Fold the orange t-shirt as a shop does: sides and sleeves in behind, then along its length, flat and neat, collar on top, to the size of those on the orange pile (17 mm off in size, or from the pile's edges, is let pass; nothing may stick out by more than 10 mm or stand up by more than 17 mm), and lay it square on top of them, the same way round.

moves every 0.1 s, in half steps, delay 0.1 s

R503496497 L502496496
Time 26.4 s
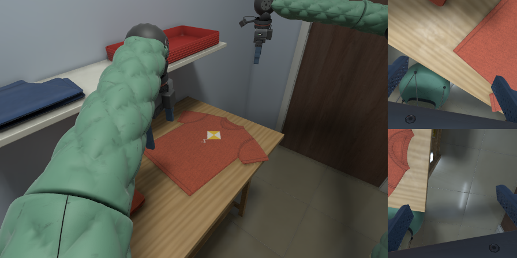C537 R571585490500600500531500595110e691547454 L476585361500600500532500595110e480550236

B501502495
B505506481
R502496496 B511512464
B515516451
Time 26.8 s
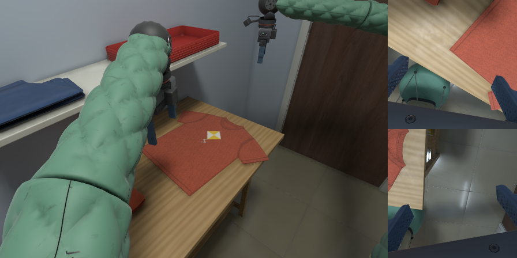C537 R578585491500600500535500594110e695547452 L478585366500600500535500594110e478550239

L499500497 B518519441
B519520438
B519520438
B516517447
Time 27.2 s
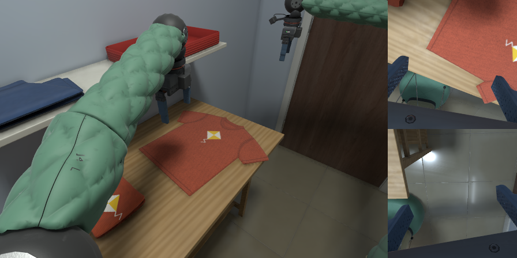C537 R607585495500600500551500586110e714547436 L486585389500600500551500586110e465550262

B512513461
B506507478
hold
hold
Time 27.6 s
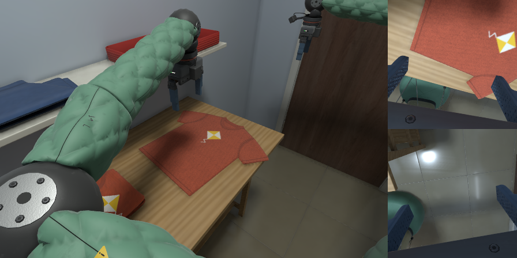C537 R623585494500600500559500580110e727547423 L493585401500600500559500580110e459550280

hold
hold
hold
hold
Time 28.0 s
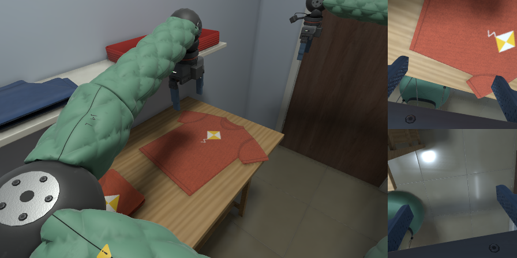C537 R624585494500600500559500580110e727547423 L493585401500600500560500580110e459550281

hold
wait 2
R502498496
R502500496
R503504497
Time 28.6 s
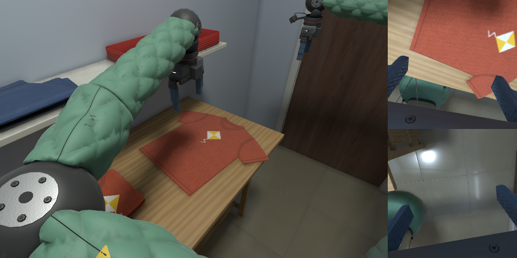C537 R624585494500600500559500581110e727547423 L493585401500600500559500580110e459550280

R506506496499498502500
R507510494497496501500
R507514494497496501500
R506518496499496502500
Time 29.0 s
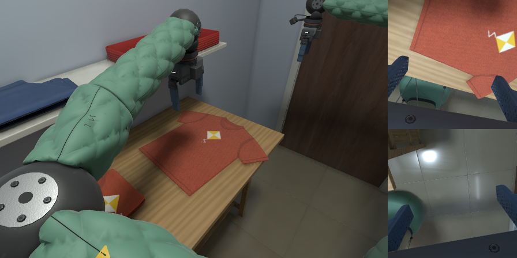C537 R624587494499600499558501581110e728549423 L493585401500600500559500580110e459550280

R504520495499496502500
R505524493497494501500e498534514
R506528492497494501500e499542517
R504532491497492503500e499544517
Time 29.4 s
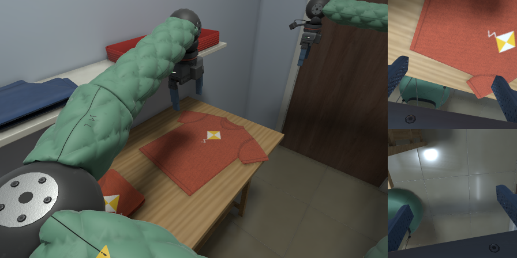C537 R625593494498600497555503583110e730553423 L493585401500600500559500580110e459550280

R500534489497492503500e497540516
R498536488497490503500e497548518
R494538489497488503500e492554523
R490542487497488503500e492558523
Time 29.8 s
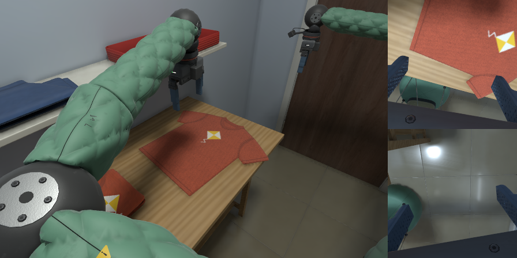C537 R625601492497600494550507586110e731560424 L493585401500600500559500580110e459550280

R487542484497488503500e490560524
R482542481497486503500e490564524
R477542482497484503500e485562526
R474542480497484503500e482566527
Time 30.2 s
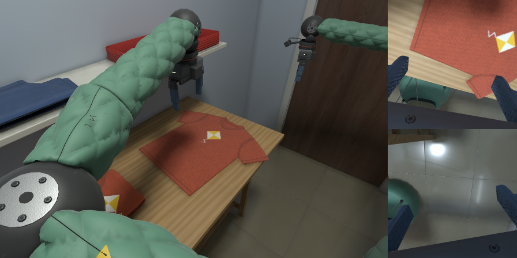C537 R622611490495599491541510591110e731569427 L493585401500600500559500580110e459550280

R469542476498484506500e480566526
R463540475498482506500e476558527
R459538474498480504500e470560531
R456538470498480504500e465556531
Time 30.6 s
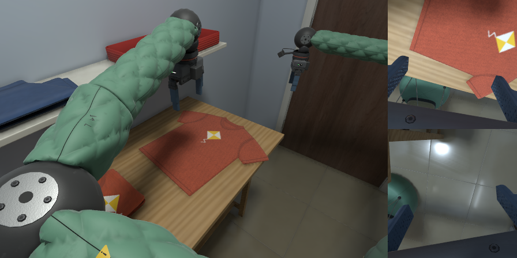C537 R615621486493599488528514595110e729579431 L493585401500600500559500580110e459550280

R451534468498478504500e463552530
R451532468498478504500
R445530466500476504500
R444526463501476503500e456546531
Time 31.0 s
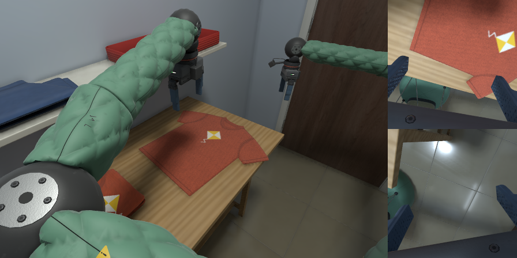C537 R605629479493599485513515598110e723588435 L493585401500600500559500580110e459550280

R442522462501476503500e450540531 Le505504515
R442518462501476503500e452532532
R436514457503472503500e442530534
R429514452503470503500e438526534
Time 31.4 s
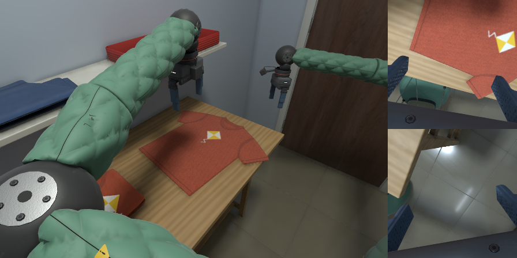C537 R594635473493599485496515599110e716595440 L493586401500600500559500580110e459550280

R436510456504474502500e444518530
R444506459504476502500e445512527
R447502460506476502500e446510525
R449500461506476502500e447510523
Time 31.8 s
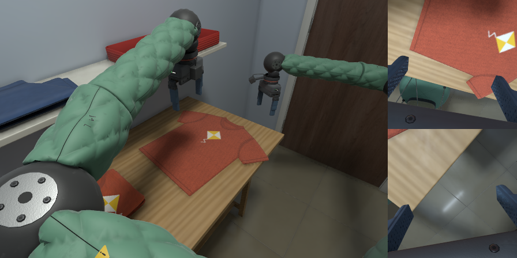C537 R580638464495599486476512596110e705598446 L493585401500600500559500580110e459550280

R451498462506478502500e445504522
R457498464504478500500e448498521
R458496465506480501500e448496519
R462494467506480501500e454494517
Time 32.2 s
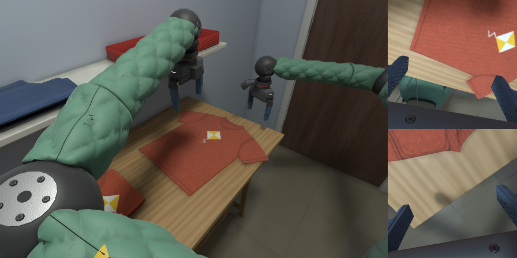C537 R569639456497599489459509591110e696598450 L493585401500600500559500580110e459550280

R467492466506482501500e454490515
R469492470504482500500e455494514
R470492472504484500500e460494513
R474494474507486499500e462490512
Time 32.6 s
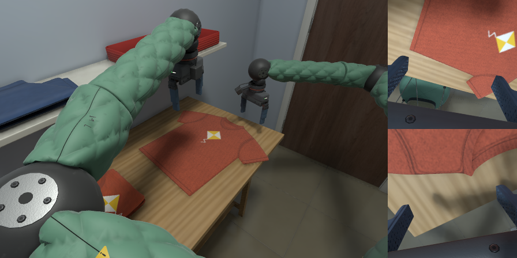C537 R562638450498600493447505585110e688596453 L493585401500600500559500580110e459550280

R479494478507486499500e467494510
R481492479504488500500e467490510
R484492480503490499500e472492510
R487492484503492499500e475496507
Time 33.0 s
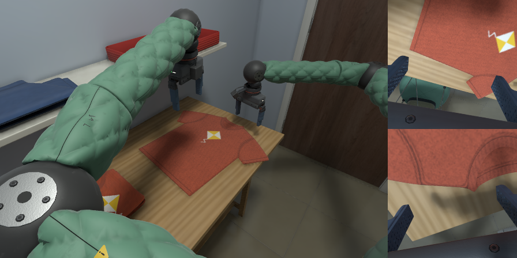C537 R556637445499600497438502579110e682593454 L493585401500600500559500580110e459549280

R490494487504492500500e477496503
R491496490e481494503
R495496491503496499500
R498494495
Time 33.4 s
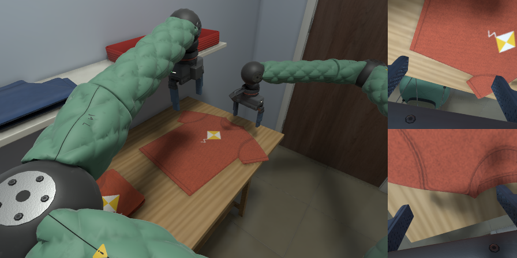C537 R554637442500600500434500575110e679591455 L493585401500600500559500580110e459549280

hold
R499496497
hold
hold
hold
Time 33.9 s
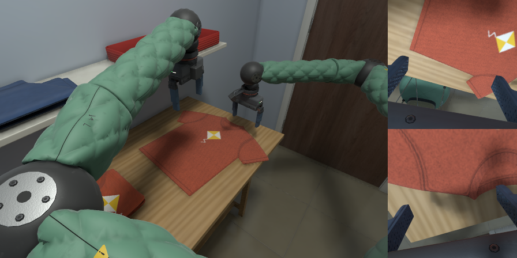C537 R553636442500600500433500575110e678591455 L493585401500600500559500580110e459549280

hold
hold
R502494496
R502492494
R502494496
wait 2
R499498497500500500497 L499508493500508500497
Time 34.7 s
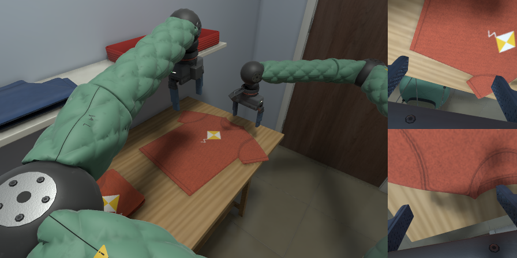C537 R554636442500600500433500575110e678591455 L493585401500600500559500580110e459549280

R500500496500500500494 L497520488500518500494
R500502496 L494526484500522500500
R499504497500500500496 L494528484500524500496
R499504497 L494530484500528500500
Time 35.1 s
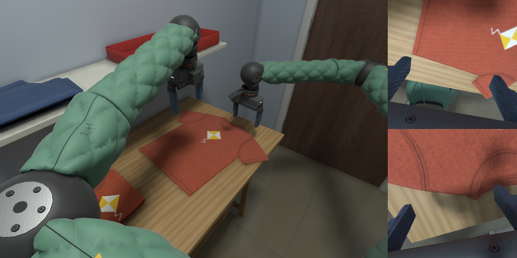C537 R553637442500600500433500575104e678591455 L492589399500600500568500574104e457553279

R502504496500500500496 L494532484500530500496
R500504496 L493536482500530500500
R500504496502500501496 L493536480500530500496
R500506496 L491538481501532498500e489530491
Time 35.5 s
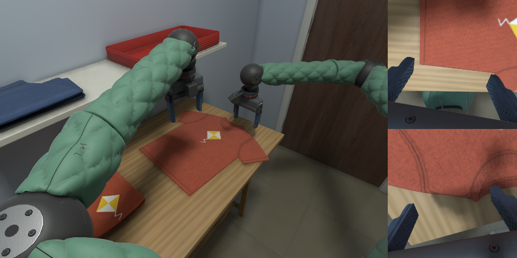C537 R553638441500600500433500575096e678592455 L491597396500600499582501557096e454559276

R500506496500500500495 L493540482501534498495e489532491
R500506496 L492540479500536500500
R499506497500498500495 L492542479500536500495
R499506497 L492544479502536501500
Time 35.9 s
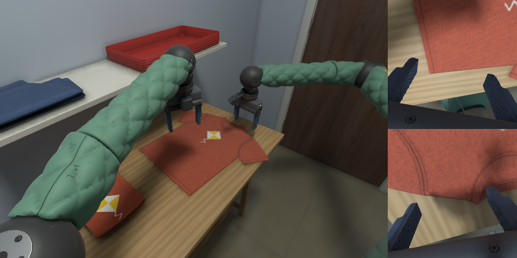C537 R553640441500600500433500575087e678592455 L489606393500600500594500535087e451564273

R498506495500500500496 L492542479502536501496
R500506496 L492542479500538500500
R500506496500500500495 L490544478500538500495
R499506497 L492544479500538500500e492534492
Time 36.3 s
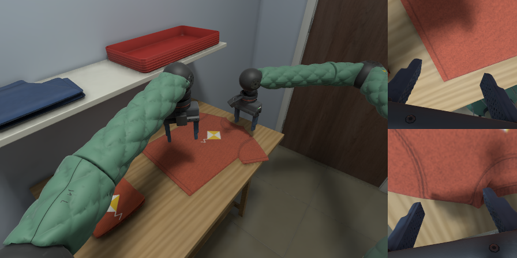C537 R553642441500600500433500574078e678593456 L487616389500600500600500507078e448572268

R499506497500500500495 L492542479500536500495e493528491
R500504496 L492542479500536500500
R500504496502500501496 L492544479500536500496
R499506497 L492542479500536500500
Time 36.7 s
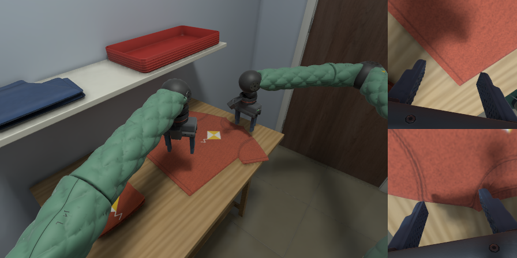C537 R553644440500600500433500574068e678594456 L485626385500600500598500479068e446578264

R499506497500500500496 L492540479500534500496
R500506496 L493540482500532500500
R500506496500500500496 L493538482500532500496
R500504496 L494534482500530500500e496522490
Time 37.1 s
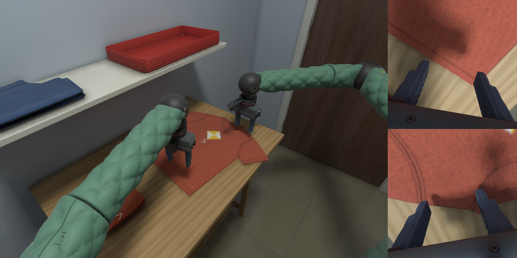C537 R552646440500600500433500574060e677594456 L483636381500600500589500455060e444584260

R500504496500500500497 L493534482500530500497
R499502497 L494530484500528500500
R499502497500500500497 L495530487500526500497
R499502497 L495526487502522501500
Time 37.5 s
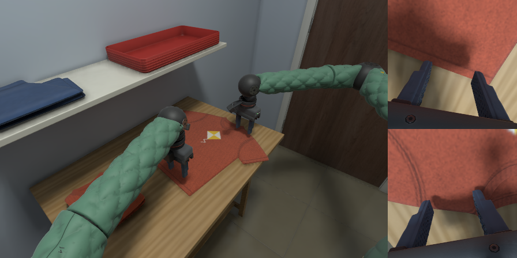C537 R552648440500600500433500574053e677595456 L481644377500600500577500436053e443588257

R500502496 L495522487502520501500
R500500496 L498510490500512500500
R501498498 L500502496
hold
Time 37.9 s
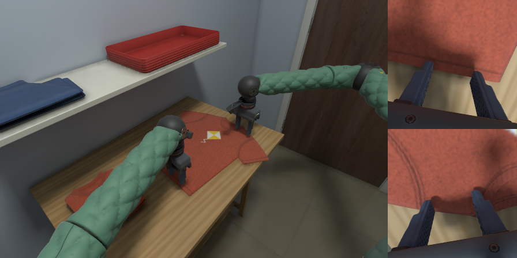C537 R552649440500600500433500574050e677595456 L480649375500600500567500426050e443591255

hold
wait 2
L500494496
hold
L502494496
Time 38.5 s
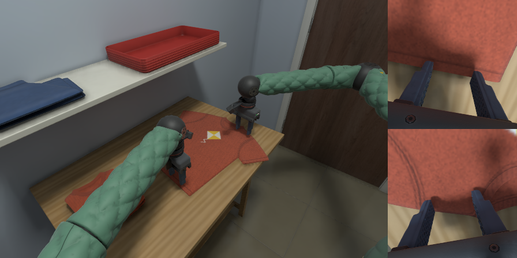C537 R552649440500600500433500574050e677595456 L480649375500600500567500426050e443591255

hold
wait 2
R501498498 L501498498
R505500498 L504502500
R507502499 L506506501
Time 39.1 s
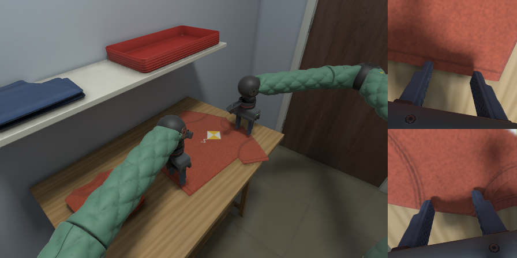C537 R552649440500600500433500574050e677595456 L480649375500600500567500426050e443591255

R507504499 L509506499
R505506498 L507506499
R505506498 L506508501
R505506498 L504508500
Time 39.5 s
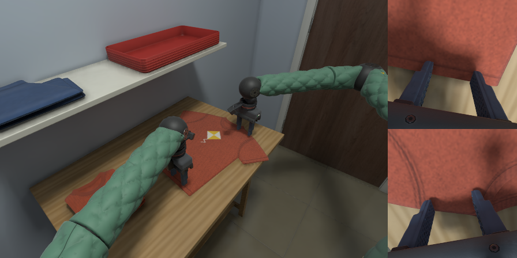C537 R553651440500600500433500574050e678596455 L482651376500600500567500426050e443592255

R503506499 L503508499
R501506498 L502508496
R501508498e490498502 L501508498
R501508498 L501508498
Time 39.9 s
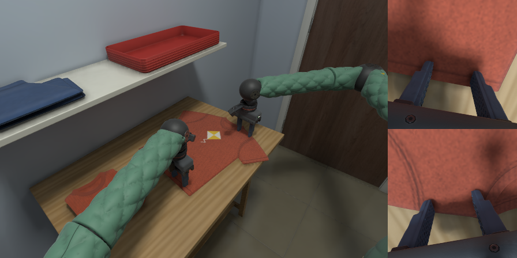C537 R554653440500600500433500574050e679596455 L482653376500600500567500426050e443593256

R501506498 L501508498e501504507
R501496498 L501496498e502506510
hold
L501500498
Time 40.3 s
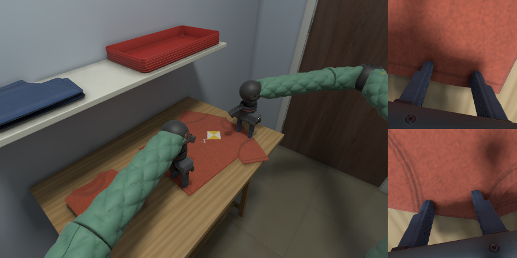C537 R554654440500600500433500574050e679596455 L482654376500600500567500426050e443593256

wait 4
R501498498
R501500498 L501500498
R502502496 L501502498
hold
L501502498
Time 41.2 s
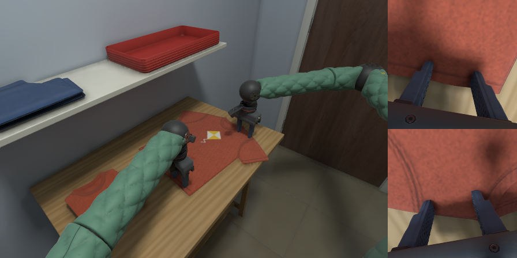C537 R554654440500600500433500574050e679596455 L482654376500600500567500426050e443594256

R501502498500500500500
L501504498
R501502498500500500493 L501504498500500500493
L501502498
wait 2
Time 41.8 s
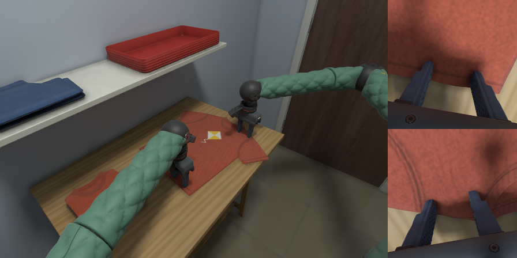C537 R554654440500600500433500574044e679596455 L482654376500600500567500426043e443594256

R501502498500500500495 L501502498501500498496
hold
R501502498500500500495 L502502496500500500494
hold
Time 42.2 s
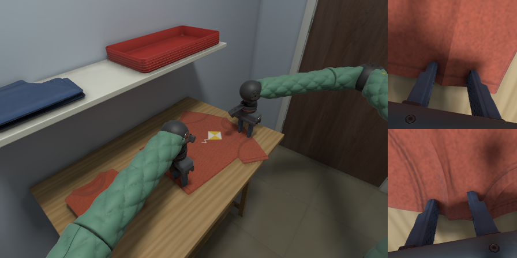C537 R554654440499600500433500574039e679596455 L483654376500600500567500426040e443594256

R502502496500500500494 L501504498500500500494
L499502497
R501502498501500498495 L499502497500500500495
hold
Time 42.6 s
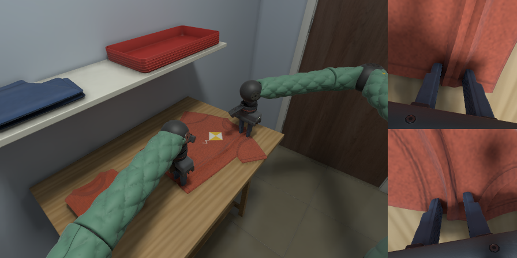C537 R554654440499600500433500574029e680596455 L483654376500600500567500426029e443594256

R501502498500500500494 L501502498500500500494
hold
R502502496500500500495 L501502498500500500495
hold
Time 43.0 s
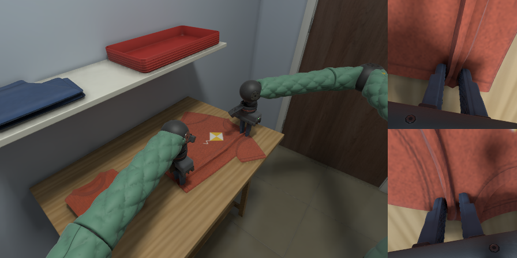C537 R554654440499600500433500574019e679596455 L482654376500600500567500426019e443594256

R501502498500500500495 L501502498502500501495
hold
R501502498500500500497 L502502496500500500497
hold
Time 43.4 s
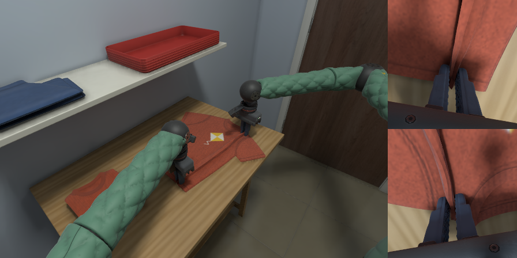C537 R554654440499600500433500574010e679596455 L483654376500600500567501426010e443594256

hold
hold
hold
hold
hold
hold
hold
L499504497
hold
L501502498
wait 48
R502486496 L502486496
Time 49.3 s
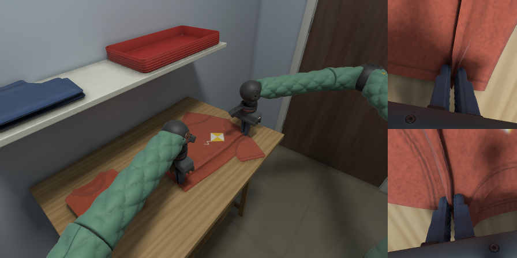C537 R554654440499600500433500574007e679596455 L483654376500600500567500426007e443594256

R502470496 L502470494
R502456496 L503456493501498498500
R502448494501498498500 L504448491
R502444494 L507446490
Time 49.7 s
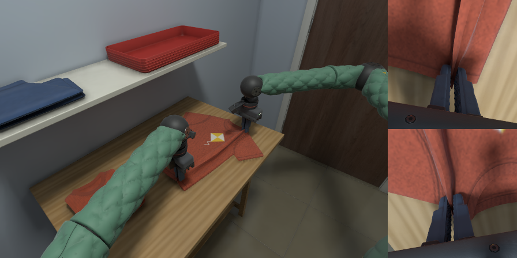C537 R554648440500600500433500574006e680595455 L483648375501600500567500426007e443592256

R503446493 L507448490e502474505
R505442493 L507444490500498500500
R506442492500498500500 L509442489
R506442492e493482501 L510442487500498500500
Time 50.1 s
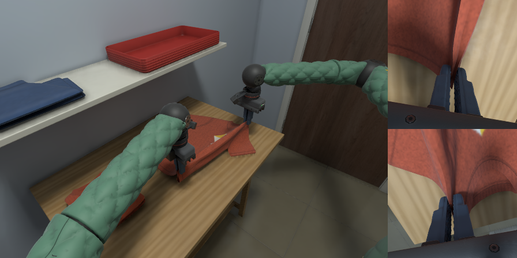C537 R555636439500600500432500573006e679592455 L484636374500600500568500427007e443586254

R506438492500498500500 L511440485500498500500
R509438489 L514438482500498500500
R511438485500498500500 L518438479500498500500e503468499
R513436484500496500500 L518438477500498500500
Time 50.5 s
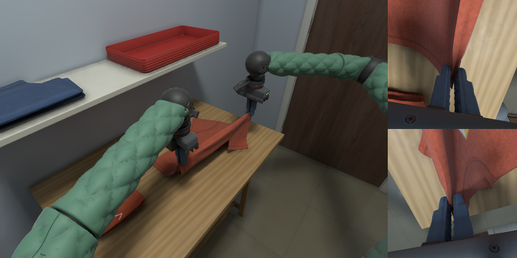C537 R556624437500600500431500572006e680588455 L487624371500600500569500428007e443580253

R516436483 L519434476500498500500
R518436479501498498500 L522436473500498500500
R518434477500498500500 L523436471500496500500
R518434477500496500500 L526436470
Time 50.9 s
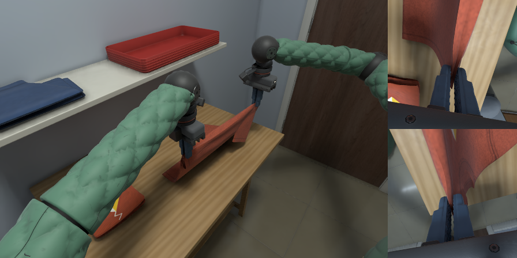C537 R560610434500600500429500571006e680584455 L492610366500600500570500429007e443573250

R520438478 L526438470500498500500e504472495
R521440476500498500500 L526440470500498500500e506468496
R521440476500498500500 L526442470e506472496
R522444474 L528444470498498499500
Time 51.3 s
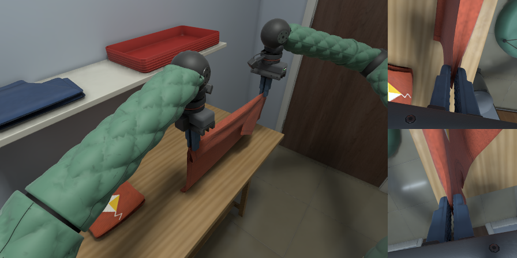C537 R564597429500600500428500570006e681581454 L497597360500600501572500430007e444565247

R522444473501498498500 L529444469
R522446473 L529446469500498500500
R524446473500498500500e501482498 L529448469
R527448472e503482497 L529450467500498500500
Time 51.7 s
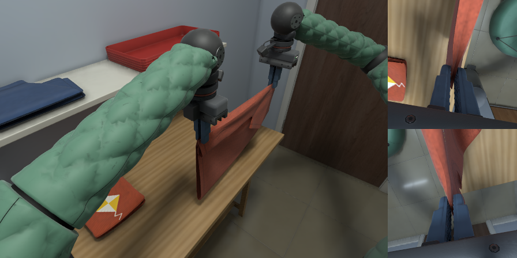C537 R569586424500600500427500569006e681578454 L503586354500600500573500431007e445559245

R528448470500498500500 L531450468
R526454470 L531454468500498500500e509466489
R526456470 L529456469e516442477
R527460472500498500500 L529460469e516448478
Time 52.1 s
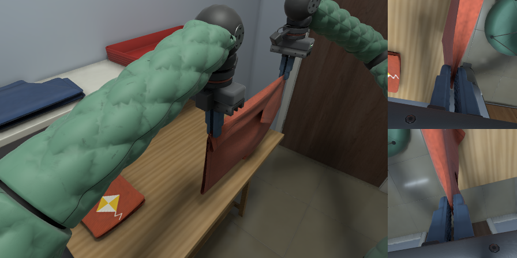C537 R575576418500600500426500568006e683574453 L510576347500600500574500432007e447551242

R527460472 L529460469500498500500e512466488
R525464472e507480494 L528464470
R522466473e512472492 L525468472
R522468474e510474491 L524470473
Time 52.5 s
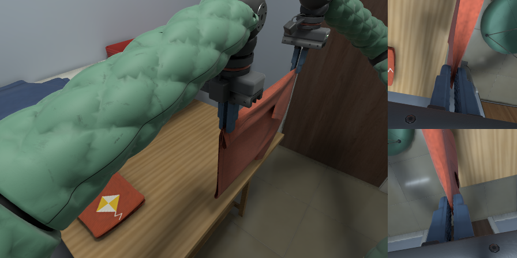C537 R580568413500600500426500567006e685571452 L516568341500600500574500433007e450542237

R520472478e509480493 L523472477
R513482486500498500500e502490496 L513484486
R505492493e498496499 L505492493
hold
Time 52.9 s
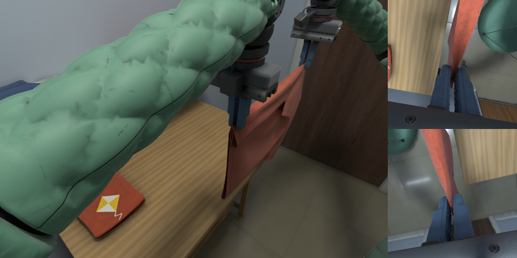C537 R584564409500600500425500567006e687566450 L519564338500600500574500433007e452538236

hold
hold
hold
hold
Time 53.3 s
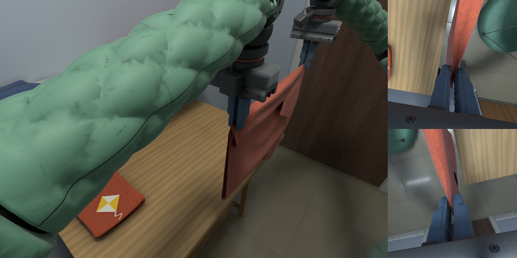C537 R584564410500600500425500567006e688566450 L519564338500600500574500433007e452538236

R501496494 L501498494
hold
hold
R501498498
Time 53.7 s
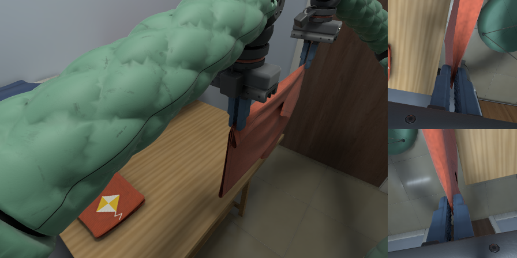C537 R584564409500600500425500567006e687566450 L519564337500600500574500433007e451538235

hold
hold
hold
hold
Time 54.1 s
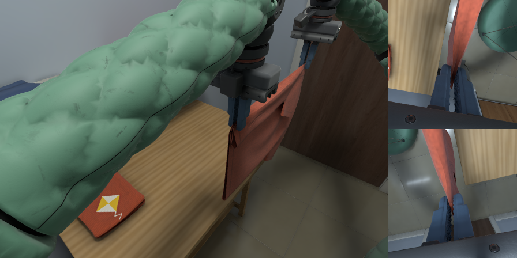C537 R584564409500600500425500567006e688566450 L519564337500600500574500433007e451538236

hold
hold
hold
hold
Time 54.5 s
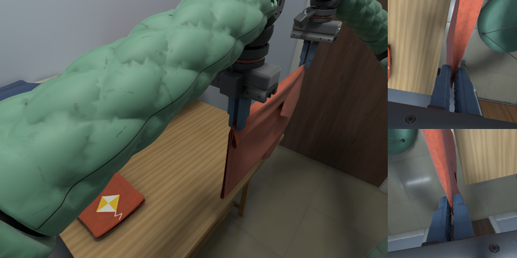C537 R584564409500600500425500567006e688566450 L519564337500600500574500433007e451538235

hold
hold
hold
hold
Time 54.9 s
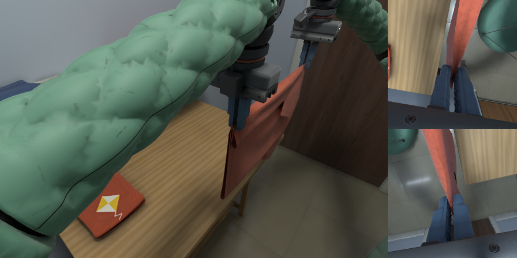C537 R584564409500600500425500567006e688566450 L519564337500600500574500433007e451538235

hold
R503510493 L505510493500498500500
R507524488 L507524490
R510532487 L507534488
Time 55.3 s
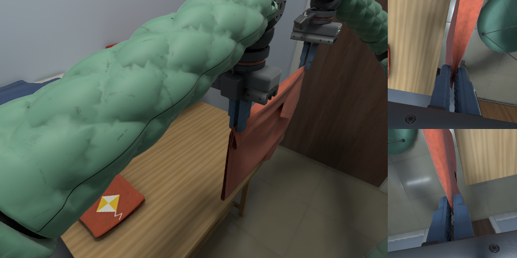C537 R584566409500600500425500567006e688566450 L520566337500600500575500434007e451539235

R507532488 L507534488
R507534490 L507536490
R506536492 L504538491
R503540493 L503540493
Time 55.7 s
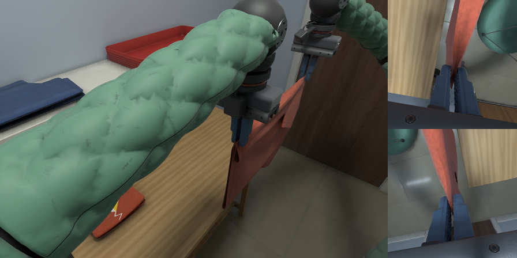C537 R586574407500600500425500567006e691570450 L521574335500600500575500434007e450542235

R502540494 L503540493501500498500e491524501
R502544496 L502542496e491524501
R499546497 L499546497
R496548500 L497550501
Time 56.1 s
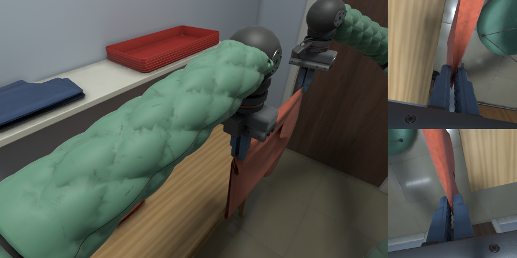C537 R586584407500600500425500567006e694574449 L522584335501600500575500434007e448547234

R495548502 L495550502
R494548504e507514499 L492548503
R491548505e504512500 L491550505
R488546508500500500500e499512502 L488548508
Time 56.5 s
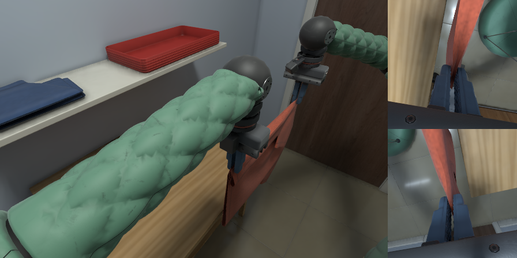C537 R585595408500600500425500567006e697577449 L520595336501600500575499434007e446553235

R485546511 L485544511
R480542517 L480542517
R474540521 L474542521
R469540526 L468542525e495526511
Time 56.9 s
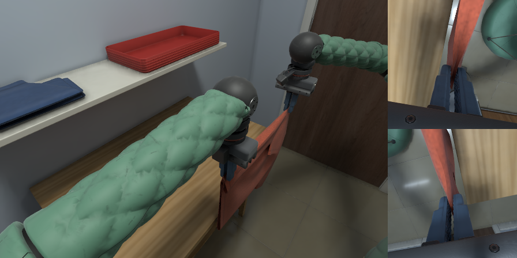C537 R581606411500600500425500567006e697580449 L516605339501600500575499434007e444559236

R464538528 L464540528e496526514
R466534529 L466536529
R466536529 L466536529
R466534529 L466534529
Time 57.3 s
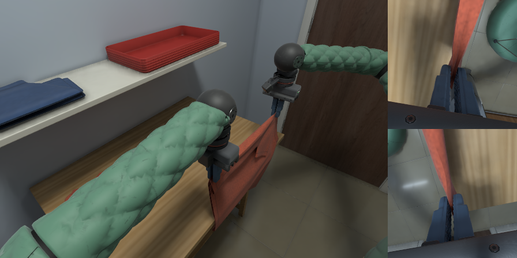C537 R573615418500600500425501567006e692582451 L509615346501600500575499434007e443565238

R463534530e467502510 L465534531
R463532532e467502510 L463534530
R463532532e469506511 L462532529
R463530530e463508510 L461530531
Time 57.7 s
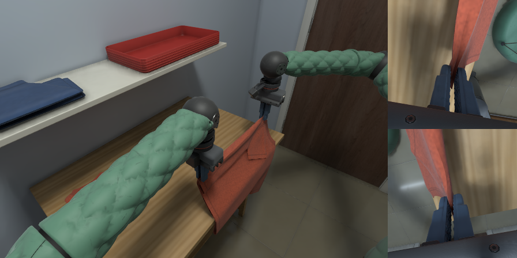C537 R565623425500600500425501567006e687583453 L501623353501600500575499434007e442570241

R463528532e463504510 L463530532
R462528534 L462530534
R460528533 L462530534
R461528531 L462526534e501518524
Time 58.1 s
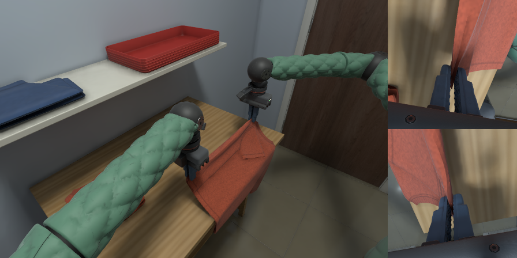C537 R556630433500600500425500567006e681584454 L492630361501600500575499434007e442575244

R462526534 L461526531e502514525
R463524532 L462524529
R463524532 L463526532
R461522531 L462522534
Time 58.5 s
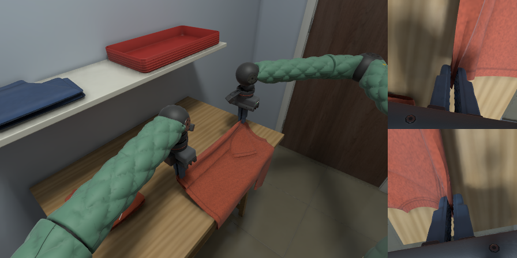C537 R548637441500600500425501567006e674585456 L483636368501600500575499434007e442578248

R463520532 L462522534
R463520532e454500506 L461520531
R463518532e454504506 L463520530
R463516532e452506506 L463518530
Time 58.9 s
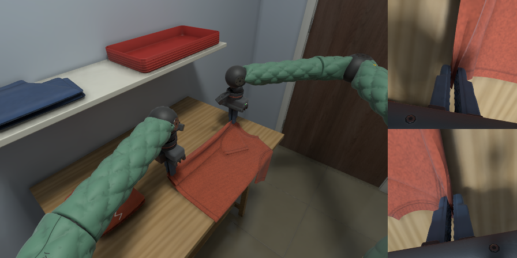C537 R539642448500600500425501567006e666586457 L475642376501600500575499434007e443582253

R463516530 L463516532
R464514533 L463516532e507512534
R465512531 L465512531
R466512529 L466512529
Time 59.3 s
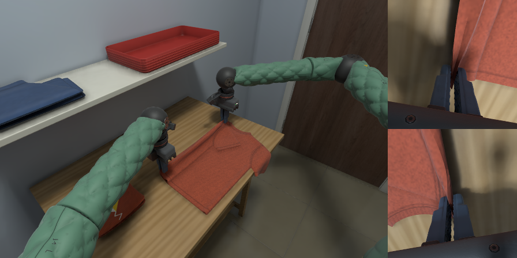C537 R531646456500600500425500567006e659587458 L467646384501600500575499434007e444584258

R464512528 L464512528
R464510528 L466510529
R467508527 L469508528
R469506526 L469506526
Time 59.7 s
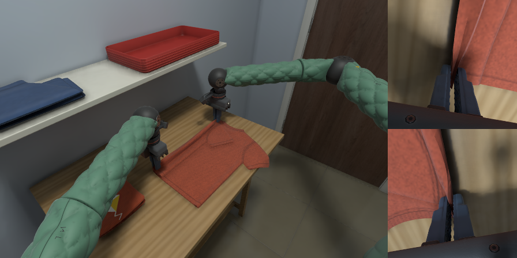C537 R523650462500600500425500567006e651588459 L459649390501600500575499434007e445586264

R472504525 L470506524
R473502523e455502498 L473504523e510508533
R473502523 L471502522
R474500520 L474500521
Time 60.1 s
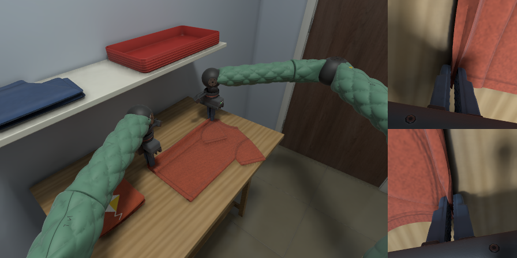C537 R517651468500600500425500567006e644589459 L453651396501600500575499434007e447588269

R478502517 L477502518
R486498512 L487500510
L495498502
hold
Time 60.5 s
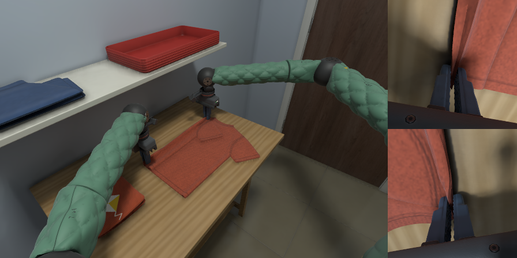C537 R513652472500600500425500567006e639589459 L449652400501600500575499434007e448588273

hold
R499498497
hold
R498498499 L501498498
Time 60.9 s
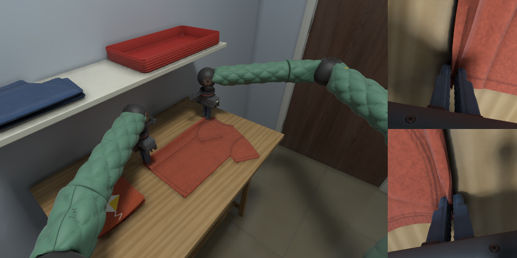C537 R513652472500600500425500567006e639589459 L449652400501600500575500434007e448588273

R498498499 L501498498
hold
L501498498
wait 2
R494496504500500500523 L494498504499500502521
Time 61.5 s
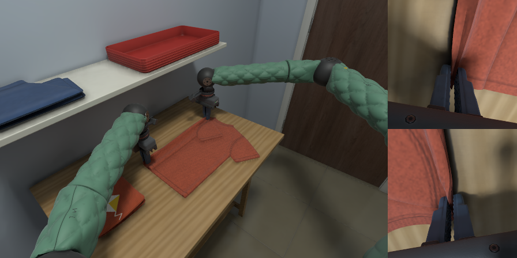C537 R513652472500600500425500567006e639589459 L449652400501600500575500434007e448588273

R487496510500502500534 L487498510499500502533
R486498512 L484498513
R486496512 L485498511
R485492511 L485494511502500501500
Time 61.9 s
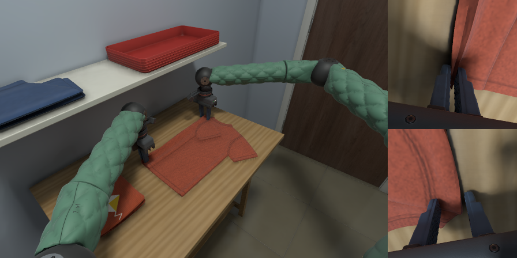C537 R510653474500600500426500567040e636589459 L446652402500600499575500434009e449589275

R485490511 L485492511
R488490508 L487492510
R491490507 L491492507
R494486504e475494498 L494488504e511498524
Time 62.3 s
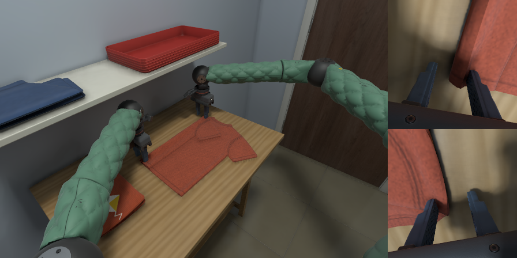C537 R507651477500600500426500567040e633589458 L443651405500600500575500433040e450589278

R496480505e477496497 L495482502
R497474501e479500498 L497474501
R498476499e479502498 L498472499
R499482497e479502498 L500480500
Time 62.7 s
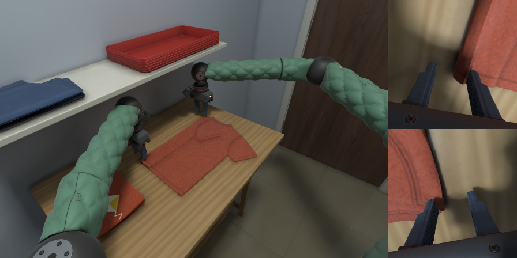C537 R506648478500600500426500567040e632587458 L442648406500600500575500434040e450586279

hold
hold
hold
hold
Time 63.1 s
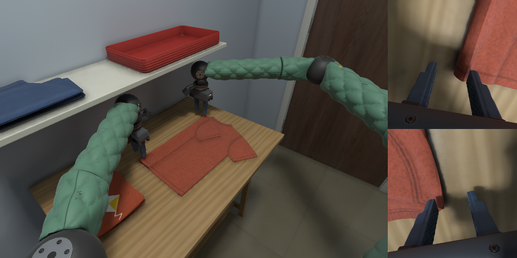C537 R506647478500600500426500567040e631587458 L442647406500600500575500434040e451585279

hold
R501494498
R503492499 L500496496
hold
R502494496 L502496496
hold
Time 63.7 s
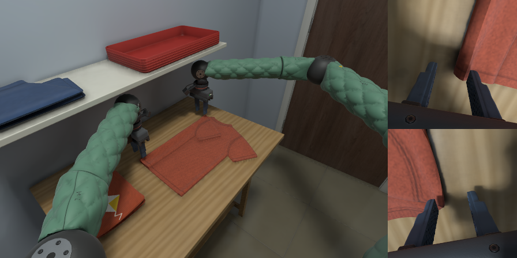C537 R506646478500600500426500567040e632587458 L441647406500600500575500434040e451585279

hold
R512490481 L513490486
R526484463502498501500 L527482472
R536478450 L535476463
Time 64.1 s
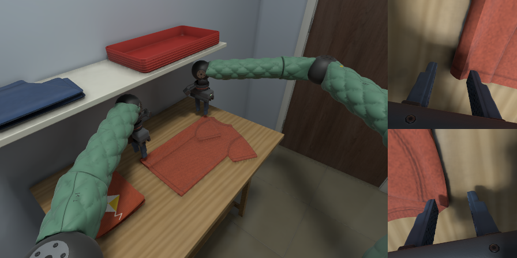C537 R508646476500600500426500567040e633586458 L443646405500600500575500434040e450585278

R538478447 L538478462
R541484444e523496501 L538486462498502499500
R543490440 L540492463
R545490434 L539494460e493500480
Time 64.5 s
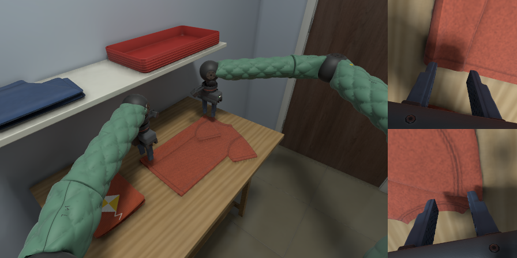C537 R516642464500600501425499567040e642585459 L451642397500600500574500433040e447583271

R548488429 L541492459
R551488426 L542490457
R552490424 L541494459
R552492424498502499500e527502498 L541494459501502498500
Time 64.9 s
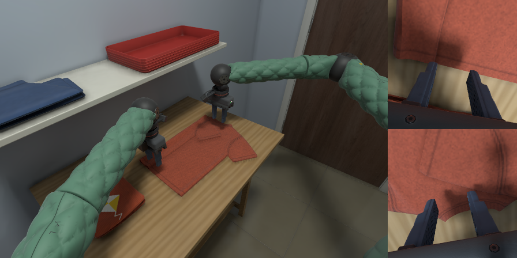C537 R527641449499600501425499567040e652585459 L460641388499600500574500433040e445582263

R552494424e525498498 L541496459
R549494425 L541496459
R550496428 L540496458e496500483
R550498428 L541498461
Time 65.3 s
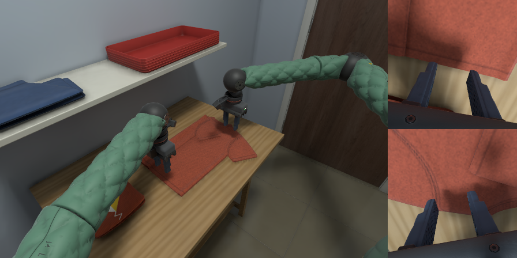C537 R538640434499600501426499567040e661585458 L469641380500600500573500432040e443582256

R547502431499502497500 L541502461500502500500
R543512434e513504499 L539512460
R539520438500502500500 L535518463
R538524442 L535522465
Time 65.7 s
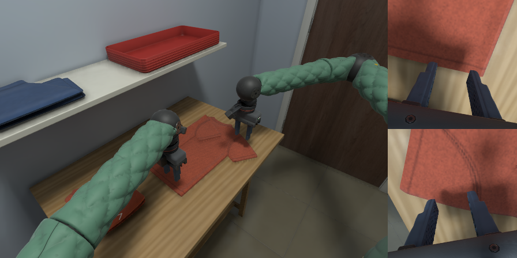C537 R548642419500600501427500568040e667586457 L478643372500600500573500431040e442582251

R535526448 L533522468
R534524451 L530520471
R529522458 L524518475500502500500
R515512474 L513512484
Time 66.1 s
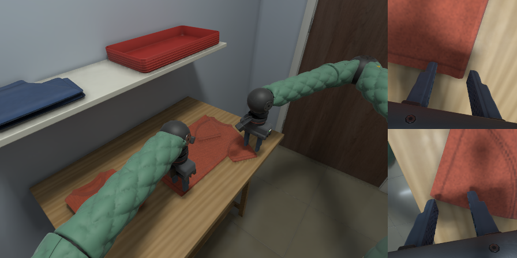C537 R555648409500600501427499568040e671588457 L484648366500600500573500431040e441585247

R504502491 L505502493e501502507
hold
L501496498
hold
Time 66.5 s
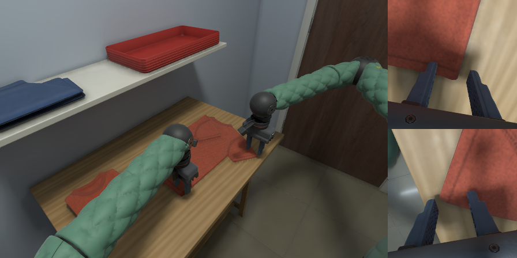C537 R556649407500600500427500568040e671589457 L485649364500600500572500431040e441585246

hold
R498498499 L499498497500500500496
R496500500 L496500500
R493502501500502500500 L493504501500500500494
R493504501 L490506502
R493504501 L493506501
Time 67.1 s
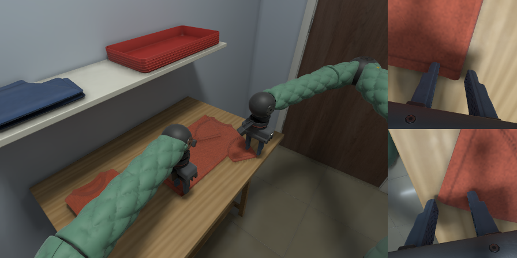C537 R555650407500600500427500569040e671589457 L484650365500600500572500431034e441585247

R494506499 L496506500
R496506498 L498506499
R498506499500500500500e488500502 L499506497
R501508498e491500501 L499508497
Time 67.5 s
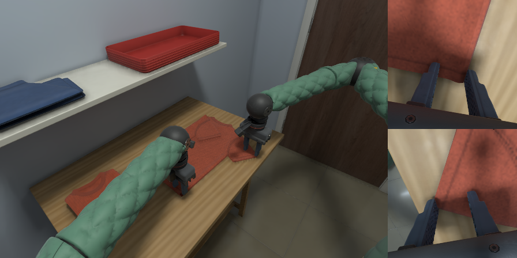C537 R554652408500600500428500569040e669590457 L483652365500600500572500431034e441586247

R502508496 L499508497
R501510498 L501510498
R501498498 L501498498500500500497
R502496496 L502498496500500500490
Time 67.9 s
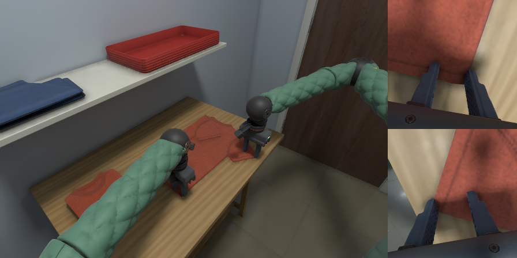C537 R554654408500600500428500569040e669590457 L483654366500600500572500431034e441588247

L501498498500500500490
L499498497500500500509
hold
L501498498
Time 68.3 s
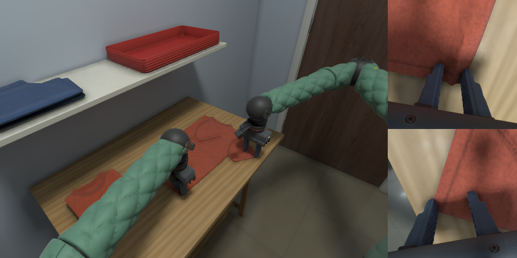C537 R554654408500600500428500569040e669590457 L483654365500600500572500431027e441588247

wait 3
R499498497 L501500498
R499500497
R501502498 L501502498
R501504498
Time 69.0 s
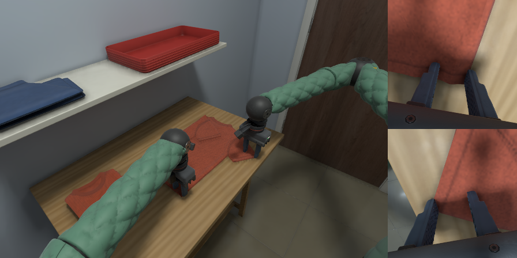C537 R554654408500600500428500569040e669590457 L483654365500600500572500431034e441588247

hold
R501504498500500500495 L501504498501500498494
hold
R501502498500500500493
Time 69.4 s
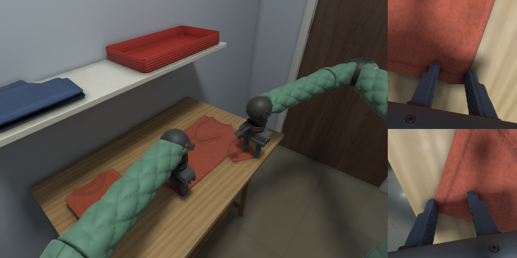C537 R554654408500600500428500569040e669590457 L483654365500600500572500431034e441588247

hold
R501502498500500500496 L502502496498500499497
L502502496498500499496
R501502498500500500492 L501502498500500500494
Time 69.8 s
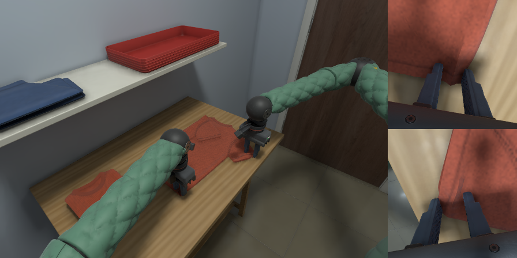C537 R554654408500600500428500569030e669590457 L483654366500600500572500431025e441588247

hold
R501502498501500498496 L502502496501500498496
hold
R501502498500500500492 L502504496498500499494
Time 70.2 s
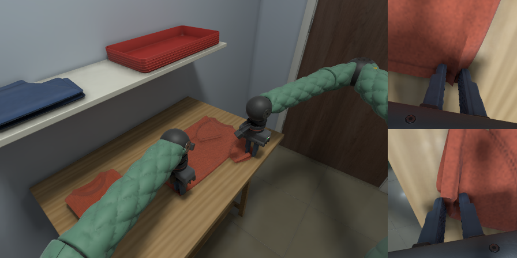C537 R554654408500600500427500569019e669590457 L483654366500600500572500431017e441588247

hold
R501502498500502500488 L501502498500500500487
hold
hold
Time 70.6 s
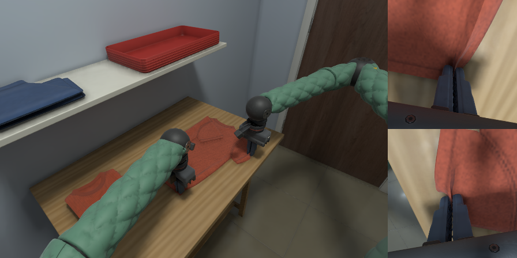C537 R554654408500600499428500569004e669590457 L483654366500600500572500431002e441588247

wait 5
L502504496
R501504498
hold
hold
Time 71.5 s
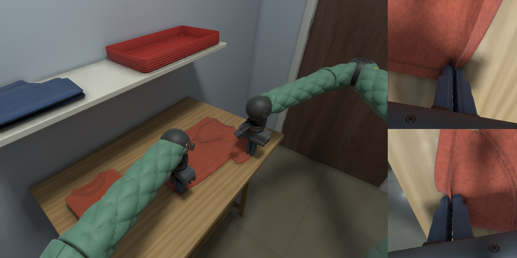C537 R554654408500600500428500569004e669590457 L483654365500600500572500431002e441588247

R507498494502498501500 L505500493
R511494489 L510496487499498497500
R515492485 L516492483
R518490484 L517492481
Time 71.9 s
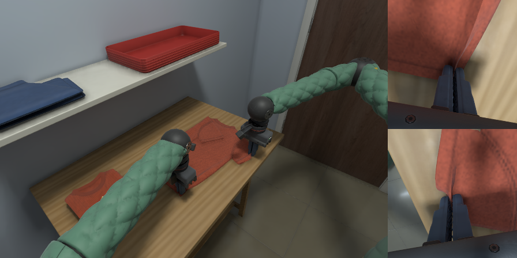C537 R555654407500600500427499569004e670590457 L484654364501600500573499432002e441588246

R519490482 L519492482
R519494480 L519492480
R519496480 L522494479
R521496481 L522496479
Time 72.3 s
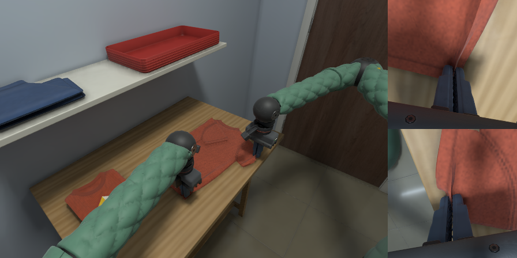C537 R559653403499600500428499569004e673590457 L488653360501600500573499432002e441588244

R522494479 L522496479
R522496479 L520496478
R519496480 L519496480
R519496482 L519496482
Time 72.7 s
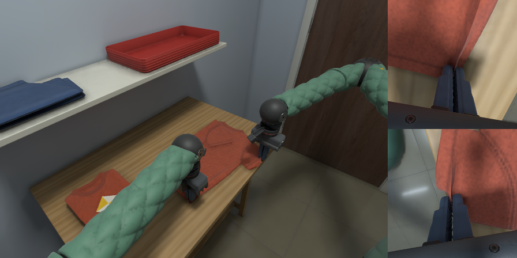C537 R564652399499600500427499569004e676591456 L493652356501600500573499432002e441588242

R518498484 L518498484e499498497
R515498485 L515498485
L508496491
hold
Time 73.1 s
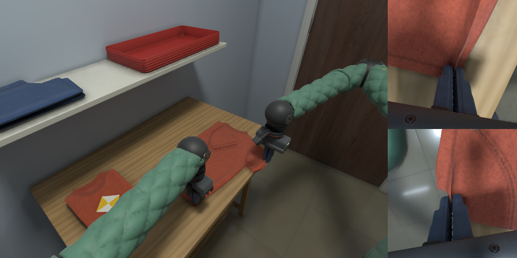C537 R567652396500600500427499569004e678591456 L496652353501600500573499432002e441587241

hold
hold
L502498496
hold
hold
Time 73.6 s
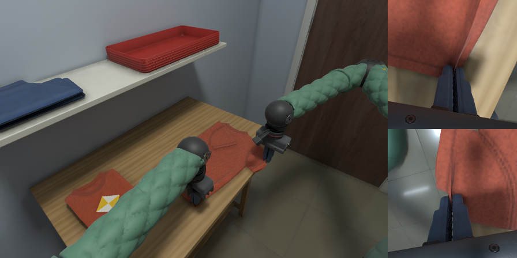C537 R567652396500600500427500569004e678591456 L496652353501600500573499432002e440587241

R501498498
hold
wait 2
R499486497 L499494497
R498472499501500498500 L498490499502502501500
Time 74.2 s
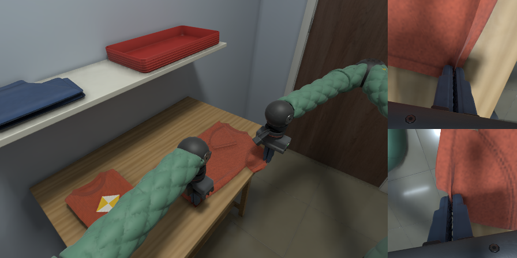C537 R567652397500600500427500569004e678591455 L496652353501600500573499432002e440587241

R497466501e488482502 L498488499
R495464502 L500488500
R492464503 L500486500
R491464505 L498486499
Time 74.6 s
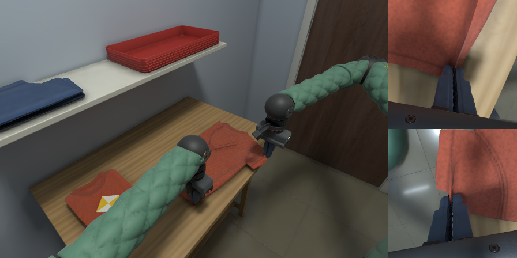C537 R566645397500600501427500569004e677588456 L496650353500600500572500431002e440586240

R490464509498500499500 L497488501
R489464511497500497500 L497488501498500499500
R484466513496500494500 L497488503495500496500
R480464517492500492500 L495486502492500492500
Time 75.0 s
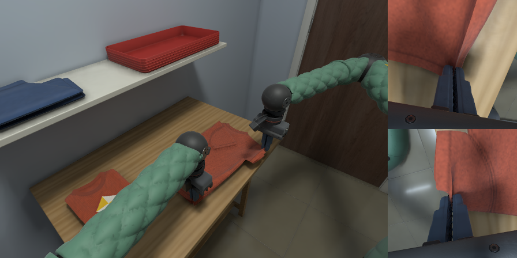C537 R564638400502600499427502569004e676586456 L495648354501600499572499431002e441585241

R477468518492500492500 L492488503491500490500
R476470520493500491500 L494488504491500490500
R475474522493500491500 L494490504493500491500
R473476523493500491500 L494492504494500493500
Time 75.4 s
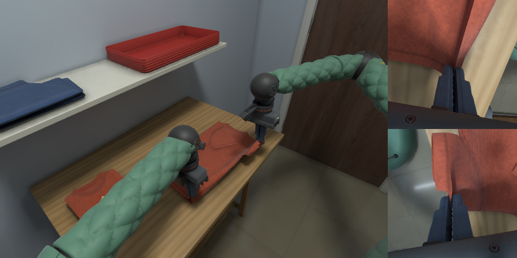C537 R558632405509599493428511569004e670584457 L494646355508599493572489431002e441585243

R470478524492500492500e465488505 L491492505492500492500
R469480528492500492500e464488504 L493492506492500492500
R468482530494500493500e459496504 L493492506493500491500
R466486529495500491500 L491492507492500492500
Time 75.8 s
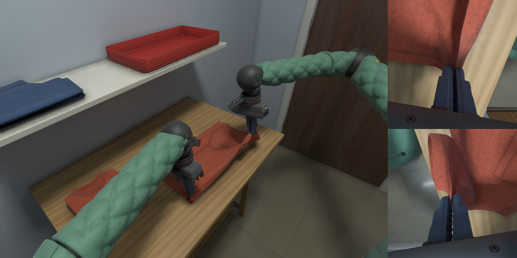C537 R552628411515598487429519568004e664581457 L492645357514598487571481432002e441586245

R466490529493500491500 L491494507492500492500
R468496530492500492500 L491498507493500491500
R468500530494500493500 L491498505495500491500
R466502529494500493500 L493498506494500493500
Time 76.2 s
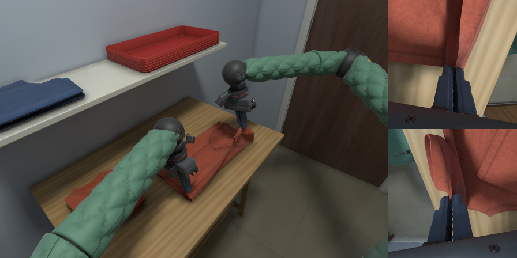C537 R544627418521596482430528566004e656581458 L490644359521596482569473433002e441587248

R466506529492500492500 L493500506492500492500
R469510528493500491500e452506501 L491500507492500492500
R471512527495500491500e452504499 L491502507492500492500e502510525
R470512524494500493500e452506499 L493502506493500491500e503508523
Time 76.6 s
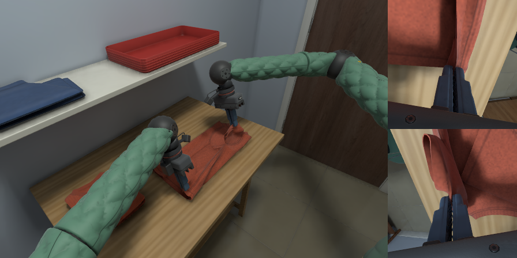C537 R537629425527593477433536565004e648582459 L488645361526594477568465435002e442588251

R473516523492500492500 L494502504492500492500
R475520522492500492500 L494504504492500492500
R476524520494500493500 L494506504492500492500
R480528517494500493500 L495506502495500491500
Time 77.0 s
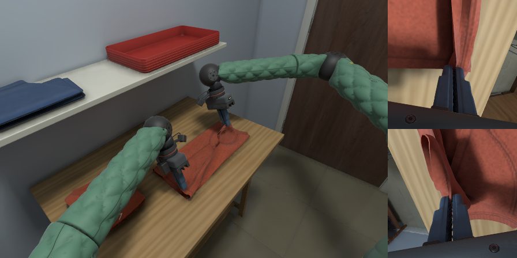C537 R531634430532590471435543562004e640583458 L486646363532590471565457437002e443589254

R483528515495500491500 L496506500494500493500
R486528512495500491500 L497506501494500493500
R488528508494500493500 L499506502494500493500
R491526505494500493500 L497506501494500493500
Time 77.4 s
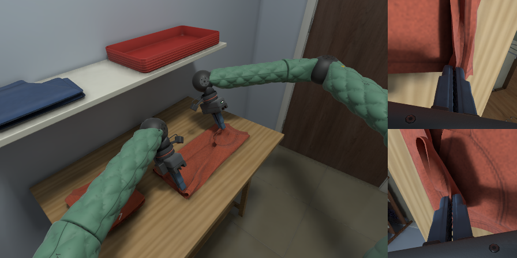C537 R527641434537587467438550560004e634587458 L486648363537587467563451439002e443592256

R494526504494500493500e467518497 L498506499494500493500
R495526502493500495500e471512496 L500506500494500493500
R497526501495500496500e471514496 L501506498494500493500
R499524502496500494500 L499506497495500496500
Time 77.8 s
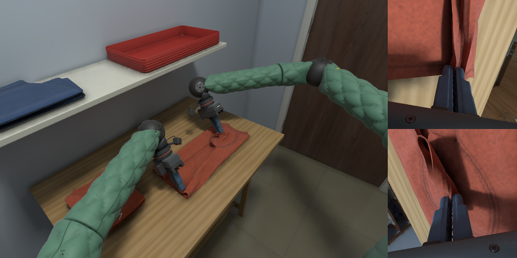C537 R526647435541583463440555558004e630589458 L485650364541584463560445442002e443594259

R498510499 L499500497497500497500
hold
R502496496
hold
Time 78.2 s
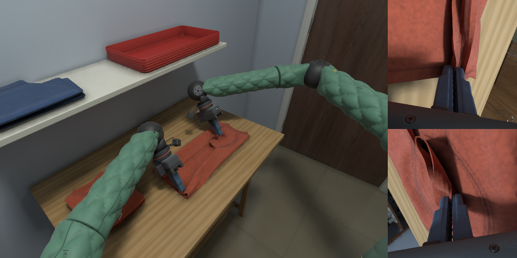C537 R525650436543582462441557557004e628591458 L485651364543582462559443443002e444596260

R501498498
hold
hold
R504496495 L497498501
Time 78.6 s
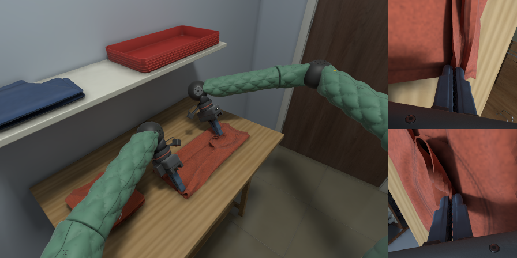C537 R525650436543582462441557557004e628591458 L485651364543582462559443443002e444596260

R507496494 L495498502
R509496495 L494498504
R509496493 L494498504
hold
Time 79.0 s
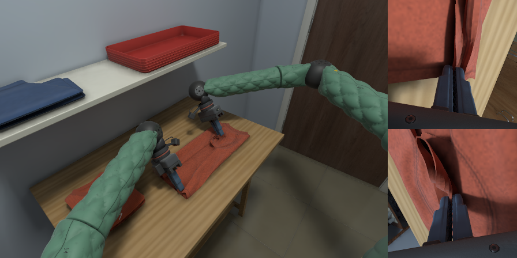C537 R527650435543582462441557557004e629591458 L484651365543582462559443443002e444596260

hold
hold
L501496498
R498494499499500502518 L500494500500500500518
R495488502 L497490501e503496512
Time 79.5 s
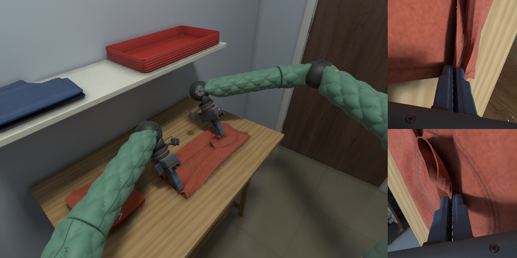C537 R527650435543582462441557557004e630591458 L483651365543582462559443443002e444596261

R491486505 L494488504
R488488508 L491490507499498502500
R485492511502500501500 L490494509
R484494513 L488494508500500500500
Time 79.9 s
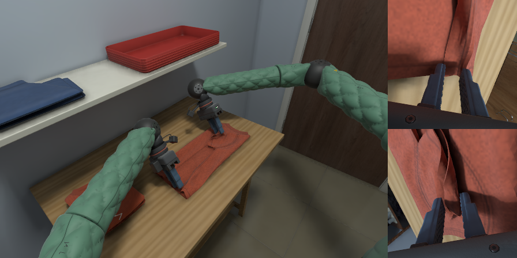C537 R525648437542582462441557557022e628591458 L482649367543582462560443444020e444594262

R484494513503500503500 L488494508
R485492511 L488494508
R487492510503500503500 L491492507
R490492509505500504500 L491492507
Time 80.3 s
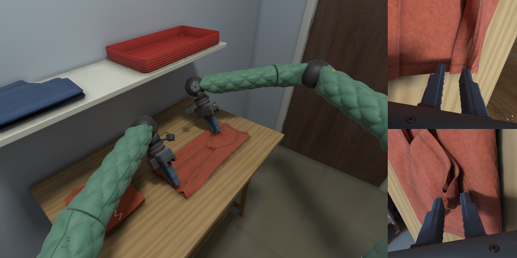C537 R521647440541583463440555558022e626591457 L479649369543582462559443444020e445594264

R491490507506500507500 L491490507502500501500
R491488505508500508500 L493488506503500503500
R494486504509500510503 L493486506506500507503
R494482504511500511500e498488499 L493484506509500508500
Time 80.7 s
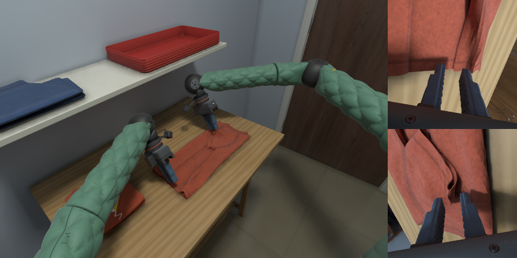C537 R519646442537587467437549560022e626590457 L477647371541583463560444443020e445594265

R494480504512500514500 L492480503511500511506
R494478504515500515500 L492478503512500514500
R494478504516500518505 L491478505512500514504
R494474504516500518500 L493478506513500514500
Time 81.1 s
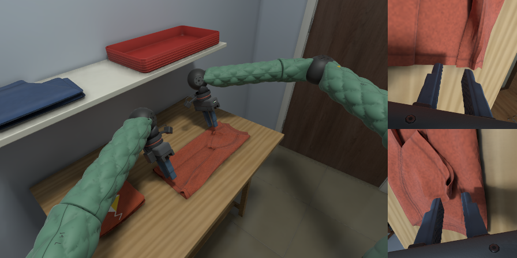C537 R518642443527593476432536564030e629586458 L475643373534589470565455439030e445590263

R496480500513500514500 L495482502512500512500
R498488499
hold
L500498500
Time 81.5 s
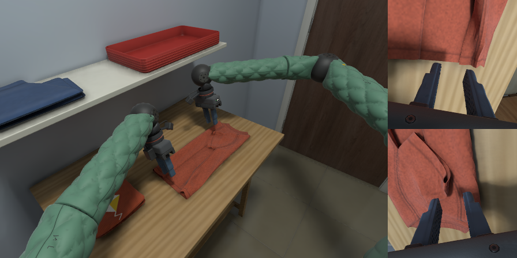C537 R517639444519597483430526566030e633585458 L474641373528593476567463436030e444587261

hold
hold
hold
R502494496 L502496496
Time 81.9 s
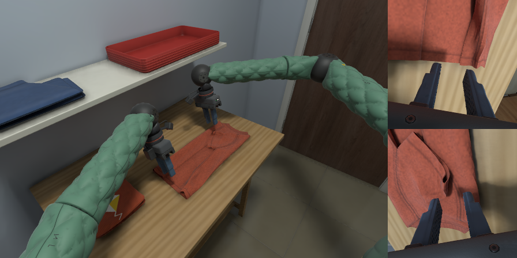C537 R517640444519597483430526566030e633585458 L474641374528593475567463436030e444587261

hold
hold
hold
R502498494500492504500 L507496499500496504500e503496512
R506498492499484506496 L513494501501490507504
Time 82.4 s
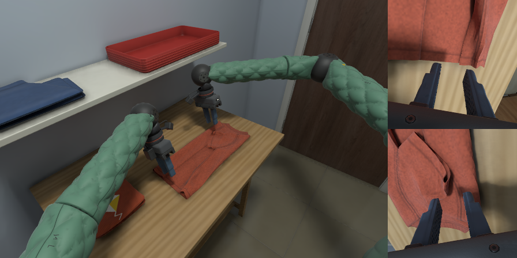C537 R517639444519597482430526566030e633585458 L474641373528593475567463436030e444587261

R508496491501480507500 L516490503501488509500
R508498491501478507494 L514492502501486509506
R508498492501478509500 L516492503502486510500
R508500491501476509500 L516492503502484510500
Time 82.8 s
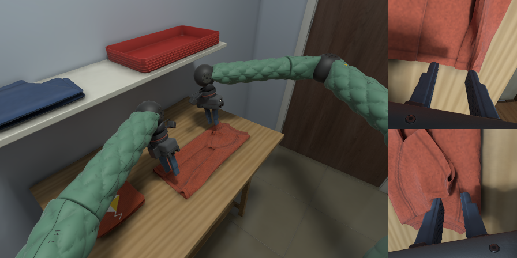C537 R519640443516598485420522556024e636585458 L477640374524594478574467442036e445584261

R508498491501476509500 L518490503502482510500
R507498490501474509496e500502500 L519492506502482510505
R506498492501474507500 L519492506502480510500
R508500491503472508500 L522492505502480512500
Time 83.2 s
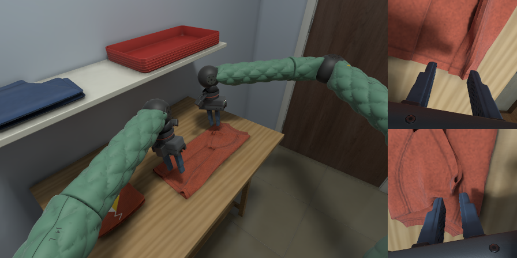C537 R520640441512599488410516540020e640586459 L481638376520596482584474452041e445581261

R508502491503472508500 L522492505503478512500e505486513
R508500492501472507497 L521492507504476510503e505486513
R508500491501470507500 L521492507502476510500
R506500492501470507500 L523496508503476508500
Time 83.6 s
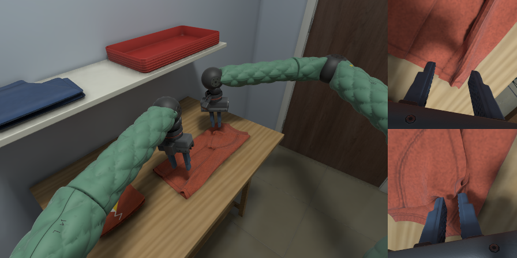C537 R522641440509599492403510520017e643586459 L486637377514598487592483466044e446577262

R506502492502470505500 L523496508503474508500
R506502492500470504500 L523496508504472510500
R505502493500468504500 L525496508504470510500
R505502493502466505497e500502500 L525498508503468508503
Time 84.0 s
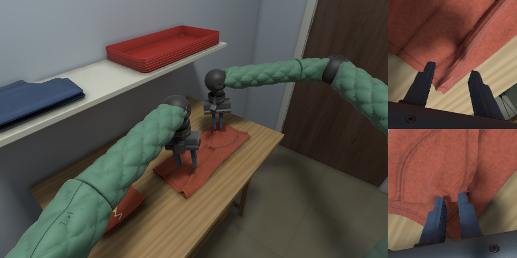C537 R523642438506600494400506498017e645588459 L490637380509599491598490485044e446575264

R506504492502464505500 L524498510504468506500e508490521
R506502492500464504500 L522498509504466506504
R505504493500464504500 L522494509503464508500
R505506493503462503500 L524498510501464507500
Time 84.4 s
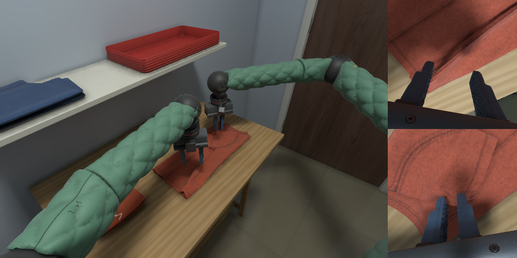C537 R524643437503600496404502472014e647587459 L496637382505600496599495509048e448571267

R505506493503466503500 L523498512504466506500
R505506493501468503500 L524498510505466504500
R504506495501470503500 L522496509505466504500
R502506494501472503500 L521496511505468504500e510494524
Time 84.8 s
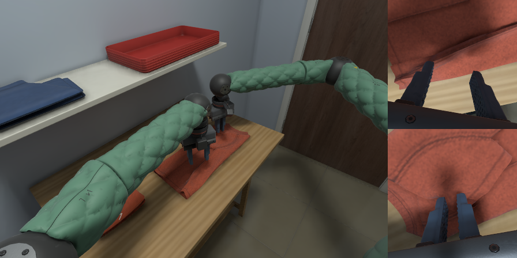C537 R525645436502600498415500447014e649589459 L501637385501600498593500535048e450569271

R502506494501476503500 L523498512505472504500e511494526
R502506494502480501500 L524496510505474504500e511496526
R504506495502486501500 L522496509507474505500e511494524
R502506496502488501500 L521496511507476505500e510500524
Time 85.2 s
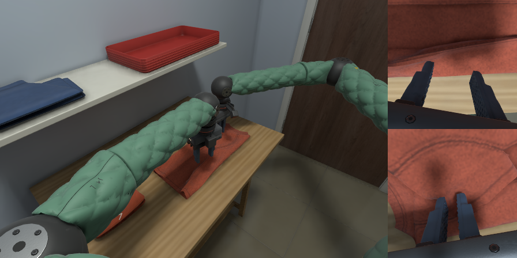C537 R526647436500600499426500432014e649590459 L506637388498600501583501555048e452566275

R501504498 L521498511505480504500e511502526
R498504499500496500500 L521498511505482504500
R491504507 L519498510507486505500
R479504515 L519498510507488503500
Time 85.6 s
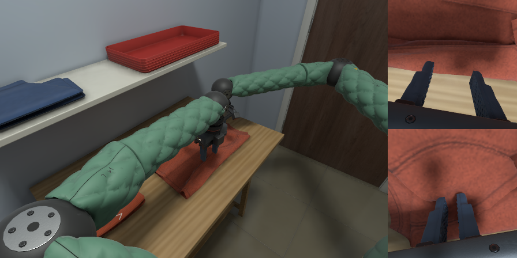C537 R526649436500600500431500428014e650591459 L510637391494600505573502568048e454564278

R472504521 L520498509506490502500
R471504522 L517498507505492504500
R481502514 L511498505503494503500
R494498504
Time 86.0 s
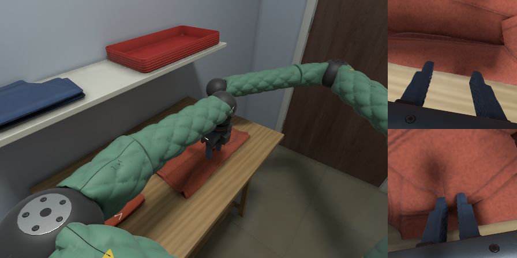C537 R520651440500600499431500428014e645592459 L514638394490599508567501574048e456562282

hold
hold
hold
hold
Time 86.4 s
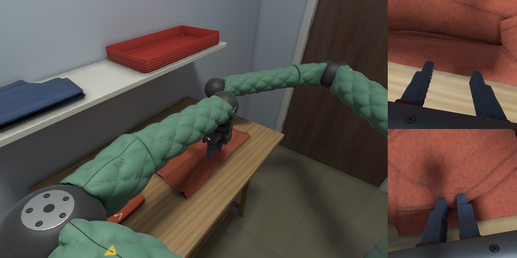C537 R519651441500600500431500428014e644592459 L514638394490599508567501575048e456562282

L501498498
R499498497 L501498498
L499498497
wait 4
R500500500
R498502499
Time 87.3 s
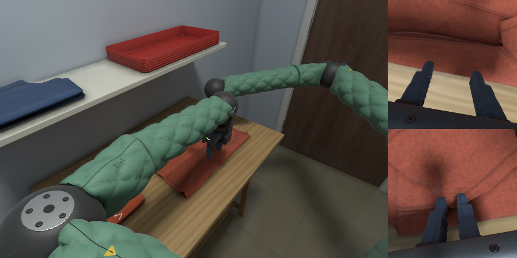C537 R519651441500600500431500428014e644592459 L514638394490599508567501575048e456562282

R498504499
R498502499
R500502500
hold
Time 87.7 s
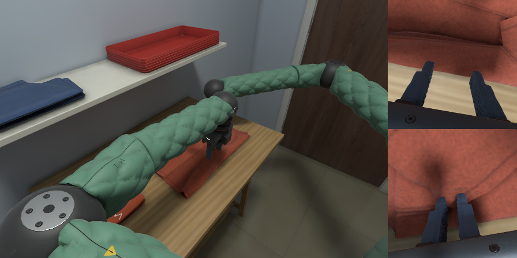C537 R519653442500600500431500428014e644592459 L514638394490599508567501575048e456562282

R501500498
R499500497502500501500
hold
R501496498500500500500
hold
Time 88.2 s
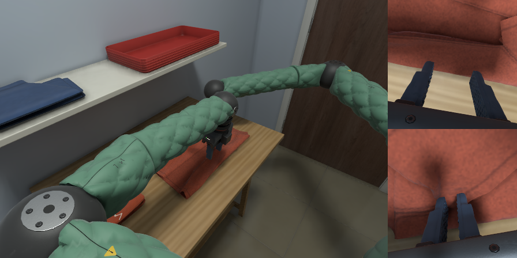C537 R519653442500600500431500428014e644592459 L514638394490599508567501575048e456562282

R501498498
hold
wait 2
R500482500502498501500 L513498510500504500500
R501470503502494501504 L527498522502508501500
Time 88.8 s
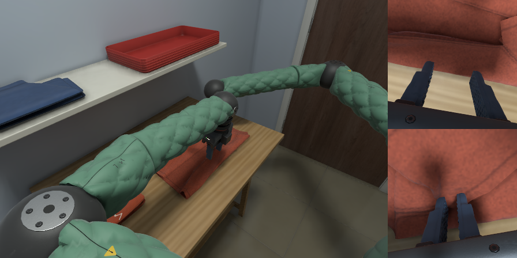C537 R519653442500600500431500428014e644593459 L514638394490599508567501575048e456562282

R503470503500492500500 L535500530501512503500
R505478504500490500506 L537500535499514502500
R505484509501488498500 L539502541498516499500e527516555
R507486514501484498506 L543502542498518499500e530514556
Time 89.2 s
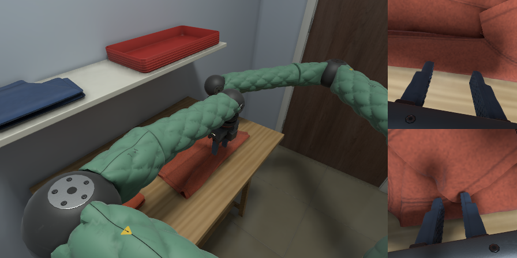C537 R519648443500600500435500424023e645591459 L521638400489599509572501569048e460563290

R510488517500482500500 L542504544498518499500e530518556
R514490519502482501505 L548506546499518497497e533524560
R515490521502482501500 L548506546499518497500
R516494520500480500504 L547506548498518499500
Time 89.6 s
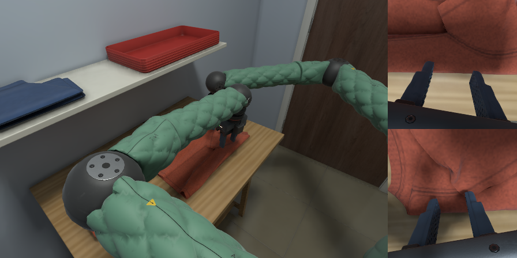C537 R521646447500600500445500417034e647590459 L530640411492599509581502559048e466565301

R514494519500482500500 L545506547498516499500
R515496517500484500503 L546510546498514499500
R515498517500484500500 L544512545500512500500e542526555
R513502516499484502500 L541514541500510500500e542522550
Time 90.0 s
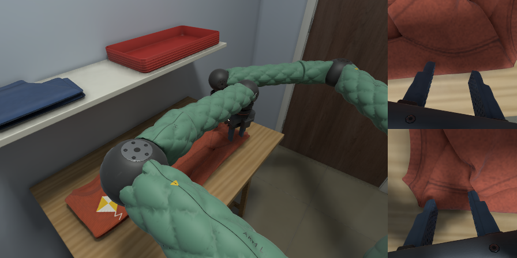C537 R524646452500600500457500410041e650591459 L540642422494600507587502548045e474569313

R512504514499486502500 L538514538501510498500e539526547
R511504511499488502503 L535514536499508497500e538528544
R509504510500488500500 L532514533500508500500
R509504508500490500500 L526512526500506500500
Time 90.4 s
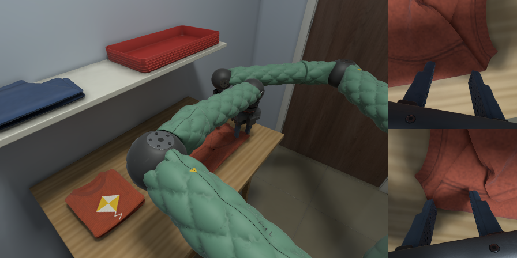C537 R527647455499600499467499406044e654591459 L548646431495600507591501542045e482572322

R507502505 L515506515
hold
hold
hold
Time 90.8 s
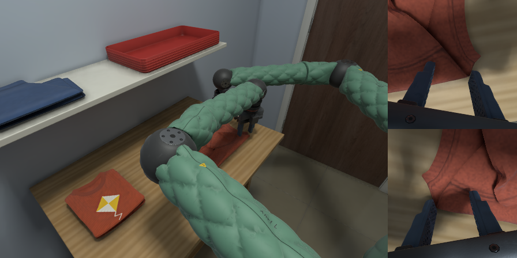C537 R528648457499600499471499404044e655592459 L552648435496600507592502539045e486574326

hold
hold
R502498496 L499500497
R502502494 L497504497
R502506494 L497506497
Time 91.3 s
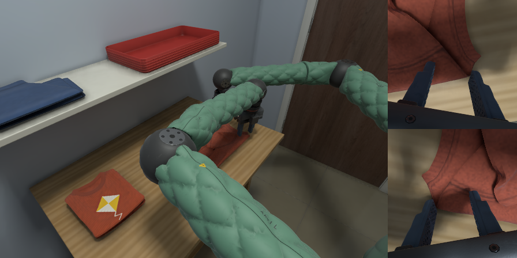C537 R528648457499600499471499404044e655592459 L552648435495600507592501540045e486574326

R500506496 L499506497
R500508496 L499508497
R502508496 L499508497
R502508496 L499508497
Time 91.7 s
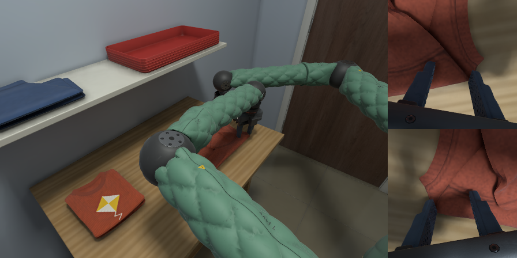C537 R528651456499600499471499404044e655593459 L551651435495600507592501540045e485576326

R501508498 L501508498
R499508497 L502510496
R501508498 L502510496
R501506498 L501506498
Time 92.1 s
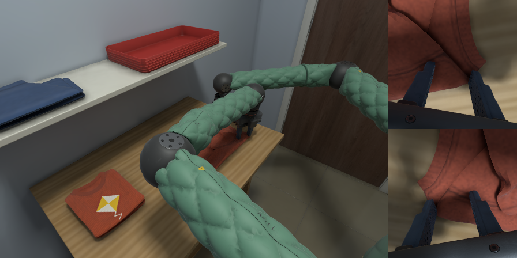C537 R528653456499600499471499404044e655594459 L551653435496600507592501540045e485577326

R501494498 L501496498
hold
hold
hold
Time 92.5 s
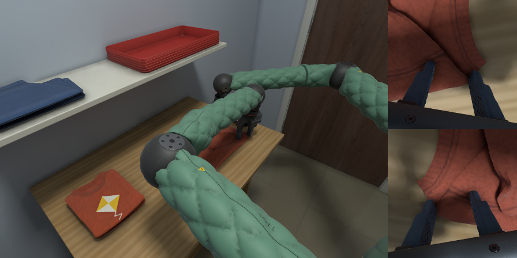C537 R528653456499600499471499404044e655594459 L551653435495600507592502540045e485578326

hold
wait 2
R501500498 L499500497
R499502497 L499502497
R499504497
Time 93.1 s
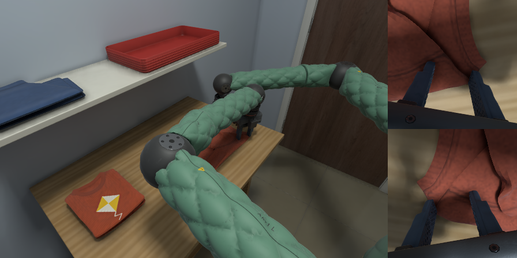C537 R528654456499600499471499404044e655594459 L551653435496600507592501540045e485578326

R501504498
L501502498
R501502498500500500496 L501504498500500500496
hold
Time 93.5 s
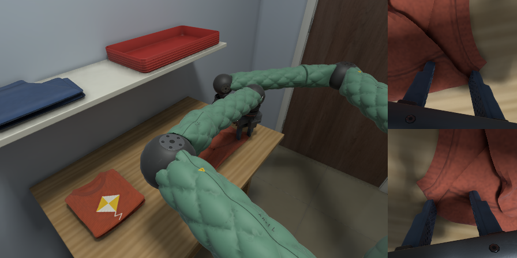C537 R528654456498600499471498404044e655594459 L551654435495600507592502540045e485578326

R501504498501500498496
R501504498501500498497 L501502498500500500497
hold
hold
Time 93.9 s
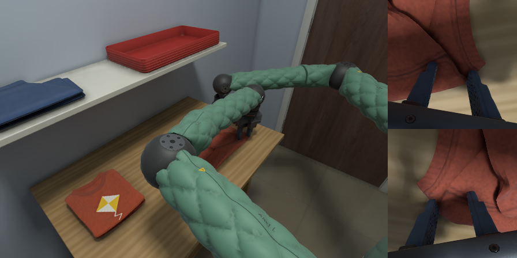C537 R528654456499600498471498404039e655594459 L551654435495600506592502540040e485578327

R501502498502500501496 L501504498501500498496
hold
R501504498501500498497 L501502498500500500497
hold
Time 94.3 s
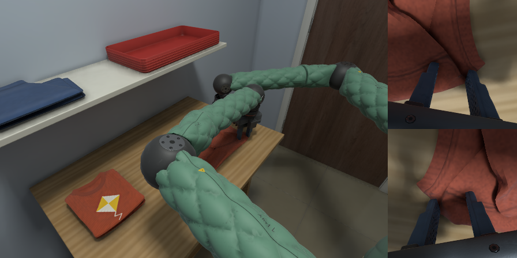C537 R528654456498600499471498404033e655594459 L551654435496600506592502540035e485578326

R503502499500500500496 L502502496502500501496
hold
R501502498503502499497 L501502498501500498497
R501504498
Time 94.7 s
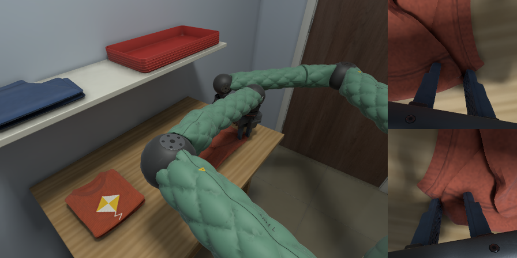C537 R528654456499600498471498404028e655594459 L551654435495600507592502540029e485578326

R501504498502500501496 L502504496500500500496
hold
R502502501500500500497 L503502497500500500497
R500502500501500498500
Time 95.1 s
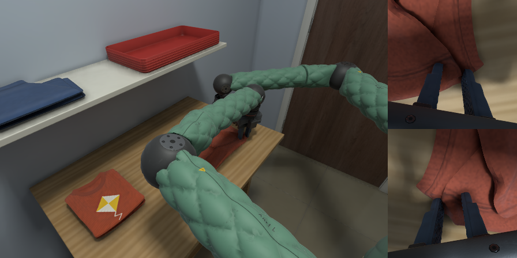C537 R528654456498600499471498404023e655594459 L551654435495600507592502540024e485578327

R500504500501500498496 L501504498501500498496
hold
R501502498502500501497 L502502496500500500496
hold
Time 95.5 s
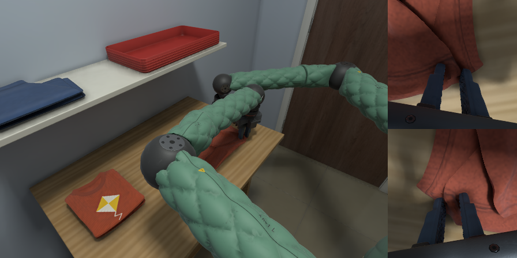C537 R528654456499600498471498404018e655594459 L551654435495600507592502540018e485578326

R503504499502500501496 L501502498500500500496
L501502498
R500504500501500498496 L501504498501500498496
hold
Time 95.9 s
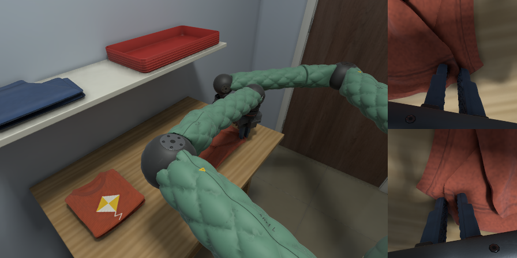C537 R528654456498600499472498404013e655594459 L551654435495600506592502540013e486578327

R501502498501502498497 L502502496500500500497
hold
R503504499502500501497 L501504498500500500497
hold
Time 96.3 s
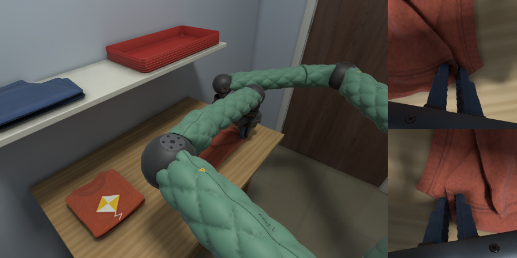C537 R528654456499600499471498404008e655594459 L551654435495600506592502540010e485578327

L502502496503500499497
R500504500500500500497
hold
R501502498
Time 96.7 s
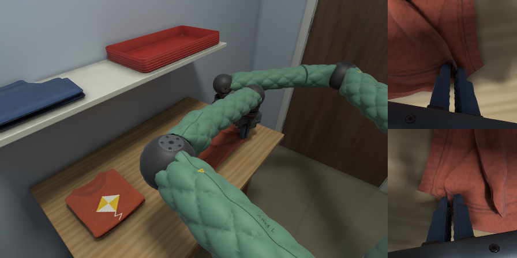C537 R528654456499600499471498404005e655594459 L551653435496600507592501540008e485578326

L501504498500500500497
R501504498 L501504498500500500506
R501504498501500498506 L503502497500502500497
hold
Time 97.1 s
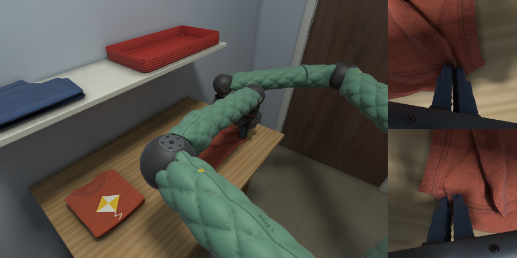C537 R528654456499600499471498404005e655594459 L551653435495600507592501540005e485578326

L501504498500500500497
hold
hold
hold
L501504498500500500506
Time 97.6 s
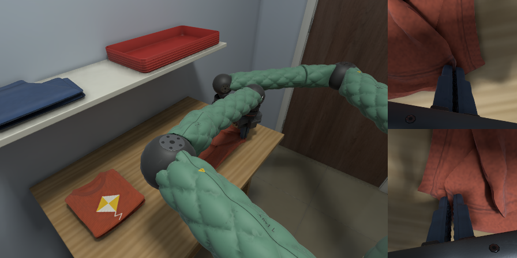C537 R528654456499600499471498404006e655594459 L551653435495600507592502539003e485578326

hold
hold
R501494498502502501500 L502494496
R501486498 L500486496501498498500
R501476498502504501500 L500478496503494499500
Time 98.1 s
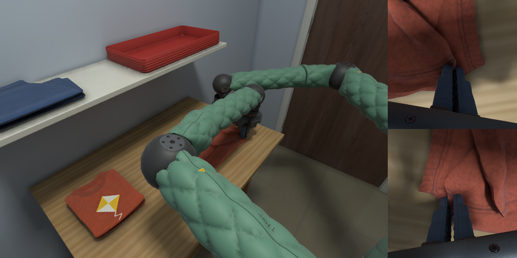C537 R528653456499600499471499404005e655594459 L551653435495600507592502539003e485578326

R500468496500506500500 L501470494502494501500
R498464495500506500500 L499466493502494501500
R498466495501506498500 L497466492500494500500
R496468494503508499500 L495468491500494500500
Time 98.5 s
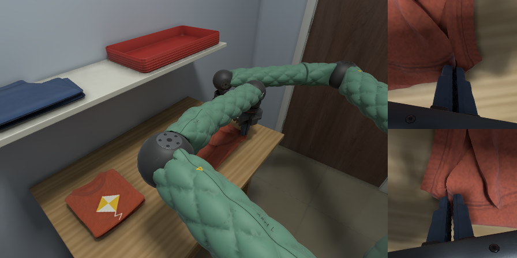C537 R528648456499600499467499406005e655593459 L551648434495600508590501543003e484575325

R495468491502508501500 L495468491502492501500
R493468491500508500500 L495468491502492501500e501488498
R494468489500508500500 L494470489500492500500e501488498
R492470488501508498500 L492472488500492500500
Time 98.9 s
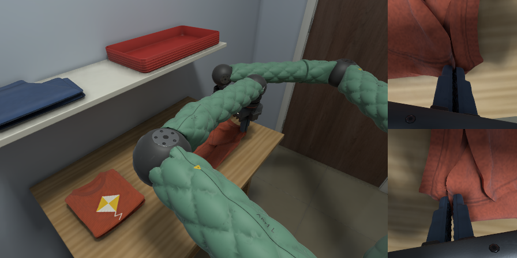C537 R527642455499600500462500408005e653591459 L550642433494600508588501548003e483571323

R490474487501508498500 L490472487502492501500
R490476487500508500500 L490476487502492501500
R492478488500506500500 L494480489500494500500
R497486492500504500500 L497488492500496500500
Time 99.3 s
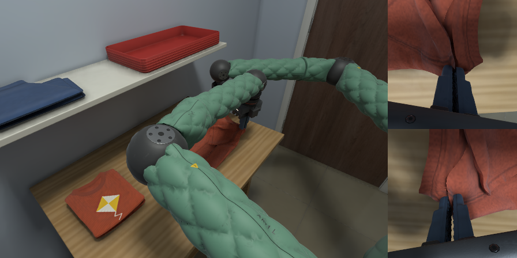C537 R525637453500600500456500410005e651589459 L548637431494599508585501553003e482568321

R500494496 L500494496
hold
hold
hold
hold
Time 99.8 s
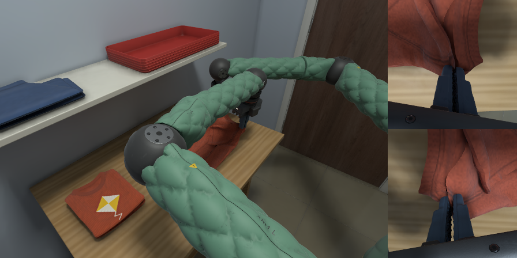C537 R524635452500600500455500411005e650589459 L547635430494599508584501555003e481567320

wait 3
R494486493502502501500 L495488491502498501500
R488476486504504500500e478488500 L488478486504496500500
R486472481504504500500 L485472483504496500500
R485472479504504500500 L486470481504496500500
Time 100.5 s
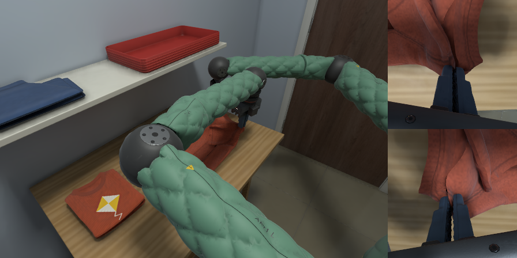C537 R523633450500600502453502412005e648587459 L545633428493599510583500556003e480566318

R485472479505506498500 L486470481504496500500e488490486
R483472478505506498500 L483472480503494497500e485492483
R480472476505506498500 L482474477503494497500
R480476476505506498500 L480476474505494498500
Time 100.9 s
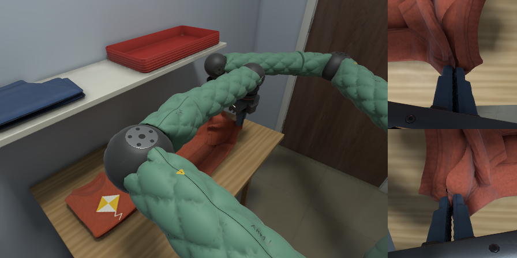C537 R519627446501600505450505414005e644584459 L542627424494599512581497559003e476562313

R479476474507506499500 L479476474505494498500
R478478471507508499500 L479480472506492496500
R476482470506508496500 L478482471505492493500
R474484469506508496500 L474484469505494493500
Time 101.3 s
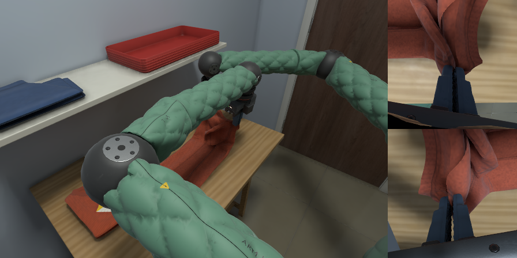C537 R514623441503599510445510417005e637581458 L537623419496599516577493563003e471561306

R471484466508508497500 L472484469507494494500
R471484466510508498500 L473484467508492492500e470510459
R470486463510508496500 L472486464507490490500
R470486463509510495500 L470488463508492491500
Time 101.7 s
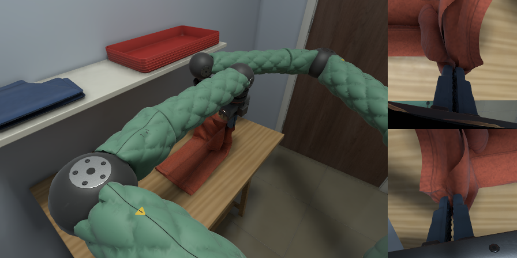C537 R508621434507599515441516421005e627579457 L531620413500598521573486567003e464562296

R470490463509510495500e441484486 L470492463508492491500
R468492463510508496500e442466482 L470492463508492491500
R468494463511508494500e438458478 L470496463509492489500
R470498463511508494500e435456474 L468500463509492489500
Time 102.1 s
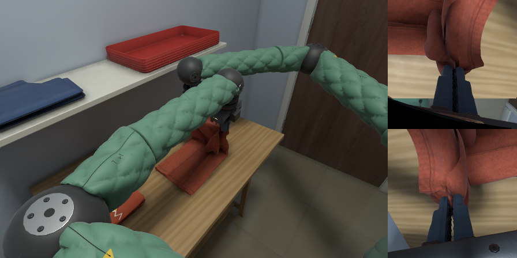C537 R501619427512597522436524427005e616573454 L524619405506596528567476570003e456565284

R470504463511508494500e438454472 L467506464509494489500
R469508465511508494500e433454467 L469510465509494489500
R471512466514508493500e431458464 L471512466510494487500
R471514466514508493500e431468464 L471512466510494487500
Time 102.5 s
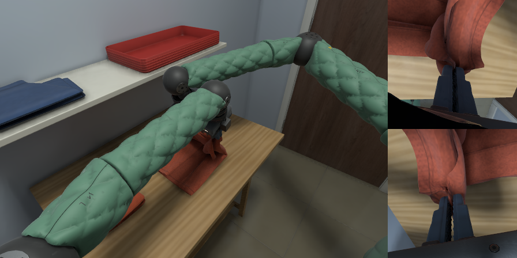C537 R494621419519594529434534433005e604561448 L517621398512593535561465571003e449571271

R471516466514508493500e429472461 L471518466510494487500
R472516469511508494500e430472460 L472516469510494487500
R476518470511508494500e433486463 L476518470508494486500
R477518473511508494500e434500466 L477520473507494488500
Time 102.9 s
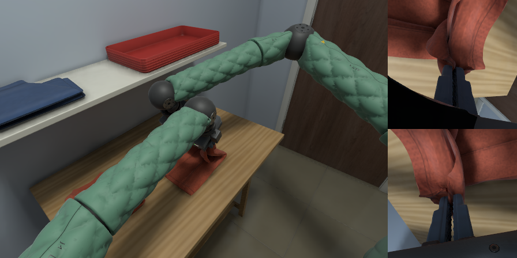C537 R488625413526590536432544441005e591553440 L511625391520589542554455571003e444579257

R477524473512508492500e432498460 L479524474507494488500
R478524475511508494500e433486454 L480524476508494486500
R480524476511506494500e437496458 L480526476507494488500
R483526478509506493500e441516466 L482526477507496488500
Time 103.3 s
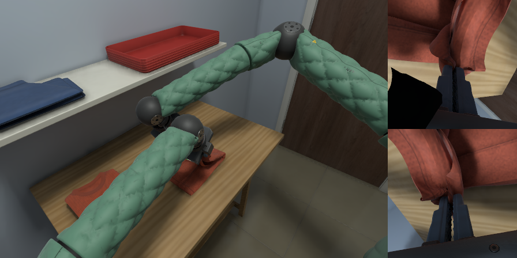C537 R483631407533584542431552450005e579549432 L506631386526584548546446570003e441588246

R484528480509506495500e447524471 L484528480505496489500
R485526483508506497500 L485526485504496491500
R487526484506506496500 L487526486504496491500
R488524486506504496500 L491524485504496491500
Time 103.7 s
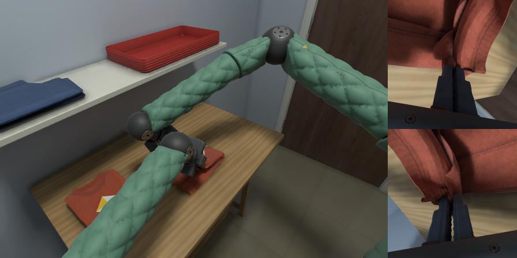C537 R479637403538580546431558456005e569550425 L502637382531580552539439569003e440596237

R490524487506504496500 L490526487501498492500
R492524488505504498500 L489524489501498494500
R491524490504502500500 L493524491501498494500e501520487
R493520491504502500500 L495520491502498496500e501520487
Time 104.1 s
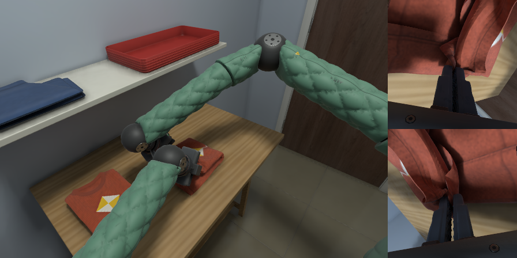C537 R476643400542577548432561461005e563554422 L499643379535577554534436569003e440602231

R498510495503502499500 L498512495501498498500
hold
hold
hold
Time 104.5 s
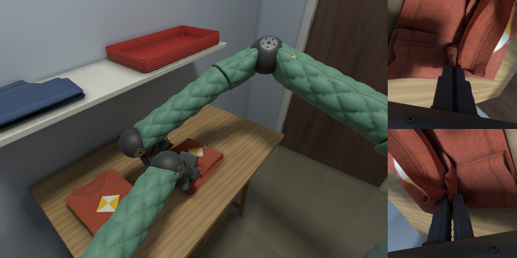C537 R475646399543576549432562462005e560556420 L498646378535576554532435569003e440604229

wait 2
R504498502
L504496502
R504498502
hold
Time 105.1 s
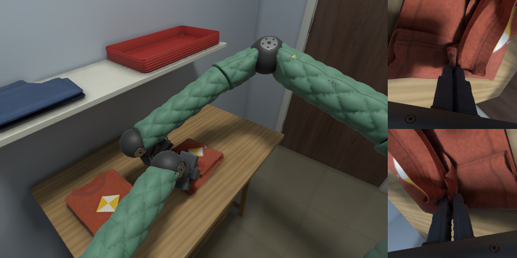C537 R476646400543576549432562462005e560556420 L498646378535576554532435569003e440604229

hold
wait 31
R505502498 L507502499
R509506495 L510506496
R510508496 L511508494
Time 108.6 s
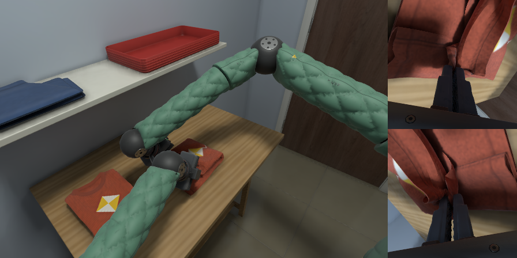C537 R476646399543576549432562462005e560556421 L499646378535576554532436569003e440604229

R510506496 L511506494
R508502497497502501500
R503498499
R502496501500500500500
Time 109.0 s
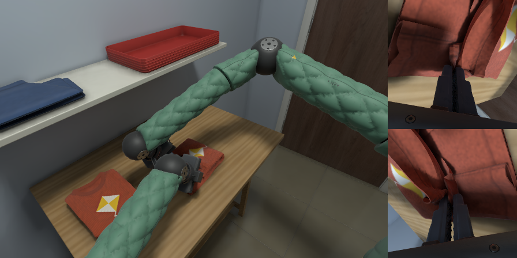C537 R477648399543577548431562462005e561557421 L500648377535576554532435569003e440605228

Re488508493 L503498499
hold
R502498501
R502498501500500500521 L503498499500500500523
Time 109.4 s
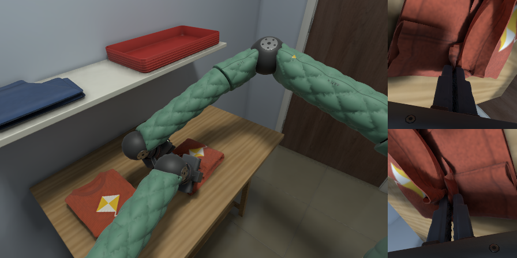C537 R477648398543576548431562462005e561557421 L500648377535576554532435569003e440605228

R499494497 L500494496
R495490491499500502500 L497492492498502499500
R490492487 L492492488
R489494485497498501500 L490494487499502502500
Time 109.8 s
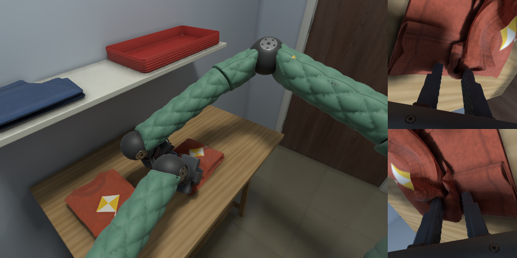C537 R476647397543577548431562462026e560557421 L499647375536576554532436570026e440605227

R489496485496498500500 L487494486498502504500
R489496485495498502500e483512489 L487496486498502506500
R489496485493496501500e483512489 L487496484497502507500
R489494485492496503500e486514492 L489496485497504507500
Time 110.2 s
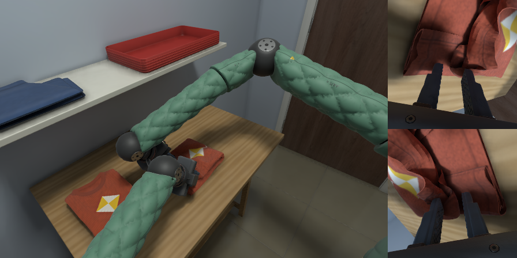C537 R473647394541579546431560459026e558557419 L496647372535578552535438570026e440604224

R488494486492496503500 L490494487496504509500
R489494489492496503503 L492494488494504508503
R489492489489494506500 L492492488493504510500
R489488489486492507506 L490488487492506514506
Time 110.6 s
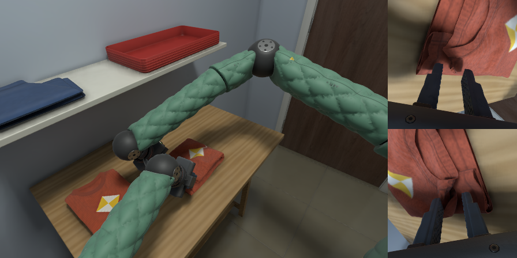C537 R470646391538582542432556453028e557558418 L494646369531582549541442571026e440601222

R491484490483492508500 L490484487489508517500e498468514
R491484490483492510504 L492484488486508518504
R489482489482492512500 L491482490485508520500
R491486490480490511500 L493484491486508518500
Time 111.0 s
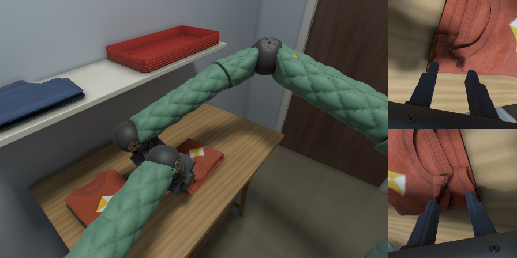C537 R467643389530589534432545443036e560558422 L491643366523589540551454572036e440594224

R495486496486494507500 L496486494491504511500
hold
R501496498499500502500
hold
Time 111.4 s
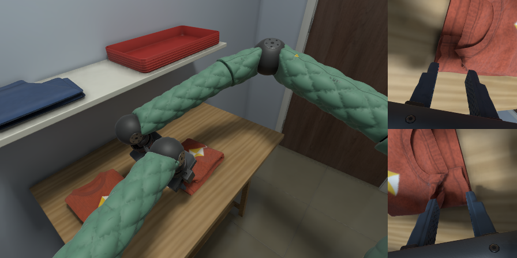C537 R466642388525593528432537437036e564559425 L490642365518592534556462573036e440589227

hold
hold
R506498502
L504498502
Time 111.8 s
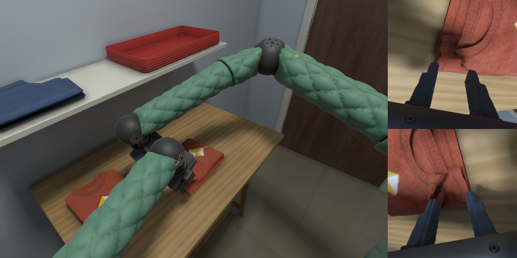C537 R466642388525593528432537437036e564559425 L490642365518592534556462573036e440589228

hold
hold
hold
R507498509495506507500 L511498505493498506500
R510500517489514515500 L517500511485494511500
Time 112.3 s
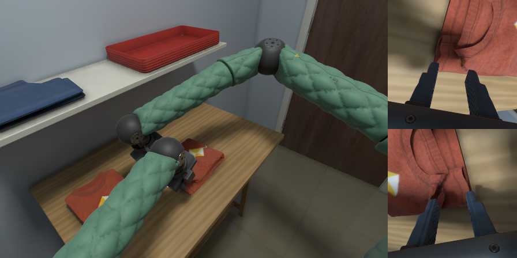C537 R466642388525593528432537437036e564559425 L490642365518592534556462573036e440589228

R516500524484520522500 L521500518479492515500
R516500524484520523500 L522500516478490517500
R514500523482522523500 L522500514477490518500
R513502521480522522500e549530538 L522500514478490517500
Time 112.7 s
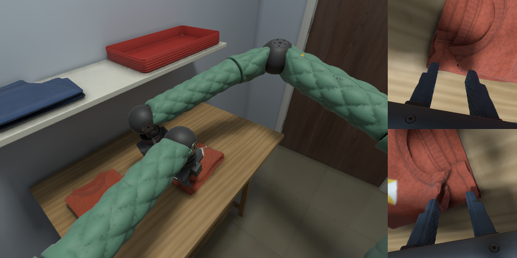C537 R469642392514598516420521444036e575562434 L494642368507597522555478581036e441583241

R513500521481520518500e547526533 L521500513480490516500
R512498518485516515500e538530527 L517498511483492515500
R507498509492510509500 L508498506490496509500
hold
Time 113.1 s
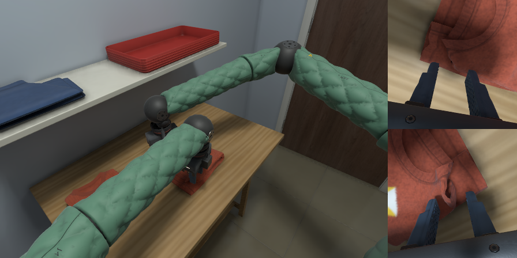C537 R471643397502600501411502454036e586567442 L498643371495600507550497586036e444576256

hold
hold
R501498498
hold
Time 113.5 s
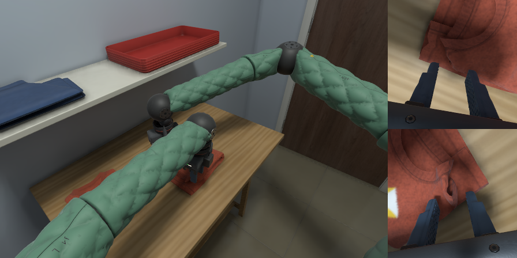C537 R471643397500600500410500456036e588567443 L498643372493600506550498587036e444575257

R499498497 L502498496
L500498496
hold
hold
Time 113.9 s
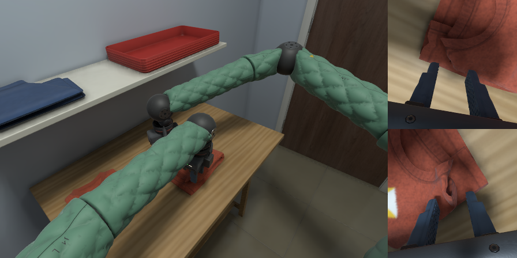C537 R471643397500600500410500456036e587567442 L498643372493600506550498587036e444575257

hold
R501500498 L500500500
R501502498500502500500 L499504502498502499500
R502506496 L499506502
R503506497500502500500 L498506504499502497500
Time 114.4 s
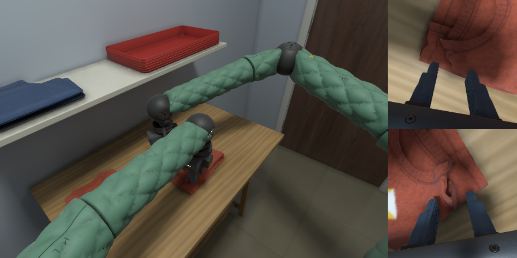C537 R471644397500600500410500457036e587568442 L498644372494600505551499586036e444575257

R503506499500502500500 L498508504499502497500
R503506499 L499508502e501512509
R501506498500502500500 L500508500498502499500e499510506
R501506498 L500508500e499514506
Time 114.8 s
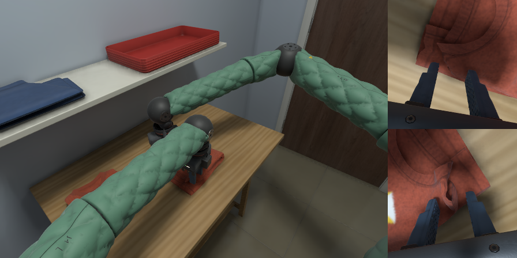C537 R471646397500600500409500458036e587569443 L497646373495600504552499586036e444577258

R502506496 L500510500e499518506
R502506496 L499508502e498516504
R501506498502502501500 L500508500501500498500e500512504
R501508498 L501508498
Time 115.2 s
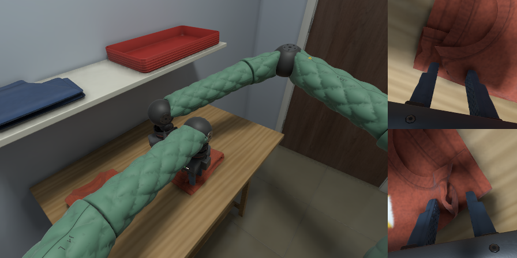C537 R471648397500600500409500458036e587570443 L497649373496600504552499585036e444578259

R501508498 L501508498
R501508498 L501508498
R503508499 L501508498
R503508499 L501508498
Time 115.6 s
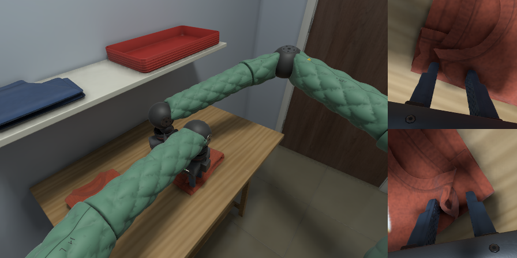C537 R471651397500600500409500459036e587571443 L497651373496600504552499585036e444579259

R501504498
L501502498
R501498498
hold
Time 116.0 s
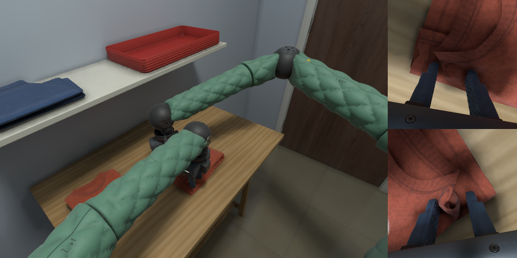C537 R471652397500600500409500459036e586572443 L497652373496600504552499585036e444580259

R501496498 L501498498
R501496498
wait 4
R501498498500500500497 L501498498500500500497
hold
R501496498500500500497 L501498498499500502497
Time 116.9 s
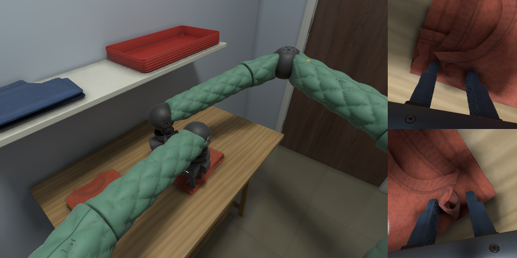C537 R471652397500600500409500459033e586572443 L497652373496600504552498585034e444580259

hold
L501498498500500500497
hold
R501498498
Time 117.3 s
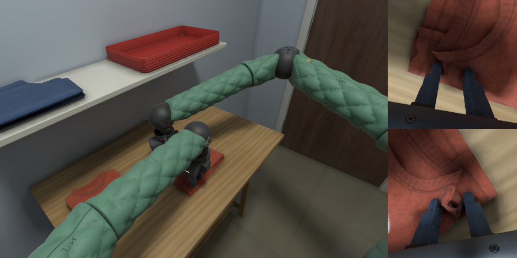C537 R471652397500600500409500459030e586572443 L497652373496600504552499585029e444580259

hold
R501498498500500500497 L501498498500500500497
hold
L501498498500500500497
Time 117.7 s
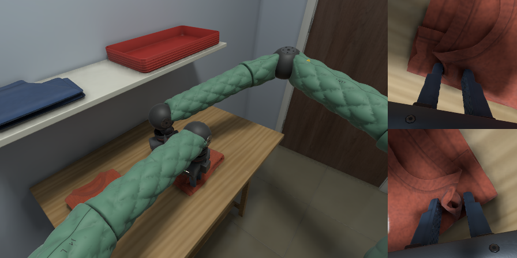C537 R471652397500600500409500459030e586572443 L497652373496600504552499585026e444580259

R501496498499500502497
hold
R503498499500500500497
hold
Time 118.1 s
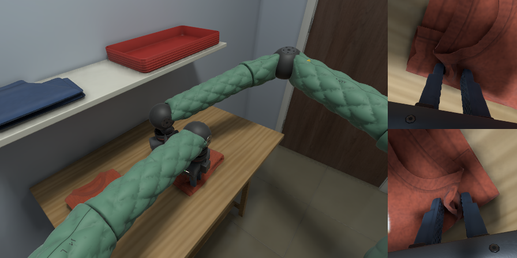C537 R471652397500600500409500459022e587572443 L497652373496600504552499585023e444580259

hold
R501496498500500500497 L501498498499500502497
hold
R501496498500500500497
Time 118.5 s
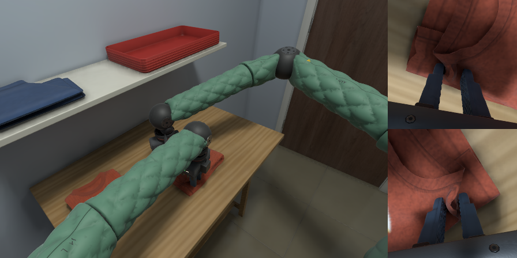C537 R471652397500600500409500459019e587572443 L497652373496600504552499585023e444580259

L501498498500500500497
hold
hold
R501498498500500500497 L501500498500500500497
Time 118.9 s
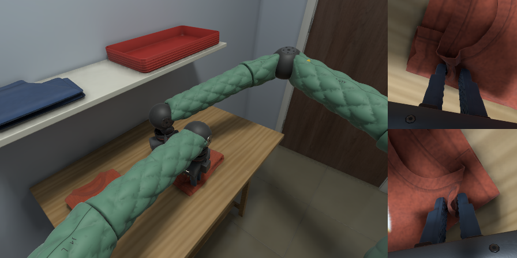C537 R471652397500600500409500459016e587572443 L497652373496600504552499585018e444580259

hold
R501498498502500501497 L501498498500500500497
hold
R501496498500500500497 L501498498500500500497
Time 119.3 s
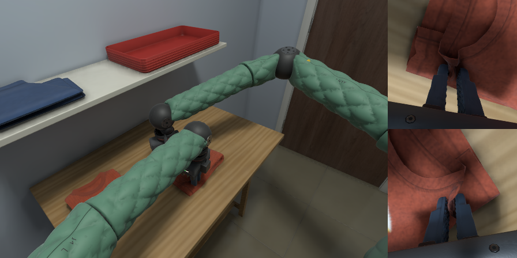C537 R471652397500600500409500459011e587572443 L497652373496600504552499585013e444580259

hold
R501498498500500500497 L501498498500500500497
hold
hold
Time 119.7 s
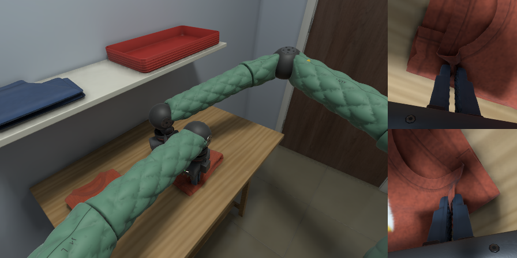C537 R471652397500600500409500459004e587572443 L497652373496600504552499585008e444580259

hold
hold
R501498498500500500507
hold
hold
R501496498500500500507
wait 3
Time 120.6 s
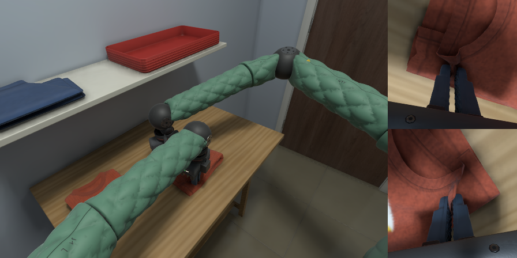C537 R471652397501600500409500459005e587572443 L497652373496600504552499585008e444580259

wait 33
R499492497499504502500 L501494498
R497488497499508502500 L500490496
R495486496502512501500 L501486494500500500497
R495486496502514501500 L501484494
R493486497500516500500 L499486493
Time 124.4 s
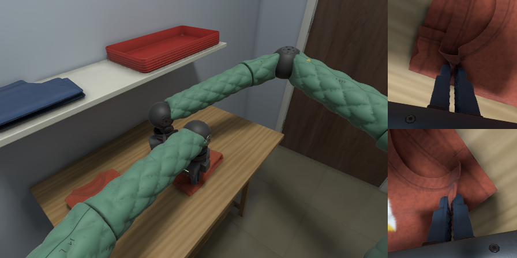C537 R471650397500600500407500464005e586571443 L496651373496600503552499585007e444579259

R493488497500518500500 L499490493500498500500
R491494496500520500500 L497494492
R491498496500524500500e481502490 L498496490500498500500
R489498495500526500500 L498496490500496500507
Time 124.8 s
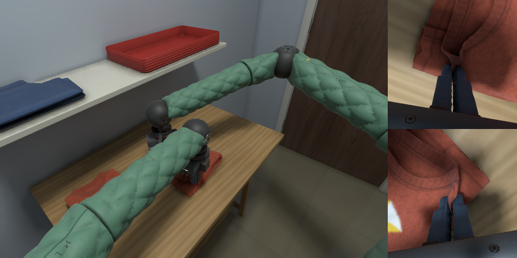C537 R469648396500600500403500477005e585571442 L496649372496600503552499586004e444578257

R488496493499526502500 L498498490
R490498493499524502500 L498500490501496498507
R489502495502524501500 L498502488501496498500
R489502495502524501500 L498502490500496500500
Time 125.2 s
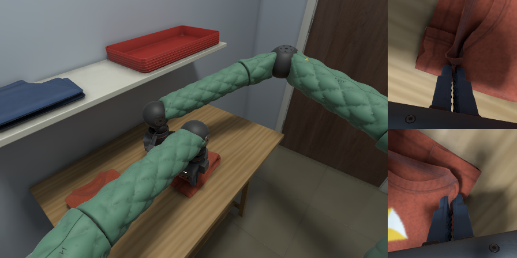C537 R466649395499600500400499496005e583570441 L495649370496600503549499587005e443579255

R491502496500520500500 L499502491500496500500
R496500498500512500500 L501500494
hold
L503498499
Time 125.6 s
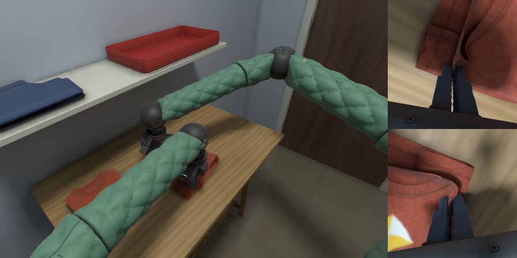C537 R464650395500600500400500510005e581570439 L494650368496600504547498588005e443579253

hold
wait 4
R502498496500498500500 L503500497
R502500494500496500500 L504502495
R503502493500496500500 L504502495
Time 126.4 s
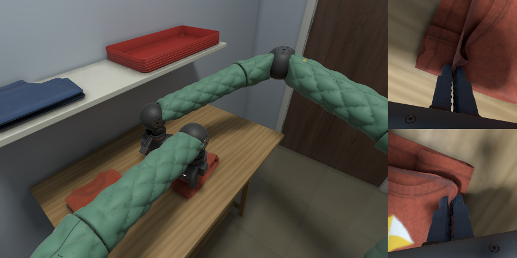C537 R464650395500600500400500509005e581570439 L495650368496600504547499588005e443579254

R505502493500496500500 L504502495499500502500
R504500495
hold
R501498498
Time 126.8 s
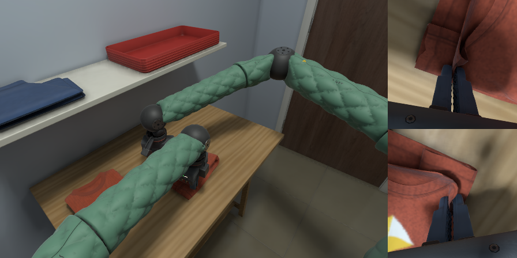C537 R465651394500600500400500507005e581571440 L495651368496600503547499588005e443580254

hold
R499496497500500500519 L501498498500500500519
R494494499 L496494494501498498500
R487492499e481504490 L492490488
R484490497 L490488483
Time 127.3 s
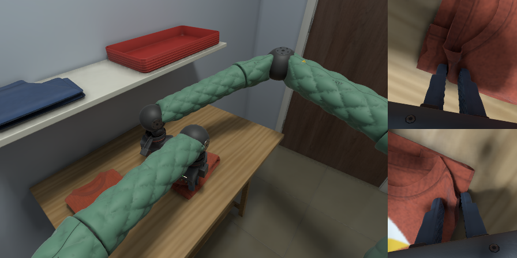C537 R464650394500600500400500507024e580571439 L494651367496600504546499589024e443580253

R484488497 L490488483500502500500
R485488500 L490490483500504500500
R487486499 L489488485500504500500
R490486498 L491488485500504500500
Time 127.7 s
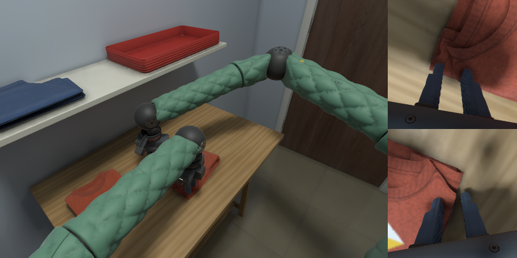C537 R460649394500600500400500507024e577570437 L492649364497600504548498588024e442579248

R494486499501500503500 L493486486500504500500
R497484501 L493484486499504502500e499494491
R502482501503500503500 L494482489499504502500e501490494
R503480503503500503500 L498480490500504500500
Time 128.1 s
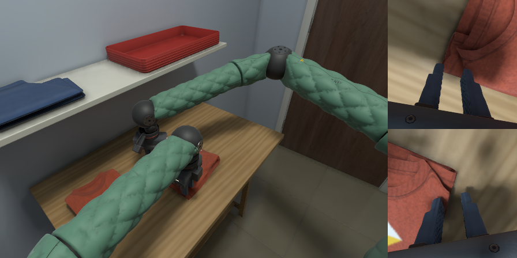C537 R459646394499600500400499507024e577569437 L490646361496600504551499586024e442577245

R503480503503500503500 L497480492500504500500
R502486501 L498486495
hold
hold
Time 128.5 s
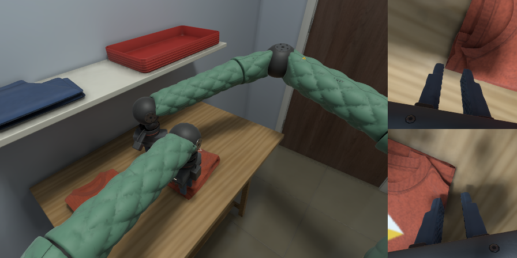C537 R459643394497600502400497507024e578567437 L489643359496600504552499585024e442575242

hold
R518492514501504503500e508500506
R536488528505510504497e528496516
R546482539504514506500e543494522
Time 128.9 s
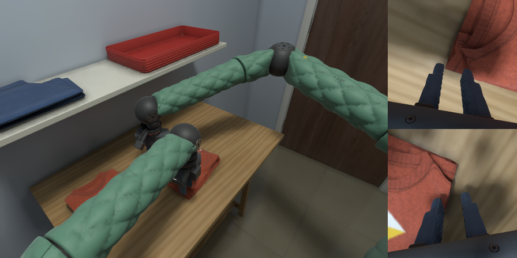C537 R461643396496600503400496509024e579566438 L489644359496600504552499585024e442575242

R552484542502516505500
R555484549502518505500
R557488550503518503497
R561490552501520503500e559500525
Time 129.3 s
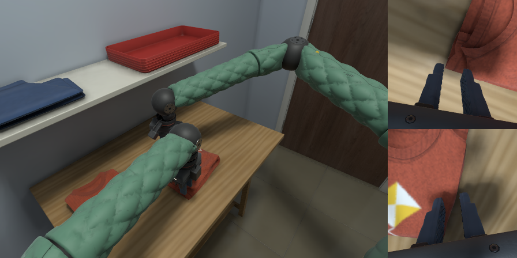C537 R472640406493600506403491521018e592564444 L489643359496600504552499585024e442575242

R564494553499520502500e562500524
R563494555499520502500
R563496555498520499497
R562498554498520499500
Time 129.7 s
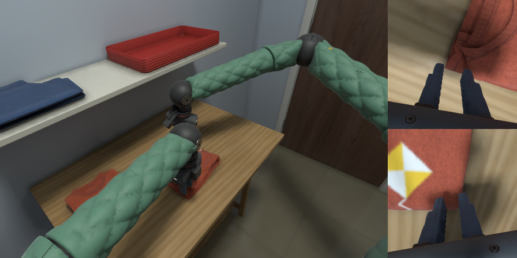C537 R485639418492599507407490535015e607563450 L489643359496600504552499585024e442575242

R559498551498520499500e554512516
R556498548498520499500e551506513
R553496544496518498500e545506511
R545496538496514498500e534510508
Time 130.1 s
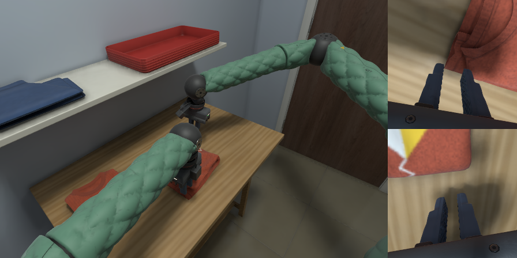C537 R498639429493600506413491549015e622564454 L489643360496600504552499585024e442575242

R536496533497512497500e527514507
R522496516499508497500
R507496503
hold
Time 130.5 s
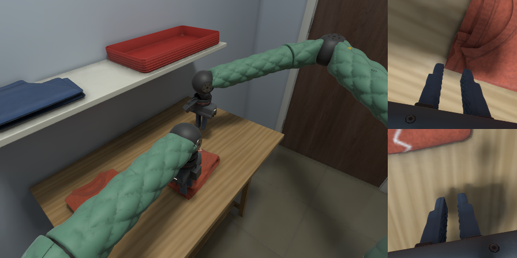C537 R504639435495600504417493555015e630566455 L489643360496600504552499585024e442575242

hold
hold
hold
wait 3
R491494490 L512488512500500500497
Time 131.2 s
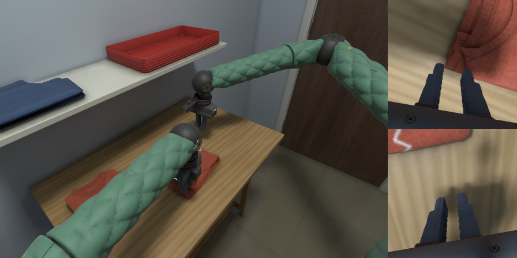C537 R504639435495600505417493555015e630566455 L489643360496600504552499585024e442575242

R483494484500502500500 L525478528
R477496482 L532474537
R476498479498502499500 L534476543500500500497
R475496476498502499500 L538478549
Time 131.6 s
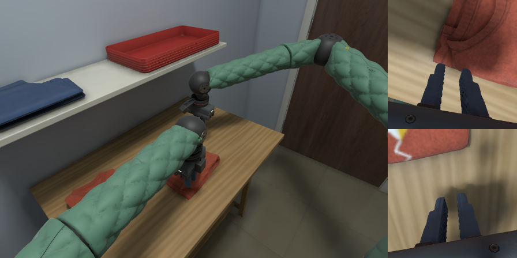C537 R501639433495600505417493556015e627565455 L493640365496600503552499585021e443574249

R473496476499504497500e454498491 L541482552500502500497e518494571
R475496476e452498490 L540488554e519496569
R473496476498502499500e454502491 L540492554e520504570
R475498476496502498500 L538498553e519512567
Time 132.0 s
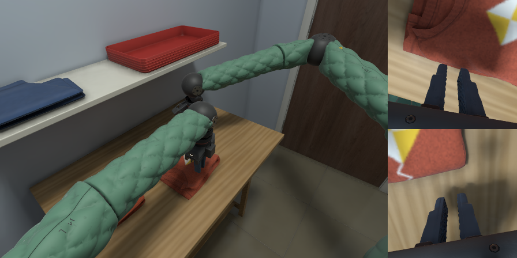C537 R495639428497600503419495558015e619564453 L502637377496600503553500585016e446571263

R477502477497502497500 L538502553e522510566
R480508481499502497500 L534508549501500498500e522514561
R482512481499502497500 L530514547
R485512483 L527516544499500497500
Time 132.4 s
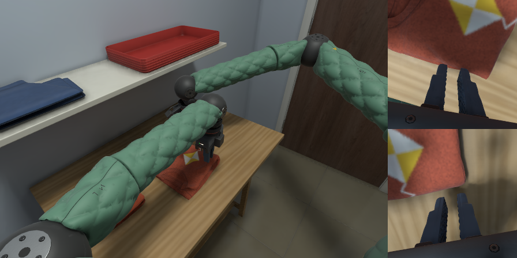C537 R490640424499600501419498559015e613564452 L509638388497600503553500585016e451572277

R488510486498502499500 L522516535
R494504493 L514508519
R498498495
hold
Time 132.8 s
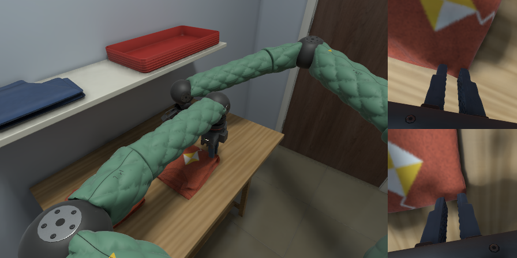C537 R488643422500600500420500560015e609566451 L514642396498600502553500585016e454574285

hold
hold
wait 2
R500498500
hold
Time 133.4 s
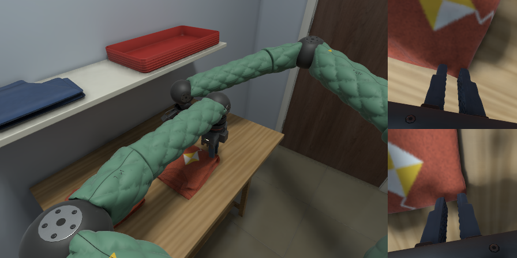C537 R488643422500600500420499560015e609566451 L514642396498600502553499585016e454575285

hold
hold
R502502496 L501504498
R502508496 L501512498
R502512496 L501516498
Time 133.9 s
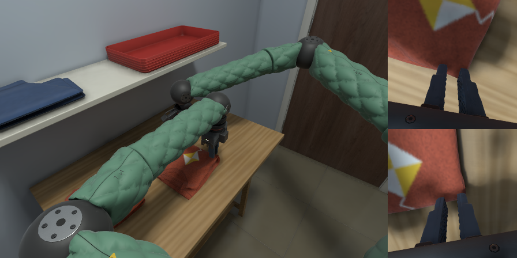C537 R488643422499600500420499560015e609566451 L514642396498600502553499585016e454575285

R502512496 L499514497
R502512496 L500514496
R502512496 L502514496
R502512496 L501512498502500501497
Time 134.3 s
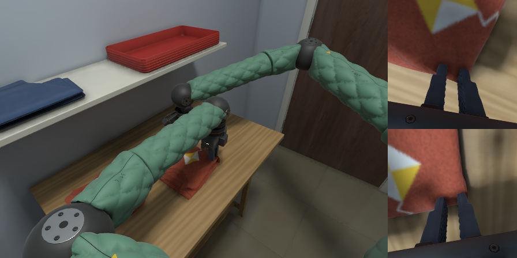C537 R488647422499600500420499560015e609568451 L514646396498600502553499585016e454577286

R501512498501498498497 L501512498
R501512498501498498496 L501514498500500500496e504512510
R501510498500500500509 L501516498
R502510496e488508497 L502514496500500500503
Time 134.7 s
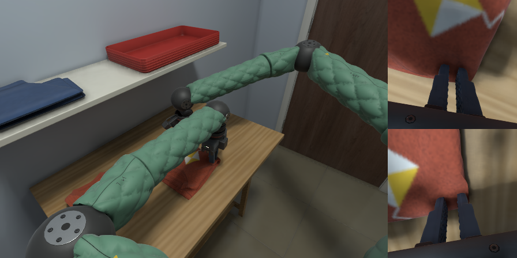C537 R488650422500600500420500559014e608569451 L514650396498600502553499585011e454579286

R502510496 L502512496
L502508496
R501502498 L501504498
hold
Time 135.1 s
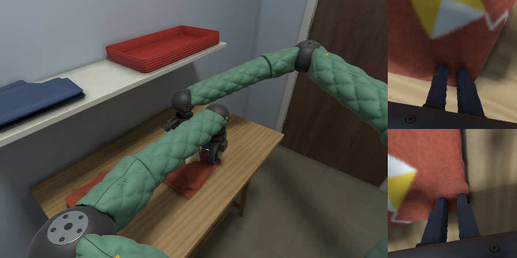C537 R488652421500600500420500560014e608569451 L514652396497600502553499585013e454580286

hold
hold
R499486497 L500486496500498500500
R499470497498498499500 L500472496500496500500
R498462495500496500500 L499464493500494500500
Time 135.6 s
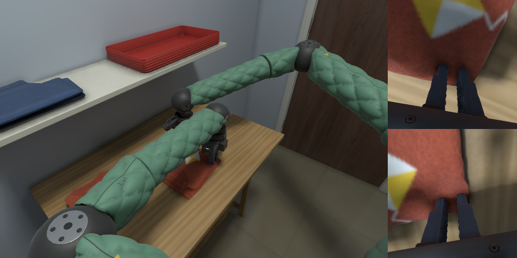C537 R488651421500600500420500560014e608569451 L514650396497600502552500585014e454579286

R495462491500494500500 L495464491502494501500
R491470485500488500500 L489470489502492501500
R487480484500482500500 L485480485502488501500
R483486478500474500500e467500490 L477486482502486501500e493496482
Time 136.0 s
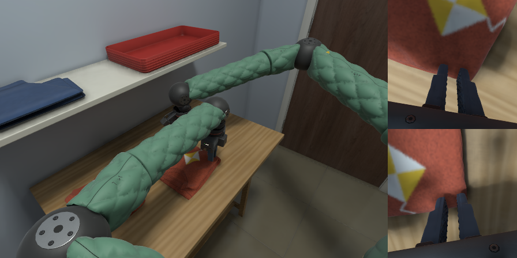C537 R486644420500600500416500554014e607567450 L512644395497600503547499588014e454576284

R479488474500468500500 L470486479502484501500
R477488468500464500500 L469488476502484501500
R478492469500464500500 L473492478502484501500
R480494474500464500500 L474494480500486500500
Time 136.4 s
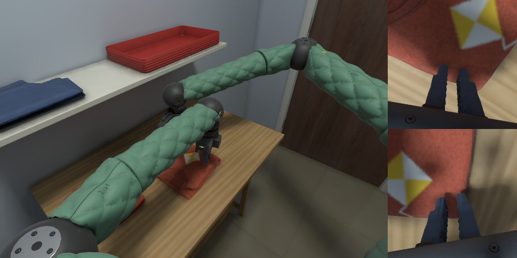C537 R481642414500600499405501532014e602566449 L506643390496600504537498593014e451574278

R483498480502466501500 L479498482501488498500
R486502481502470501500e472508490 L482502486501488498500
R486502481500472500500 L484502487500488500500
R487502484500472500500 L486504487502490501500
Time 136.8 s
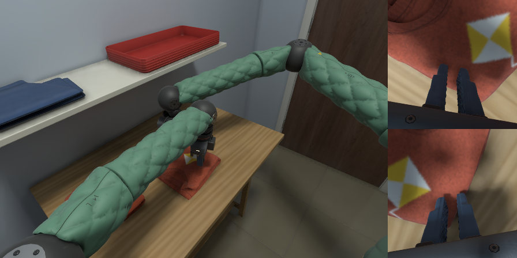C537 R478643410500600500400500508014e598567447 L501643387496600503527498596014e449575273

R491506485500474500500 L488506488502492501500
R492508488500478500500 L489508491500492500500
R493506491500482500500 L492506492500492500500
R497502492500488500500 L496504494
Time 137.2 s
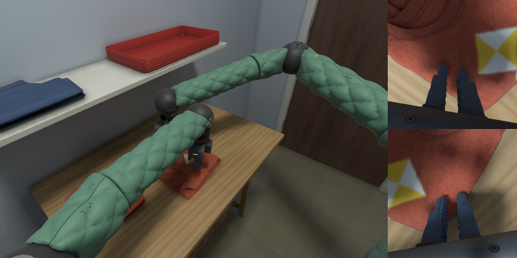C537 R475645408501600500401501489014e594569446 L499645385496600504521497598014e448576270

R500498496
hold
hold
R501504498 L501504498
R501512498 L501512498e501510507
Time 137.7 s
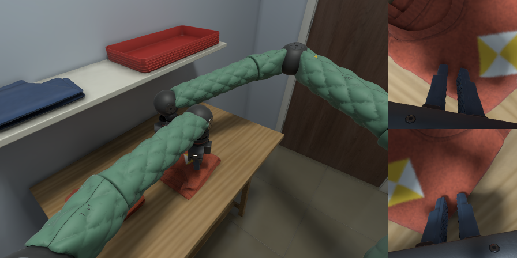C537 R475645407501600500401501486014e594569446 L498645385496600504520497598014e448576270

R501516498 L501516498
R501514498502500501500e486512496 L500514500
R502514496e486512496 L501514498
R500514496e488514497 L501512498500502500500
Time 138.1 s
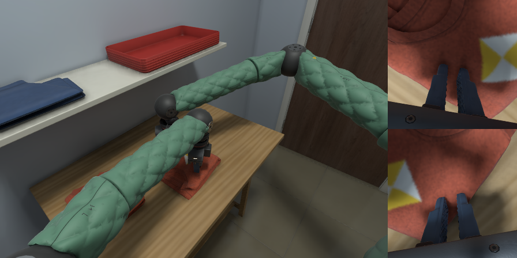C537 R475649407500600500401501486014e593571446 L498649385496600504520497598014e448577270

R499516497e488518497 L501514498
R501514498 L501514498
hold
R501502498
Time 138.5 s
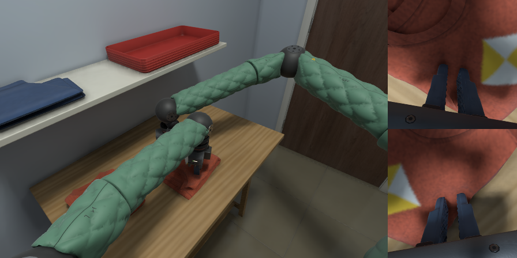C537 R475652407500600500401500486014e593572446 L498652385496600504521497598014e448579270

R501502498
hold
L501504498
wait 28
R504474500499504502500 L499480493499506497500
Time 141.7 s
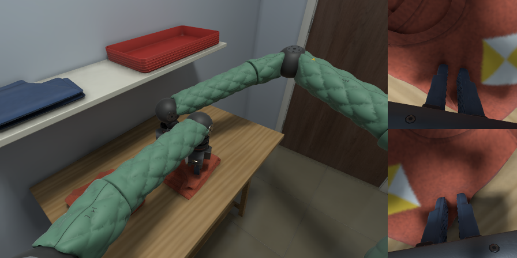C537 R475652407500600500401500486014e593572446 L498652385496600504521497598014e448579271

R507450503499508502500 L495458487499512497500
R515448511500510500500 L492452479500516500500
R523456518502510501505e517488505 L488458471500518500505
R537466535503510503500e540486513 L484470461500522500500
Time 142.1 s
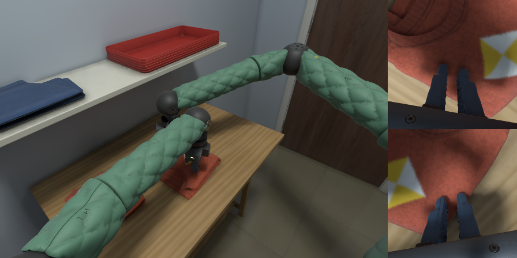C537 R477645409500600500400500491014e596570447 L497646383497600503528498596014e447576267

R554474553503512503509e557494520 L480474450499524502509
R566480565503512503500e572502524 L478478445499522502500
R572484572503512503503e577508524 L478482445499520502503
R570490571503512503500e574512520 L480492450498516499500
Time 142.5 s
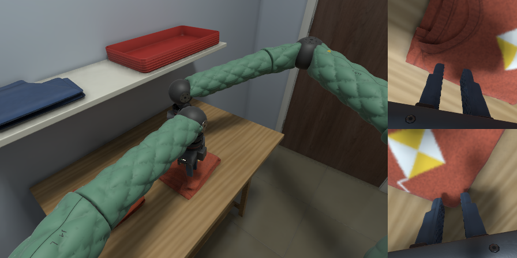C537 R487640420497600502400497499023e610566451 L493640374497600504544498590023e444574257

R565494567502510501500e563512516 L483496458498512499500
R562498563500508500500e557516513 L486498461500510500500
R557498559500508500503e556512511 L488498467500506500503
R555498556500508500500 L491500470500504500500
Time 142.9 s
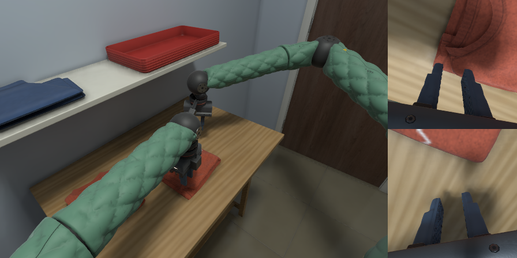C537 R502639435495600503400495507026e628567455 L489639364497600503553499585026e442574246

R552496550500506500500 L492500473500504500500
R546496546501504498500 L494500478
R538496538501504498500 L496500483500502500500
R523498523 L498500490
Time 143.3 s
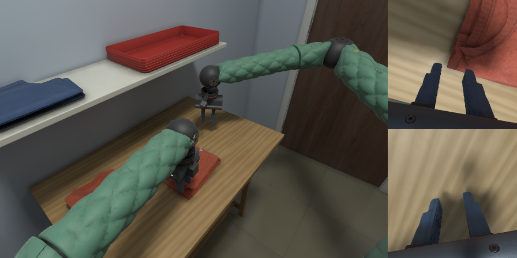C537 R513639446496600503401495511029e641570457 L487640359497600503555499583029e441574241

hold
L499498497
hold
hold
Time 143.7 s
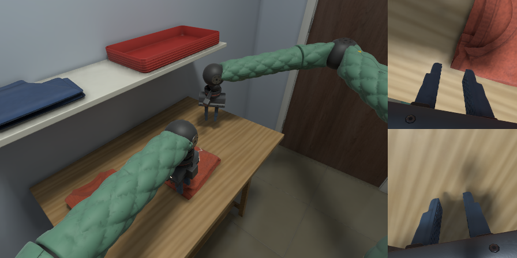C537 R516639450496600503401496512029e644571457 L487640358497600503556499583029e441575239

hold
R502494496
hold
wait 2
R486496481500492500503e470496498 L503498499500500500505
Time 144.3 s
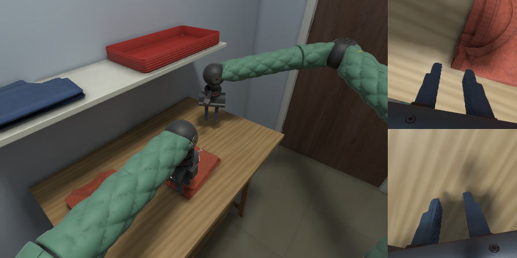C537 R516639450496600503401496512029e644570457 L487640358497600503556499583029e441575239

R473494467502486501506e456492496 L502498501500502500509
R462492456503482499500e443494495 L502498501
R461492453503480497503e441496495 L502498501501502498505
R459494448503476497500e438494493 L504498502
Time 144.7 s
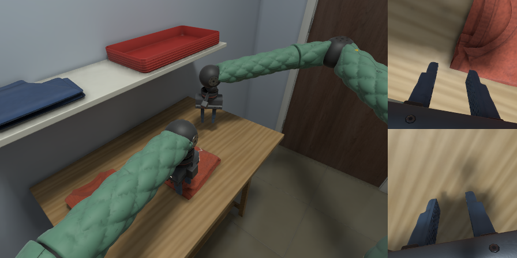C537 R511638444496600504400496504035e638568457 L487640358497600503556499583038e441575240

R455494446503476499504 L504500502501502498504
R453494443501474498500 L503500503501502498500
R451496440502472496505 L503500503501502498505
R448498439503470497500e418496483 L505500504503502499500
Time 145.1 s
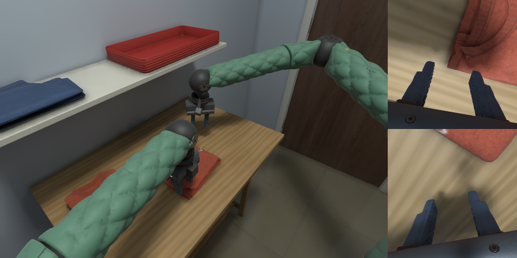C537 R501638433497600505401498486042e626567455 L488640359499600504558498582047e441576241

R448498439503470497506 L505502504503502497505
R450496440502468494500 L503502503502502496500
R450500438502466494506 L504502506501504498504e500508511
R449502437501466494500 L506504507501504498500e500508511
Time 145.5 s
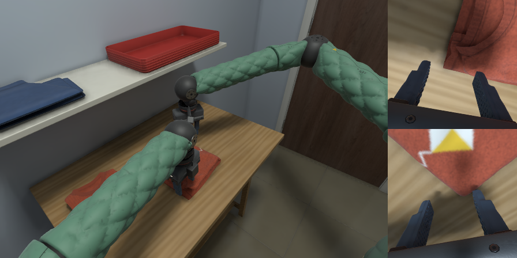C537 R490638420499600506407502463053e611565451 L488641361500600505559496581057e441577241

R450504440501468494505 L506504507503502497503e499510506
R451506440501468494500 L504504506503502497500e499514506
R454506444500470496503e424510470 L504504506502502496503
R456506444500474496500e426512469 L506504507502502496500
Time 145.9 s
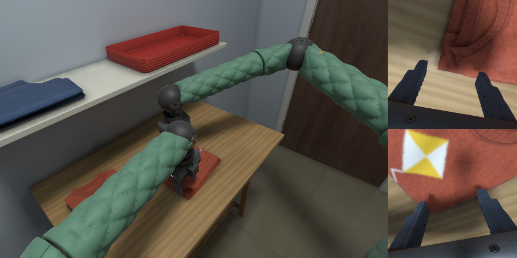C537 R479639407503600507419506441064e595565446 L489643363502600506561493579064e441577242

R457510447500476496500e429514468 L508506508502502496500
R463514454500480496500e433516467 L508508508502502496500
R466518457500484496503 L508506508503500497503
R469520461500486496500 L508506508503500497500
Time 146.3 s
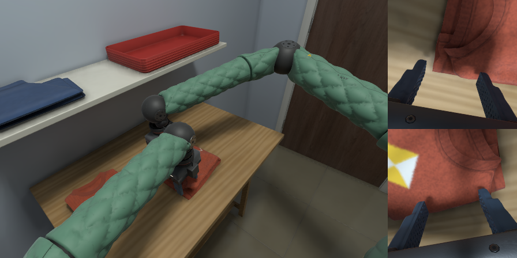C537 R469642396505600508432509427067e582566439 L490645364506600507562491578067e441579244

R475518468499488497500 L506506507502500496500
R486510481 L505504504
hold
R503496499
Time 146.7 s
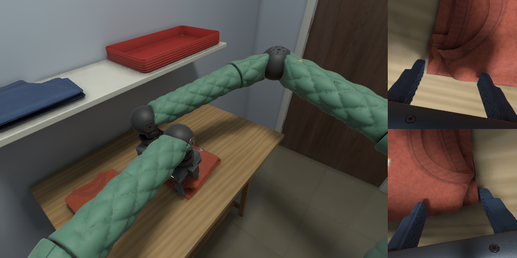C537 R464646390507599508438510422070e574569435 L491646366508599509561488578070e441581244

hold
hold
hold
R502498501
R501498503
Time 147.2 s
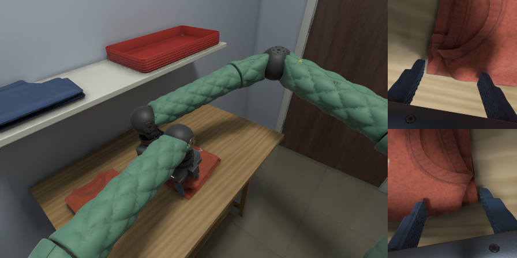C537 R464646389507599508438510422070e574569435 L491646366508599509561488578070e441581244

hold
hold
hold
R503502499 L503502499
R503508499 L503508499500502500500
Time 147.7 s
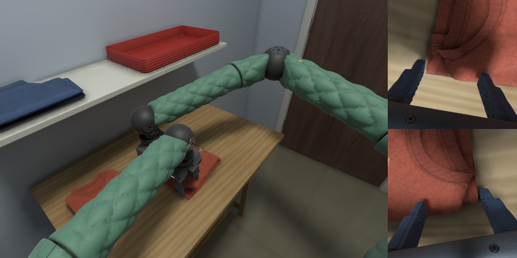C537 R464647390507599508438510422070e574569435 L491646366508599509561488578070e441581244

R503512499 L502512501
R503512499 L502510501
R503510499 L503510499
R503510499e485512494 L503510499
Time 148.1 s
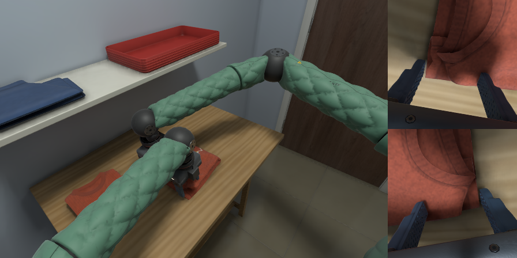C537 R464650390507599508438510422070e574571436 L491649366508599509562488578070e441583245

R503510499 L501510498
R501510498502498501500 L500510500
R503512499 L502510501
R503508499 L502508501
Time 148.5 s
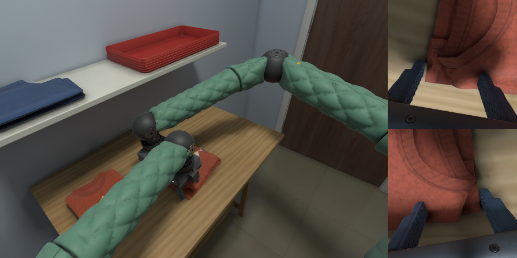C537 R464653390507599508439511422070e574571435 L491652366508599509562488578070e441584245

R503504499 L503506499
hold
hold
L503500499501500498500
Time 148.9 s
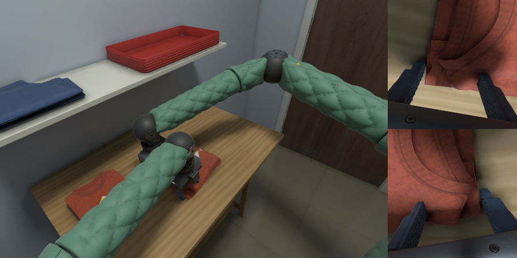C537 R464653390507599509439511422070e573572435 L491653366508599509562488578070e441585245

hold
L503500499500500500500
hold
hold
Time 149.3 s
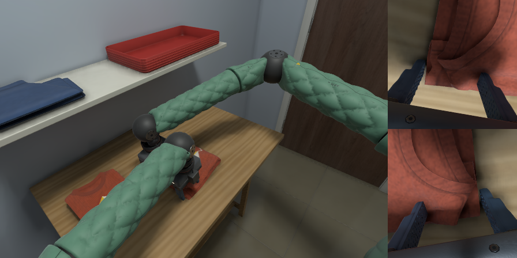C537 R464653390507599509439511422070e573572435 L491653366508599509562488578070e441585244

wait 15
R501500498500502500500
R500502500501502498500 L503502499
R502504501
hold
R502504501500502500494 L504504502501498498494
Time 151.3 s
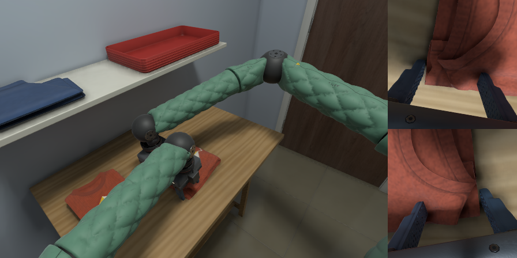C537 R464653390508599509439512422070e573572435 L491653366508599509562488577070e441585244

R503504503501502498500 L506504502
R507504505 L507504505502500496500
R508504508503500497494 L508502506503500497494
R508504508 L509502508503500497500
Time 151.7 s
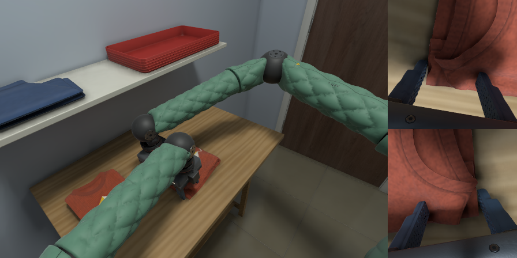C537 R464653390508599509438512422065e573572435 L491653366509599510561487578065e441586245

R507504509503500497494 L509502508503500497494
R511504511504502495500 L509502508504500495500
R509502510504502495494 L508502508504500495494
R509504510504500495500 L508502508504500495500
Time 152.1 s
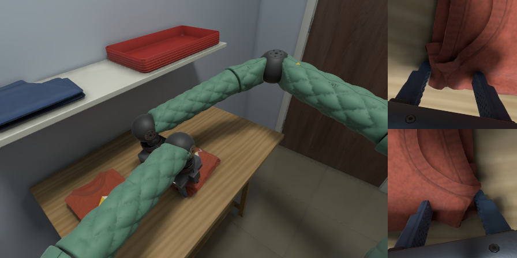C537 R465653391510599511439514422056e573572435 L492653367510599512561485578055e441587245

R509504510506500496494 L509502508504500495494
R511504511507500494500 L509502508507502494500
R511502509507500494494 L510500507507502494494
R509504508507502494500 L508502506507500494500
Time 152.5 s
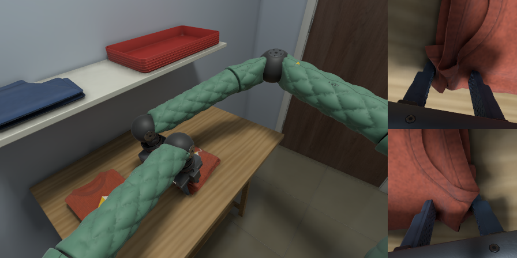C537 R466653392512598513439518423046e572571434 L493653369513598514561481577045e441588244

R509502508507502494494 L508500508507500494494
R511504511505500493500 L508500508
R509502510503500497494 L508500508503500499494
R509502510 L508500508
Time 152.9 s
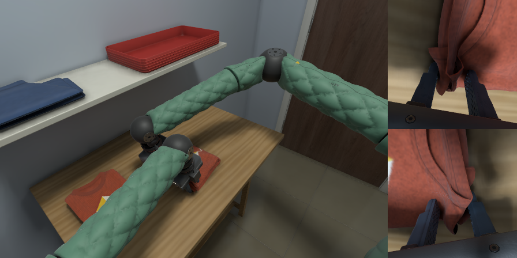C537 R467653393515597517440523424036e571570434 L494653370516597518560476576034e441590243

R509500508501500498494 L508498508501500498494
R508500506501500498500 L507498505
R506500502500500500494 L506500502500500500494
R504502502
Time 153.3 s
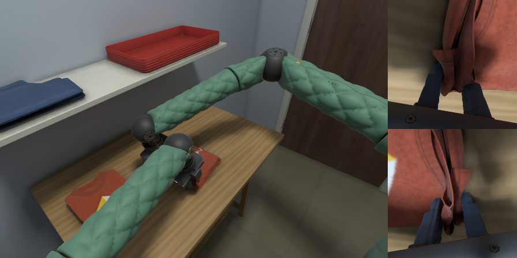C537 R468653395516597518440524424025e572570434 L495653371517597518560475576024e441591244

R504504502500500500494 L502502501500500500494
hold
R503504499500500500494 L502502501500500500494
hold
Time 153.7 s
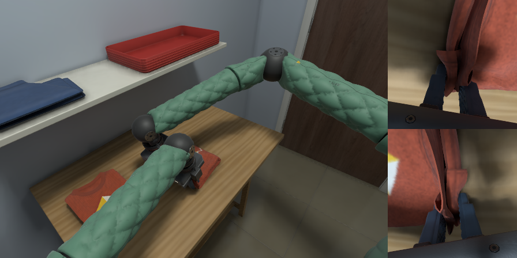C537 R468653395516597518440524424017e572570434 L495653371517597519560475576017e441591244

L503504499
hold
R503504499500500500495 L501504498499500502495
R503504499500500500504 L503504499499500502504
hold
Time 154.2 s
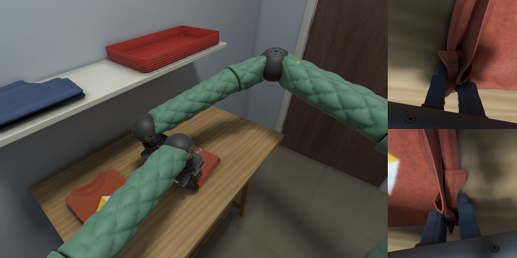C537 R468653395516597518440525424015e572569434 L495653371517597519560475576015e441591244

R503504499497500501504
hold
hold
hold
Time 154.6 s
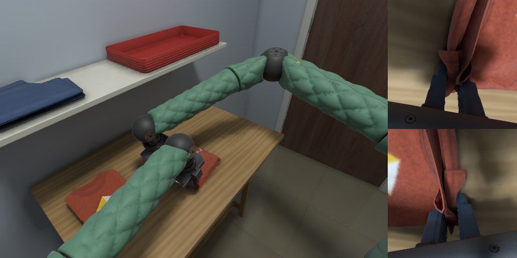C537 R468653395516597518440524424014e572570434 L496653371516597519560475576015e441591244

R503492497498500504500 L503492497495500502500
R506480496496502505500 L506480496494502504500
R510470498493502506504 L508470497493502506504
R510464496494502508500 L509466495494502508504
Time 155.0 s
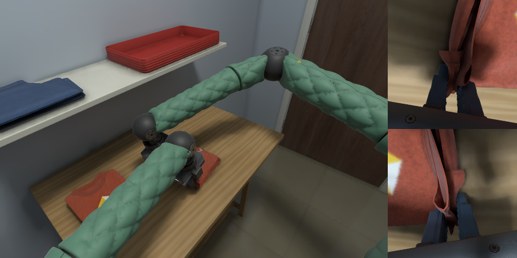C537 R468652395515597517439522424013e574569435 L496651371515597517560477576012e441589245

R513460495494502508500 L510462491492502508500
R515462495493504506504 L512462492492504508504
R519462497493504506500 L515462491492504508500
R522464499492506508500e525496513 L517464490492506508500
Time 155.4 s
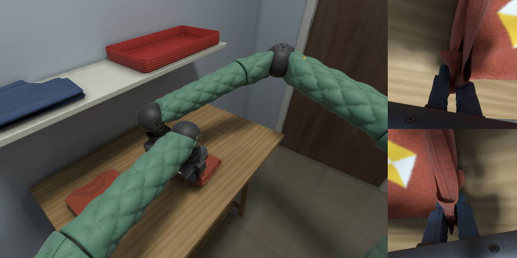C537 R471644394510599512437516424013e579567438 L498644370510599512563484576011e442583248

R527464498492508508500e529494514 L518462488492508508500e508470521
R529462497491508507500 L521462487491508505500
R528460495491510505500 L519460486491510505500
R527460494493512506500 L519462486493512506500
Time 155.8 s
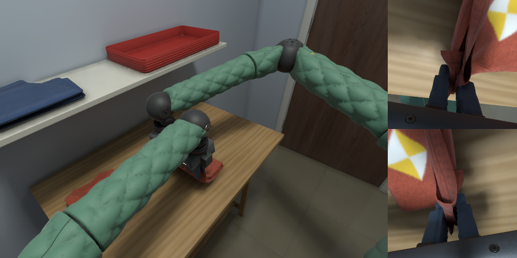C537 R476637394505600506432508427012e588565442 L501636368506600506567492573011e443575252

R524458490493514506500 L515458485493514506500
R521456485493514506500e519490506 L511456483493514506500
R520454483496516505500 L506452476495516507500
R520448483496520505500 L500448470495520507500
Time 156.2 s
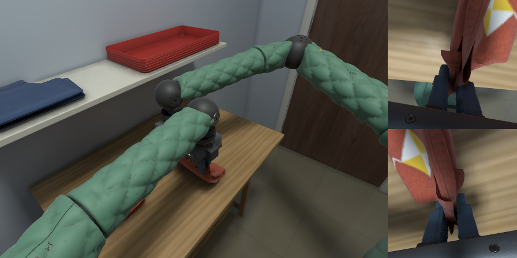C537 R481628392501600500425501433012e595562445 L504628365502600500574498567010e444569254

R519450482496524505500 L495450465496524505500
R517450481496526505500 L491452466496526505500e499478476
R516454483496526505500 L486456466496526505500
R515458485498526504500 L483458464498526504500
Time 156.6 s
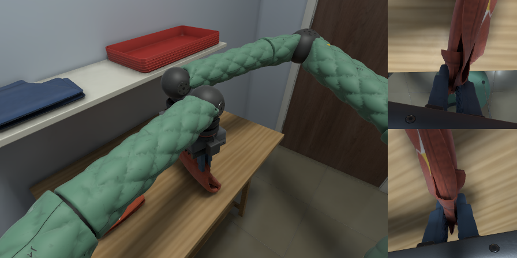C537 R485618389497600498415496447012e600558446 L503618358497600498585504553010e445563249

R510466487499526502500e502484496 L477466466498526504500
R504470484499526502500 L472472469499526502500
R502474481499526502500 L469474471499524502500
R497476477499526502500 L463474469499526502500
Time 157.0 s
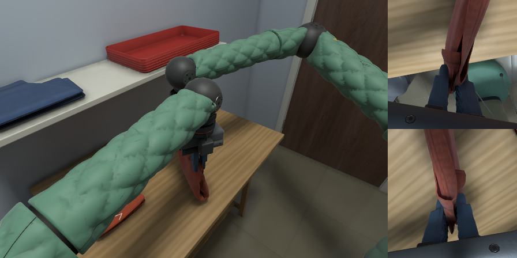C537 R487610386494600497407494465012e603553445 L499610351494600497593506536010e444560241

R491474475499524502500 L459476468499526502500
R488476471501526503500 L457476469499526502500
R485478468501526503500e471482481 L453478467500526504500e497506455
R484480465499526502500e469482480 L451480466500526504500e498506454
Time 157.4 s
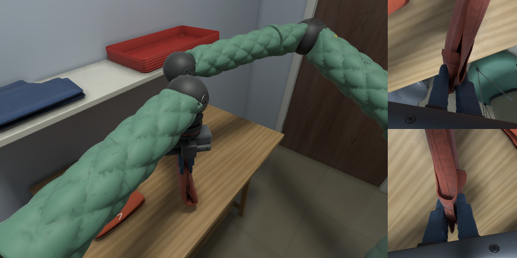C537 R486606381492600499402492483012e600549443 L490606345493600498598507517010e443561231

R482480466499526502500e467486481 L451482468499526502500e497512455
R481486468500526504500e465490481 L450486470499524502500
R480490470500524504500e467492481 L452490471500524504500
R482492471498524504500e467494481 L453492472500524504500
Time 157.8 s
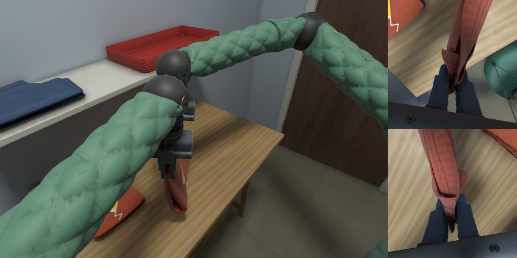C537 R481602374490600500401490502012e595544439 L479602338491600500600509498010e443562220

R482494471499524502500 L454492474498524504504
R481496472499524502500 L456496477498524504500
R481496472501524503500 L456498477501522503500
R481496472500522504500 L457498478501522503500
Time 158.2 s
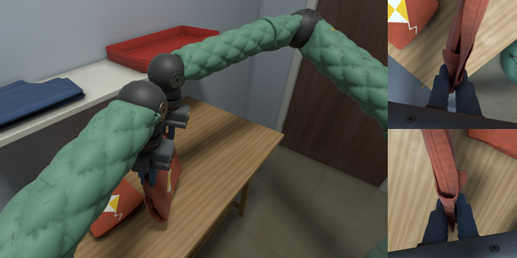C537 R477602368489599502403489520012e589541435 L468602332489599501597512480010e443565211

R480496470500522504504 L457496479501522503500
R480498470499522502500e462492473 L456496481501522503500
R479498472501520503500 L456496481501522503500
R479496472501520503500 L457496484500520504500e502510479
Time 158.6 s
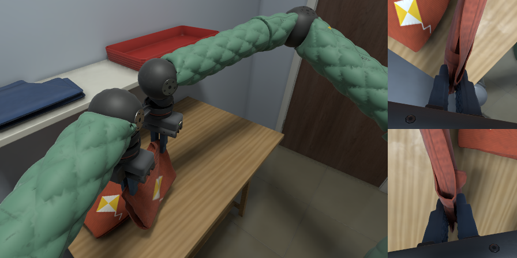C537 R472602361487599504408487536012e583538430 L458602328488599504593513464010e444568203

R480496474501520503500 L458496486500518504500e502510481
R480496474501518503500 L462496488501518503500e501512483
R482496477501518503500 L461496490501518503500
R482498477503518503500 L461496490503518503500
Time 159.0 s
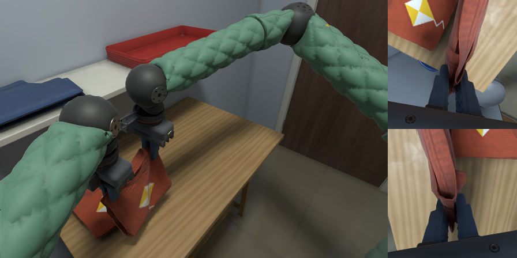C537 R467602355487599507414485549012e577535424 L448602324487599507586515452010e444570198

R483498480502516505500 L466498494502516505500
R484496480502516505500 L467498497502514505500
R484498487502516505500 L468498499502514505500
R482500490502514505500 L468498499505514504500
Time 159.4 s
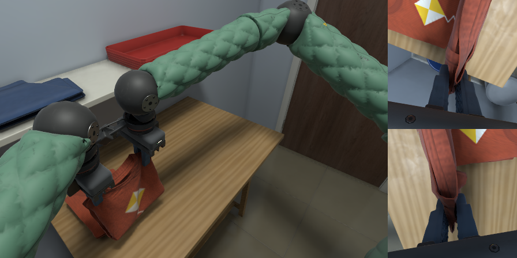C537 R462602351485598511421482559012e572533420 L440602323485598510579518442010e445571194

R481500494504512506500 L471500503505514504500
R483500495505510504500e473498476 L472500504504512506500
R491498496503506503500 L485498505
hold
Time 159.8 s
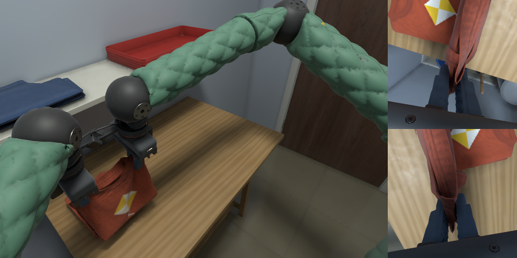C537 R458603349483597515428477565012e568531415 L432602323483598514573522435010e445573192

R504496502 L504496502
hold
hold
hold
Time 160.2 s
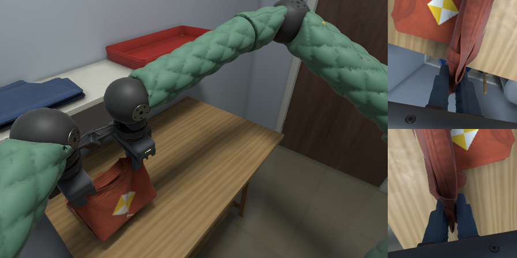C537 R457603349482597515428477566012e568531415 L432602323482597515572523435010e445574192

hold
hold
hold
hold
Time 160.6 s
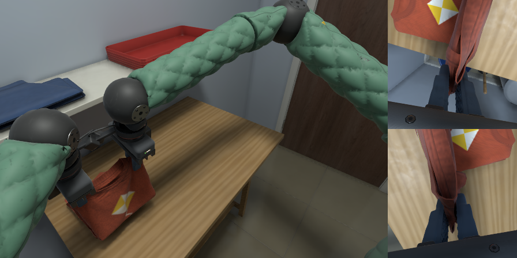C537 R457603349482597515428477566012e568531415 L431603323482597515572523435010e445574192

hold
hold
hold
hold
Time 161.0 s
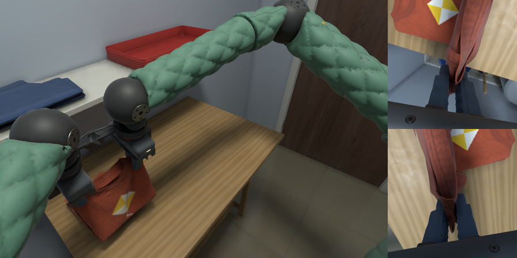C537 R457603349482597515428477566012e568531415 L431603323482597515572523435010e445574192

hold
hold
hold
hold
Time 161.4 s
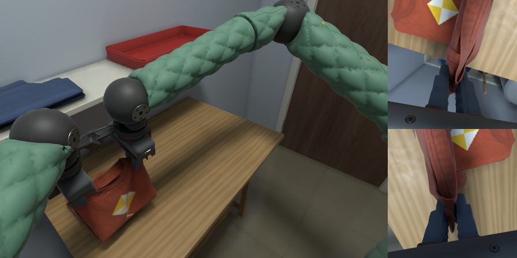C537 R457603349482597515428477566012e568531415 L431603323482597515572523435010e445574192

hold
hold
hold
hold
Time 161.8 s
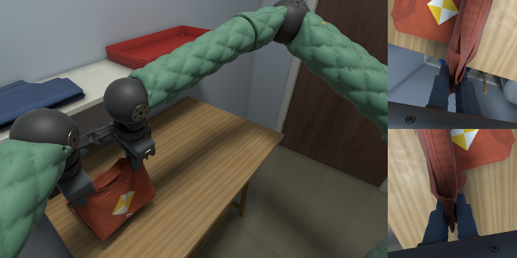C537 R457603349482597515428477566012e568531415 L431603323482597515572523435010e445574192

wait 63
R498502506502500501500 L498502506502502501500
R492508509503500503500 L492508509505502504500
R486512512505502504500 L486512512507500505500
R486512513506502507500 L486512513506500507500e498508506
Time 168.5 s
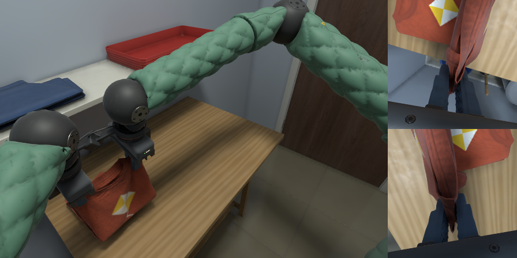C537 R456604350481597516428475565012e568531415 L430604324482597516572525435010e445574192

R485512515506500507500 L485510515506500507500
R484512517506500507500 L484508517508502508500
R481510518507500509500 L483510519508502508500
R479512519509500510500e484508491 L480512522509500510500
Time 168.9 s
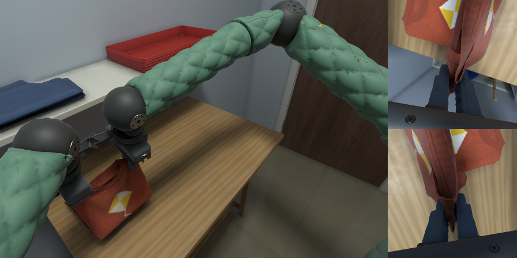C537 R452607353478595520430470565012e566533414 L426607327477595521570531436010e445576192

R480512522509500510500 L480510522509500510500
R480512522507500509500 L478512521507500509500
R480514522506500507500 L478514521506500507500
R480516522506500507500 L479516524506500507500
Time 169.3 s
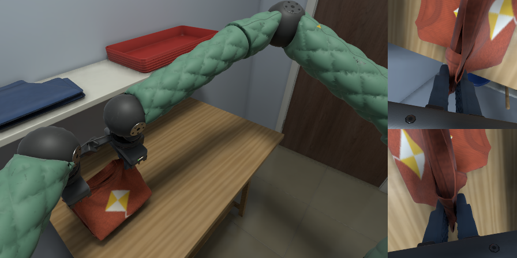C537 R447610358471592526432461562012e565533414 L421610332471592526568539438010e444578193

R478518521 L480516522504500506500
R480516522505500504500 L481516520504500506500
R480518522505500504500e479520493 L480518522e493510521
R481518520e479522493 L481520520503500503500
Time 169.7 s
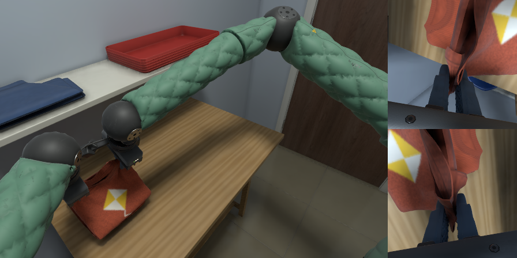C537 R442615362468590529433457561012e563536414 L416615337468590529566544439010e443581196

R481520520501500503500e477530497 L481520520
R481522518e479532498 L481522518
R484524517e477532497 L483522519500500500500
R484524517e477534497 L484524517
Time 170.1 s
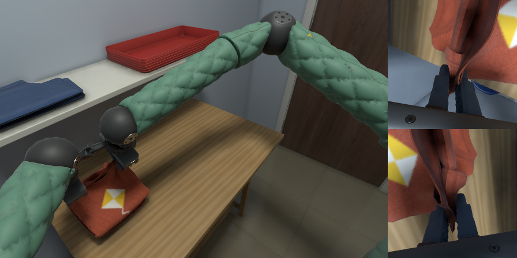C537 R437620367467589530434455560012e561539413 L411620341467589530566545440010e443582199

R485524515498500499500e477534497 L485522515498500499500
R487526516496500498500 L487524514
R487524516496500498500 L487524516498500499500
R487524514499500497500 L487524514497500497500
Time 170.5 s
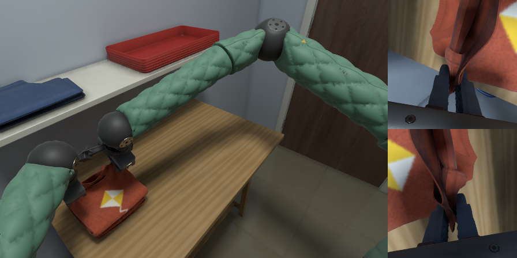C537 R433626370468590529434457561012e559543414 L407626344468590529566544439010e442584203

R488524512497500497500 L488522512497500497500
R491524511497500497500 L489522511497500497500
R491520511497500497500 L491522511497500497500
R492520509495502496500 L493520510495500496500
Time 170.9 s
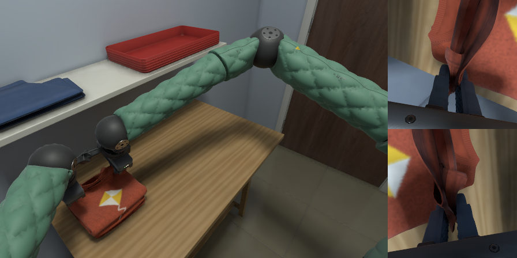C537 R430632373470592527432460562012e556549414 L404632347470591527567540438010e441587207

R494522508495502496500e479534493 L494520508495500496500
R494520508495500496500e480528491 L492518508495500496500
R495516507495500496500e479534493 L495516507495500496500
R495514507495500496500e481534494 L495514507495500496500
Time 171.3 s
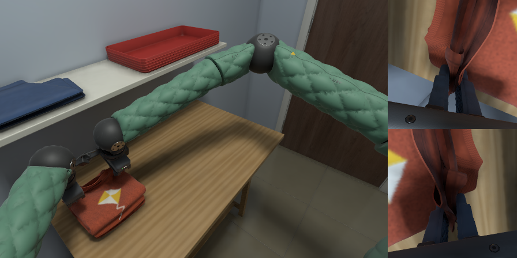C537 R428637375474593524431464563012e554553414 L402637349474593524569536437010e440588212

L498508504497500497500
R502500501498500499500
hold
hold
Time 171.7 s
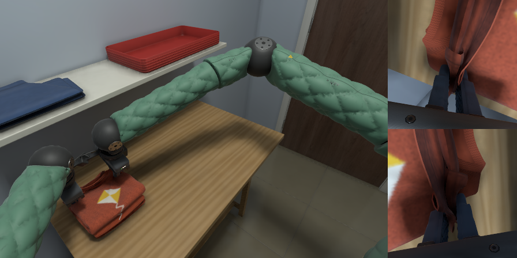C537 R427640376476595522430468564012e553555414 L401639350476595522570533436010e440589214

hold
hold
hold
R498496504502500501511 L498496504499500502512
R495494507502500501521 L494494508499500502522
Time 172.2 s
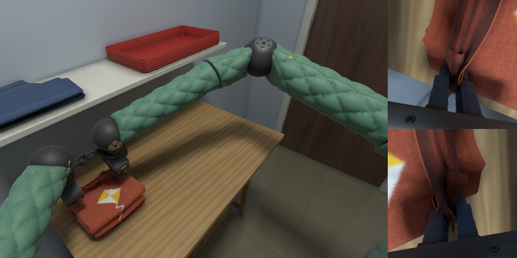C537 R427640376476595522430468564012e553555414 L401639350476594522570533436010e440589214

R494492508503500503500 L493492510501500503500
R494492508503500503530 L494490508503500503520
R495490507503500503500 L497490507505500504500
R496490505505500504511 L495490507504500506510
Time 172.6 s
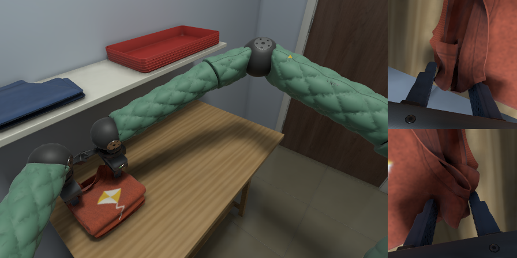C537 R425639377474594523431465563042e553555413 L399638352474594523569535437042e440589215

R497490507506500507500 L495490507504500506500
R497490507504500506508 L497488507504500506508
R497490507504500506500 L497490507504500506500e499500513
R496490505505500504500 L497490507505500504500
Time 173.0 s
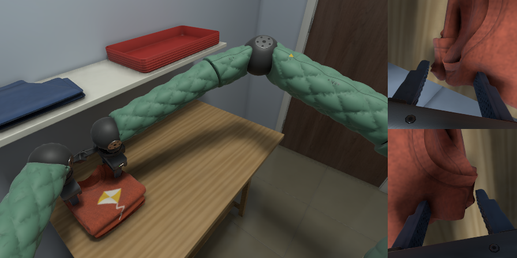C537 R423637379471592527432460562060e553554413 L398637353470592526568540438059e440589215

R498492504503500503500 L498492504503500503500
hold
hold
hold
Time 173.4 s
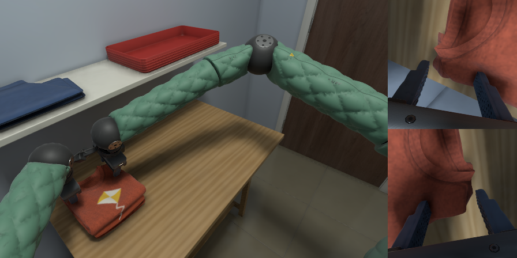C537 R423636379469591528433458561060e553553413 L397636354468591527567542439059e440588215

hold
hold
L504496500
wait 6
R509484493502500501503 L509484495502500501504
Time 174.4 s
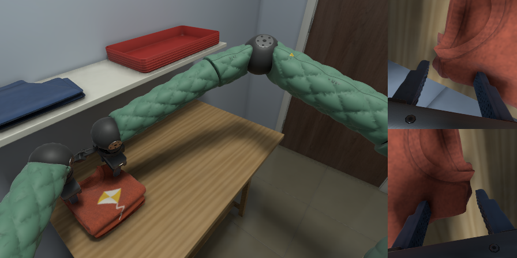C537 R423636379469591528433458561060e553553413 L397636354468591527567542439059e440588215

R517472485503500503508 L516472487504500502509
R523462482 L523462482
R528462479500500500510e503486497 L527462477502500501509
R534464477497500497500e503486497 L531462474498500499500
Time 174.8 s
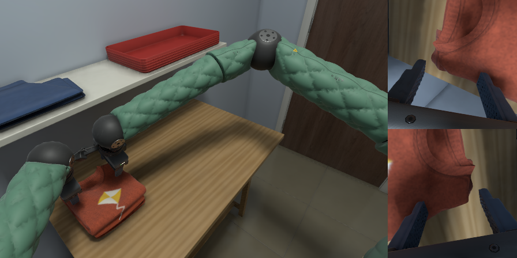C537 R426631376467590529434456561077e555550413 L400631351468590529566543439076e440587211

R536464476495500496510e504490500 L535464469495502496511
R539466475494500493500 L536466465494500493500
R541468476492500492509 L537468464492500492509
R541468474491500492500 L539466464491500490500
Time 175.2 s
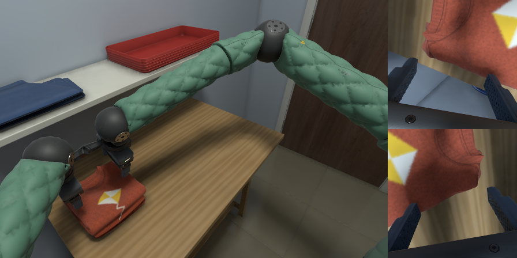C537 R434624371471592526432461562097e559544414 L408624344471592527568539438096e441584205

R541466474491500490508 L537466464491500490507e503488488
R539468475491500490500 L535468465491500490500e503488488
R536470476491500490505 L533470468491500492505e502490496
R535474480491500490500 L530472471491500492500e501494498
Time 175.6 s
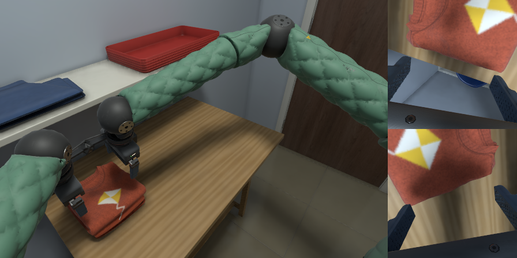C537 R442618365477595520430470564110e562541416 L415618336478595521570531436109e442580201

R529480482492500492500 L525478476492500492500e501496498
R518486488 L515486485496500494500
hold
L502496501
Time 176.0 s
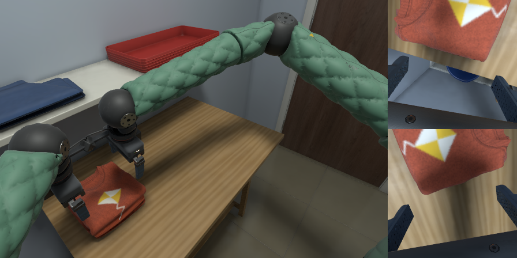C537 R446614362482597516428475565110e564540417 L419614332482597517571524434109e443578198

hold
L504496502
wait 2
R504496502 L504496502
L504496502
R504496500
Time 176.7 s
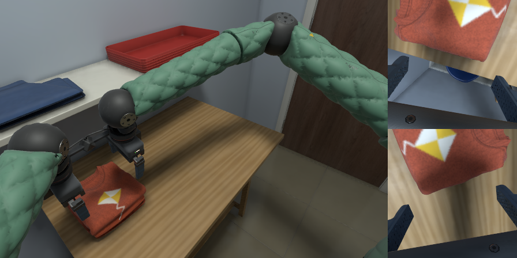C537 R446614362482597516428475565110e565540417 L419614332482597517571524434109e443578199

hold
hold
R492506508503500503481 L494506508503500503481
R481516514506500507460e479512489 L486514518506500507460
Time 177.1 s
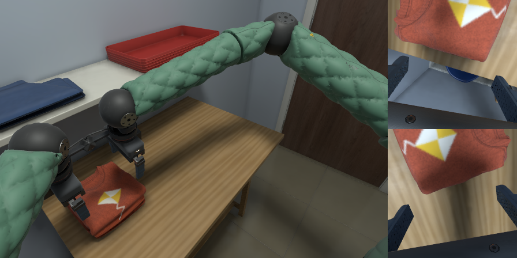C537 R446614362481597516429475565110e565540417 L419614332482597517571525435109e443578199

R475524518508500508463 L481522524507500509466
R473522517509500508464 L478524527509500510467
R472526521509500510500 L475526528509500510500
R468524523507502509480 L472524530509500510480
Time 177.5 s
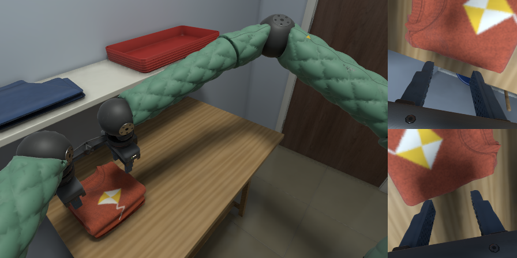C537 R440620366476594522430467564047e562541416 L414620338476594522570533436047e443580200

R469526528507502509500 L471524533507500509500
R467526527507500509484e473526486 L468528534507500509483
R466524529508500508500 L466526533507500509500e494514534
R464520528508500508495 L464524533508500508495
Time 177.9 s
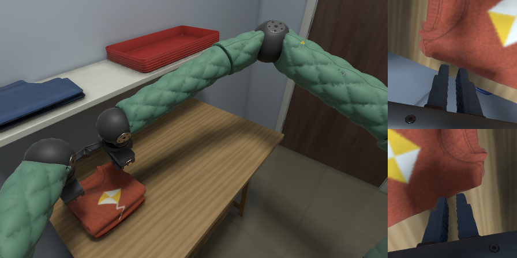C537 R433626372470592527433460562012e559544414 L406627345470591527567541438011e442584204

R467520527506500507500 L467520532506500507500
R469522526 L470524531
R475526524 L476526527
R480526522498500499500 L480524522498500499500
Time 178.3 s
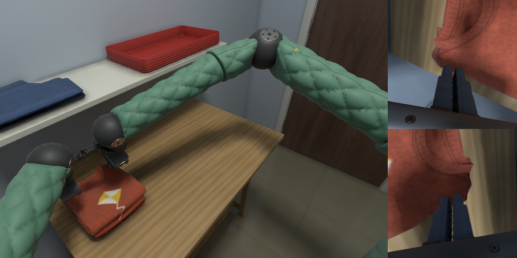C537 R425632378467590530434456561004e555549413 L399633351467589530566545439003e441586210

R484526517495500496500e473540491 L484522517497500497500
R488522512495500496500e475538492 L488520512496500494500
R495512507497500497497e482530492 L495510507
L501500503498500499500
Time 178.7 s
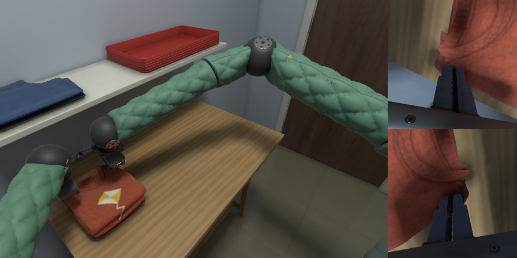C537 R421638381470591528433459562004e552554412 L395638355470591528567541438003e440588215

R504496502500500500505
hold
R502496501
hold
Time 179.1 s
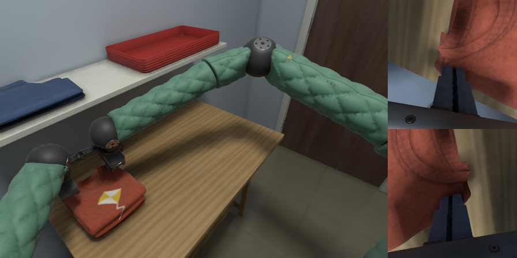C537 R421638382470592527433460562003e552555412 L395638355470591527567541438003e440589216

hold
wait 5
R503498499 L502498501
R502502501498500499500 L502502501499500497500
R501506503 L501506503497500497500
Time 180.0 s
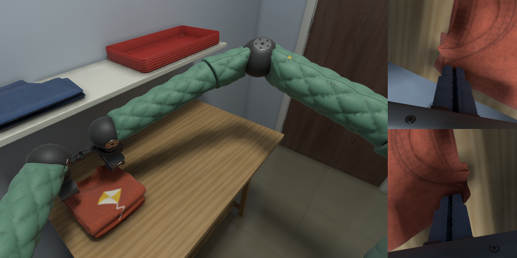C537 R421638381470592527433460562003e552555412 L395638355470591527567541438003e440589216

R501506503496498498500 L499506502
R501504503 L499504502496500498500
R501504503497500497500 L499502502497500497500
R502504501 L501504503
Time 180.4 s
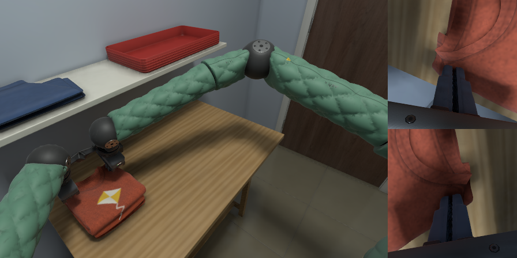C537 R421640382471592525432462562003e552557413 L394640355471592525568538437003e440589218

R500506500498500499500 L501506503499500497500
R499506502496500498500 L501504503497500497500
R501508503 L501506503
R501508503499500497500 L501506503498500499500
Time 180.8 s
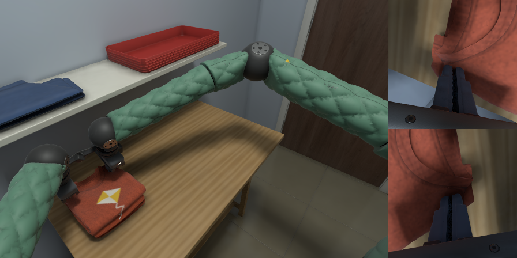C537 R420641382473593523431464563003e551558413 L394641355474594524569535437003e440590219

R502496501500500500500 L502496501500500500500
hold
hold
R504500502502500501500
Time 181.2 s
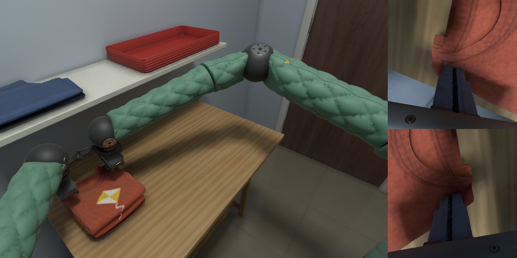C537 R420641382474594523431465563003e551559413 L394641356474594524569535437003e440590220

hold
hold
hold
hold
R508484497506500507505 L506482496505500509505
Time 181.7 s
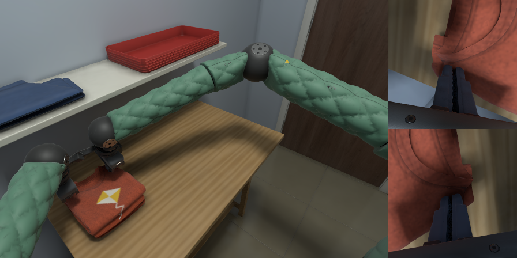C537 R420641382473594523431465563003e551559413 L394641356474594524569535437003e440590220

R511468494509500510511 L510466491510500513511
R518462488508500508500 L517460485507498509500
R527464483503500503522 L522462479503498503522
R538470481499500497500e507488503 L527468468497500497500
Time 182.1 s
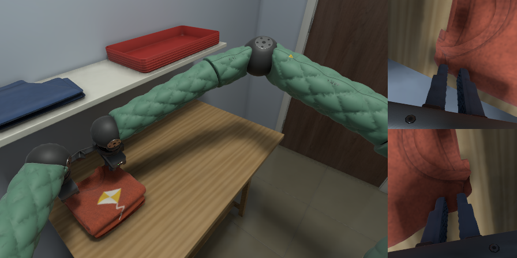C537 R423636380469591528433458561024e553554413 L396636353468591527567542439024e440589215

R548476484494500493527e511494509 L530476456492500492526
R555480482489500489500e513502514 L529482447489500489500
R561488485487500486532e513508516 L531488443488500486532
R563498485484500480500 L530496439484500482500
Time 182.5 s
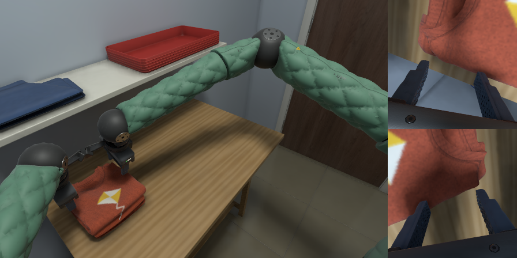C537 R433631376474594523431465563071e558550417 L402631343474594523569535437070e441586208

R565506486481498479518 L530506439481498479519
R557514489478498475500 L524514447480498476500
R546520494478500475500 L520520458478500475500e497502516
R528528495483500480500 L515528476481500479500
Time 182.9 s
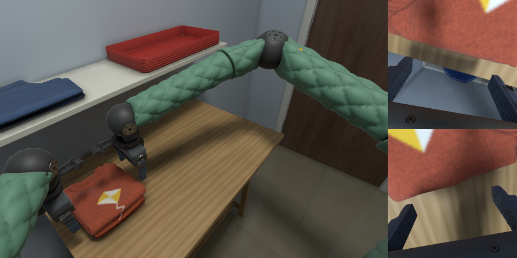C537 R445633374490599509426486566100e563553422 L407633331489599509574514434100e442586203

R519532495485500483500 L512530488485500483500
R510520498491500490500 L507520494491500490500
hold
L503494499
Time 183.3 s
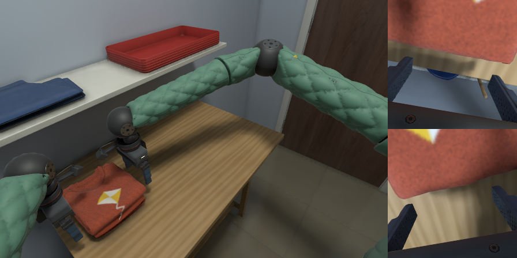C537 R448639373500600500425500567100e562559424 L409639329500600500574500433100e441587206

hold
hold
hold
L501500503
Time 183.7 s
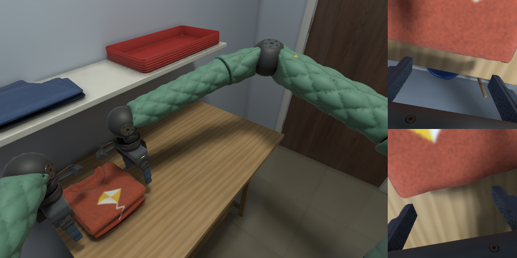C537 R448639373500600501425500567100e562559424 L409639328499600500574501433100e441587206

R502498501e488508493 L499498502
R502498501e488510493
Re488510493 L502496501
hold
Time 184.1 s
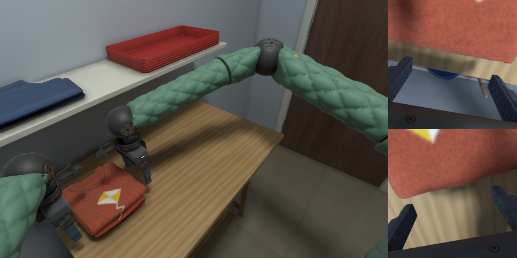C537 R448639373500600501426500567100e562559424 L408639329499600500574501433100e441587206

hold
R502500501 L504500500
R503504499 L504504500
R503508499 L504506500
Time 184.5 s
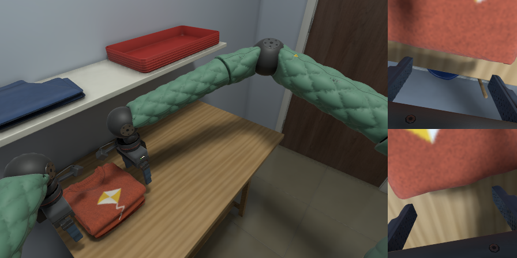C537 R448639373500600501426500567100e562559424 L409640329499600500574501433100e441587206

R501510498 L504508502
R501508498 L504508502
R501506498 L504506502498500499500
R501506498497498501500 L506504502
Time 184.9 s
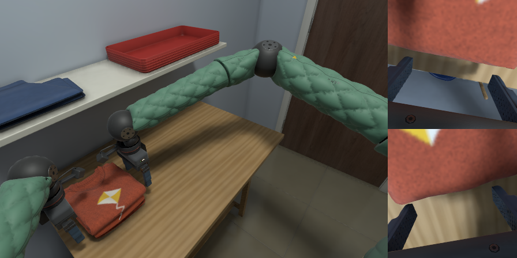C537 R448642373500600501426500567100e562560424 L409642329500600500574501433100e441588206

R500504496 L507504505
R498502495500498500500 L508502506
R495500491 L510500507
R495498491 L509498508
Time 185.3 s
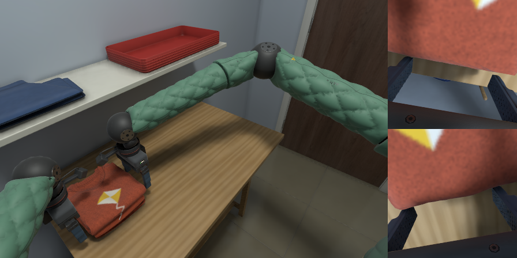C537 R447643372500600500425500566100e561562423 L410643330500600500574500433100e441588207

R495496491500498500500 L509496508
R496496494 L509496508
R497498492 L510496507
R498498495 L507496505
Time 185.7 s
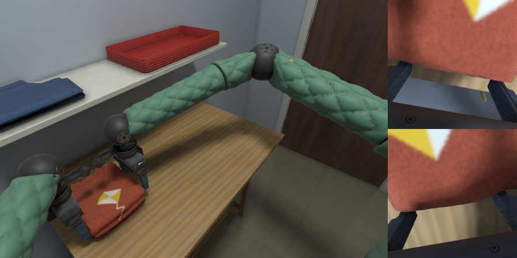C537 R445643370500600500424500565100e559562422 L411644332500600500574500433100e441589208

L504496502
hold
R503496499
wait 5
R503496499 L504494500
hold
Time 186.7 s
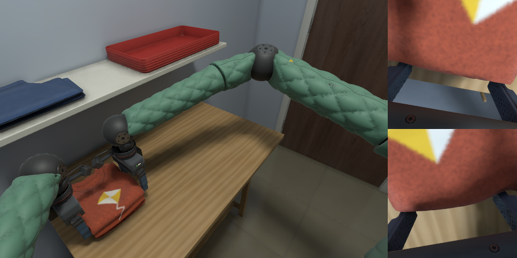C537 R445643369500600500424500565100e558562421 L412644332500600500574500433100e441589209

hold
R504496500 L503496499
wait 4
R501496498 L504498502
R499496497 L505498504502498501500
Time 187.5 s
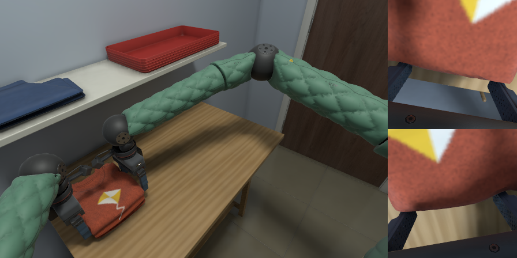C537 R445643369500600500424500565100e558562421 L412643332500600500574500433100e441589209

hold
L504496502500500500500
hold
hold
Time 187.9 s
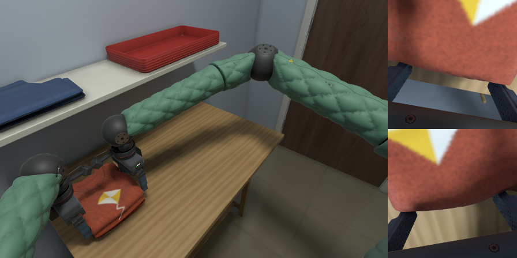C537 R445643369500600500424500565100e558562421 L412643332500600500575500434100e441589209

hold
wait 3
R511496509e498506499 L494496489
R519496517 L486494481e500498500
R519490517501500503500 L488488482e500496500
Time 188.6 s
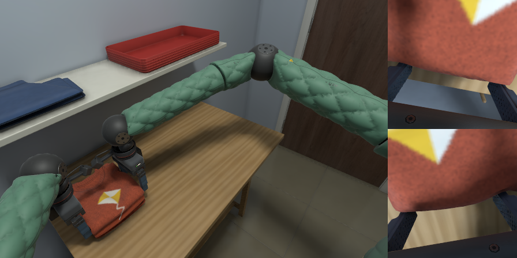C537 R445643369500600500424500565100e559561421 L412643332500600500575500434100e441589208

R515484511503502503503 L494482489501500503503
R511472505506502507500 L499470493506500507500
R507460499507500509505 L502458494509500510505
R507450499509500510500 L504450495509500510500
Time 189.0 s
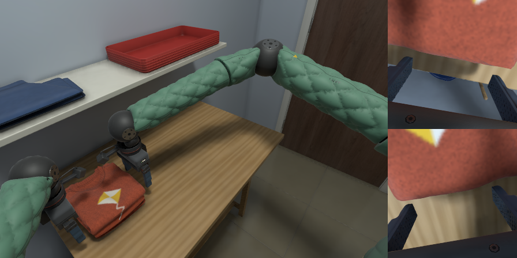C537 R448640372497600502424497565101e562559424 L409640329498600502575503434103e441587205

R508452497509502510500e501474492 L508452497509500510500
R504454495509502510500 L511454500509502510500
R503456493508502508503 L511456500508502508500
R500458489506502507500 L514458504506500507500
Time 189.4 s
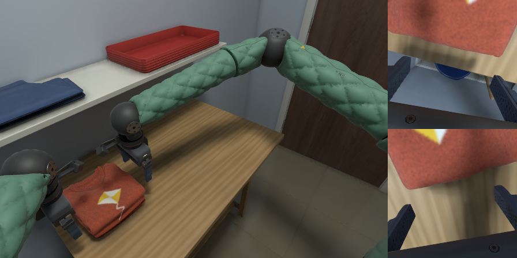C537 R449631371489599509426486565105e566551423 L410631328490599509574513434105e442584200

R499460487506500507500 L517458505506500507504
R498462484506500507500 L520460509504500506500
R497462481504502506500e486484481 L520462509505500504500e499488508
R496464479503502503500 L522466509505502504500
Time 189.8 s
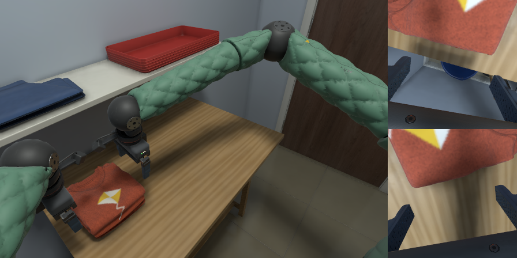C537 R448622368485598513427480565108e566546422 L413622329485598513573520434109e443582198

R496466479503500503500 L522468509505502504500
R495470481503500503500 L521470511503500503500
R495478485 L519476510501500503500
R498486490501500503500 L514484508
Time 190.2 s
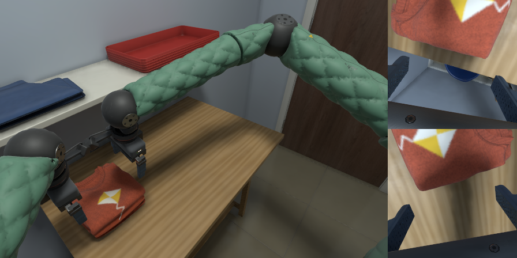C537 R447616364482597516428476565108e565541418 L417616331483597516572524435109e443579198

hold
hold
hold
R479502519508502508463 L481504520508500508462
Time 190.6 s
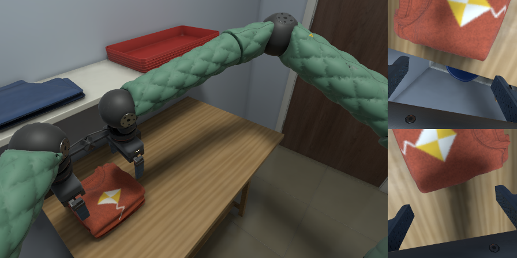C537 R446614362481597516428475565108e564540417 L419614332482597516572524434109e443578199

R456510538515502515460e477510484 L458514543515500517460
R444522546516500520460e473514482 L447526554517500520460
R438528548517500520460 L443534556517500520460
R443536547516500518460 L447540554517500520460e492530534
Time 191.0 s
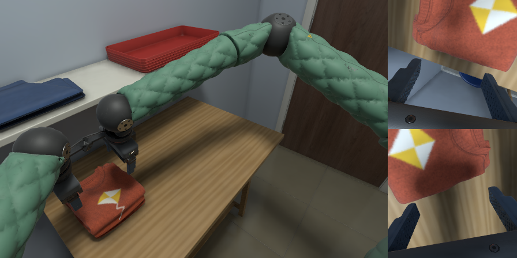C537 R438617369473593524431464563081e562540415 L411618339473593524569536437069e442581202

R447544543515500517460 L453546550515500517460e493532532
R457548534510500513460 L461550540511500511460e494534530
R465552526507500509460 L471556533508500508470e494534534
R474556520504500506460 L478556526506500507500
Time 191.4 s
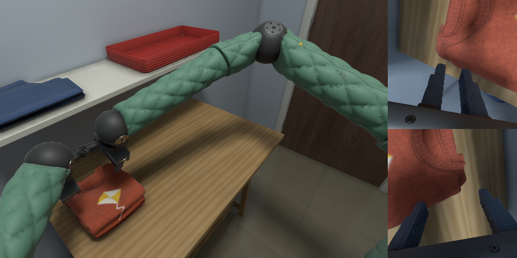C537 R426627378463587533436450559063e557545413 L400628350463587533564550441011e441587207

R483554515503500503460 L486552518
R492526508 L492526508
L501506503
R504494500
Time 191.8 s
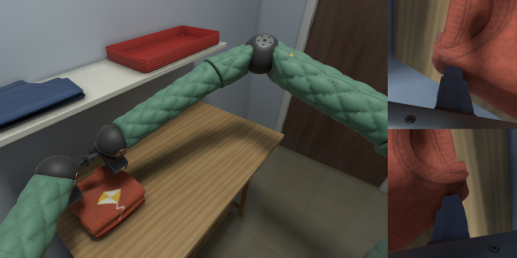C537 R421638381461585535438447558000e553552413 L396639354461585535563553443000e441591210

hold
hold
hold
hold
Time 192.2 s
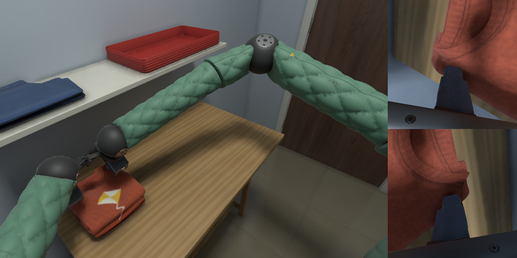C537 R421638381460585535438447558000e553552413 L396639354461585535563553443000e441592210

hold
hold
R503498499 L502498501
R503500499
L503500499
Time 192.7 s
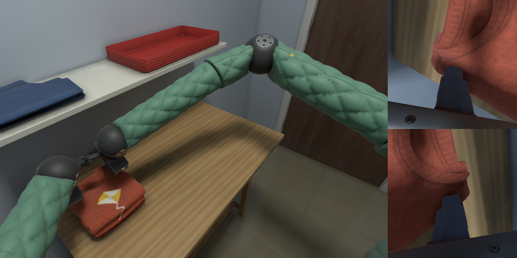C537 R421638381460585535438447558000e553553413 L396639354461585535563553443000e441592210

R504500502
L503498499
R502500501 L504498502
L502500501
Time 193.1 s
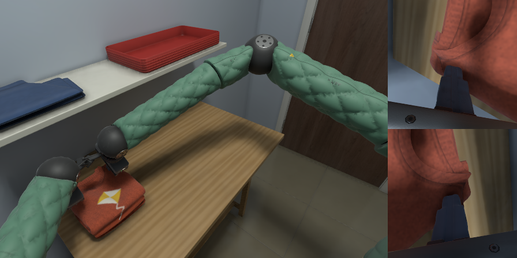C537 R421639381460585535438447558000e553553413 L396640354461585535563553443000e441592210

R503500499 L502500501
hold
R504500502 L504498502
L502500501
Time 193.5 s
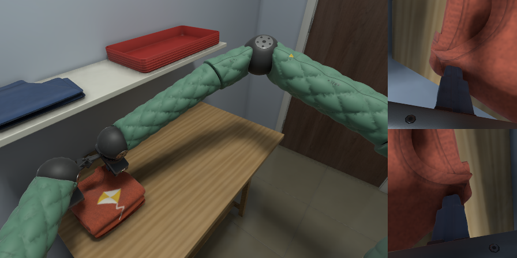C537 R421639381460585535438447558000e553553413 L396640354461585535563553443000e441592210

R502500501
R499500502 L501498503
R498500504 L498498504
R498498504 L498498504
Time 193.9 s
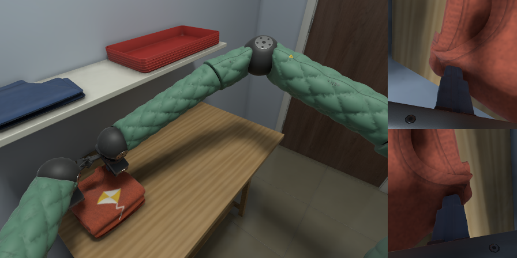C537 R421640381460585535438447558000e553554413 L396641354461585535563553443000e441592210

R498498504 L498498504
R499500502 L498498504
R499500502 L498498504
R498500504 L498498504
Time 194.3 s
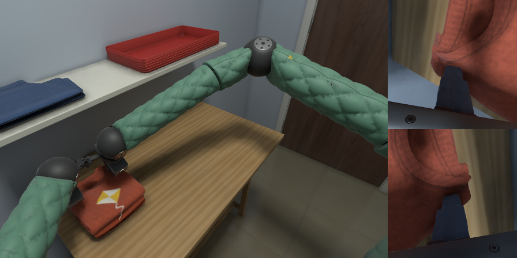C537 R420640382460585535438447558000e552554413 L395641355461585535563553443000e440593211

R498498504 L498498504
R499498502 L498498504
hold
hold
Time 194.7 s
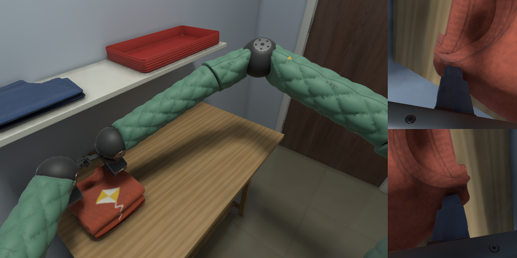C537 R419641382461585535438447558000e552555412 L394641355461585535563553443000e440593211

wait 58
R502498501
R502500501 L502500501
R502502501
L502500501
hold
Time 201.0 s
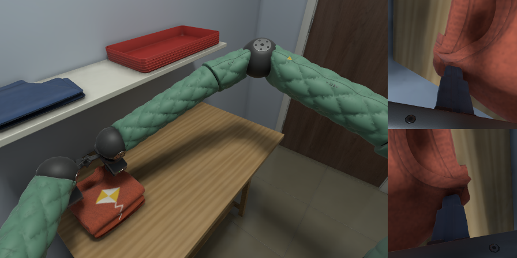C537 R419641382460585535438447558000e552555412 L394641355461585535563553443000e440593211

R502500501 L501502503
hold
R501502503
hold
R499500502 L498502504
R498500504
R498502506 L498500504
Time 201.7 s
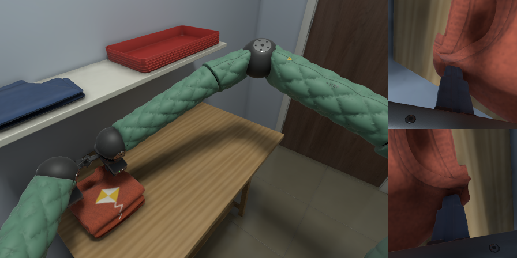C537 R419641382460585535438447558000e552556412 L394641355461585535563553443000e440593212

L498500504
R498500504 L498502506
R498500506
R498502506 L498500504
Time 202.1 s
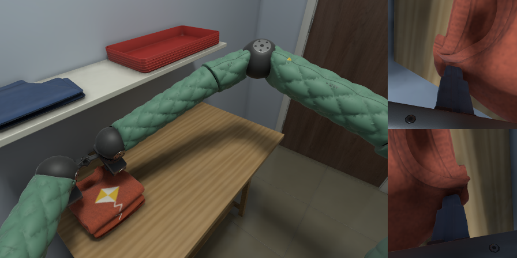C537 R419641383461585535438447558000e552556412 L394641356461585535563553443000e440593213

R498500504 L497500503
R498500504 L497502503
hold
hold
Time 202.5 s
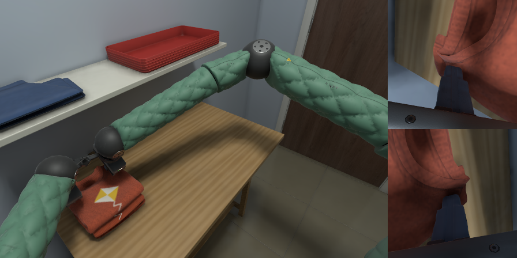C537 R418641384461585535438447558000e551556412 L393641356461585535563553443000e440593213

hold
R499500502 L498502504
R498500504 L498502506
R498500504 L496502505
R498500504
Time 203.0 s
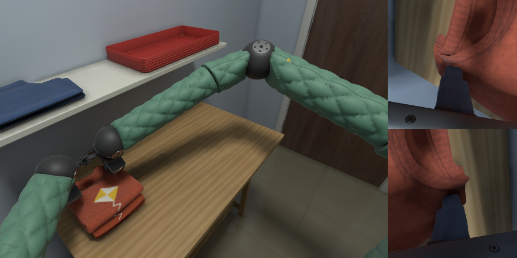C537 R417641384461585535438447558000e551557412 L393641357461585535563553443000e440593214

R498500504 L498500504
R497500503 L498500506
L498502506
R499500502 L498502506
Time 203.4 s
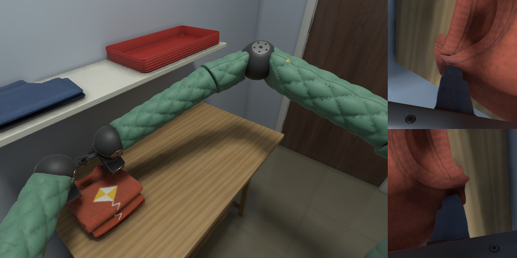C537 R417641384461585535438447558000e551557412 L392641357461585535563553443000e440593214

R498500504 L498500506
hold
R499500502 L498502504
hold
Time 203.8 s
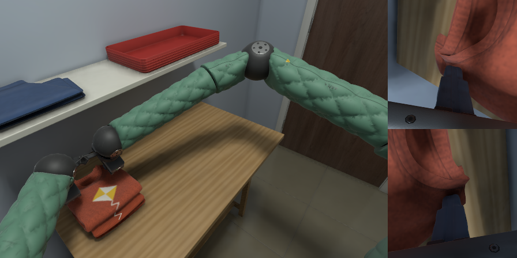C537 R416641385461585535438447558000e551557412 L391641358461585535563553443000e440593215

hold
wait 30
R503478499500500500510 L504478500500500500510
R509456495498500499529 L509456495500500500529
R522440483497500497500e504476495 L522440483496500498500
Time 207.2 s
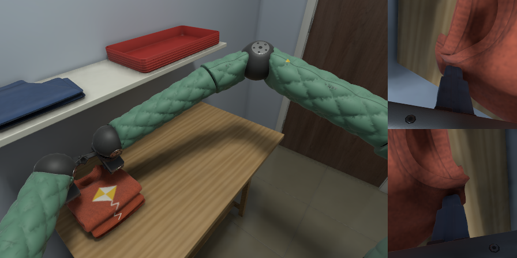C537 R416640385461585535438447558000e551557412 L391640358461585535563553443000e440593215

R536434472495500496540 L537436470495500496533
R544436462494500493540 L544436462494500493500
R549446460491500490540 L547444457491500490527e503478484
R554454460488500488540 L549452456488500486500e503472488
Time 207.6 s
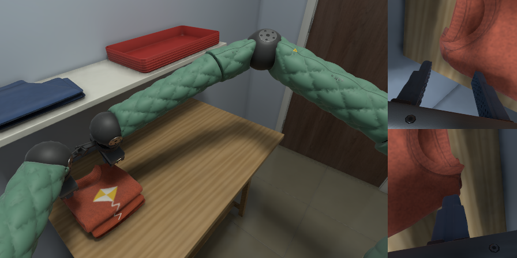C537 R423627379464587533436451559000e555548413 L398628352463587533564549441053e441587210

R558456460487500486540 L553454453487500486522
R563462459487500484540e510494507 L557460448485500485500
R564468457485500483540e508494506 L556464445485500485514
R562474461485500485532e508502508 L552474448485500485500
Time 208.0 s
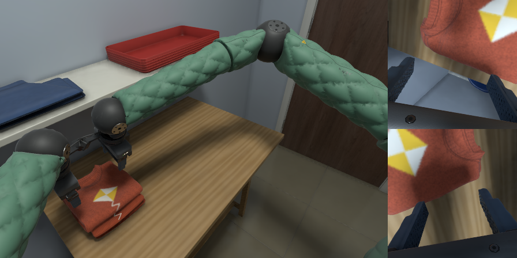C537 R434618370473593525432463563078e560543415 L409619342472593525569537437096e442581204

R553482468487500486500e503510508 L547480457487500486500
R532490481491500490500 L530490476491500490500
hold
R504500500 L503500499
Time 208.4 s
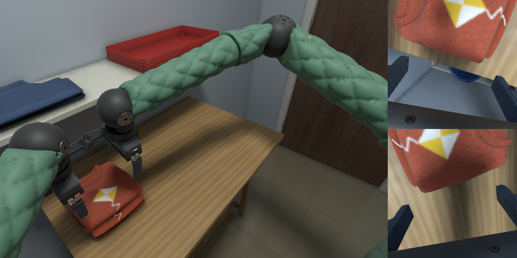C537 R445614364482597516429475566110e564542417 L417615333481597516571525435109e443578200

hold
R506500502500500500466 L501498498500500500466
R511518515496500494500 L489516491494500493500
R515540530490498487460 L474538485488500486460
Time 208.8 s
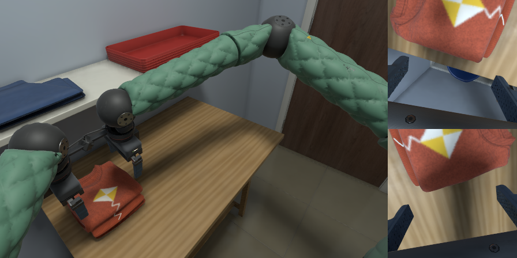C537 R445615364482597516428476566110e564542418 L417615333482597516572524435104e443578200

R516558539485498485460e492562523 L468560482485500483463
R516568535485498485460e490564519 L472568484485498483478
R511572520487500486460e483564510 L485570489488498486500
R508574508489500489475e477564503 L496572494489500489500
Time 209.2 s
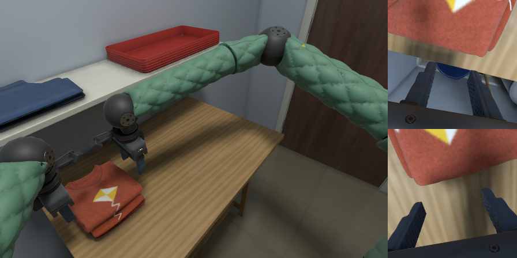C537 R448627371492599507426490566067e564551423 L411627329493600507574510433042e442583202

R506568501492500492500e475558498 L501566498492500492500
R504554502496500494500 L500554500495500496500
R503530499 L503530499
R503508499 L504508500498500499500
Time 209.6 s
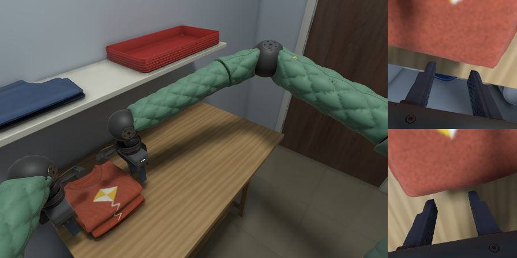C537 R448642372500600501426499567042e562561424 L410642329500600501574501433042e441589205

hold
hold
hold
R499498497 L503498503
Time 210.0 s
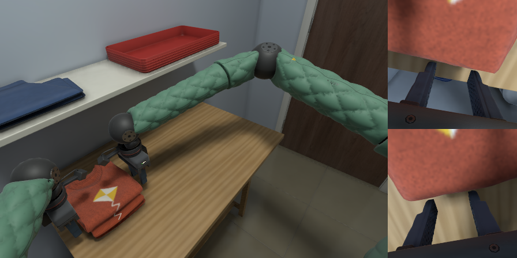C537 R449643372500600501426500567042e562562424 L410643329500600500574500433042e441589206

R496498494 L505498504
R497496492 L508496508
R497496492497500501500 L508496508
R496496494 L508496508
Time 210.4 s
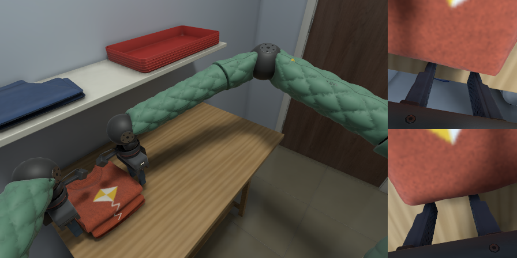C537 R448644371500600501425500567042e560562423 L410644329500600500574500433042e441589206

R494496493 L508496508
R494496493 L508496506
R495496491 L508496506
R496496494 L508496506
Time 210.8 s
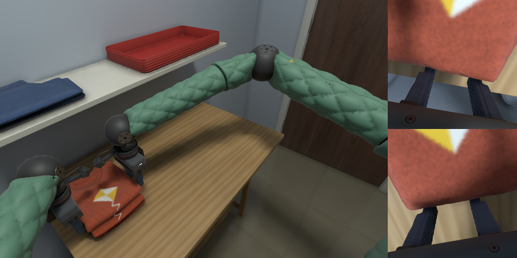C537 R446643369500600499425500567042e559563422 L412644331500600500574500433042e441589208

R498498495 L508496506
R499498491 L507496503
R502496490 L509496499
R504496491 L510496496e499502508
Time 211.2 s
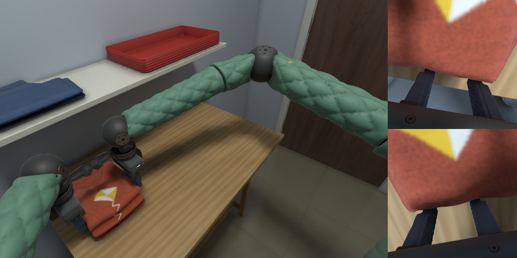C537 R445644368500600499426500567042e558563421 L413643332500600500574500433042e441589208

R508498492 L510496496e499502508
R509498493 L509496495e499504508
R510498496 L509498493
R509496495 L509496495
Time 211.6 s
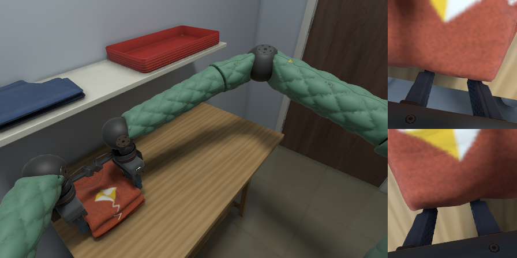C537 R446644366500600500425500567042e558563421 L414643331500600500574500433042e441589207

R509496495 L509496495
L507496499499500502500
L504496500
hold
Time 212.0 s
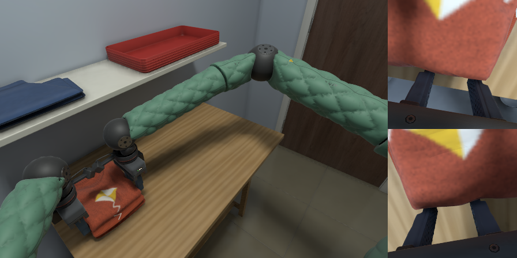C537 R447644365500600500426500567042e558563421 L415643330500600500574500433042e441589206

hold
R503496497 L504498500
R506496496 L505498498
R506496496 L508496497
R506498496 L508496497
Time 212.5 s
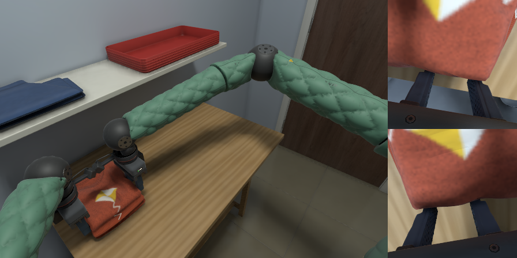C537 R447643364500600500425500567042e558562421 L416644330500600500574500433042e441589206

R507498494 L508496497501500498500
R506496496 L508496497
R503496497 L508496497
hold
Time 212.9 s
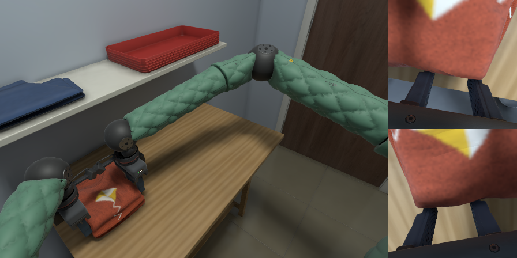C537 R448644363500600500425500567042e558562422 L417644329500600500574500433042e441589205

hold
hold
R504496500
hold
hold
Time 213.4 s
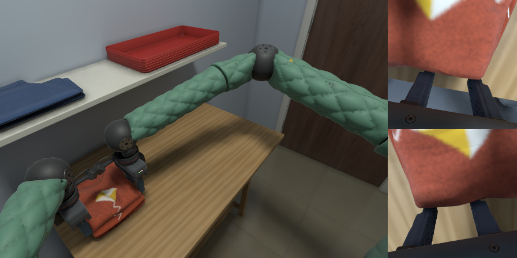C537 R448643363500600500425500567042e558562422 L417644329500600500574500433042e441589204

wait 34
R515496515503500499500e500504500 L490496487
R526492526503500499507e511500509 L482492477501498503507
R523478523502500501500e511498509 L484478480
R511462511501500503522e506494502 L494460493501500503519
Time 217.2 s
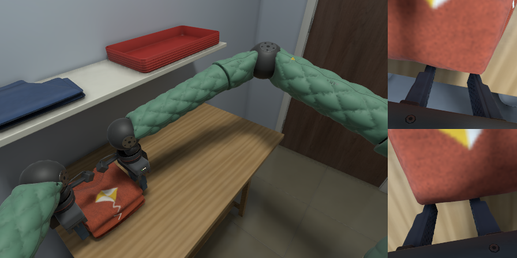C537 R451643366500600501426500567042e561561423 L415643326500600500575500434045e442589202

R504446506503500503500e501482494 L497446501503500503500
R501434503506500507516e499474491 L498436504506500507516e500478504
R496432500509500510500e498472488 L501430507509500510500
R491436496511500511516e494474484 L505434513510500513516
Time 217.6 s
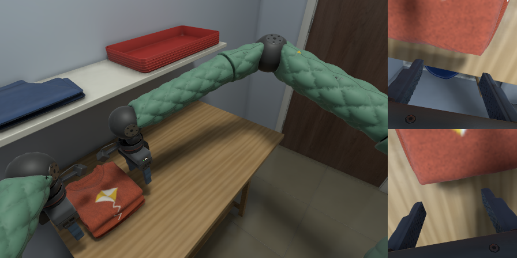C537 R451633368497600503426496567080e564555424 L413633326497600503575504434080e442585200

R485444494512502514500e491474481 L509442519512502514500
R480444491513502516514e487468475 L511446524513502514514
R481454490513502514500 L513454525513500514500
R481460488512500514500 L513458525513500514500
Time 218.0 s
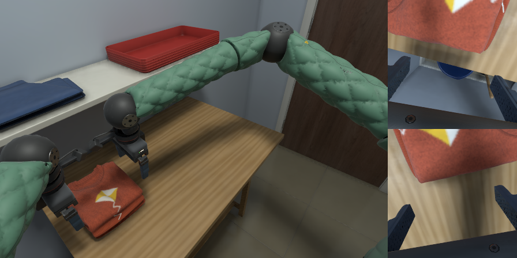C537 R448621367487598512427483566110e565546421 L415621329487598512573517434110e443581199

R490476493507500509500 L509476515
L504490506
hold
hold
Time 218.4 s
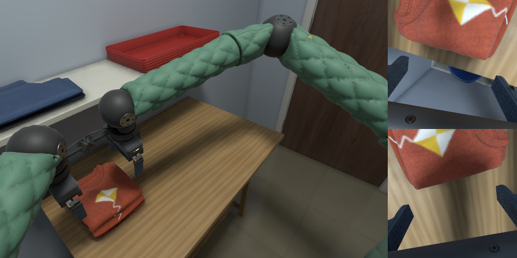C537 R445615365481597518429474565110e564542418 L416615333481597517572526435110e443579199

R489504511506500507467 L490506513506502507467
R472512521512500512460 L475512528512502514460
R460518529515500515460 L466520540515500517460
R455520533516500518460e474516485 L462522545516500520460
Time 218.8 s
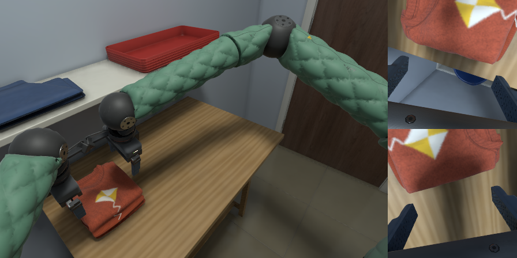C537 R442617367477595522430468564087e563542417 L413617336477595521570532436109e443581200

R454522537516500520460e474516485 L459522546516500520460
R452522536514498519460e471524486 L458522547516500518460
R449526539515498517470e468532484 L454524552515502517460
R447526543513500514500e466536483 L451528553513500514470e493524543
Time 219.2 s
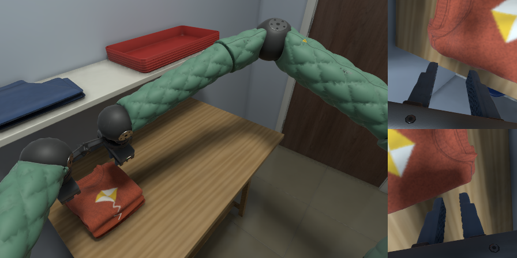C537 R431623375465588532435452560010e560544415 L404623346464588532565548441029e442585204

R447526543512500514500e465540485 L451528553512500514500e494524545
R451524544510500513500e467540486 L452524551510500513500e493526547
R454526541507500509500e465544485 L456526548509500510500e493528551
R457526536504500506500e463550484 L460528544e494526554
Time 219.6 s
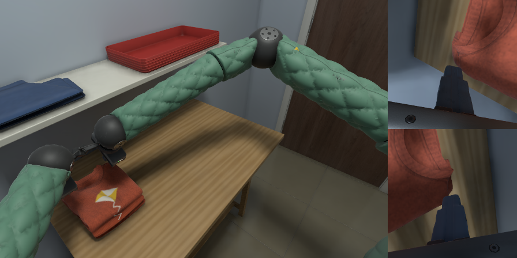C537 R419629384457581539440441555000e555549412 L392630357456581539559559445000e440589211

R465534531498500499500e463554484 L465532535497500497500
R474540526492500492500 L475538528491500490500
R485542515490500487500 L487538516488500488500
R496538505488500486500 L498534506489500489500
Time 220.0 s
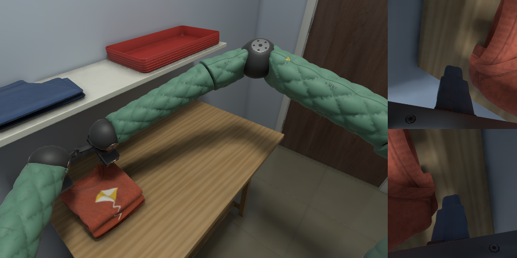C537 R410637391457582538440443555000e550556411 L384638365458582538560557444000e440592221

R503520497491500492500 L504516502494500493500
R505502498 L504500500
hold
hold
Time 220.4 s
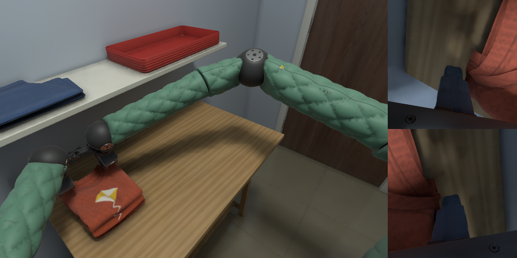C537 R410643391463587533436450559000e548562410 L384643366463587534563550441000e440593225

hold
R504498500 L503498497
R505496498 L506496496
R508494497 L509494495
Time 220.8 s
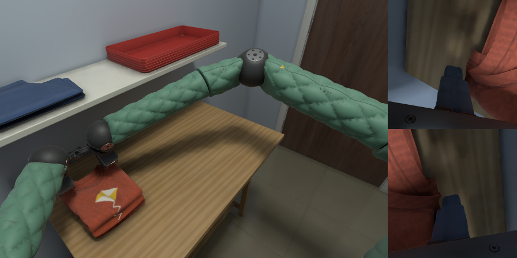C537 R410643391463587533436450559000e548562410 L384643366463586534563550441000e440594225

R509496495 L509494495
R509496495 L509496495
R507498494 L508496497
R506496496 L508496497
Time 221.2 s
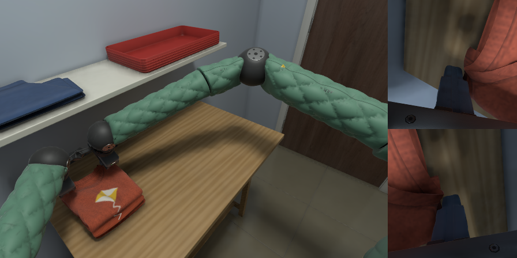C537 R411643391463587533436450559000e548561411 L385643364462586534563550441000e440594223

R508496497 L509496495
R508496497 L509496495
R508496497 L509496495
R506496496 L509496495
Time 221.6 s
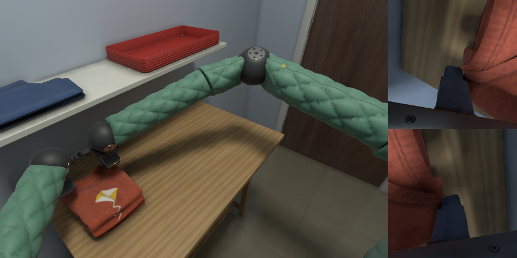C537 R412643390463587533436450559000e549561411 L386643363463586534563550441000e440594222

R507496494 L509496495
R509496495 L508496497
R508496497 L506496496
hold
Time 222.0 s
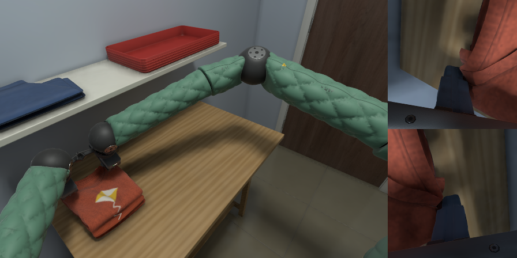C537 R413643389463587533436450559000e549561412 L387643362463586534563550441000e440594221

hold
L504498500
hold
hold
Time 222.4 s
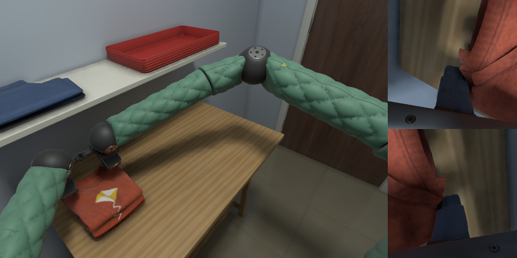C537 R413643389463587533436450559000e549561412 L388643362463586534563550441000e440594221

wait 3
R503496499
R505496498e487510490 L505496498
R506496496 L506496496
R506496496 L506496496
L505496498
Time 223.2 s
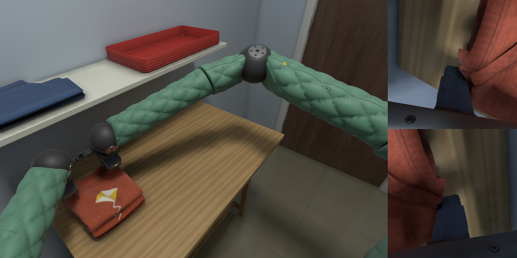C537 R414643388463587533436450559000e549559411 L388643361463586534563550441000e440593220

L504496500
hold
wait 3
R500496504 L498496504
R497496507 L492496508
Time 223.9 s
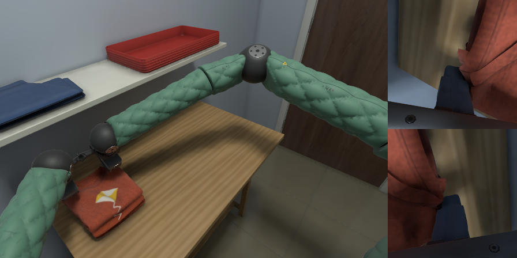C537 R414643388463587533436450559000e549559411 L388643361463586534563550441000e440593220

R495496511 L490496509500498500500
R497496512 L489496506
R500496511 L490494502
R503494512 L490494498
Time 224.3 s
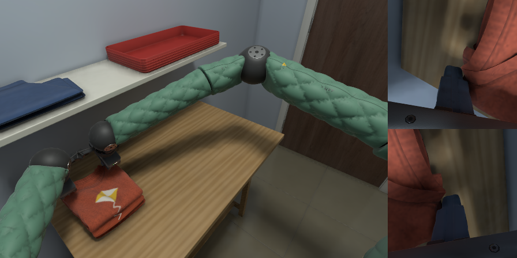C537 R412643390463587533436450559000e549560412 L386643363462587533564550442000e440594222

R505494513 L491494496
R509496515 L490496493e500500511
R512498514 L491496492e500504511
R512496514 L491494490500500500500e499506508
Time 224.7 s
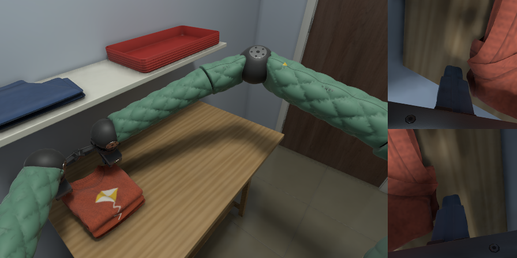C537 R413642393463587533436450559000e550561413 L383643362462586533564550442000e440593222

Re493514497 Le498508510
hold
R503494499 L502496501
hold
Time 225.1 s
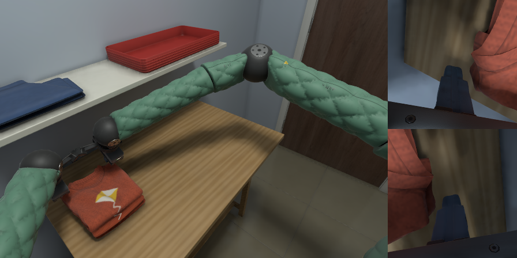C537 R414642394463587533436450559000e552560414 L382642361463587533564550442000e440593221

hold
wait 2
L503494499
hold
hold
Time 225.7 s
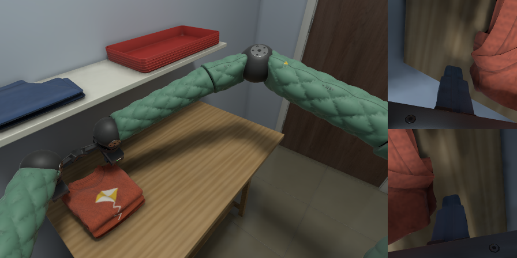C537 R414642394463587533436450559000e552560414 L382642361463587533564550442000e440593221

hold
R514496508 L496496490
R524496515501500503500 L492496477
R530496511 L497496471
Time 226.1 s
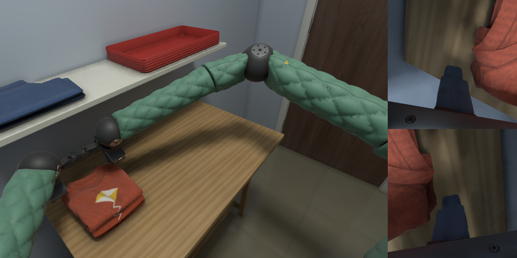C537 R416642396463587534436450559000e552560415 L381642359463587533564550442000e440593220

R532496501 L506496470
R533496490e505500504 L516498468
R532498481 L524498469
R527498477 L529498478
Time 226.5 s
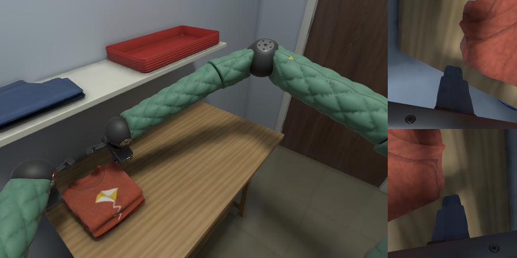C537 R422642395462586534437449558000e557558418 L383642352463587533564550442000e440593213

R519498480 L526496485
R512498488 L518498494
L508498497
hold
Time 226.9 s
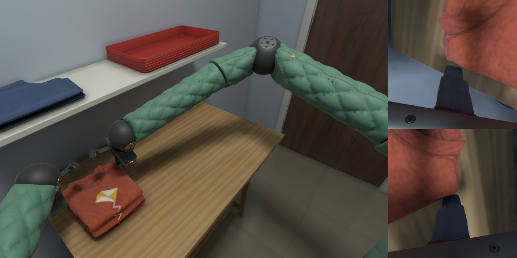C537 R425642391462586534437449558000e558556419 L387642350463586533564550442000e441593209

hold
R503496499
hold
R501496498 L504496502
R500496496 L505496504
R499498493 L507496505
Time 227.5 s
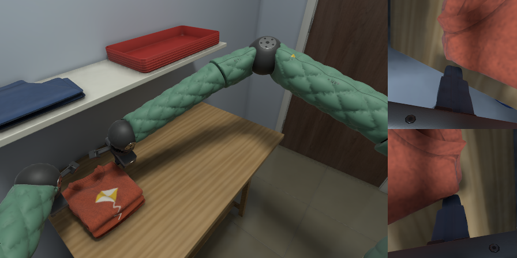C537 R425642391462586534437449558000e558556419 L387643349463587533564550442000e441594209

R497498492 L508496506500502500500
R495496491 L510496507
R495496491 L509496508
R495496491498500499500 L509496508
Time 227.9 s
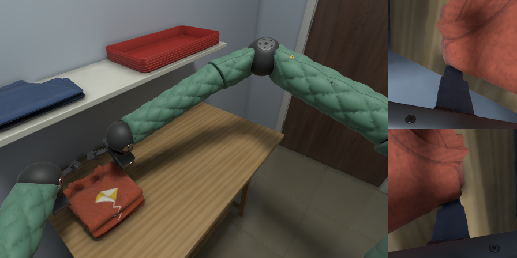C537 R424643389462586534437449558000e557556418 L388643351463587534563550441000e441594209

R497496492 L510496507
R497496492 L510496507
R497496492 L510496507
L507496505
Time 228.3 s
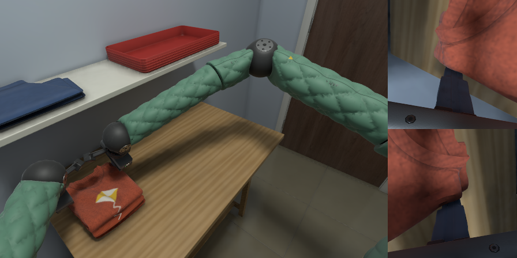C537 R422642388463587533436450559000e555557417 L389642352463587534563550441000e440594211

R501498498
R503498499
hold
hold
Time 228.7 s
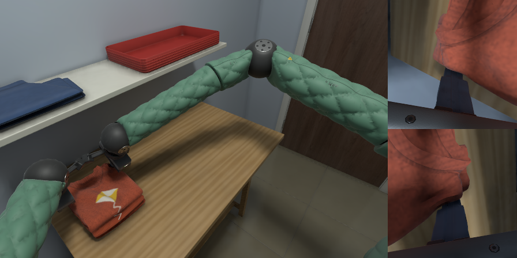C537 R422642387463587533436450559000e555557416 L390642353463587534563550441000e440594211

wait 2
R516494513e499506502 L495494487
R527490524500500500510 L486490477498498499510
R523472516502500501508 L492474479498498499508e499490497
R515456500500500500518 L505456489499500502518
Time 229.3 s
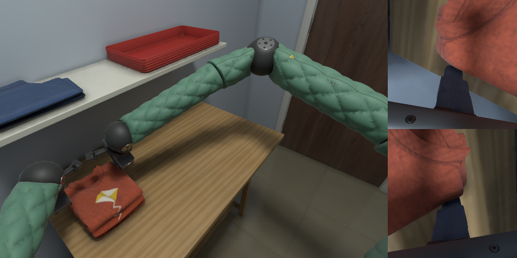C537 R424642390463587533436450559000e557556418 L388642350463587533564549441000e441593209

R513444490 L513440490
R516438487500500500527 L518436488500500500527
R521442481499500497500e501478492 L524440484499500497500
R526448474498500495519 L530450480495500496519
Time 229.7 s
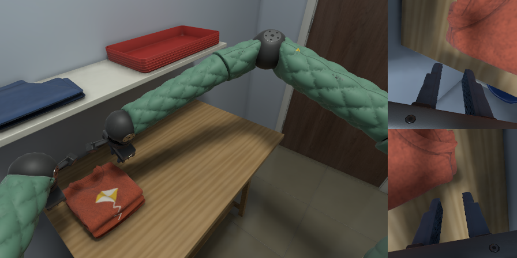C537 R427631388463587533436450559033e561550419 L390631347463587533564550441033e441589207

R527454466494500493500 L540456478494500493500
R532460461491500492521 L548458475491500490521
R537464455489500489500 L556462471489500489500e502484496
R541468450488500486521 L561466469488500488521e502484496
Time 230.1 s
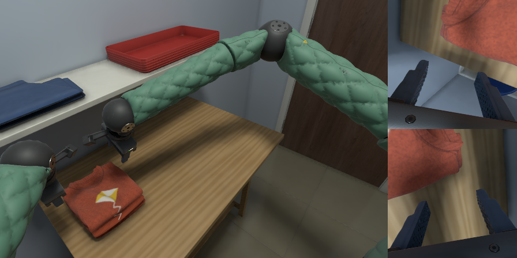C537 R433622381467590530434455560072e563545419 L397622343467590529566544439072e442584203

R542474448487500486500 L562472467487500486500e501488498
R541480445487500486518 L563480468487500484518e501488503
R539486449488500486500e489506491 L561486469487500486500
R534490456488500486500e486508492 L553490472488500488500
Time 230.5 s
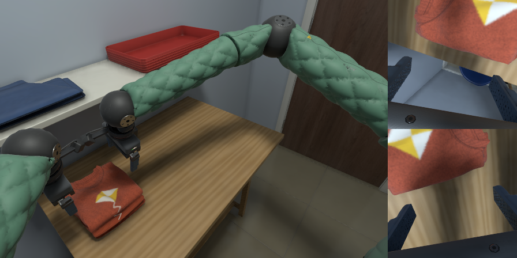C537 R441616370476595521430468564110e564542418 L410616336476595521570532436110e443580200

R522490473 L533490484492500492500
L513496495
hold
hold
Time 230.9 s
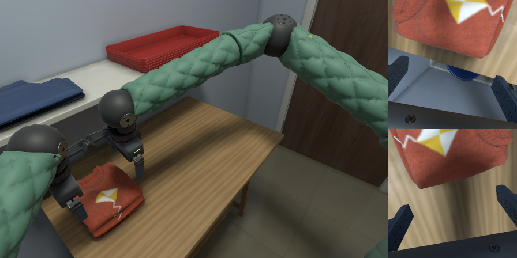C537 R446615364482597517428475565110e564541418 L417615332482597516571524434110e443578199

hold
hold
R515510476495500502460 L525508491498500499460
R525526452490500504460 L548524484498500499460
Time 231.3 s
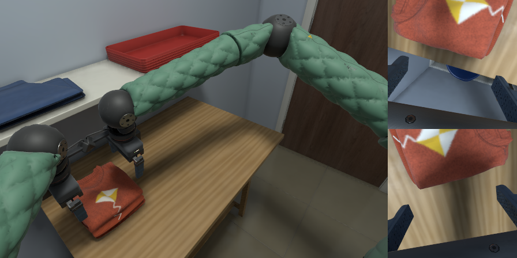C537 R446616363482597516428476565110e564541418 L417616332482597515572524434110e443578199

R527538446487498505460 L555538482496500498460
R523544451487498505460e489534506 L552546485
R518554462490500504460e485538505 L540556489
R512556477495500502460e481542503 L523556492499500497500
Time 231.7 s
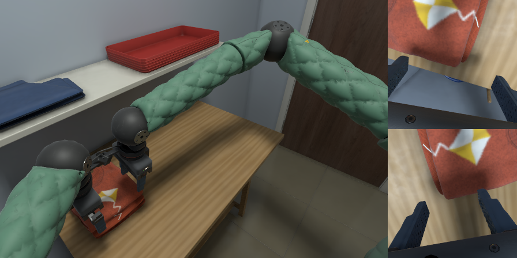C537 R451625352478597507429479567054e564546420 L428625328483598514572522434110e443581196

R506554492497500501460e480540500 L510554498
R503550499500500500475 L504550502498500499460
R501528503 L501528503499500502460
R502504501 L504506502500500500460
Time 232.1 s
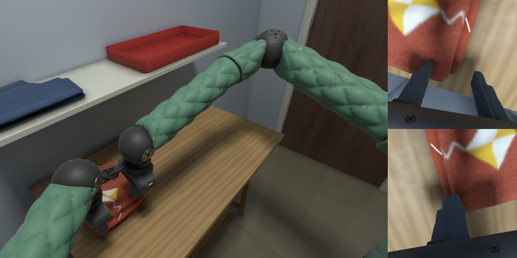C537 R451637351478597506429480567000e562552421 L430637328484598513572520434042e443586195

L504496500500500500468
R503496499
hold
R502498501
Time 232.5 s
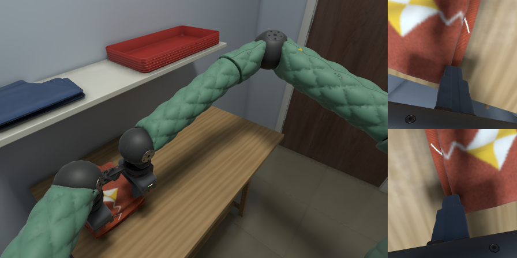C537 R451637350478597506429479567000e562552421 L430637328484598513572521434000e443587195

hold
R502498501 L502498501
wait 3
R503498503 L502496501
R501500503 L499498502
R498502504 L498500504
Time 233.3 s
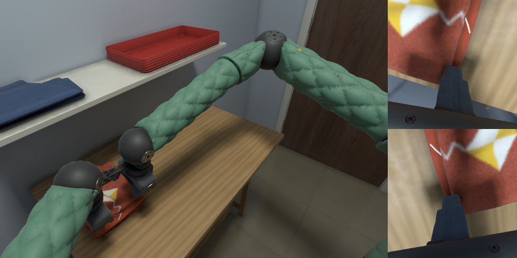C537 R451638351478597506429479567000e562553421 L430638328484598513572521434000e443587195

R498502504 L498502504
R498502506499498502500 L498502504
R498502506 L496500505
R497502507 L496500505
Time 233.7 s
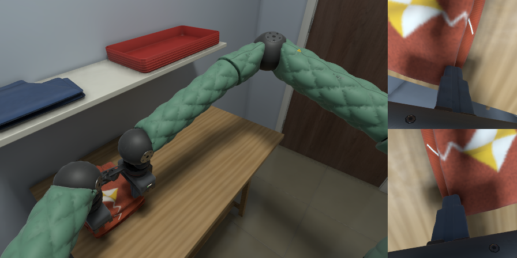C537 R450639352477597506429479567000e562554421 L429639328484598513572520434000e443587196

R497502507 L496502505
R496502505 L496502505
R496502505 L495500507
R498500506 L497500507
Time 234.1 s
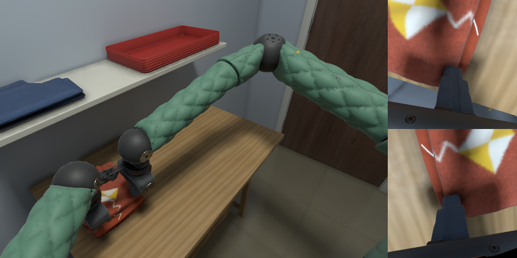C537 R449640353477597506428479567000e561555422 L427640330484598513572520434000e443588197

R497500507 L497500507
R498500506 L498500506501502503500
R498500506 L498500506
R498498504 L498500504500500500500
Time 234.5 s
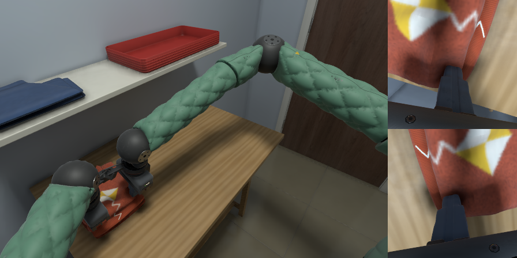C537 R448641354477597506428479567000e561556422 L426640331483598513572521433000e443588198

hold
hold
hold
hold
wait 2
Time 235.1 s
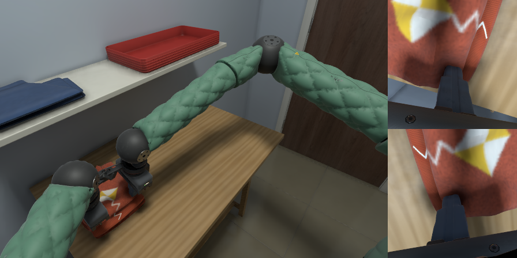C537 R447641354477597506428479567000e561556422 L425641331483598513572521433000e442589198

R502498501
R502500501 L503498499
R502502501 L503500499
L504502502
R503500499 L504502502
R503502499
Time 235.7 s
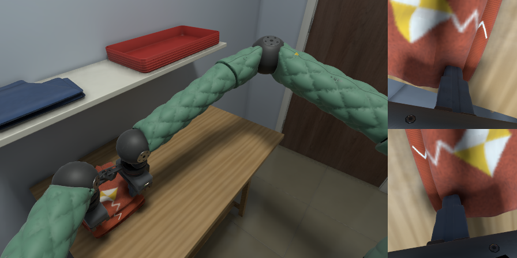C537 R447641355477597506428479567000e561557422 L426641331483598513572521433000e442589198

L503500499
R502498501
R502498501
R502500501 L502498501
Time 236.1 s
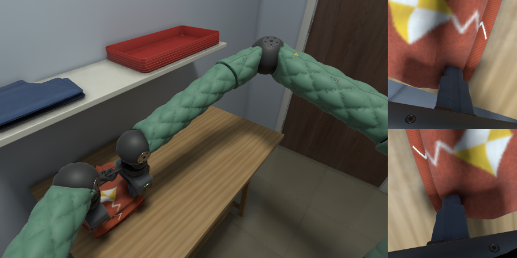C537 R447642354477597506428479567000e561557422 L426642331483598513572521433000e442589198

R504500500 L503500499
R505500498 L505500498
R505500498
R505500498 L505498498
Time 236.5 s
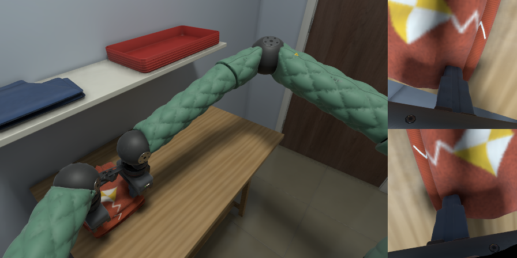C537 R448642354477597506428479567000e561557422 L426642331483598513572521433000e443589198

R505500498 L506500496
R506500496 L508500497
R506500496 L508498497
R506500496 L506498496
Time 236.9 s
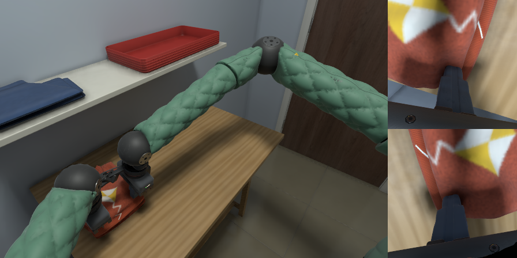C537 R448642354477597506428479567000e561557422 L427642330483598513572521433000e443589197

R506500496 L505498498
R506500496 L505500498
R506500496 L506500496
R506500496 L506498496
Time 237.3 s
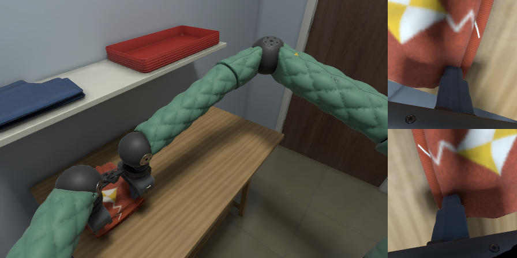C537 R449642353477597506428479567000e561557422 L427643330483598513572521433000e443589197

hold
hold
R504498500
hold
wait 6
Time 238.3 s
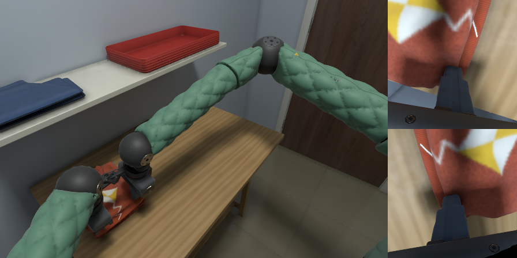C537 R449642353477597506428479567000e561557422 L428643329483598513572521433000e443590196

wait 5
R503500499 L504500500
R503502499
L502500501
L502500501
R502502501 L502502501
R503502499 L503502499
R505502498 L505500498
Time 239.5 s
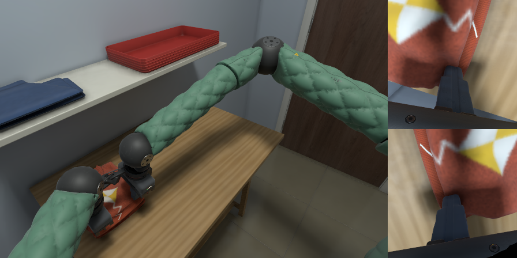C537 R449643353477597506428479567000e561557422 L428643329483598513572521434000e443590196

R505502498 L505502498
R505502498 L505502498
R506502496 L506500496
L506500496
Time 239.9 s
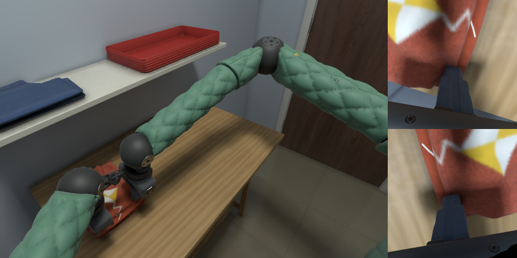C537 R449643352477597506429479567000e561557422 L428643329483598513572522434000e443590196

R505500498 L506500496
R505500498 L507500499
R505502498 L507500499
R505502498 L505500498
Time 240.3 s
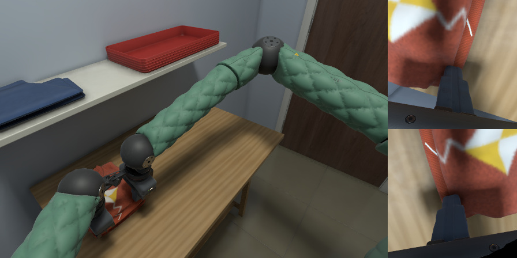C537 R450643352477597506428479567000e561557422 L429643328483598513572521434000e443590195

R507500499 L506500496
R507500499 L508500497
R505500498
hold
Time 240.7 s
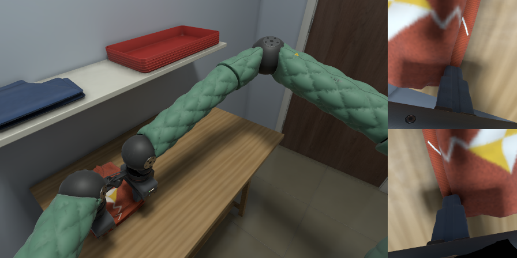C537 R451643351477597506428479567000e561557422 L430644327483598513572521434000e443590194

L502498501
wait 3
R503478499 L504478500
R505458498498500499524 L505456498500500500524
R506440502 L502440496
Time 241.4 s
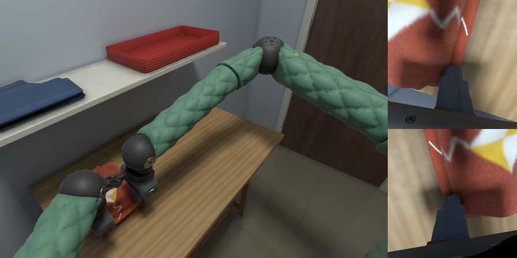C537 R451642351477597506428479567000e561557422 L430643327483598513572521433000e443590194

R506434507500500500540e506478496 L497434497500500500540
R503430514503500499535e505472493 L489432500500500500540
R498432521503502497540e501478492 L482430506500500500540
R492438529506502496531e495480487 L476436511502500501540
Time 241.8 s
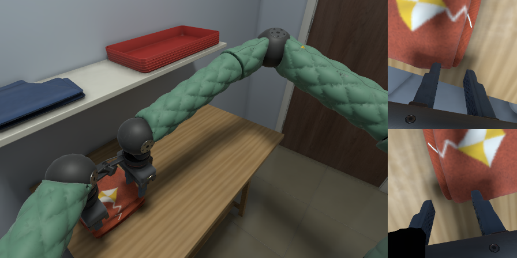C537 R452629352478597506428480567054e564550422 L429629327483598513572521434040e444585194

R487444536509502495536 L470442515502500501540
R487450536511502494500 L469450517502500501531
R488460534509502493500 L471458516
R493476521 L485474511
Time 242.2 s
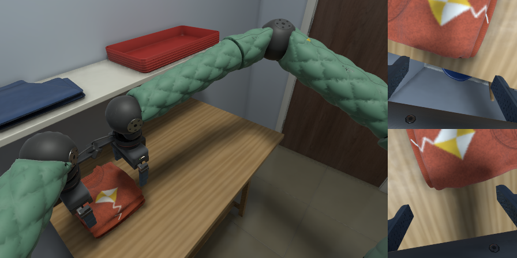C537 R449617359482598512429479567110e565544420 L422618330483598514572522434110e443581197

R499488508 L496488505e498498510
R504496502502500501500 Le499496508
hold
hold
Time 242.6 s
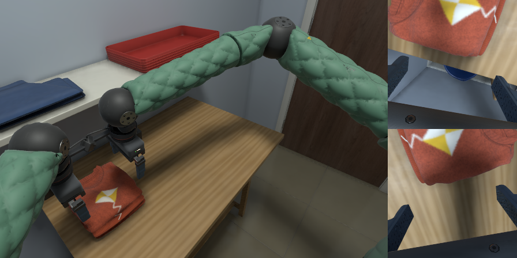C537 R447615362484598514428478566110e564543419 L419615331483598515572522434110e443579199

hold
hold
R498518488491500496460 L514518504494498493460
R494540473482498492460 L524540506488498488460
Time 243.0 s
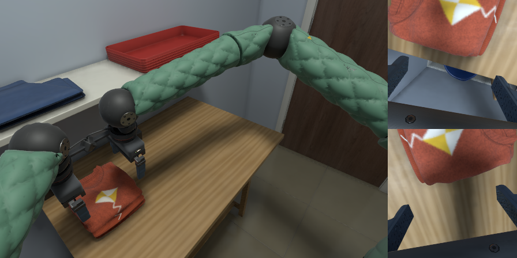C537 R447615362484598514428479566110e564543419 L420615331484598514572522434110e443579199

R492558473480498491460e464564498 L525558508485500485460
R493564475482498492460e467562497 L523564508485500485460
R497564481487498495460e471558496 L516564504491500492460
R501564487493500497460e475558498 L510564502495500496460
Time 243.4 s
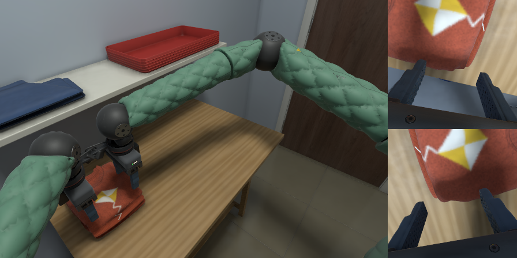C537 R445628356490600500426493567065e560553419 L424628333494600504574507433056e442582205

R502558496498500499460e479548498 L506558501498500499460
R502552501500500500468e482542497 L504552502500500500473
R502528501e486530496 L502528501
R502508501e489518495 L502506501
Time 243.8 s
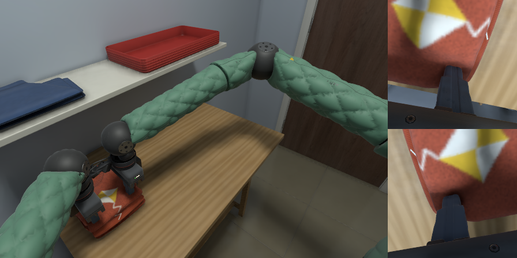C537 R445641355492600498426495567000e557560420 L425641333495600503574505433000e441588206

hold
hold
hold
hold
R502500501 L502500501
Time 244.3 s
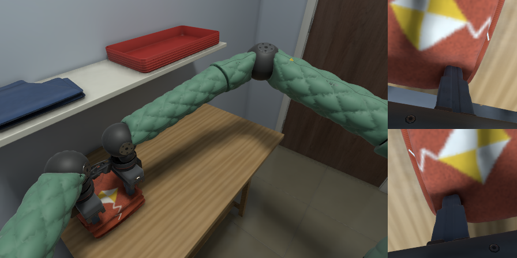C537 R445641355491600498426495567000e557561420 L425641333495600503574505433000e441588206

R504502500
R504502500 L504500502
R502502501 L504502502
R502504501
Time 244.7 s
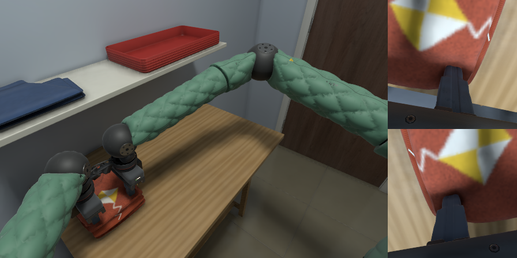C537 R445642355491600498426495567000e557561420 L425641333495600503574505433000e441589206

L503500499
hold
L502502501
hold
R503504499
L504502500
hold
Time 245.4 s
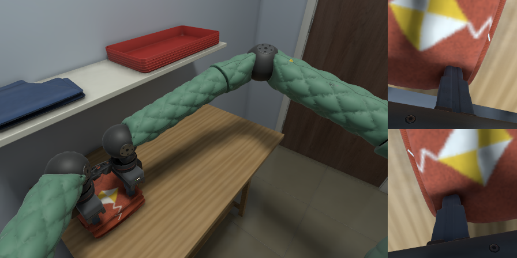C537 R445642355491600499426494567000e557562420 L425642333495600503574506433000e441589206

R504502500
R505502498 L505502498
L506502496
R506502496 L508502497
R509504495 L508502497
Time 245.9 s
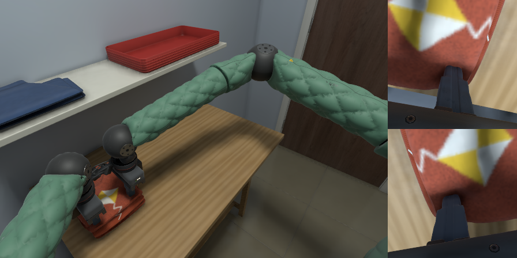C537 R445642355491600499426494568000e557562420 L425642333495600503574506433000e441589205

R509502495 L506502496
L507502494
R508504497 L509502495
R509502495
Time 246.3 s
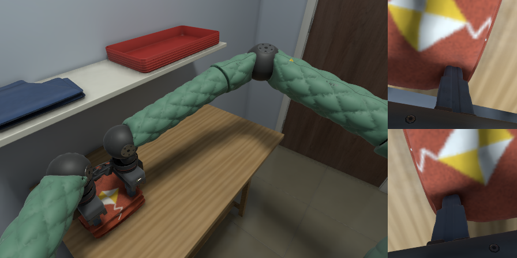C537 R446642355491600499426494568000e557562420 L426642332495600503574506433000e441589205

R507502494 L506502496
R507504494 L507502494
L507502494
R509502495 L509502495
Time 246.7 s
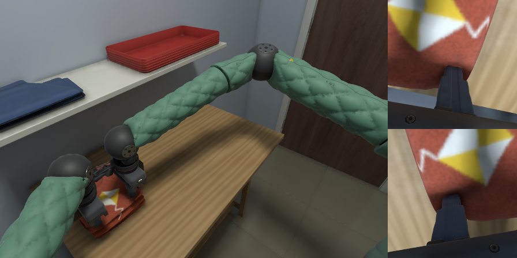C537 R446642354491600499426494567000e557562420 L426642331495600503574506433000e441589204

hold
hold
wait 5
R506504496 L505502498
R507504494 L506502496
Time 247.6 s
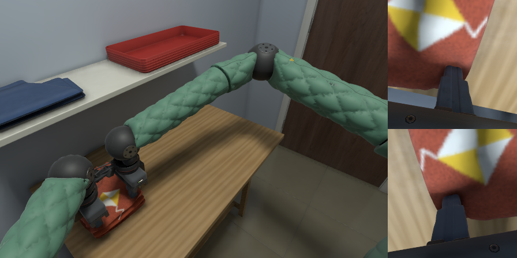C537 R447642354491600499426494567000e557561420 L427642331495600503574506433000e441589203

R507502494 L506502496
R507502494 L506502496
R509504495 L506502496
L506502496
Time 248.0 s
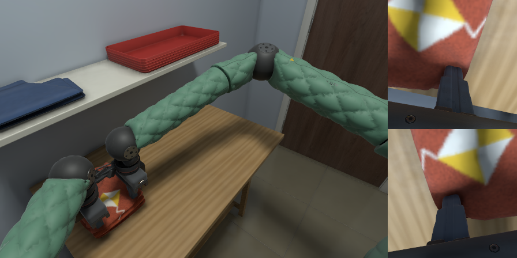C537 R448642353491600499426494568000e558561420 L428642330495600503574506433000e442589203

R507502494 L506500496
R507502494 L506500496
R509502495 L506502496
R509502495
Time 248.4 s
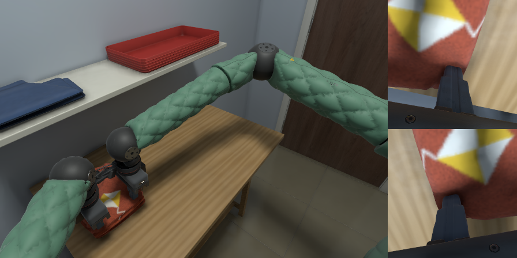C537 R448642353491600499427494568000e558561420 L428642330495600503574506433000e442589202

L505500498
hold
hold
hold
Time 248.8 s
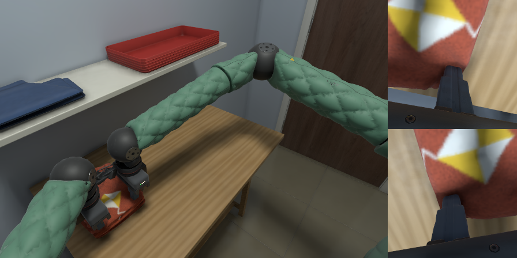C537 R449642352491600499426494568000e558561421 L429642329495600503574506433000e442590202

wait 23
R503502499 L502500501
R500502500 L499500502
R499502502 L498500504
R499502502 L498500504
R498502504 L496500505
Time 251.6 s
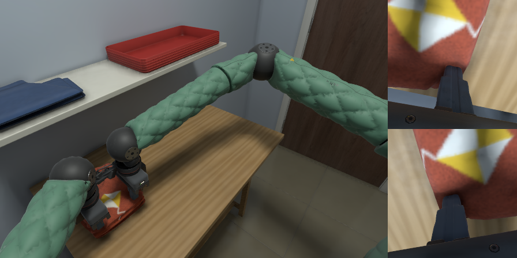C537 R448642353491600499426494568000e558562420 L428642330495600503574506433000e442590202

R498502504 L496500505
R498502506 L496500505
R498502506 L496500505
R496502505 L496500505
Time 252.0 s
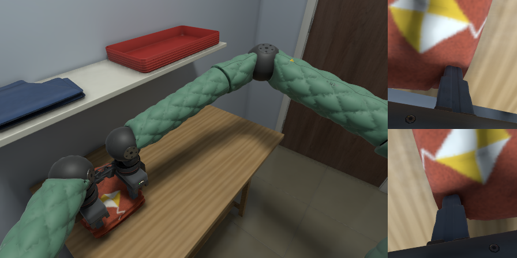C537 R448642353491600498426495567000e557562420 L427642330495600503574505433000e442590203

R496502505 L496500505
R498502506
R498502504 L497500503
R498502504 L496500505
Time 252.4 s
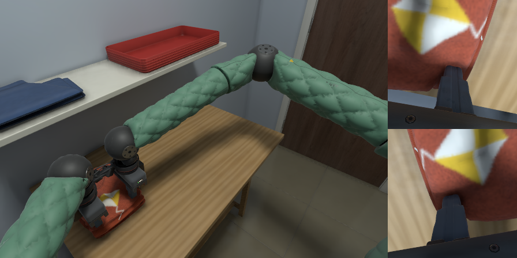C537 R447642354491600498426495567000e557562420 L427642331495600503574505433000e441590204

R498502506 L496500505
R498502506 L496500505
R498502506 L496500505
R498502506 L496500505
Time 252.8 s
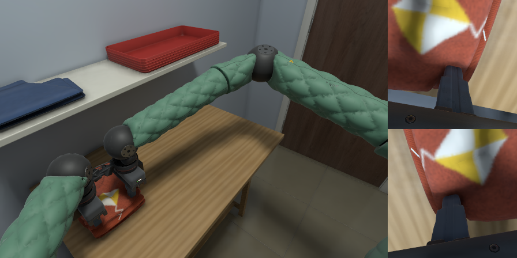C537 R446642355491600498426495568000e557563420 L426642332495600503574505433000e441590205

R498502506
R498502506 L497500503
R496502505 L496500505
hold
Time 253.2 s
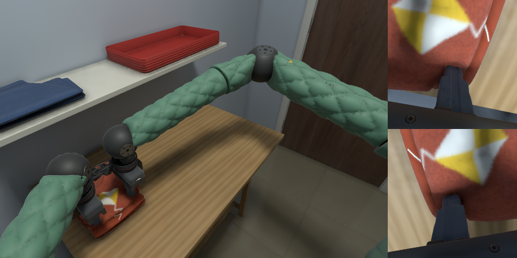C537 R445642355491600498426495567000e557563420 L425642333495600503574505433000e441590206

hold
hold
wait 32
R504502500 L503500499
R505502498 L505500498
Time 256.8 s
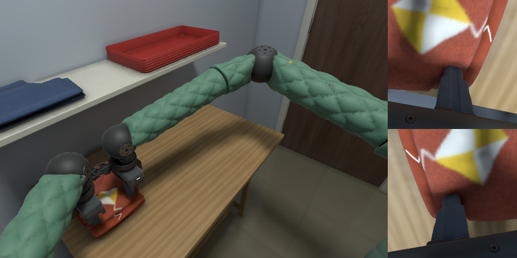C537 R445642356491600499426495567000e557563420 L424642333495600503574505433000e441590206

R505502498 L505500498
R506502496 L506500496
R508502497 L506500496
R509502495e492508494 L506500496
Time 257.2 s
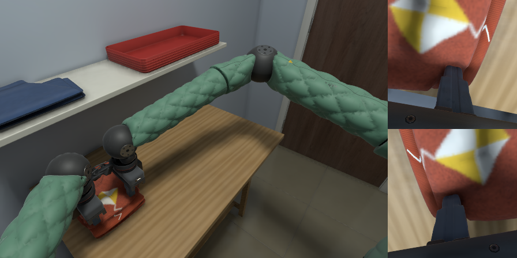C537 R445642355491600499426494568000e557563420 L425642333495600503574506433000e441590206

R509502495e492508494 L506500496
R509500495e490510493 L506498496
R509502495 L506498496
L506498496
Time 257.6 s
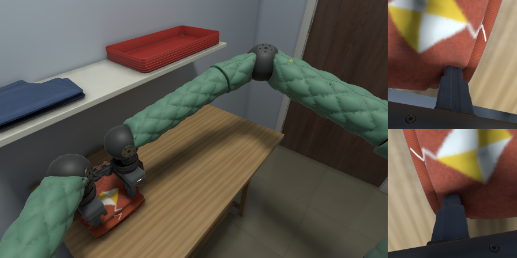C537 R446642355491600499426494568000e557562420 L426643332495600503574506433000e441590205

R506500496
hold
L503498499
hold
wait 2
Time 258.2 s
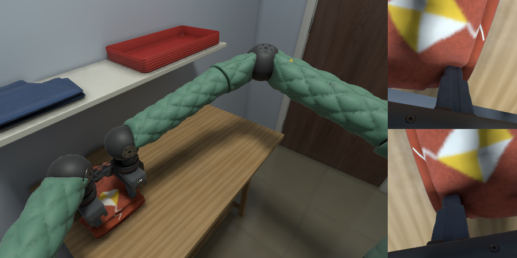C537 R446643354491600499426494567000e557562420 L426643331495600503574506433000e441590204

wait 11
R504476500 L503474499
R504450502500500500529 L500448500499500502529e499482508
R503428508504500506500 L496426500504500506500e500472504
R503422514509500510540 L489420500509500510540e502472494
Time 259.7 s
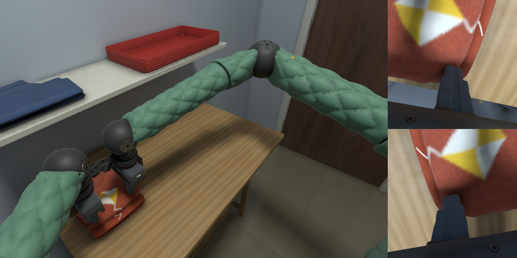C537 R446636355491600499426494567000e558559420 L426636332494600503574506433000e441588204

R501422522513502510540 L480420500511500511540
R498422530516502509540e507454488 L474422504512500512540
R498434536517502505540 L473434506512500512540
R499444534516502504540 L475446507511500511540
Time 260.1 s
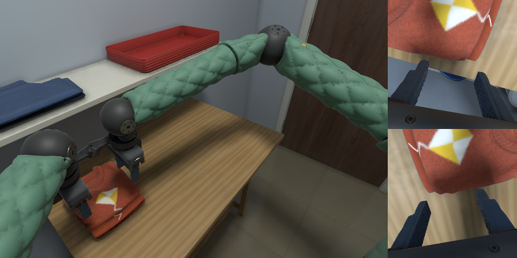C537 R446620360484598509428482567071e562548420 L421619332486598512573518434071e442581201

R501468522510500502530 L484466506506500507530
hold
R502496501502500501500
hold
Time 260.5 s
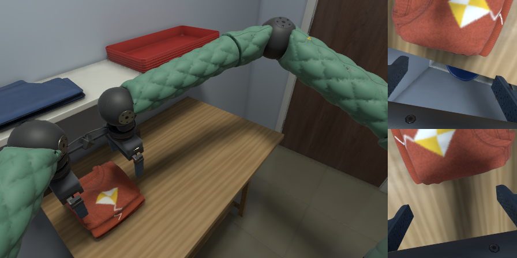C537 R446615364483597515428477566110e564543419 L418614333482597515572524434110e443579201

R503496499
hold
L504496500
R504496500 L505496498
hold
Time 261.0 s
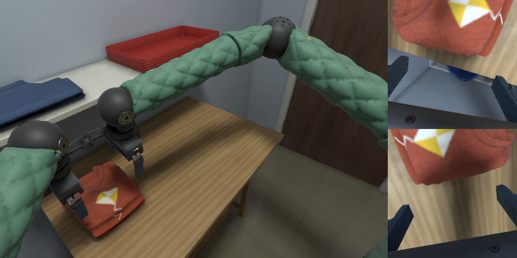C537 R446614364482597516428476566110e564543418 L418614333482597515572524434110e443579200

hold
hold
R492504503501504509488 L498504510508496501488
R482510507500508515474 L491510520516492503474
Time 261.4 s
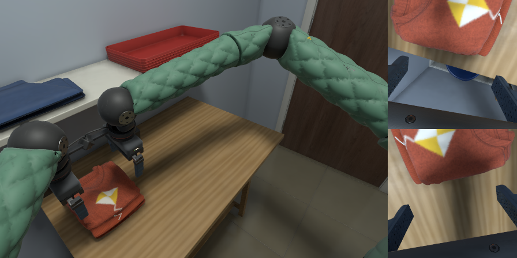C537 R445614364482597516429476566110e564543418 L418614333482597516572524435110e443579200

R476514510498508519500 L485514524521490502500
R474514511497510523485e495522507 L485514526523488501476
R473516512496510524500e495522507 L484516528525488498500
R473516512494510524488 L483516530524488495487
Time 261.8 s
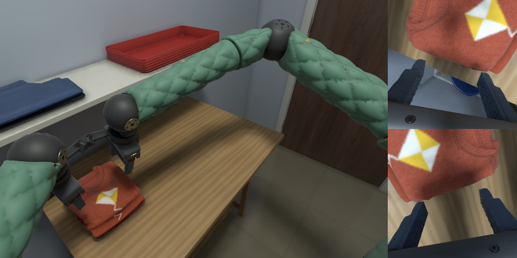C537 R440618366469594516438467571070e565545420 L414618338479593529577534446070e443584198

R471520516491512522500 L479520530525488493500
R471522518489512521491 L479520530523488492491
R468522519487512521500 L477520529523488488500
R470520520483512519495 L478520532521488485496e497528512
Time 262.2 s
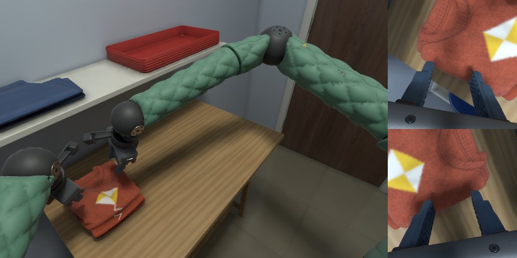C537 R433623369455588514450463578048e566550423 L409623344481588543583538459048e443590197

R471520522479512519500e497550516 L476520531520488483500
R473520523478510517497 L477518529518488479496
R472516525475510513500 L476516527516488477500
R474518526471510512500 L474518526514490473500
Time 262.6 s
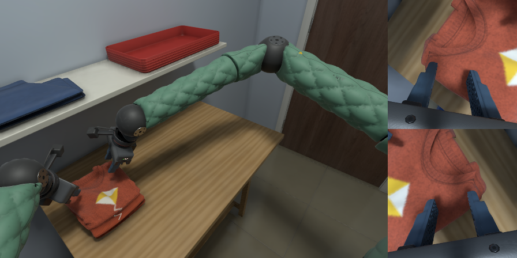C537 R426628374445584504462470588040e567558428 L403628351490583554591529472040e442595199

R476516525470508509500 L475516524512492472500
R481518524471506507500 L475516522509494473500
R482520523476506505500 L480518517506496476500
R485524520480504502497 L481524514504496480500
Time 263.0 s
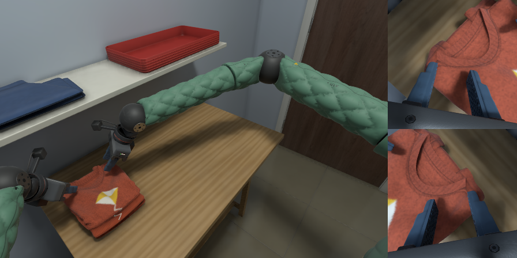C537 R420633379440580490469488594040e569571432 L397632356503580560597512479040e442601204

R489532517483500499497e486556498 L485534511501498483500
R491534516486498498497e484552496 L490538509499500487500
R497522507 L496526505
hold
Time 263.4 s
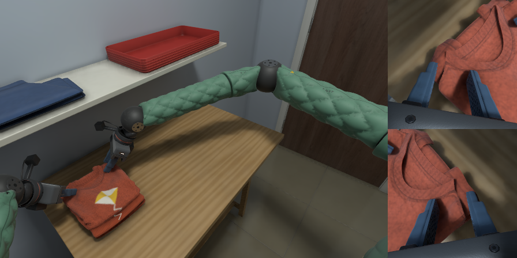C537 R417640383441579481469500595037e569580434 L394640358512578561598500480040e441606210

R503494497500500500500 L503494499500500500497
hold
R502500501 L501498503499500502496
L504498502499500502508
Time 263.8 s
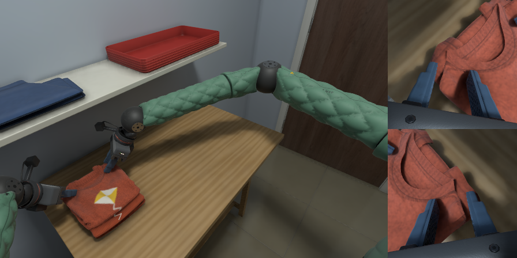C537 R417640383441579481469500595037e569581434 L394640358512578561598500480036e441607210

L504496502
hold
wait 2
R502496501500500500494 L503496499500500500494
hold
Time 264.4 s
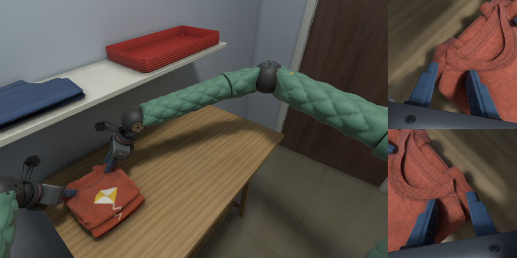C537 R417640383441579481469500595037e569581434 L394640358512579561598500480037e441606210

hold
L504498502
hold
hold
R503498499500500500496 L502496501500500500495
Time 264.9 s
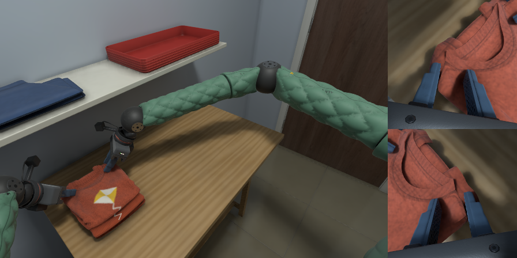C537 R417640383442579481469500595032e569581434 L394641358512578561598500480032e441607210

hold
hold
hold
R504496502499500502494 L503496499499500502495
hold
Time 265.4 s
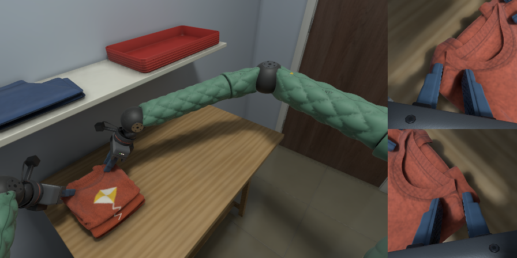C537 R417640383442579481469500595028e569581434 L394640358513578561598500480027e441607210

hold
R503496499
R503496499500500500495 L502498501500500500495
hold
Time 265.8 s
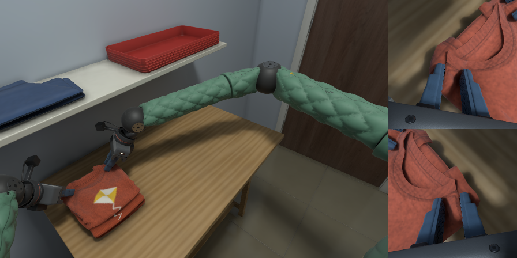C537 R417640383441578480469500595022e569581434 L394640358512579561598500480022e441606210

hold
hold
R502498501500500500495 L502496501500500500495
hold
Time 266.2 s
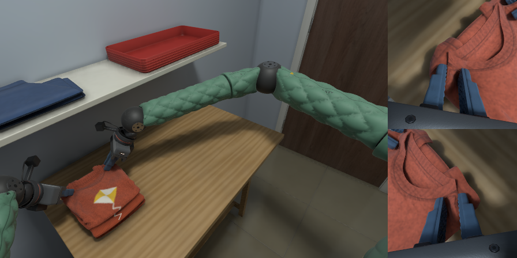C537 R417640383441578480469501595012e569581434 L394641358512579561598500480012e441607210

hold
hold
R503496499502500501494 L504496500499500502494
R503496499502500501494 L504496500499500502494
R503496499500500500500
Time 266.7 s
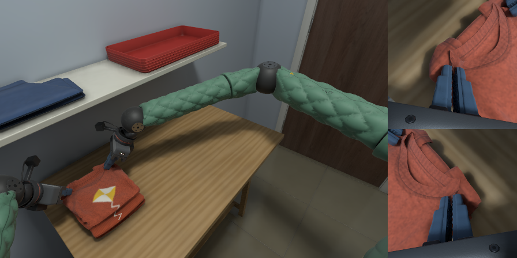C537 R417640383441578480469500595004e569581434 L394641358512579560598500480004e441606210

hold
L502496501
hold
hold
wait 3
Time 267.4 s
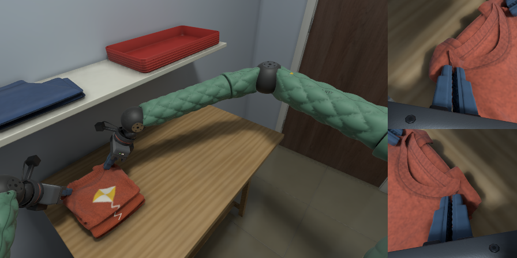C537 R417640383441579480469500595003e569581434 L394640358512579560598500480004e441606210

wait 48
L502496501
hold
hold
R504492500502500501500 L503492499501500503500
R505486498506502501500 L503486497500500504500
R506482496509502499500 L505482498499500506500
R506480496508500501500 L507480499501500509500
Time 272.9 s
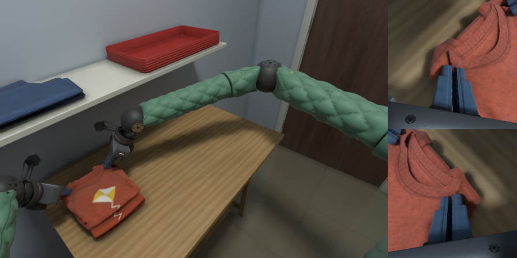C537 R417639383441579483469498595003e569580434 L394639358511579560598502480004e441606210

R505480498508500501500 L505482498501500509500
R505484498506502501500 L505484498499500506500
hold
R503494499
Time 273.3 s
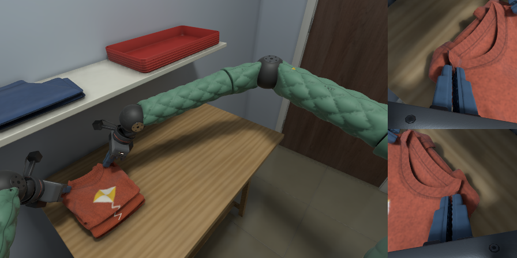C537 R418636382441579488470492595003e569576433 L395636358506579561598507480004e441604208

hold
hold
hold
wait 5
R509486495509500499500 L509486495498498510500
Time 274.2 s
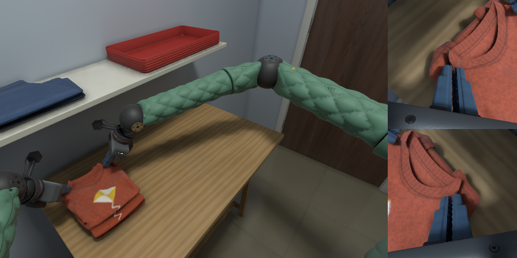C537 R418636382441580488470492595003e569576433 L395636357507579560598507480004e441604208

R514478488518502499500 L515476491497498518500
R518470484522502500500e481460479 L519468486497498523500
R520472484524500499500 L521468485497498523500e500478489
R522470483525500498500 L524470484494500524500
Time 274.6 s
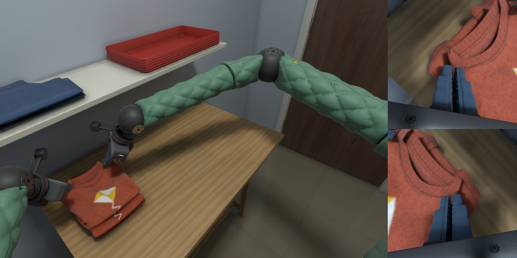C537 R420631379441581498471481594003e568568431 L397632355495581559596520481004e442601204

R524470480524500495500 L525466482492502523500
R527468477521498492500 L528466479489502521500
R531466472520494489500 L532462475487504521500
R534462471521492487500 L538462471484506517500
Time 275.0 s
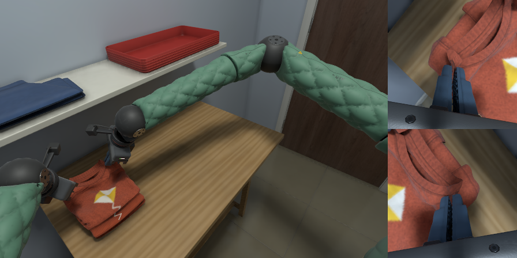C537 R425625375444582511468466589003e567558427 L402626351482582554591534478004e442595200

R538462466520492484500e483460469 L542462468482508516500
R541462465518490484500e485460470 L543462466482510516500e502472494
R543460464516490483500e486464472 L542460463481512514500
R543456466513488479500e487470475 L539456464478514510500
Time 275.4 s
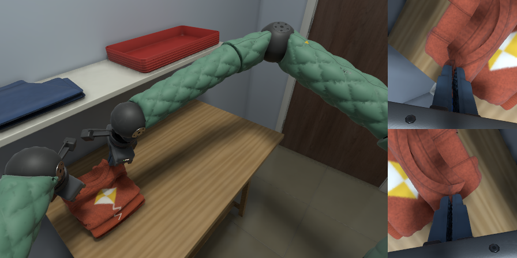C537 R433618367453586520458458580003e566547422 L411618344475586545585542468004e443589196

R541456470508488477500e488478477 L538458466476512505500
R540458471500488474500e488486482 L538458466475512498500
R540460473496488472500e487490484 L535456465473512493500
R540462473492488473500 L535460465472512490500
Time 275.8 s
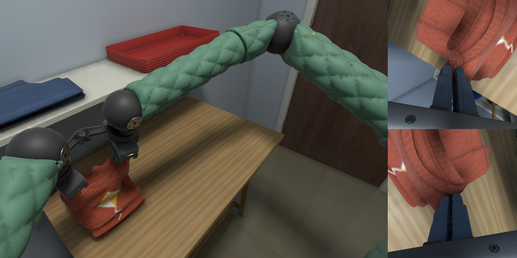C537 R441609361466592519444464574003e566539418 L419609336477592532580536453004e444581195

R540466471489490474500 L536466465475510487500
R540472471489492476500 L538472466476508485500
R538476471488494477500 L537476468478506484500
R538482471486496477500 L537480468478506484500
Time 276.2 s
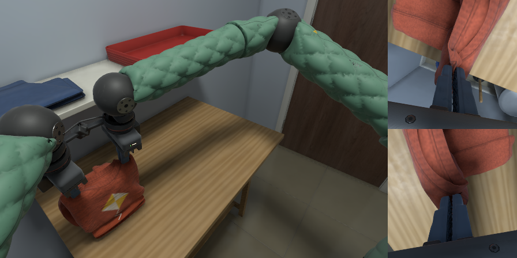C537 R450603354483598510433481572003e565538417 L426603328488598515579519442004e444576197

R538486471485496479500e483518495 L536484467478504484500
R538490471485496479500e484516496 L538490466481502483500
R539492469486498481500 L538494466483502484500
R539496469488498482500 L537496468483502484500
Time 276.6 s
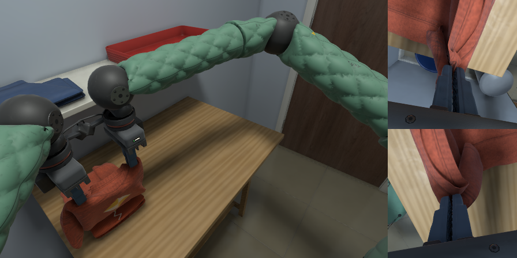C537 R457601348499600499430500571003e564539417 L434601321500600501579501438004e444573198

R538498473487498484500 L537496470485502485500e499496506
R535498474487498486500 L533496473486502487500e503482499
R532496477488500486500 L531494474487502490500e504474500
R521494485495500491500 L520494484492500492500e503480503
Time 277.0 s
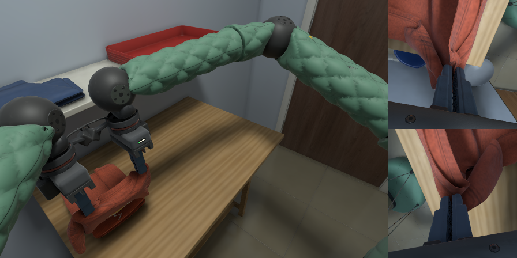C537 R464601341511599490430514569003e564542418 L440601315511599490577486438004e444571197

Le499496506
L502496501500500500500
hold
hold
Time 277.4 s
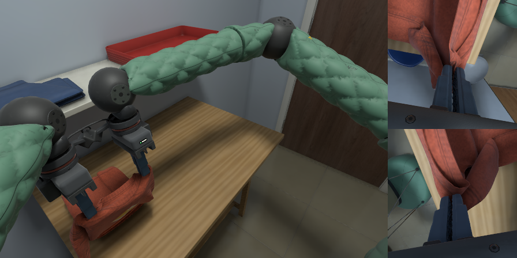C537 R466600340513599489430517569003e563543418 L442600314513598488577483438004e445568196

hold
R504498502 L504496500
hold
hold
hold
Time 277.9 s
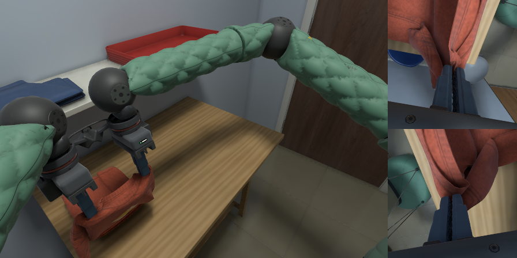C537 R466601340513599489430517569003e563543418 L442600314513599488577483438004e445568196

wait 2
R499496502493500506500 L502494505506502496500
R494494504488498512500 L498494510512502492500
R488494508486498518500e510528522 L496494516515502491500
R483494508485498520500e510530522 L494496519517502490500
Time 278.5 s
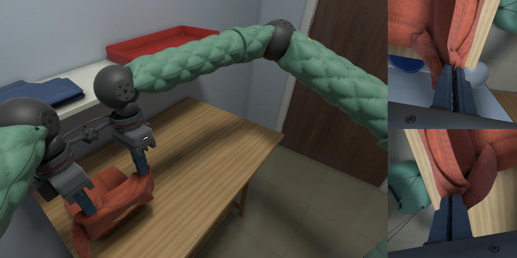C537 R465600341507598483428517568003e565545420 L441600315517598494575484436004e445569195

R479494508484498523500e512538527 L491496520522502490500
R475494509483498525500e512540527 L490494524524502490500
R474494511485500526500 L488494528524500490500
R470496514485502526500 L489496532524498490500
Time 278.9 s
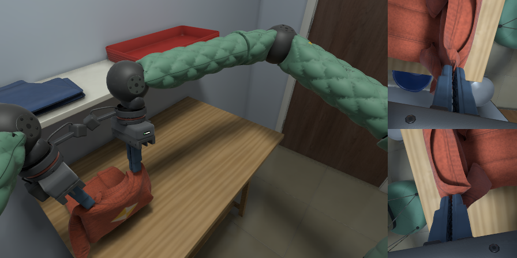C537 R459600343491596472425512565003e570550426 L439600320524597509573488433004e445573193

R468496515485502526500 L485496535524498490500
R466496514486502527500 L484496537525498493500
R464496513489504526500 L484496539525498493500
R464496513490504524500e500536511 L484498537524496495500
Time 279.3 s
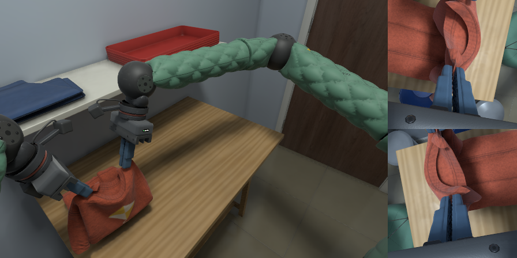C537 R451600346473589462425504565003e574558432 L435599328530592526574495433004e445577193

R466498514491504522500e497532507 L487496536521496496500
R470500514492502518500 L489496532519498497500
R483498508495502511500 L494496519
L499498506
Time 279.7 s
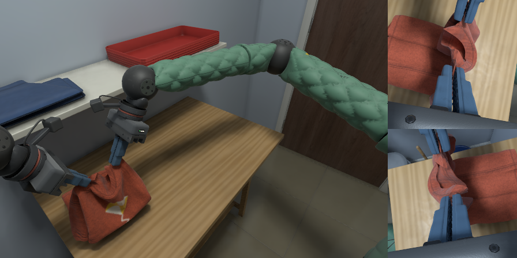C537 R444600348460581458426498567003e575563435 L431599335532586540575503434004e444582194

hold
L504496500502500501500
hold
hold
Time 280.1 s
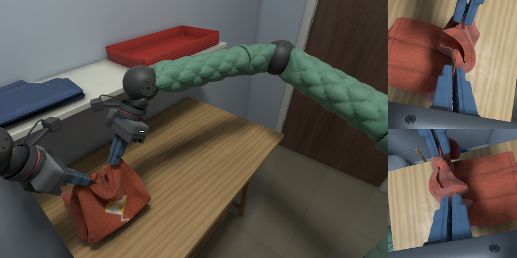C537 R444600348459581458426497568003e576564435 L431599335532586541575504434004e444582194

hold
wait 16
R494494498501500507500 L503494508504498502500
R486490496503502512500 L504492517509496504500
R484490497505504513500 L504492521512496507500e499504502
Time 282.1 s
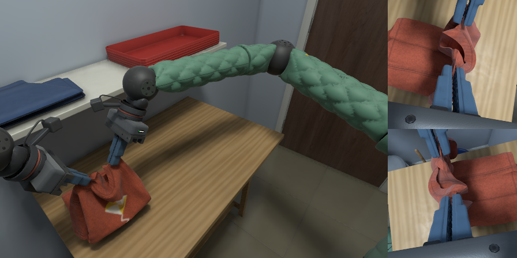C537 R443600348457580458426496568003e576564435 L431599336531585542575505434004e444582193

R483492499507506514500 L500492520514496508500
R481494505508506517500 L498492521514496508495
R479494508508506517500 L493496521513494510500
R480502516510506517500 L484502522516494513500
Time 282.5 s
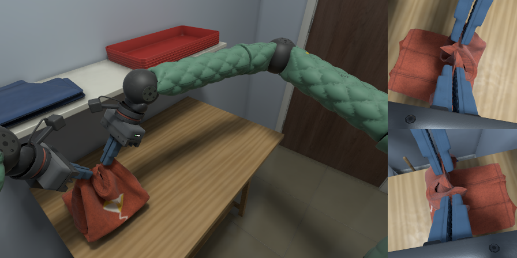C537 R438599348448577464430485570003e575562434 L431599340526582551577515437004e444583192

R481512520513506516500e493498495 L480510522517494516500
R479524524515508517500 L475522522515492517500
R476530525515508517500 L473532523515492517500
R478536527512506514500 L473538523513494514500
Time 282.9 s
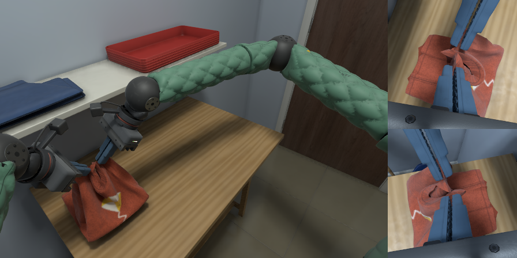C537 R433602352437573474436470571003e576560434 L426602345514578561577530444003e444585191

R479538530509506510500 L474538521511496511500e496520514
R480536531506504507500e486528498 L472536519506498507500
R485536531505502504500e486522498 L471532516504498506500e493522521
R487532531506502502500 L470534514502498505500
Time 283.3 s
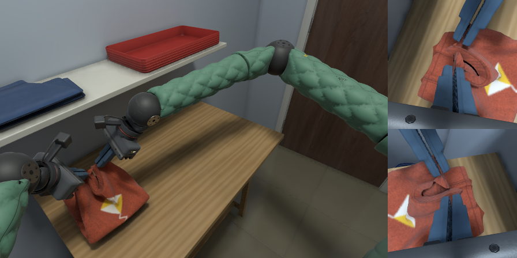C537 R428611359431569481441461571003e575564434 L420610349506574567576540449003e444589191

R489540530506504501500 L470540509500498504500
R489534532 L467532510501498503500
R490534533501502498500 L467534510500498500500
R492532534497504497500 L470534509499494497500
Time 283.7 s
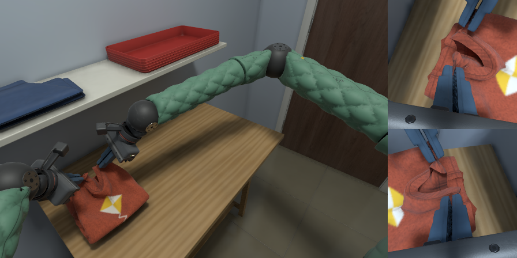C537 R424619365430569485443457570003e574567435 L412619352503574567576542450003e444593193

R492532534495508496500e486526496 L470530509499492493500
R493530532493510495500 L469530506499490491500
R492526529492512494500 L471528507498488488500
R492526529490512493500 L475524507498488488500e495510528
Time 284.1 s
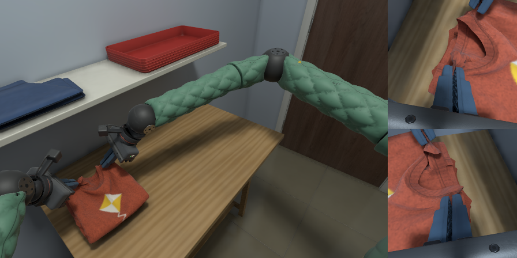C537 R422626372431571486445462574003e573571435 L405627354504574567580538454003e443597197

R492522525489510495500 L477520508498490490500
R493520521489510495500 L480518507496490490500
R495516517488510493500 L483516508495490487500
R495512517488510493500 L484512506495490487500
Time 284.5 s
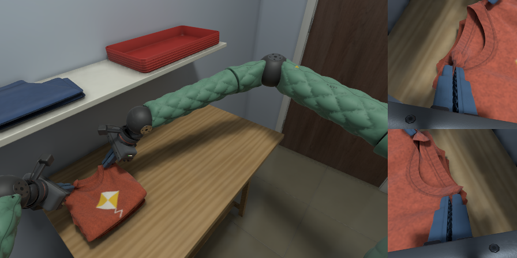C537 R420632378433573486450470581003e573576435 L400632355505575566586530460003e442598201

R496510514490508493500 L489510506497490488500
R499506508493506495500
L500498500499498497500
hold
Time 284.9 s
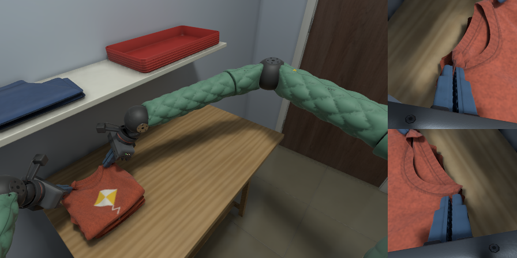C537 R418635381436575484454479586003e571579435 L397635356507576564591521465003e442599204

hold
hold
hold
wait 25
R502498501498502499500 L502498501499498497500
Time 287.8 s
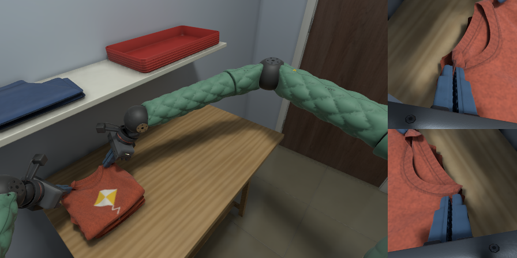C537 R418635381436575484454479586003e571578435 L396635356508576564591521464003e441598204

R501502503494504498500e486512492 L501502503498496495500
R501504503493504495500 L498506504497496492500
R500504504492506494500 L498506504495494491500
R500506504492508494500 L499506502495494491500
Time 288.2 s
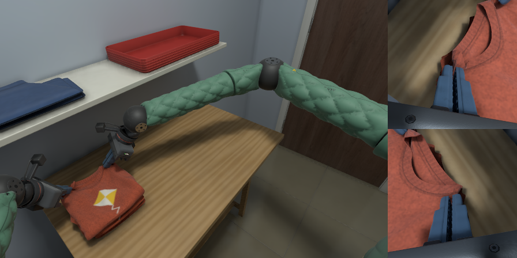C537 R418636381438576483456484588003e571578435 L396636357510577563593516466003e441599205

R502508505492508494500 L499506502495494491500
R501506503492506494500 L499506502496494490500
R501504503492506494500 L498504504497494492500
R501502503 L499502502498496495500
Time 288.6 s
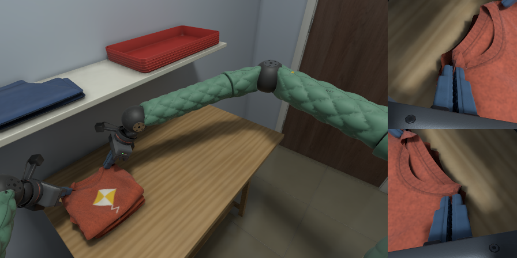C537 R417638382441578481460492591003e570580434 L395638357512578561595508470003e441599208

hold
R503496499500500500500
hold
hold
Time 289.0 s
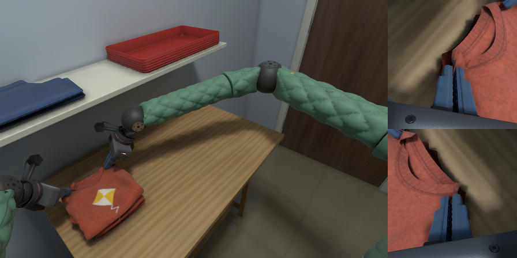C537 R417639382441579481461493592003e570581434 L395639357513579560596506471003e441599209

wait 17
R499496506500500500511 L497494501499500502511
R498496510500500500519 L493494501499500502519
R498498510 L490496502
R498498510500500500504 L492496503500500500520
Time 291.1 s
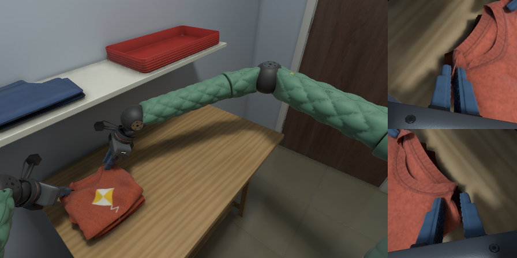C537 R417639384441579481461493592022e569581434 L393639357513579560596507471017e441599209

R498496510 L494496504
R498496510 L494496504
R498496510 L493496506
R498498510 L491496505
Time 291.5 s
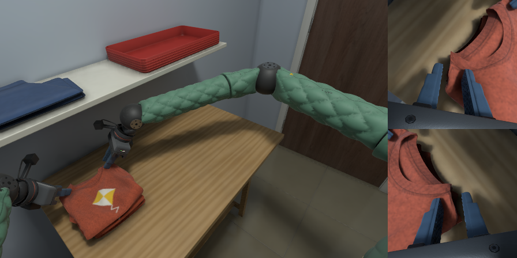C537 R416639386441579481461494592026e569582434 L391639358513579560596507471026e441599211

R498498510 L491498505
R497498512 L492498503
R497496512 L492496503e497500527
R498496510e483512489 L491496505e499504528
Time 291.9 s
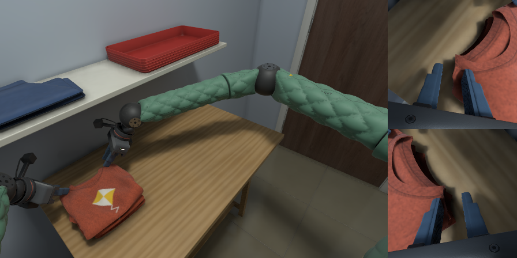C537 R414639388441579481461494592026e569583434 L389639359513579560596506471026e440600213

Re485506489 Le498506525
hold
R503496499 L503494499
hold
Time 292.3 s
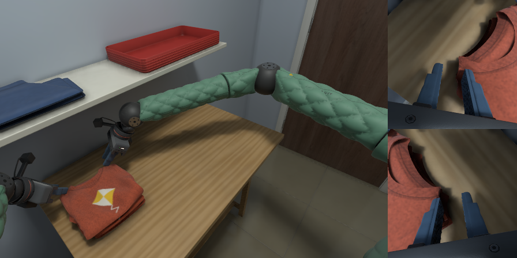C537 R414639389441579481461493592026e569582433 L388639360513579560596506471026e440599214

hold
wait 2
R503484499507504505500 L503484499506498507500
R505474498511506511500 L505472498510494513500
R511466494512504512500 L510468491509494515500
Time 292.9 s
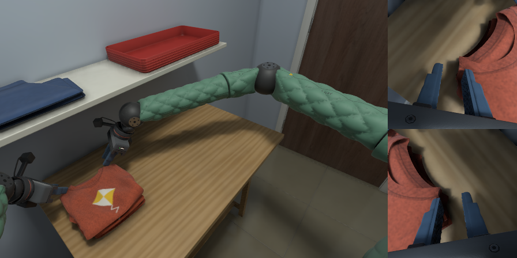C537 R414639389440578482462492592026e569581433 L388638360511578561596509472026e440599213

R517470490514504508508 L515472489507496514507
R524476480516502503500 L524476484501498518500
R531482468521500496522 L536480476493500521522
R540482456526496489500e479456478 L549482471487504525500
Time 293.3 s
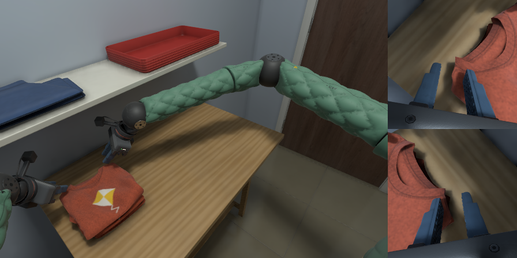C537 R417633386435576492465480591026e571574434 L390633357500576565595521476033e441596205

R546480448532494485516e474444469 L556482465484508528513
R550482449531492483500e473448467 L554482464481508529500
R548484458529492482511e473458467 L548482464478508526512
R543476466523492482500e477460468 L541476465478510521500
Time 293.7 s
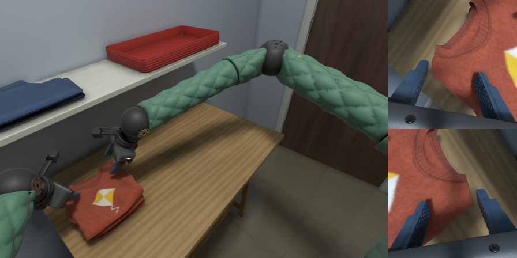C537 R426630376443582507459464584062e569561429 L401630350486581557588537469061e443590197

R540474471519492480511e478462469 L536474465478510517511
R540472473516492478500 L534472467477510514500
R539470475512490477510 L533470468474510511510
R535470478508490475500 L532470470473510506500
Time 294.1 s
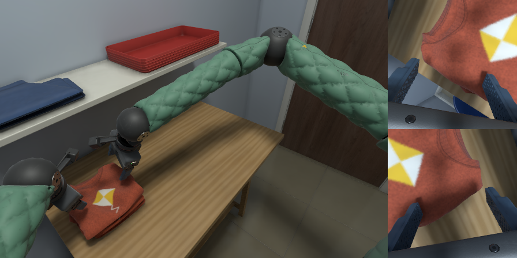C537 R435625370454587517448458575084e567550424 L409625342478587544579542456084e444583194

R534468482505492474509 L531466474475510502508
R531468483502492475500 L525468476474510500500
R528470486501492477507 L522470479475510498507e497472527
R524474490499492478500 L519474480477508497500
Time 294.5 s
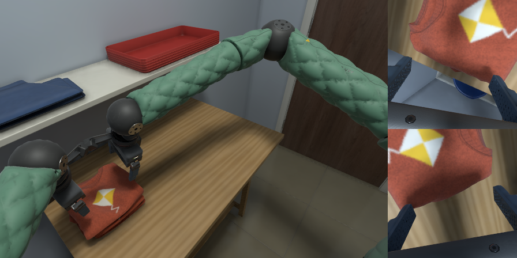C537 R441619365470594518436466569103e565545420 L415619336478593528574534442102e444577196

R521474492497494481500e481498483 L518474484480508496500
R512484497498496488500 L512482492
hold
R503498499500500500500
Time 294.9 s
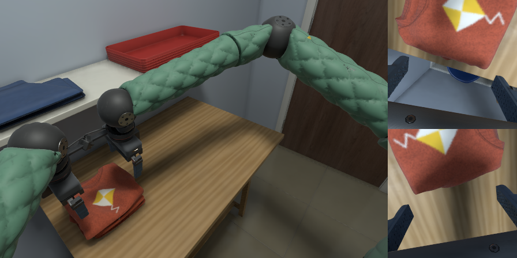C537 R445614363482597516429476566110e564542418 L418614333482597517572525435109e444572199

hold
hold
hold
R509516519495500496460 L483516489493500495460
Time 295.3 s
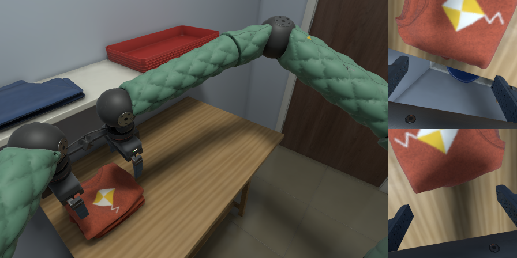C537 R445614363482597516429476566110e564542418 L418614333482597517572525435109e444572199

R514538539489498489460 L462538477489500489460
R515558547487498486460 L452558475487498486460
R511568540487498486460e490562518 L457566479487498486460
R508574527488500486460e482560507 L469572485486500487460e490528533
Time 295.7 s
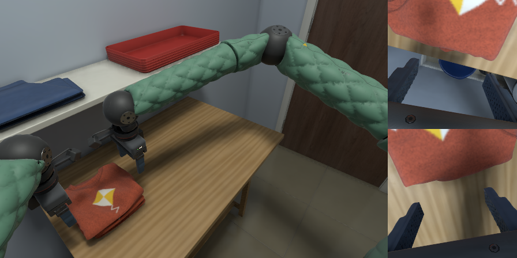C537 R447624371490599509426487566071e565549422 L409624329490599509574513434074e443575200

R502574516489500489460e475564502 L482574492488500488460e491528535
R501570507491500490481e472562499 L494568499492500492464e493530536
R500562504494500493500e474554495 L497560501493500495500
R502536501 L500532500
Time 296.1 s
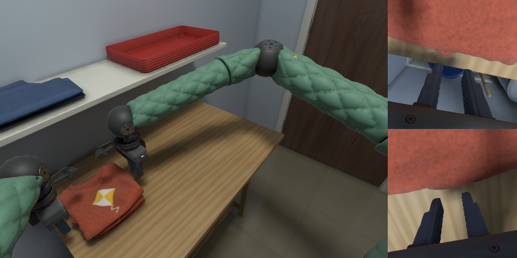C537 R447640374499600501426498567026e563560424 L405640327498600501574502433026e442580204

R502510501 L503510499
L504496500500500500500
hold
hold
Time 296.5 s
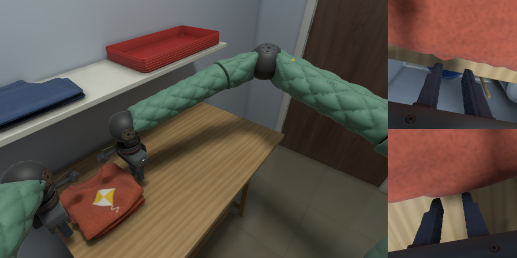C537 R447643374499600501426499567026e562563424 L405644327499600500574501433026e442582205

R501498498 L503496503
R499496497 L506496507
R498496495 L508496508
R498496495 L510496507
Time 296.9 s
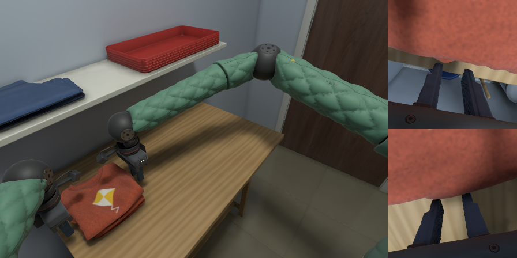C537 R446643374499600501426499567026e561563424 L406644328499600500574501433026e441582206

R497496492 L511496509
R497496492 L511496509
R496498494498500499500 L509496508
R498498495 L509496508
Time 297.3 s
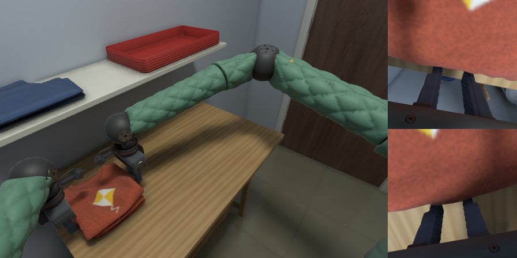C537 R445643372499600501426499567026e560563423 L407644330499600500574501433026e441582207

R498496495 L509496508
R498496495 L511496509
R496496494 L511496509
R496498494 L509496508
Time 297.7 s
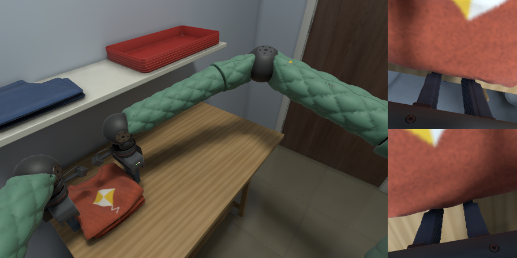C537 R444643371499600500426499567026e559564422 L409644332499600500574501433026e441582209

R496498494 L509496508
R499496493 L509496508503498499500
R499496493 L509496508
R498496495 L508496506500500500500
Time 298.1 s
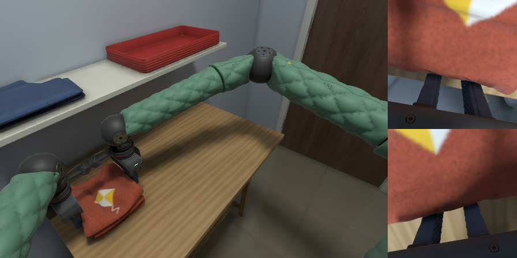C537 R443643370499600500426499567026e557564421 L410644333500600501575501434026e441582210

L507496505
R503498499
L504496502
hold
hold
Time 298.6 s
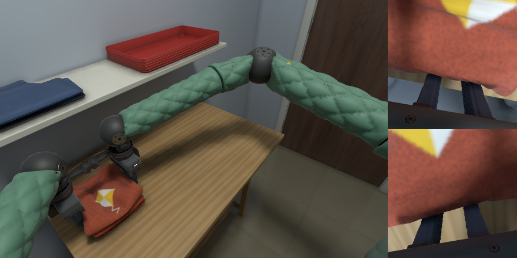C537 R442643369499600500426499567026e557564420 L411643334500600501575501433026e441582210

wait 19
R502496501500500500512 L503498499500500500512
R502498501502500501524 L503498499500500500524
hold
hold
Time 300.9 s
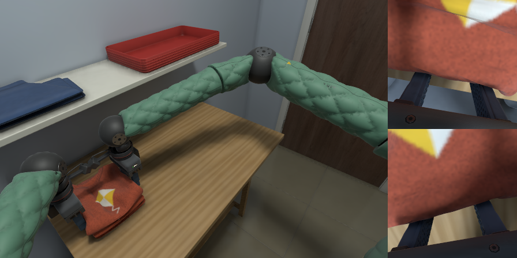C537 R442644369499600501426499567050e557564420 L411644334500600501575501433050e441582210

hold
R504496502500500500512 L502498501499500502512
hold
R503496499500500500512 L503498499500500500513
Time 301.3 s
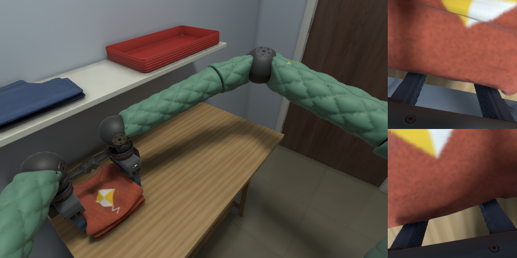C537 R442644369499600501426499567062e557564420 L411644334499600500575501433061e441582210

L503498499
R502498501500500500512 L503498499500500500512
R504498502
R504496502499500502512 L502498501500500500513
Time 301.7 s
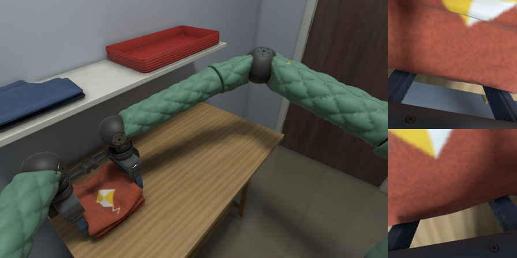C537 R442644369500600501426499567086e556564420 L411644334500600501575501433085e441582210

hold
R502496501500500500512 L504498502500500500512
R503498499
L503498499
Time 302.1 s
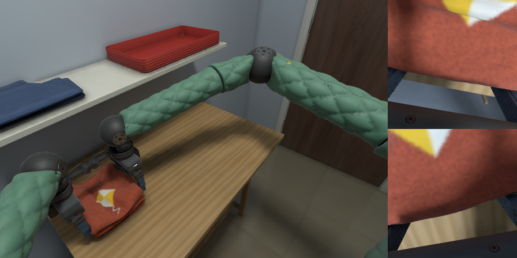C537 R442643369499600501426499567110e557564421 L411643334500600501575501434109e441582210

hold
hold
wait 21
R514494513e501508503 L492494488
R523488523e514504513 L482488477499500502500
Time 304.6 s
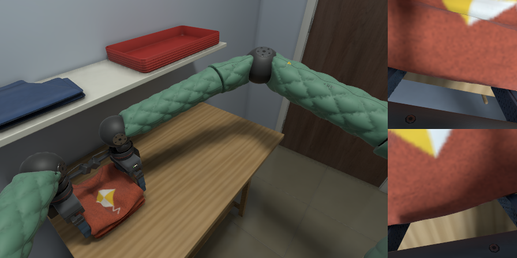C537 R443644369499600501426499567110e557564420 L411643334500600501575501433109e441582210

R522472520501500503500e513494510 L485470479501500503500e501492494
R514452508502500505500e508484501 L495452487504500506500e500484496
R511438500506500507500e504474495 L503438493507500509500e503484493
R509432495508500508500e503470493 L507434494507500509500e504486491
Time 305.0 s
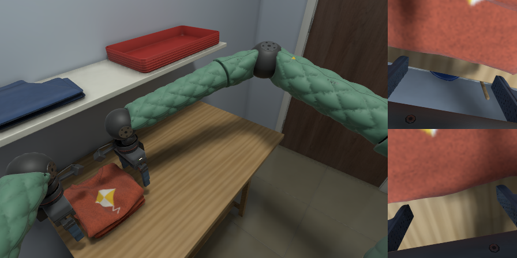C537 R446638373497600502426497567110e562560423 L408638330497600502575503433110e442580206

R505432489509500510500e500468489 L514432497509500510500e504484491
R503436484511500511500 L519438502509502510500e503484493
R501442477511500511500 L525444506509502510500
R496446472509502510500 L530446511511500511500
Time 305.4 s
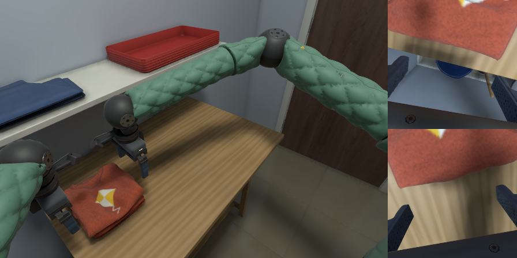C537 R447625370490599509426487566110e564550422 L410625329490599508573513433110e443575201

R495454472509502510500 L530452511511502511500
R496460474509500510500 L528460510509502510500
R500476485 L519476506
R502490496501500503500
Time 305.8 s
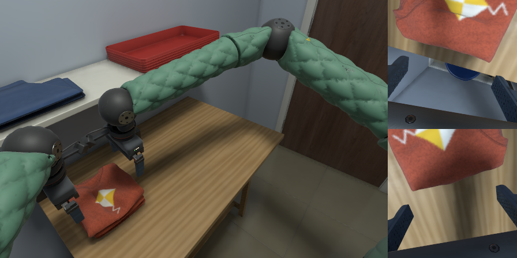C537 R446615364483597515428477565110e564543419 L416615331482597516571524434110e444572198

hold
hold
hold
hold
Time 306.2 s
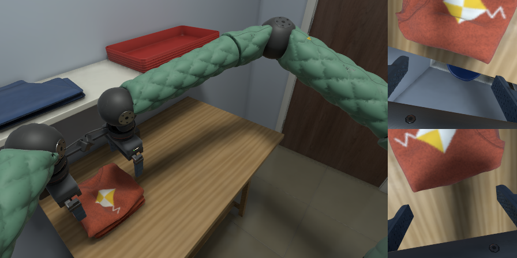C537 R445614364482597516428476565110e564543419 L417615332482597516571524434110e444572198

hold
R504496500 L503496499
hold
hold
hold
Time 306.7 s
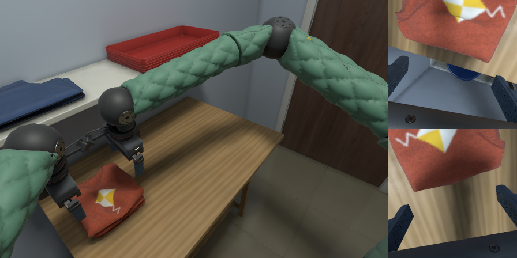C537 R446614364482597516428476565110e564543419 L417615331482597516571524434110e444572198

R494516493494500493491 L493520491494498493480
R486536487487500486483e457546484 L483544480488498486464
R479552489485500483500e451556482 L474564478485498483500
R481554490485500483500e453560482 L479568482485498483462
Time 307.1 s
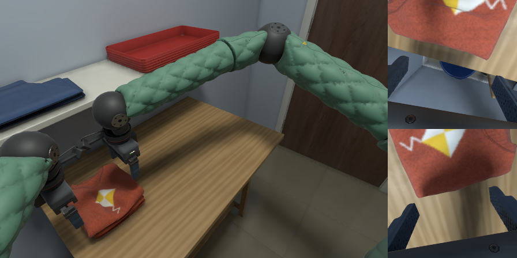C537 R443620362489599510427485567093e561547417 L414621329488599510573516434110e444574199

R489554495488500486500e462562488 L489572489487500486500
R494548499491498492500e469554491 L497572497489500489500
R497540501493500495500 L501568503492500492500
R497532501497500497500 L501556503495500496500
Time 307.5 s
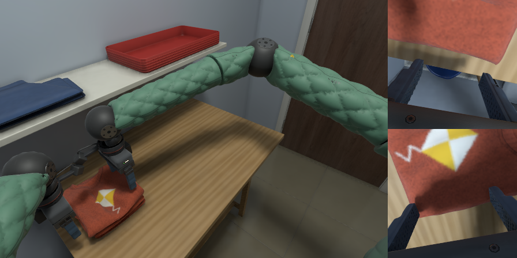C537 R440631361498600502426498567093e555556416 L411638327499600501575502433072e442579202

R500520500 L500532500
L500506500
hold
hold
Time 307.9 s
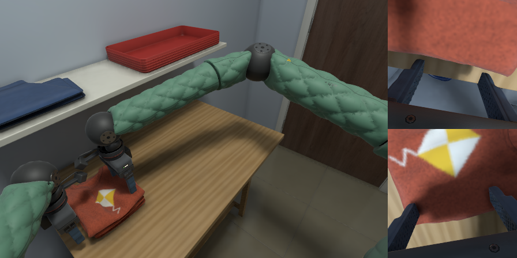C537 R440635361499600501426499567093e553560415 L411644327500600500575500433072e442583204

hold
L502498501
R502498501 L502500501e497500516
R501498503
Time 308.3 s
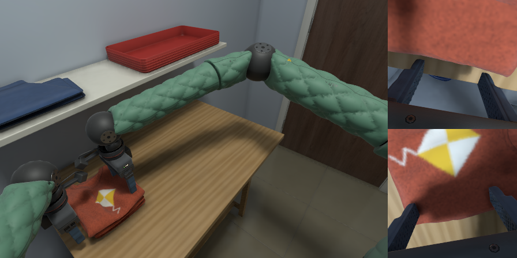C537 R440635361499600501426499567093e553560416 L411644327500600500575500433072e442583204

L502496501
L502496501
R503498499
hold
hold
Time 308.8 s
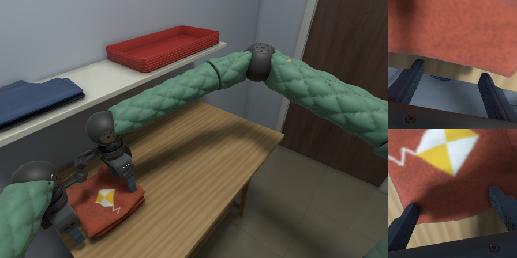C537 R439635362499600501426499567093e553560416 L410644327500600500575500433072e442582205

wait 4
R502500501498500499500 L506496502
R502504501 L507496505
R502506501 L508496506
R503506499 L508496506
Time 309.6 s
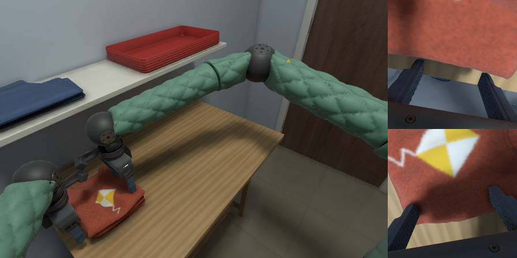C537 R439636362500600500426500567093e553561416 L411644328500600500575500433072e442582205

R503506499 L508496506
R503508499498500499500 L509494508
R502508501498500499497 L509494508
R502508501 L509496508
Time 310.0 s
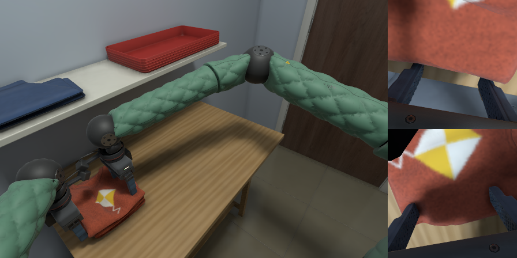C537 R439638361500600500426500567093e553562416 L412644329500600500575500433072e441582206

R503506499 L508496506
R503506499498500499490e487514490 L508496506
R503506499 L508496506
R502504501500500500510 L508496506
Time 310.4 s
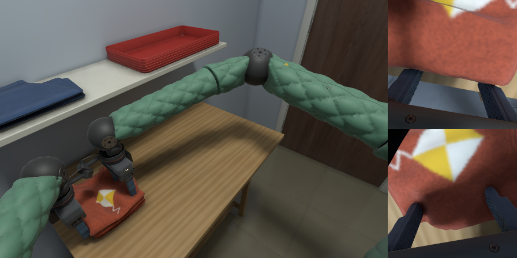C537 R439641361501600499426501567082e552563416 L414644330500600500575500433072e441582207

hold
hold
hold
hold
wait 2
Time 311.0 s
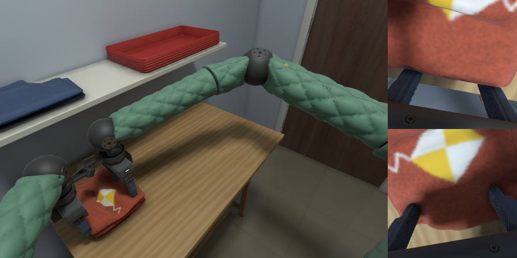C537 R439641361501600499426502567092e552563415 L414644331500600500575500433072e441582208

hold
L503494499
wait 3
R503502499498500499500
R503504499499498497500
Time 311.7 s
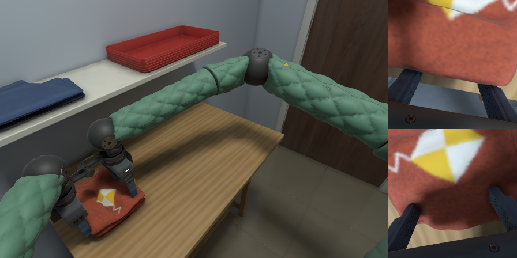C537 R439641361501600499426502567092e552563415 L414644331500600500575500433072e441582207

R504504502499498497500
R502506501
R503506499496500498500
hold
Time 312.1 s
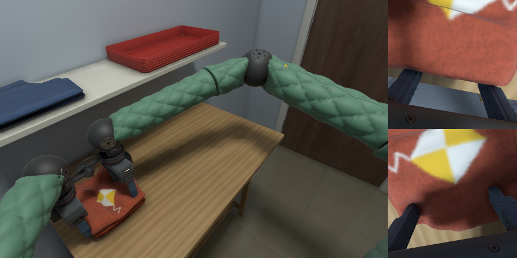C537 R439642361502600498425503566092e552564415 L414644331500600500575500433072e441582207

hold
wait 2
R501506498
R500506496
R500506496
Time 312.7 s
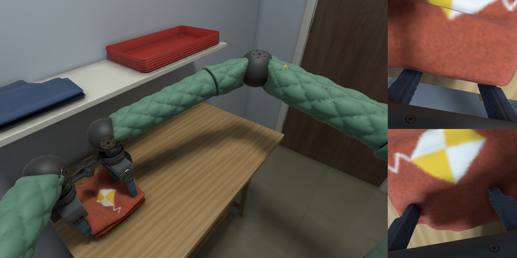C537 R439642361503600497425504566092e551565415 L414644331500600500575500433072e441582207

R498506495
R499506493
R499506493
R499504493
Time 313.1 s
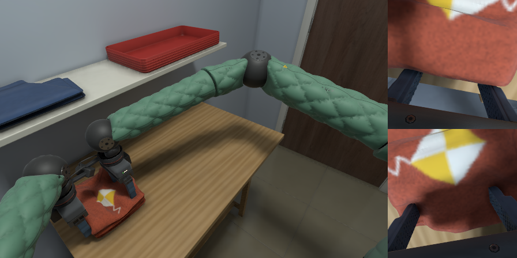C537 R438642361503600498426503567092e551565414 L414644331500600500575500433072e441582207

R499506493
R499506493498500499500
hold
R501506494
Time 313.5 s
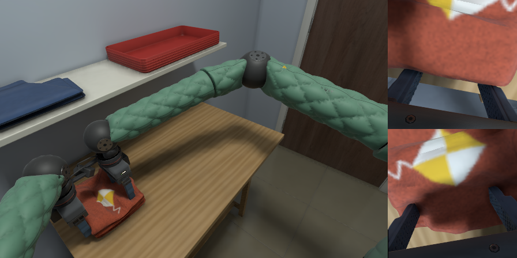C537 R437642360503600498426503567092e550565414 L414644331500600500575500433072e441582207

R499506493
R499506493
hold
hold
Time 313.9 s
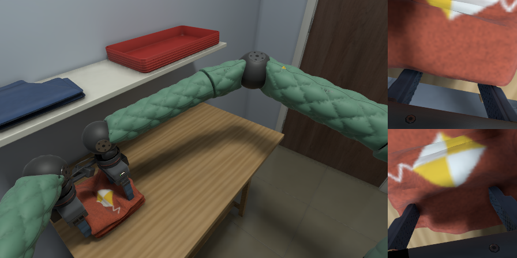C537 R437642359503600498426503567092e549565413 L414644331500600500575500433072e441582207

R502506496
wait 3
R502502496 L501496498
R503488497500498500500 L493496491
R504472495501498503503 L486492481502500501507
R507462499504500506500 L488474482504500502500
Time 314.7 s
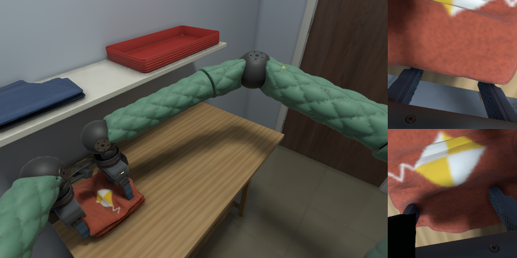C537 R437640359502600499425502567092e549565413 L413644330500600500575500433072e441582207

R510456502507500509506e503476497 L497452488506502507517
R515452506508500512500 L503436493507502509500
R517450505508500512504 L506432496509500510508e504478491
R518450508511500511500 L508434501509500510500
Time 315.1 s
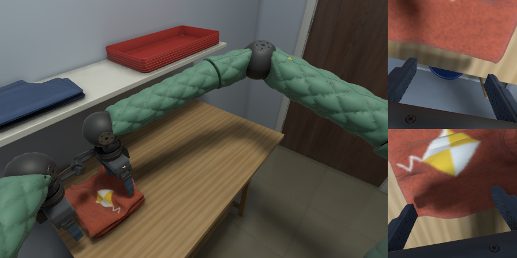C537 R439632359495600504426494567102e553557414 L412634327495600505574507433096e442580201

R519450510511500511504 L512436507511500511508
R521452511509500510500e517472505 L514442513511500511500
R522454514509500510504 L519446517509502510505
R522454514509502510500 L521450518509502510500
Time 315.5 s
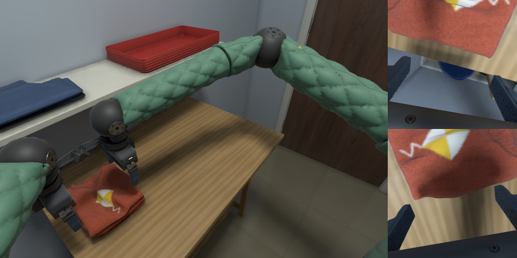C537 R442622361487599511426483566110e559549416 L414621329487598512573518434110e444575198

R521460511505502509500 L519458517507500509500
R513476505503500503500 L512474512504500506500
hold
hold
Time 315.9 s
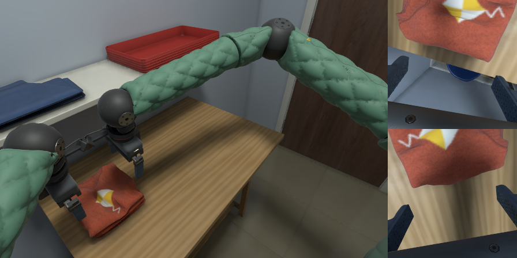C537 R446615363483597515428477565110e564544418 L417614332482597516571524434110e444572198

hold
L504496500
hold
R506494501
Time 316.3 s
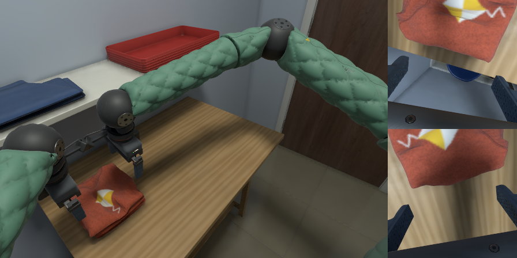C537 R445616363483597515428477565110e563544418 L417614332482597516571524434110e444572198

L504496500
R504496500
hold
hold
R524490510497504501500 L510490498499500497500
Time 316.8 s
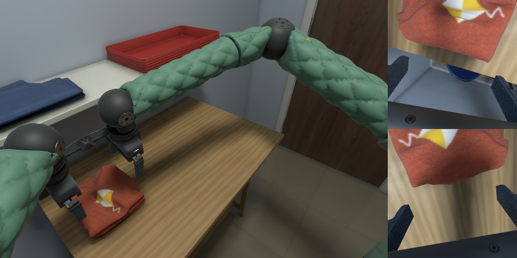C537 R446615363483597515428477565110e564544418 L417614332482597516571524434110e444572198

R545482521497508501500e526498522 L515484495495500496500
R557476531496510498500e535494526 L519480495495500496500
R559476529494512498500e538498529 L520478493495500496500
R565478532494514498500e545500532 L518478488494500493500
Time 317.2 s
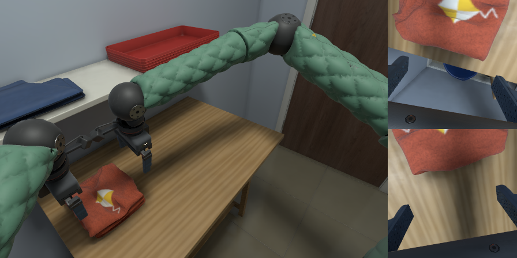C537 R453612367484598514431478569110e571541423 L419612331484598514572521434110e444571198

R568478535496512498500e549500534 L517478490494500493500
R572478539494512498500e554502536 L519480491494500493500
R577478539494514498500e559502536 L521478492494500493500
R580482543494516498500e563506535 L522480490493500495500
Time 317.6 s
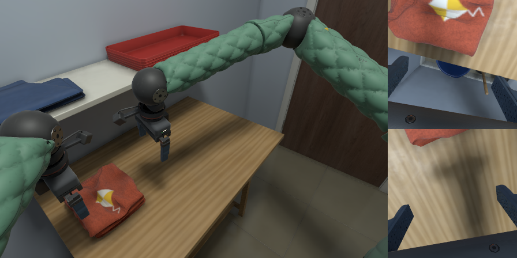C537 R467608374486598512438482576110e584539431 L423608329489599510573515433110e444569198

R581486545495514496500e564506534 L521480492493500495500
R582492548495514496500 L519480491494500493500
R582494548495514496500 L519482491494500493500
R586496549494514498500e575518534 L519484491494500493500
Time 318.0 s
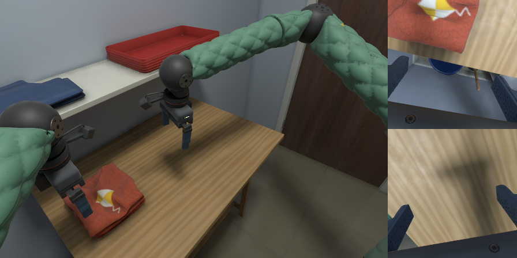C537 R484606384489599510446486583110e601539439 L427604327494600506573509433110e445567199

R584496549494512498500e576516530 L520482493495500496500
R585498551495512496500e575520528 L518482493495500496500
R587500552495514496500e578524527 L518482493495500496500
R584498553495514496500e579522523 L518484493496500494500
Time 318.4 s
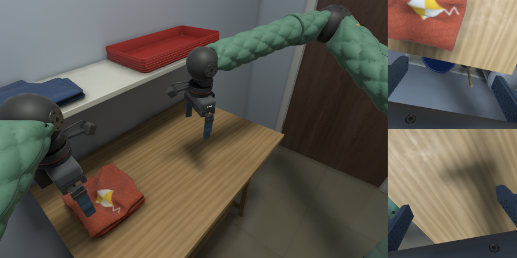C537 R502606395492599507454490588110e620541446 L430601325498600502574503432110e445566199

R582496552497512497500 L518486493496500494500
R583496550497512497500 L517486492495500496500
R579498549495512496500e574526514 L516486494495500496500e498492514
R575498549497510497500e570524510 L515488495495500496500
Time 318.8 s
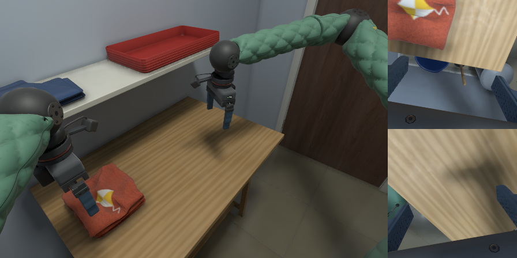C537 R520606406495600505463494593110e640546451 L434599323502600499574498432110e445565200

R574498546497510497500e569526507 L513488495497500497500
R570498545497510497500e565530506 L511490494497500497500
R568498544497510497500e564528503 L511492494497500497500
R563498542499508497500 L511494494
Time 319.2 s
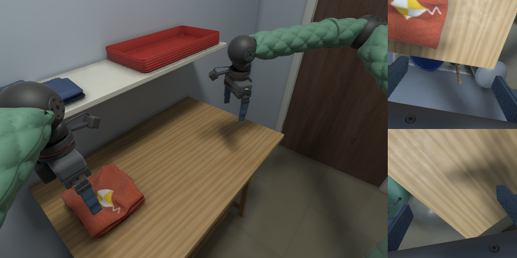C537 R536606417497600502470497595110e658552452 L436597322504600496574494432110e445563200

R558496538499508497500 L509494493499500497500
R553496533499506497500 L509494495499500497500
R546498530499506497500 L506494496498500499500
R525498517 L503496497498500499500
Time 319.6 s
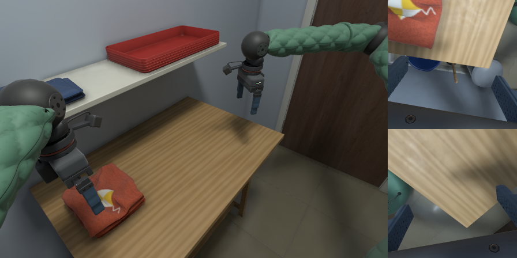C537 R548606426499600501476499597110e673558452 L438596321506600495573492433110e445563200

R509496504
hold
L502498496
hold
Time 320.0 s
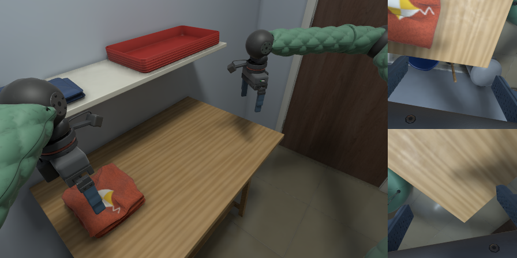C537 R552606428499600500477499597110e676560452 L438596321507600494573491433110e445563200

hold
R499498497 L499498497
R497498497 L498500495
hold
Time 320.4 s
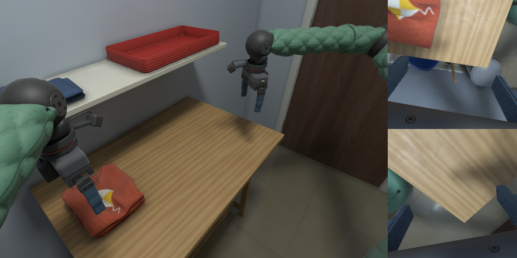C537 R551606428499600500477499597110e676560452 L438596321507600494573491433110e445563200

hold
L501496498
hold
hold
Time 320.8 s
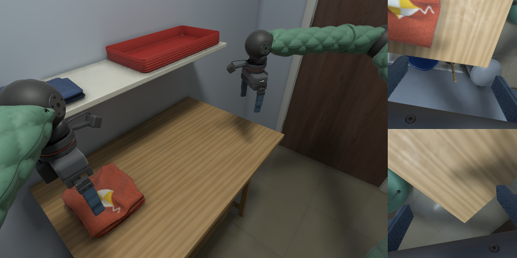C537 R551606428499600500477499597110e675560452 L438596321507600494573491433110e445563200

hold
hold
hold
hold
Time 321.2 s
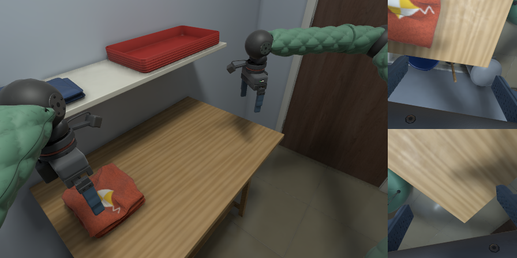C537 R551606428499600500477499597110e675560452 L438596321507600494573491433110e445563200

hold
hold
hold
hold
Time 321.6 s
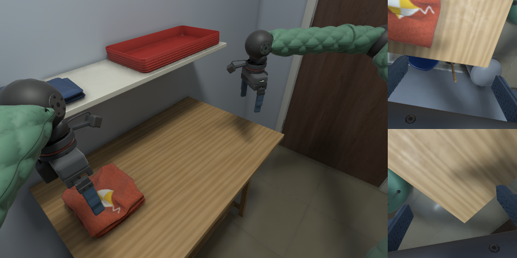C537 R551606428499600500477499597110e675560452 L438596321507600494573491433110e445563200

done
